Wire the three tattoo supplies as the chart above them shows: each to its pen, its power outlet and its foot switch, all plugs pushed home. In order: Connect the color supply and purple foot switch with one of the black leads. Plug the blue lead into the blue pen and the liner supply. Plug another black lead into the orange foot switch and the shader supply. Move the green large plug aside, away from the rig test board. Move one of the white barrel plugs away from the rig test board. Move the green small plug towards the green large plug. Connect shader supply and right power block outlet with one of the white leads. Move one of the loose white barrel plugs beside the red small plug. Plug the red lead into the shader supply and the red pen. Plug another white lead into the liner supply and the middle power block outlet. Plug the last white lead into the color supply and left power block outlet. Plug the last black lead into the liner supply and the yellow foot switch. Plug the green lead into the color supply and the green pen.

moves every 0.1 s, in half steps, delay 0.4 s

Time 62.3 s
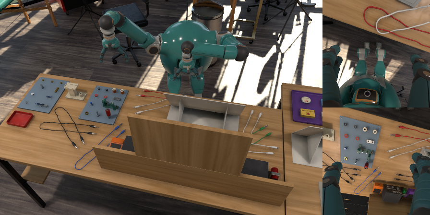C550 R420754558499600500600501502126t500425646i512574647m488574647e421733623 L521804568500600500400500498126t500575645i512426647m488426647e596757564

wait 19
R500494500 L500494500
R500482502e510476507 L500482500e496498498
R500466504498500500500e515452513 L500464502498500500500e496488498
R502450504e519440514 L500452502e494474502
R500440504498500500500e520440506 L500442502498500500500e496466506
R500444504e514446503 L500446500e497462508
R500452504e506450506 L500452500e499460510
R500456502e502452506 L500456502e499458512
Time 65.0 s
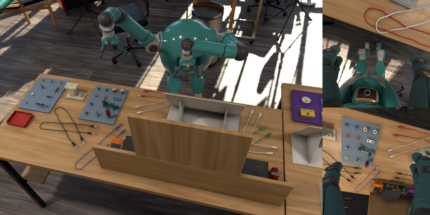C550 R420748559500600499600500502126t500425646i512574647m488574647e423728625 L521799568500600499400500498126t500575645i512426647m488426647e595756564

R500456502498500500500e502452506 L500456502498500500500e501456514
R498458502e502454506 L500458500e501458516
R500462500e502456502 L500462500500500500500e501462516
R500464496e502458498 L500464500502500500500e501464518
R498476494502500500500e500462496 L500476498e503470518
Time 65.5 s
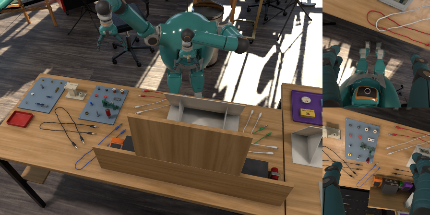C550 R421734560500600498600500502126t500425646i512574647m488574647e426713626 L521784568500600498400500498126t500575645i512426647m488426647e595745566

R499494490504500500500e498476494 L500494496504500500500e501488514
R499506490 L500506496e502502504
hold
R500500500
hold
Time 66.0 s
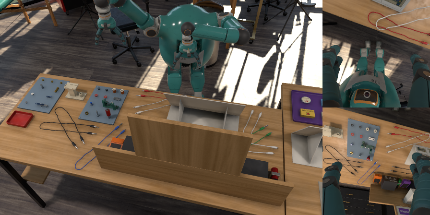C550 R420725559499600499600501502126t500425646i512574647m488574647e427702627 L521775568500600499400500498126t500575645i512426647m488426647e595735571

Rt500501500i500499500m500499500 L500496502t500499500i500501500m500501500
Rt500509500i500491500m500491500 Lt500491500i500509500m500509500
R500498500t500512500i500488500m500488500 Lt500488500i500512500m500512500e502490504
R500496500t500511500i500489500m500489500 L500496500t500489500i500511500m500511500
Rt500508499i500490499m500490499 Lt500492500i500511500m500511500e504480506
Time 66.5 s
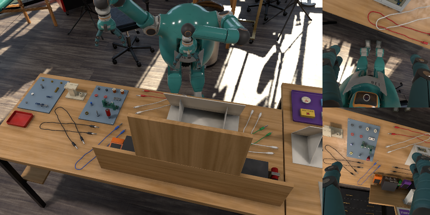C550 R420726558499600500600501502126t500425646i512574647m488574647e426701625 L521777568500600500400500498126t500575645i512426647m488426647e595735571

Rt500506500i500489500m500489500 Lt500493500i500511500m500511500
Rt500506500i500489500m500489500 Lt500494500i500511500m500511500
Rt500506500i500488500m500488500 Lt500494500i500511500m500511500
R500498502t500507500i500489496m500489496 Lt500494499i500511496m500511496
Rt500508500i500489491m500489491 Lt500493500i500511492m500511492
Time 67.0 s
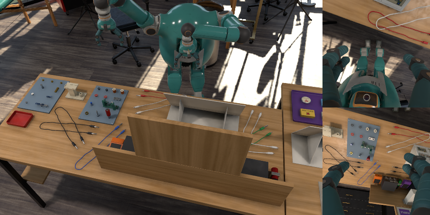C550 R420726558500600500600501502103t500439646i512559647m488559647e426700625 L521776568500600500400500498104t500561646i512440647m488440647e595733572

Rt500509500i500487485m500487485 Lt500492499i500513485m500513485
Rt500509497i500489488m500489488 Lt500491496i500512487m500512487
Rt500509493i500490493m500490493 Lt500491493i500511492m500511492
Rt500509489i500490497m500490497 L504500502502502500500t500491490i500510497m500510497e506490504
Rt500512487i500489499m500489499 L507502509506502502500t500487487i500511499m500511499e515484507
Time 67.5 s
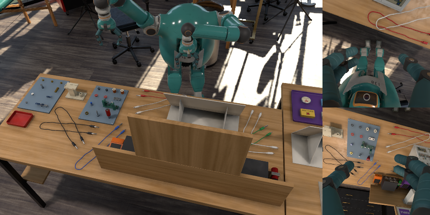C550 R420726558499600499600501502071t500450646i512538641m488538641e426701625 L521776568500600500400500498072t500551646i512461641m488461641e595732572

Rt500510490i500494499m500494499 L513504515510504507500t500489491i500505500m500505500e527478512
Rt500508495i500495500m500495500 L519508519513506509500t500492495i500505500m500505500e539472517
Rt500506498i500497500m500497500 L522506524515504513500t500495498e548464524
Rt500505500 L526508528521500520500t500495500e558462531
Rt500508500 L526502532524496526500t500493500e571460540
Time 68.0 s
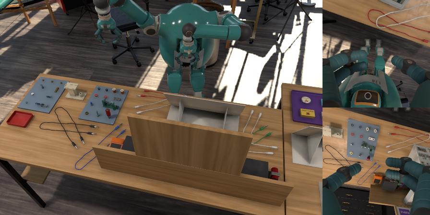C550 R420726558500600499600500502038t500467633i512522631m488522631e426701626 L522777569498600503400498499038t500533632i512478630m488478630e597730573

R500498500t500504499i500499499m500499499 L526496530524490532500t500496500e575460548
Rt500503500i500499500m500499500 L524490528525484538500t500495498i500503499m500503499e580464554
Rt500501499i500498499m500498499e500500500 L521478520523476546500t500500499i500501500m500501500e585466567
Rt500504498i500496499m500496499 L517472507520466552500t500497499i500503499m500503499e587476573
Rt500501500i500500501m500500501 L517462491516456553500t500498501i500499500m500499500e582484577
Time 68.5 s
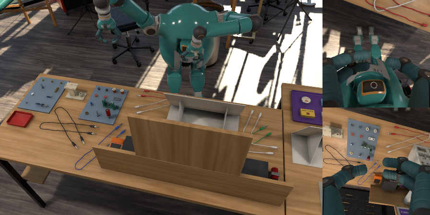C550 R420726558500600499600500502024t500477630i512518630m488518630e426701626 L528778576481596520402481498025t500523630i512482631m488482631e611721581

Rt500501501i500502501m500502501 L520456473514450555500t500498500i500501500m500501500e584494581
L527454460510444555500t500499501i500498501m500498501e580504582
L538460449506440551500e572514580
L548466446505440542500e564522575
L556474444507442537500e559528571
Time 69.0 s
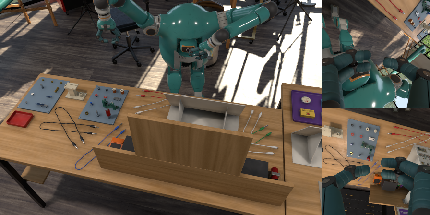C550 R420725558500600499600500502018t500481628i512516630m488516630e426701625 L532770578435573521425444465019t500519629i512483630m488483630e633714598

L560486451508444531500e547530564
L559498458508450525500e540530555
L553502468507458519500e531530545
L542508477507468513500e521522534
L529512484507478509500e514518521
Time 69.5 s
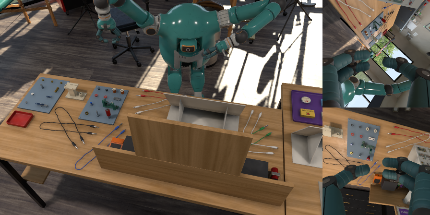C550 R420725558500600499600500502020t500481629i512518631m488518631e426700626 L542761564410542485476427436020t500519629i512482631m488482631e651718619

L515504493504488504500e507508513
L506500498
hold
hold
hold
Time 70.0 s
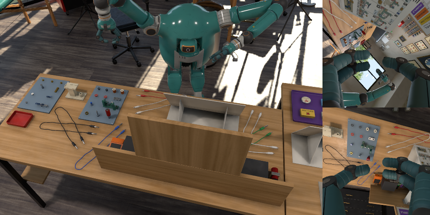C550 R420726558499600499600501502020t500481629i512518631m488518631e426701625 L556762555415529455513431429020t500519629i512482631m488482631e659725630

hold
L500500496
L501498488498496498500
L504498476494492496500
L507498464493488491500
L510498453491484487500
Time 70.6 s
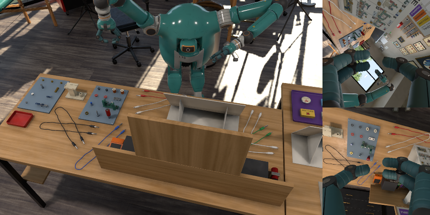C550 R420726558499600499600501502020t500481629i512518631m488518631e426701625 L556761555416529455514431429020t500519629i512482631m488482631e659725631

L512496443487480485500
L515498435487476481500e478476472
L521500431488472475500e472472470
L528504430488470469500e468468469
L532502430487468463500e462466467
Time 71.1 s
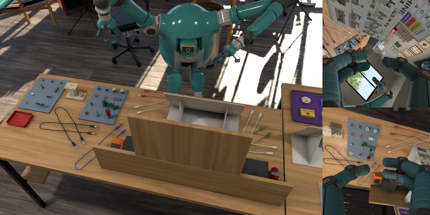C550 R420725558499600499600501502020t500481629i512518631m488518631e426701625 L558761546423532445515425435020t500519629i512482631m488482631e657722628

L535504433489468457500e457466463
L539506439494468453500e451462462
L542508449498468448500e445462462
L545510461503466442500e439462461
L548512476511468439500e433466461
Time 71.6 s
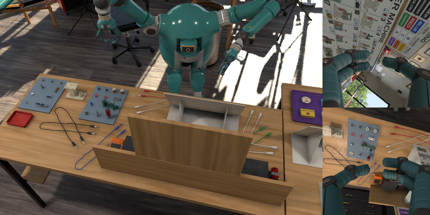C550 R420726558499600499600501502020t500481629i512518631m488518631e426701625 L566761527451542423508415448020t500519629i512482631m488482631e649714620

L553508486519466439500e433468465
L561506495528462454500e440476469
L562504501534456477500e454484476
L558502506535456495500e465488483
L547502512536458507500e471494484
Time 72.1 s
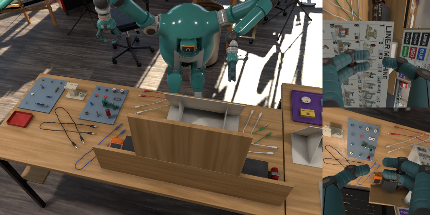C550 R420726558499600499600501502020t500481629i512518631m488518631e426701625 L577764516495555417483417446020t500519629i512482631m488482631e635704610

L535494515535460513500e475494488
L521490518533464517500e477496488
L507484519530470522500e483496493
L496478520530476526500e483496493
L486476521528480526500e485498493
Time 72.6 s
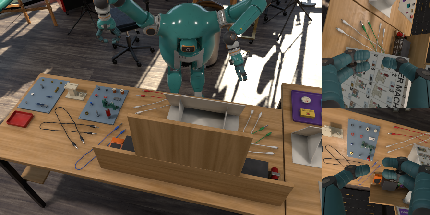C550 R420725558499600499600501502020t500481629i512518631m488518631e426700626 L593765518533575443494441419020t500519629i512482631m488482631e623700604

L479474518524484526500e485498493
L473472516522490528500e486498495
L471470514520494528500e488498495
L471468512516496525500e488498495
L471470510512498523500e490498497
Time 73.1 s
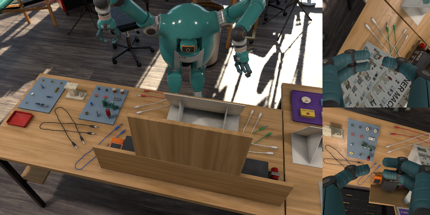C550 R420726558499600499600501502020t500481629i512518631m488518631e426701625 L594760524524595478528472408020t500519629i512482631m488482631e618699602

L475476508510498521500e492500495
L480476504507500517500e496500498
L486482503503500512500e496498500
L492492503503500508500
L496494502
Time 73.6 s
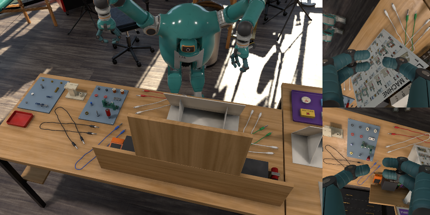C550 R420726558499600500600501502020t500481629i512518631m488518631e426701625 L585753528502600494536494407020t500519629i512482631m488482631e615699600

hold
hold
hold
hold
R500500500498500500500
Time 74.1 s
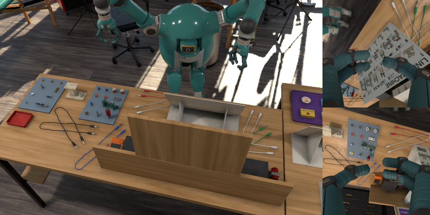C550 R420725558499600499600501502020t500481629i512518631m488518631e426701625 L582749529493600497536500407020t500519629i512482631m488482631e614699600

R500500498496498498500
R500500498492494495500e495498512
R500498496490492495500
R502498494487490493500e492496521
R503498492483488491500e490496527
R503498492481488490500e488498531
R505500492479486488500e483502533
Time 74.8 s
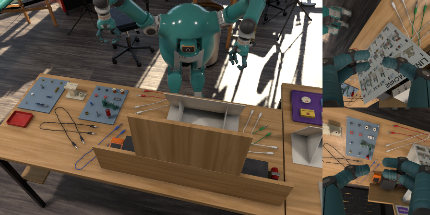C550 R420726558501600496600499504020t500481629i512518631m488518631e426701627 L582749529493600497536500407020t500519629i512482631m488482631e614699600

R507498490475484486500e481504539
R507498489471484484500e479506540
R507498487469484484500e479508542
R509496487467484481500e476512544
R513496485464484479500e475516544
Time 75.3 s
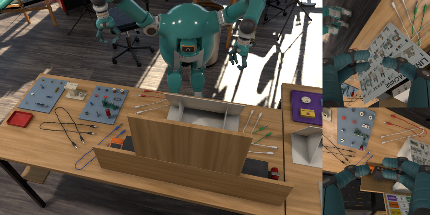C550 R421725556509598483599494514020t500481629i512518631m488518631e423700634 L582749529493600497536500407020t500519629i512482631m488482631e614699600

R515496485462486479500e473520544
R515492483462488479500e471524542
R517490483462488477500e471526538
R518492481462490475500e471530534
R519492481462494473500e469534532
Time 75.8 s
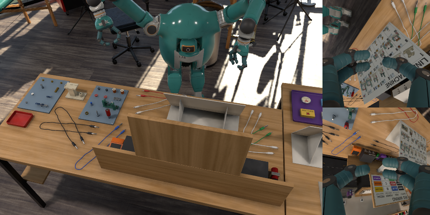C550 R424724552528587460593485532020t500481629i512518631m488518631e417703645 L582749529493600497536500407020t500519629i512482631m488482631e614699600

R519490481462496473500e470538530
R519490481464498473500e472538524
R520494479466502473500
R519494481470504474500
R519496481474506474500
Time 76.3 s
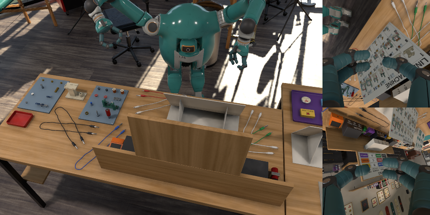C550 R429721546551556435585480549020t500481629i512518631m488518631e409710655 L582749529493600497536500407020t500519629i512482631m488482631e614699600

R519502483478506474500
R521506484482508477500
R523510484486508479500e478538496
R525514486489508481500e479538492
R525516486493508483500e483532491
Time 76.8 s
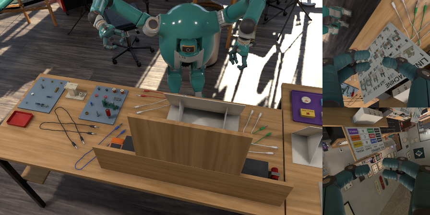C550 R434718541559521422580475554020t500481629i512518631m488518631e402720659 L582749529493600497536500407020t500519629i512482631m488482631e614699600

R525518488497508486500e487526491
R527522490499508488500
R527522494501508490500
R526522496503506492500
R524522496502504494500
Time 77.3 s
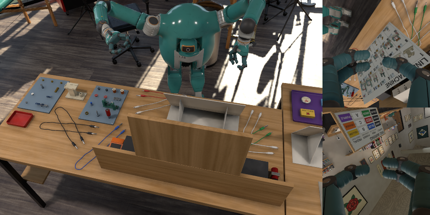C550 R439720537556501417579467552020t500481629i512518631m488518631e397730658 L582749529493600497536500407020t500519629i512482631m488482631e614698600

R522520498504504496500
R518516499
R514514499504502498500
R512510501
R506506500
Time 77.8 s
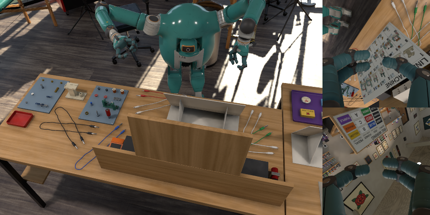C550 R446727535549495413578459547020t500481629i512518631m488518631e394735655 L582749529493600497536500407020t500519629i512482631m488482631e614699600

hold
hold
R502500500
R500500500500502500500
R496494498498504502500
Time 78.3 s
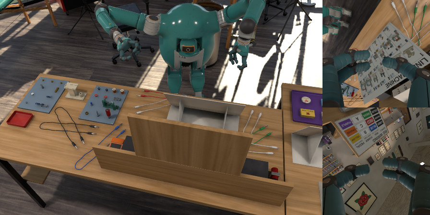C550 R450730534548497412578456544020t500481629i512518631m488518631e394736654 L582749529493600497536500407020t500519629i512482631m488482631e614699600

R490486495496508502500
R487480491494512504500
R481474490494516506500
R475468490493520508500e500502494
R469464490491524507500e496508496
R465460491493526510500e496508494
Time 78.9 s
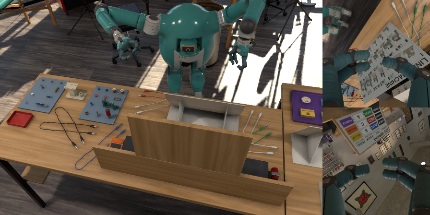C550 R449729534545496411580458542020t500481629i512518631m488518631e394737654 L582749529493600497536500407020t500519629i512482631m488482631e614699600

R460460495495530512500e498504494
R458462501497532512500e498506494
R455464507501534514500e498504494
R455470515507534517500e499504492
R456478521513534519500e499502490
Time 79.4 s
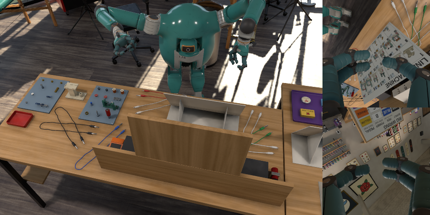C550 R441720531528492404590466528020t500481629i512518631m488518631e393737653 L582749529493600497536500407020t500519629i512482631m488482631e614698600

R458486527517532519500e499502490
R461494533523530520500e499502488
R472512528533524511500e500496478
R500544498547516486500e506476446
R537572463555510458500
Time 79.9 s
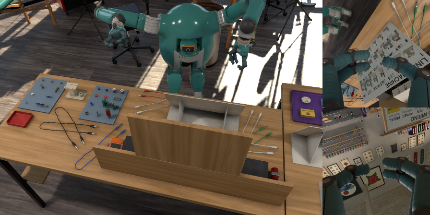C550 R430712533501497400597477502020t500481629i512518631m488518631e393738651 L582749529493600497536500407020t500519629i512482631m488482631e614699600

R562586449558512448500
R572586457558516448500
R576580476558520454500e541450409
R579570492557522462500e547450417
R578556504554522470500e550456426
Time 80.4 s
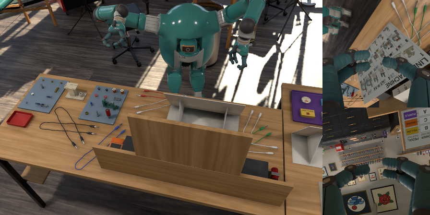C550 R424718537483528406596483477020t500481629i512518631m488518631e394734640 L582749529494600497536500407020t500519629i512482631m488482631e614699600

R575554512554522476500e554462428
R569542517549522484500e553468438
R566530523545522489500e554470444
R560524525541520493500e552476450
R554516524535518495500e547480460
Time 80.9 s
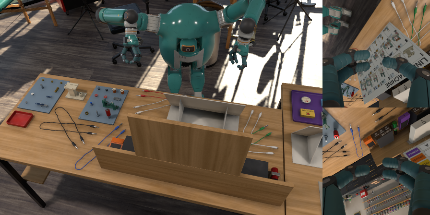C550 R447742531493581441575465444020t500481629i512518631m488518631e405721616 L582749529494600497536500407020t500519629i512482631m488482631e614698600

R544512524530516498500e543482467
R536510521526514500500e536490471
R531502516518510499500e532486480
R521504514514506501500e521494486
R513500509508504501500e515496489
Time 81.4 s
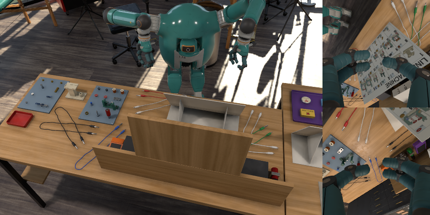C550 R464750537495598478559485421020t500481629i512518631m488518631e419714602 L582749529493600497536500407020t500519629i512482631m488482631e614698600

R506502504504502500500
hold
hold
B501499499
B504496493
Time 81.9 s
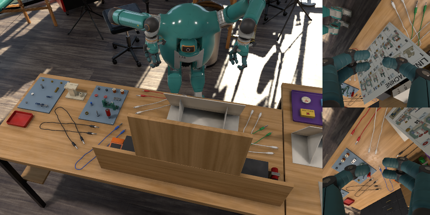C550 R472751542494600495552499415020t500481629i512518631m488518631e427712597 L582749529493600497536500407020t500519629i512482631m488482631e614699600

B511491482
B519483469
B526476458
B531471448
B534468442
B537464436
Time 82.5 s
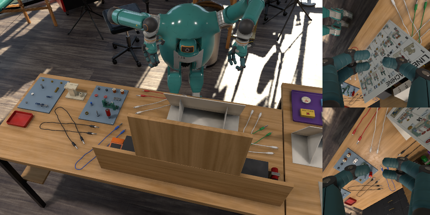C550 R468751542494600496550500413020t500481629i512518631m488518631e424712597 L578749527493600497534500406020t500519629i512482631m488482631e611699596

B539462434
B539462434
B537464436
B534467441
B530472448
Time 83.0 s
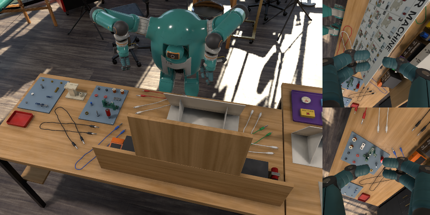C550 R434752539493600497534500406020t500481629i512518631m488518631e397712603 L540749505493600499518500402020t500519629i512482631m488482631e581699565

B526477457
B520482468
B512489480
B505496491
hold
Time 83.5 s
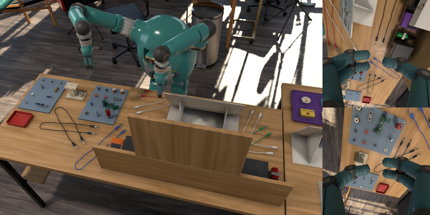C550 R385752546493600499510500400020t500481629i512518631m488518631e368712616 L479749487493600500492500400020t500519629i512482631m488482631e539699537

hold
hold
hold
L496500500
hold
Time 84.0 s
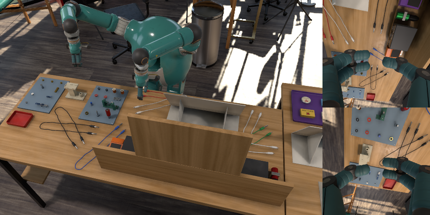C550 R373752551493600499503500400020t500481629i512518631m488518631e360712621 L462749485493600501485500401020t500519629i512482631m488482631e525699531

R502498500
hold
hold
R509508491 L500514498
R521516482 L502532496500502500500e516520481
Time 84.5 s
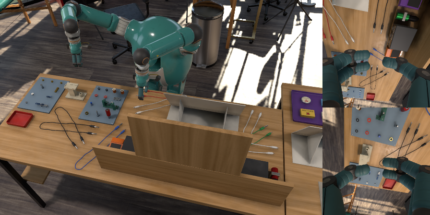C550 R373752550493600499503500400020t500481629i512518631m488518631e361712620 L462749485493600501486500401020t500519629i512482631m488482631e525699531

R541530465500498500500 L502558494500504500500e525538464
R556542452500496500500 L503580490500504500500e527548458
R565550443500496500500 L503592488500504500500
R567554439500496500500 L503602490500506500500
R569552439 L503602490500506500500
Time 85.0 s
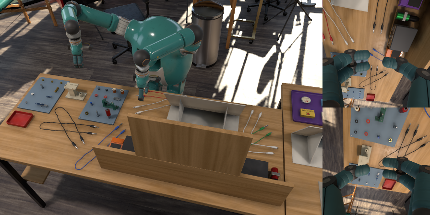C550 R374753549493600499503500400020t500481629i512518631m488518631e361712618 L462751485493600501485500401020t500519629i512482631m488482631e526700529

R569552439500496498500e539512433 L505604490500506500500e500532478
R567552443e541512435 L505606490500506502500e498530480
R560546449e539514443 L503604490500506502500
R545534461498498500500 L503604488500504500500
R528522474 L503602488500506500500e490544477
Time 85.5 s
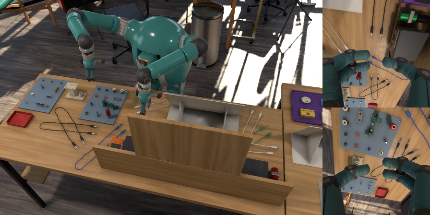C550 R391766534492600500506500400020t500481629i512518631m488518631e368714602 L463777482494600501480500402020t500519629i512482631m488482631e531712520

R513506487 L501592490e485538481
L503586492500504500500e485538483
L504574494e489536485
L500542494498502500500e497522492
L500516498498502502500e498506498
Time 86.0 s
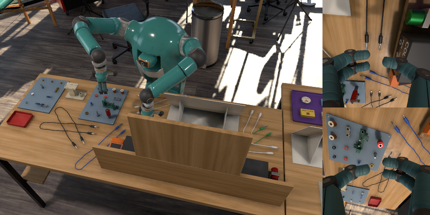C550 R405776521493600500508500400020t500481629i512518631m488518631e378717588 L464806478493600502475500403020t500519629i512482631m488482631e529723513

L500512500t500501500
hold
hold
L500504496
R500500498 Lt500501501
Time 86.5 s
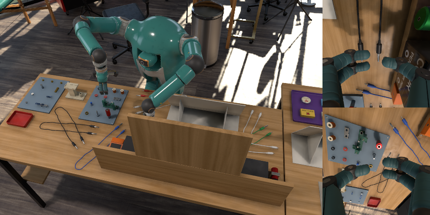C550 R406776521493600499508500400020t500481629i512518631m488518631e378717588 L464820477493600501473499404020t500518629i512482631m488482631e527729511

Lt500502501
R500500496
hold
Lt500501500
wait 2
L510504505504494498500
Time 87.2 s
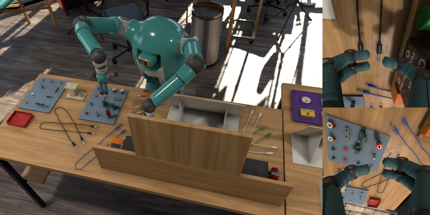C550 R406777521493600499508500400020t500481629i512518631m488518631e378717588 L464821477492600500473498404020t500519630i512482631m488482631e527729511

L519504514506486496500e520502500
L528500526506478496500e536502501
L535498535504474498500t500499500e542494505
L532496531502476498500
L524500524502484498500
L511502513502492500500
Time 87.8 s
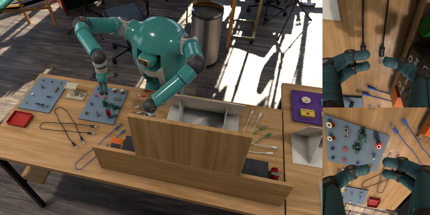C550 R406777520493600499508500400020t500481629i512518631m488518631e378717588 L466821479493600501477500403021t500520630i512482631m488482631e529729511

L504500502
hold
hold
hold
B498505494
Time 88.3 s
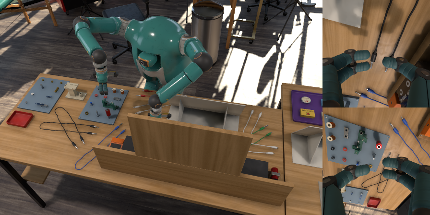C550 R406777521493600499508500400020t500481629i512518631m488518631e378717588 L473821485493600502495502400020t500519630i512482631m488482631e537727512

B495512483
B491520472
L506500500500498500500 B489527465
L504500500 B488531460
L502502498500500500500 B488531458
L500502498 B488528461
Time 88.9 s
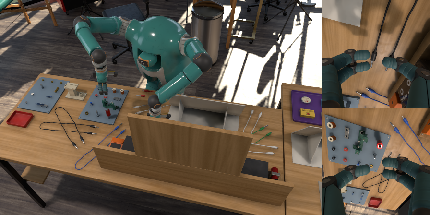C550 R405777522493600499506500400020t500481629i512518631m488518631e380717590 L472821485494600502492502400020t500519630i512482631m488482631e537727511

B490523468
B493517477
B497508488
L496502500
hold
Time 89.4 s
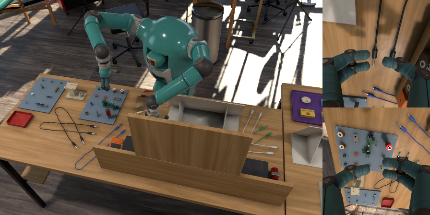C550 R409777531493600500492500400020t500481629i512518631m488518631e392717602 L469821485494600503479502402020t500519630i512482631m488482631e536727502

hold
hold
hold
hold
hold
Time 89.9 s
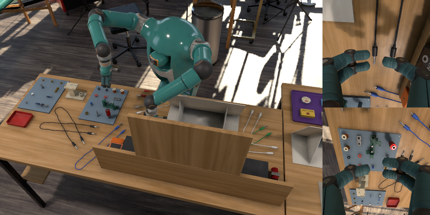C550 R409777534493600501487500401020t500481629i512518631m488518631e396717606 L467821486495600504474502403020t500519630i512482631m488482631e535727499

hold
hold
hold
L500510502
L502526504498498502500
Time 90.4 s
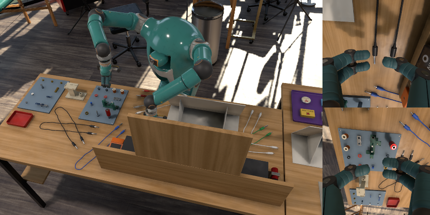C550 R409777534493600501487500401020t500481629i512518631m488518631e396717606 L468821486495600503474502403020t500519630i512482631m488482631e535727499

L504540506
L503546508498498502500
L502540506
L502532506
L502522506
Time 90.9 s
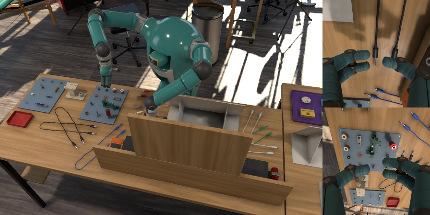C550 R409777534493600501487500401020t500481629i512518631m488518631e396717606 L468824486494600503475501403020t500519630i512482631m488482631e535728498

L501516508
L502512506
L500510504500498500500
L500506502
L500504500
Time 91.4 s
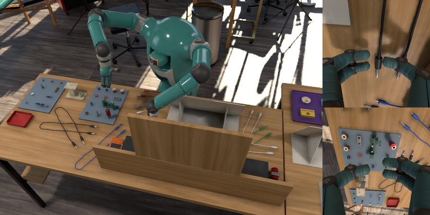C550 R409777534493600501487500401020t500481629i512518631m488518631e396717606 L468833488493600502476500403020t500519630i512482631m488482631e533732497

hold
hold
hold
L500502500
L500504500
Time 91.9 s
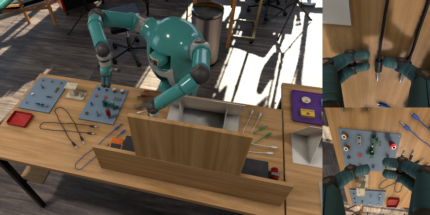C550 R409777534493600501487500401020t500481629i512518631m488518631e396717606 L468836489493600502477500403020t500519630i512482631m488482631e533733497

L500504500
L500504500
hold
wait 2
L500504500
L500508500
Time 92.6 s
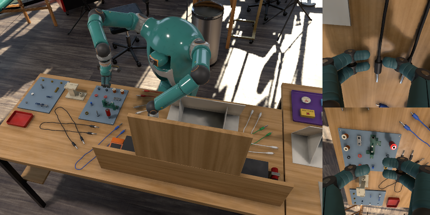C550 R409777534493600501487500401020t500481629i512518631m488518631e396717606 L468836489493600502477500403020t500519630i512482631m488482631e532733497

L500508500
hold
Li500500501
hold
Lt500501500
hold
Li500500502
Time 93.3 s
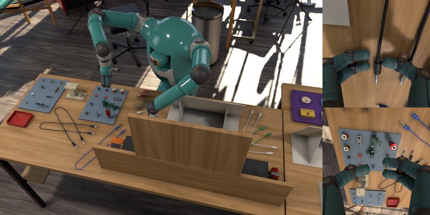C550 R409777534493600501487500401020t500481629i512518631m488518631e396717606 L468837489493600502477500403020t500519629i512482630m488482631e532734497

L496504500t500501501
L492504499500502500500t500499501i500500502m500502500
Lt500496501i500504501m500505500
L496504502t500496501m500505500
Lt500496500i500504501m500505500
Lt500497500i500504501m500505500
Lt500502500i500504501m500501500
Li500504500
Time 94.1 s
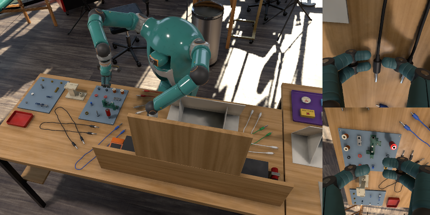C550 R409777534493600501487500401020t500481629i512518631m488518631e396717606 L467837489493600502476500403015t500517629i512484630m488485631e531734497

Li500504500m500499499
Li500504501
Li500504501
Lt500496499i500501500m500504499
L500506498t500489495i500504497m500508496
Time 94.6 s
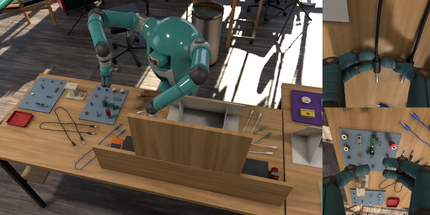C550 R409777534493600501487500401020t500481629i512518631m488518631e396717606 L467837489493600502476500403011t500516629i512490630m488487631e531734497

Lt500484492i500509494m500513494
Lt500485492m500512494
Li500510495
Li500511495m500513494
hold
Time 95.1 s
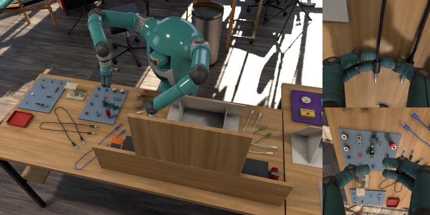C550 R409777534493600501487500401020t500481629i512518631m488518631e396717606 L467837489493600502476500403008t500515629i512492629m488488630e531734497

Rt500499500i500502500m500502500
R500508494500504500500t500490501i500510500m500510500 L500498500
R503522488500510500500t500488501i500512500m500512500 L500492500
R506542476500520500500t500490500 L498478500500498500500
R507560466500530500500 L494464500500492500500
R509574457500536500500 L484456497500482500500
R510584453500540500500e526540448 L472452494500470500500
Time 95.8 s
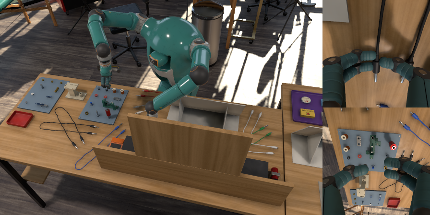C550 R409778534493600501485500401031t500476630i512523631m488523631e396717605 L467837489493600502476500403006t500513628i512492630m488489631e531734497

R512584453498542500500 L461450491500456500500e473474514
R509576457498538500500 L455450490500448500500e463472517
R507560464498530500500 L452450492500446500500e460472519
R504544476500520502500 L453452490500444498500
R503522486500510502500 L453450490498446500500
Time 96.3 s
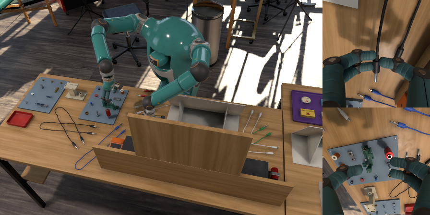C550 R411794525494600503459501409045t500468629i512530631m488530631e401726595 L464827488493600501489500401006t500513628i512492630m488489631e532730498

R502508496498504500500 L456454493498450500500
L466466493500462500500
L476478494500474500500
L488490497500486500500
hold
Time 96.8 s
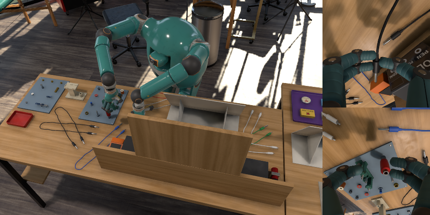C550 R413808516494600505438500421045t500468630i512530631m488530631e406735586 L450813486493600497542500409006t500513628i512492630m488489631e522723503

hold
L500500500500500500500
hold
Lt500486491i500512493m500514492
R500500502
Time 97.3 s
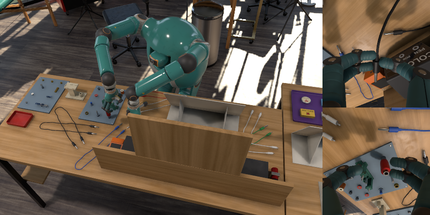C550 R413808516495600504438500421045t500468630i512530631m488530631e406735586 L446808485494600496557500418006t500513628i512492630m488489631e517722505

hold
hold
hold
B501500505
B502501518
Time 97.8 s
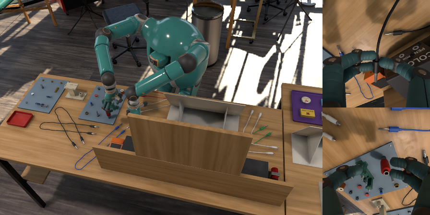C550 R413808517495600504438500421045t500468630i512530631m488530631e405735586 L446808485494600496557500418005t500513628i512492630m488489631e517722505

B504502534
B506503548
B507504560
B508504568
B508504570
B508504569
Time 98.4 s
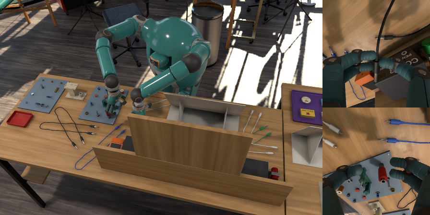C550 R420808510494600503444500417045t500468630i512530631m488530631e407735580 L455808480494600495562500422005t500513628i512492630m488489631e523722505

B507504564
B506504555
R500500500500500500500 B505503543
B503502529
B501501513
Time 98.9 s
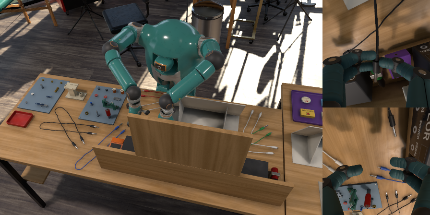C550 R450808487494600502466500406045t500468630i512530631m488530631e419735553 L491808467496600494580500440005t500513628i512492630m488489631e550722508

hold
hold
hold
R500500500
hold
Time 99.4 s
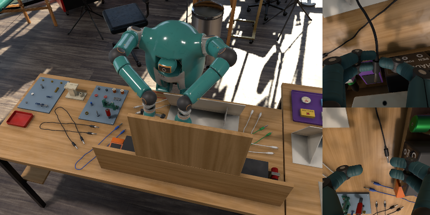C550 R465808479493600502477500403045t500468630i512530631m488530631e430735539 L509808465496600494586500450005t500513628i512492630m488489631e565722513

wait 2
R500514500
R500530500 L498498498
R500548498 L498498496
R500556498 L498498496
R500550498
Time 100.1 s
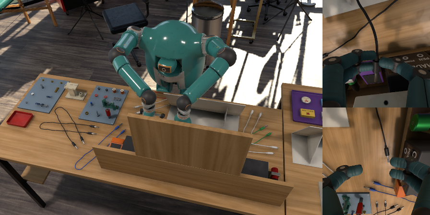C550 R465808480493600501477500403045t500468630i512530631m488530631e429735540 L509808465496600494586500450005t500513628i512492630m488489631e564722513

R500534498
R500518500
hold
hold
hold
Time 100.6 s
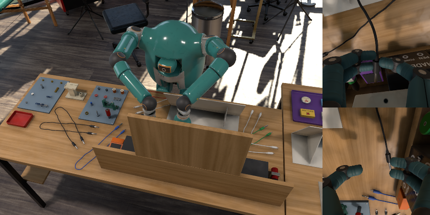C550 R465819479493600502477500403045t500468630i512530631m488530631e429742538 L508808464496600494586500450005t500513628i512492630m488489631e564722513

R506504498 L502492502502498500500
R514510495500502500500 L506482504
R527518492 L511466507500494500500
R535524491500504500500e539518491 L515454509500492500500
R535530491 L515448509500492500500
R529532492500502500500 L515450509500492500500
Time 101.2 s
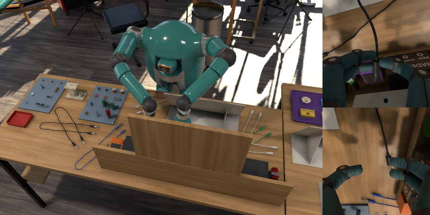C550 R465822479493600501477500403045t500468630i512530631m488530631e430743537 L508807465497600494587500450005t500513628i512492630m488489631e564722513

R518534495 L511462509500494500500
R510532497 L508474505500494500500e516498503
R504528498 L504488502
R500520500
R500514500
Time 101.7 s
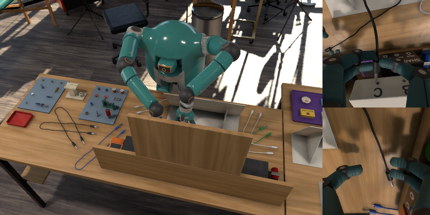C550 R472828477493600502475500403045t500468630i512530631m488530631e438749535 L512797466497600494589500455005t500513628i512492630m488489631e569716517

R500508500
hold
hold
hold
hold
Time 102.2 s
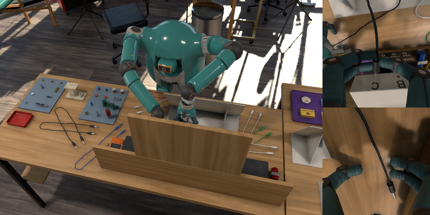C550 R474835476493600502475500403045t500468630i512530631m488530631e441754535 L513792467497600494591500458005t500513628i512492630m488489631e572716518

R498502500
hold
R500502500
R500502500
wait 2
R502502502t500510500i500492500m500491500
R502502506500502500500t500514500i500488500m500488500
R503502508i500488500m500488500
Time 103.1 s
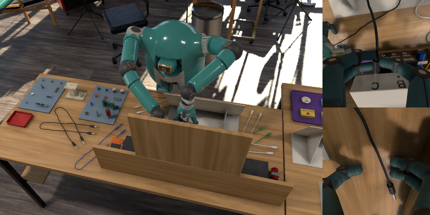C550 R474836476493600502475500403045t500468630i512530630m488530631e440754535 L513793467497600494591500458005t500513628i512492630m488489631e572716518

R503500508t500508500i500489501
R503500508t500505500i500496501m500495500
R501500508t500498500i500501500m500499500
R501500508t500498498i500496498m500495498
R501500508t500504495i500491496m500490496
R503500508t500509494i500488495m500488495
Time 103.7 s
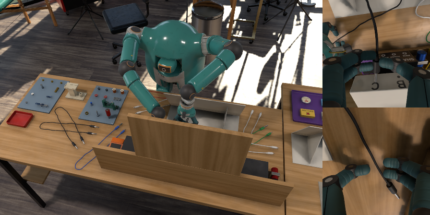C550 R475836478493600502474500404019t500482630i512518630m488518631e440753535 L513793467497600494591500458005t500513628i512492630m488489631e572716518

R503500508t500508496i500491497
Rt500497503i500503503m500503502
Rt500497504i500504503m500503503
Rt500496505i500508504m500508504
Rt500499502i500505502m500505502
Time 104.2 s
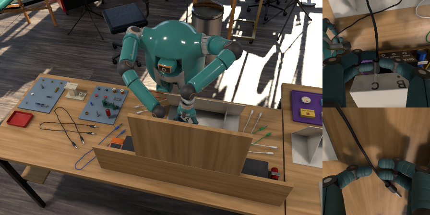C550 R475836480493600502474500404006t500486626i512509627m488509628e438752535 L513793467497600494591500458005t500513628i512492630m488489631e572716518

hold
hold
hold
R500496500t500496500i500504500m500505500
R500492502
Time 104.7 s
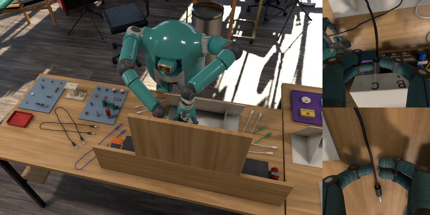C550 R476836480493600502474500404009t500485629i512512630m488511630e438752535 L513792467497600494591500458005t500513628i512492630m488489631e572716518

R494484502
R488480503500496500500m500501500
R475480506500492500500
R465484509500490500500
R459490511500490500500
R461492511500490500500
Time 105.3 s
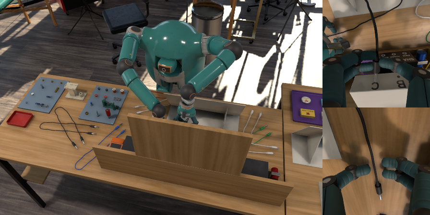C550 R475834481493600502474500404019t500481629i512517631m488518631e437751535 L513793467497600494591500458005t500513628i512492630m488489631e572716518

R469496508500492500500
R482496505500494500500
R492500503
hold
R498500500
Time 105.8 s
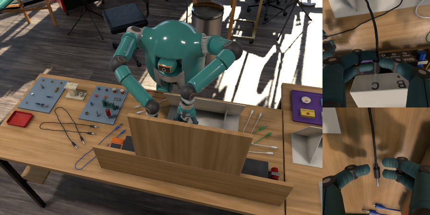C550 R466831483493600501482500402020t500481629i512518631m488518631e428746537 L513793467497600494591500458005t500513628i512492630m488489631e572716518

hold
hold
R498506498
R498512498502500500500
R498518500
R500522500
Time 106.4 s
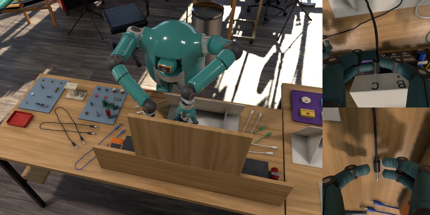C550 R464830484493600501485500401020t500481629i512518631m488518631e425746538 L513793467497600494591500458005t500513628i512492630m488489631e572716518

R500520500
R500514500
R500508500
hold
R500502500
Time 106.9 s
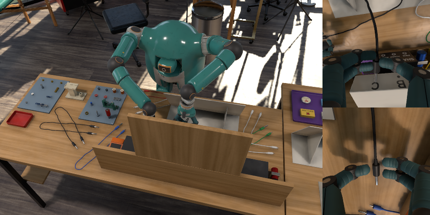C550 R463834484493600502485500401020t500481629i512518631m488518631e426748537 L513793467497600494591500458005t500513628i512492630m488489631e572716518

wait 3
R500502500
R500504500
R500504500
R500504500
Ri500501501
hold
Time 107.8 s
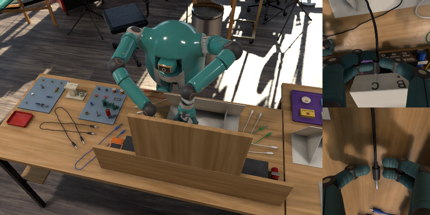C550 R463836484493600502485500401020t500481629i512518631m488518631e426750537 L513793467497600494591500458005t500513628i512492630m488489631e572716518

hold
R500504502
R500504504500500498500i500502502
Rt500505500i500496501m500495500
Ri500496501
Rt500505500i500496501m500495500
Rt500503500i500496501m500495500
Rt500498500i500496501m500499500
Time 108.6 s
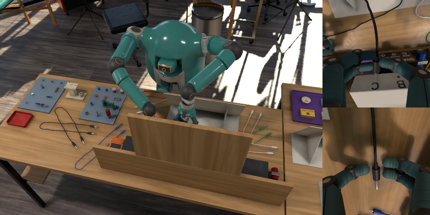C550 R463836484494600501484500401020t500481629i512518630m488518631e425750537 L513793467497600494591500458005t500513628i512492630m488489631e572716518

Ri500496501
Ri500496501m500501500
R500506502i500496501
Ri500496501
R500504502i500498501
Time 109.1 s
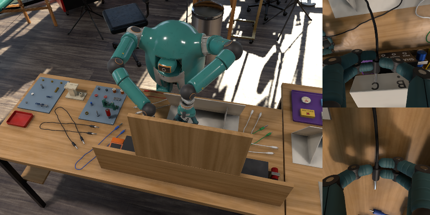C550 R463836484494600501484500401010t500485630i512512630m488513631e425750537 L513793468497600494591500458005t500513628i512492630m488489631e572716518

Rt500507497i500498498m500495497
R500506502t500512494i500494496m500490495
Rt500516491i500490494m500487493
hold
Ri500489495
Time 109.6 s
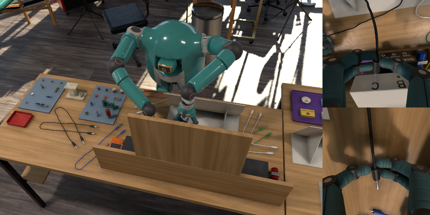C550 R463836484494600501484500401010t500483629i512507630m488514631e425750537 L513793468497600494591500458005t500513628i512492630m488489631e572716518

Rm500488494
hold
Rt500514492
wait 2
R500498502 L494514502502498498500
R498488502500498502500 L487532507502496498500
R496476500500494500500 L477556512502494500500
R496466500500488500500 L471574518502490500500e469520484
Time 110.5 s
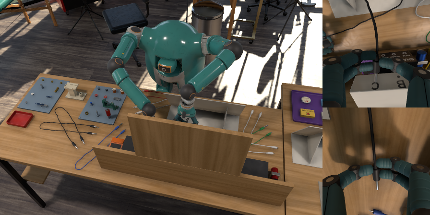C550 R463837484494600501484500401006t500487629i512508629m488512630e425750537 L513792468497600494591500458005t500513628i512492630m488489631e572716518

R490470503500474500500 L464590521502486498500e457526481
R484478505500458500500 L460592521502486498500e454534478
R477486506502448500500 L463588513502488498500e454540478
R477490506502444500500 L470576504502490500500e457540481
R477490506500442498500 L479554488
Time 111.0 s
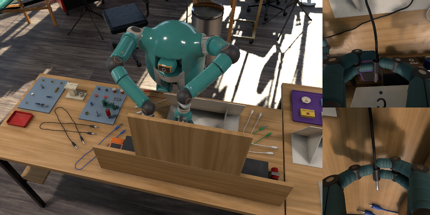C550 R463832484494600501489500401006t500487629i512508630m488512630e424747538 L509804470498600495593500462005t500513628i512492630m488489631e567719515

R477492506500440498500 L486534479500498500500
R475494508502440500500 L490520479
R475492506502442500500e475494512 L495512486
R477492506500440500500e473492514 L499506492
R477490506500440500500e473494514
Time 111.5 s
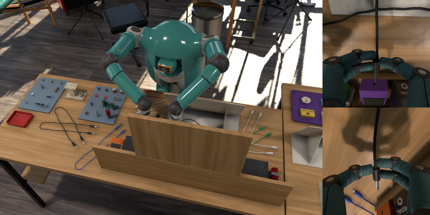C550 R457828485494600498535500406006t500487629i512508630m488512630e417745541 L500825472499600497596500472005t500513628i512492630m488489631e556729509

R475492508502440500500e471500514
R475492506502442498500e473500514
R478498500500450498500
R481500492500458500500
R485508483502470500500
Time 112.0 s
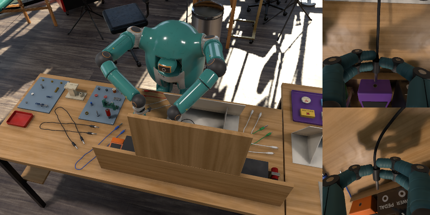C550 R451826487495600495579501439006t500487629i512508630m488512630e409744544 L499828468499600497596500472005t500513628i512492630m488489631e553733508

R488512475500484500500
R492512475
R495510484
R499506492
hold
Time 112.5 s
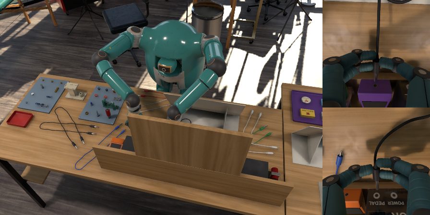C550 R445825486498600495597501477006t500487629i512508630m488512630e404745546 L499828468499600497596500472005t500513628i512492630m488489631e553733508

hold
hold
R498498498500502500500 L500500498
R496498494502504498500 L498500494
R497498490504506498500 L497500492
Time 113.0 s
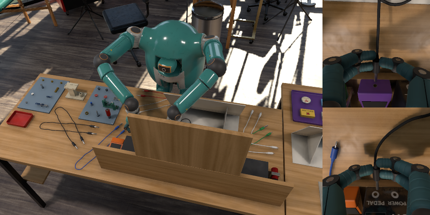C550 R444827482498600494598501480006t500487629i512508630m488512630e406748545 L499828468499600497596500472005t500513628i512492630m488489631e553733508

R497498490504506498500 L495502490500498500500
R497498490 L495500488
R495498490500502500500 L497500490
R497500490500502500500 L497500490
R499500488 L497502490498500502500
R499500488 L499500490
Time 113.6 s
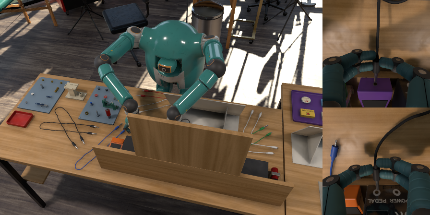C550 R444827481499600496597500476006t500487629i512508630m488512630e407749544 L498828467499600497596500473005t500513628i512492630m488489631e552734508

R497500488t500514491i500488493m500487493 L499500490
R497500490 L497500490
R497500490 L497502490498500500500
R497500488 L497500486
R495502486 L497500484
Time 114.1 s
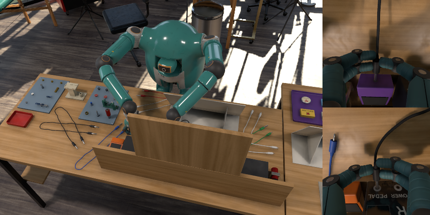C550 R443827478499600496597500475006t500487629i512508630m488512630e409750543 L497828464499600496596500473005t500513628i512492630m488489631e552736507

R495502484 L497500484
R495502484 L497502486
R495500484 L497500484498500500500
R493500481 L495500482e490502501
R492500477 L496500478e490502501
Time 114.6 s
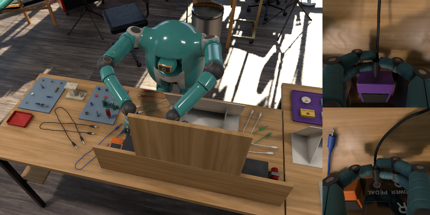C550 R442827476499600496597500475005t500487629i512508630m488512630e411751542 L497828462499600495596500473005t500513628i512492630m488489631e551737507

R492498475 L496498476
R492500477 L496498474
R492500479 L496500478
R493500483 L497500482
L497500484500500500500
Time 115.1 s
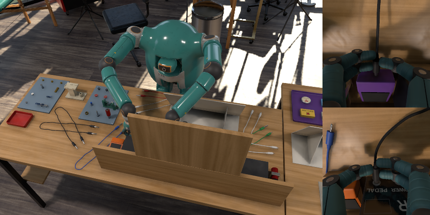C550 R442827474499600497597500475005t500487629i512508630m488511630e413753541 L496828461499600495596500473005t500513628i512492630m488489631e549738507

hold
hold
R495500488 L499500488
R497500492 L499500492t500486492
Rt500509494i500493496m500492496e504492498 Lt500491495i500507495m500509494
Rt500500498i500503499m500501499 Lt500500499i500497499m500500498
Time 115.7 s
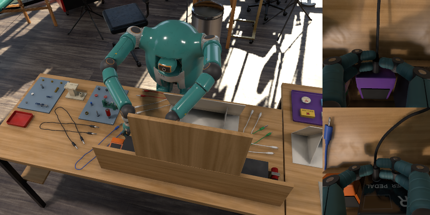C550 R441827472499600497597500475005t500487629i512508630m488511630e414754540 L496828458498600494596500472005t500513628i512492630m488489631e548740507

Rt500494500i500510500m500507500 Lt500507502i500490500m500493499
Rt500493501i500511501m500508500 Lt500508502i500489500m500493499
Rt500493501i500510501m500507500 Lt500508502i500491501m500493500
Rt500497501i500504501 L500500496t500503500i500496500m500497500
Ri500501500 Li500499500
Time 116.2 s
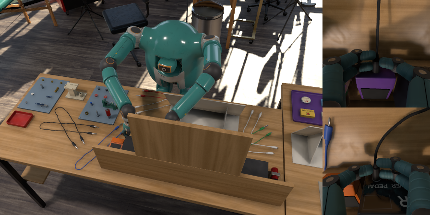C550 R441827472499600497597500475007t500486629i512508630m488512630e414752540 L496828458499600494596500473007t500513628i512491630m488488631e548739507

Lt500499500
R500492502m500501501 L502492500t500499500
R502482506 L504482504
R503470512500506500500m500499501 L505466512504494498500
R507466517502512500500t500502500i500498500m500497500 L507460519504488500500
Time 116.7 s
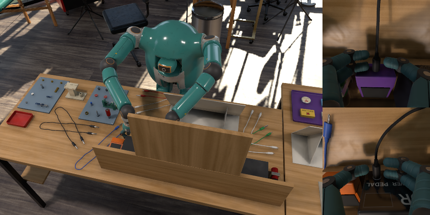C550 R441827471499600496597500475024t500479629i512519631m488520630e414752540 L496828458498600492596500472023t500521629i512481630m488481630e549739507

R511470515500524500500t500502499i500498499m500498499 L510460523502474500500t500498499i500502500m500502500e509458513
R511484513500538500500t500502500i500498500m500498500 L514468521502460498500t500500499i500500501m500500501
R513492511500548502500t500502499i500499499m500498499 L517470519500450498500t500498499i500501499m500501499e513468511
R515498509500554502500t500499500i500500501m500499500 L519476519500444500500t500500501i500501500m500501500e519476508
R517498509500558500500t500500501 L519474519500440500500t500500501e519476510
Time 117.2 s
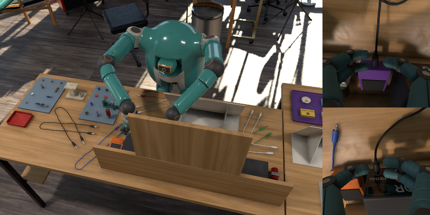C550 R442820474499600497595500469022t500480630i512518631m488519631e412748542 L497821460498600494598500479022t500520629i512481630m488481630e551734508

R515498509500560500500t500500501 L519474519500440500500e517480507
R515500509500560500500 L517476517500440500500e517482507
R515504509500558502500 L519478519502440498500
R515500507498558502500i500500499e512486499 L519474518500440498500e517482509
R513498507500560502500e514484499 L519474518500440500500e521486508
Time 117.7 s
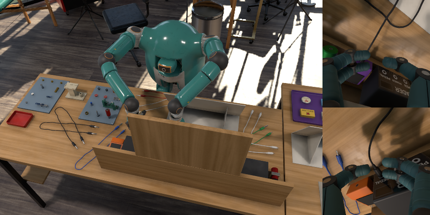C550 R446818476497600497569500428020t500481630i512518631m488518631e413745542 L502813466502600494596500529020t500519629i512482630m488482630e555725511

R515500507500560500500e514488497 L519476518500440500500
R515502509500560500500 L517478517500440498500
R515496509500560500500 L517474517500440498500e519486510
R515500509500558502500 L519476519500440500500e523488508
R515502507500558502500 L519478518500442500500e523488508
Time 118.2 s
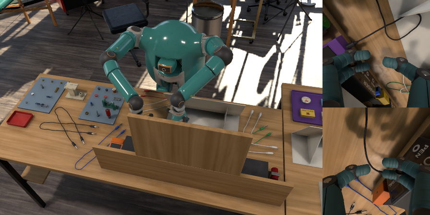C550 R450819479495600499521500402019t500482630i512518630m488517631e416742541 L507806471505600496566500575020t500519630i512482630m488482631e560720514

R515500509500560500500 L517478515500448498500e522494506
R513498509500560500500 L511484513500460498500e518498501
R515500507500560502500 L507490509500474500500e510496503
R516502503500558502500 L504498504502488500500
R516500499500558500500 L502498500500496500500
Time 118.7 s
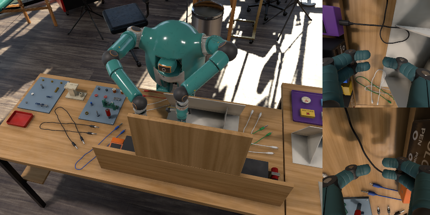C550 R454819481495600501467500406019t500482630i512518630m488517631e420740541 L512800476507600499517500598020t500519630i512482630m488482631e565716517

R514500495500558500500
R515500491502560500500 L500500500500500500500
R517500489500560500500e525500492
R515502491500558502500e523498494
R515500491500558502500e523500494
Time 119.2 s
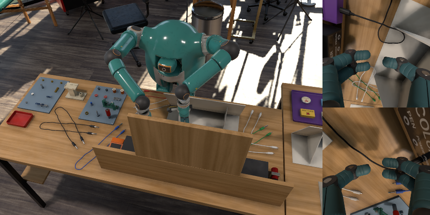C550 R459819482497600504422500437019t500482630i512518630m488517631e423738540 L513798477507600500500500600020t500519630i512482630m488482631e568715517

R515498489500560500500e520502496
R515500491500558500500
R515502491500558500500
R515502489500560500500
R515500491500558500500
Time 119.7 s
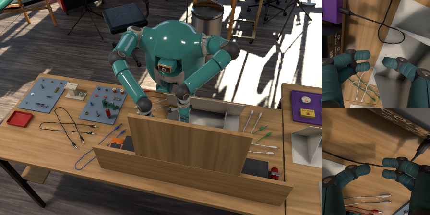C550 R462819480499600506402500482019t500482630i512518630m488517631e429739539 L513798477507600500500500600020t500519630i512482630m488482631e568715517

R513500491502556502500
R513500491500550502500e520498498
R510500495500538500500e514494499
R506498496500526500500
R504500498500512500500
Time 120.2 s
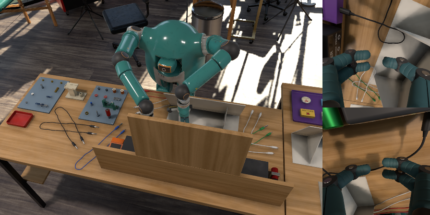C550 R467819477503600506409500541019t500482630i512518630m488517631e433740538 L513798477507600500500500600020t500519630i512482630m488482631e568715517

hold
R500500500
hold
hold
B500497500
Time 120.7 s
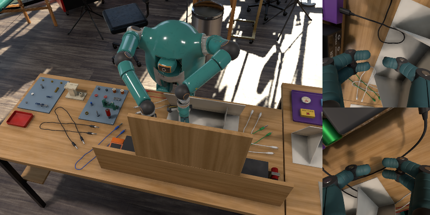C550 R469819476504600505422500563019t500482630i512518630m488517631e436740537 L513798477507600500500500600020t500519630i512482630m488482631e568715517

B500492500
B500486500
B500481500
B500476501
B500472501
L498500500 B500469501
B501466501
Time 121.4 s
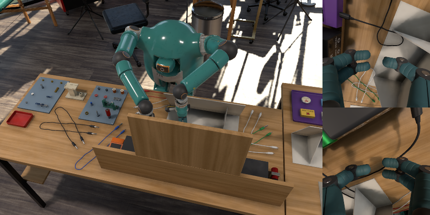C550 R465819477504600505422500562019t500482630i512518630m488517631e433740538 L510798478507600500500500600020t500519630i512482630m488482631e565715518

B501465501
B500464500
B500464500
B500465501
B500466501
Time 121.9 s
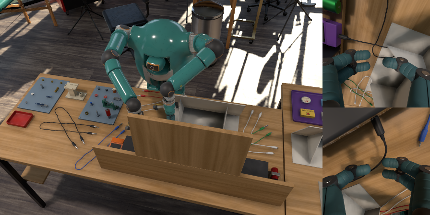C550 R450818481504600505422500562019t500482630i512518630m488517631e419740542 L494798482507600500500500600020t500519630i512482630m488482631e550715522

B500469501
B501473500
B501477500
B500482500
B500487501
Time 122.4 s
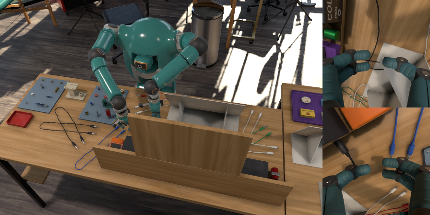C550 R431819485504600505422500562019t500482630i512518630m488517631e400740546 L476798487507600500500500600020t500519630i512482630m488482631e532715527

B500492501
hold
hold
hold
hold
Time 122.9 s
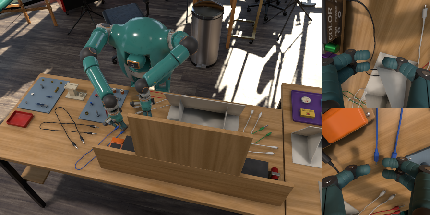C550 R422819488504600505421500562019t500482630i512518630m488517631e389740549 L466798490507600500500500600020t500519630i512482630m488482631e521715530

hold
Ri500499500
R502514500500502500500
R504530500500504500500
R504546502500508500500
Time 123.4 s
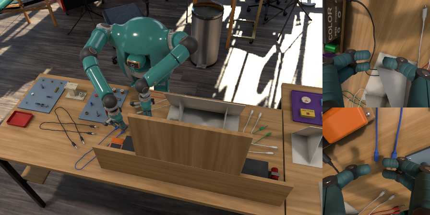C550 R422819488504600505421500562019t500482630i512518630m488517631e389740549 L466798490507600500500500600020t500519630i512482630m488482631e520715530

R504556502500510500500
R504558502
R504550500500504500500
R504536500
R504528498
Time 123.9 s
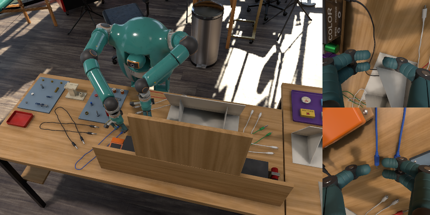C550 R422824488504600505423500564018t500482630i512517630m488517631e389743548 L466798490507600500500500600020t500519630i512482630m488482631e520715530

R502520498
R502514500
R500512500
R500508500i500501502m500499500
R500506500
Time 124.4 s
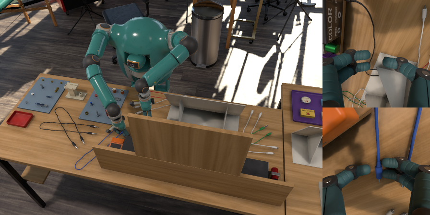C550 R423836488504600505426500567018t500482629i512517630m488517631e391751547 L466798490507600500500500600020t500519630i512482630m488482631e520715530

hold
Rt500498502i500501503
hold
hold
R498506500500502498500i500501503
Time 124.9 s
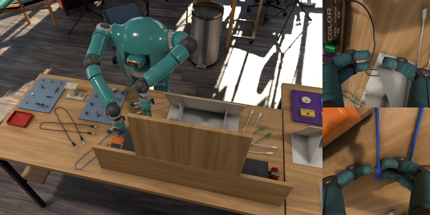C550 R423837488504600505426500567017t500483629i512517629m488517630e391751547 L466798490507600500500500600020t500519630i512482630m488482631e520715530

R498504500t500501501i500499502m500498500
Rt500504500i500496501m500495500
R498504498i500496501
Rt500504500i500496501m500495500
Rt500503500i500496501m500495500
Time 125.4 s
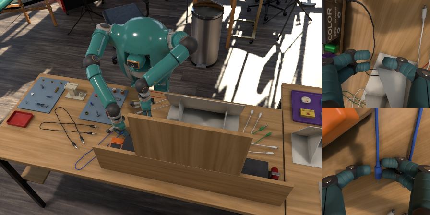C550 R423836488505600505427500568017t500482629i512516630m488517630e390751547 L466798490507600500500500600020t500519630i512482630m488482631e520715530

Rt500498500i500496501m500499500
Rt500499500i500501501
Rt500504498i500497499m500495498
Rt500511494i500493496m500491495
Rt500515491i500489494m500487493
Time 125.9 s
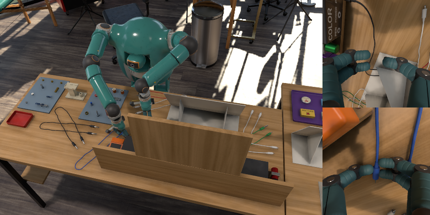C550 R423836487505600505427500568007t500487629i512511630m488511631e390751547 L466798490507600500500500600020t500519630i512482630m488482631e520715530

Rt500514491
hold
hold
R500496502i500489495
R500484502
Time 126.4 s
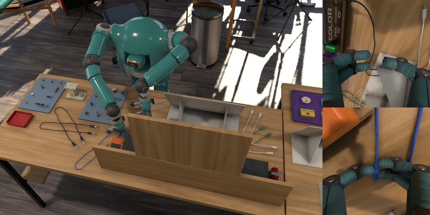C550 R423836487505600505427500568004t500488628i512509629m488510630e390751547 L466798490507600500500500600020t500519630i512482630m488482631e520715530

R496464502500498500500
R490446503500494500500
R475428506500486500500
R465414511502480500500t500514491i500489494m500487493
R457404515502474500500e464434521 L494504502500496500500
R454404519502472500500 L482508503500492500500
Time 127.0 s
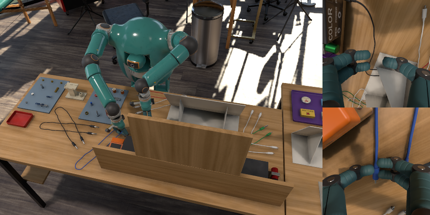C550 R423833488505600505426500568004t500488628i512509630m488510630e389749547 L466798490507600500500500600020t500519630i512482630m488482631e520715530

R444408518502470500500 L461516505500482500500
R436420517502470500500 L441524507500474500500
R421438516500468500500 L421534510500464498500
R406456517500468500500e441476532 L409538511500458498500e410518491
R396466518502466500500e441484534 L403540513500456500500e406522495
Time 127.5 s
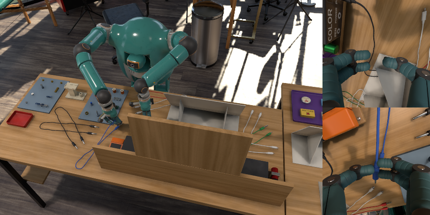C550 R415812491504600506416500554004t500488629i512509630m488510630e380733552 L465799490507600501498500600020t500519630i512482630m488482631e519715530

R394470516502466500500e443490532 L405538513498456500500e414530499
R399474514502468498500e445496532 L407540513498456500500e422548494
R407476515500470500500e452498528 L405540513498456500500
R429482511500476500500e466500521 L411538511500460502500
R453488508500484500500e481498513 L417534512500464502500
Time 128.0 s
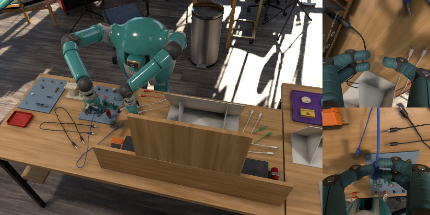C550 R391794496502600507403500525004t500489629i512509630m488510630e365725561 L443807493507600503464499593020t500519630i512482630m488482631e499720527

R478496504 L441526507498472500500
L461518505498482500500
L482506501e490518499
L494502500500498502500
hold
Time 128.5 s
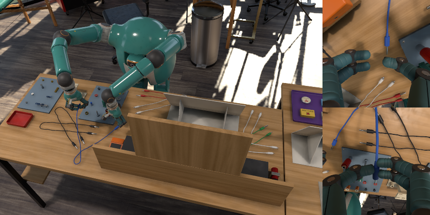C550 R370788500501600507400501501004t500489629i512509630m488510630e354724568 L419818496505600505432500573020t500519630i512482630m488482631e477733528

L502502500500500500500
hold
hold
hold
R502498500
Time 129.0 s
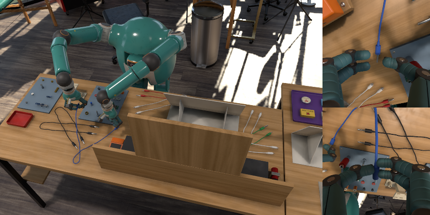C550 R369788500500600507400500500004t500489629i512509630m488510630e353724568 L413820497504600505426500567020t500519630i512482630m488482631e473737529

L500498498
hold
L500500500
hold
L500510502
L500522502
L498538506
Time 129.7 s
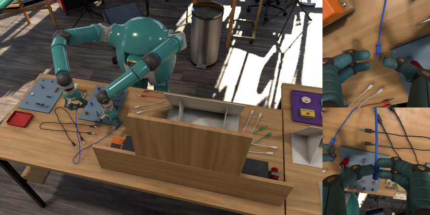C550 R369788500500600507400500500004t500489629i512509630m488510630e353724568 L414820497505600505426500567020t500519630i512482630m488482631e473737528

L496550506500498500500
L497554508
L498548504
R500500500 L500540502
L500530502
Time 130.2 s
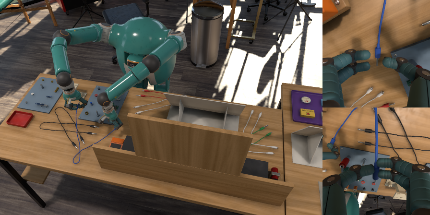C550 R369788500500600507400500500004t500489629i512509630m488510630e353724568 L413826498505600505426500567020t500519630i512482630m488482631e473740528

L500520500
L500514500
hold
L502506504i500499501
L502504504
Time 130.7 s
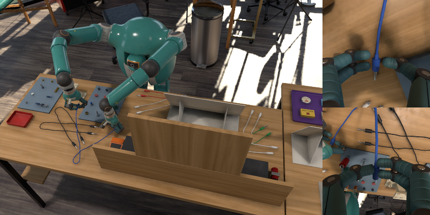C550 R369788500500600507400500500004t500489629i512509630m488510630e353724568 L413836499505600505425500566020t500519629i512482630m488482631e471747527

hold
Li500498502
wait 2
Lt500501501
L502504506500502498500
L501504508t500495500i500503501m500505500
Li500504501
Lm500505500
Lt500497500i500504501m500505500
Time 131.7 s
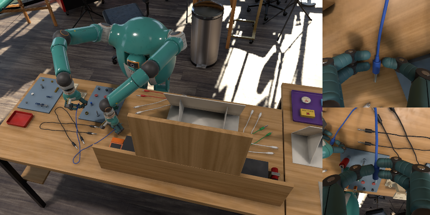C550 R369788500500600507400500500004t500489629i512509630m488510630e353724568 L413837498504600505425500566019t500519629i512483630m488482631e471748527

Lt500502501i500504501m500499500
Lt500502500i500504500
Li500504500m500499499
Li500504501
Lt500497499i500501500m500503499
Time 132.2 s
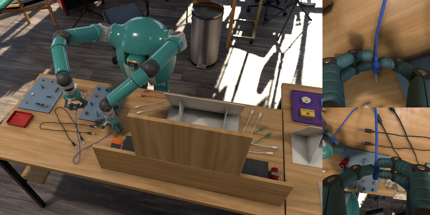C550 R369788500500600507400500500004t500489629i512509630m488510630e353724568 L413837498505600505425500566010t500514629i512487630m488487631e471748527

Lt500491496i500505498m500507497
Lt500486492i500509495m500512494
Lt500486491i500510494m500512493
Li500511494m500512494
Lt500487492
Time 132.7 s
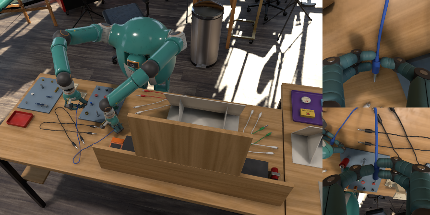C550 R369788500500600507400500500004t500489629i512509630m488510630e353724568 L413837498505600505425500566010t500515629i512491630m488486630e471748527

hold
Lm500512494
hold
R500498500500496500500 L500498502
R498496500502488500500 L500492502
R496492500502476500500 L500478502500504500500
R494488502502462502500 L502460500500510500500t500490494i500508496m500510495
R490482503502450502500 L504448496500520498500t500491495m500509496
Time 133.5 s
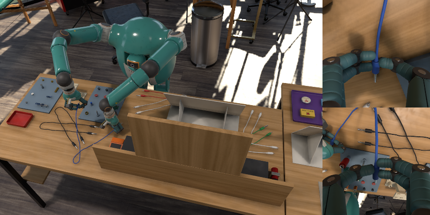C550 R369788500500600507400500500004t500489629i512509630m488510630e353724568 L413837499505600505425500566006t500512628i512491629m488488630e471748527

R490480501504446500500 L506442494502532498500
R490480501504444500500 L507436492502546498500t500490495i500508496
R490482501504442502500e504492502 L509434491502554496500e506468506
R490480503504442502500 L509434493502558496500e503466508
R490480503504442502500 L509432493502558496500
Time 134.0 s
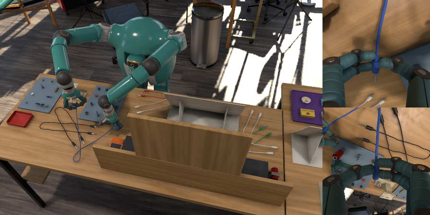C550 R368785500497600508404499473004t500489629i512509630m488510630e353724568 L413830499506600505430501572006t500512628i512491630m488488630e472743527

R492480503504442502500 L509432491500558496500
R496482502504442502500 L509434491500558498500
R502482498504444502500 L509436491502558496500
R510482495502444502500e506488504 L511436491502560496500
R521482494500442504500 L515438489500560496500e513468507
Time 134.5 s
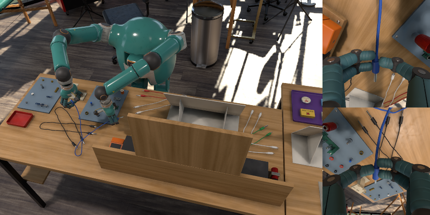C550 R364780501490599508431499428004t500489629i512509630m488510630e354723568 L416812497511599502472501596006t500512629i512491630m488488630e474735529

R527482492500442506500 L523444486498558496500e524466506
R531484490500442506500 L533450483496558496500e534468501
R529484490502444506500 L540458477496558498500e546468498
R529484490502444504500 L544464475496558498500
R531486490500442504500 L548468476494558496500t500489493m500510495
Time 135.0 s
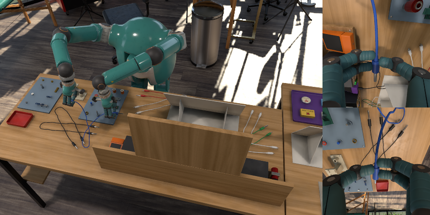C550 R365776500485599504472499404004t500489629i512509630m488510630e354720570 L418796494513599497521500598006t500512629i512491630m488488630e478728530

R531482488498442504500 L548462474492558497500t500490494
R533484491500444506500 L548464476494558498500
R537488489500444506500 L548466474494558496500t500489493
R543488485498442504500e508492501 L548466474494558496500t500488493i500510495m500511495e564486503
R547488484496442502500 L548464474494560498500t500486491i500511494m500512494e564488503
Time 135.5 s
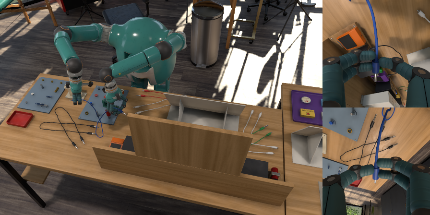C550 R374771497480598493531499405004t500489629i512509630m488510630e356719569 L429783487511598485573502569006t500512629i512491630m488488630e491720529

R549488484496444502500 L548464474494558498500i500512494m500513493e564492505
R551492484496444502500 L548468474494556496500e560498505
R547492484496448502500 L544470475494554496500t500486491e556500504
R537494487496456502500 L538474479496546498500
R527494492498470502500 L525480486496532498500
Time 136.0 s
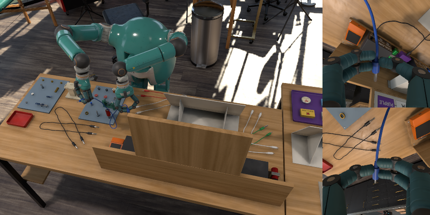C550 R384767493483596480575500434004t500489629i512509630m488510630e358717569 L442773480503597475598503520006t500512629i512491630m488488631e508716529

R516498495498482500500 L515488493498518500500t500489493i500509495m500510495
Lt500490494
L500500500500502500500
hold
hold
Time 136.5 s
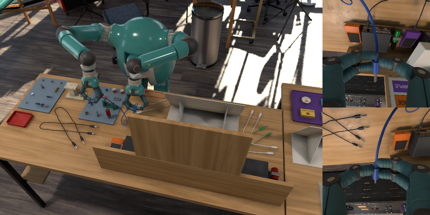C550 R396765490491595471596500471004t500489629i512509630m488510630e360718567 L453765474493595471597500477005t500512629i512491630m488488630e521716530

hold
B500501500
B500502500
B500504500
B500507500
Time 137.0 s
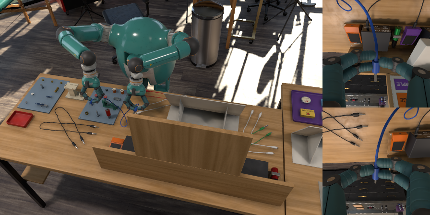C550 R397764489492595470597500474004t500489629i512509630m488510630e360718567 L453765474492595471596500473006t500512629i512491630m488488631e522716530

B500509500
B500511500
B500513500
B500515500
B500517500
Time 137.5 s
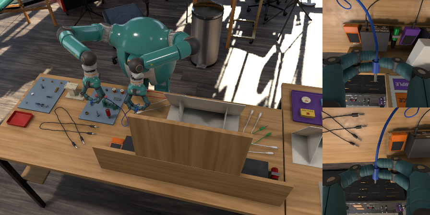C550 R398765489492595470597500474004t500489629i512509630m488510631e361718567 L455765474492595471596500473006t500512629i512491630m488488631e524716530

B500520500
B500522499
B500523499
B500525500
B500527500
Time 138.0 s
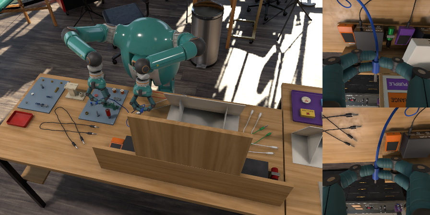C550 R405765487492595470597500474004t500489629i512509630m488510631e368718565 L462765472492595471596500473006t500512629i512491630m488488631e531716528

B500528500
B500530500
B500532500
B500533499
B500534499
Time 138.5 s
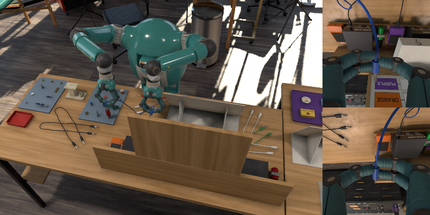C550 R416765484492595470597500474004t500489629i512509630m488510631e381718562 L473765469492595471596500473006t500512629i512491630m488488631e543716524

B500535500
B500537500
B500538499
B500538499
B500538500
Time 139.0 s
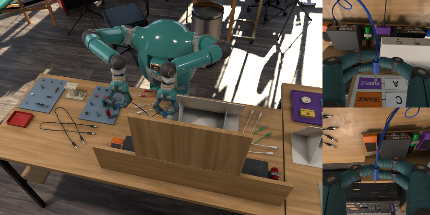C550 R432764480492595470597500474004t500489629i512509630m488510631e397718558 L489765464492595471596500473006t500512629i512491630m488488631e560716520

B500540500
B500540500
B500541499
B500541499
B500541500
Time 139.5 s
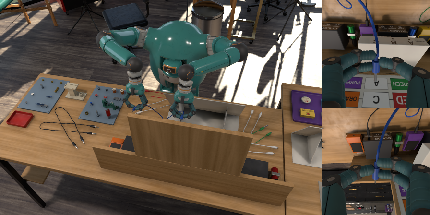C550 R452764475492595470597500474004t500489629i512509630m488510631e417718552 L508765459492595471596500473006t500512629i512491630m488488631e579716515

B500541500
B500541500
B500541499
B500540499
B501540499
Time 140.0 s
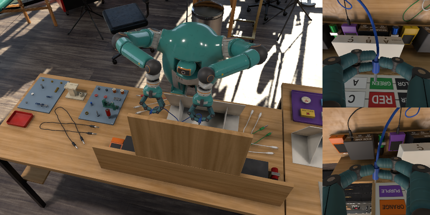C550 R474765469492595470596500474004t500489629i512509630m488510631e438718547 L531765453492595471596500473006t500512629i512491630m488488631e600716509

B501539500
B500539500
B500537500
R500498502 B500537500
B500536500
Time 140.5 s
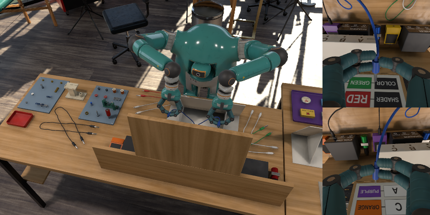C550 R495764463492595470596500473004t500489629i512509630m488510631e459718541 L552765447492595471596500473006t500512629i512491630m488488631e621716503

B500534499
B500533499
B500532500
B500530500
B500528500
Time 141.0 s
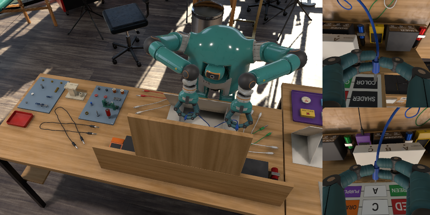C550 R515764458492595470596500473004t500489629i512509630m488510631e479718536 L571765442492595471596500473006t500512629i512491630m488488631e641716497

B500526499
B500525499
B500523500
B500522500
B500520500
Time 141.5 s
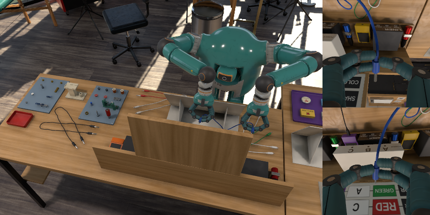C550 R531764453492595470596500473004t500489629i512509630m488510631e495718532 L587765437492595471596500472006t500512629i512491630m488488631e657716493

B500517500
B500515500
B500513500
B500511500
B500509500
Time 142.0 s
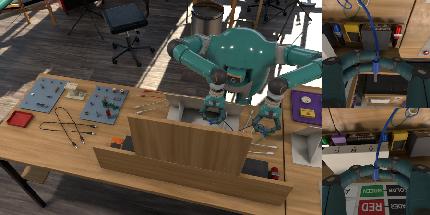C550 R543764450492595470596500473004t500489629i512509630m488510631e506718529 L599765434492595471596500472006t500512629i512491630m488488631e669716490

B500506500
B500504500
hold
hold
hold
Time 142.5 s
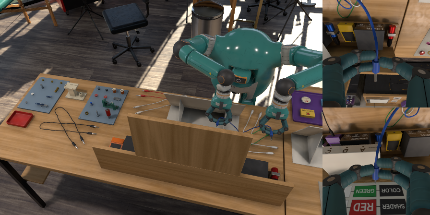C550 R549764448492595470596500473004t500489629i512509630m488510631e513718527 L605765432492595471596500472006t500512629i512491630m488488631e675716488

hold
Re504490504
Re513470511
Re521458516
Re525458518 Le500494502
R500500500e527460516
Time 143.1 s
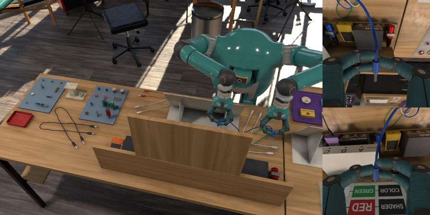C550 R550764448492595470596500473004t500489629i512509630m488510631e514718527 L606765432492595471596500472006t500512629i512491630m488488631e676716488

Re525468514
R498496500500500500500e533462515
Re533468513
Re535468515
Re537470513
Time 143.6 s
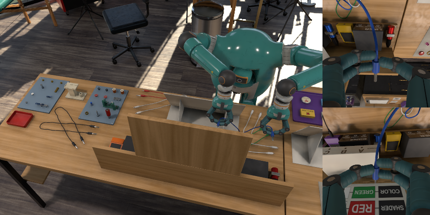C550 R550765448492595470596500473004t500489629i512509630m488510631e519709530 L606765432492595471596500472006t500512629i512491630m488488631e676716488

Re533476511
hold
hold
R498502500
hold
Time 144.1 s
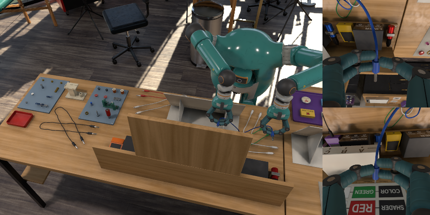C550 R550765448492595470596500473004t500489629i512509630m488510631e528700534 L606765432492595471596500472006t500512629i512491630m488488631e676716488

hold
hold
hold
R500516502502500500500 L502516504502500500500
R502534506504498498500e483518487 L503534508504500498500
R503560508508498499500e466538477 L505562512506500498500
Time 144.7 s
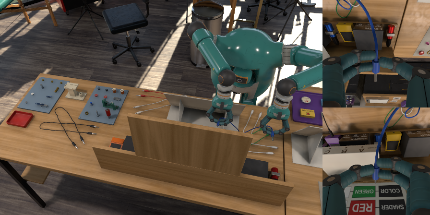C550 R550764448492595470596500473004t500489629i512509630m488510631e530699535 L606765432492595471596500472006t500512629i512491630m488488631e676715488

R505582512510496499500e462548471 L507584519510500497500
R505598514512494497500e470548472 L508598523512500497500
R507600517512494497500 L508602525512500497500
R507608519514496497500 L510610525512500497500
R509604517514496497500e500546468 L510604525512500497500
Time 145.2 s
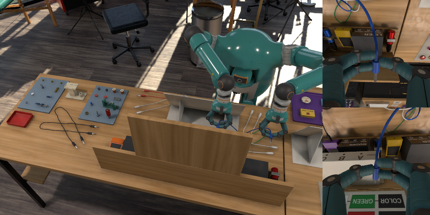C550 R550774450493596474597500474004t500489629i512509630m488510631e527703532 L607775434493596474596500472006t500512629i512491630m488488631e677718487

R507606515514494495500e503550466 L510608525514500497500
R505602512512494495500e498552470 L508604523512500497500
R503598508512496497500e502556468 L507598517510500497500
R502582500510496499500 L504582506508500497500
R499550486 L499554488504500498500
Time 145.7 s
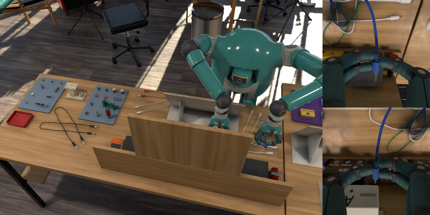C550 R552802454496599486598501479004t500489629i512509630m488510631e523715524 L610803441496599486596500472006t500512629i512491630m488488631e679728482

R496538480 L496540480504500500500
R494522479500500498500 L494522479
R495510484 L495510484
R499504492500500500500 L499506492
hold
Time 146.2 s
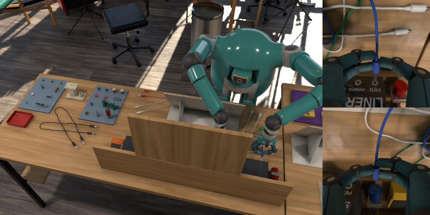C550 R553823454499600494598500482004t500489629i512509630m488510631e524729516 L611825442498600493596500472006t500512629i512491630m488488631e676740478

R500500500
hold
hold
L498500496
L497500492
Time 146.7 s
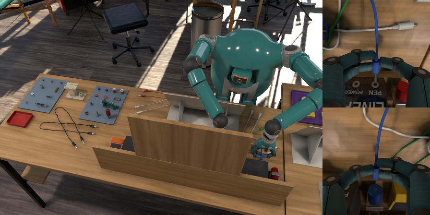C550 R552825451499600495598500482004t500489629i512509630m488510631e524734514 L610827440498600494596500473006t500512629i512491630m488488631e674743477

L497502490500500498500
L497502490
R498498496 L497502490
R497498492500498500500 L497500490
R499500490 L497500488500498500500
R499500490500498500500 L497500490e490498499
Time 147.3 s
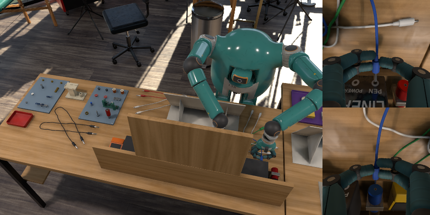C550 R552826451499600495598500482004t500489629i512509630m488510631e524734514 L609827438499600494596500473006t500512629i512491630m488488631e673744476

R497500490500498500500 L499500490e490498499
R497500490500498500500 L499500490
R497500490 L497500488
R499500490 L497502486t500488492m500511494
R499500488 L497500484500500500500t500486492i500511494m500512494
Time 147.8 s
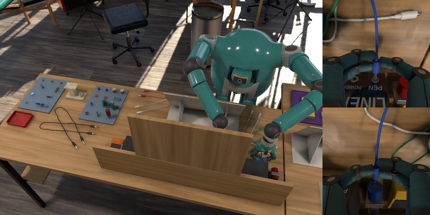C550 R551825449499600495599500484004t500489629i512509630m488510631e525735513 L609827435499600494596500473006t500512629i512491630m488488631e670745476

R497500490 L497500486t500485490i500512493m500513493
R497500490 L497500486
R497500486 L495500482
R495500484 L496500480
R493500481 L496500478
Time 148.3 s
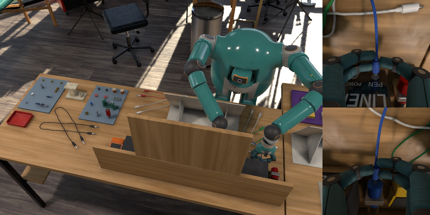C550 R550825446499600495599500485004t500488629i512509630m488509631e526737512 L608827433499600495596499473005t500512629i512491630m488488630e669745476

R495498484 L496498474
R493494481 L496500478
R493496481 L496500480
R493500481 L495500482
R493502481 L496500480
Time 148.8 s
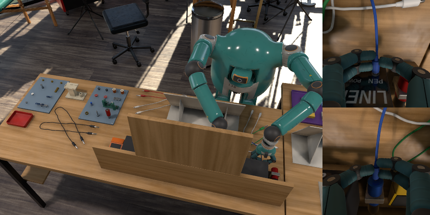C550 R550825445499600495599500485004t500489629i512509630m488510631e527739512 L607827431499600494596499473005t500512629i512491630m488488630e667747475

hold
hold
hold
L497502488
R497500490e506496498 L499502492t500486491
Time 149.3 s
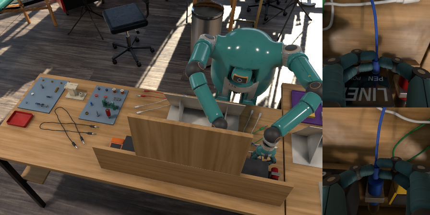C550 R550825444499600495599500485004t500489629i512509630m488510631e527740511 L607827430499600495596499473005t500512629i512491630m488488630e665748475

Rt500510494i500493496m500492495 L499502492t500491493i500507495m500508495
Rt500500498i500502499m500501498 L499502492t500500499i500497499m500500499
Rt500493501i500508501m500508500 Lt500507501i500490500m500494500
Rt500492501i500509500m500508500 Lt500508502i500489501m500493501
Rt500492502i500508501m500508501 Lt500508501m500493500
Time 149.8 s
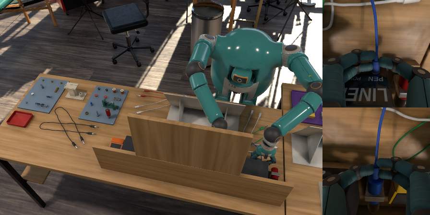C550 R550825443499600495599500485004t500489629i512509630m488509631e528740511 L607827430499600494596499473005t500512629i512491630m488488630e666747475

Rt500497500i500504500m500503500 Lt500503500i500497500m500497500
Ri500501500
hold
R498492502 L500494502m500501500
R500482506 L502484506
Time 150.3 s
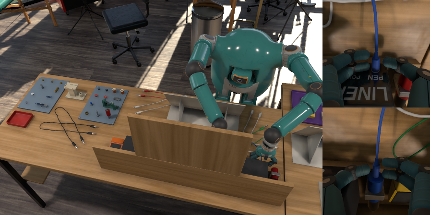C550 R549825442499600493599500485021t500480630i512518631m488518631e527739511 L607827429499600494596499473023t500521630i512481631m488481631e666747475

R499466510504496500500 L503470512500498500500
R497454516502490500500 L505458516500492500500t500499500e511466507
R488444519502476498500 L502450520500480500500t500497499i500502500m500502500
R481440519502462498500 L500444520500468500500t500500499i500500501m500500501
R473440518502452500500e468468528 L498446520500456500500t500498499i500501500m500502500
R469438516500446500500e468468528 L499444518500448500500t500500501m500500499
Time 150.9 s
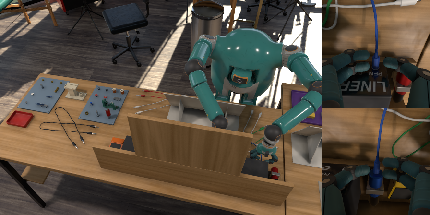C550 R549820444499600494599501487021t500480629i512519631m488518630e527736512 L607823431499600494597500474022t500521630i512481630m488481631e667745476

R467436513500442498500e466476527 L501444518500446500500t500500501m500500499
R467438513500442498500e468482526 L498444520500446500500
R463432505498442500500 L497442518500444500500m500500501
R460432501500440500500 L497446516500444500500
R465446509504442500500t500498501 L499448516500444500500e497466514
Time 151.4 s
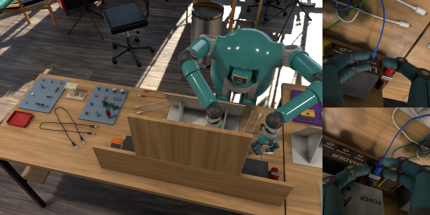C550 R543804449502600494596500527020t500481629i512519631m488518630e518727519 L608808436501600494599500511020t500519629i512482630m488482630e670735478

R469444512500448500500 L499442518500444500500e495460518
R479456510500460500500 L498444520500448500500e495466516
R487474507500474500500 L499452518500454500500e497470516
R494488502500486500500t500501500 L499464510500466500500
L502478506500478500500
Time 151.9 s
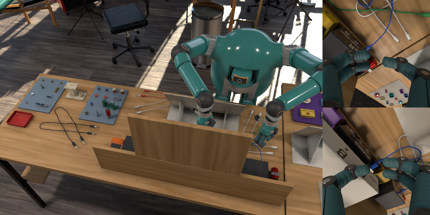C550 R534787452505600495570500572021t500481629i512519631m488518630e510723526 L607792441504600494581501559020t500519630i512482630m488482631e670725482

R500500500 L500490504500488500500
L500496500
hold
hold
L500500500
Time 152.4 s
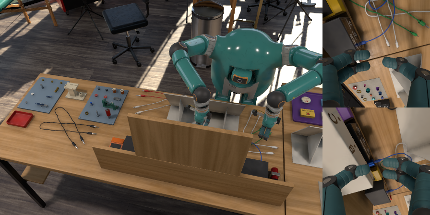C550 R531782454506600495556501583020t500481630i512519631m488518630e508722528 L607783445505600495557501582020t500519630i512482630m488482631e669718486

hold
B500498500
B500495500
B500493500
B500492500
B500490500
B500489500
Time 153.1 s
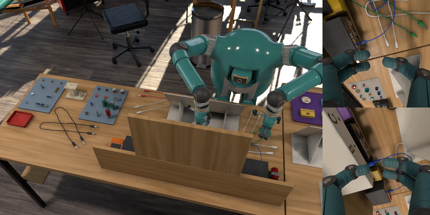C550 R531782454505600495556501583020t500481630i512519631m488518630e508722528 L607782445505600495557501582020t500519630i512482630m488482631e669718486

B500487500
B500485500
B500483500
B500482500
B500481500
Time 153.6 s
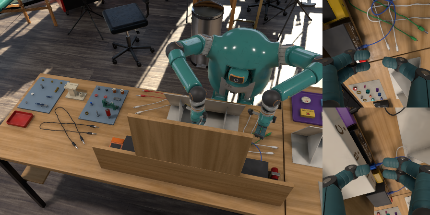C550 R526782455505600495557501583020t500481630i512519631m488518630e503722529 L602782446505600495557501582020t500519630i512482630m488482631e664718487

B500479501
B500477501
B500475500
B500474500
B500473500
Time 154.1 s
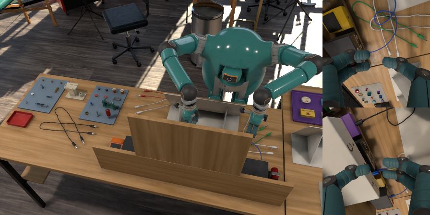C550 R517782458505600495556501583020t500481630i512519631m488518630e495722532 L593782449505600495557501582020t500519630i512482630m488482631e655718490

B500471500
B500470500
B500469500
B500467500
B500466501
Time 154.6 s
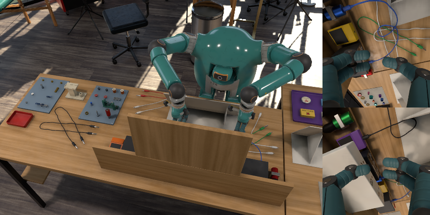C550 R504782461505600495556501583020t500481630i512519631m488518630e482722535 L579782452505600495557501582020t500519630i512482630m488482631e643718493

B500466501
B500465500
B500464500
B500463500
B500462500
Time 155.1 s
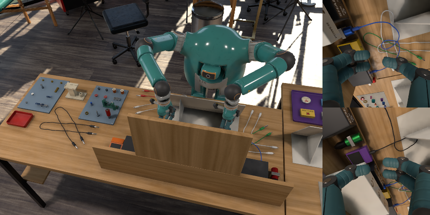C550 R487782466506600495556501583020t500481630i512519631m488518630e465722539 L563782457505600495556501583020t500519630i512482630m488482631e626718498

B500461500
B500461501
B500460501
B500460500
B500459500
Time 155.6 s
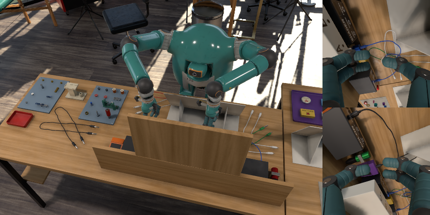C550 R468782471506600495556501583020t500481630i512519631m488518630e446722544 L544782462505600495556501583020t500519630i512482630m488482631e607718503

B500459500
B500459501
B500458500
B500459500
B500458500
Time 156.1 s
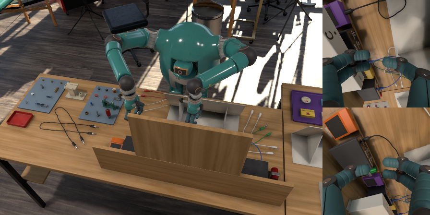C550 R449782476506600495556501583020t500481630i512519631m488518630e426722550 L525782467505600495556501583020t500519630i512482630m488482631e587718509

B500459501
B500459501
B500459500
B500459500
B500460500
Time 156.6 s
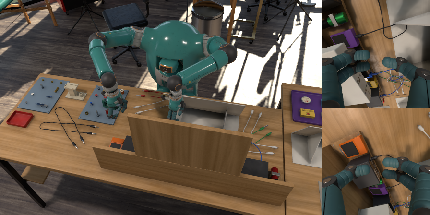C550 R426782483506600495556501583020t500481630i512519631m488518630e404722556 L501782474505600495556501583020t500519630i512482630m488482631e565718515

B500460501
B500461500
B500461500
B500462500
B500463501
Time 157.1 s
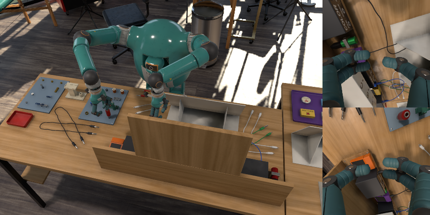C550 R405782488506600495556501583020t500481630i512519631m488518630e383722561 L480782479505600495556501583020t500519630i512482630m488482631e544718520

B500463501
B500464500
B500465500
B500467500
B500468500
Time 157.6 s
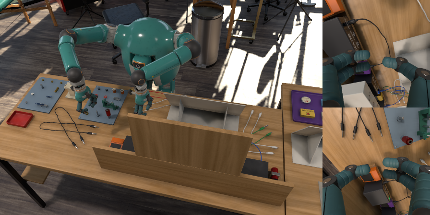C550 R385782493506600495556501583020t500481630i512519631m488518630e363722566 L461782485505600495556501583020t500519630i512482630m488482631e524718526

B500469500
B500470500
B500472500
B500473501
B500474501
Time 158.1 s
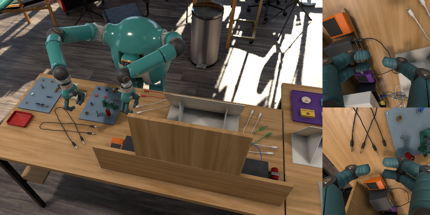C550 R369782497506600496556501583020t500481630i512519631m488518630e345722571 L445782489505600495556501583020t500519630i512482630m488482631e506718531

B500475500
B500477500
B500479500
B500480500
B500482500
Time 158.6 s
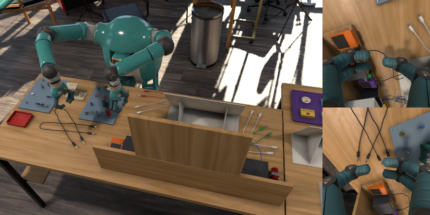C550 R355782501506600496556501583020t500481630i512519631m488518630e331722575 L430782493505600495556501583020t500519630i512482630m488482631e492717535

B500484500
B500485500
B500486500
B500488500
B500490500
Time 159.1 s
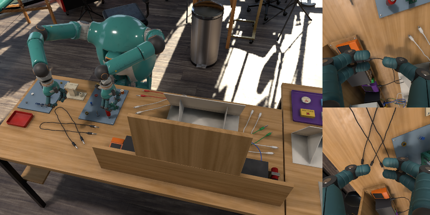C550 R343782504506600495556501583020t500481630i512519631m488518630e320722578 L418782496505600495556501583020t500519630i512482630m488482631e481717537

B500492500
B500494500
B500496500
hold
hold
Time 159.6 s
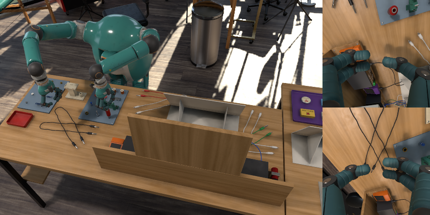C550 R337782506506600495556501583020t500481630i512519631m488518630e313722580 L412782497505600495556501583020t500519630i512482630m488482631e474717539

hold
R506512498502496502500
R512530495502492504500
R521554490503486508500
R531572486505480512500
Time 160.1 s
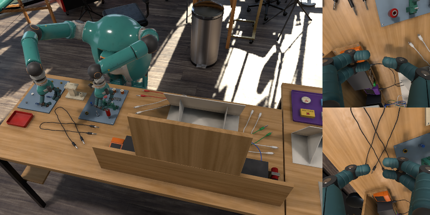C550 R335782506506600496556501583020t500481630i512519631m488518630e311722580 L411782498505600495556501583020t500519630i512482630m488482631e472717540

R537584485507476513500e543532459
R539590483507474515500
R537590485507474515500
R535580487505478512500
R525560490503484508500
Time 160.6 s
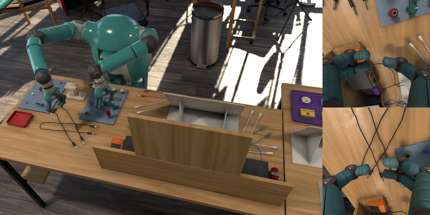C550 R340795504499600499545501589020t500481630i512519631m488518630e315727575 L411782498505600495556501583020t500519630i512482630m488482631e472718540

R517538493502488506500
R508516497
hold
R498500500
hold
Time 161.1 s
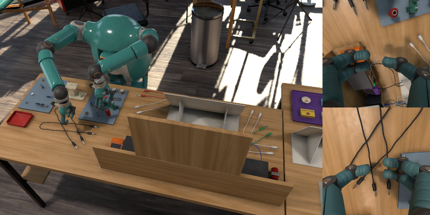C550 R349815500488599504527500596020t500481630i512519631m488518630e327738565 L411782498505600495556501583020t500519630i512482630m488482631e472718540

hold
hold
R492500503500504498500 L491500513500508500500
R479500508498510494500e477488512 L482500531500518500500
R461498517495520488500 L466498554500534500500
R446496524493528483500 L452498573500546500500
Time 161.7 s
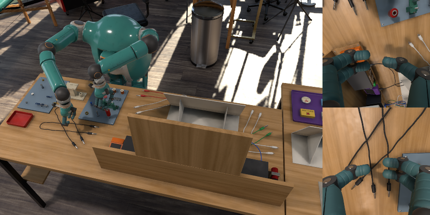C550 R349816500487599503525500597020t500481630i512519631m488518630e328740564 L411782498505600495556501583020t500519630i512482630m488482631e472718540

R440500527491530481500 L445498582500550498500
R444500526491528481500 L448498578502548498500e475486506
R456498519495522486500 L461498561502538500500e477488506
R473498512497516492500 L475500540500526500500
R488500505498508496500 L489502517500514500500
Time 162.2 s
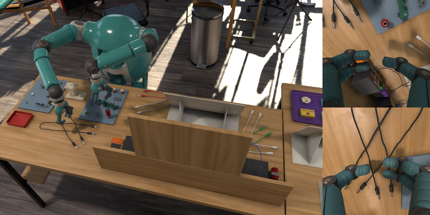C550 R342816503495600501538501592020t500481630i512519631m488518630e318737569 L404782508504600494573501568020t500519630i512482630m488482631e471716540

L498500504502504500500
hold
hold
R512502499500496500500 L513504491500498500500
R528504496500494500500 L526510480
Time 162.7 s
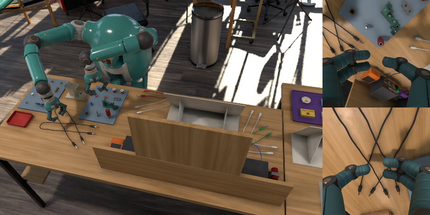C550 R332816508505600496554500584020t500481630i512519631m488518630e306736577 L395782522503600493590500543020t500519630i512482630m488482631e466714542

R551510494500490500500e526500480 L547520466500496500500
R569512491500486500500e538500473 L564526453500494500500e550516496
R585514493500484500500 L577528444500494500500e556518496
R593510489500482500500 L579526440500494500500e556518498
R597518491500480500500 L579532440500494500500e554524496
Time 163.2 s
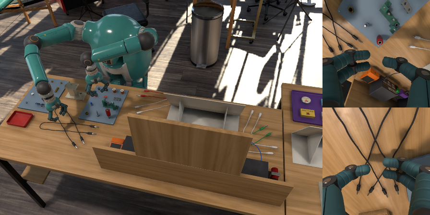C550 R334816508506600496553500585020t500481630i512519631m488518630e307737576 L397782521503600494590500543020t500519630i512482630m488482631e469715541

R593516489500480500500 L570526445500494500500
R587512491500482500500e560514475 L553518460500494500500
R575514492500484500500e556514480 L534512475
R559508493498488498500e541512485 L515506487
R536512499500494498500e525512490
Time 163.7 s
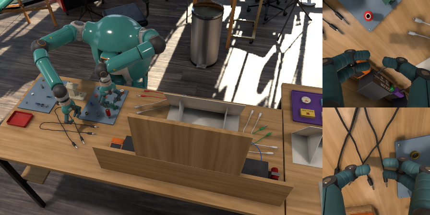C550 R357820505506600498538500592020t500481630i512519631m488518630e319739568 L417791506503600494588500548020t500519630i512482630m488482631e483720540

R516502497500498500500
hold
hold
hold
hold
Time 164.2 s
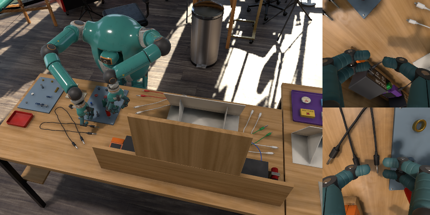C550 R375823503507600498526500596020t500481630i512519631m488518630e332742563 L425794499503600495586500551020t500519630i512482630m488482631e488722540

R500500500
hold
L498498502
hold
L498500500
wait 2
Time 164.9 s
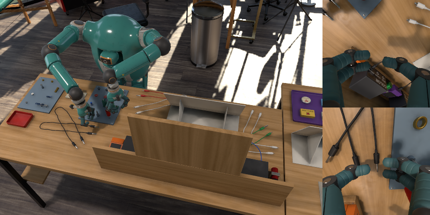C550 R376823503506600498526500597020t500481630i512519631m488518630e333742562 L425793499503600494586500551020t500519630i512482630m488482631e487722540

R500510500500498500500t500501499i500499500m500499500
R498526498t500503498i500497499m500498499
R498542498500498500500t500501500i500499500m500499500
R498550498
R500548500500498498500t500499501
R500534500
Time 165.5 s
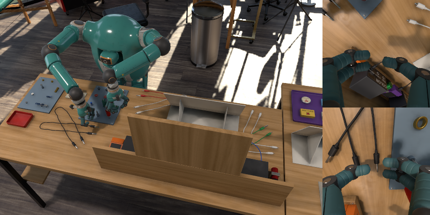C550 R376824503506600498526500597020t500481630i512518631m488518630e333743562 L425793499503600494586500551020t500519630i512482630m488482631e487722540

R500516500498500500500
R500508500
R500508500
hold
R500506500
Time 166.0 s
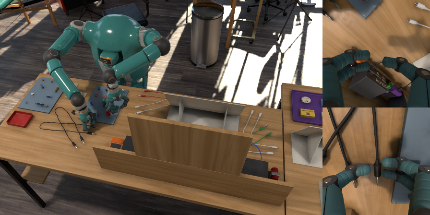C550 R375835502507600499524499597018t500482630i512517630m488517630e333750561 L425793499503600494586500551020t500519630i512482630m488482631e487722540

Ri500500501
hold
hold
Rt500501499
R500504500t500503498i500498499m500498499
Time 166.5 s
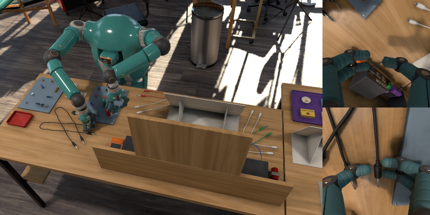C550 R375835502507600498524500597018t500482630i512517630m488517630e333751561 L425793499503600494586500551020t500519630i512482630m488482631e487722540

Rt500505497i500496498m500496498
R500502500t500506497i500495498m500495498
hold
Rt500503500i500498500
Rt500495504i500502503m500502503
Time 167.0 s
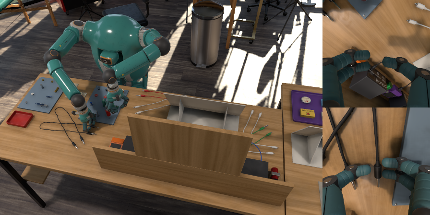C550 R375835502507600499524500597017t500483629i512517630m488517630e333751561 L425793499503600494586500551020t500519630i512482630m488482631e487722540

R500502500
Rt500494503i500502502m500502502
R500504500t500499500i500502501
hold
Ri500502501
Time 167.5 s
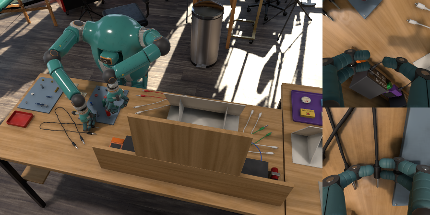C550 R375836502507600498524500597009t500487628i512513629m488514629e333751561 L425793499503600494586500551020t500519630i512482630m488482631e487722540

hold
Ri500503501m500500499
hold
hold
R500504500
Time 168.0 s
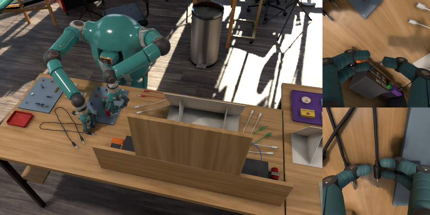C550 R375836502507600498524500597014t500483630i512514630m488515631e333751561 L425793499503600494586500551020t500519630i512482630m488482631e487722540

R500506498i500503501
R498506496
hold
R500502498i500502501
hold
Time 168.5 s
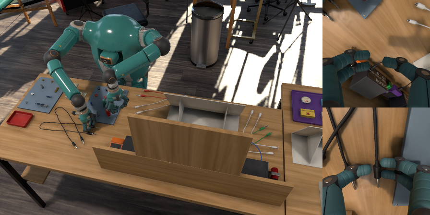C550 R375836502507600498524500597014t500484629i512515630m488515630e333751561 L425793499503600494586500551020t500519630i512482630m488482631e487722540

hold
hold
R500502500i500501501
R500504500
hold
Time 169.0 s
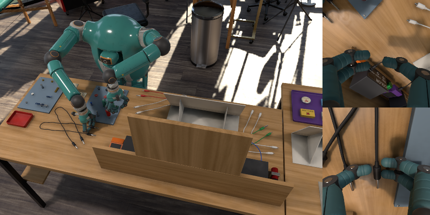C550 R375836501507600498524500597015t500484629i512516631m488515630e334752561 L425793499503600494586500551020t500519630i512482630m488482631e487722540

hold
hold
R500504502500502500500i500500501
R498504502500508500500
R496504502500510500500t500505500i500495500m500496500
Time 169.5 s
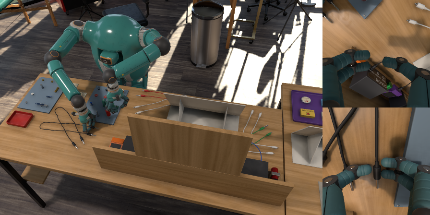C550 R375836501507600498524500597015t500484629i512516631m488515630e334752561 L425793499503600494586500551020t500519630i512482630m488482631e487722540

R496504500500506500500i500495500
Ri500495500m500496500
Rt500499500i500500501m500499500 L500500500
Rt500505497i500496498m500495498
Rt500511493i500492495m500491495
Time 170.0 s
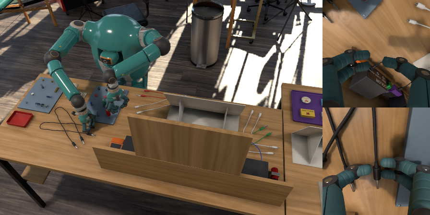C550 R375836501507600498528500596013t500484629i512514630m488515630e333752561 L425793499503600494586500551020t500519630i512482630m488482631e487722540

R498504500t500515490i500488493m500487493
R500504500
Rt500513492
hold
hold
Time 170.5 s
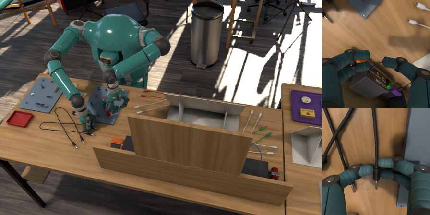C550 R374836501507600498529500596008t500487629i512511630m488513631e333752561 L425793499503600494586500551020t500519630i512482630m488482631e487722540

R500506500
hold
hold
R500496500 L501508488500498500500t500501500i500499501m500499500
R498486500 L500518476500496500500i500499501
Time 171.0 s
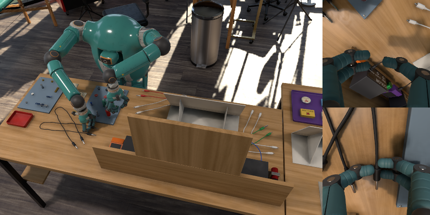C550 R374837501507600498529500596006t500489628i512510629m488513630e333752561 L425793499503600494586500551020t500519630i512482630m488482631e487722540

R494464502 L499532460500496500500i500499500
R487444507 L498544444498494500500
R479428518 L501554432498492500500
R466418529500502500500e456434527 L500558426500490500500
R451416538 L500554428500492500500
R440422546502502500500 L499548436498492500500
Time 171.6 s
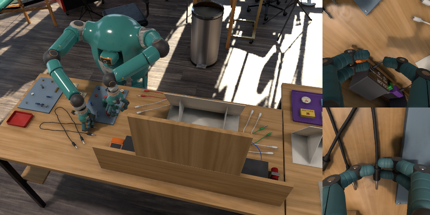C550 R374833502507600498529500596006t500489628i512510630m488513630e332750561 L425797494503600495585500552021t500520630i512481631m488481631e485725538

R428432551502502500500 L500534452
R419448556502504500500e429458561 L500524470498496500500
R415458556e433462565 L499512486
R422462550502502500500 L498504496
R439476539502502502500
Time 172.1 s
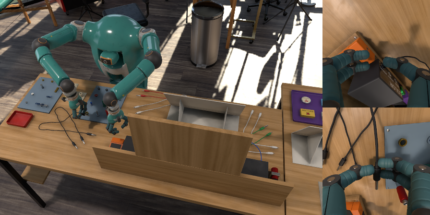C550 R364812510507600497531500595005t500489628i512510630m488513630e318734570 L425811476504600495581500559022t500520630i512481631m488481631e475738531

R460482525
R481492513502502500500
R494498504
hold
hold
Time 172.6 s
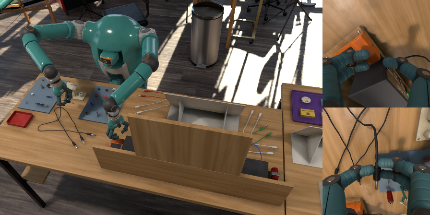C550 R345802523507600498533500594005t500489628i512510630m488513630e301726586 L425815472504600495580500560022t500520630i512481631m488481631e471741530

R502500498
R506500496500498500500 B500499498
R515500493 B500497496
R521500492500498500500 B500494493
R529500488500496500500 B500492490
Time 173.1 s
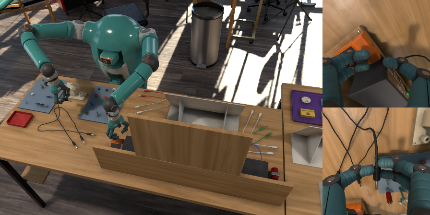C550 R341800526507600498534500594005t500489628i512510630m488513630e299726588 L425814472504600494580500560022t500520630i512481631m488481631e472741530

R537500485500494500500 B500490487
R546502481500494500500e534494473 B500489485
R552502478500494500500 B500488483
R556500476498492500500 B501486482
R560500475498492500500 B501485480
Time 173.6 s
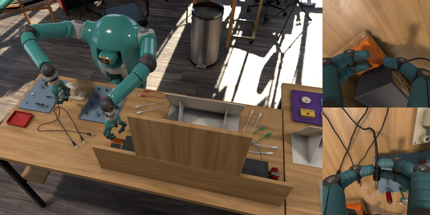C550 R341800525506600498534500594005t500489628i512510630m488513630e299726588 L421814472504600494581500559022t500520630i512481631m488481631e467741530

R560500473500492500500 B500485479
R564500473500492500500e549504464 B500484478
R566500475500492500500e551502466 B500484479
R564500475498492500500e549504468 B500484479
R560500475498492500500e547508470 B500485480
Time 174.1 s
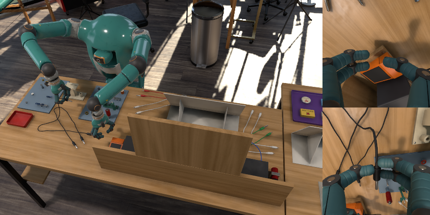C550 R341800525506600498533500594005t500489628i512510630m488513630e299726588 L402814474504600494584500554022t500520630i512481631m488481631e454741528

R556500476500492500500e546508472 B500486481
R552500478500492500500e542510473 B500487483
R548502480500494500500e538510477 B500489484
R537500483500496500500e531506482 B500491487
R533498487500496500500e527504486 B501492489
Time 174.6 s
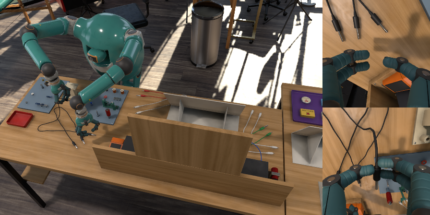C550 R341800525506600497534500594005t500489628i512510630m488513630e300728589 L381814478503600494588500547022t500520630i512481631m488481631e437741527

R525500492500496500500e519504489 B501494492
R515500493e510502497 B500496495
R506502496e504502498
hold
hold
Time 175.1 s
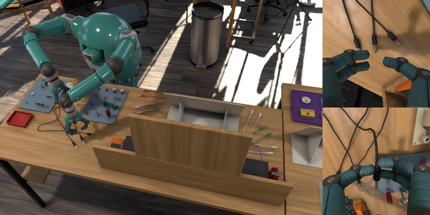C550 R341800526506600498534500594005t500489628i512510630m488513630e302730590 L367815481503600494591500542022t500520630i512481631m488481631e425741528

hold
hold
hold
hold
hold
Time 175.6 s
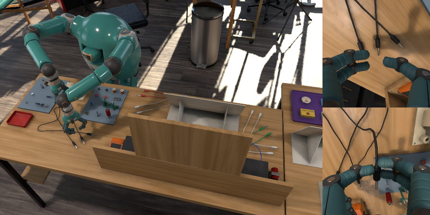C550 R341800526506600498534500594005t500489628i512510630m488513630e302731591 L365814482503600493591500541022t500520630i512481631m488481631e423741528

L500508500500504500500t500503500i500498500m500497500
L500520502500514500500
L500534506500522500500i500498500
L500544506500530500500
L499552508500536500500
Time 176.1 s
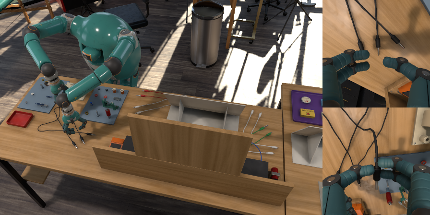C550 R341800525506600498534500594005t500489628i512510630m488513630e302731591 L364814482503600493591500541022t500520630i512481631m488481631e423741528

L499554508500538500500
L500550506500532500500
L500546506500524500500
L500542504500516500500
L500536502
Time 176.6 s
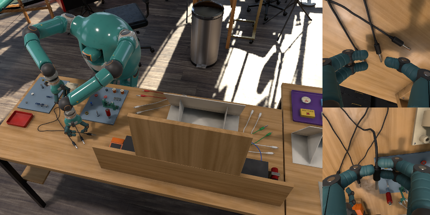C550 R341800525506600498534500594005t500489628i512510630m488513630e302731591 L364824483501600493598500520027t500523630i512479631m488478631e424746527

L500526500
L500518500
L502514500
L502510500i500499501
hold
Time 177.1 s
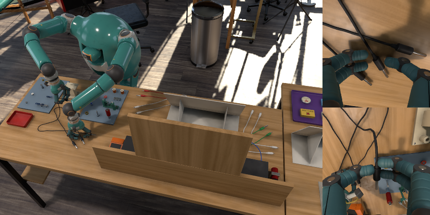C550 R341800525506600498534500594005t500489628i512510630m488513630e302731591 L364835484500600493600500500027t500523630i512479631m488478631e425753526

Li500498502
hold
hold
L502508500t500495501i500503502m500505500
L502506500
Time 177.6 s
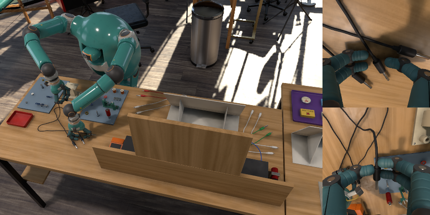C550 R341800526506600498534500594005t500489628i512510630m488513630e302731591 L364837484500600493600500500027t500523629i512479629m488479631e424754526

Li500504501m500505500
L502504500t500497500i500504501m500505500
Li500504501m500505500
Lt500497500i500504501m500505500
Lt500497500i500504501m500505500
Lt500496500i500504501m500505500
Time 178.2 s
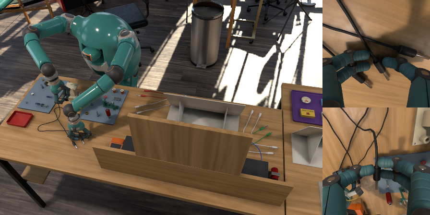C550 R341800526506600498534500594005t500489628i512510630m488513630e302731591 L364837484500600493600500500019t500518629i512482630m488483631e425754526

L502506500t500501500i500504501m500505500
Li500504501m500500499
Li500505500m500499499
hold
Li500504501
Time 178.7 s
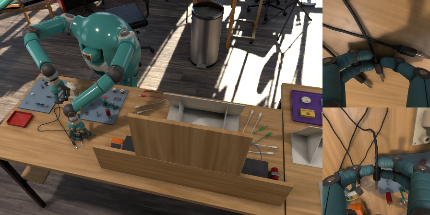C550 R341800526506600498534500594005t500489628i512510630m488513630e302731591 L364837484500600493600500500010t500515630i512487630m488489631e425754526

Li500504501
Li500504501
Lt500493498i500503499m500505498
Lt500488494i500506496m500509495
Lt500483491i500510494m500513493
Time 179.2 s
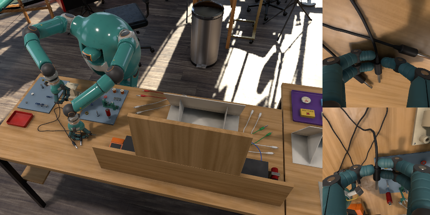C550 R341800526506600498534500594005t500489628i512510630m488513630e302731591 L364837484500600493600500500010t500517629i512491630m488489631e424754526

Li500510494
hold
hold
hold
hold
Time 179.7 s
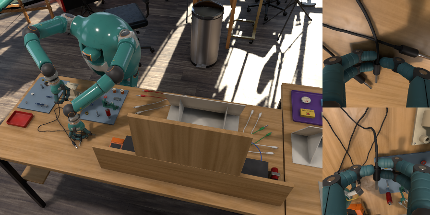C550 R341800526506600498534500594005t500489628i512510630m488513630e302731591 L364837484500600493600500500006t500514629i512494629m488489630e424754526

L500494500
L502486500
L504472502500494500500t500487492i500509495
L507466509500484500500t500490494i500507497m500511495
L511466517500470500500
L516474525500458500500
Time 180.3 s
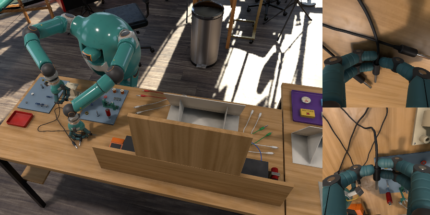C550 R341800525506600498534500594005t500489628i512510630m488513630e302731591 L364836484500600493600500500004t500513629i512494629m488489630e425754526

L522482532500446500500
L523484534502440500500e522468504
L523486534502440498500t500488493i500509495m500512493
L526486532500440498500t500487492i500510494m500514493
L534492527500438500500t500486491i500511494m500515492
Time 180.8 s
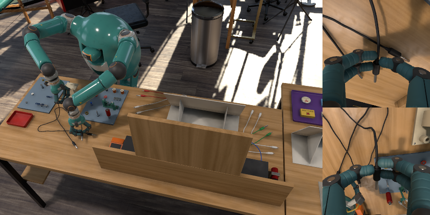C550 R341800525506600498534500594005t500489628i512510630m488513630e302731591 L367829488502600493597500526005t500513629i512494630m488489631e429748526

L547498518500438500500
L560504507502440500500t500486492e544486505
L568510497502440500500t500487493i500508496m500514493e546490506
L565514495500448500500t500490495i500506497m500512495
L554522496500460498500t500490494m500512494
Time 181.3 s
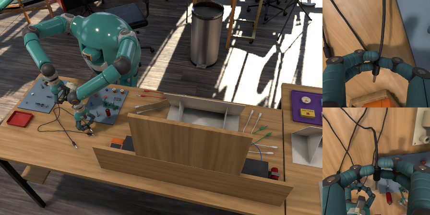C550 R341800526506600498534500594005t500489628i512510630m488513630e302731591 L374825496505600495572500570002t500512628i512496629m488489631e436741527

L532524496500476498500
L514530499500488500500
L504530500500496500500
L502528500
L498520500
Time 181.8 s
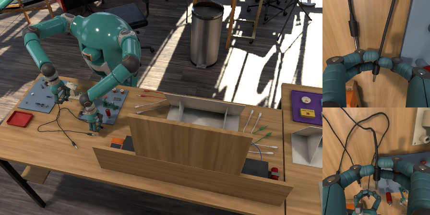C550 R341800526506600498534500594005t500489628i512510630m488513630e302731591 L391829496507600498528500596002t500512629i512496630m488489632e447739528

L498514500
hold
hold
L500500500
hold
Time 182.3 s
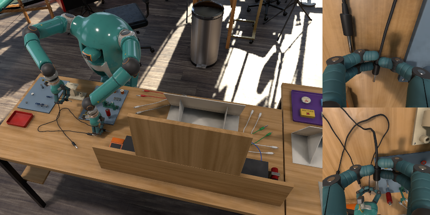C550 R341800525506600498534500594005t500489628i512510630m488513630e302731591 L392836496507600498525500597002t500512629i512496630m488489632e447743527

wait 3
Lt500493496i500502498m500508495
Lt500501499i500493500m500499497
Lt500507501i500489500m500494498
Lt500508502i500487501m500493499
Lt500507500
Lt500502500i500495501
Lm500499500
L500498500t500499500
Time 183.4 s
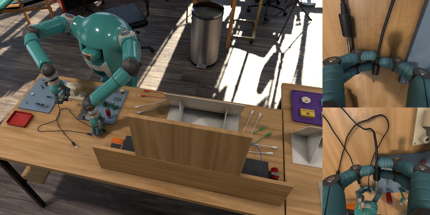C550 R341800525506600498534500594005t500489628i512510630m488513630e302731591 L392836496507600498525500597008t500514629i512491630m488487630e447743527

L500492500
L500486500
L494476500
L484468497500498500500
L465464489e472486500
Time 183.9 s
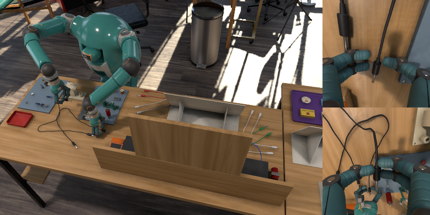C550 R341800525506600498534500594005t500489628i512510630m488513630e302731591 L392836496507600498525500597021t500519630i512482631m488481631e447743527

L449466484500498500500e454488498
L435472481500496500500
L431478479
L447488484500498500500
L465492489
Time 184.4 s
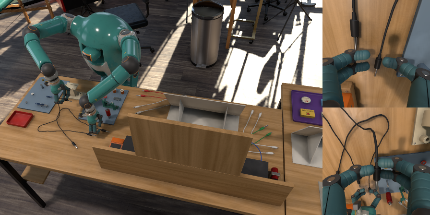C550 R341800526506600498534500594005t500489628i512510630m488513630e302731591 L388829495507600498524500597020t500519630i512482631m488481631e445740528

L484494495
hold
L500500500
hold
hold
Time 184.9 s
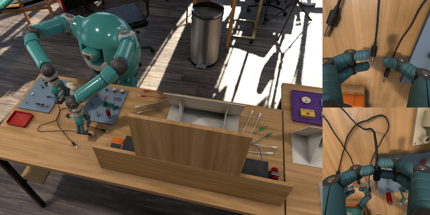C550 R341800525506600498534500594005t500489628i512510630m488513630e302731591 L373824490507600499522500598020t500519630i512482631m488481631e431741527

hold
hold
hold
L502502500
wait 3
L500508498500502500500
L500524498500510500500
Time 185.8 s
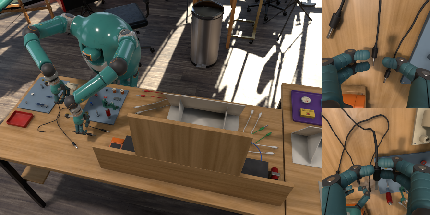C550 R341800525506600498534500594005t500489628i512510630m488513630e302731591 L373824490507600499522500598020t500519630i512482631m488481631e431742527

L500538498500514500500
L502546498500514500500
L500544498500510502500
L500534498
L500522500
L500514500
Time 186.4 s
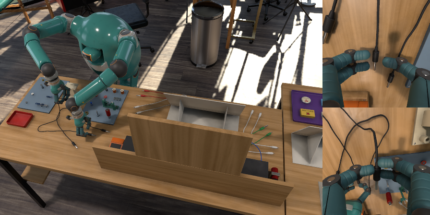C550 R341800525506600498534500594005t500489628i512510630m488513630e302731591 L373830490507600498529500596020t500519630i512482631m488481631e430744526

L500510500
L500508500
hold
hold
hold
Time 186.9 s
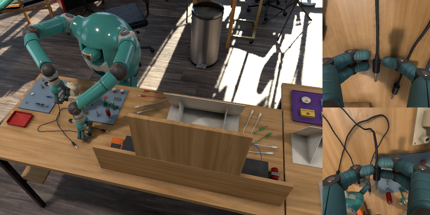C550 R341800526506600498534500594005t500489628i512510630m488513630e302731591 L373837490506600498532500595020t500519630i512483630m488481631e430749526

L502506502500500498500
L502506502500500496500
L502504502t500496500i500504501m500505500
hold
Lt500496500m500505500
Lt500497500i500504501m500505500
Lt500497500i500504501m500505500
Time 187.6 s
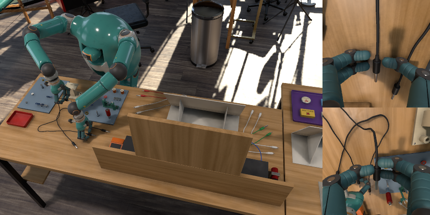C550 R341800526506600498534500594005t500489628i512510630m488513630e302731591 L373837490507600498532500595020t500519629i512483629m488482631e430749526

Lt500502500i500504501m500499500
Li500504501m500499499
L502506502t500495497i500503498m500505497
Lt500489494i500506496m500511495
Lt500485491i500509494m500514493
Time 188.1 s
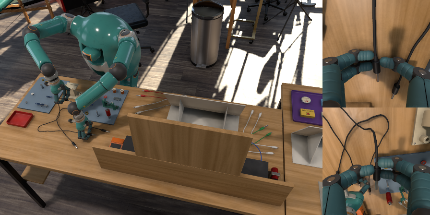C550 R341800526506600498534500594005t500489628i512510630m488513630e302731591 L373837490507600498532500595009t500514629i512488630m488488631e429749526

hold
Li500509496m500512494
hold
Lt500487493
Lm500513494
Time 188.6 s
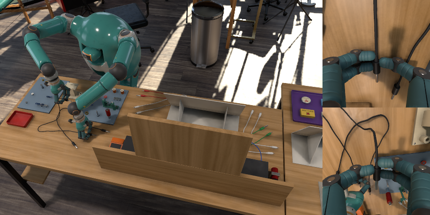C550 R341800526506600498534500594005t500489628i512510630m488513630e302731591 L373837490507600498532500595006t500513628i512491628m488489630e429749526

R496504494500502500500 L502500500
R493514481500506500500 L502494500
R487526465500514500500 L502480502
R480536448500520500500 L500464502500502500500t500486492i500510495m500514493
R478540446500520500500 L500446506500506500500
R483532459498516500500 L501432512500512500500
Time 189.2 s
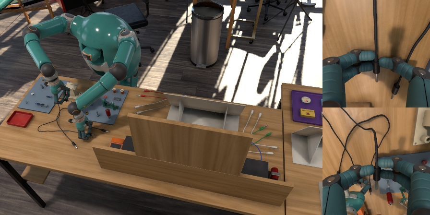C550 R340801525506600498535500594005t500489628i512510630m488513630e302731591 L373837490507600498532500595006t500512628i512491629m488489630e429749526

R490518475498510500500 L503422516500518500500
L505418518502520500500e521452512
R500502498 L503430516502518500500
L501450512500514500500
L501474508
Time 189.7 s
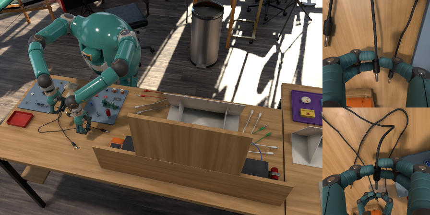C550 R336809513506600497549500587005t500489628i512510630m488513630e308741585 L374824491507600497538500593006t500512629i512491630m488489631e433743526

hold
L502498500502500500500
hold
hold
hold
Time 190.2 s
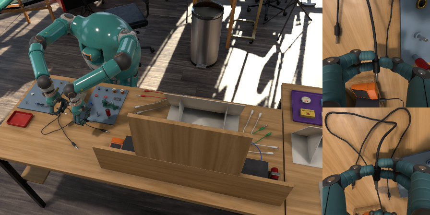C550 R335810512506600497550500587005t500489628i512510630m488513630e309743584 L374810495506600496549500587006t500512629i512491630m488489631e437734529

B500501501
B500505503
B499510506
L502502498 B498515509
B498520512
B498524514
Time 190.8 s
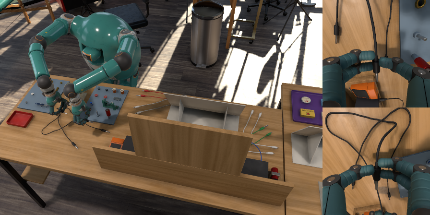C550 R336809512506600496550500587005t500489628i512510630m488513630e309742584 L375810495506600497549500587006t500512629i512491630m488489631e437735529

B497528516
B497531518
B497534520
B496536521
B496537522
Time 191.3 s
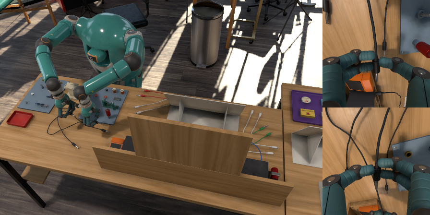C550 R351809506506600497546500589005t500489628i512510630m488513630e320742578 L390810490506600497545500589006t500512629i512490630m488489631e450735527

B496537522
B496536522
B496535521
B496534520
B497531518
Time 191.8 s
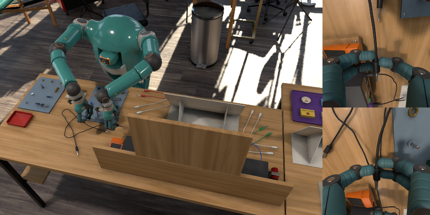C550 R380809497506600497539500592005t500489628i512510630m488513630e342743567 L420810484506600498538500592006t500512629i512491630m488489631e476735525

B497527516
B498524514
B498520512
B499515509
B499509506
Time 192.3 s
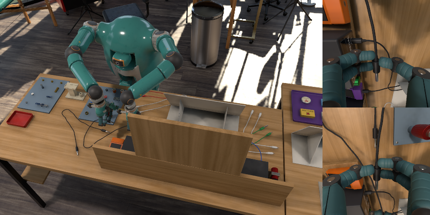C550 R408809490506600498532500595005t500489628i512510630m488513630e366742557 L450810481506600498531500595006t500512629i512490630m488489631e502735526

hold
hold
hold
hold
hold
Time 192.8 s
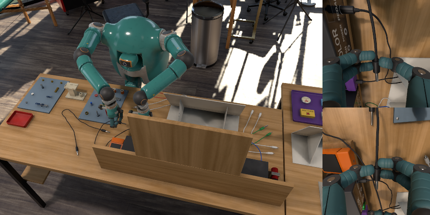C550 R421809488506600498528500596005t500489628i512510630m488513630e379742552 L463810480506600499528500596005t500512629i512490630m488489631e516735527

hold
hold
hold
hold
R498500500 B500501500
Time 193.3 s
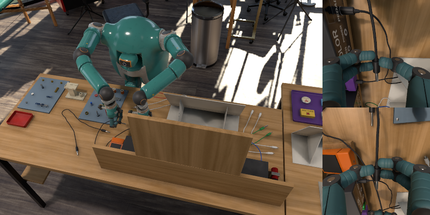C550 R420809488507600498528500596005t500489628i512510630m488513630e378742552 L462810480507600498528500596005t500512629i512491630m488489631e516735527

R494500502 B500502500
R494500502 B500503500
R492500501 B500505500
R490500503 B500506500
R488500503 B500506500
R486500503 B500507500
R484500505 B500508500
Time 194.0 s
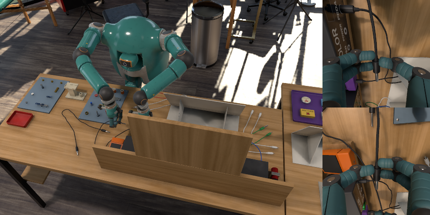C550 R420809488507600498528500596005t500489628i512510630m488513630e378742552 L463810479507600498528500596005t500512629i512490630m488489631e516735527

R484500505 B500509500
R482500505 B500510500
R479500506 B500511500
R477498506 B500512500
R475500506 B500512500
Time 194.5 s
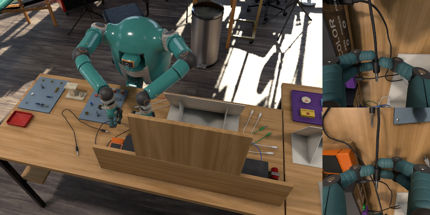C550 R420809488507600498529500596005t500489628i512510630m488513630e378741552 L467810479507600498528500596005t500512629i512491630m488489631e520735526

R473500506 B500513500
R473500506e479490506 B500514499
R473498506 B500515499
R473500506 B500515500
R469500508 B500515500
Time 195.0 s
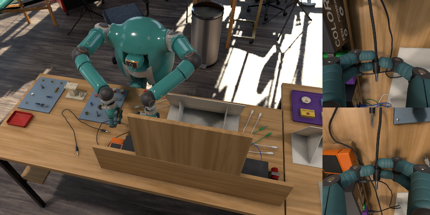C550 R420810488507600498528500596005t500489628i512510630m488513630e378740551 L473810477507600498528500596005t500512629i512490630m488489631e526735524

R467500507 B500516500
R467500509 B500516500
R469500508 B499516500
R469500508 B499517500
R467500509 B500517500
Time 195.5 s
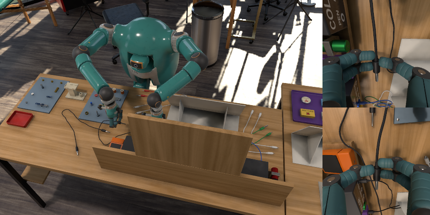C550 R420809488507600498529500596005t500489628i512510630m488513630e379739552 L481810475507600498528500596005t500512629i512491630m488489631e533735522

R467500509e477490512 B500517500
R465500507 B500518500
R465498507 B500518500
R467498507 B500517500
R467500507 B500517499
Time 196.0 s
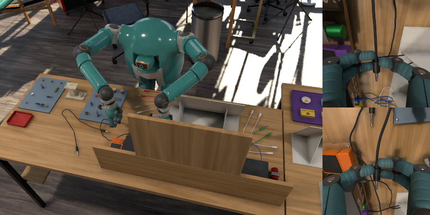C550 R420810488507600498529500596005t500489628i512510630m488513630e380738552 L489810473507600498528500596005t500512629i512491630m488489631e542735520

R465500507 B500517499
R465500509 B500517500
R469500508 B500517500
R469500508e483494513 B500517500
R469500508 B500516500
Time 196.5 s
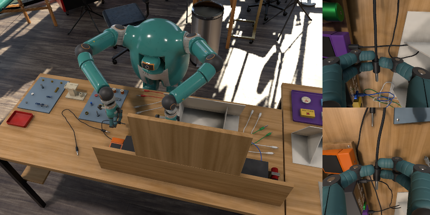C550 R420809488507600498529500596005t500489628i512510630m488513630e382737553 L498810470507600498528500596005t500512629i512491630m488489631e551735518

R471500508 B500515500
R469502508 B500515500
R473500508 B500515500
R473498506 B500514500
R475498506 B500513500
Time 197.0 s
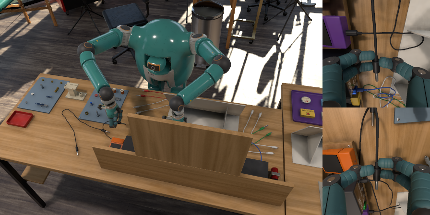C550 R420809488507600498529500596005t500489628i512510630m488513630e385736555 L506810468507600498528500596005t500512629i512490630m488489631e560735515

R475500506 B500513500
R475500506 B500512500
R478500504 B500511499
R482500505 B500510500
R482502505e493494508 B500509500
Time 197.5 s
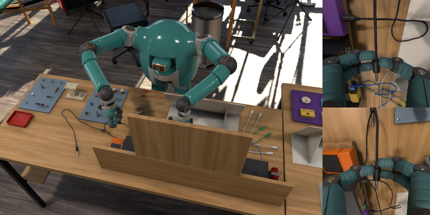C550 R420809488506600498529500596005t500489628i512510630m488513630e388737556 L514810466507600498528500596005t500512629i512491630m488489631e567735513

R484500505 B500508500
R486498503 B500508500
R488498503 B500507500
R490500503 B499506500
R490500503 B499505500
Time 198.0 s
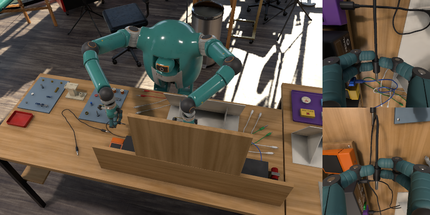C550 R420810488506600498529500596005t500489628i512510630m488513630e391737557 L519810465507600498528500596005t500512629i512491630m488489631e573735512

R492500501 B500504500
R496500500
B500501500
R496500502
hold
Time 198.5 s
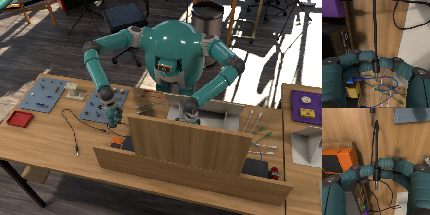C550 R420809488506600498529500596005t500489628i512510630m488513630e392736558 L523810464507600498528500596005t500512629i512491630m488489631e576735511

hold
hold
hold
Le494490502
Le486474505
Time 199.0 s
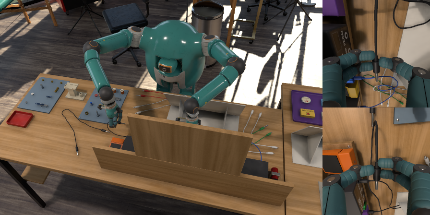C550 R420809488506600498529500596005t500489628i512510630m488513630e393736558 L523810464507600498528500596005t500512629i512491630m488489631e577735511

Le479464508
L500500502e475464508
Le473462510
Le473466510
L500500500e471468510
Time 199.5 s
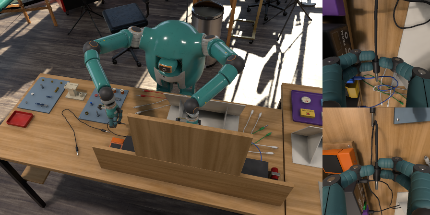C550 R420810488506600498529500596005t500489628i512510630m488513630e393736558 L523810464507600498528500596005t500512629i512491630m488489631e575732511

Le465466511
Le471474510
hold
hold
hold
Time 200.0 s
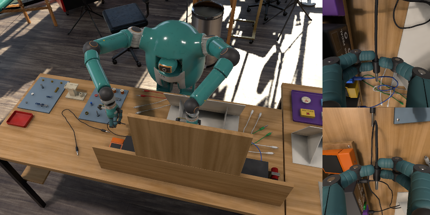C550 R420809488506600498529500596005t500489628i512510630m488513630e393736558 L523810464507600498528500596006t500512629i512491630m488489631e568723514

hold
hold
R500502500500508500500 L498502502500508500500
R502504502500518500500 L498504502502518500500e512510497
R506506502500534500500 L496506502502532500500e527524492
R508508503502546502500 L496508502500544502500e535532489
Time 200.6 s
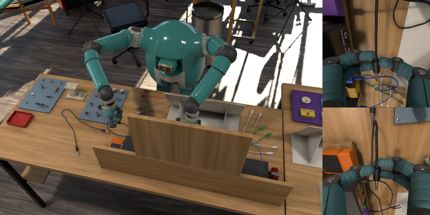C550 R420809488506600498529500596005t500489628i512510630m488513630e393736558 L523810464507600498528500596005t500512629i512491630m488489631e565719515

R510510503502554502500 L496508504500552502500e531530490
R510514505502558502500 L496510504500556500500
R508510503500558500500 L492506503500556500500
R508516505500558500500 L492512505500558502500
R508514505502560502500e510490495 L494510506500558502500
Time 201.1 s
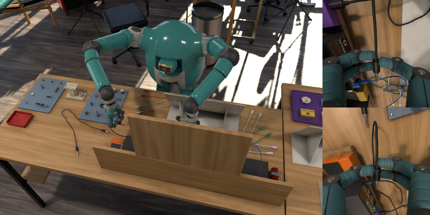C550 R421811488506600497550500587005t500489628i512510630m488513630e393736558 L522811464506600497549500587005t500512629i512491630m488489631e569724514

R510512503502558502500e515486493 L494508504500558500500
R512512503500558502500e512488495 L494510504500558500500e504506498
R508512503500560500500e510492495 L494512506500558502500e506508498
R508510503500558500500 L494508504500558502500e508508499
R508516503502554502500 L494510504500558500500
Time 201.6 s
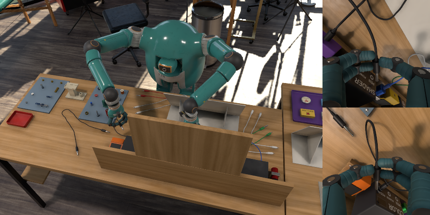C550 R423814489503600496588499548005t500489628i512510630m488513630e395734557 L520814466503600495586500551005t500512629i512490630m488489631e574728513

R506524500502544502500 L494514504500554500500
R502526494500532500500 L494512502500552500500
R501534490500516500500 L496518500500542500500
R499538488500506500500 L496526496500528500500
R497530490 L495534492500514500500
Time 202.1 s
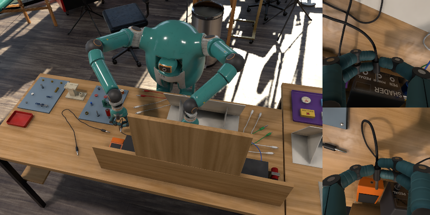C550 R425817490501600496600500501005t500489628i512510630m488513630e398732555 L519816466500600494600500504005t500512629i512490630m488489631e575731512

R498520494 L495536490500506500500e487520491
L497528490e489516493
R500502500 L500518494e492510495
L500510498e496500500
Le498500500
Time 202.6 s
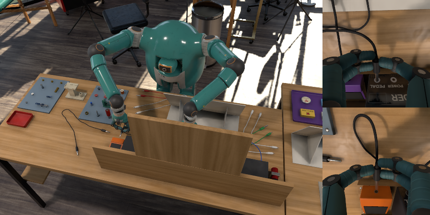C550 R426826488499600497598500481005t500489628i512510630m488513630e400737552 L517823466498600494594500466005t500512629i512490630m488489631e575736510

hold
hold
hold
R498500496 L500498496
R497498492 L499498490500500502500
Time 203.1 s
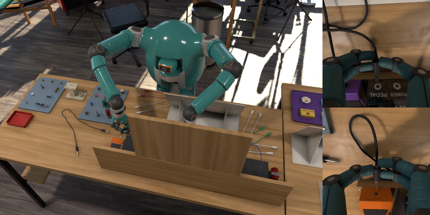C550 R425827487499600496598500481005t500489628i512510630m488513630e400738552 L517827464498600494594500466005t500512629i512490630m488489631e573738509

R497500490 L499498488
R499500490 L499498488498502500500
R499500490 L499498490498502500500
R497498488 L497500490
R497500490 L497500490
R497500490 L497500490
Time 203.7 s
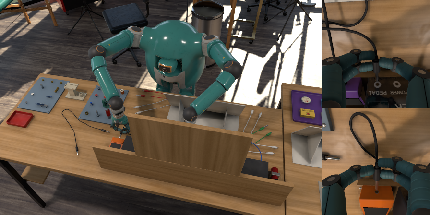C550 R425827486499600496598500481005t500489628i512510630m488513630e401739551 L517827463497600494594501466005t500512629i512490630m488489631e573739509

R497500490 L499500490
R497500488e511502493 L499500490
R499500488e511502493 L497500490
R499500490e509504493 L497500488
R497500488e507506492 L497500488
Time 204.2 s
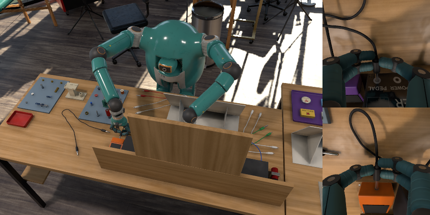C550 R424827483499600496598500481005t500489628i512510630m488513630e402740550 L516827460497600493594500465005t500512629i512490630m488489631e572740508

R495500486500500500500 L497498486
R495502484 L495500484
R497500484 L495500484
R497498484 L495500484
R495498482 L495498482t500486491i500511494
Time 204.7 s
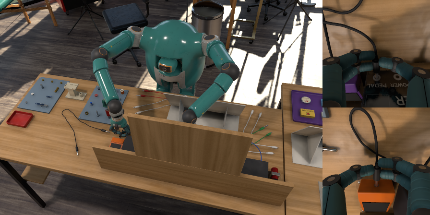C550 R424827481499600497598500481005t500489628i512510630m488513630e404741548 L516827458497600494594500465005t500512629i512490630m488489631e570741508

R496498480 L496498480
R494498475 L494498475
R494498473 L494498473
R496498478 L494498475
R497498484 L495498482
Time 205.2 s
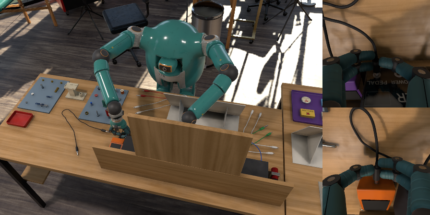C550 R423827479499600497598500482005t500489628i512510630m488513630e405743547 L515827456497600494594500465005t500512629i512490630m488489631e568743507

R497498488
hold
hold
R497498490 L499498490
R499500492 L499498492
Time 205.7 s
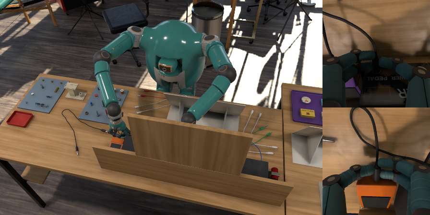C550 R423827477499600497598500481005t500489628i512510630m488512631e407744546 L514827454497600494594500465005t500512629i512490630m488489631e567744507

Rt500508495i500493496m500492495 Lt500491494i500507496m500509494
Rt500498499i500502499m500500498 Lt500500498i500498499m500500498
Rt500492502i500508501m500506500 Lt500507500i500491500m500493499
Rt500491502i500509500m500506500 Lt500508501i500491501m500492500
Rt500492502i500507501m500506501 Lt500508501i500492501m500493500
Rt500497500i500503500m500503500 Lt500503501i500497501m500497500
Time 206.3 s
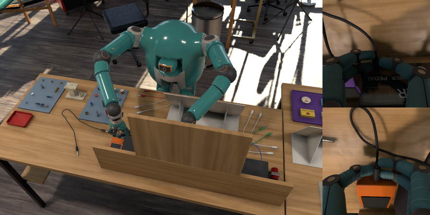C550 R423827477499600497598500481006t500489628i512510630m488513631e406744546 L514827454497600494594500465006t500512629i512490630m488489631e567744507

Rm500501500
R500498500
R500490504 L500494502
R501480508 L502484506
R503466510500494500500 L501468514502496500500e506474506
R505454510500486500500 L498456520502492500500t500498500e507464511
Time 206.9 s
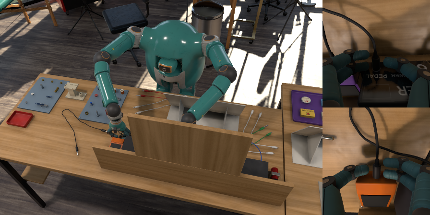C550 R423827476499600496598500481023t500479629i512519630m488519630e407744546 L514826453497600492594500465023t500521630i512481631m488481631e567744507

R506446502500474500500t500503499i500498499m500498499 L492444525500480500500t500496498i500502499m500502499
R508448495500460498500t500502500i500498500m500498500 L484442529500466500500t500498500i500502500m500503500
R509448487498448498500t500503499m500498499e506484500 L474436528500456500500t500498499i500502499m500501499
R507448483498442498500t500504498i500497499m500497499e510486499 L468432530502448500500t500497499i500502499m500502499
R509446483498438498500t500499501i500500501m500500501e512490495 L465432531502444498500t500496498i500503499m500503499
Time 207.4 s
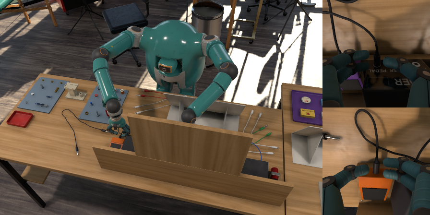C550 R423822477499600496599500485023t500480629i512519630m488519630e405740548 L514822454497600493594501467023t500520630i512481631m488481631e568739508

R509448483500438500500t500500501i500499500m500499500 L465434531502444498500m500502500
R510446481498438500500t500498502i500500501m500500501 L465432531500444500500t500503501i500499501m500500501e471454518
R510446481498440498500 L466432529500444500500t500504502e472454522
R509448483498440498500 L464436527500444500500m500499501e464462519
R509448483498440500500 L460442521500444500500e456468519
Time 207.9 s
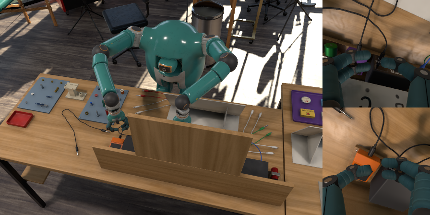C550 R425806475503600495594499533016t500483628i512517630m488517630e406736548 L507803463500600493600501509015t500515628i512484630m488483629e566727512

R510448481498442500500 L451454510500444500500
R509458483500446500500 L440474497502444500500
R505466486500458500500 L429486482500444500500
R503476492500472500500 L426496474500444498500
R500490496 L428500474500448498500
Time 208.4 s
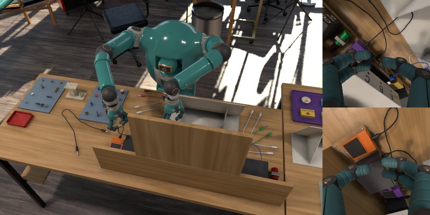C550 R428791470506600496562500579018t500482630i512517631m488517631e413735546 L498785471503600494582501557018t500518629i512483631m488484630e557716517

L434500475498454500500
R502500500498500500500 L449500480498464500500
L467500487498476500500
L484498495498488502500
R500500500
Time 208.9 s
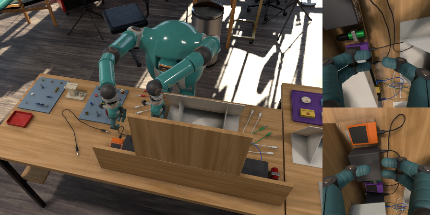C550 R429784467507600498533500594018t500482630i512517631m488517631e421736542 L480782467507600497543500590018t500518629i512483631m488484630e533723518

hold
hold
hold
hold
R498500500
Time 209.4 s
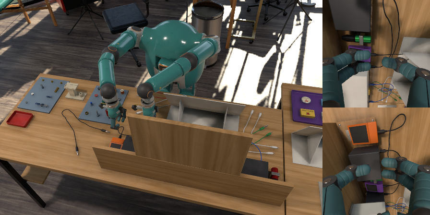C550 R430783467507600497533501594018t500482630i512517631m488517631e420735542 L472782465506600498524500597018t500518629i512483631m488484630e520732520

hold
hold
hold
B500501500
B499503500
B499507500
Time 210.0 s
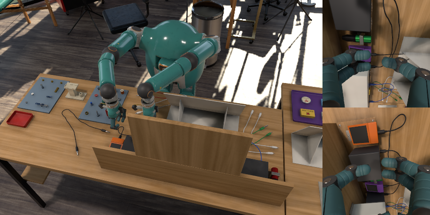C550 R429784467507600497533501594018t500482630i512517631m488517631e420735542 L472782465506600498525501597018t500518629i512483631m488484630e520732520

B499511500
B498515500
B497518500
B497522500
B497525500
B496528500
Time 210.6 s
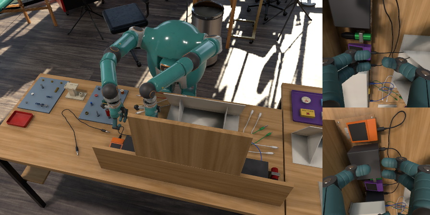C550 R433784467507600497533501594018t500482630i512517631m488517631e423735542 L475782464506600498525501597018t500518629i512483631m488484630e523732519

B496530500
B495532500
B495534500
B495536500
B495537500
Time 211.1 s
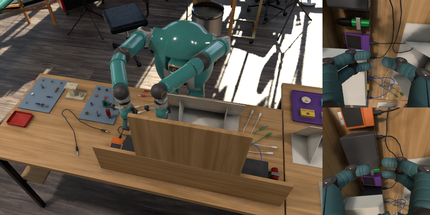C550 R444784465507600497533501594018t500482630i512517631m488517631e435735540 L487782463506600498525501597018t500518629i512483631m488484630e535732518

B495538500
B495539500
B494539500
B494539500
B494539500
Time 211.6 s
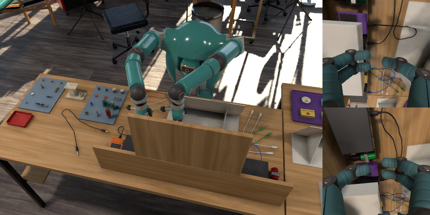C550 R465784463507600497533501594018t500482630i512517631m488517631e453735538 L507782460506600498525501597018t500518629i512483631m488484630e553732516

B495538500
B495536500
B495534500
B496532500
B496530500
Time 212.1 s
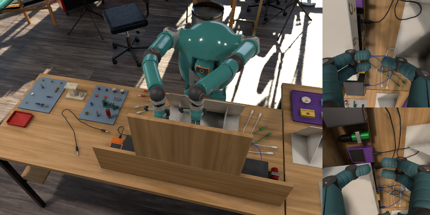C550 R486784460507600497533501594018t500482630i512517631m488517631e475735536 L529782458506600498525501597018t500518629i512483631m488484630e575732513

B496528500
B496525500
B497522500
B498519500
B498515500
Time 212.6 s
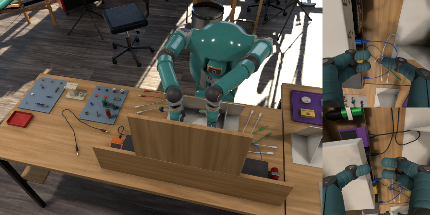C550 R502784458507600497533501594018t500482630i512517631m488517631e493735534 L545782456506600498525501597018t500518629i512483631m488484630e593732511

B498511500
B499508500
hold
hold
B500501500
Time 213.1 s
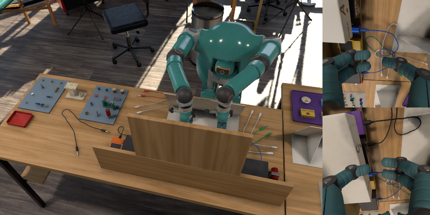C550 R514784457507600497533501594018t500482630i512517631m488517631e504735532 L556782454506600498525501597018t500518629i512483631m488484630e604732509

B499502500
B499503500
B499504500
B500505500
B500506500
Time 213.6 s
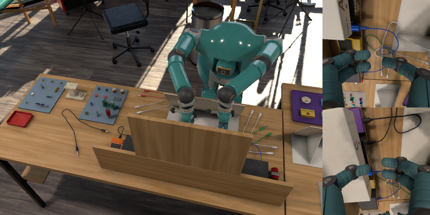C550 R515784456507600497533501594018t500482630i512517631m488517631e506735532 L558782454506600498525501597018t500518629i512483631m488484630e606732509

B499506500
B499507500
B499508500
B499509500
B498509500
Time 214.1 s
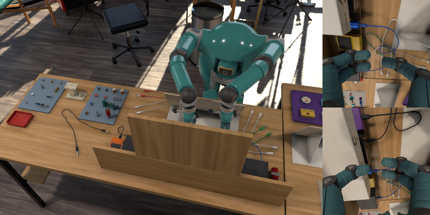C550 R518784456507600497533501594018t500482630i512517631m488517631e508735532 L560782454506600498525501597018t500518629i512483631m488484630e608732509

B498509500
B499509500
B499510500
B499511500
B498511500
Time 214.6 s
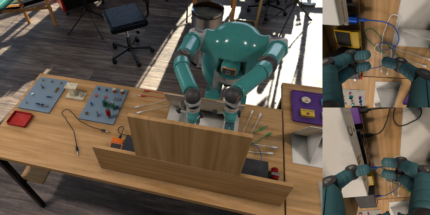C550 R523784456507600497533501594018t500482630i512517631m488517631e513735531 L565782453506600498525501597018t500518629i512483631m488484630e613732508

B498510500
B498510500
B499511500
B499511500
B499510500
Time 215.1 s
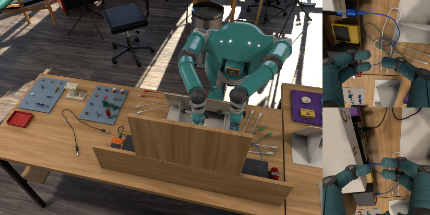C550 R528784455507600497533501594018t500482630i512517631m488517631e518735530 L571782453506600498525501597018t500518629i512483631m488484630e618732508

B498510500
B498510500
B499509500
B499509500
B499508500
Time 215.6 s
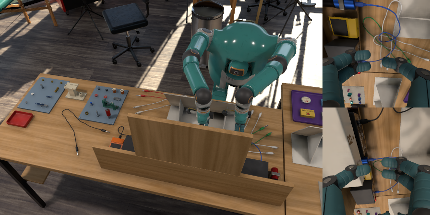C550 R534784454507600497533501594018t500482630i512517631m488517631e524735530 L576782452506600498525501597018t500518629i512483631m488484630e624732507

B499508500
B499507501
B499506500
B499505500
B499504500
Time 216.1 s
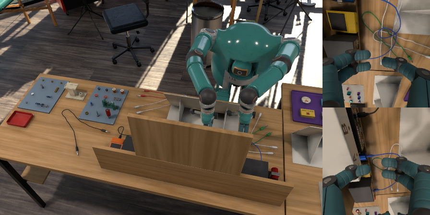C550 R539784454507600497533501594018t500482630i512517631m488517631e529735529 L581782451506600498525501597018t500518629i512483631m488484630e629732506

B500503500
B500502500
B500502500
hold
hold
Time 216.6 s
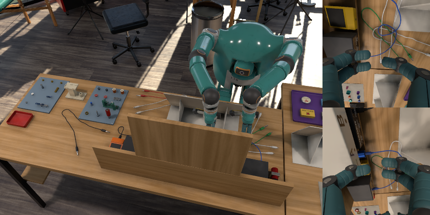C550 R542784454507600497533501594018t500482630i512517631m488517631e532735529 L584782451506600498524501597018t500518629i512483631m488484630e632732506

hold
hold
hold
hold
hold
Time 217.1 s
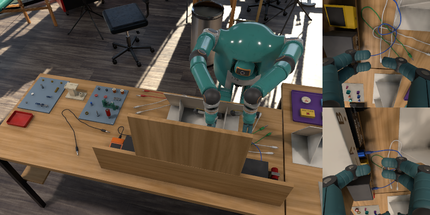C550 R542784453507600497533501594018t500482630i512517631m488517631e533735529 L585782451506600498524501597018t500518629i512483631m488484630e633732506

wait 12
R516500499500498500500t500499500i500501500m500501500 L512508499
R536500499500496500500 L528518498
R566498497500494500500 L552532496
R591498497500492500500i500501500m500501500 L571546493
R605498496500490500500 L583554494e588480479
R611498495500490500500 L587556495e581484484
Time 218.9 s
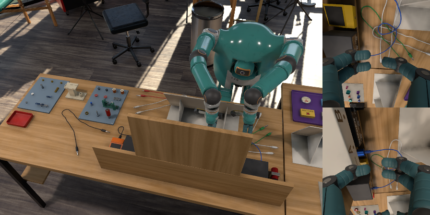C550 R543784453507600497533501594018t500482630i512517631m488517631e533735529 L585782451506600498525501597018t500518629i512483631m488484630e634731505

R613498497502490500500 L589558493
R613498497502490500500 L591558493502500500500
R608502502500488500500 L591560493
R601502512500484500500 L587556493
R573502522500482500500 L569544495e548506498
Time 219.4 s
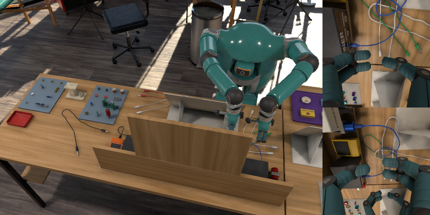C550 R570783452507600498525500597020t500481630i512518631m488518631e546736525 L606796449507600497524501597018t500518629i512483631m488484630e656725500

R546504532500482500500e471472506 L546530498500502500500
R529504536500484500500e453466506 L536524497
R533506541500482500500e463472507 L536526497
R542512559500474498500e454474504 L536526497
R548508580500466498500e447468512 L528514496
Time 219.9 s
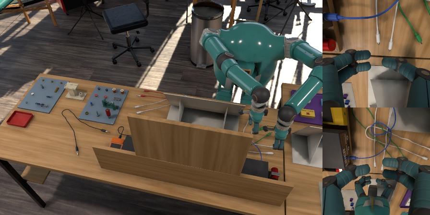C550 R595784455507600500511500599020t500481630i512518631m488518631e567739524 L628810447506600498525500597018t500518629i512483631m488484630e674727498

R549518596500460500500e457474511 L518510499
R549522594502458500500e473486508
R546536578502464498500e488500501
R540560557502470498500e498516494
R533584537502476498500e507534487
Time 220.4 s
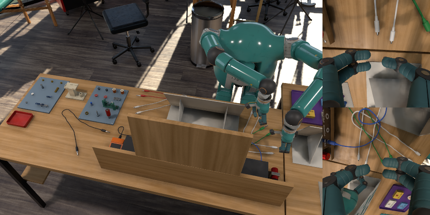C550 R605785468507600500491500600020t500481630i512518631m488518631e555730526 L636815446506600498525500597018t500518629i512483631m488484630e681729498

R529598520502482500500e513548483
R525602510500486500500e519554481
R523596508500488498500e519552485 L500500500
R517574507500490498500
R510548505500494500500
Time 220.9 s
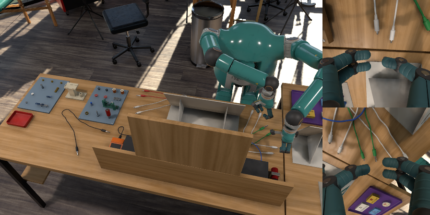C550 R617802487506600503459500591020t500481630i512518631m488518631e552731526 L637816446506600498525500597018t500518629i512483631m488484630e681729498

R504526502500496500500
R502508500
hold
hold
hold
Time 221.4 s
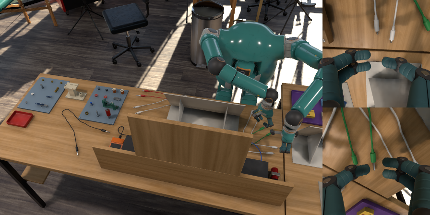C550 R622822489506600504451500587020t500481630i512518631m488518631e557744523 L637816446506600498525500597018t500518629i512483631m488484630e681729498

R500512498
R500526496500502500500
R502542494
R504546494498502500500
R502546498
R500538498
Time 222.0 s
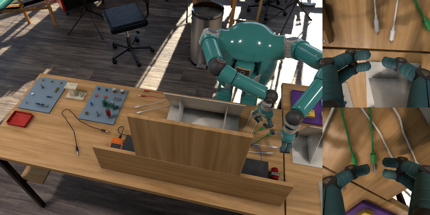C550 R622824489506600504451500587020t500481630i512518631m488518631e557745523 L637816446506600498525500597018t500518629i512483631m488484630e681729498

R500528502500502500500
R498518504
R498512504
R500510502
R500508502
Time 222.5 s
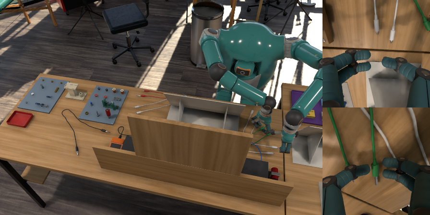C550 R622835488506600503452500588020t500481630i512518631m488518631e558753522 L637816446507600498525500597018t500518629i512483631m488484630e681729498

R500506502
hold
hold
Ri500501502
R500504500
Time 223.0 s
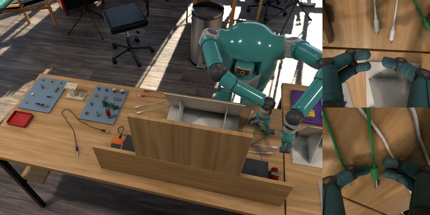C550 R622837488506600503453500588020t500481629i512518630m488518631e558754521 L637816446507600498525500597018t500518629i512483631m488484630e681729498

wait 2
R498504500502498498500t500503501i500498502m500497500
Rt500505500i500496501m500495500
R498504500m500495500
R500502500t500504500i500495501m500495500
Rt500500501i500496501m500498500
R500504498t500498500i500496501m500500499
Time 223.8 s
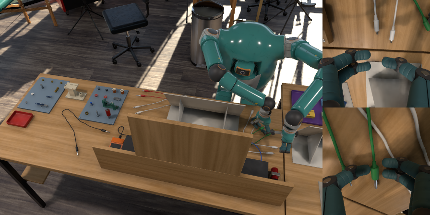C550 R622837488506600503452500588019t500481629i512517630m488518631e558754521 L637816446507600498525500597018t500518629i512483631m488484630e681729498

R500504498i500495500
Ri500495500
R500502498
Ri500496500
Rt500503499i500499500m500499500
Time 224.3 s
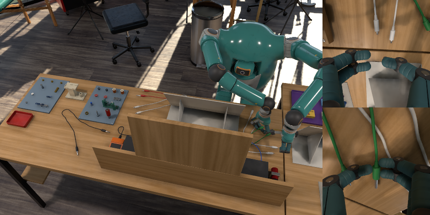C550 R622837488506600504452500588011t500485629i512512630m488514631e558754521 L637816446507600498525500597018t500518629i512483631m488484630e681729498

Rt500509496i500495497m500494497
R500504498t500514493i500491495m500490495
Rt500515492i500489494m500488494
Rt500514492
Ri500488494m500488494
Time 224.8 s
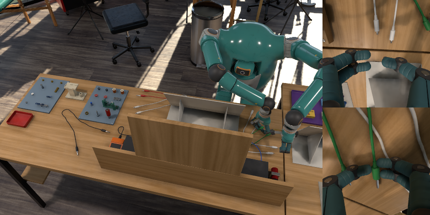C550 R622837488506600504452500588010t500484629i512508630m488513630e558754521 L637816446507600498525500597018t500518629i512483631m488484630e681729498

hold
hold
R500496500 L495508512
R500486502 L488514523500498500500
R497472508500496500500 L481522539
R492460521500490500500 L476528548500498500500
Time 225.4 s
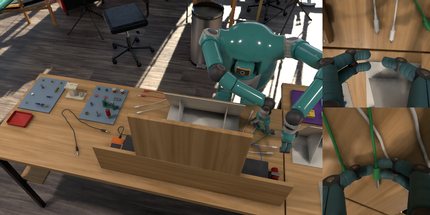C550 R622837488506600504452500588006t500488629i512509630m488512630e558754521 L637816446506600498525500597018t500518629i512483631m488484630e681729498

R484458547500476500500 L480526545
R477460568500466500500 L485518533
R469468586500456500500e451458510 L491510517
R463478593500450500500e451462512
R455492593500446500500e445476514
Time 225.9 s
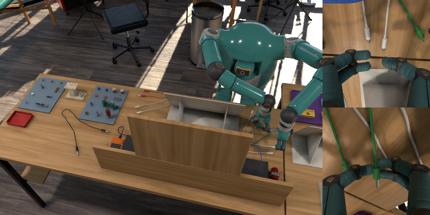C550 R621831491506600504449500586006t500487629i512508630m488512630e556751522 L633820454507600498524500597018t500518629i512483631m488484630e681728498

R447506588500444500500e445490514
R448520576502450500500e455502511
R455528565502458500500
R471530542502472502500
R484530521502486502500
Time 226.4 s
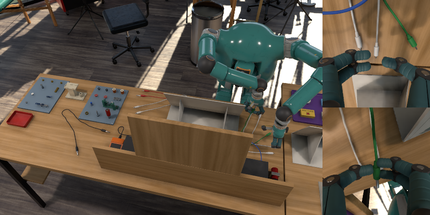C550 R614824510505600505422501562006t500487629i512508630m488512630e542741525 L631823458507600498524500597018t500518629i512483631m488484630e680728498

R495530510
R500528502
R500520500
R500514500
hold
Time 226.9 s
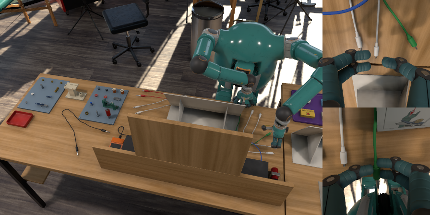C550 R603831527502600506404500529006t500487629i512508630m488512630e534744526 L631823458507600498524500597018t500518629i512483631m488484630e680728498

hold
hold
hold
L500506500
L502520502
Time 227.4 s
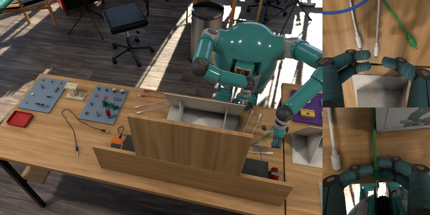C550 R603836528502600507404500529006t500487629i512508630m488512630e535747525 L631823458507600498524500597018t500518629i512483631m488484630e680728498

L502536502
L502548502500500498500
L502548502
L502542504
L502534504
L503522508
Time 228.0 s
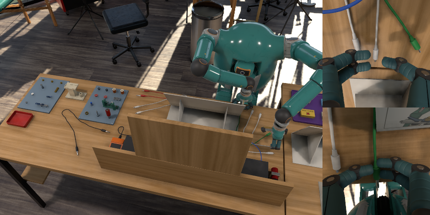C550 R603836528502600507404500529006t500487629i512508630m488512630e535747525 L631828458507600498524500597018t500518629i512483631m488484630e680730497

L503512512
L503508512i500500501
L503506510
hold
L502504504i500500502
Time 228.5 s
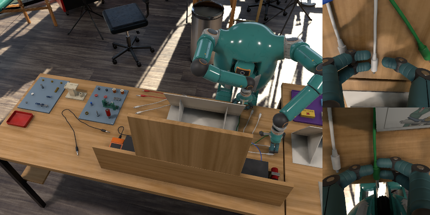C550 R603836528502600507404500529006t500487629i512508630m488512630e535747525 L632837459507600498524500597018t500518629i512483630m488484630e678735495

hold
hold
Lt500500501i500500503
L502504502502498500500
L504504502502494500500
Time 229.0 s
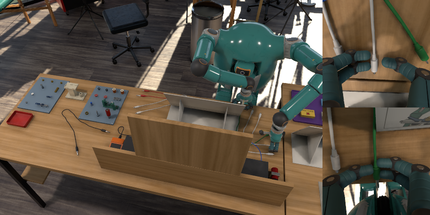C550 R603836528502600507404500529006t500487629i512508630m488512630e535747525 L632837461507600498524500597018t500518629i512483629m488484631e679735496

R500500498 L504506502502492500500t500495500i500505501m500505500
L504504502
L502504502502498498500t500495500i500505500m500505500
Lt500496500i500504501m500505500
Lt500502500i500504501m500501500
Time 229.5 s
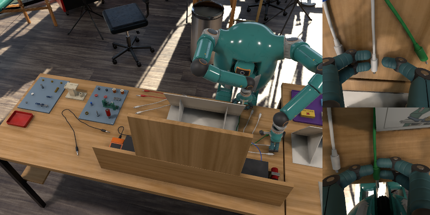C550 R603836528502600507404500529006t500487629i512508630m488512630e535747525 L632837461506600498521500598017t500518630i512484630m488484631e679735496

L502504502t500498498i500502499m500503498
Lt500491494i500507496m500509495
Lt500485490i500511494m500512493
Lt500486491m500512493
hold
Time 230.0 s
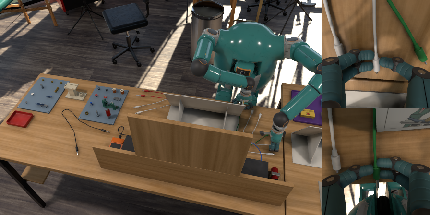C550 R603836527502600507404500529006t500487629i512508630m488512630e535747525 L632837461507600499519499598007t500513630i512489630m488488631e679735495

hold
Lt500487492
Rt500514491i500488493m500488494
Rt500509494i500493495m500492496
Rt500500499i500502499m500500499
Rt500494501i500509500m500505500
Rt500493501i500510500m500506500
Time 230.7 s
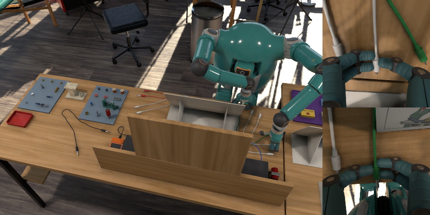C550 R603836527502600507404500529006t500487629i512508630m488512630e535747525 L632837461507600499519499598004t500511628i512491629m488490630e679735495

Rt500494501i500508501m500506501
Rt500498500i500504501m500503501
Ri500501500
R500498500m500499500
R500492500 L500494500
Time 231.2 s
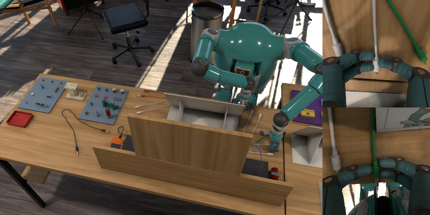C550 R603836527502600507404500529016t500483629i512515630m488516630e535747525 L632837461507600499519499598004t500511628i512491629m488490630e679735495

R498480500t500501500 L502484502
R494460502500504500500t500503499i500498500m500498499 L505470510500494500500
R488442505500508500500t500499500i500500501m500499500e479456516 L510460523500486500500e527476512
R477424510500518500500t500501499i500499499m500498499e466444527 L525456544498472500500e547468518
R467414513500526500500t500500501i500499500m500500501e453440536 L535462565498458498500e556464526
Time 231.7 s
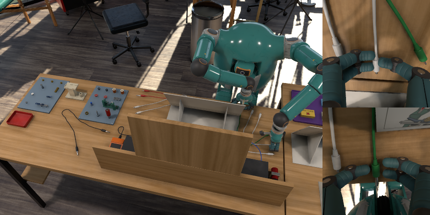C550 R603836527502600507404500529021t500481629i512518630m488518631e535747525 L632837461507600500519499598004t500511628i512491629m488490630e679735496

R461410515500530500500e446440544 L532472581500446498500e556474526
R461416515500528500500e448446546 L521484590500440500500
R469436512502522500500e463462537 L503500591500440500500
R479458506502516500500m500500499e476476526 L487512589502440500500e498492504
R490480501 L480518581502444498500e492508493
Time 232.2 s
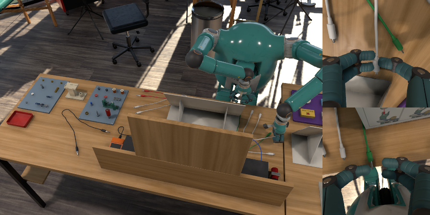C550 R598818529503600506409500541018t500482629i512517630m488517630e527735531 L637827470507600500500500600004t500511628i512491630m488490630e689727500

L483524569502452498500
R500500500 L488526545500468500500
L492528525500482500500
R500500500 L497530512
L500528504
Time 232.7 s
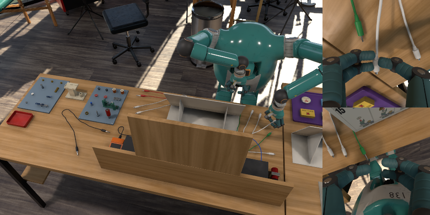C550 R591803532505600505417501556018t500482630i512517630m488517631e518725540 L637827494506600503448500586004t500511628i512491630m488490630e693724503

L500520500
L500514500
hold
hold
hold
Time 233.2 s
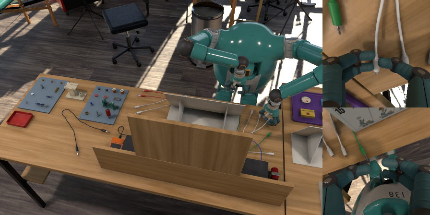C550 R591803532505600506417501556018t500482630i512517630m488517630e518726540 L635835501506600505435501576004t500511628i512491630m488490630e689727500

hold
Li500511494m500512494
Lt500491495i500507496m500508496
Lt500500499i500499499m500500499
Lt500506502i500493501m500494500
Lt500507502i500493501m500493500
Lt500507501i500493501m500494500
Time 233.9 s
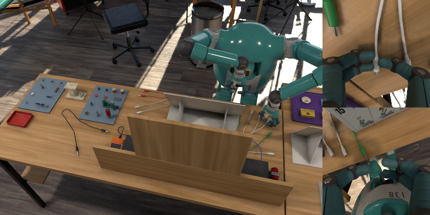C550 R591803532505600506417501556018t500482630i512517630m488517630e518726540 L635837501506600505435500576004t500511628i512491630m488490630e688728500

Lt500503500i500497500m500497500
hold
Lt500499500m500501500
L500494500
L500484498
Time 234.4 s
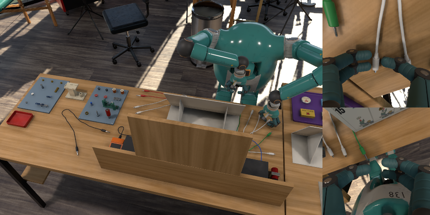C550 R591803532505600506417501556018t500482630i512517630m488517630e518726540 L635836501506600505435500576015t500517630i512485630m488484630e688728500

L497472490500502500500
L494464479500504500500
L489464457500508502500
L483468434500514502500
L478476420500516500500e484502495
L478482420500516500500
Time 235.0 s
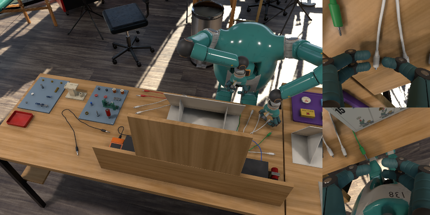C550 R591803532505600506417501556018t500482630i512517630m488517630e518726540 L635833500506600504436500577018t500518630i512483630m488483630e690727501

L483488438500514500500
L489494461500510500500
L496496480
L498498494
hold
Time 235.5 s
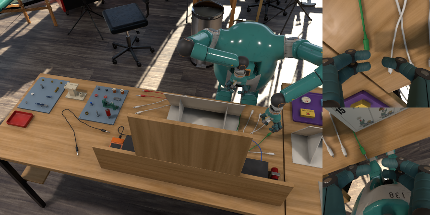C550 R591803532504600505417501556018t500482630i512517630m488517630e518725540 L630825483505600504445500584018t500518630i512483630m488483630e688727500

hold
hold
L500502500500498500500
L502516500500490500500
L506532498500482500500
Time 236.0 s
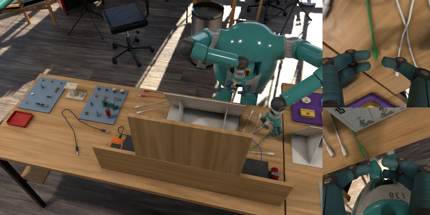C550 R591803532504600506417501556018t500482630i512517630m488517630e518725540 L629824478506600504449500586018t500518630i512483630m488483630e687728499

L508542499500480500500
L506546498498480500500
L504540500
L500530500500496500500
L500520500
L500514500
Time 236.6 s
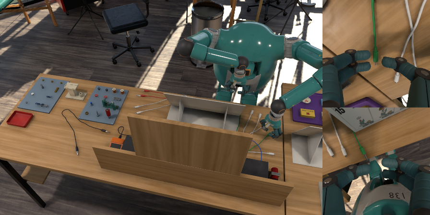C550 R591803532505600506417501556018t500482630i512517630m488517630e518725540 L630829478505600504442500581018t500518630i512483630m488483630e686731498

L500508502
Li500500501
hold
Lt500501501i500500502
hold
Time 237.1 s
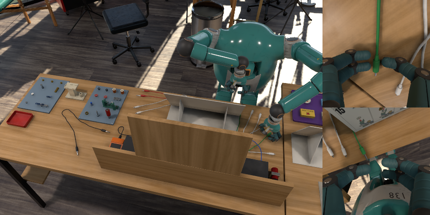C550 R591803532505600506417501556018t500482630i512517630m488517630e518725540 L630837477505600504436500577018t500518630i512483630m488483630e685735496

hold
Li500500503
L502504502502500498500
Lt500496501i500504502m500505501
L502504502502500498500i500504501m500505500
Lt500495500i500504501m500505500
Lt500496500i500504501m500505500
L500502502i500504501m500502500
Lt500502500i500504501m500500499
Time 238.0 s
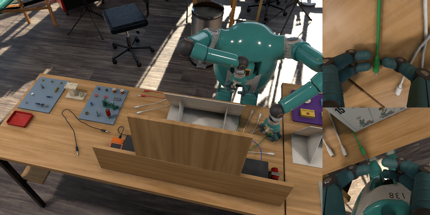C550 R591803532505600506417500556018t500482630i512517630m488517630e518725540 L630837477505600504435500576017t500518629i512484630m488483630e685735496

L500504502t500498498i500502499m500504498
Lt500492494i500506496m500509495
Lt500486491i500510494m500513493
Lt500486491m500513493
L500504502i500510495
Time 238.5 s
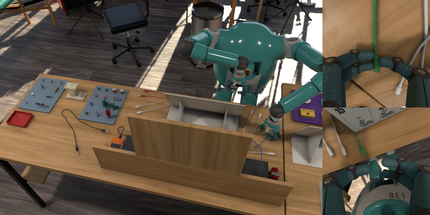C550 R591803532505600506417501556018t500482630i512517630m488517630e518725540 L630837477506600504435500576007t500513630i512489630m488488631e685735496

Lt500487492
hold
hold
hold
hold
L500494500
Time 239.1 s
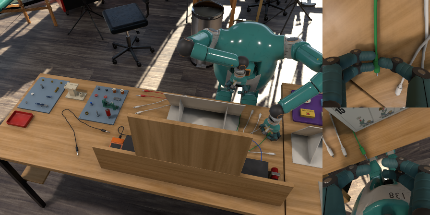C550 R591803532505600506417501556018t500482630i512517630m488517630e518725540 L630837478506600504435500576004t500512628i512491629m488490630e685735496

L500486502
L495472508500496500500
L491460517500492500500
L481452535500484500500
L470456552500474500500
L457472567500466500500e469464510
L448492574500464500500
L451512568502468498500
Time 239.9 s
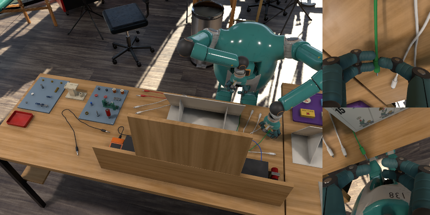C550 R591803532504600506417501556018t500482630i512517630m488517630e518725540 L629832479505600505433500574004t500511628i512491629m488490630e686732498

L460526553502474500500
L475534534502482500500
L487534517500490500500
L493530508
L498526502
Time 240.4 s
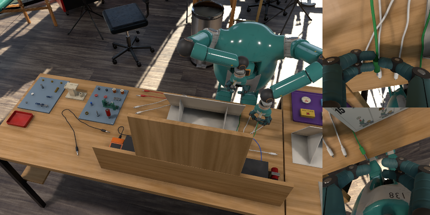C550 R591803532505600506417501556018t500482630i512517630m488517630e518725540 L618827496504600506415500553004t500511628i512491629m488490630e677724499

L500520500
L502512500
hold
L500502500
hold
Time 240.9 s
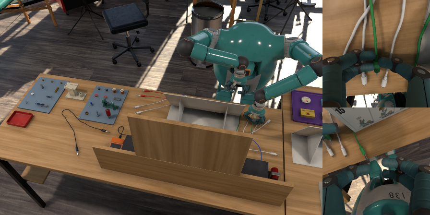C550 R591803532504600506417501556018t500482630i512517630m488517630e518725540 L614834502504600507411500545004t500511628i512491629m488490630e670728497

hold
hold
hold
Lt500486491
Lt500491494i500506496m500508495
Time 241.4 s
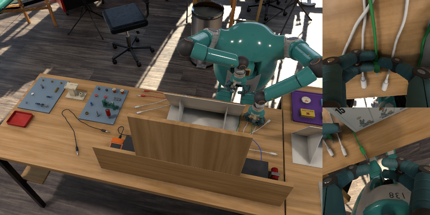C550 R591803532505600506417501556018t500482630i512517630m488517630e518725540 L614836502504600507411500545004t500511628i512491629m488490630e670729497

Lt500500499i500498500m500499499
Lt500506501i500493501m500493500
Lt500507501i500493501m500493500
Lt500506501i500493501m500493500
Lt500503501i500497501m500497501
Li500499500
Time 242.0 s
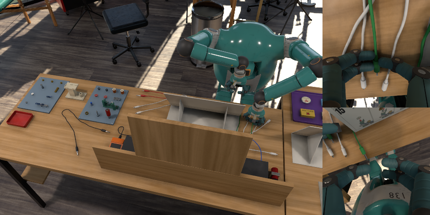C550 R591803532505600506417501556018t500482630i512517630m488517630e518725540 L614836502504600507411500545006t500513629i512489630m488489630e670729497

R502500498 Lt500499500m500501500
R511504493500502500500 L500492500
R523510486500504500500 L500480498
R542520473500506500500 L503470488500506500500e513482507
R559526460500508500500 L506464474500516500500e517484507
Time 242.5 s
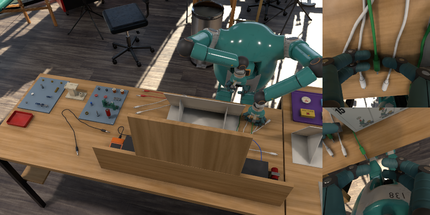C550 R591803532505600506417501556018t500482630i512517630m488517630e518725540 L614836502504600507411500545020t500519630i512483631m488482631e670729497

R570530451500510500500 L508470452500532500500e524496502
R576532446500512500500 L511478433500546500500e524512496
R578536446500512500500 L514488419500554500500e519524491
R578534446498512500500 L513488411500558502500e517522493
R578534448498512500500 L515490411500560500500
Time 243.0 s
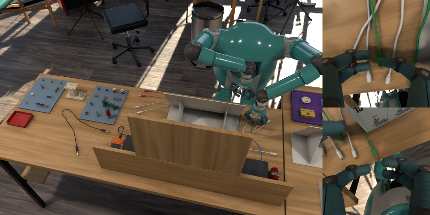C550 R601808525505600506420500560018t500482630i512517630m488517630e527728534 L615830498504600506415500552018t500518630i512483630m488483630e672726498

R576534450498512500500 L515492411500560500500
R572532451498512500500e577534486 L515492409500560500500
R566528455498510500500e573530492 L517490409498560502500
R549520468498506498500e554524496 L515490415498558502500
R532510478498504498500 L512488421498554500500
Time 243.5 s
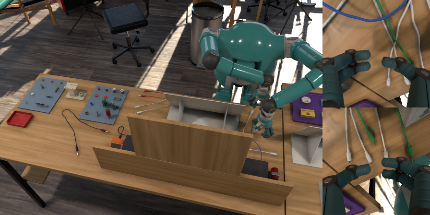C550 R620816512504600506427499568018t500482630i512517630m488517630e549736525 L618826477506600504447500585018t500518630i512483630m488483630e677731497

R515506489 L508494442498542500500
L507500460500528500500
L504498480
L500500494498504500500
hold
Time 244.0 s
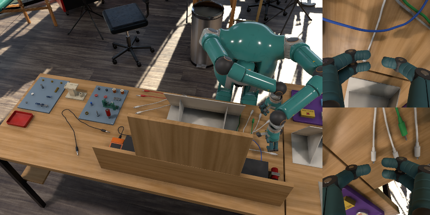C550 R635822501505600505432500574018t500482630i512517630m488517630e566744523 L623823454507600500497500600018t500518630i512483630m488483630e677739494

hold
L500502500500500500500
L504512500500506500500
L510524501500514500500
L516534499500522500500
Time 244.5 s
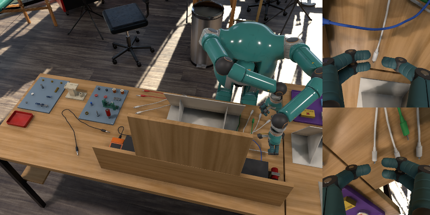C550 R636823501505600505432500574018t500482630i512517630m488517630e566744523 L623823449507600499510500599018t500518630i512483630m488483630e676741494

L518540497500526500500
L514542499500522500500
L508538501500512500500
L504530500500506500500
L502522500
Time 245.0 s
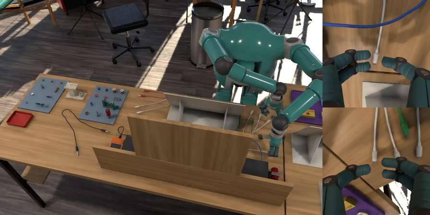C550 R636823501505600505433500574018t500482630i512517630m488517630e566744523 L626829449507600498522500597018t500518630i512483630m488483630e677744493

L500516500
L500512500
hold
L500508502t500501501i500500502
hold
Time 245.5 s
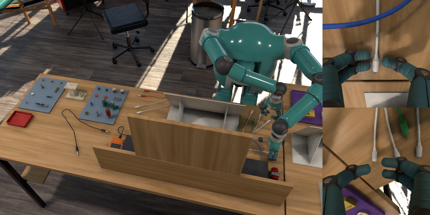C550 R636823501505600505433500574018t500482630i512517630m488517630e566744523 L628837448507600498531500595018t500518629i512483630m488483630e679749492

hold
Li500499503
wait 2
L500506502502498498500i500498503
Lt500497501i500502502m500504500
L502504502502498498500t500496500i500504501m500505500
Lt500496500
Lt500496500i500504501m500505500
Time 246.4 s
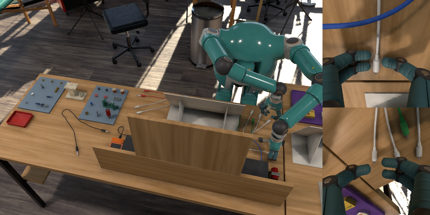C550 R636823501505600505433500574018t500482630i512517630m488517630e566744523 L627837448506600497531501595017t500518629i512484629m488483630e679749492

Li500504501m500505500
Lt500502500i500504501m500499500
L500504502i500501501m500499500
Lt500495497i500503498m500505497
Lt500488494i500507496m500510495
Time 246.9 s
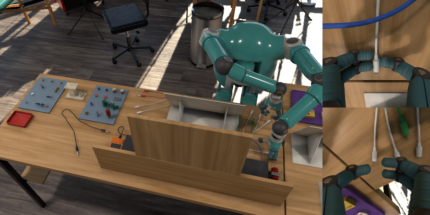C550 R636823501505600505433500574018t500482630i512517630m488517630e566744523 L627837448507600498530500596008t500513629i512488630m488488631e678749492

Lt500484491i500510494m500513493
L502504502
hold
Li500510495m500513494
hold
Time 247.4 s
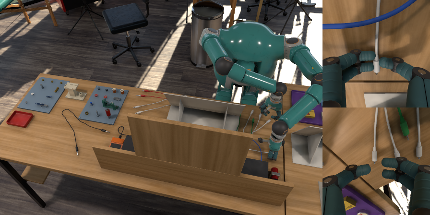C550 R636823501505600505433500574018t500482630i512517630m488517630e566744523 L627837448507600498530500596005t500512628i512491629m488490630e678749492

L502506502
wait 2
R500510498500504500500
R500526494500508500500
R499542492500510500500
R499550492500510500500
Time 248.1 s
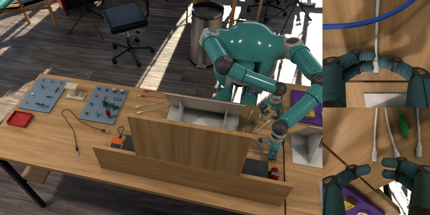C550 R636823501505600505433500574018t500482630i512517630m488517630e566744523 L627837448507600498530500596004t500511628i512491629m488490630e678749492

R500548494500508500500
R500538496
R500520498500502500500
R500508498
R500506500
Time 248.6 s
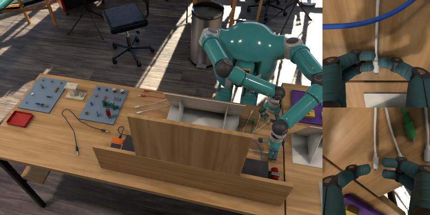C550 R636829500505600504437500578018t500482630i512517630m488517630e567749522 L627837448507600498530500596004t500511628i512491629m488490630e678749492

hold
R502504500
hold
hold
hold
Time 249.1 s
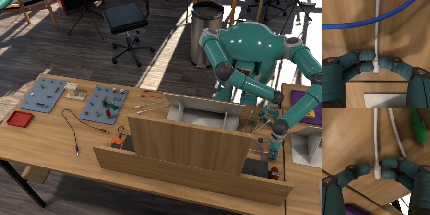C550 R636836499506600504439500580018t500482630i512517630m488517630e567753522 L627837448507600498530500596004t500511628i512491629m488490630e678749492

Rt500499499
R498502500
Rt500505500i500496500m500495500
R498502498t500505500
R500502498i500496501
Rt500503500i500496501m500495500
Rt500503500i500496501m500495500
R500504500t500498500i500496501m500501500
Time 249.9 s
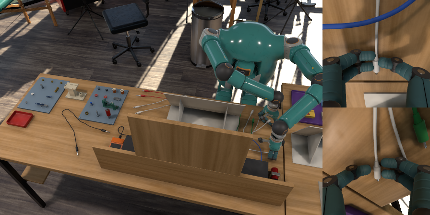C550 R636837499506600504439500580014t500484629i512515630m488515630e567753522 L627837448507600498530500596004t500511628i512491629m488490630e678749492

Rt500501499i500499500m500498499
Rt500508495i500494497m500493496
R502504498t500514492i500491495m500488494
R502502498t500514491i500489494m500488493
Rm500488493
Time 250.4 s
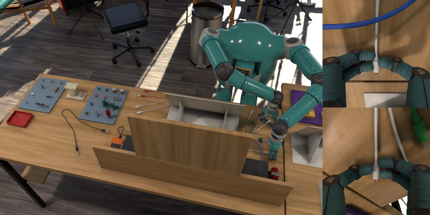C550 R635837499505600504439500580008t500486629i512510630m488512631e567753522 L627837448507600498530500596004t500511628i512491629m488490630e678749492

Rt500513492
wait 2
R500494500 L502498502
R500482500 L502486500
R502462500500502500500 L502464498500502500500
R502442502500504502500 L502440498
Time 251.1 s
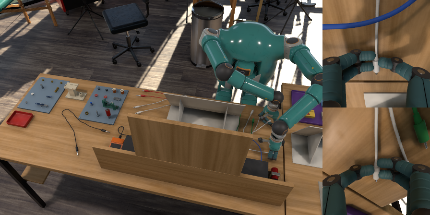C550 R636837499506600504439500580004t500489628i512509629m488510630e568754522 L627837448507600498530500596004t500511628i512491629m488490630e678749492

R504420504500510502500e497448508 L508420497500504500500
R508404505500514500500e497438510 L513404491500508500500
R510394507500516500500e499434514 L515394489500512500500
R508390507500518500500e503438514 L517392489502512500500
R504390502500522500500e499440518 L513392489500516500500
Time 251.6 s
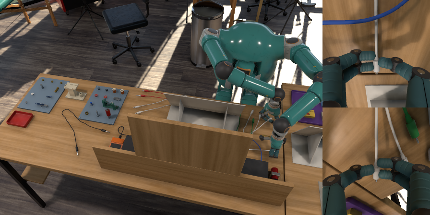C550 R636829499505600504441500580004t500489628i512509629m488510630e567749522 L628830448507600498530499595004t500511628i512491629m488490631e680746493

R496392496500528500500e497444518 L509400489498522498500
R483394485500538500500e490444519 L501408488494534496500
R470398474500546498500e481450519 L495422490492544493500
R460400467500550498500e476450522 L489428491491554491500
R457402463500554498500e480454523 L487432491491558491500
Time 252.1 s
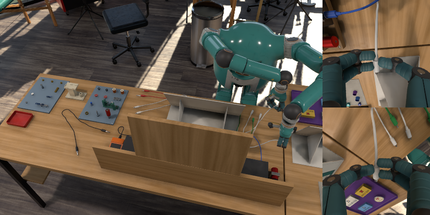C550 R638801501506600503454501589004t500489628i512509629m488510630e566733526 L632802446506600497540500591004t500511628i512491629m488490631e684733497

R455406460500556498500e482462521 L487432491491560491500
R451414456500556496500e484466519 L487434489491560491500
R444434447498554496500 L487436491490558493500
R437456439496554494500 L487442491490552493500
R427482430495554492500 L490458493492540493500
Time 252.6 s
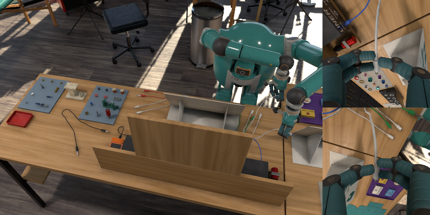C550 R630773494509600500495501600004t500489628i512509629m488510630e561718532 L630780443509599487575502567004t500511628i512491629m488490631e682725500

R422498422493554491500e462504499 L492472495494526496500
R420504420493554491500e466508497 L496486498e499490508
R422504424493554491500e468512500 L500496498500504500500
R421504434493554491500e472506498
R418512443492556493500 L500504500
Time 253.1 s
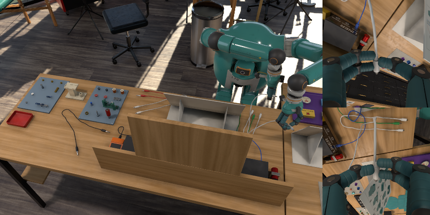C550 R616758481512599494540501592004t500489628i512509629m488510630e554714535 L627765441506597476596500526004t500511628i512491629m488490631e681720502

R421512456494556498500
R429506464494552500500
R446508476496540500500
R465506485498526500500
R483502491498514500500
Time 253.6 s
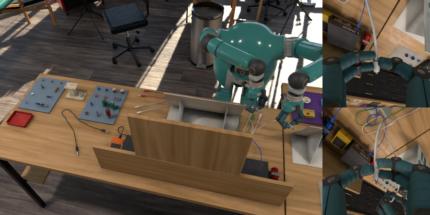C550 R592759460514597480583500556004t500489628i512509629m488510630e546716534 L627763440505596474598499518004t500511628i512491629m488490631e681719503

hold
hold
hold
hold
hold
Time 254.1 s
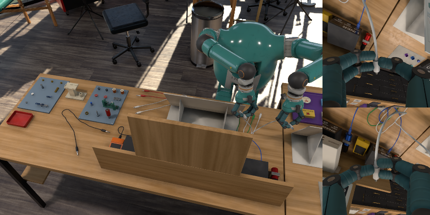C550 R579761454507596473596500526004t500489628i512509629m488510630e542717535 L627763440505596474598500518004t500511628i512491629m488490631e681718503

hold
hold
hold
hold
hold
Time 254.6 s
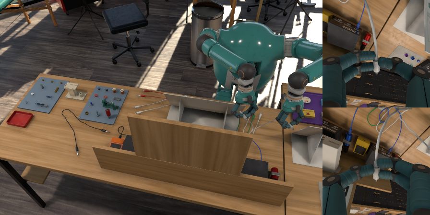C550 R579761454507596473596500526004t500489628i512509629m488510630e541717535 L627763440505596474598500518004t500511628i512491629m488490631e681718503

hold
hold
hold
hold
hold
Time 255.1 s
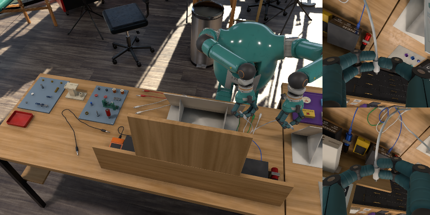C550 R579761454507596473596500526004t500489628i512509629m488510630e542717535 L627763440505596474598500518004t500511628i512491629m488490631e681718503

hold
hold
hold
hold
hold
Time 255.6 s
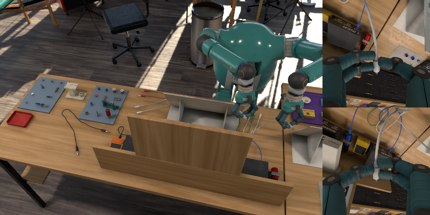C550 R579761454507596473596500526004t500489628i512509629m488510630e542717535 L627763440505596474598500518004t500511628i512491629m488490631e681718503

hold
hold
hold
hold
hold
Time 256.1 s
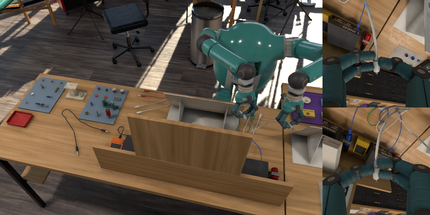C550 R579761454507596473596500526004t500489628i512509629m488510630e542717535 L627763440505596474598500518004t500511628i512491629m488490631e681718503

B500498500
B501494500
B503489500
B505485500
B505480500
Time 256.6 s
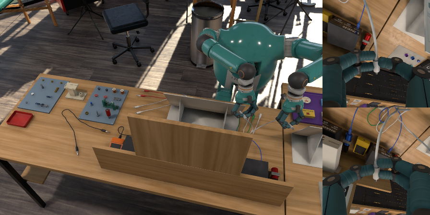C550 R579761454507596473596500526004t500489628i512509629m488510630e542717535 L627763440505596474598500518004t500511628i512491629m488490631e681718503

B506476500
B507472500
B508469500
B509467500
B509465500
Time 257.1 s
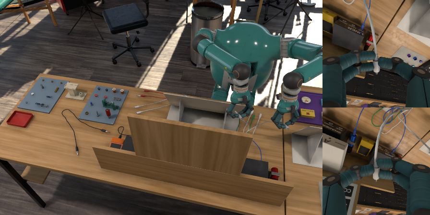C550 R572761454507596473596501526004t500489628i512509629m488510630e535717535 L620763440505596474598500518004t500511628i512491629m488490631e675718503

B509464500
B510462501
B510462501
B510463500
B509465500
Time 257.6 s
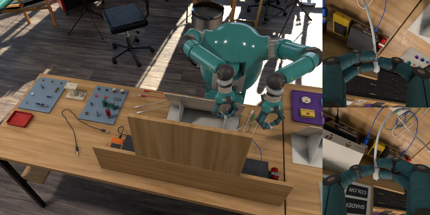C550 R555761454507596473596500526004t500489628i512509629m488510630e518717535 L603763440505596474598500518004t500511628i512491629m488490631e657718503

B509466500
B508468500
B507472500
B506475500
B505479500
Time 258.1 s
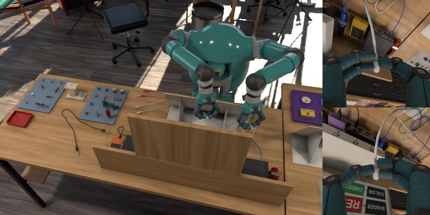C550 R536761454507596473596500526004t500489628i512509629m488510630e497717535 L584763440505596474598499518004t500511628i512491629m488490631e637718503

B504484500
B503489500
R502500500 B502493500
hold
hold
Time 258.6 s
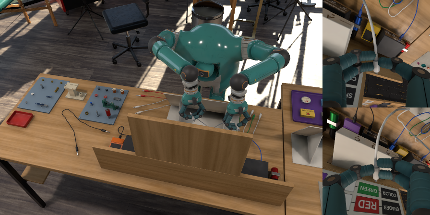C550 R519761454507596473596500527004t500489628i512509629m488510630e482717535 L567763441505596474598499518004t500511628i512491629m488490631e622718503

hold
hold
hold
hold
hold
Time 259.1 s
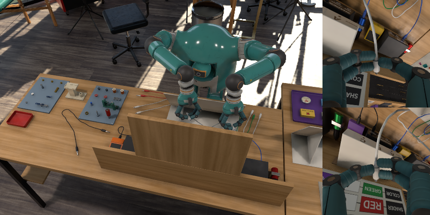C550 R516761454507596473596500527004t500489628i512509629m488510630e478717535 L564763441505596474598499518004t500511628i512491629m488490631e618718503

Le498492504
Le495480510
Le491470515
Re502498500 Le486468519
Le484468519
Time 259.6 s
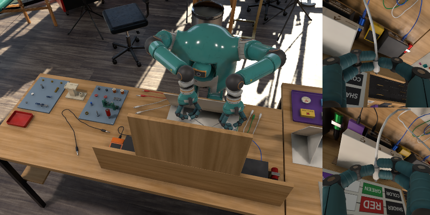C550 R516761454507596473596500527004t500489628i512509629m488510630e478717535 L564763441505596474598500518004t500511628i512491629m488490631e618718503

L500506502e483472517
Le484468521
Le482472521
L502502500502500500500e479476518
Le485482515
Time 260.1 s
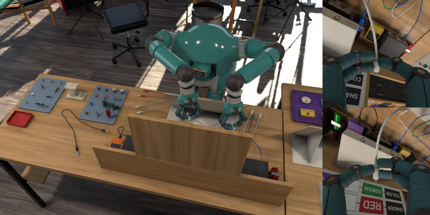C550 R516762454507596474596500527004t500489628i512509629m488510630e479717535 L564763441506596474598499518004t500511628i512491629m488490631e615712507

hold
hold
hold
hold
hold
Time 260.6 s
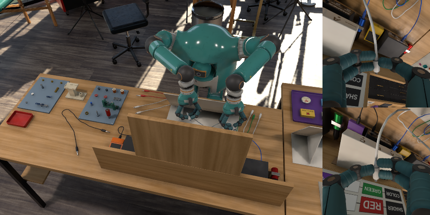C550 R516761454507596473596500527004t500489628i512509629m488510630e479716535 L564763441505596474598499518004t500511628i512491629m488490631e611705512

R498502502 L498502500
R492510505502504500500 L492514503502504502500
R479520510504510500500 L483528509502508504500e509514487
R462538519506518500500 L469552518506514506500e514524481
R450554526510524499500 L456570523507520509500e508526481
R439564531512528499500 L448582528509524509500e498530478
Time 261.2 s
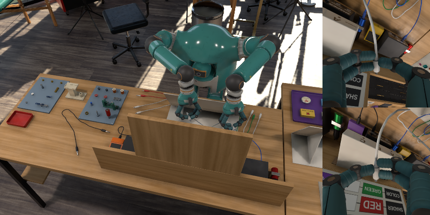C550 R516761454507596473596500527004t500489628i512509629m488510630e478716535 L564763441505596474598499518004t500511628i512491629m488490631e611705512

R433570535514530501500 L446590530509526511500e496534476
R433572537514532501500 L446592530509526511500e492538473
R435568535512532499500 L444588530509526511500e488544473
R437566533512530499500 L446592530511526511500e482550471
R444560530512526501500 L444590528511526511500e480554472
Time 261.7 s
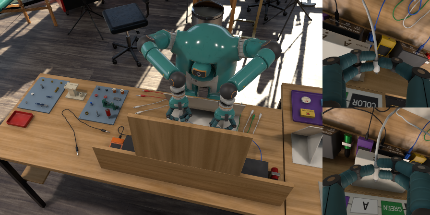C550 R505772460503598479600499509004t500489628i512509629m488510630e469717538 L554778446496598479600505503004t500511628i512491629m488490631e612711508

R458548523510520501500 L446590528509526511500e476558472
R473528514506514500500e480516504 L448586524509524511500e476558476
R487512507 L457578517507518509500e473556480
L465568509504512506500e471552482
L472550500502508504500e477540490
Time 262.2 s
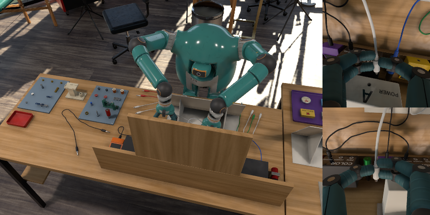C550 R486792470499600492598500479004t500489628i512509629m488510630e457722541 L537805455482598492596516478004t500511628i512491629m488490631e608723500

L480544494
L487530493
L492520495
hold
hold
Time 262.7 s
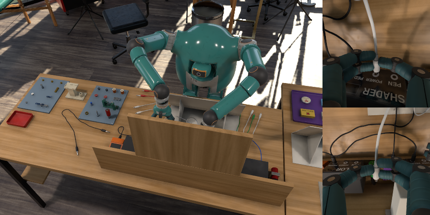C550 R484795471498600493597500475004t500489628i512509629m488510630e454724541 L527824458476597500592522466004t500511628i512491629m488490631e600737495

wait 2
L500500498
L498500496500498500500
L497500492498496500500
L497498492498496500500
L497498490
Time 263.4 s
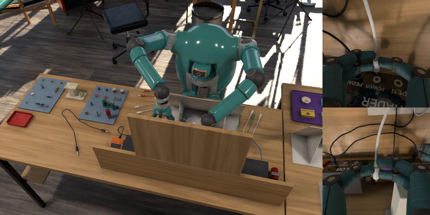C550 R484795471498600493597500475004t500489628i512509629m488510630e454724541 L525827457476597500591522466004t500511628i512491629m488490631e598741494

L497498490500498500500
L497500490
L497500492
L497500492
L499500490
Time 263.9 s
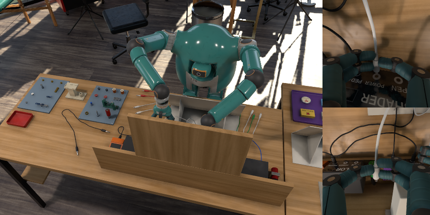C550 R484795471498600493597500475004t500489628i512509629m488510630e454724541 L525827455476597499592522468004t500511629i512491629m488490631e597742494

L499500486
L499500484
L499498482
L500496480
L500494480
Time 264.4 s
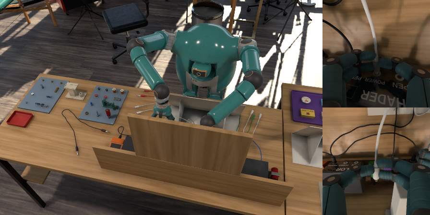C550 R484795471498600493597500475004t500489628i512509629m488510630e454724541 L524827453476597499592522469004t500511628i512491629m488490631e595743494

L498498480498498502500
L497502484t500486491i500511495m500514492
hold
hold
hold
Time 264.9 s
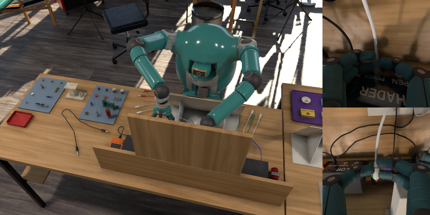C550 R484794472498600493597500475004t500489628i512509629m488510630e454724541 L524826451476597499592522469004t500511629i512491629m488490631e595745494

L499500488
L499500492
Lt500491494i500506496m500509494
Lt500500499i500497500m500499498
Lt500507501i500491501m500493499
L499500492t500508502i500491501m500492500
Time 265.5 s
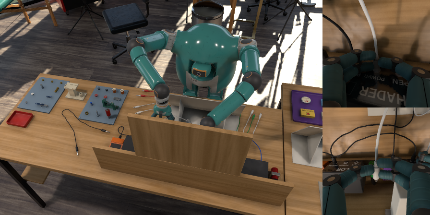C550 R484794472498600493597500475004t500489628i512509629m488510630e454724541 L524827451476597499592522469004t500511629i512491629m488490631e595745494

Lt500508502i500492501m500493501
Lt500503500i500497500m500497500
Lm500499500
R502500498 L500500500
R512498495 L504494502
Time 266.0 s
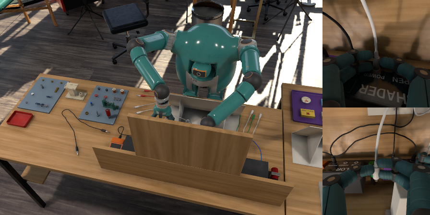C550 R484795471498600493597500475004t500489628i512509629m488510630e454724541 L524826450475597497592523469011t500515629i512486630m488486630e595745494

R527496492502498500500 L506486506
R551490484502496500500 L511472511502500498500e510472505
R572488478502496498500 L521460514t500499500e518460505
R582486472502496498500 L533448513500498494500t500497499i500501500m500501500
R580492472504496500500 L545440510499498492500t500499500
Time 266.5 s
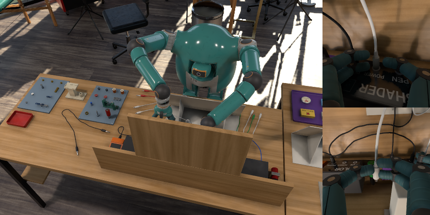C550 R486794471498600493597500475004t500489628i512509629m488510630e455724541 L524826450476597497592522469021t500520629i512482630m488482630e595744494

R562504475502496500500e563514469 L556432506499498488500t500498500
R540518481502496500500 L566430505499496486500t500497499i500502499m500503499
R517526485 L568428503497494484500t500501500i500501500m500501500e534444523
R505530486 L568426503497496484500e532444527
R499526490 L562432503497496486500t500502501i500500501m500499501e526452524
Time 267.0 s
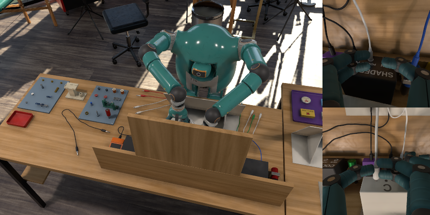C550 R505792464499600496598500479004t500489628i512509629m488510630e470726533 L532813453480598497594518470018t500518629i512482630m488483630e602733496

R498520496 L556442502499496488500
R498510498 L544456501499496490500
L526468500499498492500
L512486501
L504498500
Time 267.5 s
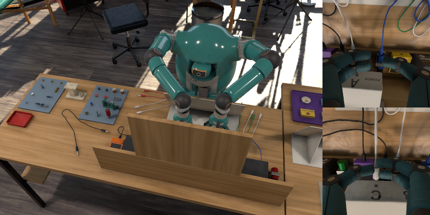C550 R508798461499600497598500480004t500489628i512509629m488510630e477731529 L549795454492599493596506474018t500518629i512483630m488484630e611719502

hold
hold
hold
hold
R500500498
R500498494
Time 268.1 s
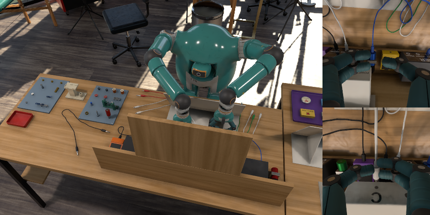C550 R508799460499600497598500480004t500489628i512509629m488510630e476732528 L556788454498600493597500475018t500518630i512483631m488483631e615716505

R499496490500502498500
R499496490
R499498490
R499500490
R497500490
R497500490
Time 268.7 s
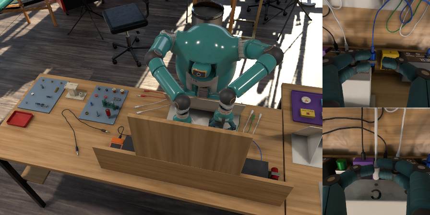C550 R508798459500600497598500479004t500489628i512509629m488510630e477732528 L556788454498600493597500475018t500518630i512483631m488483631e615716505

R497500490
R495500488
R493498485
R493498485
R493498485
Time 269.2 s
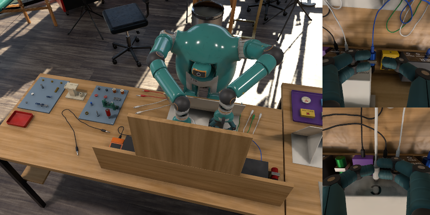C550 R507798457500600497598500479004t500489629i512509629m488510630e479734527 L556788454498600493597500475018t500518630i512483631m488483631e615716505

R493500483
R493502483
hold
hold
hold
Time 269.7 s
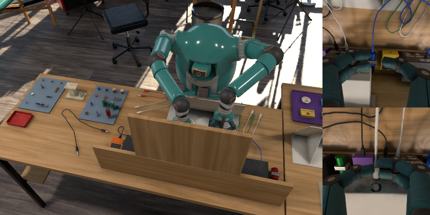C550 R507798455500600498598500480004t500489629i512509629m488510630e481736526 L556788455498600493597500475018t500518630i512483631m488483631e615716505

R496500494
Ri500489494m500487494
Rt500509494i500494496m500492496
Rt500500498i500502499m500501499
R496500494t500493501i500509501m500507501
Rt500492501i500509501m500508501
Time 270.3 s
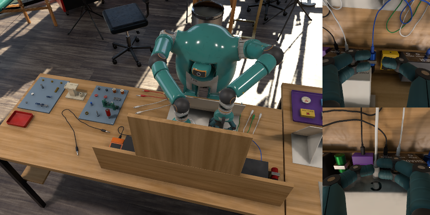C550 R507798455500600497598500480004t500489629i512509629m488510630e481736526 L556788454498600493597500475018t500518630i512483631m488483631e615716505

Rt500492502i500508502m500508501
Rt500497500i500503500
Ri500501500
R502498500m500502500 L500498500
R502492504m500499499 L500492500
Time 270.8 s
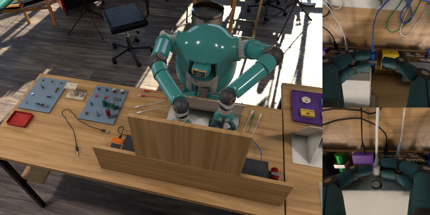C550 R506798454500600497598500479014t500484629i512515630m488515630e482736526 L556788454498600493597500475018t500518630i512483631m488483631e615716505

R501482510 L500486500
R504464520m500498500 L500480500
R509452533e482452521 L498478500
R512446549 L500478500
R513448561 L500484500
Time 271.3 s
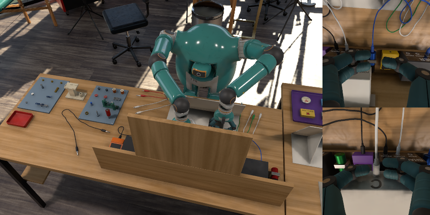C550 R506797454500600497598500479021t500481629i512518630m488520630e481736526 L556787454498600493597500475018t500518630i512483631m488483631e615715505

R512460555 L500492500
R509474539
R504488520 L500500498
R502496506
L500500500
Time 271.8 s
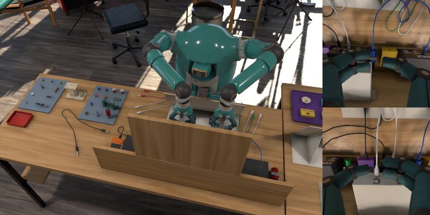C550 R509785465500600496598499480021t500481629i512518630m488518631e475724532 L556782454498600493597500475018t500518630i512483631m488483631e615714506

hold
hold
hold
hold
R502502500
hold
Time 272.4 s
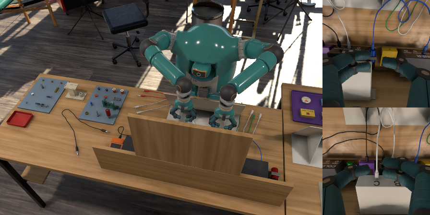C550 R510782470500600497598499479021t500481629i512518630m488518631e472720535 L556782454498600493597500475018t500518630i512483631m488483631e615714506

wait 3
B499497500
B498492500
B498488500
B497484500
B496480500
B496476500
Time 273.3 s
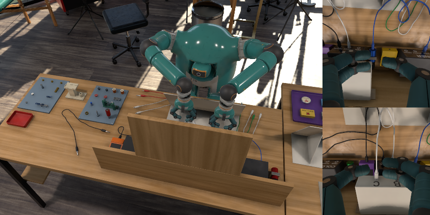C550 R511782470500600497598499479021t500481629i512518630m488518631e472720535 L556782454498600493597500475018t500518630i512483631m488483631e614714506

B495473500
B495471500
R498500500 B494469500
B494467501
B493464501
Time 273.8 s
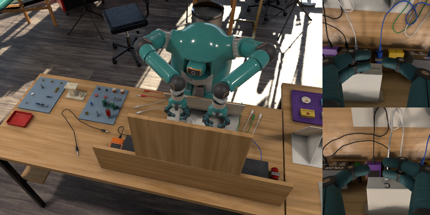C550 R503782473500600497598499479021t500481629i512518630m488518631e463720539 L548782458498600493597500475018t500518630i512483631m488483631e606714510

B493462500
B493461500
B493462500
B493462500
B493462500
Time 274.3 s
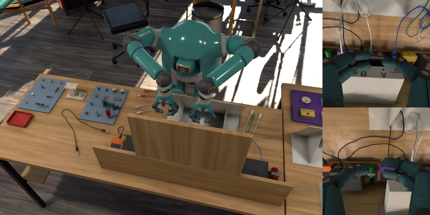C550 R486782481500600497598499480021t500481629i512518630m488518631e447720546 L532782466498600493597500476018t500518630i512483631m488483631e590714518

B493462500
B493464500
B493466500
B494468501
B495470501
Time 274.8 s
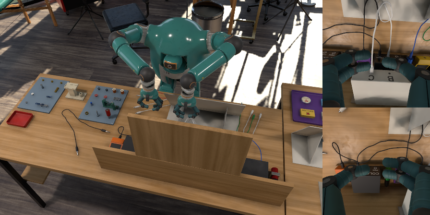C550 R467782490500600497598499480021t500481629i512518630m488518631e428720555 L512782475498600493597500476018t500518630i512483631m488483631e571714526

B495473500
B495476500
B496480500
B497484500
B498487500
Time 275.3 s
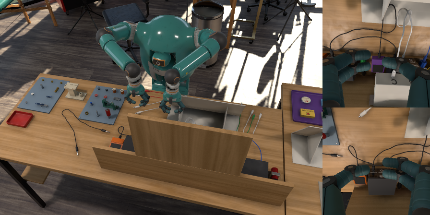C550 R450782498500600497598499480021t500481629i512518630m488518631e412720563 L496782483498600493597500476018t500518630i512483631m488483631e554714534

B499491500
B499495500
hold
hold
hold
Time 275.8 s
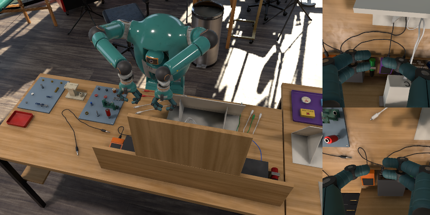C550 R441782503500600497598499480021t500481629i512518630m488518631e402720567 L486782487498600493597500476018t500518630i512483631m488483631e545714539

hold
hold
hold
hold
R493504511500508500500 L487500507500506500500
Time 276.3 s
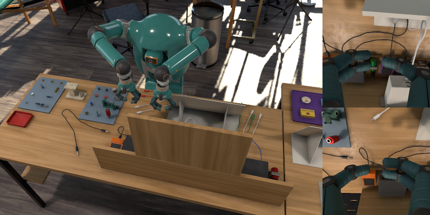C550 R440782503500600497598499480021t500481629i512518630m488518631e401720568 L485782488498600493597500476018t500518630i512483631m488483631e544714539

R486508527500516500500 L473500518500512500500
R472512550500528502500 L449500532500522500500
R463514567498540502500 L430498543500530500500e464492501
R456518581498548502500 L420504554500534500500e456492503
R453520587498552502500 L419508558500538500500e456498501
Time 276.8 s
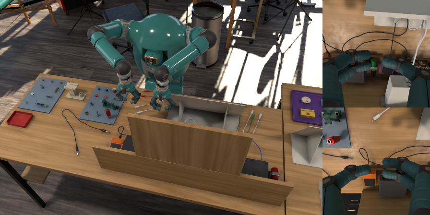C550 R440782503500600497598499479021t500481629i512518630m488518631e400720569 L485782488498600493597500475018t500518630i512483631m488483631e543714539

R451528590500554502500 L429530561502538500500e462508495
R451522588500554502500 L443540562500538500500e470506496
R453520589500554502500 L455556567500538500500e478512494
R453520591500554502500 L462568571500540502500e483514493
R451522590500554502500e457486567 L467574570500540502500e477518492
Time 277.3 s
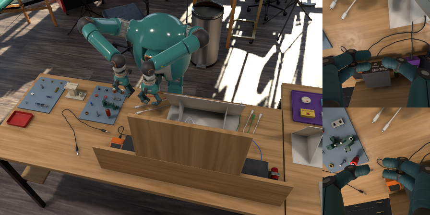C550 R430787522497600496583500444021t500481629i512518630m488518631e386713581 L466783500497600494586500449018t500518630i512483631m488483631e534713540

R453522589500554502500e451502562 L469572568500538500500e471518490
R456520581500550502500e447516560 L467570568502538500500e464524493
R460522573500544502500e452522554 L468574570502538500500
R470514556500534502500e463522543 L469568566500536500500
R481508537500522500500e474522528 L473562558500532500500
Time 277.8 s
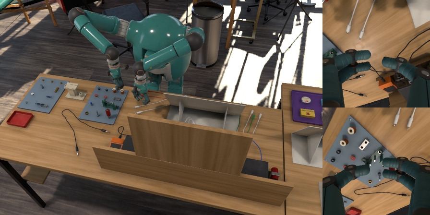C550 R418793544495600497550500413021t500481629i512518630m488518631e372708598 L455797517495600495565500424018t500518630i512483631m488483631e526717538

R491504515502510500500e485514511 L481546543500524500500
R498502504 L488530527500516502500
L493516513
R502500500500500500500 L498504504502502500500
hold
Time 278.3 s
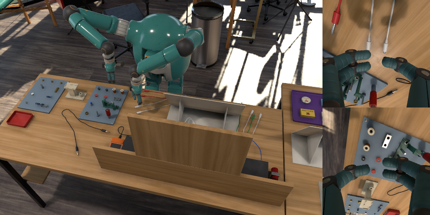C550 R408798564493600499511499401021t500481629i512518630m488518631e360714611 L445818536494600497532500405018t500518630i512483631m488483631e515723537

L500500500500500500500
hold
hold
L502502500
L502514500
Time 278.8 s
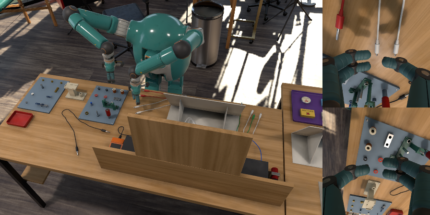C550 R408798565493600499509500400021t500481629i512518630m488518631e360714611 L443822540493600499525500403018t500518630i512483631m488483631e513726537

L502528500500498500500
L504542502
L504548502500498500500
L504548502
L502538500
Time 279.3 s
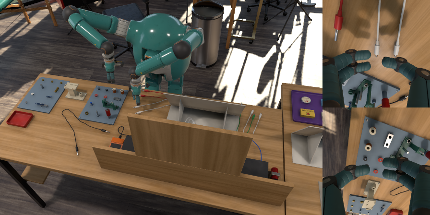C550 R408798565493600499510500400021t500481629i512518630m488518631e360714611 L444824540493600498525500403018t500518630i512483631m488483631e512726536

L502526502
L500512502
L500504502
L500504502
L500506502
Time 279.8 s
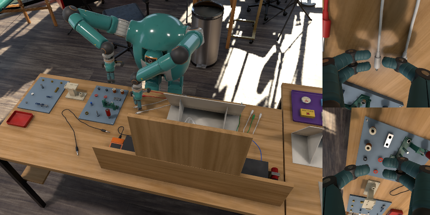C550 R408798565493600499510500400021t500481629i512518630m488518631e360714611 L445835540493600498526500404018t500518630i512483631m488483631e510733535

hold
L500502500
hold
hold
hold
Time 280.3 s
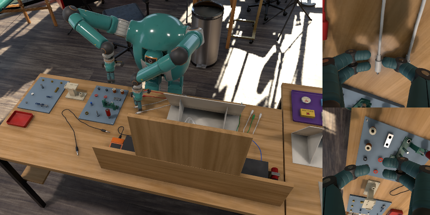C550 R408798565493600499510500400021t500481629i512518630m488518631e360714611 L444837541493600498526500404018t500518630i512483631m488483631e509734534

L500502500
hold
L500504500
Li500499501
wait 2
L498502498500498500500
L496504498500496500500
L496504498500496500500t500495500i500504501m500505500
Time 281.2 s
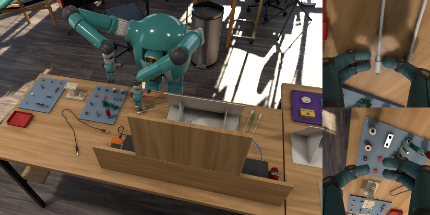C550 R408798565493600499510500400021t500481629i512518630m488518631e360714611 L444837541493600498526500404018t500518629i512483630m488483631e509734534

hold
Li500504501m500505500
L500502500t500497501i500504501m500505500
Lt500502501i500504501m500501500
L500504500t500502500i500504500
Lt500500499i500499500m500502499
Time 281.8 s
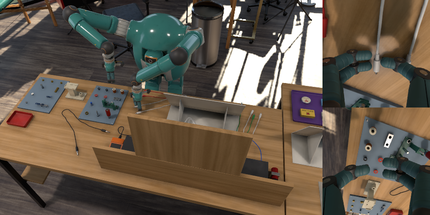C550 R408798565493600499510500400021t500481629i512518630m488518631e360714611 L444837541494600498529500404012t500515629i512486630m488486631e509735534

Lt500494497i500503499m500506497
Lt500488493i500507496m500510494
Lt500485491i500510494m500512493
Li500511494m500513493
hold
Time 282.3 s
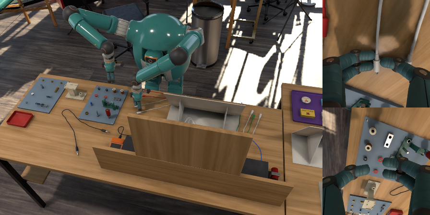C550 R408798565493600499510500400021t500481629i512518630m488518631e360714611 L444837541494600498529500404008t500515629i512490630m488488631e508735534

hold
L500496500
L502486500
L506470500
R506502498 L514456503500502500500
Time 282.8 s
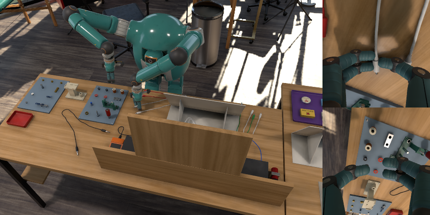C550 R408798565493600499510500400021t500481629i512518630m488518631e360714611 L444837541494600498529500404004t500511628i512491629m488490630e508735534

R522512500500504500500 L534446507500508500500
R540522497500506500500 L551440512500514500500e558448504
R562534497500508500500 L567438515500516500500
R581542496500512500500 L577436516500518500500
R589546495500512500500e577488410 L581434516500520500500
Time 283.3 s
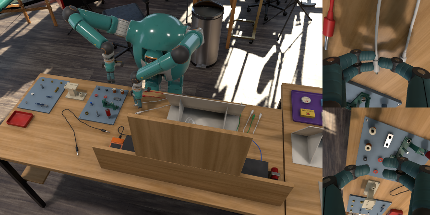C550 R408798564493600499510500400021t500481629i512518630m488518631e360714611 L445832541494600498528500404004t500511628i512491629m488490631e512731535

R591550495500512500500 L581434518502520500500
R591550495498514500500 L579432520502518498500e596462526
R589548495498514498500 L579434518500518498500e596468532
R585544495500512498500 L575438518500518500500e598478534
R577540496500510500500 L567446515500516500500e586488533
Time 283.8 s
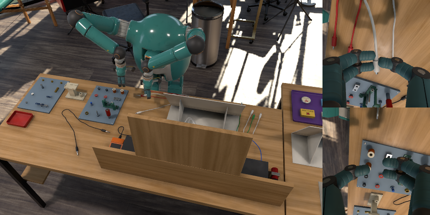C550 R423806564493600500502500400021t500481629i512518630m488518631e373711593 L461816544493600498515499401004t500511628i512491629m488490631e532718537

R558532497498508500500 L551458510500512498500
R536520499 L532474506502508498500
R514510499500502498500 L514488503
L502496502500502498500
R500500500 L500500500
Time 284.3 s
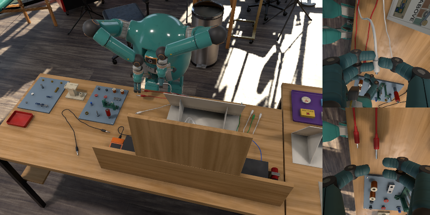C550 R447819562492600501490501400021t500481629i512518630m488518631e397715573 L482799549492600500498499400004t500511628i512491629m488490631e558711545

hold
hold
hold
R500508498
R502520496
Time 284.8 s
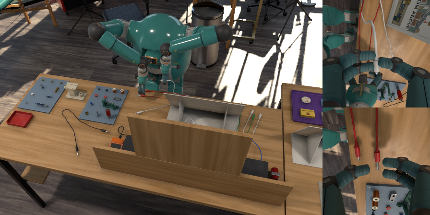C550 R453823562493600501487500401021t500481629i512518630m488518631e402717570 L488793551493600500492500400004t500511628i512491629m488490631e564711547

R504536494
R504542494
R504538494
R502524494
R500508496
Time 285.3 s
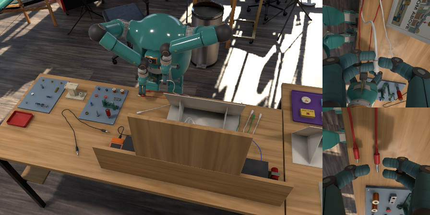C550 R454826561493600501487500401021t500481629i512518630m488518631e403718569 L488794551493600500492500400004t500511628i512491629m488490631e564711547

R500500494
R500502494
R500506496
R500508498
hold
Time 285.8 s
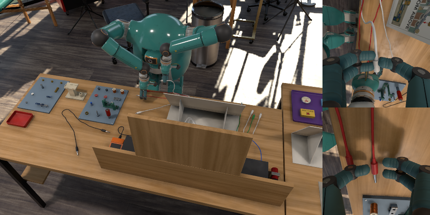C550 R455832560493600501487500401021t500481629i512518630m488518631e406723565 L488794551493600500492500400004t500511628i512491629m488490631e564711547

R500502500
hold
hold
hold
R500502500
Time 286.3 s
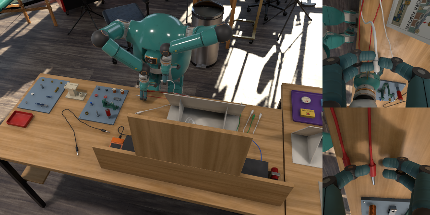C550 R455834559493600501487500401021t500481629i512518630m488518631e406724565 L488794551493600500492500400004t500511628i512491629m488490631e564711547

hold
R500502500
R500502500
hold
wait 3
R500502500
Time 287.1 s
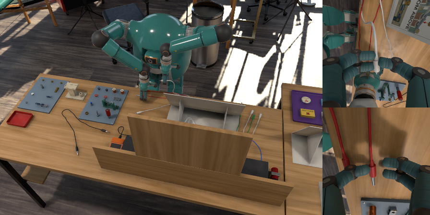C550 R455834559493600501487500401021t500481629i512518630m488518631e406725564 L488794551493600500492500400004t500511628i512491629m488490631e564711547

R500506500
R500508500
R500506500
hold
hold
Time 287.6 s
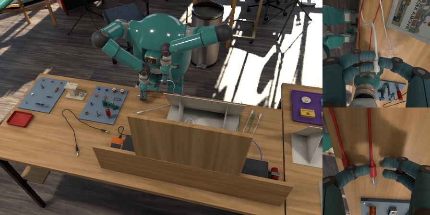C550 R455835559493600501487500401021t500481629i512518630m488518631e406725564 L488794551493600500492500400004t500511628i512491629m488490631e564711547

hold
R500502500
R500506500
R500506500
hold
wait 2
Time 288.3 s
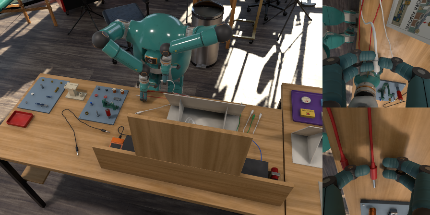C550 R455836559493600501487500401021t500481629i512518630m488518631e406726564 L488794551493600500492500400004t500511628i512491629m488490631e564711547

R500504500
R500506500500498498500
R500506500
R500504502500500500500
R500504502i500501502
Rt500500501
hold
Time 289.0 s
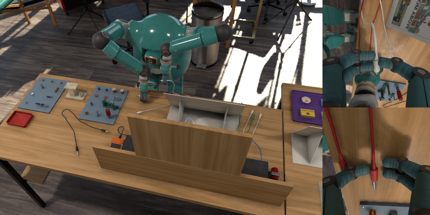C550 R455837558493600501488500401020t500481629i512518629m488518631e406727564 L488794551493600500492500400004t500511628i512491629m488490631e564711547

Ri500501503
Rt500500501
R496504502502506500500
R494504502502512500500t500504500i500497502m500496500
R494502502t500505500i500496501m500495500
Ri500496501m500495500
R498504502t500504500i500496501m500495500
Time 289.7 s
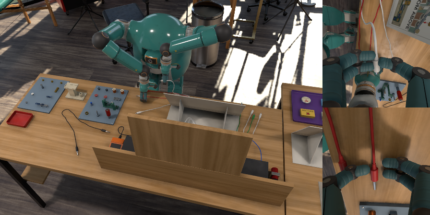C550 R455837558493600500487500401020t500481629i512518630m488518631e406726564 L488794551493600500492500400004t500511628i512491629m488490631e564711547

Rt500498500i500496501m500499500
Rt500498500i500496501
Ri500496501
R500502502i500496501m500501500
Rt500501500i500501501m500499500
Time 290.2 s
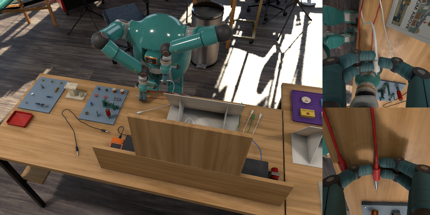C550 R454837558494600501482500402010t500486630i512512630m488513631e405727564 L488794551493600500492500400004t500511628i512491629m488490631e564711547

R500504502t500507497i500497499m500495498
Rt500512493i500493496m500490495
Rt500516491i500489494m500487493
R500502502
hold
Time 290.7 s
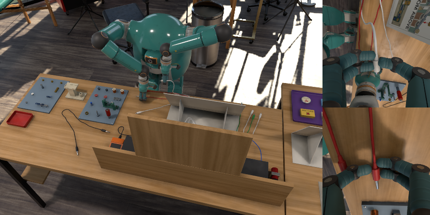C550 R454837558494600501482500402010t500484630i512508630m488514631e405727564 L488794551493600500492500400004t500511628i512491629m488490631e564711547

Ri500488494m500487493
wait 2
R500496502 L500484500
R498486500 L498470500
R494470494 L488466501
R489460487500496500500 L478476504
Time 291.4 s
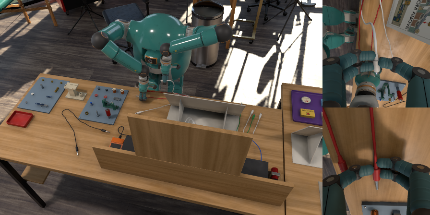C550 R454837558493600501482500402005t500488628i512508630m488512631e405727564 L488794551493600500492500400004t500511628i512491629m488490631e564711547

R474450470500488500500 L459510509e453490488
R462446453500482502500 L443546512e424496476
R451446440502478500500 L433570513e406508467
R445444434502476500500 L429580513e398518466
R441444431500474500500 L429584515e396526470
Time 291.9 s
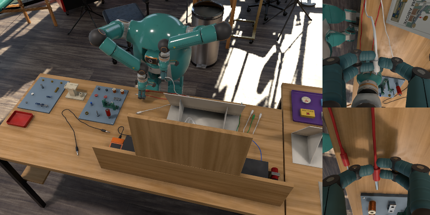C550 R452830557493600501485500401005t500488629i512508630m488512631e402723566 L485788551493600500492500400004t500511628i512491629m488490631e563709548

R441444429500472500500 L429586515e396532474
R445448434500474500500e479504512 L429586515e397542480
R451450440500476502500 L431580513e403544488
R463464455500482502500 L439578511e412546493
R476480472500488500500 L449574510e426550494
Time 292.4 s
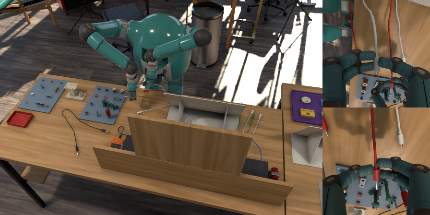C550 R438815540493600500506500400005t500488629i512508630m488512631e389720574 L467808555494600501492500400004t500511628i512491629m488490631e538712541

R489484483 L465554505e452536498
L484542503e472528498
L496534502e484520497
L498530500e488516497
L500520500e492512497
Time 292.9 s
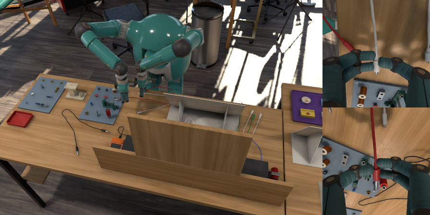C550 R427805528493600499523500403005t500488628i512508630m488512631e383720577 L450828558493600500492500400004t500511628i512491629m488490631e513724537

L500512500e496506500
Le498504500
hold
hold
hold
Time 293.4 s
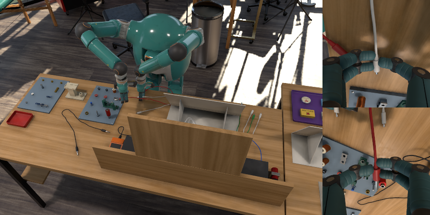C550 R427805528493600499523500403005t500488628i512508630m488512631e383720577 L449836558493600500492500400004t500511628i512491629m488490631e508729537

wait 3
Lt500487492
Lt500491495i500507497m500508495
Lt500500499i500499499m500500498
Lt500506502i500493501m500494500
Lt500507502i500492501m500493500
Lt500507501i500493501m500493500
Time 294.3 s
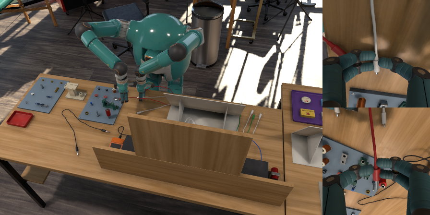C550 R427805528493600499523500403005t500488628i512508630m488512631e383720577 L449836558493600500492500400004t500511628i512491629m488490631e507730537

Lt500503500i500497500m500497500
hold
Lt500499500
L500490500m500501500
L502480502
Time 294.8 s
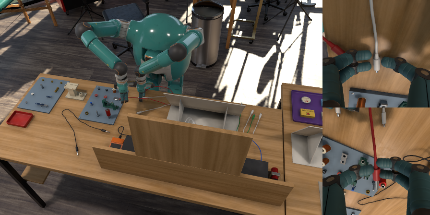C550 R427805528493600499523500403005t500488628i512508630m488512631e383720577 L449836558493600500492500400016t500517630i512484630m488484630e507730537

L507468513500502500500
L514460527500504500500
L527460546500506500500e511460515
L535470563502508500500e505462518
L534480559502508500500e501472516
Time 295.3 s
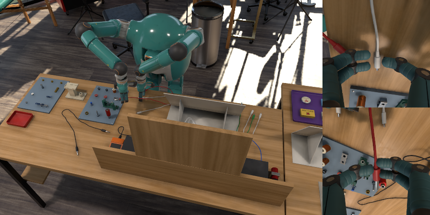C550 R427805528493600499523500403005t500488628i512508630m488512631e383720577 L449834559493600500492500400018t500518630i512483630m488483630e508729537

L523486540500506500500e499482512
L512494521e498494506
L504498506e500496502
L500502500502502498500e498502500
hold
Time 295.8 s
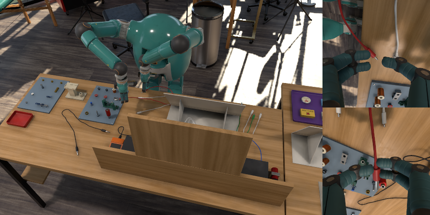C550 R427805528493600499523500403005t500488628i512508630m488512631e383720577 L456826570493600501487500401018t500518630i512483630m488483630e511719540

L500500500
L500500500500498500500
L500502500500490500500
L498504502500482500500
L498506502500468500500
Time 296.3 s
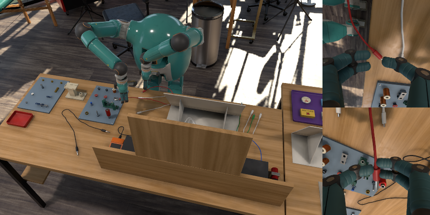C550 R427805528493600499523500403005t500488628i512508630m488512631e383720577 L458825573493600501485500401018t500518630i512483630m488483630e511718541

L496508502500454500500
L496510504498444500500
L494512504498442500500e475490516
L494510504500444500500e475492518
L494510504500448500500e479492514
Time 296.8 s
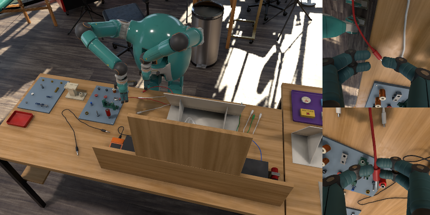C550 R427805528493600499523500403005t500488628i512508630m488512631e383720577 L457826574493600501499501400018t500518630i512483630m488483630e509718542

L496506502500460500500
L498504502500474500500
L500502500500488500500
hold
L500500500
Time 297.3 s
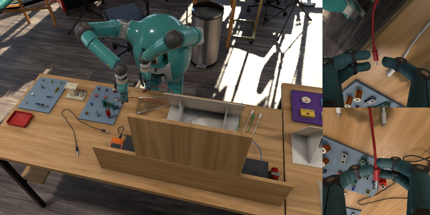C550 R427805528493600499523500403005t500488628i512508630m488512631e383720577 L456828574494600497548500412018t500518630i512483630m488483630e503716546

hold
L500502502
L500510502
L498520502
L498528500500498500500
L498530500
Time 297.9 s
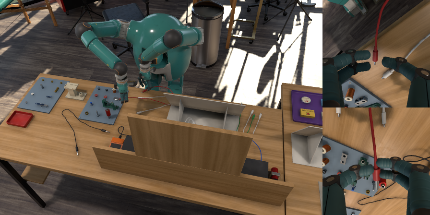C550 R427805528493600499523500403005t500488628i512508630m488512631e383720577 L456829575494600496558500418018t500518630i512483630m488483630e502716546

L500524500
L500518500
L500512500
L500510500
L500506500
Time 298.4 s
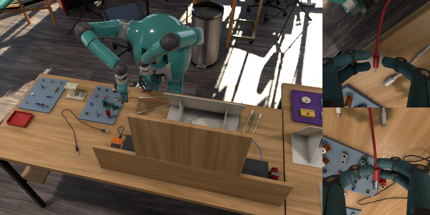C550 R427805528493600499523500403005t500488628i512508630m488512631e383720577 L455835575494600496558500419018t500518630i512483630m488483630e499720546

L500504500i500500501
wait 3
Li500500502
L498502498t500496500i500504501m500505500
hold
L500504498500500498500t500496500i500504501m500505500
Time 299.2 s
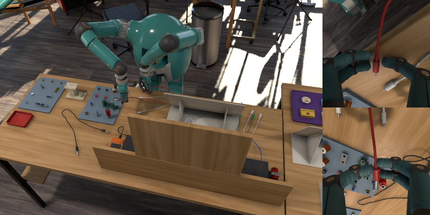C550 R427805528493600499523500403005t500488628i512508630m488512631e383720577 L455837575494600496558500419018t500518629i512483630m488483630e497722545

Lt500497500i500504501m500505500
L500502500500500500500t500497500i500504501m500502500
Lt500502500i500504501m500499500
Lt500501500i500499501m500501500
Lt500495497i500503498m500506497
Lt500489494i500507496m500510495
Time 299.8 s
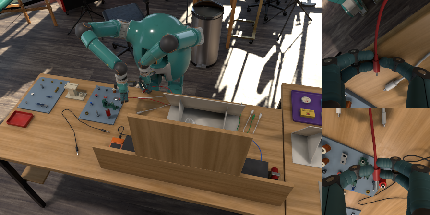C550 R427805528493600499523500403005t500488628i512508630m488512631e383720577 L455837575495600496558500419009t500514629i512488630m488488631e497723545

Lt500485491i500511494m500513493
L502502498
hold
L500504500
hold
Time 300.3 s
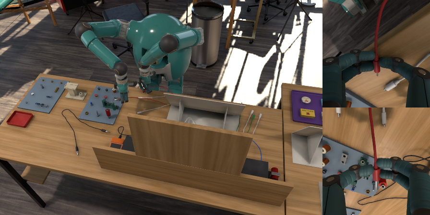C550 R427805528493600499523500403005t500488628i512508630m488512631e383720577 L455838575494600496558500419005t500512628i512490629m488490630e497723545

hold
L500502500
hold
hold
R494484500 L500494500
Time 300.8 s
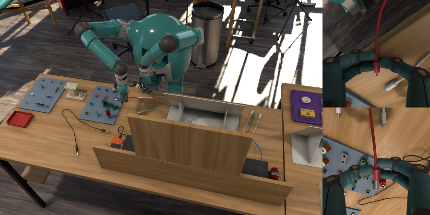C550 R427805528493600499523500403005t500488628i512508630m488512631e383720577 L455838575494600496558500419004t500511628i512491629m488490630e497723545

R488468501 L500484500
R480458500 L500464500500502500500
R472454502500498500500 L500446498500506500500
R470454502 L496428496500510500500
R474464500500496500500 L496444496500508500500
R484480499e497490510 L500476498
hold
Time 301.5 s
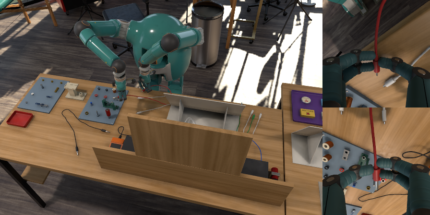C550 R425799528493600499523500403005t500488628i512508630m488512631e381718580 L455834575495600496558500419004t500511628i512491629m488490630e499720545

R500498500500500502500
L500502500
hold
hold
hold
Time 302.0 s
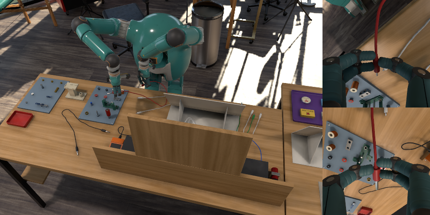C550 R419791528493600498525500403005t500488628i512508630m488512631e378715585 L455823574494600496554500416004t500511628i512491629m488490630e506714546

R498492498 L499490492500502500500
R494482498500498500500 L496474480
R490466497500494502500 L493454463500504500500
R488454497500494502500 L492436451500504500500
R486446495500492502500e499492508 L492420445e559478495
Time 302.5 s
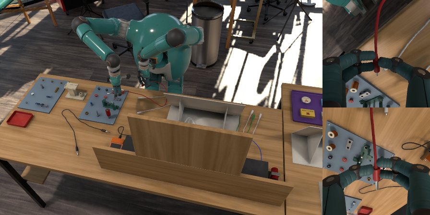C550 R419791528492600498525500403005t500488628i512508630m488512631e378715584 L455823574494600496554500416004t500511628i512491629m488490630e506714546

R485444493500492504500e503482514 L494412445500500502500e558474503
R483440493498490504500e505478514 L496406452e554474508
R483432491498488504500e505480514 L497400456498496502500
R481434488500486504500e507484509 L499400458498494502500
R483434487500484504500 L499404458496494502500
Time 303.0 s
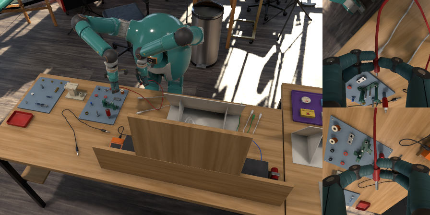C550 R417782527491600498530500404005t500488628i512508630m488512631e377713587 L453809564494600497552500414004t500511628i512491629m488490630e517711544

R481434484498482504500 L499404458496492504500
R479434482498478506500 L501402456496490504500
R480436478496472506500 L503402456496486506500e525480518
R478446472496466506500 L504406454496484506500e518478521
R475458464493458508500e508496499 L506414446496482506500e515482517
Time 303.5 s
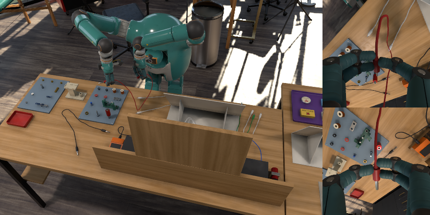C550 R412766525489599495539500408005t500488628i512508630m488512631e379708590 L453785553492600495554500416004t500511628i512491629m488490630e530704547

R473466456489450509500e504498498 L511422439494482506500e513486513
R472470452489446509500e498504498 L518436425492478505500e513492507
R470474450489444507500e494510494 L525450414492474505500e512500501
R472474452489446507500e494510496 L527458408492472505500e510502499
R475478458489450507500e494510494 L527462406492472505500e506504498
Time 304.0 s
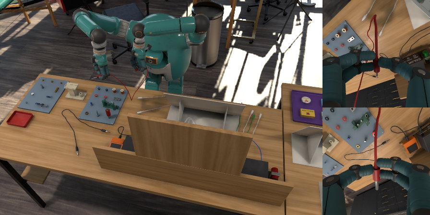C550 R406749518486598487565499424005t500488628i512508630m488512631e381707590 L453757539488599490565500424004t500511628i512491629m488490630e536699551

R482480469492462505500 L531468406492472505500e504504496
R488490479496476504500 L537480407492472505500e503508492
R495492490496488504500 L541490405492472503500e501510490
R498500496498496502500 L546498403494470502500e497516486
L543498411494472502500e495514488
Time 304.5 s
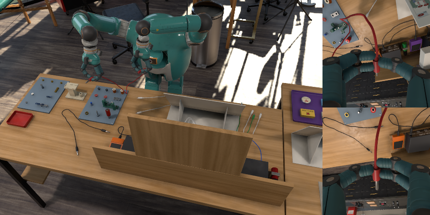C550 R398741505489595470593499464005t500488628i512508630m488512631e380709589 L460743516486597480581500441004t500511628i512491629m488490630e539699551

L540502421494474502500
L529502438494480502500
L519500461496488502500
L510500481498494500500
L502498494498498500500
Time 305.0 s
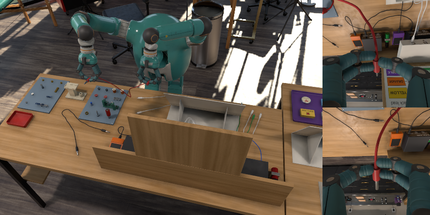C550 R396740502491594467597500475005t500488628i512508630m488512631e380709588 L471740491489595471593500464004t500511628i512491629m488490630e538702548

hold
hold
hold
hold
hold
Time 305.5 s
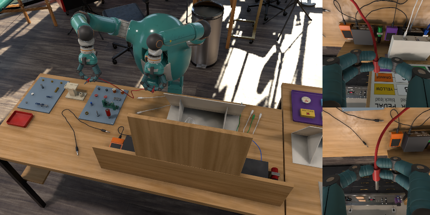C550 R396740502491594467597500475005t500488628i512508630m488512631e380709588 L475740481491594468597500474004t500511628i512491629m488490630e537704546

hold
hold
hold
hold
hold
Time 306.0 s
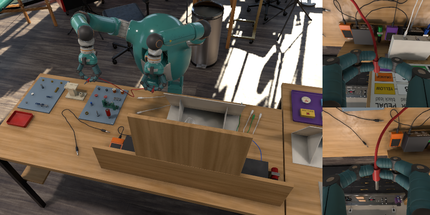C550 R396740502491594467597500475005t500488628i512508630m488512631e380709588 L475740481491594467597500474004t500511628i512491629m488490630e537704546

hold
hold
B502503500
B508510500
B515518500
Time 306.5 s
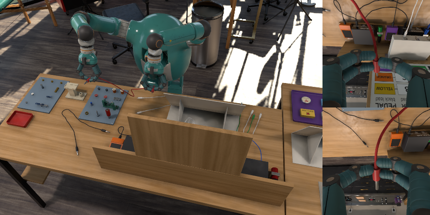C550 R396740502491594467597500475005t500488628i512508630m488512631e380709588 L475740481491594467597500474004t500511628i512491629m488490630e537704546

B520525500
B523529500
B523529500
B521526500
B516519500
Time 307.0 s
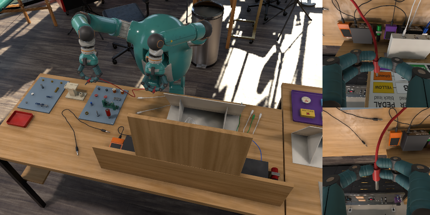C550 R399739499491594466597500475005t500488628i512508630m488512631e383709584 L478739478492594467597500474004t500511628i512491629m488490630e540704542

B509510500
B502504500
R495498508 B499502500
B499504500
B500508500
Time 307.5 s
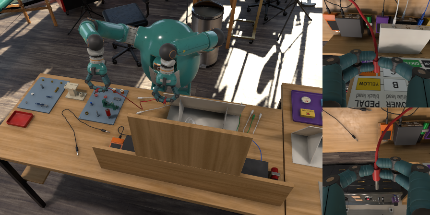C550 R411740483491594467597501475005t500488628i512508630m488512631e394709570 L490740462491594467597500474004t500511628i512491629m488490630e551704528

L504504494 B500512500
B500515500
B500517500
B500519500
B500522500
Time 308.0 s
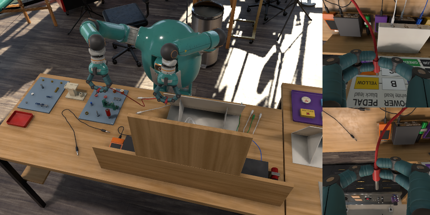C550 R412740483491594467597500475005t500488628i512508630m488512631e396709569 L491739462491594467597500474004t500511628i512491629m488490630e553704527

B501525500
B501527500
B500529500
B500531500
B500533500
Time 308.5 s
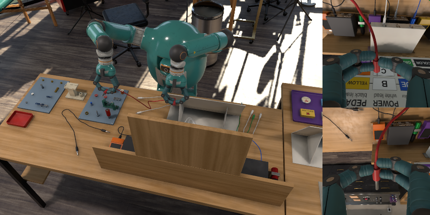C550 R422740480491594467597500475005t500488628i512508630m488512631e405709566 L501740459491594467597500474004t500511628i512491629m488490630e562704524

B500534500
B500536500
B500537500
B500538500
B500539500
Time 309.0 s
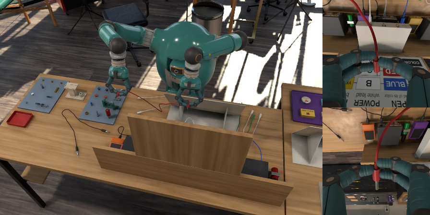C550 R437740476491594467597500475005t500488628i512508630m488512631e421709562 L516740455491594467597500474004t500511628i512491629m488490630e578704520

B500540500
B500540500
B500540500
B500540500
B500540500
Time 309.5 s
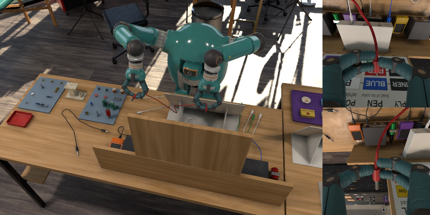C550 R457740471491594467597500475005t500488628i512508630m488512631e440709557 L536740450491594467597500474004t500511628i512491629m488490630e597704515

B500539500
B500538500
B500538500
B500536501
B500535501
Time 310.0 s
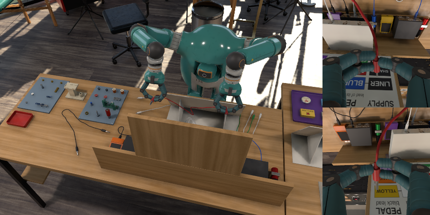C550 R478740466491594467597500475005t500488628i512508630m488512631e461709551 L557740444491594467597500474004t500511628i512491629m488490630e618704510

B500533500
B500532499
B500530500
B500528500
B500526500
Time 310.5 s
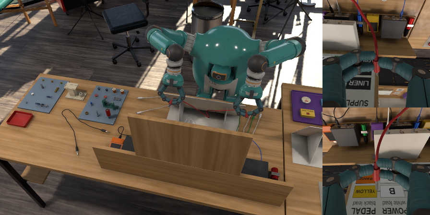C550 R498740460491594467597500475005t500488628i512508630m488512631e481709546 L576740439491594467597500474004t500511628i512491629m488490630e638704505

B500524500
B500521500
B500518500
B500515500
B500513500
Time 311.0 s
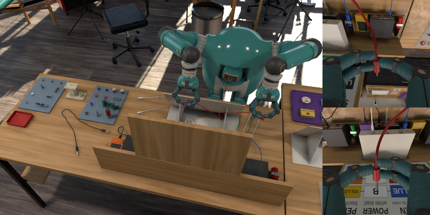C550 R513740457491594467597500475005t500488628i512508630m488512631e496709542 L592740435491594467597500474004t500511628i512491629m488490630e653704501

B500510500
B500507500
hold
hold
hold
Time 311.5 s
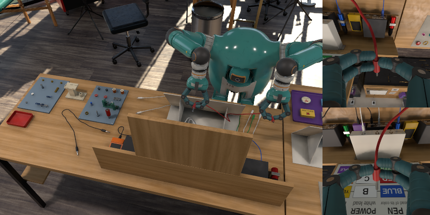C550 R522740454491594467597500475005t500488628i512508630m488512631e505709540 L601740433491594467597500474004t500511628i512491629m488490630e662704498

hold
Le495488512
Le490478519
Le488476523
Le486476523
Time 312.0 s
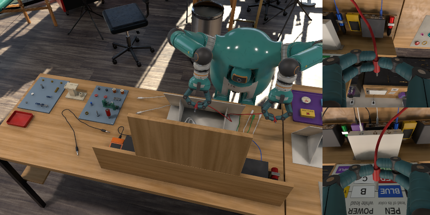C550 R523740454491594467597500475005t500488628i512508630m488512631e507709540 L602740433491594467597500474004t500511628i512491629m488490630e664704498

L500504500e484482519
Le484480521
hold
hold
hold
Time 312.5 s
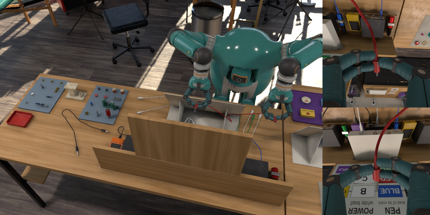C550 R523740454491594467597500475005t500488628i512508630m488512631e507709539 L602740433491594467597500474004t500511628i512491629m488490630e661700502

hold
hold
hold
Re506490504
Re513478509
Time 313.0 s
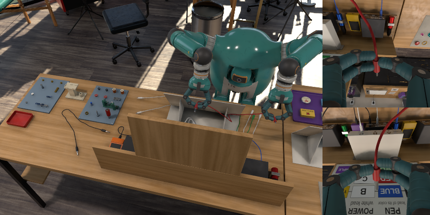C550 R523740454491594467597500475005t500488628i512508630m488512631e507709540 L602740433491594467597500474004t500511628i512491629m488490630e659697505

Re517472515
Re521470516
Re523470514
R498502500e521474514
Re525472512
R500502502e527474510 L500502500
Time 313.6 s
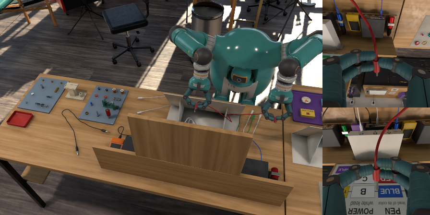C550 R523740454491594467597500475005t500488628i512508630m488512631e509706541 L602740433491594467597500474004t500511628i512491629m488490630e659697505

Re529474510
Re523480508
hold
hold
hold
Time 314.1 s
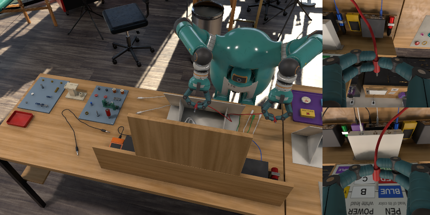C550 R523740454491594466597500475005t500488628i512508630m488512631e515698545 L602740433491594467597500474004t500511628i512491629m488490630e659697505

R498500500
hold
hold
hold
R504516502504500500500 L504516500502500500500
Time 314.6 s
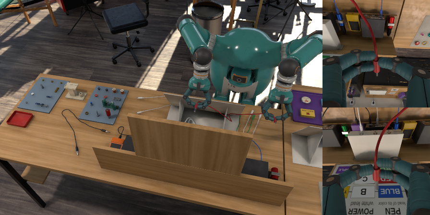C550 R523740454491594466597500475005t500488628i512508630m488512631e518696546 L602740433491594467597500474004t500511628i512491629m488490630e659697505

R508536503506500502500e491512491 L510534503504502498500e521514486
R514564505508502505500e477526484 L518562501508502499500e538528471
R520584506512502505500e470536478 L524584502510502499500e549542464
R523600508514500505500e474542470 L530598502510504497500
R523606508514500505500 L532602504510504497500
R523608510514500505500 L530606506512504497500
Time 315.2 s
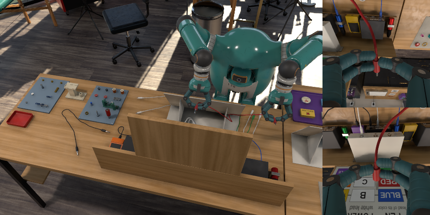C550 R524743454490594469597502475005t500488628i512508630m488512631e517697545 L603743433492595468596500474004t500511628i512491629m488490630e661698503

R525608512514500505500 L532606504512504497500
R523610510516502505500e517530461 L532606502512504497500e520534479
R525612510516502505500e523532458 L532608504512504497500e512534479
R525608510514500505500e522538456 L532606504512504497500
R523608512514500505500e524542456 L532606504512502495500
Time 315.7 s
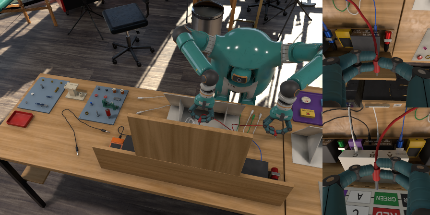C550 R530770456485597480596509475005t500488628i512508630m488512631e513707537 L611769434493597478596500471004t500511628i512491629m488490630e672708495

R521608510514500505500e530548454 L532604504510502495500e501528484
R519604508514502503500e527554456 L530602502510504497500e504546476
R512586501510502503500e523548466 L520586498508504499500
R504580500508500503500e512550471 L516584497506502498500
R494562496e506538480 L507562492
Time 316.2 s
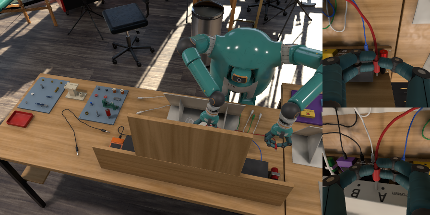C550 R536799459480598493595518476005t500488628i512508630m488512631e519716526 L619798435496599489595500468004t500511628i512491629m488490630e676719489

R489542493 L499544490500500500500
R488528495500500500500 L497530490
R492520495 L498520494
R496510498 L500510496
hold
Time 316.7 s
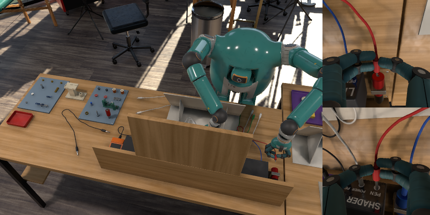C550 R538822460477597502595523477005t500488628i512508630m488512631e524729517 L625821434498600496594500466004t500511628i512491629m488490630e675730483

hold
hold
hold
R498500496
R499498490
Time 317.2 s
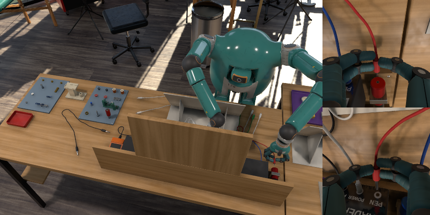C550 R536827459477597502595523477005t500488628i512508630m488512631e523732516 L624826433498600496594500466004t500511628i512491629m488490630e674734482

R499498488
R499500488
R499500490 L498500496
R499500488 L499500492
R497500488 L499498490
R497500490 L499498490500502498500
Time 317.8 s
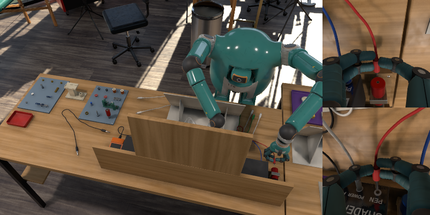C550 R536827457477597502595523477005t500488628i512508630m488512631e524733515 L624826433498600496594500466004t500511628i512491629m488490630e674734482

R497500490 L497498490
R497500490 L497500490
R497500488498500500500 L497500488
R497500488 L497500490
R497500486 L499500490
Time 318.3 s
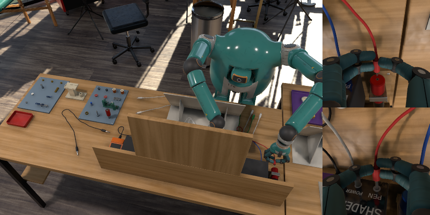C550 R536827454477597502595523477005t500488628i512508630m488512631e525736514 L624826431498600496594500465004t500511628i512491629m488490630e673735482

R495500484 L499500490
R495502486 L497500488
R495500486 L497500488
R495500482 L495500486
R494500479 L493498483
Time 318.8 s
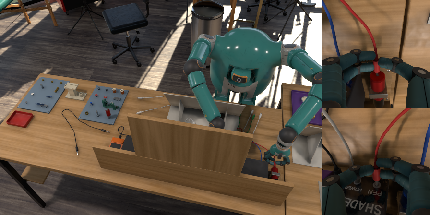C550 R535827451477597501595522477005t500488628i512508630m488512631e525737513 L623826428499600496594500465004t500511628i512491629m488490630e671737481

R494498477 L493498483
R492498475 L493496483
R494500477 L495498482
R494500479e512506495 L495500482
hold
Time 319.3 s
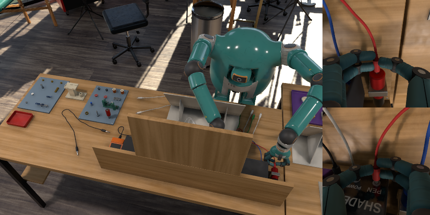C550 R535827450477597502595523477005t500488628i512508630m488511631e526739512 L623825427499600496594500465004t500511628i512491629m488490630e669738480

R495500484
hold
hold
hold
L495500486
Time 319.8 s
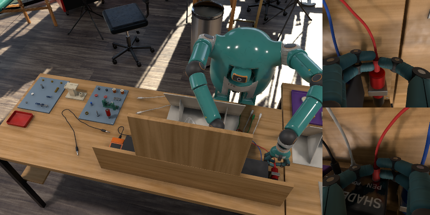C550 R534827448477597500595522477005t500488628i512508630m488512631e528740512 L623825426499600497594500465004t500511628i512491629m488490630e669739480

L493498483
L493496483
L495494484
L497494484
L499496482t500486491i500511494m500513493
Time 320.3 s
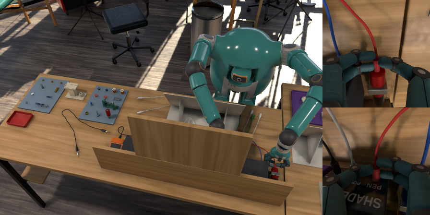C550 R534827448477597500595522477005t500487628i512508630m488511631e527740512 L622825425499600497594500465004t500511628i512491629m488490630e668739480

L499500482
L499504484
L495504484
L493504485
L491502485e486500499
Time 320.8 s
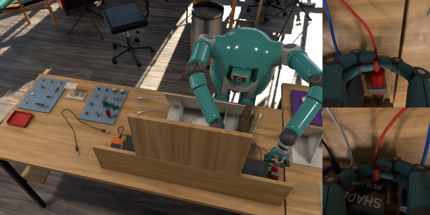C550 R534827448477597500595522477005t500488628i512508630m488511631e527740512 L623825425499600497594500465004t500511629i512491629m488490630e668740480

L489500485
L489498485
L491496485
hold
L495498484
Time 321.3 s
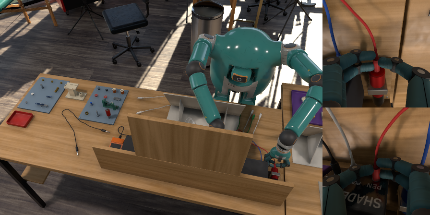C550 R534827448477597500595522477005t500488628i512508630m488511631e528740512 L622826425499600496594499465004t500511629i512491629m488490630e668740480

L495498482
L494500479
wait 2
R495500488 L495500486
R497500492 L497500490i500511494
Rt500509494i500493495m500492495 L497500492t500491494i500507496m500508495
R497502492t500500499i500503499m500501498 Lt500500498i500498499m500499498
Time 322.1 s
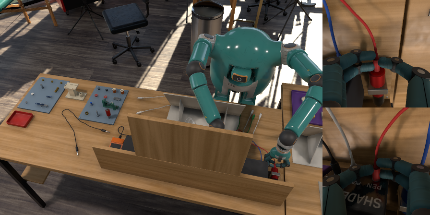C550 R534827448477597500595522477005t500488628i512508630m488511631e528740512 L622825425499600497594499465004t500511629i512491629m488490630e667740480

Rt500493501i500510500m500507500 Lt500507501i500492501m500492500
Rt500492501i500511500m500507500 Lt500508501i500491501m500492500
Rt500493502m500507501 L498504496502500500500t500508501i500492501m500492501
Rt500497501i500504501 Lt500503501i500497501m500497501
hold
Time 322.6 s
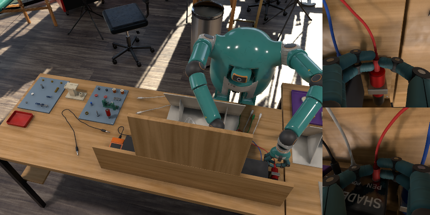C550 R534827448477597500595522477007t500487628i512509630m488512631e527740512 L622825425499600496594500465005t500512629i512490630m488490630e668739480

R500498498 L500498500t500499500
R502492500t500501500i500499500m500505501 L500490502
R506480504t500503499m500502500 L502482506
R509458509504498498500t500504499i500498499m500498500 L503470514500494500500
R511440513504492498500t500506498i500497499m500495499 L506462525500486500500m500501500
R509418511504480496500t500506497i500496498m500494498e488450521 L503462534500474500500t500499500i500501500e515454517
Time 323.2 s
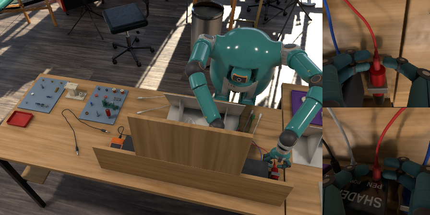C550 R534827447476597499595523477023t500479630i512520631m488517630e527739512 L622825424499600496594500465021t500520630i512482631m488482631e668739480

R504404506504468496500t500499500i500499500m500499500e486444527 L501470540500460500500e511452519
R502394502502460494500t500497502m500501501e482444531 L499476544500448500500e515464517
R500388500500456494500t500496502i500501501e479450533 L498478546500442500500e521472514
R500384500500452494500e481454533 L498478546500438500500e511468515
R500388500502452496500e486464527 L500484548502438498500e515476515
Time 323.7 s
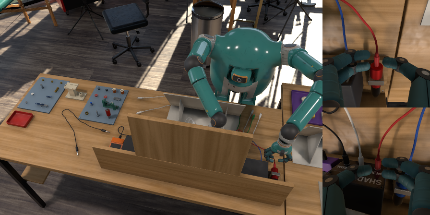C550 R536814449478597499596522484014t500485628i512517630m488516630e525731515 L623818429499600496597500475020t500519629i512482631m488482631e672732483

R498380498502454496500e494466526 L498478548500438500500e515478513
R500390500502454494500e498472520 L500484548500438500500e511478513
R507400509502452494500 L498480546500440500500e511476515
R516418525502452496500 L498482546502440500500e513482511
R530446548502454496500 L498480546500438500500
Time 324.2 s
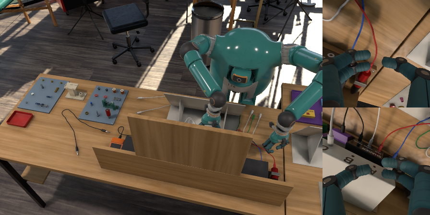C550 R536787450484598492596518521018t500482629i512517630m488517631e521718524 L623812440501600495598500522018t500518629i512483631m488483631e676722487

R547470572504454496500 L498480546500438500500
R557488589504452496500 L498480548500438498500e509484513
R561496593504454496500e469478544 L498480546502440498500
R565498595506454496500e475480540 L500480546502438500500
R565498595506452496500e479484533 L498480548500438500500e509480519
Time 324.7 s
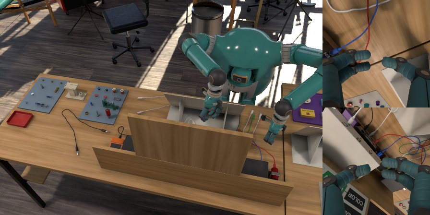C550 R540760455493599488576513563018t500482629i512517630m488517631e518710531 L622806454503600496566501575018t500518629i512483631m488483631e679716491

R565498595506452496500e484488529 L498480548500438498500e513486513
R563502595506454496500e488492521 L500484546502440498500
R563500593506454496500e494490520 L499478544502440500500e513486513
R561502591506454496500e499490514 L498480546502438500500e515490511
R554518578506452496500e500500502 L500482548502438498500e511490511
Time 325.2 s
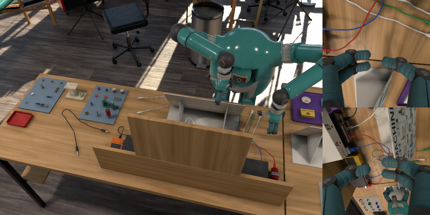C550 R557758480501599490542509591018t500482629i512517630m488517631e510704543 L622801467505600499515501599018t500518629i512483631m488483631e682710496

R543538564506452496500e499510490 L498480546500438498500e513492511
R525570540508452499500e494526473 L498482546500438498500
R513590519506454498500e495534463 L498480546500440500500e515492515
R504602506506456498500e495542458 L499482544502442500500e517496511
R502598502504458500500e497544458 L501484538502446498500
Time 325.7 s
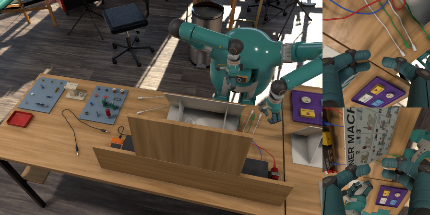C550 R574759504506600495499505600018t500482629i512517630m488517631e508702547 L622796480505600503460500591018t500518629i512483631m488483631e685707499

R500576500502468500500e500534468 L500488530502458498500
R500550500502480498500 L498492522502474500500
R500524500502490498500 L499496510500488500500
L500498502500496500500
hold
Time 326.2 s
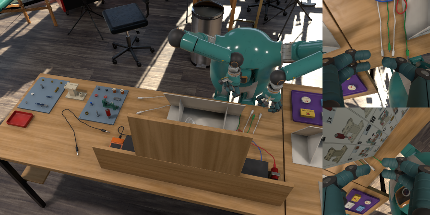C550 R578782510506600503458500591018t500482629i512517630m488517631e507711537 L622791492503600505418500557018t500518629i512483631m488483631e688705503

hold
B499500500
B490501500
B476502500
B463502499
B460502499
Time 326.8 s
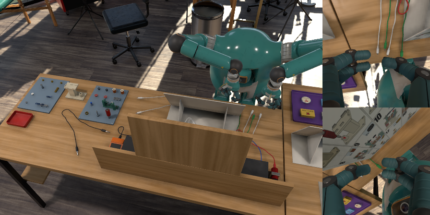C550 R578789510506600505449499586018t500482629i512517630m488517631e507714535 L622790494503600506411500546018t500518629i512483631m488483631e689703505

B469501500
B486501500
hold
hold
hold
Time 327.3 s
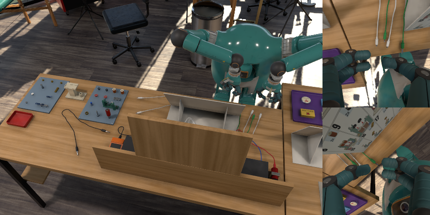C550 R582789523506600505450499586018t500482629i512517630m488517631e511714547 L626790508502600506411500546018t500518629i512483631m488483631e693703517

hold
hold
hold
hold
hold
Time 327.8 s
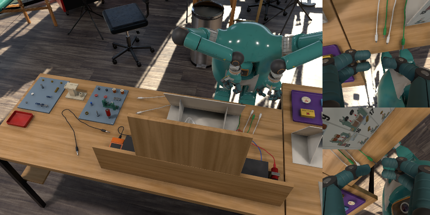C550 R582790525507600505450499586018t500482629i512517630m488517631e512714550 L627790509503600506411499546018t500518629i512483631m488483631e694703520

hold
R500514502 L500516502
R500532502 L500538502
R500556504 L500566502
R500572506498500500500e506524476 L502588504
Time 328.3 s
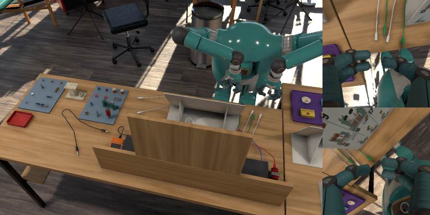C550 R583789525507600505450499586018t500482629i512517630m488517631e512714551 L627790510503600506411500546018t500518629i512483631m488483631e694703520

R500582506e508528475 L502598506e461526465
R502580506e508534473 L501596508500500500500
R502558504e510522481 L500570504
R500542504 L502550504
R500518502 L500522502500500500500
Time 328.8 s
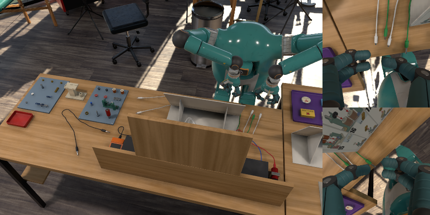C550 R583798526506600505450499586018t500482629i512517630m488517631e513718547 L627800511503600506411500547018t500518629i512483631m488483631e690707515

R500506502
hold
hold
L502508500
L504516504500498500500
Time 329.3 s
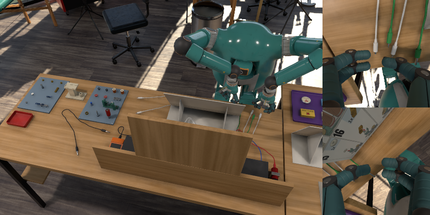C550 R583814527506600504450500586018t500482629i512517630m488517631e514724542 L627820512503600506412500547018t500518629i512483631m488483631e682712509

L507530509
L511542511
L511546511500498500500
L509544511
L504538504
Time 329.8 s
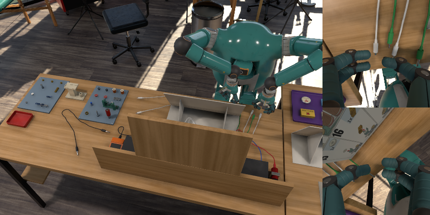C550 R583814527506600504450500586018t500482629i512517630m488517631e514724542 L627823512503600506411500546018t500518629i512483631m488483631e681713508

L502530500
L498520494e487510493
L497512488e488502497
L493506483498500500500e492504497
L491502481e494504498
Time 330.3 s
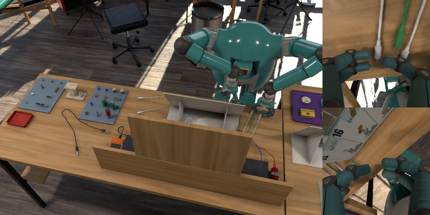C550 R583814527506600504450500586018t500482629i512517630m488517631e514724542 L630833515503600507411500545018t500518629i512483631m488483631e677719504

L491500483e500508496
L491500483e502508496
L493500485e500504498
Le496502500
L500502502
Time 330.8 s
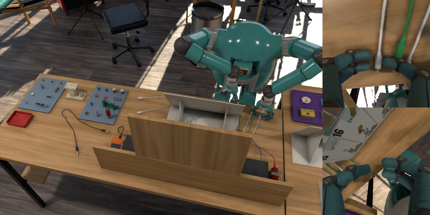C550 R583814527506600504450500586018t500482629i512517630m488517631e514724542 L628837511503600506411500545018t500518629i512483631m488483631e674720503

L501500508
L501498508
L502500506
hold
hold
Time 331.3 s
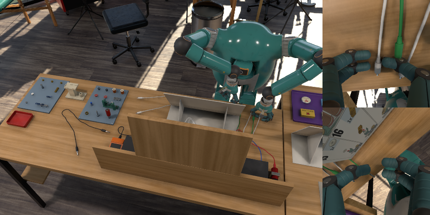C550 R583815527506600504450500586018t500482629i512517630m488517631e514724542 L627837509503600506411500545018t500518629i512483631m488483631e675722502

hold
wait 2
L502502500
hold
L500504500
hold
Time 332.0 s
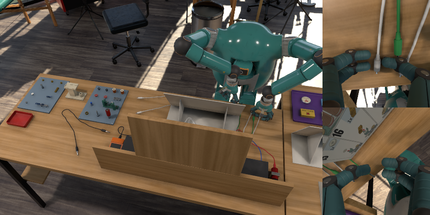C550 R583814527506600504450500586018t500482629i512517630m488517631e514724542 L627836510503600506411500545018t500518629i512483631m488483631e674721503

hold
hold
L500502500
L500502500502500500500
Lt500496500i500505500m500505500
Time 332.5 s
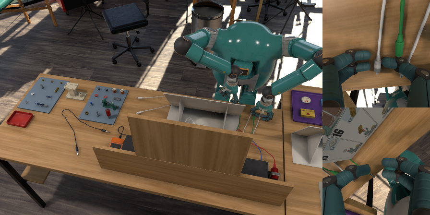C550 R583814527506600504450500586018t500482629i512517630m488517631e514724542 L627837510503600506411500545018t500518629i512483630m488483631e674721502

hold
Lt500496500m500505499
Lt500497500i500504500m500505499
Lt500497500i500504501m500505500
L500502500t500502500i500504501m500500501
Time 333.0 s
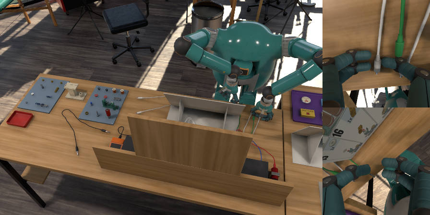C550 R583814527506600504450500586018t500482629i512517630m488517631e514724542 L627837510503600506411500545014t500516629i512485630m488485631e675722502

Lt500500499i500500501m500501500
L500504502t500494497i500504498m500505497
Lt500488493i500508495m500510494
Lt500485491i500511494m500513493
L500502500t500486491
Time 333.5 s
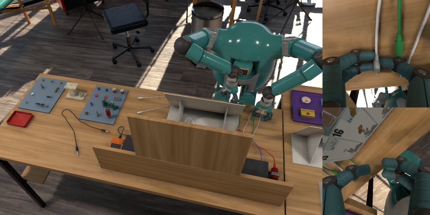C550 R583814527506600504450500586018t500482629i512517630m488517631e514724542 L627837510503600506411500545008t500515630i512490630m488489631e675722502

hold
hold
Li500511494
hold
hold
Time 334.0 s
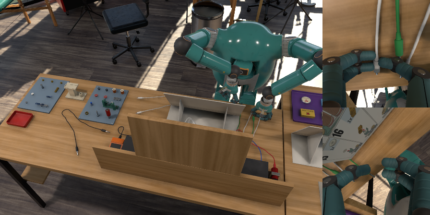C550 R583814527506600504450500586018t500482629i512517630m488517631e514724542 L627837510503600506411500545004t500512628i512491629m488490630e674722502

R502500500500498500500 L500500500
R512504497500494500500 L500494500
R527508492500488500500 L502484500
R549512486500478500500 L508470499500506500500
R570516481500470500500e568516457 L520460496500514500500
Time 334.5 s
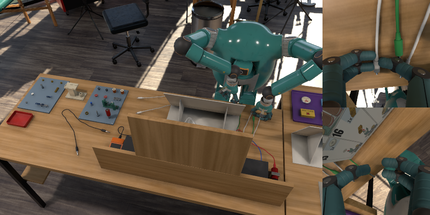C550 R583814527506600504450500586018t500482629i512517630m488517631e514724542 L627837510503600507411500545004t500512628i512492629m488490630e674722502

R586520477498464500500e584520454 L543456491500526500500e575488522
R592522475498462500500e588528457 L565456487500540502500e612512525
R588520477500464500500e583530464 L582456480500550502500e632524536
R580520480500466500500e574532472 L592458479500556500500e633532546
R557514484498474498500e554522482 L588458479500556500500e616524557
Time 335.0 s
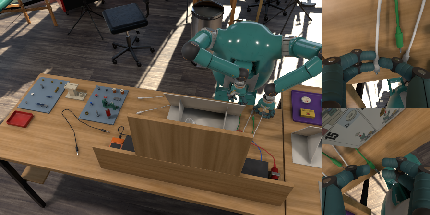C550 R595818524505600505434500575018t500482629i512517630m488517631e524727536 L631830510504600506414500552004t500512629i512492629m488490630e679719505

R537510491498484498500 L582460482500552500500
R516506495500494500500 L561472489500540498500
R506498498500498500500 L541480491500528498500
R500500500 L518492495500514498500
hold
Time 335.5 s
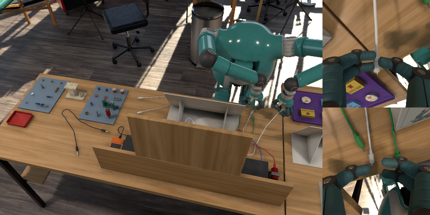C550 R615822519503600506415500553018t500482629i512517630m488517631e545735527 L653818504505600504447499585004t500512629i512492629m488490630e712724516

L500500498
hold
R500502500 L500500500
R502518498
R502536496500502500500
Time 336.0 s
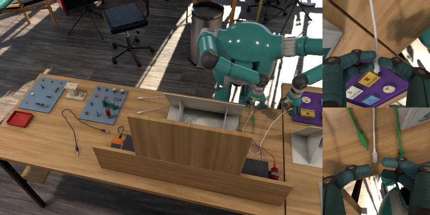C550 R616823518503600506414500551018t500482629i512517630m488517631e547736526 L661815503506600503462500593003t500512629i512492629m488490630e722726524

R502548496500504498500
R504542496500504498500
R502530498
R500522500
R500516500
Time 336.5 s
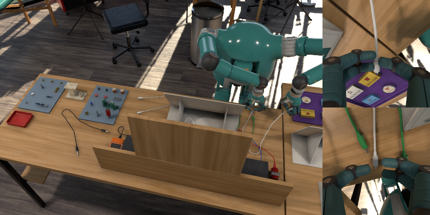C550 R616828518503600506415500552018t500482629i512517630m488517631e548738525 L661815503507600503462500592003t500512629i512492629m488490630e722726524

R500512500
R500508500
hold
R500502500
hold
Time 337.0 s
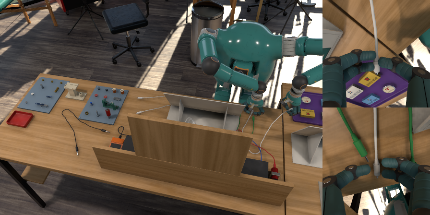C550 R617835517504600506415500553018t500482629i512517630m488517631e549744524 L661815503507600503462500592003t500512629i512492629m488490630e722726524

hold
hold
hold
R500502500
hold
R500504500
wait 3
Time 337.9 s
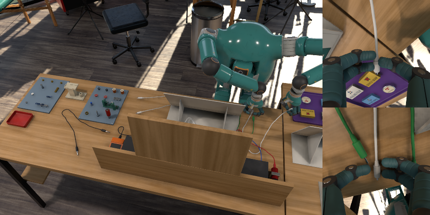C550 R617836517504600506415500553018t500482629i512517630m488517631e549745524 L661815503507600503462500592003t500512629i512492629m488490630e722726524

R500502500
R502506500
R502508500
R500506500
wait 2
Ri500500502
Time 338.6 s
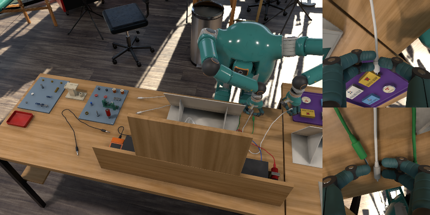C550 R617837517504600506415500553018t500482629i512517630m488517631e549745524 L661815503507600503462500592003t500512629i512492629m488490630e722726524

R498504502500502500500t500500501
R496504502502504500500t500505501i500496502m500495500
Ri500496501
Ri500496501m500495500
R500504500t500503500i500496501m500495500
R500502500t500498500i500496501m500499500
Ri500496501
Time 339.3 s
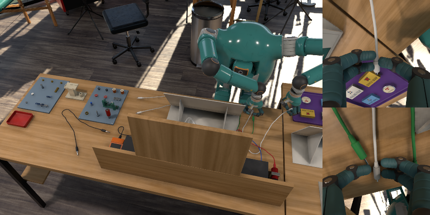C550 R617837517504600506416500555013t500484629i512515630m488515631e549745524 L661815503507600503462500592003t500512629i512492629m488490630e722726524

R500504500t500502498i500499499m500497498
Rt500509495i500496497m500492496
Rt500514491i500493495m500489493
Rt500514492i500490495m500488493
hold
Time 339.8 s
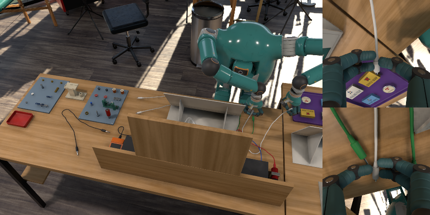C550 R616837518504600506416500555008t500485629i512509630m488511631e549746524 L661815503507600503462500592003t500512629i512492629m488490630e722726524

R500502500
Ri500490495m500488493
R500504500t500513492
hold
hold
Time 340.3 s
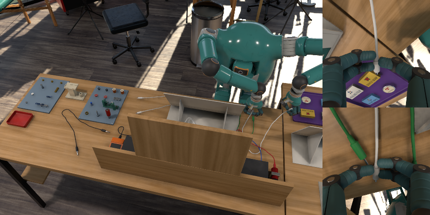C550 R616837518504600506416500555004t500489628i512509629m488510630e549746524 L661815503507600503462500592003t500512629i512492629m488490630e722726524

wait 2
R500496500 L500494500
R500484500 L498488500
R502464500 L496476500
R502448500 L496466500
R502430498500502500500e493454511 L496452500500502500500
R502418496e493446515 L496442500500504500500
R504410496500504502500 L496434500500506500500
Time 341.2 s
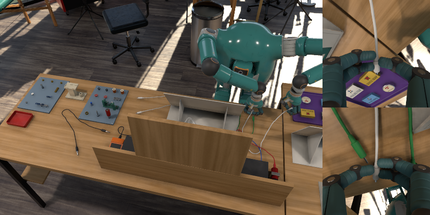C550 R616835518504600506416500555004t500489628i512509629m488510630e548745524 L660813503507600503462500592003t500512629i512492629m488490630e722726524

R504408498500504502500 L496432498500506500500
R504406496500504500500 L496428498500506500500
R504406496500504500500e496452520 L498426496500508500500
R506406496500504500500e504448522 L498426494502510498500
R506406494500506500500 L499424492502512498500
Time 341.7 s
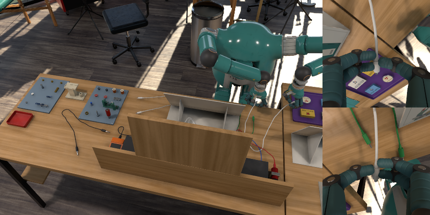C550 R617814517504600506417500557004t500489628i512509629m488510630e547734527 L659798503506600502465500594003t500512629i512492629m488490630e724722528

R507410490500512500500 L501422490500516498500
R505414484502518500500e509464519 L501422486500520498500e487476507
R508414479502522500500e513464519 L503418484500522498500
R508418477502524500500e515468517 L503420484500522496500
R508418477500526498500e519470516 L503424484500520496500
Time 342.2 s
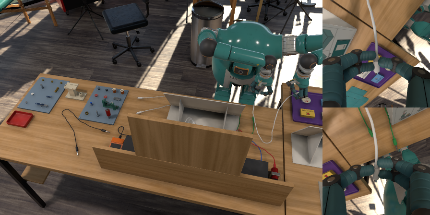C550 R619790516504600505420500560004t500489628i512509629m488510630e546721532 L659779502507600502472500596003t500512629i512492629m488490630e724718531

R508416475500528498500e521470518 L501428484500520496500e488480503
R508424477502526498500e523476516 L501448488500514498500
R506432478502524500500e529480512 L501468492500510498500
R507442485500518500500 L500480496
R505464490500512500500
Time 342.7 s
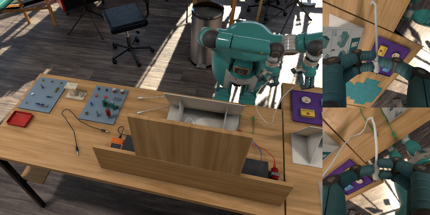C550 R621765511507600505435501576004t500489628i512509629m488510630e549712537 L660755498509600500493500600003t500512629i512492629m488490630e720712532

R502484494
R500494498
hold
hold
hold
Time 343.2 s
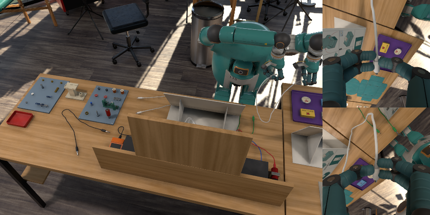C550 R622751507509599505449500586004t500489628i512509629m488510630e555707540 L660749496510599500500500600003t500512629i512492629m488490630e718710532

hold
hold
hold
hold
hold
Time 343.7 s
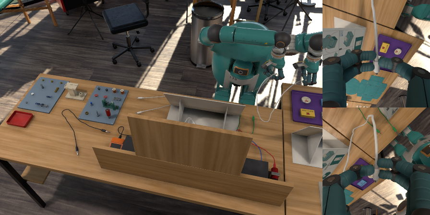C550 R622750506509599505449500586004t500489628i512509629m488510630e555707541 L660749496510599500499500600003t500512629i512492629m488490630e718710532

hold
hold
B501500500
B510499500
B525497500
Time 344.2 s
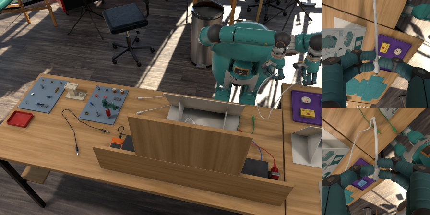C550 R622750506509599505449500586004t500489628i512509629m488510630e555707541 L660749496510599500499500600003t500512629i512492629m488490630e718710532

B537496499
B540496499
B532497499
B516498500
hold
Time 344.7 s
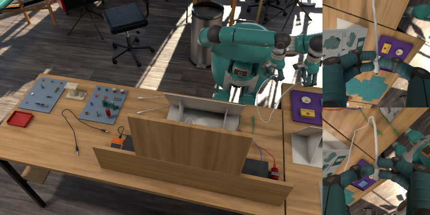C550 R620749502508600504449500586004t500489628i512509629m488510630e553707536 L658749492510600499499501600003t500512629i512492629m488490630e716710528

hold
hold
hold
R497504492
hold
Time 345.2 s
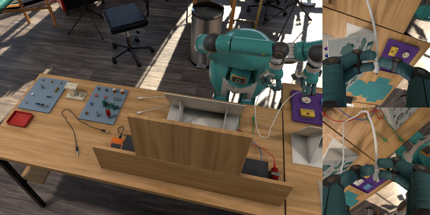C550 R616750490509599505449500586004t500489628i512509629m488510630e549707524 L653749480510599500499500600003t500512629i512492629m488491630e711710515

hold
hold
hold
hold
hold
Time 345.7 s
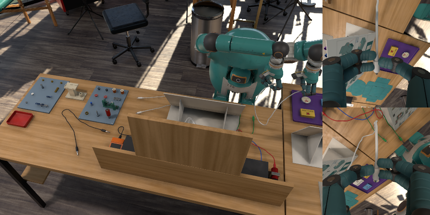C550 R616750490509599505449500586004t500489628i512509629m488510630e549707524 L653749480510599500500500600003t500512629i512492629m488491630e711710516

hold
hold
hold
hold
hold
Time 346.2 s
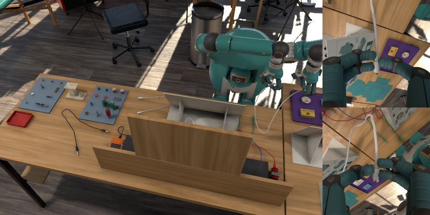C550 R616750490509599505449500586004t500489628i512509629m488510630e549707524 L653750480510599500500500600003t500512629i512492629m488491630e711710516

hold
hold
hold
R499496492500508500500 L497496490500508500500
R495494482500520498500 L494492477500520498500
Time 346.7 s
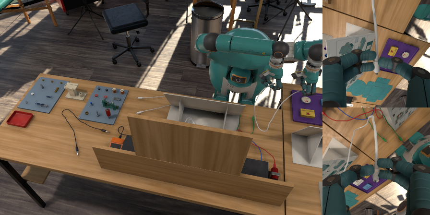C550 R616750490509599505449500586004t500489628i512509629m488510630e549707524 L653750480510599500500500600003t500512629i512492629m488491630e711710516

R491490467500536498500 L491488461498534498500
R485486455500548498500 L488486447498546498500
R486482449498554498500e512494505 L485484439498554496500
R486482445498558496500e514494505 L483482434498558496500
R484482445498560496500e516498501 L483480434498558496500
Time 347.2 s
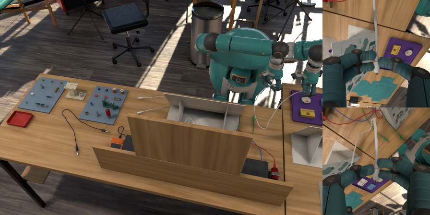C550 R615749487510599504458500591004t500489628i512509629m488510630e549707524 L653748477511599499510500600003t500512629i512492629m488490630e710710514

R482484444500562496500e520502500 L483484434496560496500
R482484446498560496500 L481488440496560498500
R478490450496560498500 L480496446496560498500e475502482
R473492454496560498500 L476498452492560497500
R469496455494560496500 L473504458492558497500
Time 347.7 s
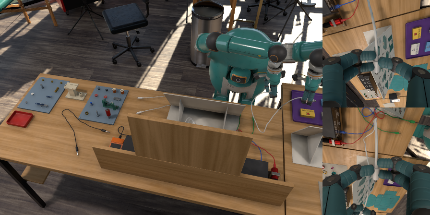C550 R611745474514599499504500600004t500489628i512509629m488510630e552707525 L649744461512599493553500585003t500512629i512492629m488490630e701708507

R467502457494560496500 L473508458494558498500
R465500457494560498500 L473508458492560497500
R465500457494560498500 L467514463494556498500
R465502459494560498500e506502498 L456522473496550498500e477506484
R454504466496558498500e496498502 L437534483498540500500
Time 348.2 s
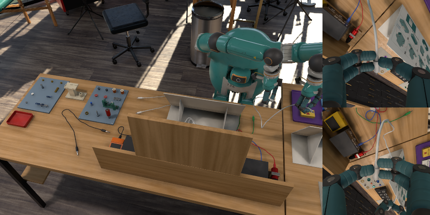C550 R605742461515598489557501582004t500489628i512509629m488510630e555708524 L643743447508598483589501545003t500512629i512492629m488490630e694709502

R442506475496554498500e475492506 L422546494500534500500
R421510488496550498500e447480514 L414556499502528500500
R404518501498548500500e428478520 L411564503502524500500
R393516508498548500500e422478524 L417568506504520500500
R391520512500546500500e428484524 L427578506506516500500
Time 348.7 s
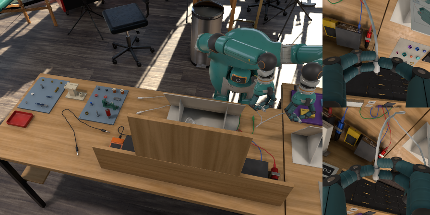C550 R593743449507597478594501534004t500489628i512509629m488510630e554708524 L629749438499597477600500495003t500512629i512492629m488490630e688712497

R391522512500542500500e434486525 L441586507508510501500
R395532512504534500500e438496523 L455598511508504499500
R398540516506524500500 L461602509508502497500
R404552519508514499500 L465604509508502495500
R406560521508506499500 L471606506507502489500
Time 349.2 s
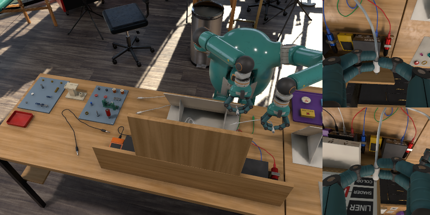C550 R566747450498597476600500491004t500489628i512509629m488510630e536703529 L607768439496598482597500476003t500512629i512492629m488490630e675717490

R410562521510500499500e438520517 L478606502503504484500e449542482
R420570522512498497500e447524512 L486608501500506478500e441542485
R434578517512496497500e454530504 L492602499498508476500e441544487
R451592512512492499500e462538493 L498592494498508480500e449546488
R465598507510490499500e473540488 L503576488499506486500e464540493
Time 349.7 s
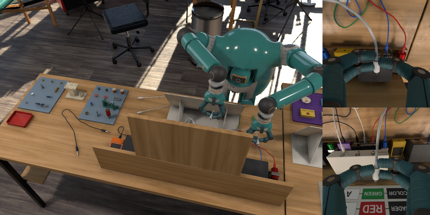C550 R539761455495598482597500475004t500489628i512509629m488510630e518705534 L598797442502599489596495474003t500512629i512492629m488490630e665728483

R478592504508492499500e481538482 L507558487499502492500
R486580499506494498500e489534481 L509544487
R492564493504496498500e496530480 L507530489
R495550490e501524484 L507518492
R497532490 L502506496
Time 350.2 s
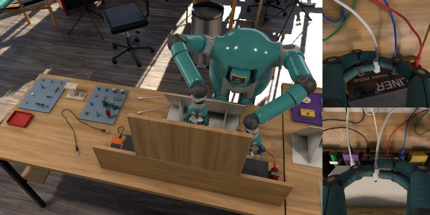C550 R525782459498600491598500480004t500489628i512509629m488510630e507714534 L597819441518598488592479468003t500512629i512492629m488490630e651740479

R498516494
R500518500
R500504498
hold
hold
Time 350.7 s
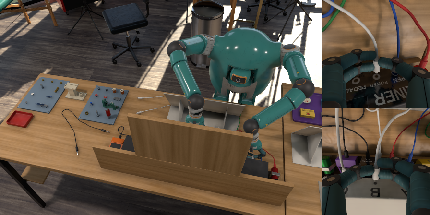C550 R523798457499600494598500483004t500489628i512509629m488510630e506721530 L598826438519597487592477468003t500512629i512492629m488490630e650744479

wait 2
R500498498 L500500496
R498498494 L499500492
R499498490502502498500 L497500492
R497500490 L497500490500498500500
R497500490 L497500490
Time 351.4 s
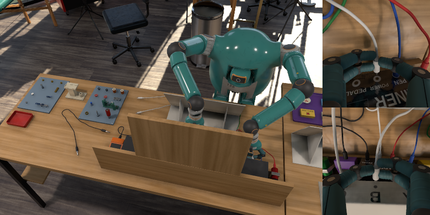C550 R523799457499600494598500483004t500489628i512509629m488510630e506722529 L598827438520597487592477468003t500512629i512492629m488490630e650745479

R497498490 L497500490
R499498490 L499500490
R499500490 L499500490
R497502488 L497500488
R497502484 L497500486
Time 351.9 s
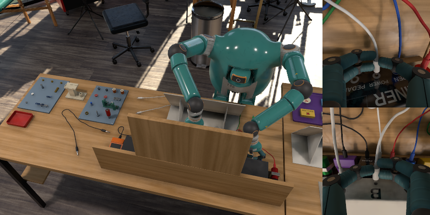C550 R522799454500600495598500482004t500489628i512509629m488510630e507724528 L598827436520597487592477469003t500512629i512492629m488490630e648746479

R497500484 L497498482
R495498482 L498496480
R496498480 L498496480
R496500480 L496500480498500502500
R496502480 L496502480
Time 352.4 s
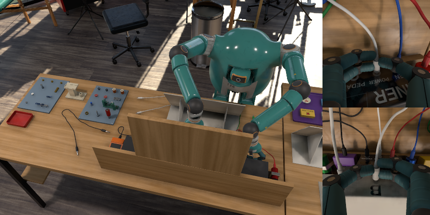C550 R522799453499600496598500482004t500489628i512509629m488510630e508726526 L598827434520597488592477469003t500512629i512492630m488490630e647747479

hold
hold
R499502490 L499500488t500485491i500511494m500513493
R499502492m500487493 L499502490t500486491
Rt500508495i500494497m500492496 Lt500491494i500506496m500508495
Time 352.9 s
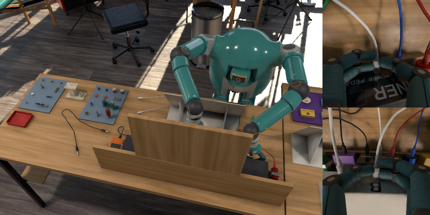C550 R521799451499600496598500482004t500489628i512509629m488510630e509727525 L597827432519597487592478469003t500512629i512492629m488491630e646748479

Rt500499500i500502500m500501499 Lt500500498i500497499m500499498
Rt500493502i500508501m500507500 Lt500507501i500491501m500492500
Rt500492502i500509501m500508500 Lt500508501i500490501m500492500
Rt500492502m500508501 Lt500508502i500491502m500492501
Rt500497500m500505501 L500498502t500503501i500496501
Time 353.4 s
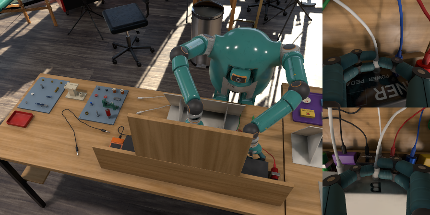C550 R521799451499600495598500482004t500489628i512509629m488510630e509726525 L597827432519597487592478469003t500512629i512492630m488490631e646748479

Ri500501500 Li500499500
R500498500m500502501 Lt500499500i500501500m500499501
R500492504t500501500i500499500m500499500 L500494504m500501500
R501480510 L499482508
R504464520 L499462516
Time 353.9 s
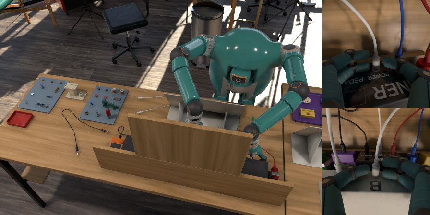C550 R521799450499600495598500482021t500480630i512518631m488518630e509727524 L597827431519597487593478469021t500520630i512481631m488482630e646748479

R507452533e492458531 L498446524
R512444549t500502499i500498499m500498499 L504426528t500498498i500502499m500502499e519446508
R515446559t500499500i500499500m500499500 L508412531t500500499i500501500m500501500e523438512
R512456553t500502499i500498499m500498499 L510398531t500498499i500502499m500502499e527436516
R509474539502500500500t500500501i500500501m500499500 L512398531t500497499i500503499m500503499e527444516
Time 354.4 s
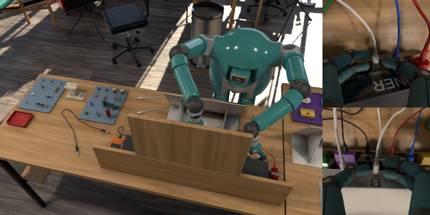C550 R522795452499600495598500482020t500481630i512518631m488519631e508724527 L597823433519597487593478469021t500519630i512482631m488481631e647745479

R505486518t500501500 L512400527t500500501i500500501m500501500e525444520
L512408527i500499501
L508428521m500499501
L505454512i500499500
L502478506
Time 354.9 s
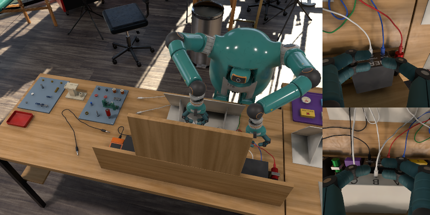C550 R525783465499600495598500482018t500482629i512516630m488517630e504713538 L599798441519597486593478469016t500517629i512484630m488483630e654730482

hold
hold
hold
hold
B500498500
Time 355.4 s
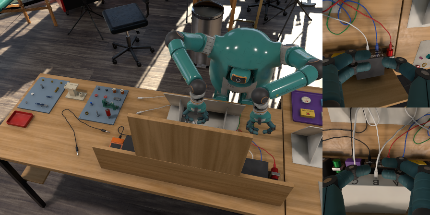C550 R525782466500600496598500482018t500482629i512517631m488517630e504713538 L601782446519597487592478469018t500518630i512483631m488483631e658721486

B499496500
B499493500
B498489500
B498486500
B498483500
B498481500
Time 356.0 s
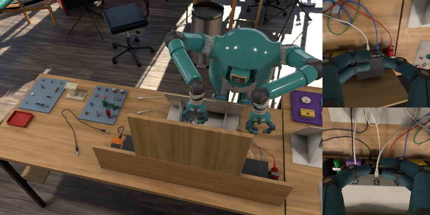C550 R524782466499600496598500482018t500482629i512517631m488517630e503713538 L600782446519597487592478469018t500518630i512483631m488483631e657721486

B497478500
L500500500 B496476500
B496473500
B496471500
B496469500
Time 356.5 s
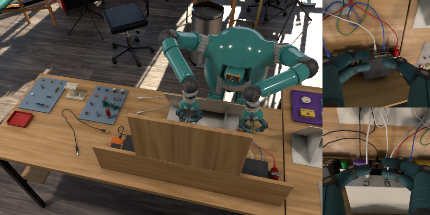C550 R516782469499600496598500482018t500482629i512517631m488517630e496713541 L592782450519597487592478469018t500518630i512483631m488483631e650721489

B496467500
B496465500
B495464499
B495463499
B495462500
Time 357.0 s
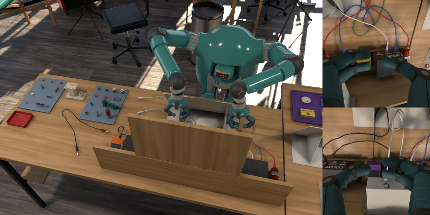C550 R502782475500600496598500482018t500482629i512517631m488517630e482713547 L577782456519597487592478469018t500518630i512483631m488483631e636721495

B495461500
B494460500
B494460500
B495461500
B495460500
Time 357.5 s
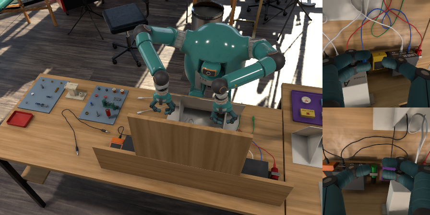C550 R483782483500600496598500482018t500482629i512517631m488517630e463713555 L559782463519597487592478469018t500518630i512483631m488483631e618721502

B495460500
B495461500
B495462500
B495464500
B495465499
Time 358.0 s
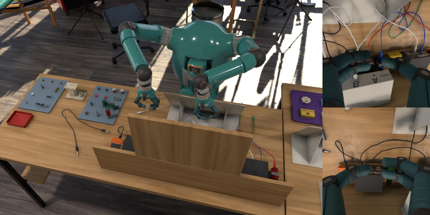C550 R463782491500600496598500482018t500482629i512517631m488517630e443713563 L539782471519597487592478469018t500518630i512483631m488483631e598721511

B495467499
B496469500
B496470500
B496472500
B496474500
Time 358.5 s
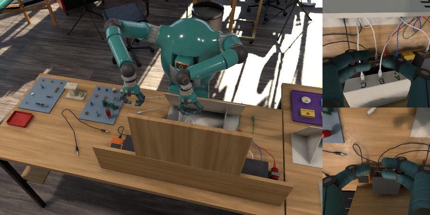C550 R444782499500600496598500482018t500482629i512517631m488517630e425713571 L520782479519597487592478469018t500518630i512483631m488483631e579721518

B497477500
B498480500
B498483500
B498486500
B498489500
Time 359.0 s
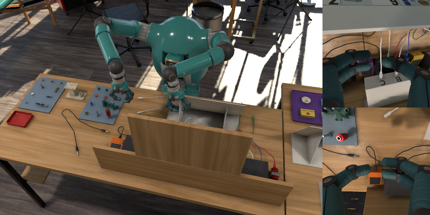C550 R430782505500600496598500482018t500482629i512517631m488517630e410713577 L506782485519597487592478469018t500518630i512483631m488483631e564721524

B499492500
R502500500 B499494500
hold
hold
hold
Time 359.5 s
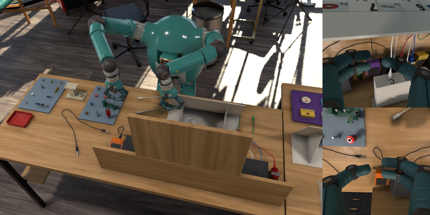C550 R422782508500600496598500482018t500482629i512517631m488517630e402713581 L498782488519597487592478469018t500518630i512483631m488483631e556721528

R505504508500508500500 L486498503502504504500
R510512521500518500500 L463498507503508508500
R515520537498530502500 L435496511507514515500
R522526550498542502500 L413494515508520521500
R530532558498550502500e486492525 L402496520508526521500e452514502
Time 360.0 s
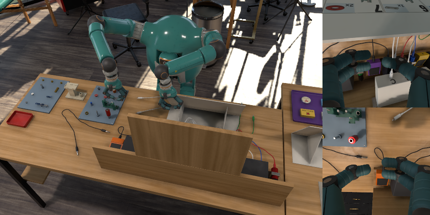C550 R422782509500600496598500481018t500482629i512517631m488517630e400713581 L497782489519597487592478469018t500518630i512483631m488483631e554721528

R533534565500554502500 L398502526509532519500e444516504
R533536567500556502500e486496519 L399514532507542513500e439522505
R533536565498556502500e487500515 L407526537503550508500e439528505
R533540565498556500500e487506509 L421540542502554504500e448532504
R533542563498556500500e496502504 L434554547500554502500e458532503
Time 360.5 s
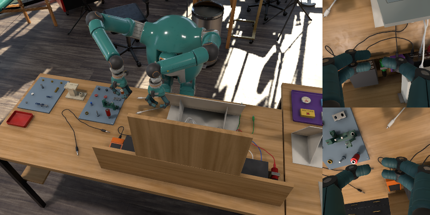C550 R428789521497600495586500448018t500482629i512517631m488517630e398710586 L476781493502600492587494451018t500518630i512483631m488483631e546725528

R533552561500558500500 L454570551500550502500e474534496
R534556559500558500500e507504485 L468570550500544502500e488530495
R534564559500556500500e508516475 L483560539500534500500
R532566557500556500500e512514471 L490542523500520500500
R528564554500554500500 L495520512500510500500
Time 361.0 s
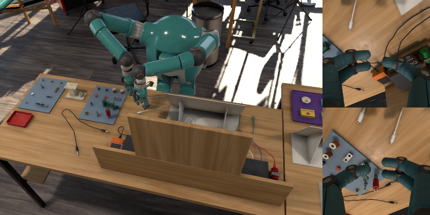C550 R436799537494600496553500415018t500482629i512517631m488517630e396710589 L456790503495600496560500420018t500518630i512483631m488483631e530732529

R526556548500548500500
R521542536500536500500
R514528525500524500500 L500500500
R505514512500512500500
hold
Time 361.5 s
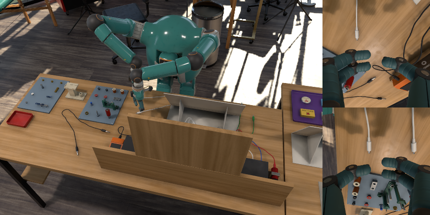C550 R446817553493600500500500400018t500482629i512517631m488517630e400712583 L451803512494600498536500407018t500518630i512483631m488483631e528738528

hold
hold
hold
R502502500
R504512498500496500500
R506524496500492500500
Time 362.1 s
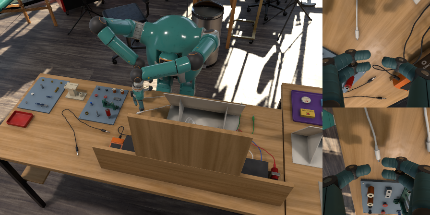C550 R448822557493600501485500401018t500482629i512517631m488517630e403713578 L451803512494600498536500407018t500518630i512483631m488483631e528738528

R508538497500488500500
R510542497498486498500
R508530499498488498500
R504518498
R502516500500498500500
R502516500
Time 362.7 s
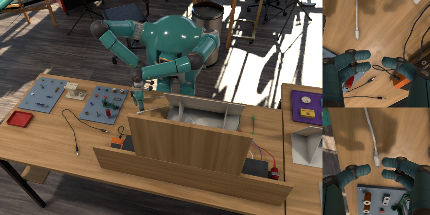C550 R450828557493600501492500400018t500482629i512517631m488517630e405716575 L451803512494600498536500407018t500518630i512483631m488483631e528738528

R500510500
R500504500
R500502500
R500502500
hold
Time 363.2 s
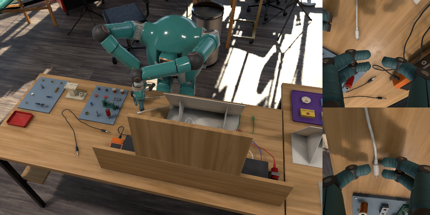C550 R451834557493600500496500400018t500482629i512517631m488517630e407720570 L451803512494600498536500407018t500518630i512483631m488483631e528738528

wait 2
R500502500
hold
R500502500
R500502500
hold
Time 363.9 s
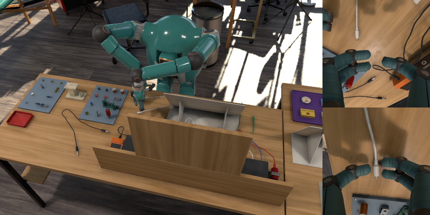C550 R451834557493600500496500400018t500482629i512517631m488517630e407721570 L451803512494600498536500407018t500518630i512483631m488483631e528738528

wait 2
R500502500
R500506500
R500508500
R500506500
hold
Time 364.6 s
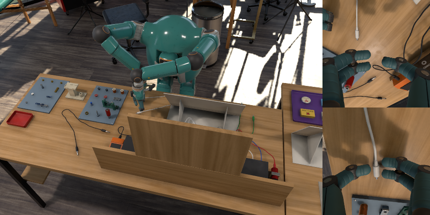C550 R451835557493600500496500400018t500482629i512517631m488517630e407721570 L451803512494600498536500407018t500518630i512483631m488483631e528738528

hold
hold
R500504500
R500506500
R500506500
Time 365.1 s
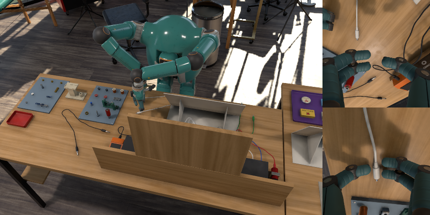C550 R451836557493600500496500400018t500482629i512517631m488517630e407722569 L451803512494600498536500407018t500518630i512483631m488483631e528738528

hold
Ri500501500
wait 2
Ri500501501
R498502502502498500500
Rt500505500i500496501m500496500
hold
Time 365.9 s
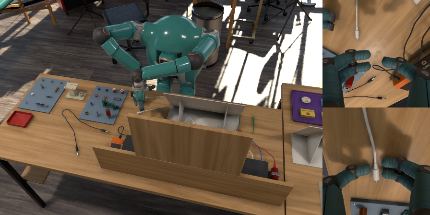C550 R451837556493600500496499400017t500482629i512517630m488517630e407723569 L451803512494600498536500407018t500518630i512483631m488483631e528738528

Ri500496501m500495500
Rt500503500i500496501m500495500
Rt500503500i500496501m500500501
Rt500498500i500496501m500501500
R498504502t500499499i500500501m500499499
Rt500505496i500496498m500493497
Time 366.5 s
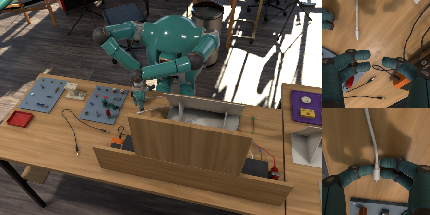C550 R451837557493600500497500400010t500487629i512513630m488513630e407723569 L451803512494600498536500407018t500518630i512483631m488483631e528738528

R498502502t500512493i500493496m500489495
Rt500515491i500490494m500487493
L500500500
Ri500490495
hold
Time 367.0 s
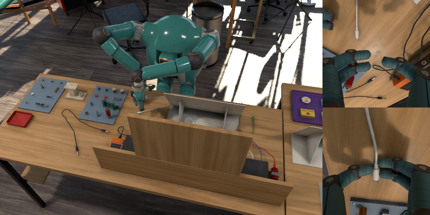C550 R450837557493600500497500400007t500487629i512510630m488511630e407723569 L451803512494600498536500407018t500518630i512483631m488483631e528738528

hold
R500494500t500513492i500489495 L497502492
R498484500 L495506488
R492468501 L492520495500502500500
R480454502 L493534510500504502500
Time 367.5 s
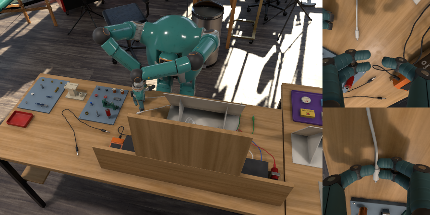C550 R450837557493600501497500400004t500489628i512510629m488510630e407723569 L451803512494600498536500407018t500518630i512483631m488483631e528738528

R458444505500498500500e439482561 L495548538500506502500
R437440509e419488584 L497558560e504506498
R419436510500498500500e412498601 L497562568500504500500e496512498
R413436513500496502500e413510612 L499558564500504500500
R413438511500496502500e429512611 L500542548500504500500
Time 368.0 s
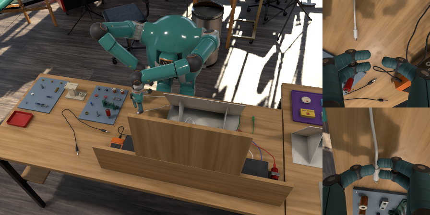C550 R447829557493600500497500400004t500489629i512509630m488510630e404719574 L449808512493600498535500406018t500518630i512483631m488483631e527741528

R421444510e444514602 L500526530
R439456507e460522575 L499514516
R461472505502498502500e474518546
R482488503
R494496500
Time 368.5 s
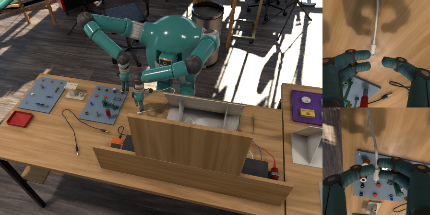C550 R425812560493600500500500400004t500489629i512509630m488510630e382719601 L449822527493600498531500405018t500518630i512483631m488483631e526744527

R500500500 L502500498
hold
L500504500500502500500
L500518498500506500500
L500534498500510498500
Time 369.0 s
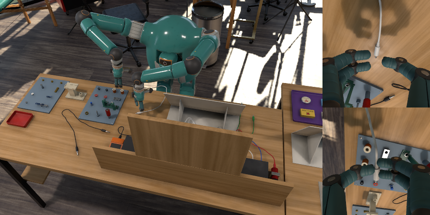C550 R418807561493600500501500400004t500489629i512509630m488510630e376722613 L449823529493600498531500405018t500518630i512483631m488483631e526745527

L500548496500512498500
L500550498500512500500
L500544498
L500532500
L500522500
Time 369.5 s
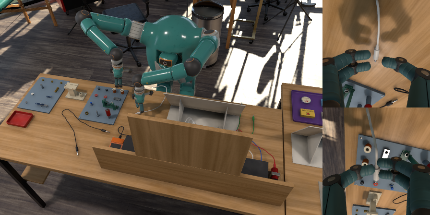C550 R418807562493600500501500400004t500489629i512509630m488510630e376722612 L449827528493600498527500404018t500518630i512483631m488483631e525747527

L500514500
hold
hold
L500506500
hold
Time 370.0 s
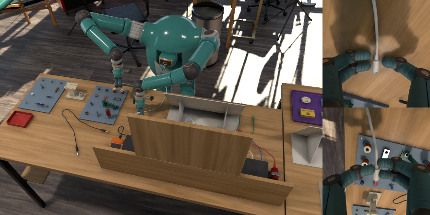C550 R418807562493600500501500400004t500489629i512509630m488510630e376722612 L449837528493600499522500402018t500518630i512483630m488483631e524754527

Li500500502
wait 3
L500504500t500496501i500503502m500504500
Lt500495500i500504501m500505500
Li500504501m500505500
Lt500496500i500504501m500505500
Lt500502500i500504501m500502500
Li500504501m500499500
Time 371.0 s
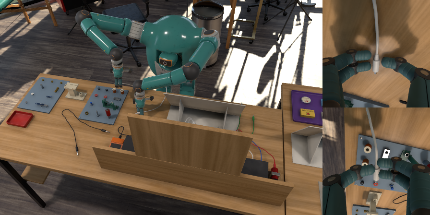C550 R418807562493600500501500400004t500489629i512509630m488510630e376722612 L449837528493600499522500403014t500516630i512485630m488485631e524754527

Lt500499499i500501500m500503499
Lt500491495i500504498m500507496
Lt500486492i500507496m500511494
Lt500486491i500510494m500512493
hold
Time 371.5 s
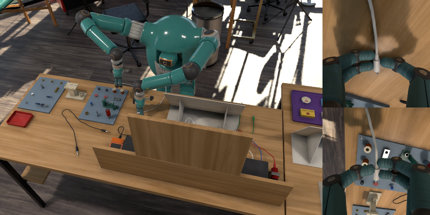C550 R418807562493600500501500400004t500489629i512509630m488510630e376722612 L449837528493600499522500402009t500515629i512490630m488488631e524754527

Lm500513493
Lt500488493i500510495
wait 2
R498492498 L502494500
R498484496500498500500 L502484500
R498470496498496500500 L500464500
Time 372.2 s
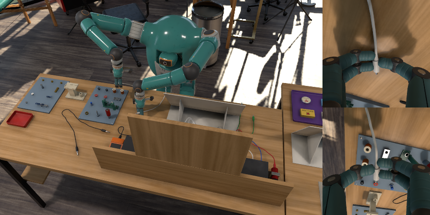C550 R418807562493600500501500400004t500489629i512509630m488510630e376722612 L449837528493600498522500402004t500511628i512491629m488490630e524755527

R496460494498494500500 L498446500
R495450492500492500500 L496424500
R495444490500492500500 L496410498500498500500e504448506
R493438485500490500500 L494398498500496500500e503440510
R491432483500486500500 L494390498500496500500e505442512
R489428483502486500500 L494390498500496500500e499444516
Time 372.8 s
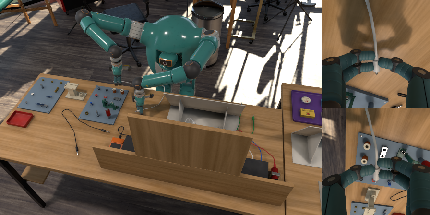C550 R418801561493600499503499400004t500489629i512509630m488510630e375722615 L449830528493600498522500402004t500511628i512491629m488490630e525751527

R490426479502486500500 L494390494500494500500
R490426473500482500500 L497392488500488500500
R487424467500480502500 L500392480500484502500
R484422453500474504500e524470478 L500392472498480504500e500452522
R481422438498468506500e529468468 L500394468498476504500e498450526
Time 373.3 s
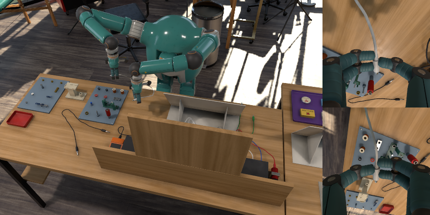C550 R416784557493600498514499401004t500489629i512509630m488510630e376718618 L447803527493600498525500403004t500511628i512491629m488490630e527736529

R478422428497464508500e531472460 L503394464498472506500
R476428424497460508500e532478452 L503402462498470506500
R480442416493454508500e532482452 L508414454494466506500
R485462413491450509500e528490454 L510434445491460507500
R487484411491446509500e524500450 L515460433491452507500
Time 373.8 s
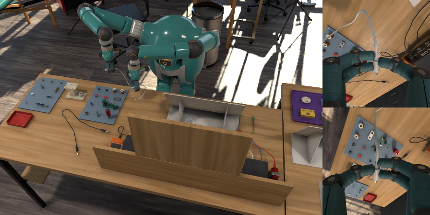C550 R411763546492600496536499407004t500489629i512509630m488510630e381712613 L447773521491599496540500408004t500511628i512491629m488490630e527723535

R489494405489442509500e522506452 L520474423489446509500
R493502409487444509500e518510455 L520486423487448509500
R494502417487448507500 L518486429487452509500
R495498437490460505500 L512486447491462507500
R495502460494474506500 L509496465496474504500
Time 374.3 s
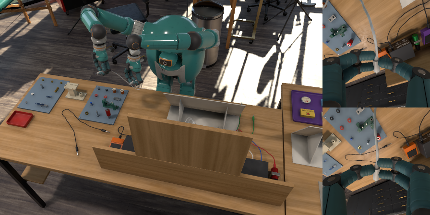C550 R406749524488598486572498430004t500489629i512509630m488510630e389709600 L449753508487598487569499428004t500511628i512491629m488490630e525716540

R498500480496486504500 L505496482496488502500
hold
R500500500
R500500500
hold
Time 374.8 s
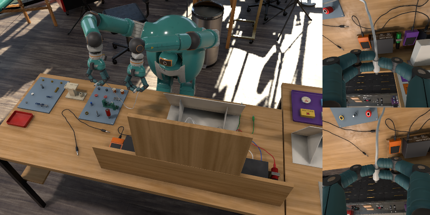C550 R404749504490596473593499464004t500489629i512509630m488510630e393712590 L454750491489596474592500460004t500511628i512491629m488490630e523716541

hold
hold
L500500500
hold
hold
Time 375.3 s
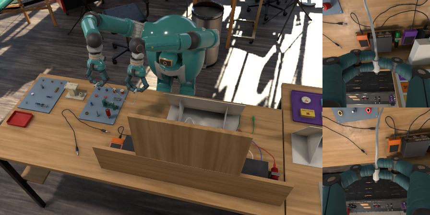C550 R404749503490595472594500466004t500489629i512509630m488510630e393712590 L454750491489596473592500461004t500511628i512491629m488490630e524716541

hold
hold
hold
hold
hold
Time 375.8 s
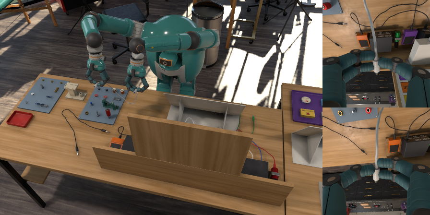C550 R404749503490595472594500466004t500489629i512509630m488510630e393712590 L454750490489596473592500461004t500511628i512491629m488490630e524716541

hold
hold
hold
hold
hold
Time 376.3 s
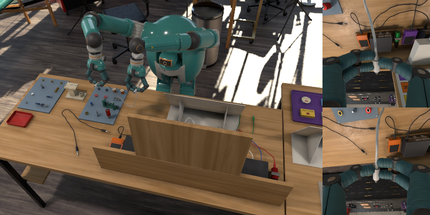C550 R404749503490595472594500466004t500489629i512509630m488510630e393712590 L454750490489596473592500461004t500511628i512491629m488490630e524716541

B502503500
B506510500
B511519500
B515526501
B518530501
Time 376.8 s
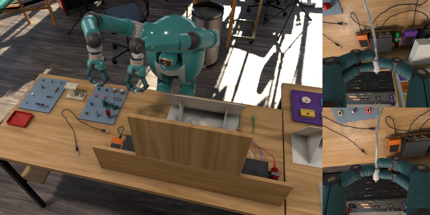C550 R404749503490595472594500466004t500489629i512509630m488510630e393712590 L454750490489596473592500461004t500511628i512491629m488490630e524716541

B519532501
B518531500
B517528500
B514523500
B510517501
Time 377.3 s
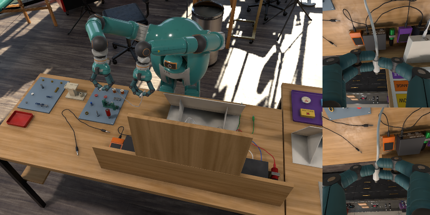C550 R413749495490595472594500467004t500489629i512509630m488510630e402712581 L463750482489596473592500461004t500511628i512491629m488490630e532716532

B506509501
hold
hold
hold
hold
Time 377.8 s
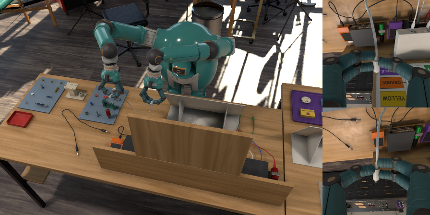C550 R425749482490595472594500467004t500489629i512509630m488510630e413712569 L475750470489596473592500461004t500511628i512491629m488490630e544716521

hold
hold
hold
hold
hold
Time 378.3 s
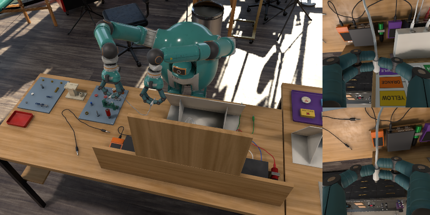C550 R425749482490595472594500467004t500489629i512509630m488510630e414712568 L474750470489596473592500461004t500511628i512491629m488490630e544716520

R508506499502498500500 L514502495500498500500
R518514497 L533504491502496500500
R533524495504496498500 L562506483504492498500
R545532493508492497500 L582508478504490498500
R551536492510492497500 L596510473504490498500e590490477
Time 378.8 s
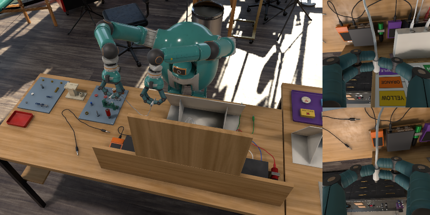C550 R425749482490595472594500467004t500489629i512509630m488510630e414712568 L475750469489596473592500461004t500511628i512491629m488490630e544716520

R553540492508492499500 L602512472504488498500e590492481
R551548494508494499500 L604518474506488498500e588500483
R544556495508496497500 L600526476508492499500e583508484
R538562497508498497500 L596536479508496497500
R534566499508498497500 L594544483508496497500
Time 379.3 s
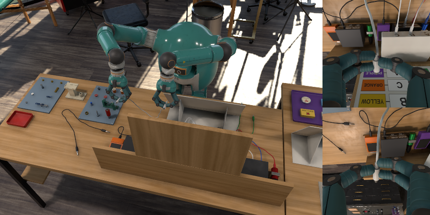C550 R434756481493597477596500471004t500489629i512509630m488510630e416714564 L492752465491596474595500468004t500511628i512491629m488490630e561714514

R532570498506500498500e510516479 L593550485510498497500
R530570498506500498500 L589554487510500497500
R532574500508498499500 L577564490510502497500
R528580498510498503500 L559576493512504497500
R522590496509496509500e525528464 L536586497512508495500e525534490
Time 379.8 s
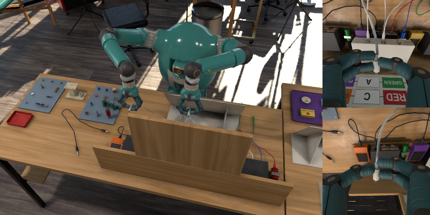C550 R446772480496599484597500475004t500489629i512509630m488510630e419718557 L519760459495598480597500475004t500511628i512491629m488490630e584717510

R518600495509494515500 L520592500512510495500e509534487
R514606495511492519500 L508588499510508497500e499536484
R511604493508492521500 L502574494506506498500e495532486
R505596492507492517500 L499560492
R497580492505494512500 L499544490
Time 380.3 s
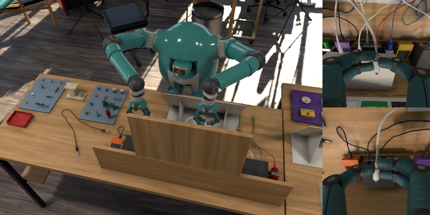C550 R453790479495599491597503476004t500489629i512509630m488510630e424725549 L536775456497599489596500473004t500511628i512491629m488490630e598725508

R489560491 L497528492
R487546493 L498520494
R489530493500500500500
R492520495
R496510498
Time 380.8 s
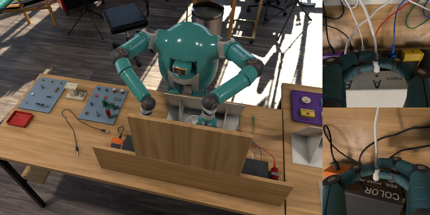C550 R455817477479598498597520483004t500489629i512509630m488510630e433736538 L538796455499600495594500467004t500511628i512491629m488490630e597733505

hold
hold
L498500500
R500498496 L498500496
R499498492500502500500 L497500492
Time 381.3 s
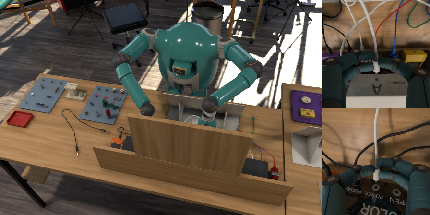C550 R452827476477597499596522484004t500489629i512509630m488510630e433742537 L538799454499600495595500467004t500511628i512491629m488490630e597735504

R499498488 L497500488500502500500
R497498488500502502500 L497500488
R499500490500502502500 L497500490
R499500490 L497500490
R499500490 L497500490
R497500488 L497500490
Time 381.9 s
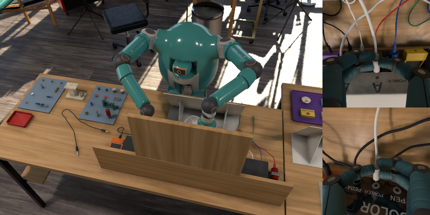C550 R452826474477597499596522483004t500489629i512509630m488510630e434743536 L537799452499600495594500467004t500511628i512491629m488490630e595735504

R497500488 L497500488t500487492i500511494
R495498486 L495500486
R495496484 L495498484
R495496482 L493498483
R495498482t500514491i500489493m500487493 L493500481500500502500
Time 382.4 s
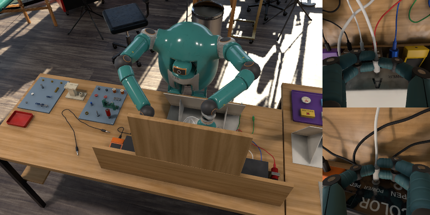C550 R452826472477597500596523483004t500489629i512509630m488510630e436744535 L536799450499600495594500466004t500511628i512491629m488490630e593736503

R496500480 L493502481
R495502482 L495502482
hold
hold
R497500490 L497502492
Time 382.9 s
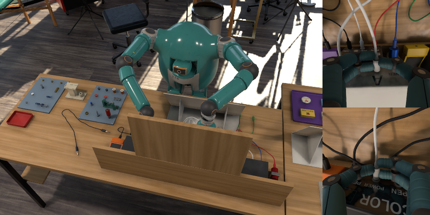C550 R451826471476597500596523483004t500489629i512509630m488510630e437746534 L536799449499600496594500466004t500511628i512491629m488490630e591737502

Ri500489494 L496502494m500513493
R497500492t500509494i500494496m500492495 Lt500491494i500506496m500508495
Rt500500498i500502499m500501498 Lt500500499i500498499m500499498
Rt500493501i500508501m500507500 Lt500507501i500492501m500492500
Rt500492501i500509501m500508501 Lt500508501i500491501m500492500
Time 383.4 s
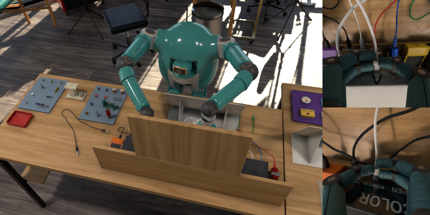C550 R451826470476597500596523483003t500489629i512509630m488510630e438746534 L536799448498600496594500466004t500511628i512491629m488490630e591737502

Rt500492501m500507501 Lt500508502i500492501m500493501
Rt500496500i500503500m500503500 Lt500503501i500497501
Rt500499500m500501500
R502500500 L500498502t500499500
R504494502e504488500 L502492504m500501500
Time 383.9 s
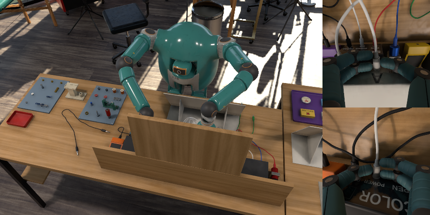C550 R451826468476597499596523482014t500484629i512515630m488515630e438746534 L535799447498600495594500467015t500517629i512485630m488485630e591738502

R504484506500500498500 L501480508m500501500
R503466514 L501462516e505474508
R498454522498498494500 L494448526500498500500e505464512
R486440529497496486500 L481436539498494500500
R467436536496494478500 L466436548498492500500
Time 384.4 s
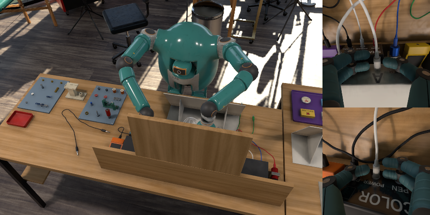C550 R451826469476597499596523483021t500480629i512518630m488518630e438745534 L535799447498600496594500466021t500520630i512482631m488481631e591737502

R445436536494492473500 L446444554498488500500
R427450534496490476500e414480572 L427462557498484500500
R410472525497490484500e433494557 L413482557498482500500
R403488514499492492500e450504544 L407496557500480500500
R395500510500494496500e459514535 L403504557502480500500
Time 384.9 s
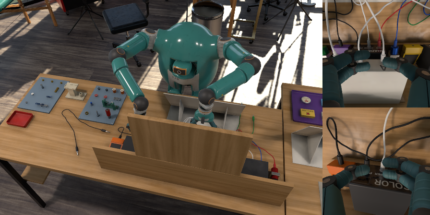C550 R450814474484599497598515484021t500481629i512518630m488518630e426735542 L533786454498600494595500469020t500519630i512482631m488482630e592728506

R391504510500492498500e466516529 L401504557500480502500
R391504508500492500500e472518524 L401504559500480502500
R393502508500492502500e479516518 L403504559500478500500
R393506508500492500500e483520513 L403506559500478500500
R393504508500494500500e487520507 L403502557500480502500
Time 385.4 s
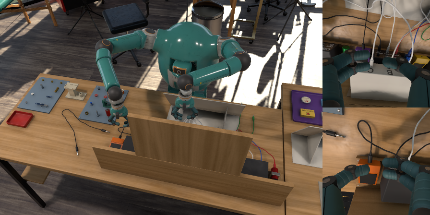C550 R425805481500600493600499493021t500481629i512518630m488518630e409734557 L509780471499600493599500486020t500519630i512482631m488482630e578723507

R397504506500494500500e494522500 L401502557500480502500
R407506507500494502500 L403506557500480500500
R432502503500494502500 L405502555500480500500e406508547
R456502505 L414502551500482502500
R480500502 L435504537500486502500
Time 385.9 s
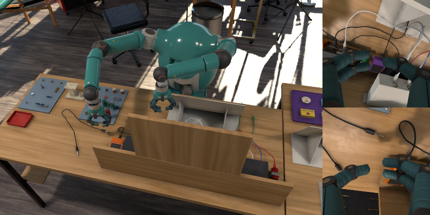C550 R396806484501600492600499500021t500481629i512518630m488518630e403739561 L483781487500600492600500506020t500519630i512482631m488482630e555722512

R492500499 L458502525500492500500
L481502511500496500500
L494500504
hold
hold
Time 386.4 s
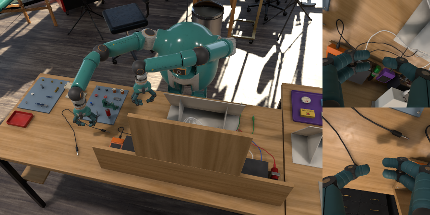C550 R379807486501600493600499504021t500481629i512518630m488518630e403744560 L460782501502600493597500523020t500519630i512482631m488482630e532725522

hold
B499498502
B498494504
B497489507
R498500502 B496485510
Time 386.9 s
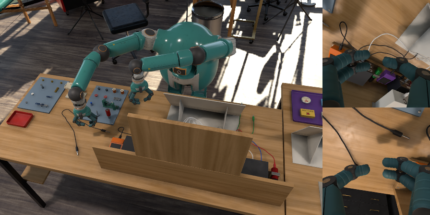C550 R379807485500600493600500504021t500481629i512518630m488518630e404744559 L457782502502600493597500525020t500519630i512482631m488482630e529726524

B495481513
B494478516
B493475519
B493471521
B492468522
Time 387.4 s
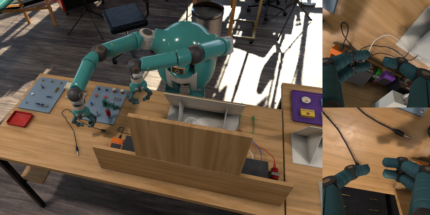C550 R378807484501600493600500506021t500481629i512518630m488518630e401744559 L455782503502600493596500527020t500519630i512482631m488482630e527726526

B491466523
B491465525
B491463527
B490462527
B490461527
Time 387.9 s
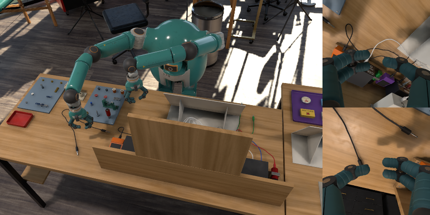C550 R374807481501600493599500513021t500481629i512518630m488518630e392744557 L450782505502600493594500533020t500519630i512482631m488482630e520726534

B490462527
B490462528
B491463527
B491464525
B491466524
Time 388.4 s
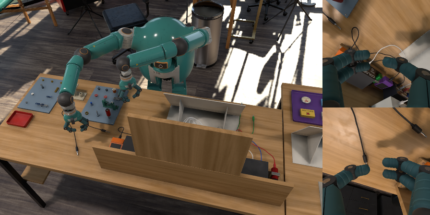C550 R368807476502600493597500523021t500481629i512518630m488518630e379744554 L441782508503600494590500543020t500519630i512482631m488482630e509726543

B492469522
B493471521
B493475518
B494478516
B495482513
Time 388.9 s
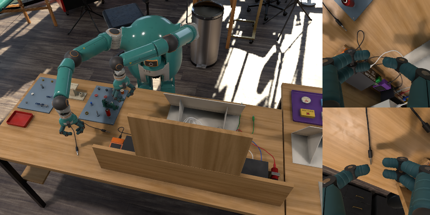C550 R364807471503600493595500533021t500481629i512518630m488518630e367744549 L434782510504600494586500552020t500519630i512482631m488482630e497726551

B496485510
B497489507
B498494504
hold
hold
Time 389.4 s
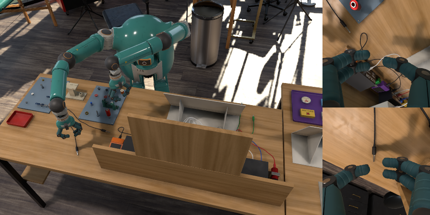C550 R361807467503600493592500538021t500481629i512518630m488518630e359744545 L429782511504600494582500557020t500519630i512482631m488482630e489726556

hold
hold
hold
R500514500
R502532502
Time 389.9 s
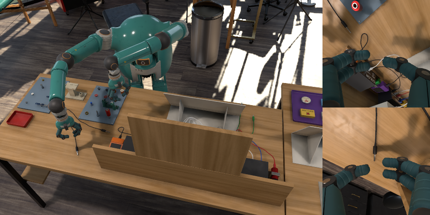C550 R361807467503600493592500539021t500481629i512518630m488518630e357744545 L428782511504600494582500558020t500519630i512482631m488482630e487726557

R504554502
R502564502
R502558502
R502540502
R502522502500498500500
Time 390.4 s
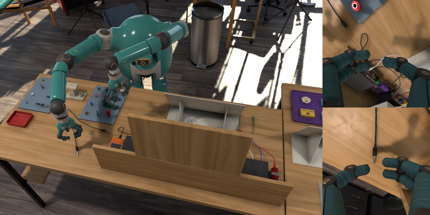C550 R361810467503600494592500539021t500481629i512518630m488518630e357745545 L428782511504600494582500558020t500519630i512482631m488482630e487726557

hold
hold
hold
R498508498500504500500
R496526496500510500500
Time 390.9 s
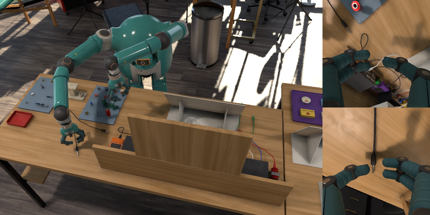C550 R362823467503600494592500540021t500481629i512518630m488518630e356751544 L428782511504600494582500558020t500519630i512482631m488482630e487726557

R495542492500516500500
R493550491500518500500
R496542494500512500500
R498522498
hold
R500500502
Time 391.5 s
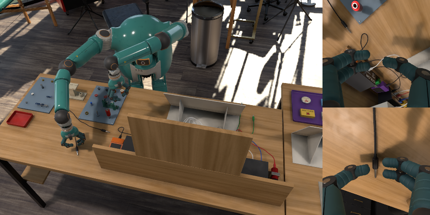C550 R361829466502600494595500532021t500481629i512518630m488518630e357755543 L428782511504600494582500558020t500519630i512482631m488482630e487726557

R500504502
R498506500
hold
hold
hold
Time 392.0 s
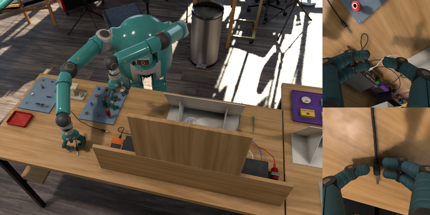C550 R360833466502600493596500529021t500481629i512518630m488518630e358758542 L428782511504600494582500558020t500519630i512482631m488482630e487726557

R500502500
R500506500
R500508500
R500506500
R500504500
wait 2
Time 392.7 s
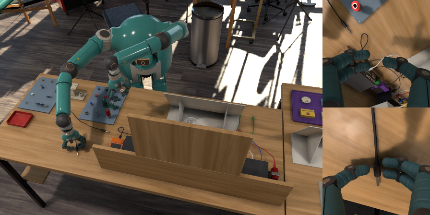C550 R360835466502600493596500529021t500481629i512518630m488518630e358759542 L428782511504600494582500558020t500519630i512482631m488482630e487726557

hold
R500502500
R500506500
R500508500
R500506498
R500506498i500500501
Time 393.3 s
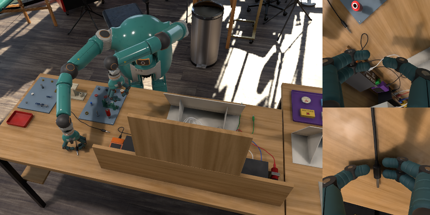C550 R360836466502600493596500529021t500481629i512518630m488518630e359760542 L428782511504600494582500558020t500519630i512482631m488482630e487726557

hold
hold
Rt500500501
R502504500i500501502
Rt500505500i500496501m500495500
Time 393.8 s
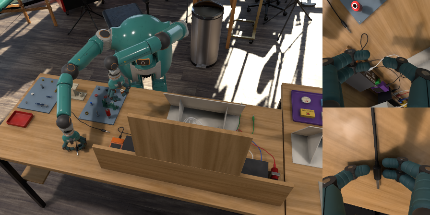C550 R360836466502600493596500529020t500481629i512518630m488518630e359760542 L428782511504600494582500558020t500519630i512482631m488482630e487726557

Rt500505500
Ri500496501m500495500
R500504502t500503500i500496501m500495500
Rt500498500i500496501m500499500
Ri500496501m500501500
R498504500i500496501
Ri500496501
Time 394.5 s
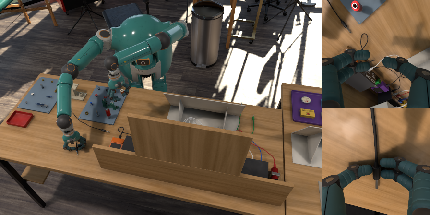C550 R360836466502600493596500529012t500485629i512514630m488514631e359760542 L428782511504600494582500558020t500519630i512482631m488482630e487726557

Ri500496501
Rt500501501i500501501m500499500
Rt500507497i500497498m500495497
Rt500512494i500493496m500491495
Rt500515491i500489493m500488493
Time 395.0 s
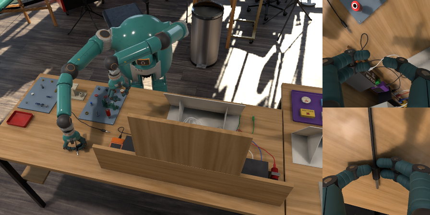C550 R361836466502600493596500529011t500483629i512508630m488514631e359760542 L428782511504600494582500558020t500519630i512482631m488482630e487726557

Ri500489494m500488494
R498504500t500513492
hold
hold
R500494500t500513492
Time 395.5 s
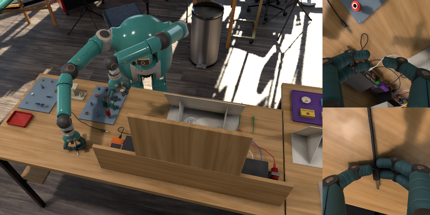C550 R361837466502600493596500529006t500487628i512508629m488512630e359760542 L428782511504600494582500558020t500519630i512482631m488482630e487726557

R500486502
R498468506498498500500
R493452515
R485436535500494500500
R478428550500490500500
R471422564500488500500
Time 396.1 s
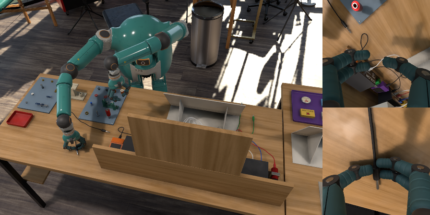C550 R360835466502600494596500529006t500487628i512508629m488512630e358759542 L428782511504600494582500558020t500519630i512482631m488482630e487726557

R468422572500488500500e437446567
R468426570502488498500e449450566
R473434562502490498500
R480450549502492500500
R486468531502494500500
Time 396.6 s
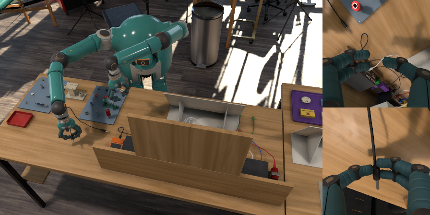C550 R357821474502600493594501534006t500487628i512508629m488512630e345747553 L428782511504600494582500558020t500519630i512482631m488482630e487726557

R493484513
R498494504
hold
hold
hold
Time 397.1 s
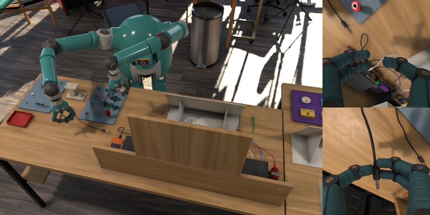C550 R350803491503600493590500543006t500487628i512508629m488512630e334738568 L428782511504600494582500558020t500519630i512482631m488482630e487726557

R506502498 L504500500 B500499499
R512502495500498500500 L510500499500498500500 B500498497
R517500491 L516500499 B500497494
R523500490500496500500 L522502500500496500500 B500496492
R531500486500496500500 L528500498500496500500 B501495490
R537500485500496500500 L534500497500494500500 B501494488
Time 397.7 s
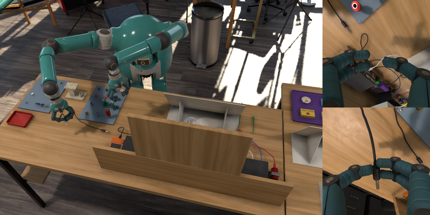C550 R350802492503600494590500543006t500487628i512508629m488512630e334738568 L428782511504600494582500558020t500519630i512482631m488482630e487726557

R544502481500494500500 L538500497500494500500 B501493485
R550502482500492500500 L544502499500494500500 B500492484
R554500480500492500500 L550500500500494500500e550484496 B500491482
R558498478500492500500 L552500498500492500500e550484498 B501490481
R562500475500492500500 L554500498502490500500e548486498 B501489479
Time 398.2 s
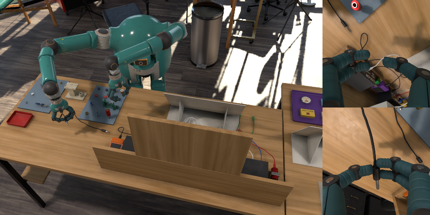C550 R350802491503600493590500543006t500487628i512508629m488512630e332738567 L428782511504600494581500558020t500519630i512482631m488482630e490724554

R566502473500492500500 L560500497502490500500 B501489478
R566502473500492500500e537496463 L560502499500492500500 B501489478
R570498473498490500500 L564498499500492500500 B501488477
R572498472498490500500 L566500499500490498500 B500488476
R570502473500490498500 L564502497500490498500 B500488476
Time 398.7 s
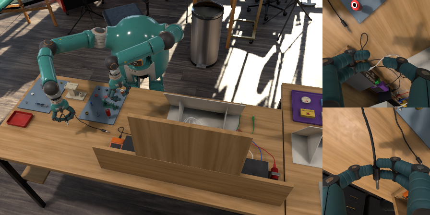C550 R350802492503600494590500544006t500487628i512508629m488512630e330738566 L428782511504600494581501558020t500519630i512482631m488482630e493720549

R572500474500490498500 L564500499500490500500e558490504 B501488476
R570500473500492500500 L564500499502490500500e558488508 B501488477
R570500473500492500500 L562500497502490500500 B501488477
R568498473500490500500e547494466 L560498497500492500500 B501488477
R564502475500490500500e545498467 L558502499500492500500 B501489478
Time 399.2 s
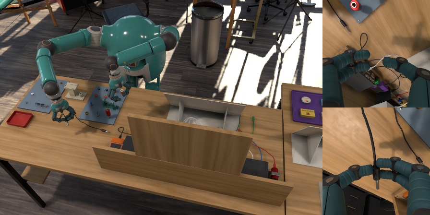C550 R350802491503600493590500544006t500487628i512508629m488512630e327738566 L428782511504600494581500558020t500519630i512482631m488482630e495718544

R560500477498492500500 L554502500500492498500 B501490480
R556500478500494500500 L550500500500492498500 B500491482
R552500480500494500500 L548500498500494500500 B500491483
R545500483500494500500 L542500497500494500500 B501492485
R539500485500494500500 L534500499502494500500 B501493486
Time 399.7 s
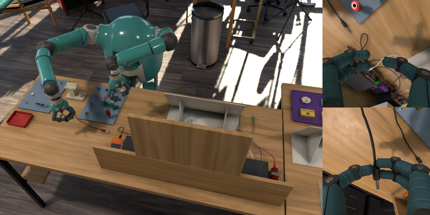C550 R350802491503600494590500544006t500487628i512508629m488512630e327739566 L428782511504600494582501558020t500519630i512482631m488482630e496716541

R533502485500494500500 L530500498502496500500 B500494488
R527500488 L526500498500496500500 B500495491
R523498494500498500500 L520500502 B500497493
R514498495500498500500 L512500501500498500500 B500498495
R508502495 L506502498
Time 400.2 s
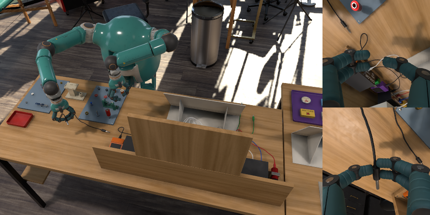C550 R350802491503600493590500543006t500487628i512508629m488512630e327740566 L428782511504600494581500558020t500519630i512482631m488482630e497716539

hold
hold
hold
hold
L488512495500496500500
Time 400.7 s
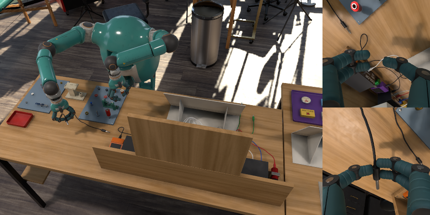C550 R350802492503600494590500543006t500487628i512508629m488512630e328741566 L428782511504600494581500558020t500519630i512482631m488482630e497716538

L477528490500488500500
L459550483500480500500
L444566476500474500500
L434580473500468500500
L428584470500466500500e413542479
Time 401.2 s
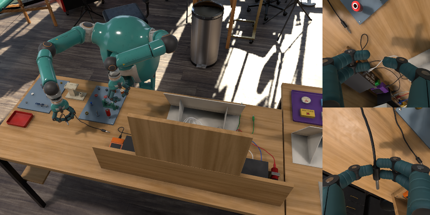C550 R350802491503600493590500543006t500487628i512508629m488512630e328741566 L427784510504600494580500560020t500519630i512482631m488482630e496717538

L428584470498466500500e411544485
L428582470498466500500
L432582473500468500500
L436572473498470502500
L451556480498478502500
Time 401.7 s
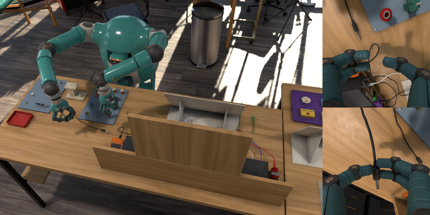C550 R350802491503600493590500543006t500487628i512508629m488512630e328741566 L410803503506600496561499579020t500519630i512482631m488482630e478726532

L469536488498486500500
L485516493
L496506498
L500500500500500502500
hold
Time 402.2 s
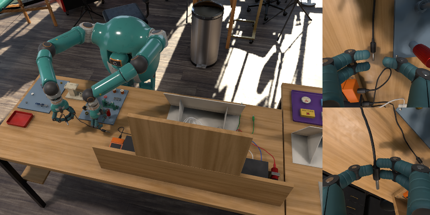C550 R350803491503600494590500543006t500487628i512508629m488512630e327741566 L395821497507600498540499592020t500519630i512482631m488482630e457742530

L500502500
L500518500
L500534498500498500500
L500546498
L500544498
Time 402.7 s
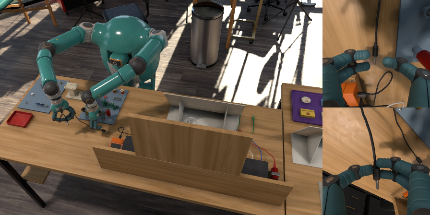C550 R350803491503600494590500543006t500487628i512508629m488512630e328741566 L393823497506600498537500593020t500519630i512482631m488482630e455744530

L498532500
L498522500
L500518500
L502514500
L500508500
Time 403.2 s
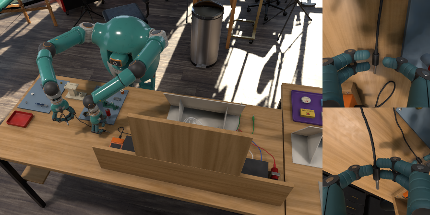C550 R350803491503600494590500543006t500487628i512508629m488512630e328741566 L393833496506600498536500593020t500519630i512482631m488482630e454750530

L500504500
L500502500
hold
hold
hold
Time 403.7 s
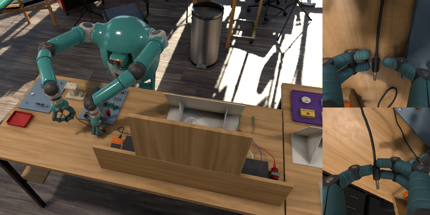C550 R350803491503600494590500543006t500487628i512508629m488512630e328741566 L393836496506600498537500593020t500519630i512482631m488482630e453753530

L500502500
L500504500i500500499
hold
hold
Li500500501
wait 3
L502502500498500500500
L502504500t500495500i500504501m500505500
hold
Li500504501m500505500
Lt500497500i500504501m500505500
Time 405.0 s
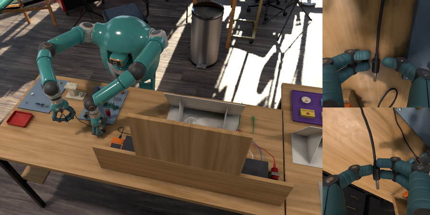C550 R350803491503600494590500543006t500487628i512508629m488512630e328741566 L393837496506600498536500593020t500519630i512482630m488482630e453753530

Lt500502500i500504501m500500499
Li500504501m500499500
Li500504501
Li500504500
Li500504500
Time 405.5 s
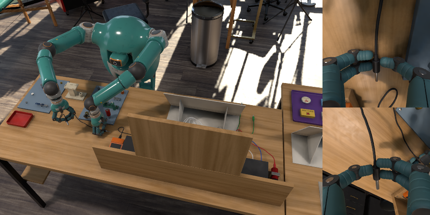C550 R350803491503600494590500543006t500487628i512508629m488512630e328741566 L393837496506600497536501593010t500514630i512487630m488487631e453753529

Lt500499500i500499501
L500504500t500494498i500503499m500505498
Lt500488494i500507496m500509495
Lt500485491i500511494m500513493
L502504500t500486491
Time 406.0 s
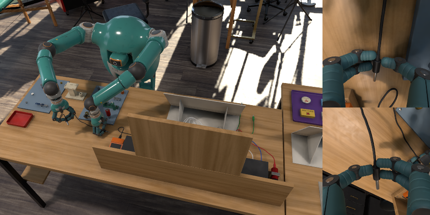C550 R350803491503600494590500543006t500487628i512508629m488512630e328741566 L393837496506600497536501593010t500517629i512492630m488486631e453753529

hold
hold
L502506500
Lt500486492i500511494m500512494
hold
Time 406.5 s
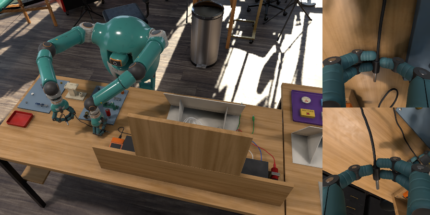C550 R350803491503600494590500543006t500487628i512508629m488512630e328741566 L393837496506600497537501593006t500513628i512493629m488488630e453753529

L502504502
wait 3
R500492500 L500498500
R498484502 L500488500
R496470504500502500500 L500468500500502500500
R496460504500504500500 L500448498
R496454504 L500430496500506500500
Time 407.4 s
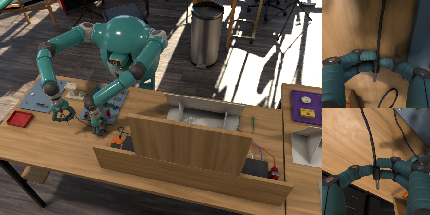C550 R350803491503600494590500543006t500487628i512508629m488512630e328741566 L393837496506600497536501593006t500513628i512492629m488488630e453753529

R496454506502504500500 L500416496502508500500e506454506
R494450506500504500500 L500402494502512500500e505446510
R493446508498506502500 L500394494500514498500
R491442509498508500500 L500394494500514498500
R491436509496512500500 L500394494500512500500
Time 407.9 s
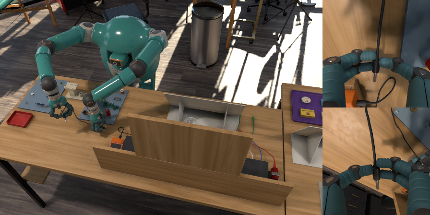C550 R349794492503600493591500542006t500487628i512508629m488512630e327738567 L393827496506600497539501592006t500513628i512492630m488488630e455748530

R489434509496514500500e499464518 L501394492500514500500
R489430511494514498500 L503394492500516498500
R489428511494514498500 L509394491500522496500e486460523
R491430511494514500500 L517396487496530496500e492456521
R489432511494514500500 L527400484494540496500e505458518
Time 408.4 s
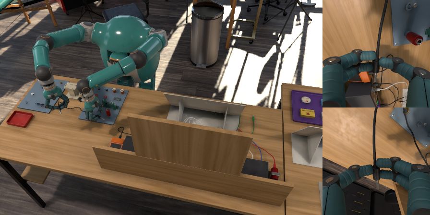C550 R347779494503600491594500535006t500487628i512508629m488512630e327731570 L394799494506600496549500587006t500513628i512492630m488488630e456734533

R491432511492516497500 L540404481492546493500e513460515
R491438511490520499500 L544404479490550493500e519460514
R491444511488524499500 L544408479490552493500e523460516
R491450511486526499500 L550418478490552493500
R491452511486530501500 L558428476489552493500
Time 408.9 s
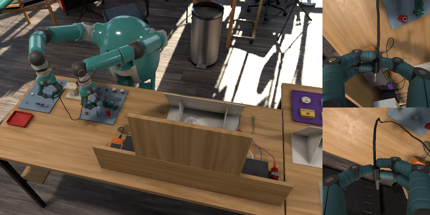C550 R345762497503599486597501524006t500487628i512508629m488512630e326722575 L396773492507600493566501575006t500513628i512492630m488488630e455723538

R491456509486530501500 L570446475486554495500
R493458510486526501500 L576460476486554497500
R495468508490520499500 L578468476486552499500
R498480506494514500500 L570474477488548499500e588492505
R498490502e501490508 L556484482492536499500e566496507
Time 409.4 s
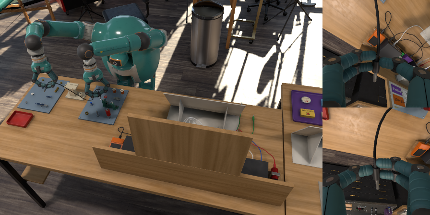C550 R342745500499597474600501500006t500487628i512508629m488512630e324715582 L410747485506598480595500532006t500513628i512492630m488488630e464713541

L535490489494524500500
L516492495
R500504500500500500500 L504500498
R498502500 L500500500500500498500
L498500500
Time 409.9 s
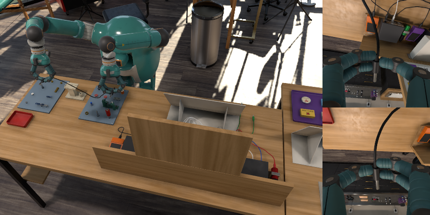C550 R341738502494594467599500483006t500487628i512508629m488512630e323711586 L429739479496595468599500488006t500513628i512492630m488488630e487710541

L500500500500500500500
hold
hold
hold
hold
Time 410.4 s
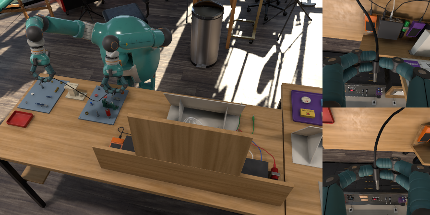C550 R341738502494594466599500483006t500487628i512508629m488512630e323711587 L431738478495594467599499483006t500513628i512492630m488488630e489710541

hold
hold
hold
hold
hold
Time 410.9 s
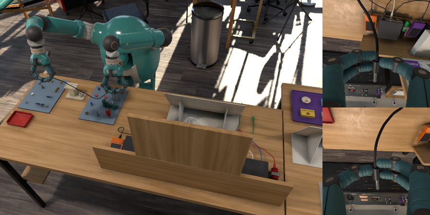C550 R341738502494594466599500483006t500487628i512508629m488512630e323711587 L431738478495594467599500483006t500513628i512492630m488488630e490710541

hold
hold
B500501500
B500503500
B500505500
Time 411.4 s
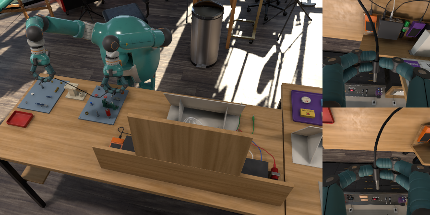C550 R341738502494594466599500483006t500487628i512508629m488512630e323711587 L431738478495594467599500483006t500513628i512492630m488488630e490710541

B500507500
B500508500
B500510500
B500512500
B500515500
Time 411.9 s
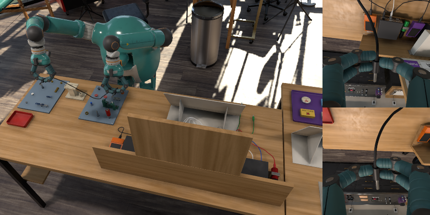C550 R342738502494594466599500483006t500487628i512508629m488512630e324711586 L432738478495594467599499483006t500513628i512492630m488488630e491710541

B500517500
B500518500
B500519500
B500521500
B500523500
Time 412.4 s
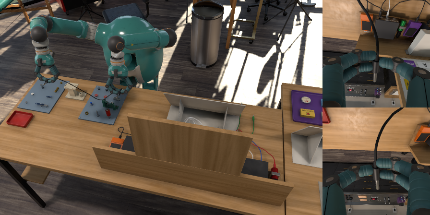C550 R347738500494594466599500483006t500487628i512508629m488512630e330711585 L438738476495594467599499483006t500513628i512492630m488488630e496710540

B500525500
B500527500
B500528500
B500529499
B500530499
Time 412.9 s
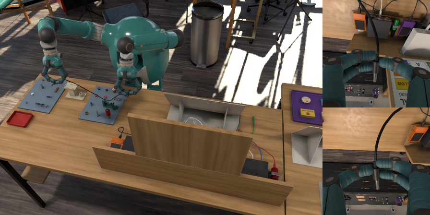C550 R357738498494594466599500483006t500487628i512508629m488512630e340711582 L447738474495594467599499483006t500513628i512492630m488488630e507710537

B500532500
B500533500
B500534500
B500535500
B501536500
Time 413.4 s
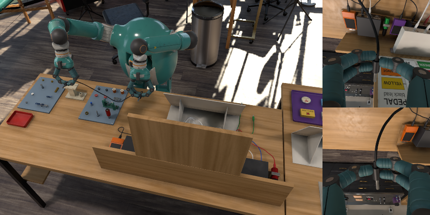C550 R373738494494594466599500483006t500487628i512508629m488512630e355711579 L463738470495594467599499483006t500513628i512492630m488488630e522710533

B501537500
B500538500
B500539500
B500540500
B500539500
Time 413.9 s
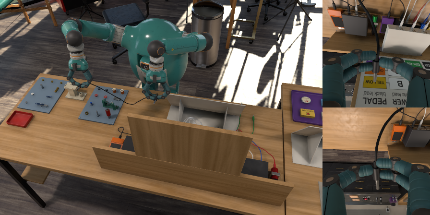C550 R391738489494594466599500483006t500487628i512508629m488512630e373711574 L481738465495594467599500483006t500513628i512492630m488488630e540710528

B500540499
B500541499
B500541500
B500541500
B500541500
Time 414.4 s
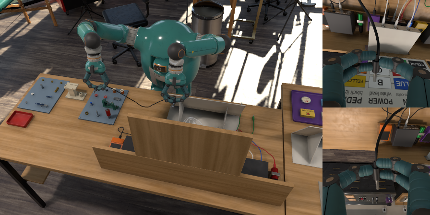C550 R411738484494594466599500483006t500487628i512508629m488512630e394711569 L502738460495594467599500483006t500513628i512492630m488488630e560710523

B500541500
B500541500
B500541500
B500541500
B500540500
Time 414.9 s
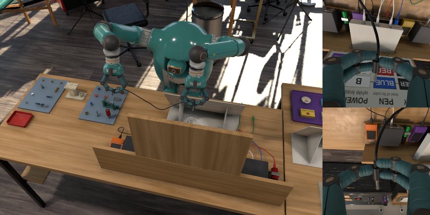C550 R432738478494594466599500483006t500487628i512508629m488512630e415711563 L523738454495594467599500483006t500513628i512492630m488488630e581710517

B500540499
B500539499
B500538500
B500538500
B501537500
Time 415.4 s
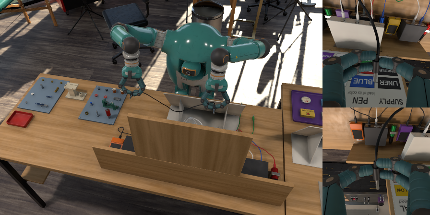C550 R454738473494594466599500483006t500487628i512508629m488512630e436711558 L544738449495594467599500483006t500513628i512492630m488488630e603710512

B501536500
B500535500
B500534500
B500533500
B500531500
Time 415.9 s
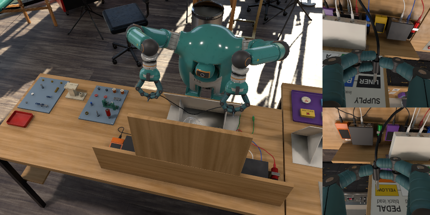C550 R473738468494594466599500483006t500487628i512508629m488512630e456711553 L564738444495594467599500483006t500513628i512492630m488488630e622710506

B500530499
B500528500
B500527500
B500526500
B500524500
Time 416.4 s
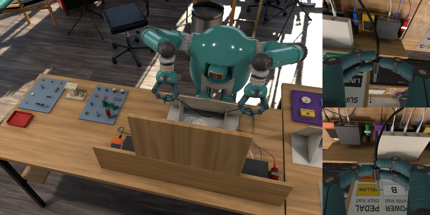C550 R491738463494594466599500483006t500487628i512508629m488512630e474711548 L581738439495594467599500483006t500513628i512492630m488488630e640710502

B500523500
B500521500
B500519500
B500517500
B500516500
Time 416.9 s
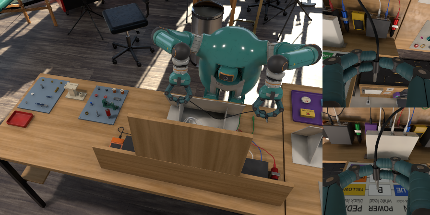C550 R505738460494594466599500483006t500487628i512508629m488512630e488711544 L595738435494594467598500483006t500513628i512492630m488488630e654710498

B500514500
B500511500
B500509500
B500508500
B500506499
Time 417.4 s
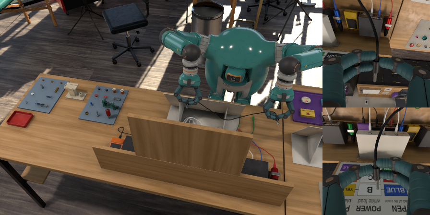C550 R514738457494594466599500483006t500487628i512508629m488512630e497711542 L604738433495594467598500483006t500513628i512492630m488488630e664710496

B500504500
hold
hold
hold
hold
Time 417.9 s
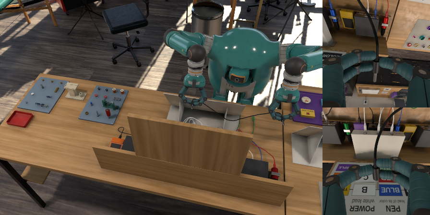C550 R519738456494594466599500483006t500487628i512508629m488512630e502711541 L609738432495594467598500483006t500513628i512492630m488488630e668710494

hold
R502502500 L500502500
R506512500502500500500 L496514504502500498500
R514526501504502498500 L491530507
R528548500508504499500 L485554511504500494500
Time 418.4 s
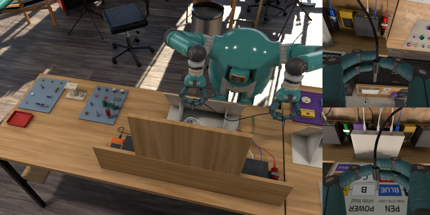C550 R519738456494594466599500483006t500487628i512508629m488512630e502711541 L610738431495594467598500483006t500513628i512492630m488488630e669710494

R540568499512506497500 L479576514507500492500
R548582500516506497500 L473592518509500491500e487524483
R550586500516506497500e514520471 L472596522509502491500e485522485
R550584502514506497500e516520471 L470600524509502491500e481526482
R544572501512506495500e514520473 L472596522509500491500e477530482
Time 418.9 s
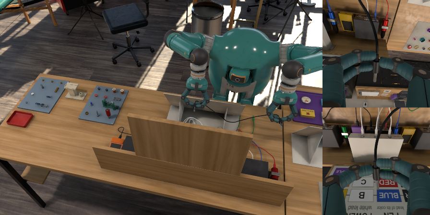C550 R523743456494595470598500481006t500487628i512508629m488512630e502712539 L608745433497595468598498483006t500513628i512492630m488488630e669712493

R532558502512504497500 L472602522511500491500e469534480
R520534500506502498500 L470598522509500491500
R510516501 L470598522509500491500
L470602522509502491500
L472598520509502491500
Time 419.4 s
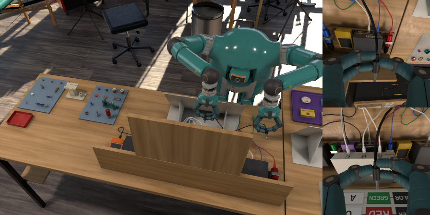C550 R535763456495598482597500476006t500487628i512508629m488512630e506718531 L602768438504597475598491482006t500513628i512492630m488488630e664719488

L472598522509500491500e453544488
L472596520509500491500
L477590516507500492500
L485582509506500494500
L494564498
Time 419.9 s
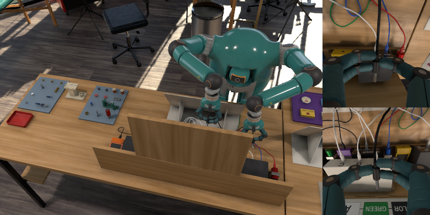C550 R539770456496599486597500475006t500487628i512508629m488512630e507720530 L593798444514598484596483480006t500513628i512492630m488488630e654731483

L503552490502500498500
L507538489
L507526489e498510500
L505518492
hold
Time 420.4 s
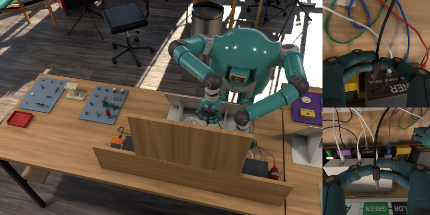C550 R539770456496599486597500475006t500487628i512508629m488512630e507720530 L588821448520597490595478479006t500513628i512492630m488488630e644744481

R500502500 L502504500
hold
hold
hold
L498498496498502500500
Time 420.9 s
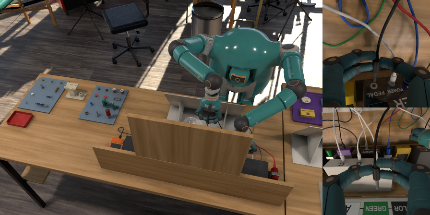C550 R539770456496599486597500475006t500487628i512508629m488512630e507720530 L590827445521597491595478479006t500513628i512492630m488488630e643747480

L497498492498504500500
L497498490500504500500
L497500490500504500500
L497500490
L497500490
L499498490
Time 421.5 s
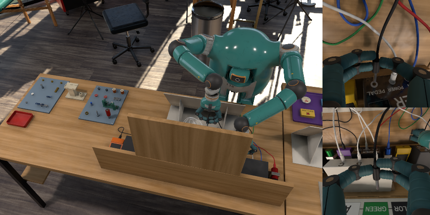C550 R539770456496599486597500475006t500487628i512508629m488512630e507720530 L589827444521597489595477477006t500513628i512492630m488488630e643747480

L499498490
L497500490
L497500488
L497500490
L497500488
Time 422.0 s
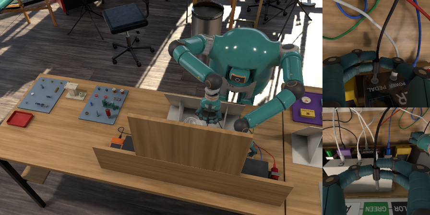C550 R539770456496599486597500475006t500487628i512508629m488512630e507720530 L589827441521597489594477476006t500513628i512492630m488488630e641749481

L497500486
L497500484
L497500486
L497498486
L497498484
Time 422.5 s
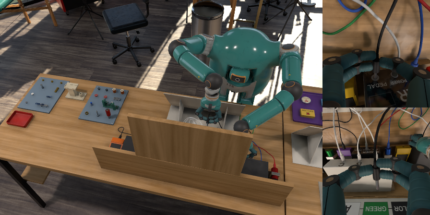C550 R539770456496599486597500475006t500487628i512508629m488512630e507720530 L588827439521597489594477476005t500513628i512492630m488488630e639750481

L498500480
L498498478
L498498478
L498498480
L497498482
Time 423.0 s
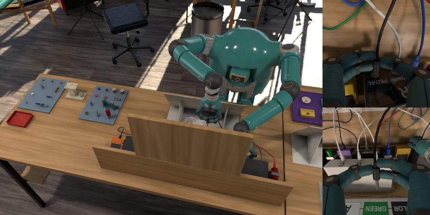C550 R539770457496599486597500475006t500487628i512508629m488512630e507720530 L588827437521597490594477476006t500513628i512492630m488488630e638752481

hold
hold
hold
Re504492502
R498502496502500500500e513476507
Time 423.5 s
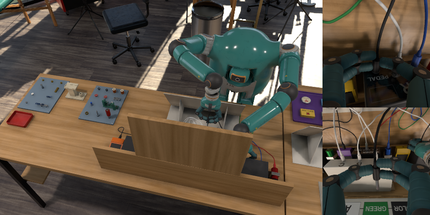C550 R539770457496599486597500475006t500487628i512508629m488512630e507720530 L587827435521597490594477476006t500513628i512492630m488488631e635753482

R500502496e519466510
Re523462512
R498502498e525462514 Le494498502
Re529464510
Re527470510 Li500513493m500513493
R498496496e533464513
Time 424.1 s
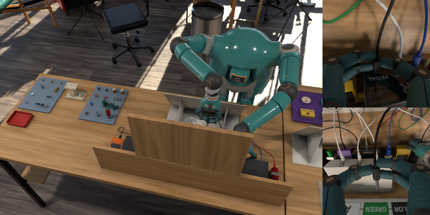C550 R539770457496599487597500475006t500487628i512508629m488512630e510716531 L587827435521597490594477476006t500513628i512492630m488488631e635753482

Re535468509
Re536474507
Re537472509
R498502498
hold
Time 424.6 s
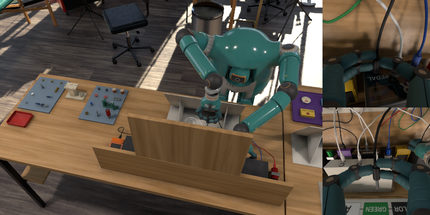C550 R539770457496599486597500475006t500487628i512508629m488512630e517706534 L587827435521597490594477475005t500513629i512492630m488488631e635753482

hold
hold
hold
L501498490
L501500492
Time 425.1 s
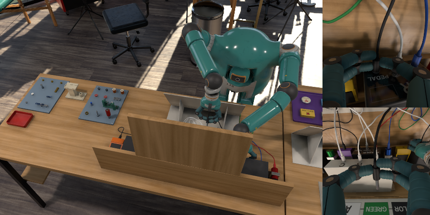C550 R539770457496599486597500475006t500487628i512508629m488512630e524701536 L587827435521597490594477476005t500513629i512492630m488488631e635753482

L501500492t500491494i500507495m500508495
Lt500500499i500497499m500499498
Lt500507502i500490501m500493500
Lt500508502i500489501m500493500
Lt500508502i500490501m500493501
Lt500503500i500495500m500494501
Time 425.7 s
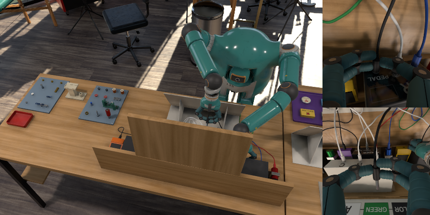C550 R539770457496599486597500475006t500487628i512508629m488512630e524701536 L587827435521597489594477476006t500513629i512492630m488488631e635752482

Lt500500499i500499500m500495501
R500502498 L498498500
R508514497502500498500 L498492504
R520532498e495518484 L497482508
R536556497502502496500e484534475 L501466514502498502500
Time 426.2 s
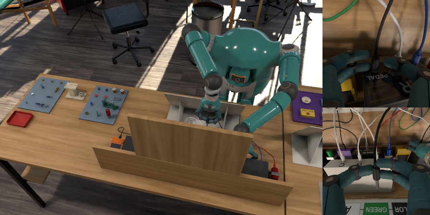C550 R539770456496599486597500475006t500487628i512508629m488512630e524701536 L587827434521597489594477476023t500521630i512481631m488482630e635752482

R549576494503502492500e481550464 L506448523502496506500t500498500i500502500m500504500
R557586492503500490500e485558459 L520430526501490512500t500497499i500502499m500502499
R561596493505500490500e502560452 L534424529503484518500t500498500i500502500m500503500
R563592491505500490500e515552459 L542414529502478524500t500499499i500502499m500501499
R563596493505502490500e525552458 L548422534502474524500t500497499i500503499m500503499
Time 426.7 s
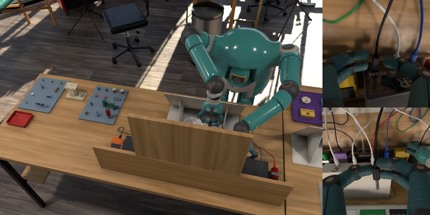C550 R542775456497599487597499475006t500487628i512508629m488512630e522705532 L587824435520597489594478476024t500520629i512481631m488479631e637750482

R561596493505502492500e531554460 L547436536501464518500t500501500i500501500m500501500
R557592492505500492500e529556464 L543458535501454510500t500499500i500502500m500502500
R547580490503500492500e526552470 L537474535502448506500t500501501i500499501m500500501
R535578489502500494500e524554472 L537488539502444502500
R523556484 L535484539502440500500
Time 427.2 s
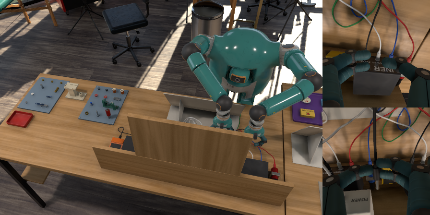C550 R559802453506600492596492474006t500487628i512508629m488512630e524720521 L595803444504600492600495492018t500517628i512484630m488482630e660734481

R513546487 L535488539502440500500
R505534490 L535490539502440500500e529474518
R500520494 L535490537500440500500
R500508496 L535488537500442498500
L537490539502442498500
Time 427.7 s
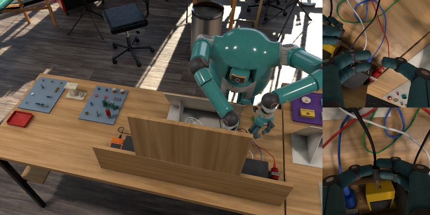C550 R571823450511599495596488473006t500487628i512508629m488512630e532735512 L606795454502600493592501539017t500518629i512484631m488483631e674726486

L535488539502442500500
L535490537502440500500
L535488537500440500500e530480524
L535488539500440500500e532480527
L535488539502442500500e534484527
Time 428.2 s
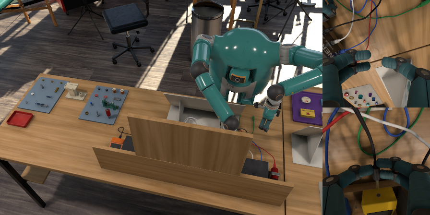C550 R571828449511599495596488473006t500487628i512508629m488512630e533739511 L616792464505600495558501581018t500518629i512483631m488483631e683721491

L535492537502442500500
L533490535502444500500
L532490533502448498500
L524492526500462498500
L515494517500474500500
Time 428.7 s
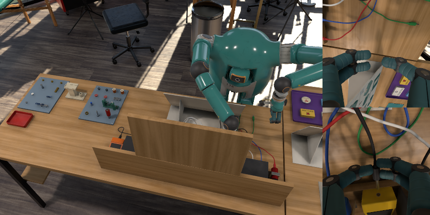C550 R571828449511599495596488473006t500487628i512508629m488512630e533739511 L625789474506600499507501600018t500518629i512483631m488483631e692716497

L506498506
L502500502
hold
hold
hold
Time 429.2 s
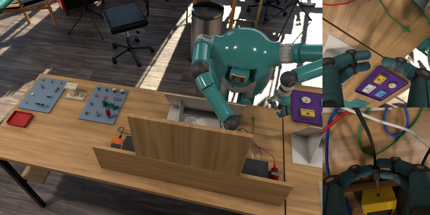C550 R571828449511599495596488473006t500487628i512508629m488512630e533739511 L632787481506600502468500595018t500518629i512483631m488483631e700715503

R498498496
R497496492
R497496490
R499496490498502498500
R499498490 L500500500500498500500
R497500490500500500500
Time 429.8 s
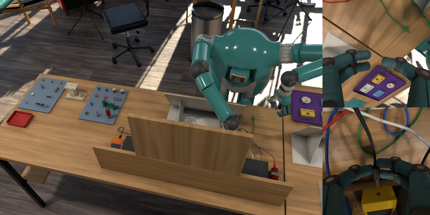C550 R571828448511599495596488473006t500487628i512508629m488512630e533739511 L633787482506600502465500594018t500518629i512483631m488483631e700715503

R497500490
R499500488
R497500488
R497500490
R497500490
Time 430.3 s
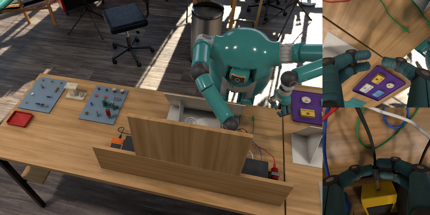C550 R570827446511599494595487473006t500487628i512508629m488512630e533741510 L633787482506600502465500594018t500518629i512483631m488483631e700715503

R497500490
R497500488
R497500486
R495500484
R495500486
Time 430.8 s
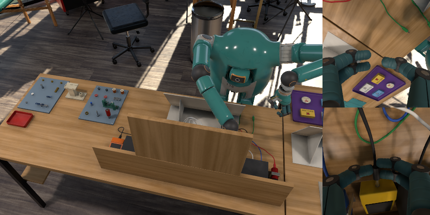C550 R570827443511599495595488473006t500487628i512508630m488512630e535743509 L633787482506600502465500594018t500518629i512483631m488483631e700715503

R495498486
R493498481
R490498479
R488496479
R489498481
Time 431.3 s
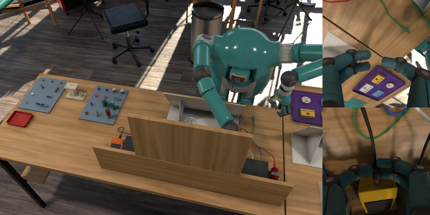C550 R569827441511599495596488473006t500487628i512508630m488512630e536746509 L633787482506600502465500594018t500518629i512483631m488483631e700715503

R491498481
hold
hold
R495498492
R494498494i500488494m500488494
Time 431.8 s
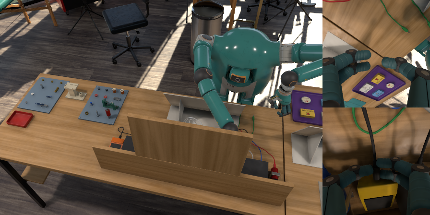C550 R569827438511599495596488473006t500487628i512508630m488512630e538748508 L633787482506600502465500594018t500518629i512483631m488483631e700715503

Rt500509495i500493496m500492496
Rt500500499i500503499m500501499
Rt500494501i500510500m500506500
Rt500493501i500511500m500507500
Rt500493501i500510501m500507500
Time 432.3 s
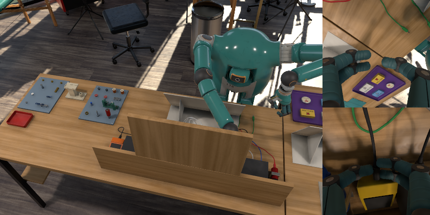C550 R568827438511599495596488473006t500487628i512508630m488512630e538749508 L633787482506600502465500594018t500518629i512483631m488483631e700715503

Rt500497501i500504501m500506501
Rm500505501
Rm500505501 Lt500502500i500498500m500499500
R502488498 L494500500500494500500
R502478504e498474504 L486498501500486498500
R499462514500506500500e491456509 L476494502500474498500e474484496
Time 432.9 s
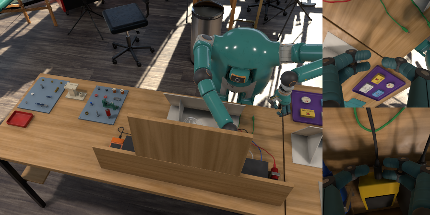C550 R568827438511599495596488474022t500479629i512520631m488518630e538749508 L633787482506600502465500594018t500518629i512483631m488483631e700715503

R496450524502514500500t500501500i500498500m500498501e481444515 L465492505500462500500e466478493
R498434532502528500500t500502499i500498499m500498499e476432522 L457488507500454500500e460478495
R499434538502542502500t500501500i500499500m500497500e472434526 L453492508502448500500e457482491
R499424538502552504500t500501499i500499499m500499499 L451488506500448500500e458480495
R501424542502558504500t500503499i500498499m500498499 L453490506500448500500e456480497
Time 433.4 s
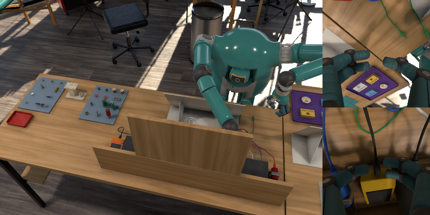C550 R568823439511599494595488472024t500480630i512520631m488522631e537744509 L630787482506600503455500589021t500520629i512482631m488482631e697714502

R501426544504560502500t500499500i500500501m500499500e487434535 L457490507500452500500
R501420542502560502500t500501500i500499500m500498500e487440535 L461490507500458500500
R499426542504560502500t500499501i500501501m500499501e497442534 L471494506500468500500
R501422542502562504500e499444538 L482494503500480500500
R501420542502562504500e499450536 L492496501500490500500
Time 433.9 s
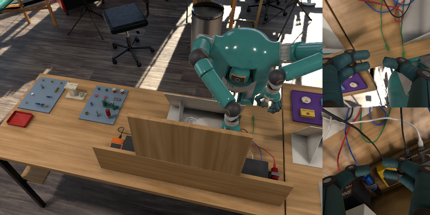C550 R568802450506599491574489433019t500482629i512517630m488519630e531724517 L616784484504600506417500556021t500520629i512482631m488482631e686708500

R501426542504562502500e496462532
R501420540502560502500e495462534
R501426542502560502500e494472526
R501428542502562502500e492476525 L500500500
R501436544502562502500e492480521
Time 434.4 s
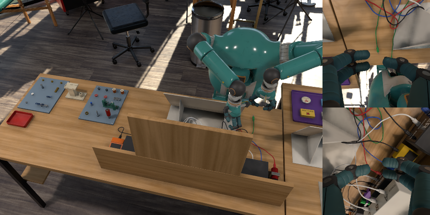C550 R568781462500600492526492404020t500481630i512518631m488518631e529709527 L611782486503600507407500537021t500520629i512482631m488482631e679705500

R502458550504560502500e484486521
R503486558504560502500e477492518
R501518566502562500500e471496518
R501534570502562498500e464500519
R502544574502562498500e466500519
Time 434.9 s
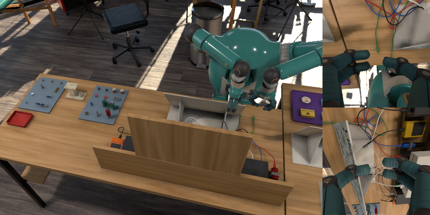C550 R568762474495600495470494405020t500481630i512518631m488518631e527701535 L611782486503600507407500537021t500520629i512482631m488482631e680705500

R504544575502560498500e465504517
R504542575502560498500e467504515
R502546574504562498500e473500518
R503542570502558498500e473502518
R501540566502554498500e475508512
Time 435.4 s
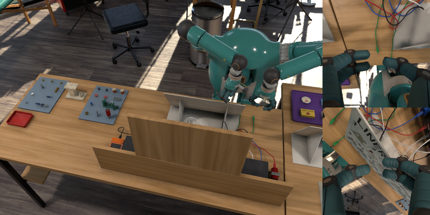C550 R569769492495600501424497435020t500481630i512518631m488518631e519699540 L611782486503600507407500537021t500520629i512482631m488482631e680705500

R502530550502542498500e485500513
R502518530502526498500
R501510516502512500500
hold
hold
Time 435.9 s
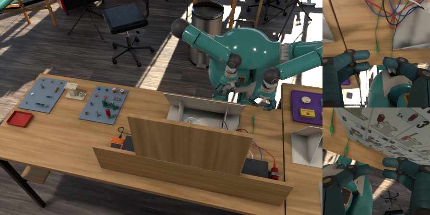C550 R570781511498600505402499482020t500481630i512518631m488518631e511700545 L611782486503600507407500537021t500520629i512482631m488482631e680705500

hold
B495500500
B483500500
B468501500
B457501499
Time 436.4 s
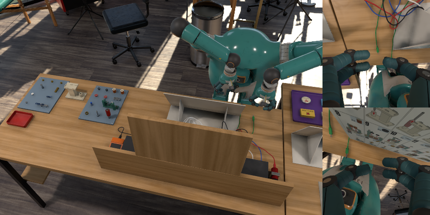C550 R570782514499600506400500490020t500481630i512518631m488518631e511700546 L611782486503600507407500537021t500520629i512482631m488482631e680705500

B456502499
B466501500
B483501500
hold
hold
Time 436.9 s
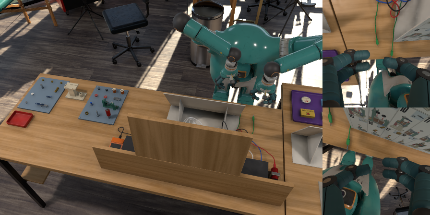C550 R574782528499600506400500490020t500481630i512518631m488518631e514700557 L614782499503600507407500537021t500520629i512482631m488482631e683705512

hold
hold
hold
hold
hold
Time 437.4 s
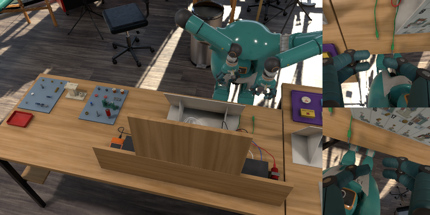C550 R576783533499600507400500490020t500481630i512518631m488518631e517700566 L616783505503600507407500537021t500520629i512482631m488482631e685705520

hold
hold
R500512502 L500514502
R500528502 L500534500
R500552502 L500564500
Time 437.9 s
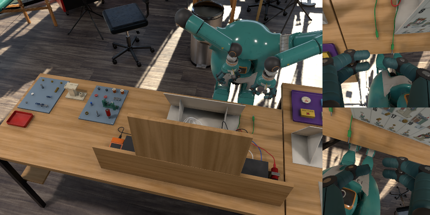C550 R576783534499600506400500490020t500481630i512518631m488518631e517700566 L616782505503600507407500537021t500520629i512482631m488482631e685705520

R502568500 L500584500
R502576502 L502598502e480526474
R502574504 L500604504
R502554504500500498500e516516475 L500600504
R502534502 L500592502
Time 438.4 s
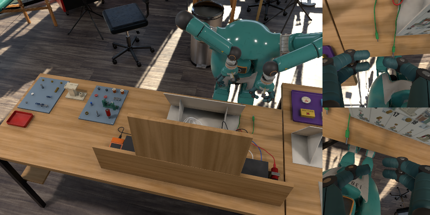C550 R576791534499600506400499490020t500481630i512518631m488518631e517701564 L616792506503600507407500537021t500520629i512482631m488482631e684708518

R500518500 L502570500498498502500
L502544502
L500520500
hold
L500500500
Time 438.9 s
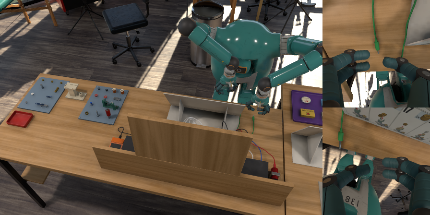C550 R577805535499600507400500491020t500481630i512518631m488518631e520706556 L616818506503600507407500537021t500520629i512482631m488482631e677717510

hold
L500502500
L498518500
L498536500502498500500
R500500500 L498548500502496500500
L500552498500494500500
L500546500
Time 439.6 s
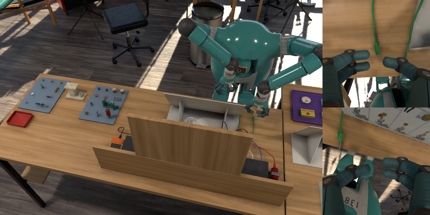C550 R577806535500600507400500491020t500481630i512518631m488518631e520706556 L617822506503600506407500536021t500520629i512482631m488482631e675719508

L500534500
L500520500
L500510500
L500504500
L500504500
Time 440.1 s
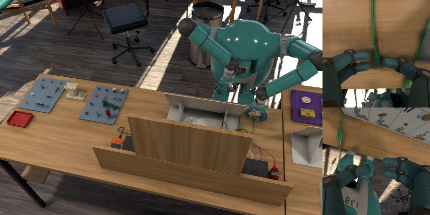C550 R577806535499600507400500491020t500481630i512518631m488518631e520706556 L616834506502600507406500534021t500520629i512482631m488482631e671726504

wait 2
Li500500501
hold
Lt500495500i500503501m500505499
Li500504501m500505500
Li500504501m500505500
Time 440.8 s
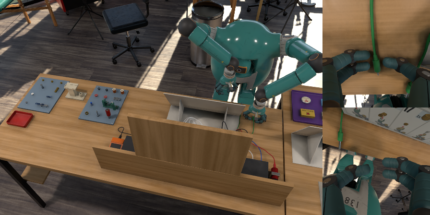C550 R577806535500600507400500491020t500481630i512518631m488518631e520706556 L616837506502600506406500534021t500520629i512482630m488482631e670728504

Lt500497500i500504501m500505500
Lt500497500i500504501m500505500
Lt500497500i500504501m500505500
Lt500501500i500504501m500501500
L500504500t500498499i500501500m500503499
Lt500492495i500506497m500508496
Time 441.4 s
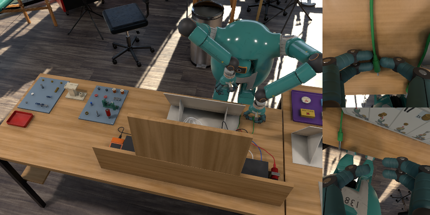C550 R577806535499600507400500491020t500481630i512518631m488518631e520706556 L616837506502600506406500534010t500514629i512487630m488488631e670728504

Lt500486492i500510495m500512493
Lt500485491i500511494m500513492
hold
hold
R510506497500506500500t500499500i500501500m500501500 L500492502
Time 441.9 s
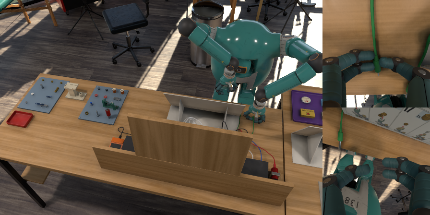C550 R577806535500600507400500491020t500481630i512518631m488518631e520706556 L616837506502600506406500534005t500513629i512490629m488491631e670728504

R523516492500512500500 L502482500i500511495
R541528487500522502500t500499500 L510468499500504500500
R558538482500532502500 L524456496500510500500
R570548481500538500500e591508459 L549446494500518500500
R574552480500542500500e628488476 L571444491502524500500
R572548480500542500500e647480493 L587444489502530500500
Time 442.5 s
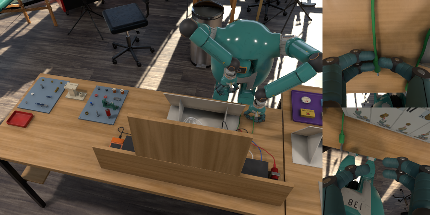C550 R579807534500600507400500495021t500481630i512519631m488519631e523707554 L616835506502600507406500534004t500511629i512490629m488491630e671727504

R564544481498536500500e634490502 L597446487500534500500
R545532485498526500500e596500505 L595446487500534500500
R527518490498518500500e554506502 L583450488500532500500
R512510495e524504502 L561462491500524498500e573514538
R504502498e508500501 L541474493500516498500e548518526
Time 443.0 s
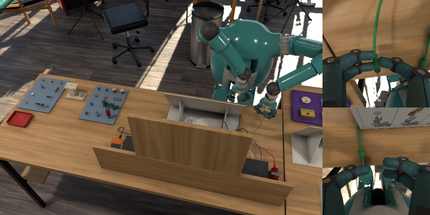C550 R597819529501600508404499529022t500480630i512519631m488519631e551706546 L631822504503600506413500550004t500511629i512490630m488491630e690720511

L522490498
hold
hold
hold
L500500498
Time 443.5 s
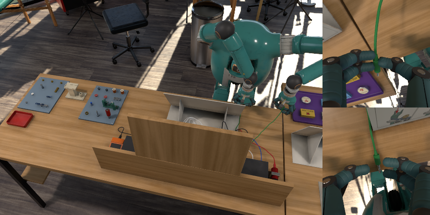C550 R604824526502600506409499542022t500480630i512519631m488519631e566707547 L651810501504600505428499570004t500511629i512490630m488491630e713722523

hold
hold
hold
hold
hold
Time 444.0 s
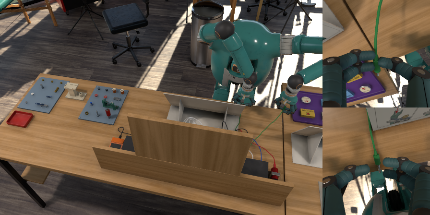C550 R604824526502600506409500542022t500480630i512519631m488519631e565706547 L652810501505600505429500570004t500511629i512490630m488491630e714722523

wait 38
R500502500
R500510500500492500500
R500520500502482498500
R502528500502474498500
R502534500500472498500
R502536502500478500500
R500532500500484500500
R500518500
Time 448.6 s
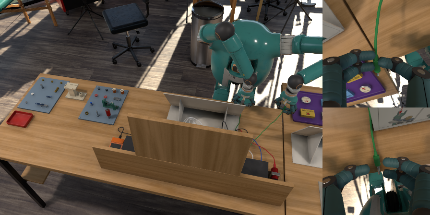C550 R604826526502600507407500536022t500480630i512519631m488519631e565708545 L652810501505600505429500570004t500511629i512491630m488491631e713722523

R500508500
R500506500
R500508500
hold
R500502500
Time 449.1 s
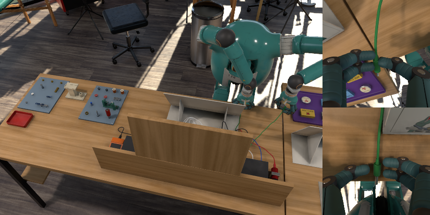C550 R604834526501600508402500519022t500480630i512519631m488519631e567715541 L652810501505600505429500570004t500511629i512491630m488491631e713722523

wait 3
R500502500
hold
R500504500
hold
hold
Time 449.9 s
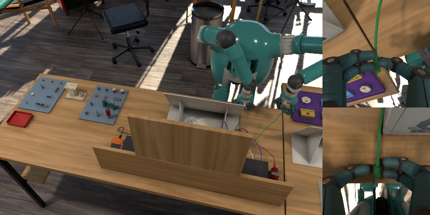C550 R604836526501600507402500520022t500480630i512519631m488519631e567715541 L652810501505600505429500570004t500511629i512491630m488491631e713722523

hold
hold
R500502500
R500506500
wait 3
R500502500t500499500 L500500500
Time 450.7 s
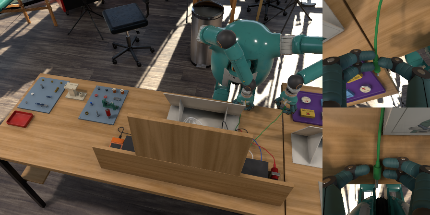C550 R604836526501600507402500520021t500480630i512519630m488519631e567716540 L652810501505600505429500570004t500511629i512491630m488491631e713722523

Ri500501501
hold
Rt500499501
Rt500500501i500501502
R498504500
R496504500500498500500
Rt500505500i500496501m500495500
R496502500i500496501
Ri500496501m500495500
Rt500503500i500495500m500494499
R500504500t500503500
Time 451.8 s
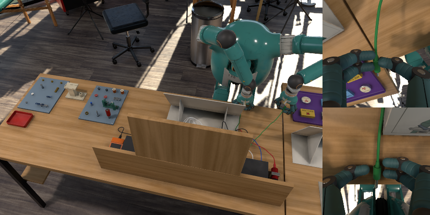C550 R604836526501600507402500519021t500480629i512518630m488519631e568716540 L652810501505600505429500570004t500511629i512491630m488491631e714722523

Rt500503500i500496501m500495500
R500502500t500498500i500496501m500501500
Rt500504497i500496498m500495497
Rt500511494i500492496m500490495
Rt500516491i500489494m500487493
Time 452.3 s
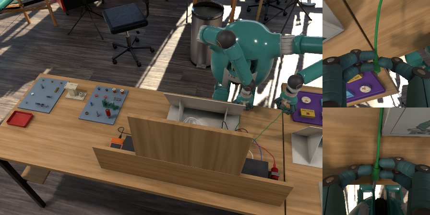C550 R604836526501600507402500519009t500486629i512512630m488512631e567716540 L652810501505600505429500570004t500511629i512491630m488491631e713722523

hold
R500502502m500487493
hold
hold
R502496500 L504496500
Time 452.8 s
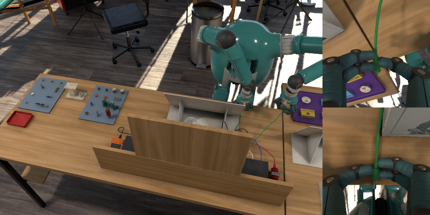C550 R604836526501600507402500519006t500487629i512509629m488511630e567716540 L652810501505600505429500570004t500511629i512491630m488491631e713722523

R502486500 L508492501500502500500
R506470498 L512484499500504500500
R510458499500498500500 L518476499500504500500
R514444497500494500500 L520470500500504500500
R520434496500488500500 L524464500500506500500
R525426492500484500500 L524456498500510500500
R527418488500482500500 L524448496500512500500
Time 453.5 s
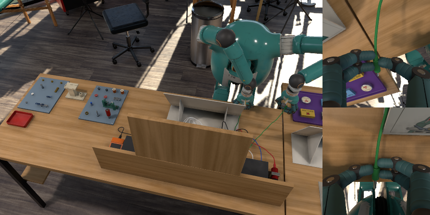C550 R604834526501600507402500519006t500487629i512509630m488511630e566714541 L653808501505600505429500571004t500511629i512491630m488491631e715723525

R529416488500482500500e488472521 L526442496500512500500
R529418490500480500500e492476519 L526440496500512498500
R527416488500478500500 L526438496500514498500
R525418488502478500500e480496502 L525438494500516500500
R519416483502476500500e480500498 L521434492500518500500e507490517
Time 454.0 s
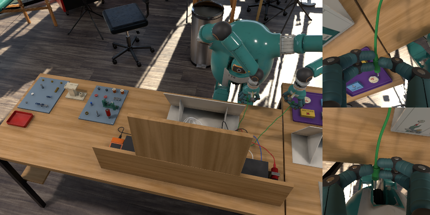C550 R610815525501600507400500508006t500487629i512509630m488511630e561706546 L659797500505600505435500576004t500511629i512491630m488491631e722723532

R514418481502472500500e482504495 L515432491502522498500
R510418481502468500500e483508493 L509428489502528496500
R506422480502466500500e489510491 L507428487502532496500
R504418478502464500500e493512489 L507426485500534498500
R506416478502464500500e505508492 L505426486500534498500
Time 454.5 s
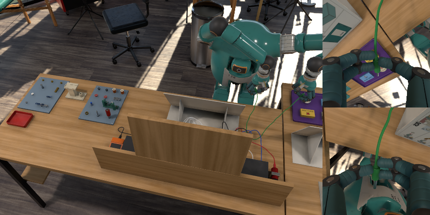C550 R616792522499600507401500488006t500487629i512509630m488511630e558703549 L666780499505600504446500584004t500511629i512491630m488491631e727723538

R506420478502466502500 L505430486500532496500
R506422480502466502500 L505434486500530498500
R504424480502468500500 L505450490500522498500
R503430482502470500500 L502470494500514498500
R503446486502476502500 L500486496
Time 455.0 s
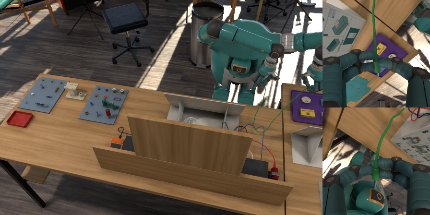C550 R618770516497600508410500457006t500487629i512509630m488511630e555705547 L668760496508600503473500596004t500511629i512491630m488491631e723717538

R503464490500484502500 L500496498500502500500
R502484496
R500494498500498500500
R500500500
L500500500
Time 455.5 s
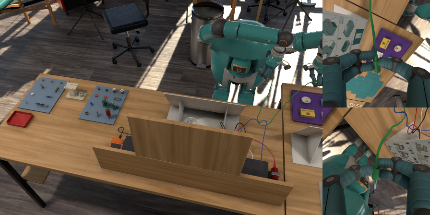C550 R618750512494599508425500434006t500487629i512509630m488511630e561705548 L669748493510599501490500600004t500511629i512491630m488491631e720714536

hold
hold
hold
hold
hold
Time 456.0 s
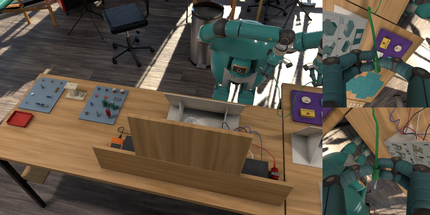C550 R619748511493599508428500431006t500487629i512509630m488511630e563705548 L669748493510599501491500600004t500511629i512491630m488491631e720714536

hold
hold
hold
hold
hold
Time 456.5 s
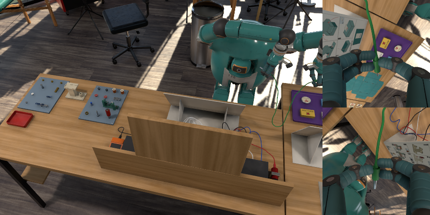C550 R619748511493599507428500431006t500487629i512509630m488511630e563705548 L669748493510599501491500600004t500511629i512491630m488491631e720714536

hold
hold
hold
hold
hold
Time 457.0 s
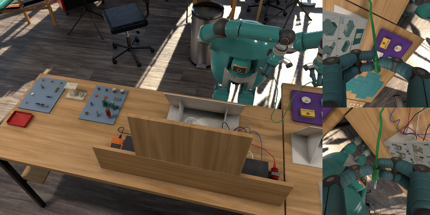C550 R619748511493599507428500431006t500487629i512509630m488511630e563705548 L669748493510599501491500600004t500511629i512491630m488491631e720714536

B503500500
B514499500
B530497500
B542496500
B545495500
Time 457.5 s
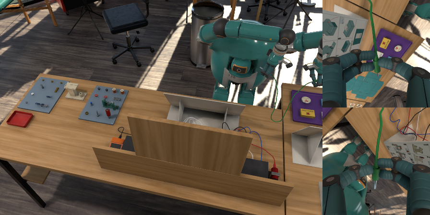C550 R619748511493599507428500431006t500487629i512509630m488511630e563705548 L669748493510599501491500600004t500511629i512491630m488491631e720714536

B537496500
B522498500
hold
hold
hold
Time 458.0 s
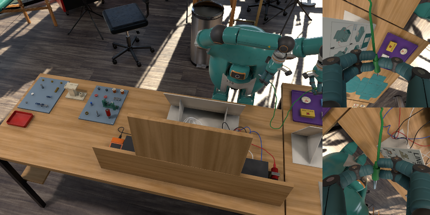C550 R614749498493599507428500431006t500487629i512509630m488511630e557705533 L665748481510599501491500600004t500511629i512491630m488491631e714714522

hold
hold
hold
hold
hold
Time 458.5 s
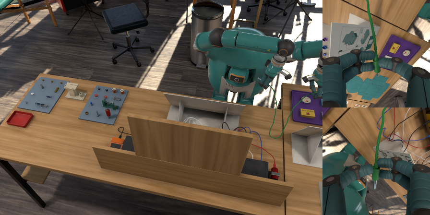C550 R612748492493599507428500431006t500487629i512509630m488511630e556704528 L662748474510599501491500600004t500511629i512491630m488491631e713714517

hold
hold
hold
hold
hold
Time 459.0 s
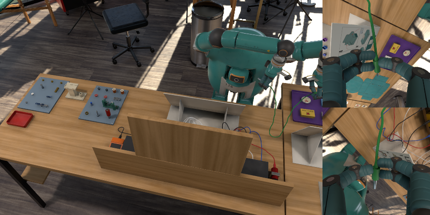C550 R611748491493599507428500431006t500487629i512509630m488511630e555705528 L662748474510599501491500600004t500511629i512491630m488491631e713714516

hold
hold
R496498494500492500500 L497496492500508500500
R491494483500480502500 L493492483500520498500
R484490471502466502500 L488488469498536496500
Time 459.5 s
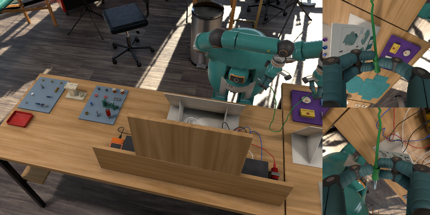C550 R611748491493599507428500431006t500487629i512509630m488511630e555705528 L662748473510599501491500600004t500511629i512491630m488491631e713714516

R477486460504452504500 L485482457498548496500
R473484454504444504500 L484480451498556496500
R472482452502442504500 L482478448498558496500
R472482452502440504500 L480478448496560496500e465486481
R472484452502440504500 L480480448496560496500
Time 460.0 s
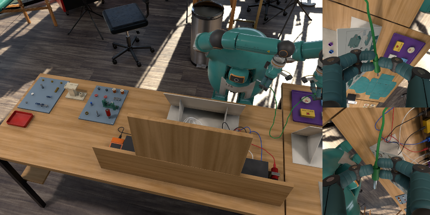C550 R610747489491599507435499424006t500487629i512509630m488511630e557706527 L661747471511599500501500600004t500511629i512491630m488491631e710713514

R468484451502438506500 L478482448496562496500
R464486451500438506500 L472486448494562496500
R460490453497438508500e496498500 L466490447492562495500
R453492456497440508500e480494500 L464494449492560495500
R449492458495440510500 L462494451490560497500
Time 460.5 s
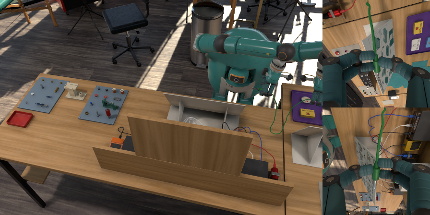C550 R602743476485599502482500402006t500487629i512509630m488511630e562711524 L656742457513599492551500586004t500511629i512491630m488491631e701710508

R449496458495440508500 L460494453490558497500
R449496460495440508500 L451496456492556497500
R445496462495442508500 L437496463492550497500e459498483
R432494469495448508500 L418498474490544497500e451492484
R419496480496458506500 L403498484490536499500e445494484
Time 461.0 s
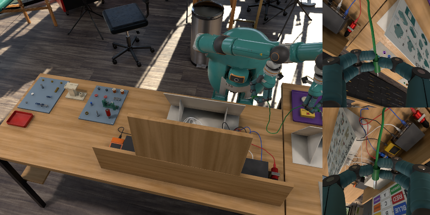C550 R591740463480598491537499407006t500487629i512509630m488511630e560711523 L648739443509598480589501545004t500511629i512491630m488491631e692710502

R404494493496466504500e400488518 L396498490492532501500e441496483
R392500500498472502500e394496522 L400502494494528502500e439500481
R389494505498476500500e400500528 L426496496494520502500e457496491
R387498505500478500500e403508531 L452500496496514502500
R389498507500480500500e413512531 L478502498
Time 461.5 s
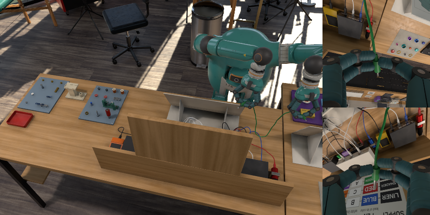C550 R573738453482595475580500440006t500487629i512509630m488511630e542710523 L627737433499595470600500497004t500511629i512491630m488491631e680709497

R389496507500480500500e421514532
R393500506500480500500e431514535 L500500500500500500500
R401496504498482502500
R425498504500486502500
R452498502500490500500
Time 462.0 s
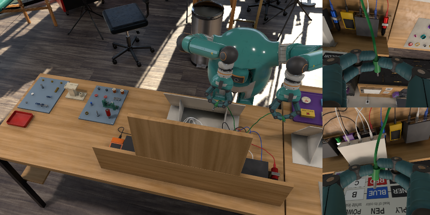C550 R543738454487594469592500460006t500487629i512509630m488511630e515711531 L610738432493594467598500480004t500511629i512491630m488491631e669709495

R478500500
hold
hold
hold
hold
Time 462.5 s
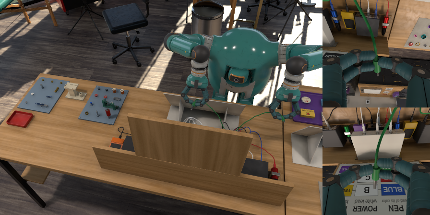C550 R520738455492594467597500474006t500487629i512509630m488510630e502714537 L609738432493594467598500480004t500511629i512491630m488491631e669709495

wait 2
B500498500
B500495500
B500492500
R496500502 B500488500
B500484500
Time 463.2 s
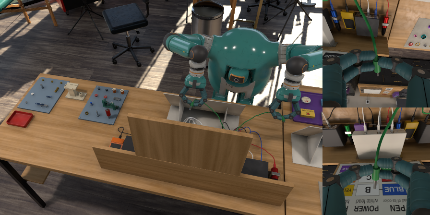C550 R519738455491594467597500475006t500487629i512509630m488510630e501714537 L610738432493594467598500480004t500511629i512491630m488491631e669709495

B500481500
B499478500
B499476500
B500473500
B500470500
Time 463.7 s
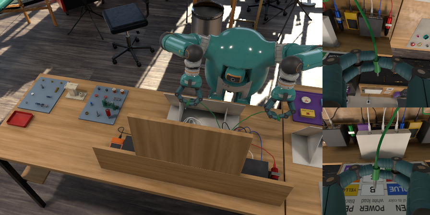C550 R513738457491594467597500475006t500487629i512509630m488510630e496714539 L604738433493594467598500480004t500511629i512491630m488491631e664709496

B500468501
B500466501
B500464500
L500500500 B499463500
B499462500
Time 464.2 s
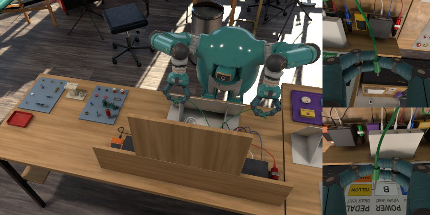C550 R499738461491594467597500475006t500487629i512509630m488510630e483714543 L590738437493594467598500480004t500511629i512491630m488491631e651709500

B500462500
B500461500
B500461501
B500460501
B500461500
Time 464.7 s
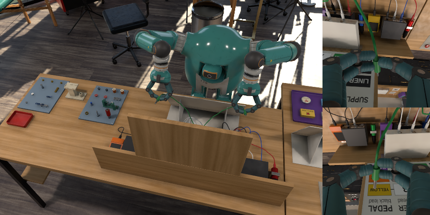C550 R480738466492594467597500475006t500487629i512509630m488510630e464714547 L571738442493594467598500480004t500511629i512491630m488491631e633709505

B499462500
B499463500
B500464500
B500467500
B500469500
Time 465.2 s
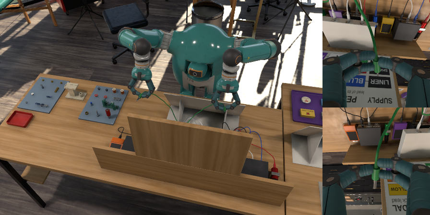C550 R460738471492594467597500475006t500487629i512509630m488510630e444714553 L550738448493594467598500480004t500511629i512491630m488491631e612709510

B500471500
B500474500
B499477500
B499479500
B500482501
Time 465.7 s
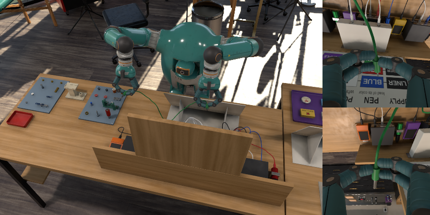C550 R442738476492594467597500475006t500487629i512509630m488510630e426714558 L533738452493594467598500480004t500511629i512491630m488491631e594709515

B500486501
B500489500
B500492500
hold
hold
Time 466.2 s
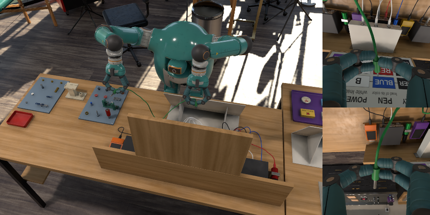C550 R431738479492594467597500475006t500487629i512509630m488510630e414714561 L522738456493594466598500481004t500511629i512491630m488491631e582709519

hold
hold
hold
hold
hold
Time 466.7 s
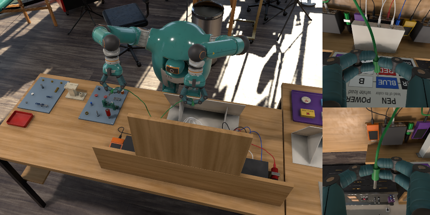C550 R429738479492594467597500475006t500487629i512509630m488510630e411714562 L520738456493594467598500481004t500511629i512491630m488491631e579709519

hold
hold
hold
hold
hold
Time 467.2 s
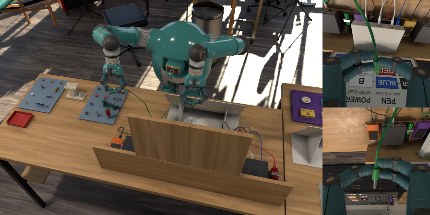C550 R429738479492594467597500475006t500487629i512509630m488510630e411714562 L520738456493594467598500481004t500511629i512491630m488491631e579709519

R506512506502500500500 L496510506502500500500
R513528513504498498500 L491524511504502498500
R524550522508498499500 L482542519508502497500
R532566531512498497500 L474556526512504497500
R539578535514496497500 L469570532516504497500
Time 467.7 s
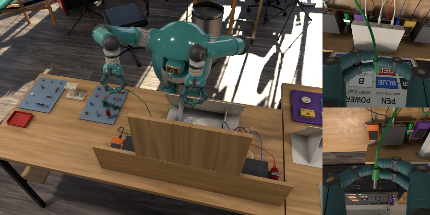C550 R429738479492594467597500475006t500487629i512509630m488510630e411714562 L520738456493594467598500481004t500511629i512491630m488491631e579709519

R543584537514496495500e482520501 L467576534516504497500e489522483
R543588537514496495500e486520499 L469574534516504497500e485516487
R543588537516496497500 L472564530514504497500
R544592529514496497500 L480548523510504497500
R545592518512496497500 L487532515508502499500
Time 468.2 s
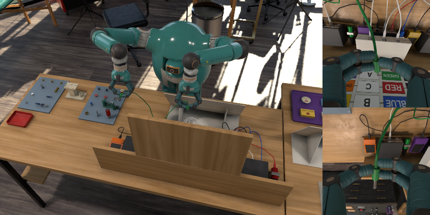C550 R438754487494597476597500477006t500487629i512509630m488510630e406719562 L514752463495597477598500478004t500511629i512491630m488491631e579713517

R542594505510496497500e508532473 L493514508504502500500
R542596495508494499500e515536467 L498504502
R543598491506494498500e521536464
R543594485506496500500
R542590475505496508500
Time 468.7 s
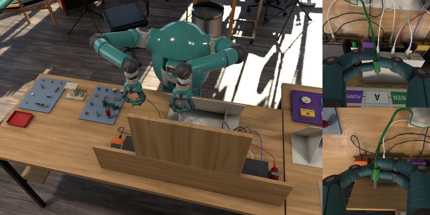C550 R449779494497599488598501481006t500487629i512509630m488510630e404726559 L508766469497599487597500475004t500511629i512491630m488491631e575717514

R543584463507496515500
R542580451506498521500
R536572447506500525500
R524564454504500520500
R509554467503500512500
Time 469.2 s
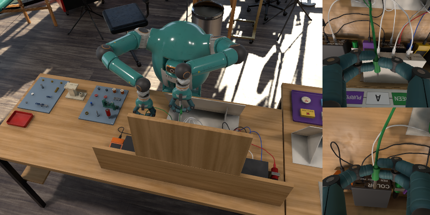C550 R461804490494600494599505485006t500487629i512509630m488510630e412736548 L508766469497599487597500475004t500511629i512491630m488491631e575718514

R494544479500500506500e527524488
R487536489e508514495
R489526493
R492520495
hold
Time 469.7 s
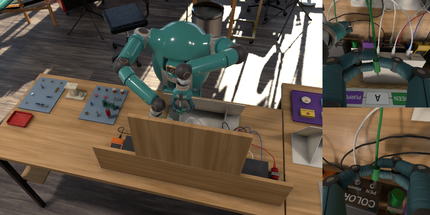C550 R467822478478598500597522486006t500487629i512509630m488510630e433748535 L508766469497599487597500475004t500511629i512491630m488491631e575718514

R500502500
hold
hold
hold
hold
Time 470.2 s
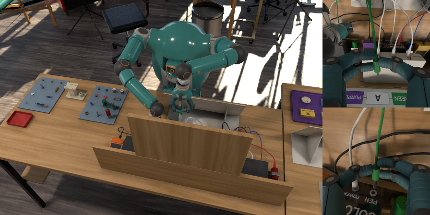C550 R464827477477597499596522486006t500487629i512509630m488510630e434751534 L508766469496599487597500475004t500511629i512491630m488491631e575718514

R498498500
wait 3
R500500498
R498498494500498500500
R497498492500496500500
R495500490
R495500490498498500500
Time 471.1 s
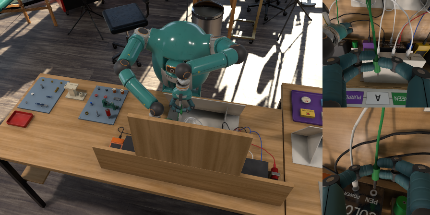C550 R464827477477597499596522486006t500487629i512509630m488511630e434751534 L508766469496599487597500475004t500511629i512491630m488491631e575718514

R497500490
R497500490
R499500490
R499500490
R497500490
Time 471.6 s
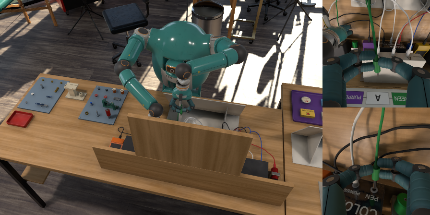C550 R463827475477597498597522488006t500487629i512509630m488511630e435752534 L508766469496599487597500475004t500511629i512491630m488491631e575718514

R497500490
R499500488
R499500488
R497500486
R495502486
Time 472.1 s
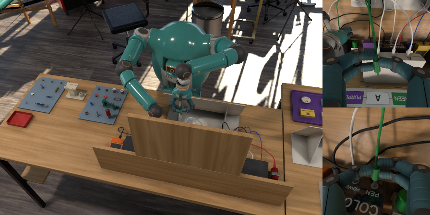C550 R462827472477597498597522488006t500487629i512509630m488510630e436753534 L508766469496599487597500475004t500511629i512491630m488491631e575718514

R497502486
R495500486
R493498481
R494498479
R492498477
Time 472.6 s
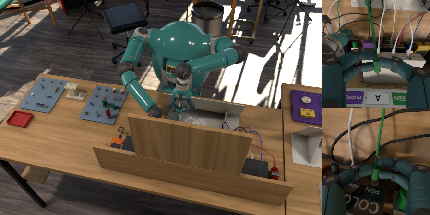C550 R462827469477597498597522488006t500487629i512510630m488510630e438754533 L508766470496599487597500475004t500511629i512491630m488491631e575718514

R493500481
R493498483
R495498486
hold
hold
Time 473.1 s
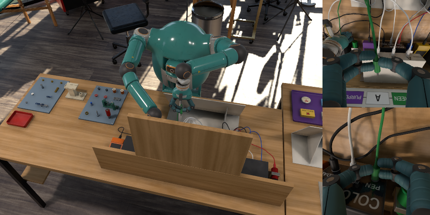C550 R461827467477597498597522488006t500487629i512510630m488510630e441755532 L508766470496599487597500475004t500511629i512491630m488491631e575718514

hold
Le497484508
Le493470515
Re510500501 Le488462523
Le486462525
Le482464525
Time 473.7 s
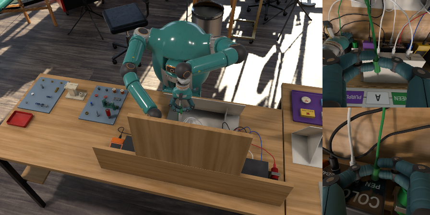C550 R461827466477597498597522488006t500487629i512510630m488510630e442756532 L508766470496599487597500475004t500511629i512491630m488491631e575718514

Le486468525
L498500496e482468525
L500504498502500500500e478470524
Le476470526
L500502496e482480519
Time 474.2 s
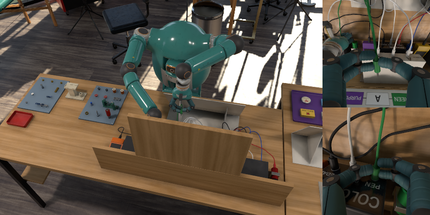C550 R461827466477597498597522488006t500487629i512510630m488510630e442756532 L508766470497599486597500475004t500511629i512491630m488491631e572709519

Le491490509
hold
hold
hold
R497500492
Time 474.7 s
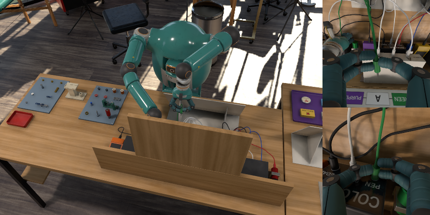C550 R461827466477597498597522488006t500487629i512510630m488510630e442756532 L508765470497599486597500475004t500511629i512491630m488491631e567701526

R496500494t500514491i500489494m500487493
R498500494t500510494i500493496m500492496
Rt500500499i500502499m500501499
Rt500494500i500509500m500508500
Rt500493501i500509501m500509500
Rt500493501i500508501m500508500
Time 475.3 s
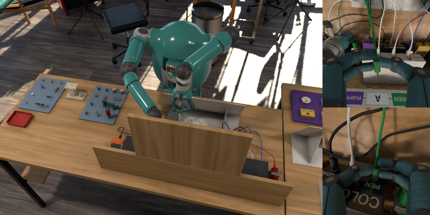C550 R461827466477597498597522488006t500487629i512510630m488510630e441756532 L508766470496599487597500475004t500511629i512491630m488491631e567701526

Rt500497500i500503500m500504500
R500500502t500499500i500501500m500501500
R500498502
R502492502m500499500
R504482506
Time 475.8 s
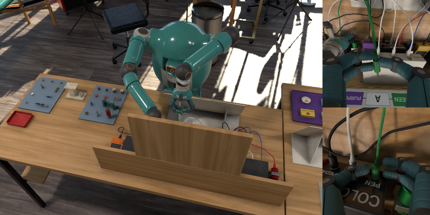C550 R461827465477597498597522488021t500481630i512518630m488518630e442756532 L508766469497599487597500475004t500511629i512491630m488491631e567701526

R507466515500502498500 L498502500
R506450525498504494500t500496500i500504500m500504500 L496508502e503510490
R497432534497508488500e442446522 L486526503502502500500e502524478
R485422543495512482500t500497500e421440534 L474548504e496538468
R474416550494514477500e406444547 L460568503502506498500e483544465
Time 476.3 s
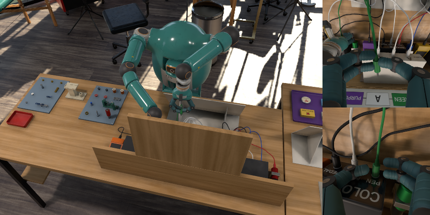C550 R461824467477597498597522488023t500479630i512519630m488519630e441754533 L508766469497599487597500475004t500511629i512491630m488491631e567701526

R461424559494514477500e399454558 L452586504504508498500e467548465
R447436566497510482500e405460565 L447592506504508498500e454546470
R436450571499506490500 L447594506504506498500e450544478
R432458573500502496500 L449596506504506498500e448554476
R428462575 L449596506506508498500e448560478
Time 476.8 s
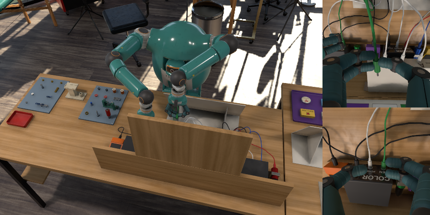C550 R459805478492599494597507478030t500476630i512523630m488523630e424741540 L501778470497599489596500471004t500511629i512491630m488491631e565708520

R430464571 L449590506504508500500e445560482
R435474567 L454596504504506498500e445564486
R452476548 L460578499502506500500e454554492
R469486532 L472570496502504500500
R487492515 L485552491
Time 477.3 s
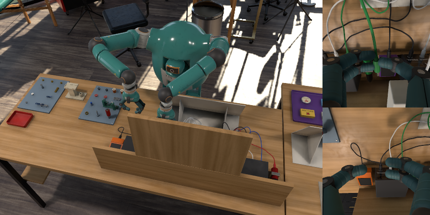C550 R442792497498600492597500475030t500476630i512523630m488523630e401732559 L487803472498600494594500465004t500511629i512491630m488491631e552722513

L495544490
L499530490
L498518494
L498508498
hold
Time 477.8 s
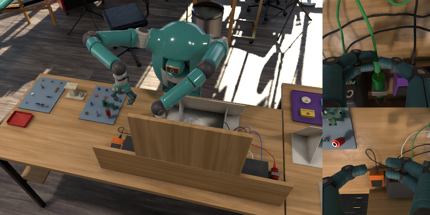C550 R433788507498600493597500475030t500476630i512523630m488523630e391730572 L479823471499600496592500462004t500511629i512491630m488491631e541737510

L500500500
R500500500
L500500498
L498500494
L499500492
L499498490
L499498490498500500500
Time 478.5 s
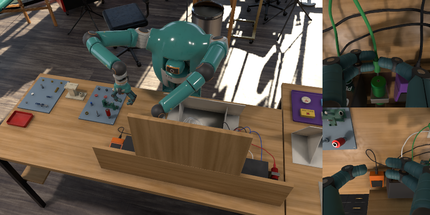C550 R433788507498600493597500475030t500476630i512523630m488523630e391731572 L479826470498600496592500462004t500511629i512491630m488491631e540741510

L497500490
L497500490
L497500490
L497500490
L499500488
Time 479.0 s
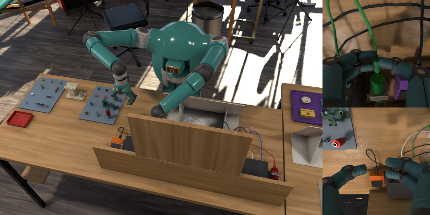C550 R433788507498600493597500475030t500476630i512523630m488523630e391731572 L479826468498600496592500462004t500511629i512491630m488491631e539742510

L499498486
L499498482
L499500484
L499496482
L500494480
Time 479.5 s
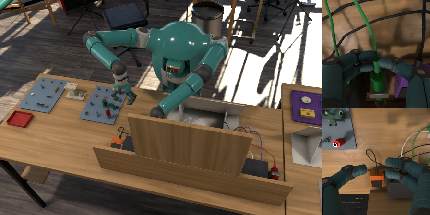C550 R433788507498600493597500475030t500476630i512523630m488523630e391731572 L478826466499600496592500462004t500511629i512490630m488491630e537745510

L500498480
L500500480498500502500
L499500484
hold
hold
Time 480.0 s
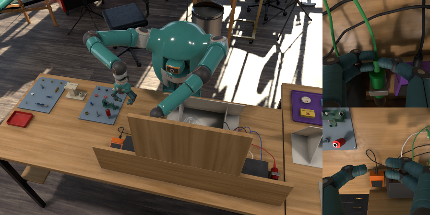C550 R433788507498600493597500475030t500476630i512523630m488523630e391731572 L478826464499600496592500462004t500511629i512491630m488491631e536747510

hold
L501500488
L501500492t500486491
Lt500491494i500507496m500509495
L501500492t500500499i500498499m500499498
Lt500507501i500492501m500492500
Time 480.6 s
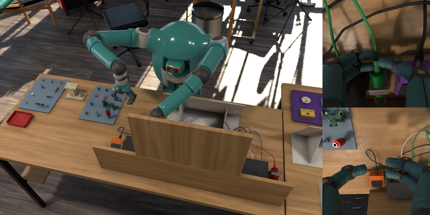C550 R433788507498600493597500475030t500476630i512523630m488523630e391731572 L477826464498600496592500461004t500511629i512490630m488491631e536747510

Lt500508501i500492501m500492500
Lt500508501i500493501m500492500
Lt500503500i500497500m500497500
hold
R500498502t500497500i500503500m500503500 L500498502
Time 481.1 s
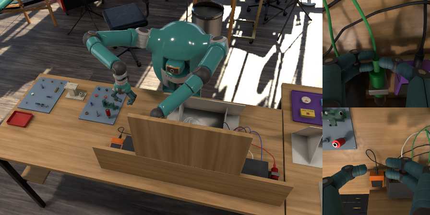C550 R433788507498600493597500475030t500476630i512523630m488523630e391731572 L477826463498600495592500462008t500513629i512488630m488488630e536747510

R500492506t500492501i500507500m500507500 L500492504e498488504
R499482514m500507500 L502480506e502476504
R500468528t500495500 L503460514
R501458538i500502500 L508446523500498500500t500504500i500496500m500496500
R503448542t500500499 L508420527498496500500t500512501i500488500m500488500
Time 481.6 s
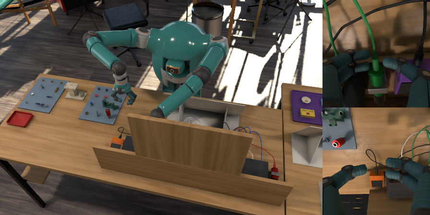C550 R433788507498600493597500475030t500476630i512523630m488523630e391731572 L477826463498600495592500462021t500520629i512482631m488482630e536747510

R503452540 L508406531498494500500e525424516
R500464532502500500500 L507398533500492500500t500508501e524424522
R500476522 L511396535500492500500e528424526
L515396539500492500500e530428526
L517394543500492500500t500500499e534430531
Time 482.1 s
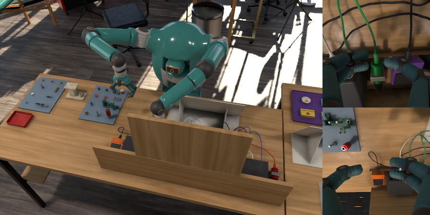C550 R433779515498600493597500475045t500468630i512530630m488530630e390727578 L479813467498600494593500463029t500524629i512478631m488478631e540735511

R500500500 L519398544500494500500e534438533
L519392544500494500500e529438536
L519404542502494500500e526450532
L517414537502494498500
L512428527
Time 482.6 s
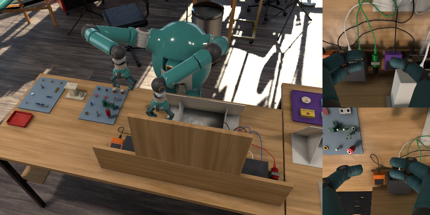C550 R433774520498600494597500475045t500469629i512530630m488530630e389725581 L482786477498600493595500470045t500532630i512470631m488470630e548715518

L509456519502498500500e514494503
L505478510e510502495
hold
hold
hold
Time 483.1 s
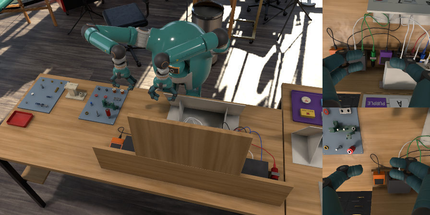C550 R433773520498600494597500475045t500469629i512530630m488530630e389725581 L487761487498600492597500474045t500531629i512470631m488470630e555702526

hold
hold
hold
hold
hold
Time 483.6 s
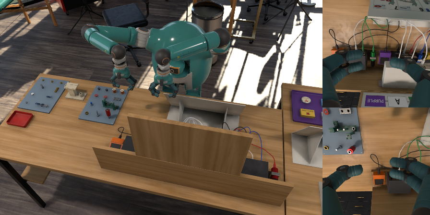C550 R433773520498600494597500475045t500469629i512530630m488530630e389725581 L487758489498600493597500475045t500531629i512470631m488470630e556703525

hold
hold
hold
hold
hold
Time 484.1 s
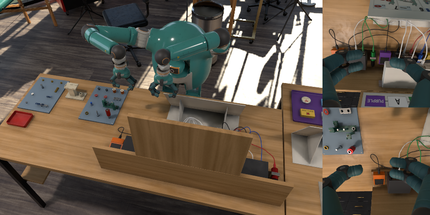C550 R433773520498600494597500475045t500469629i512530630m488530630e389725581 L487758489498600493597500475045t500531629i512470631m488470630e556703525

hold
hold
hold
hold
hold
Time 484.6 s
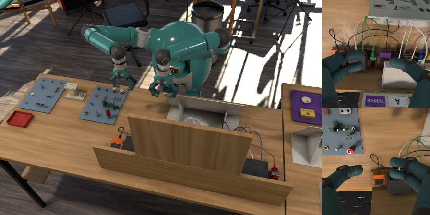C550 R433773520498600494597500475045t500469629i512530630m488530630e389725581 L487758489498600493597500475045t500531629i512470631m488470630e556703525

done
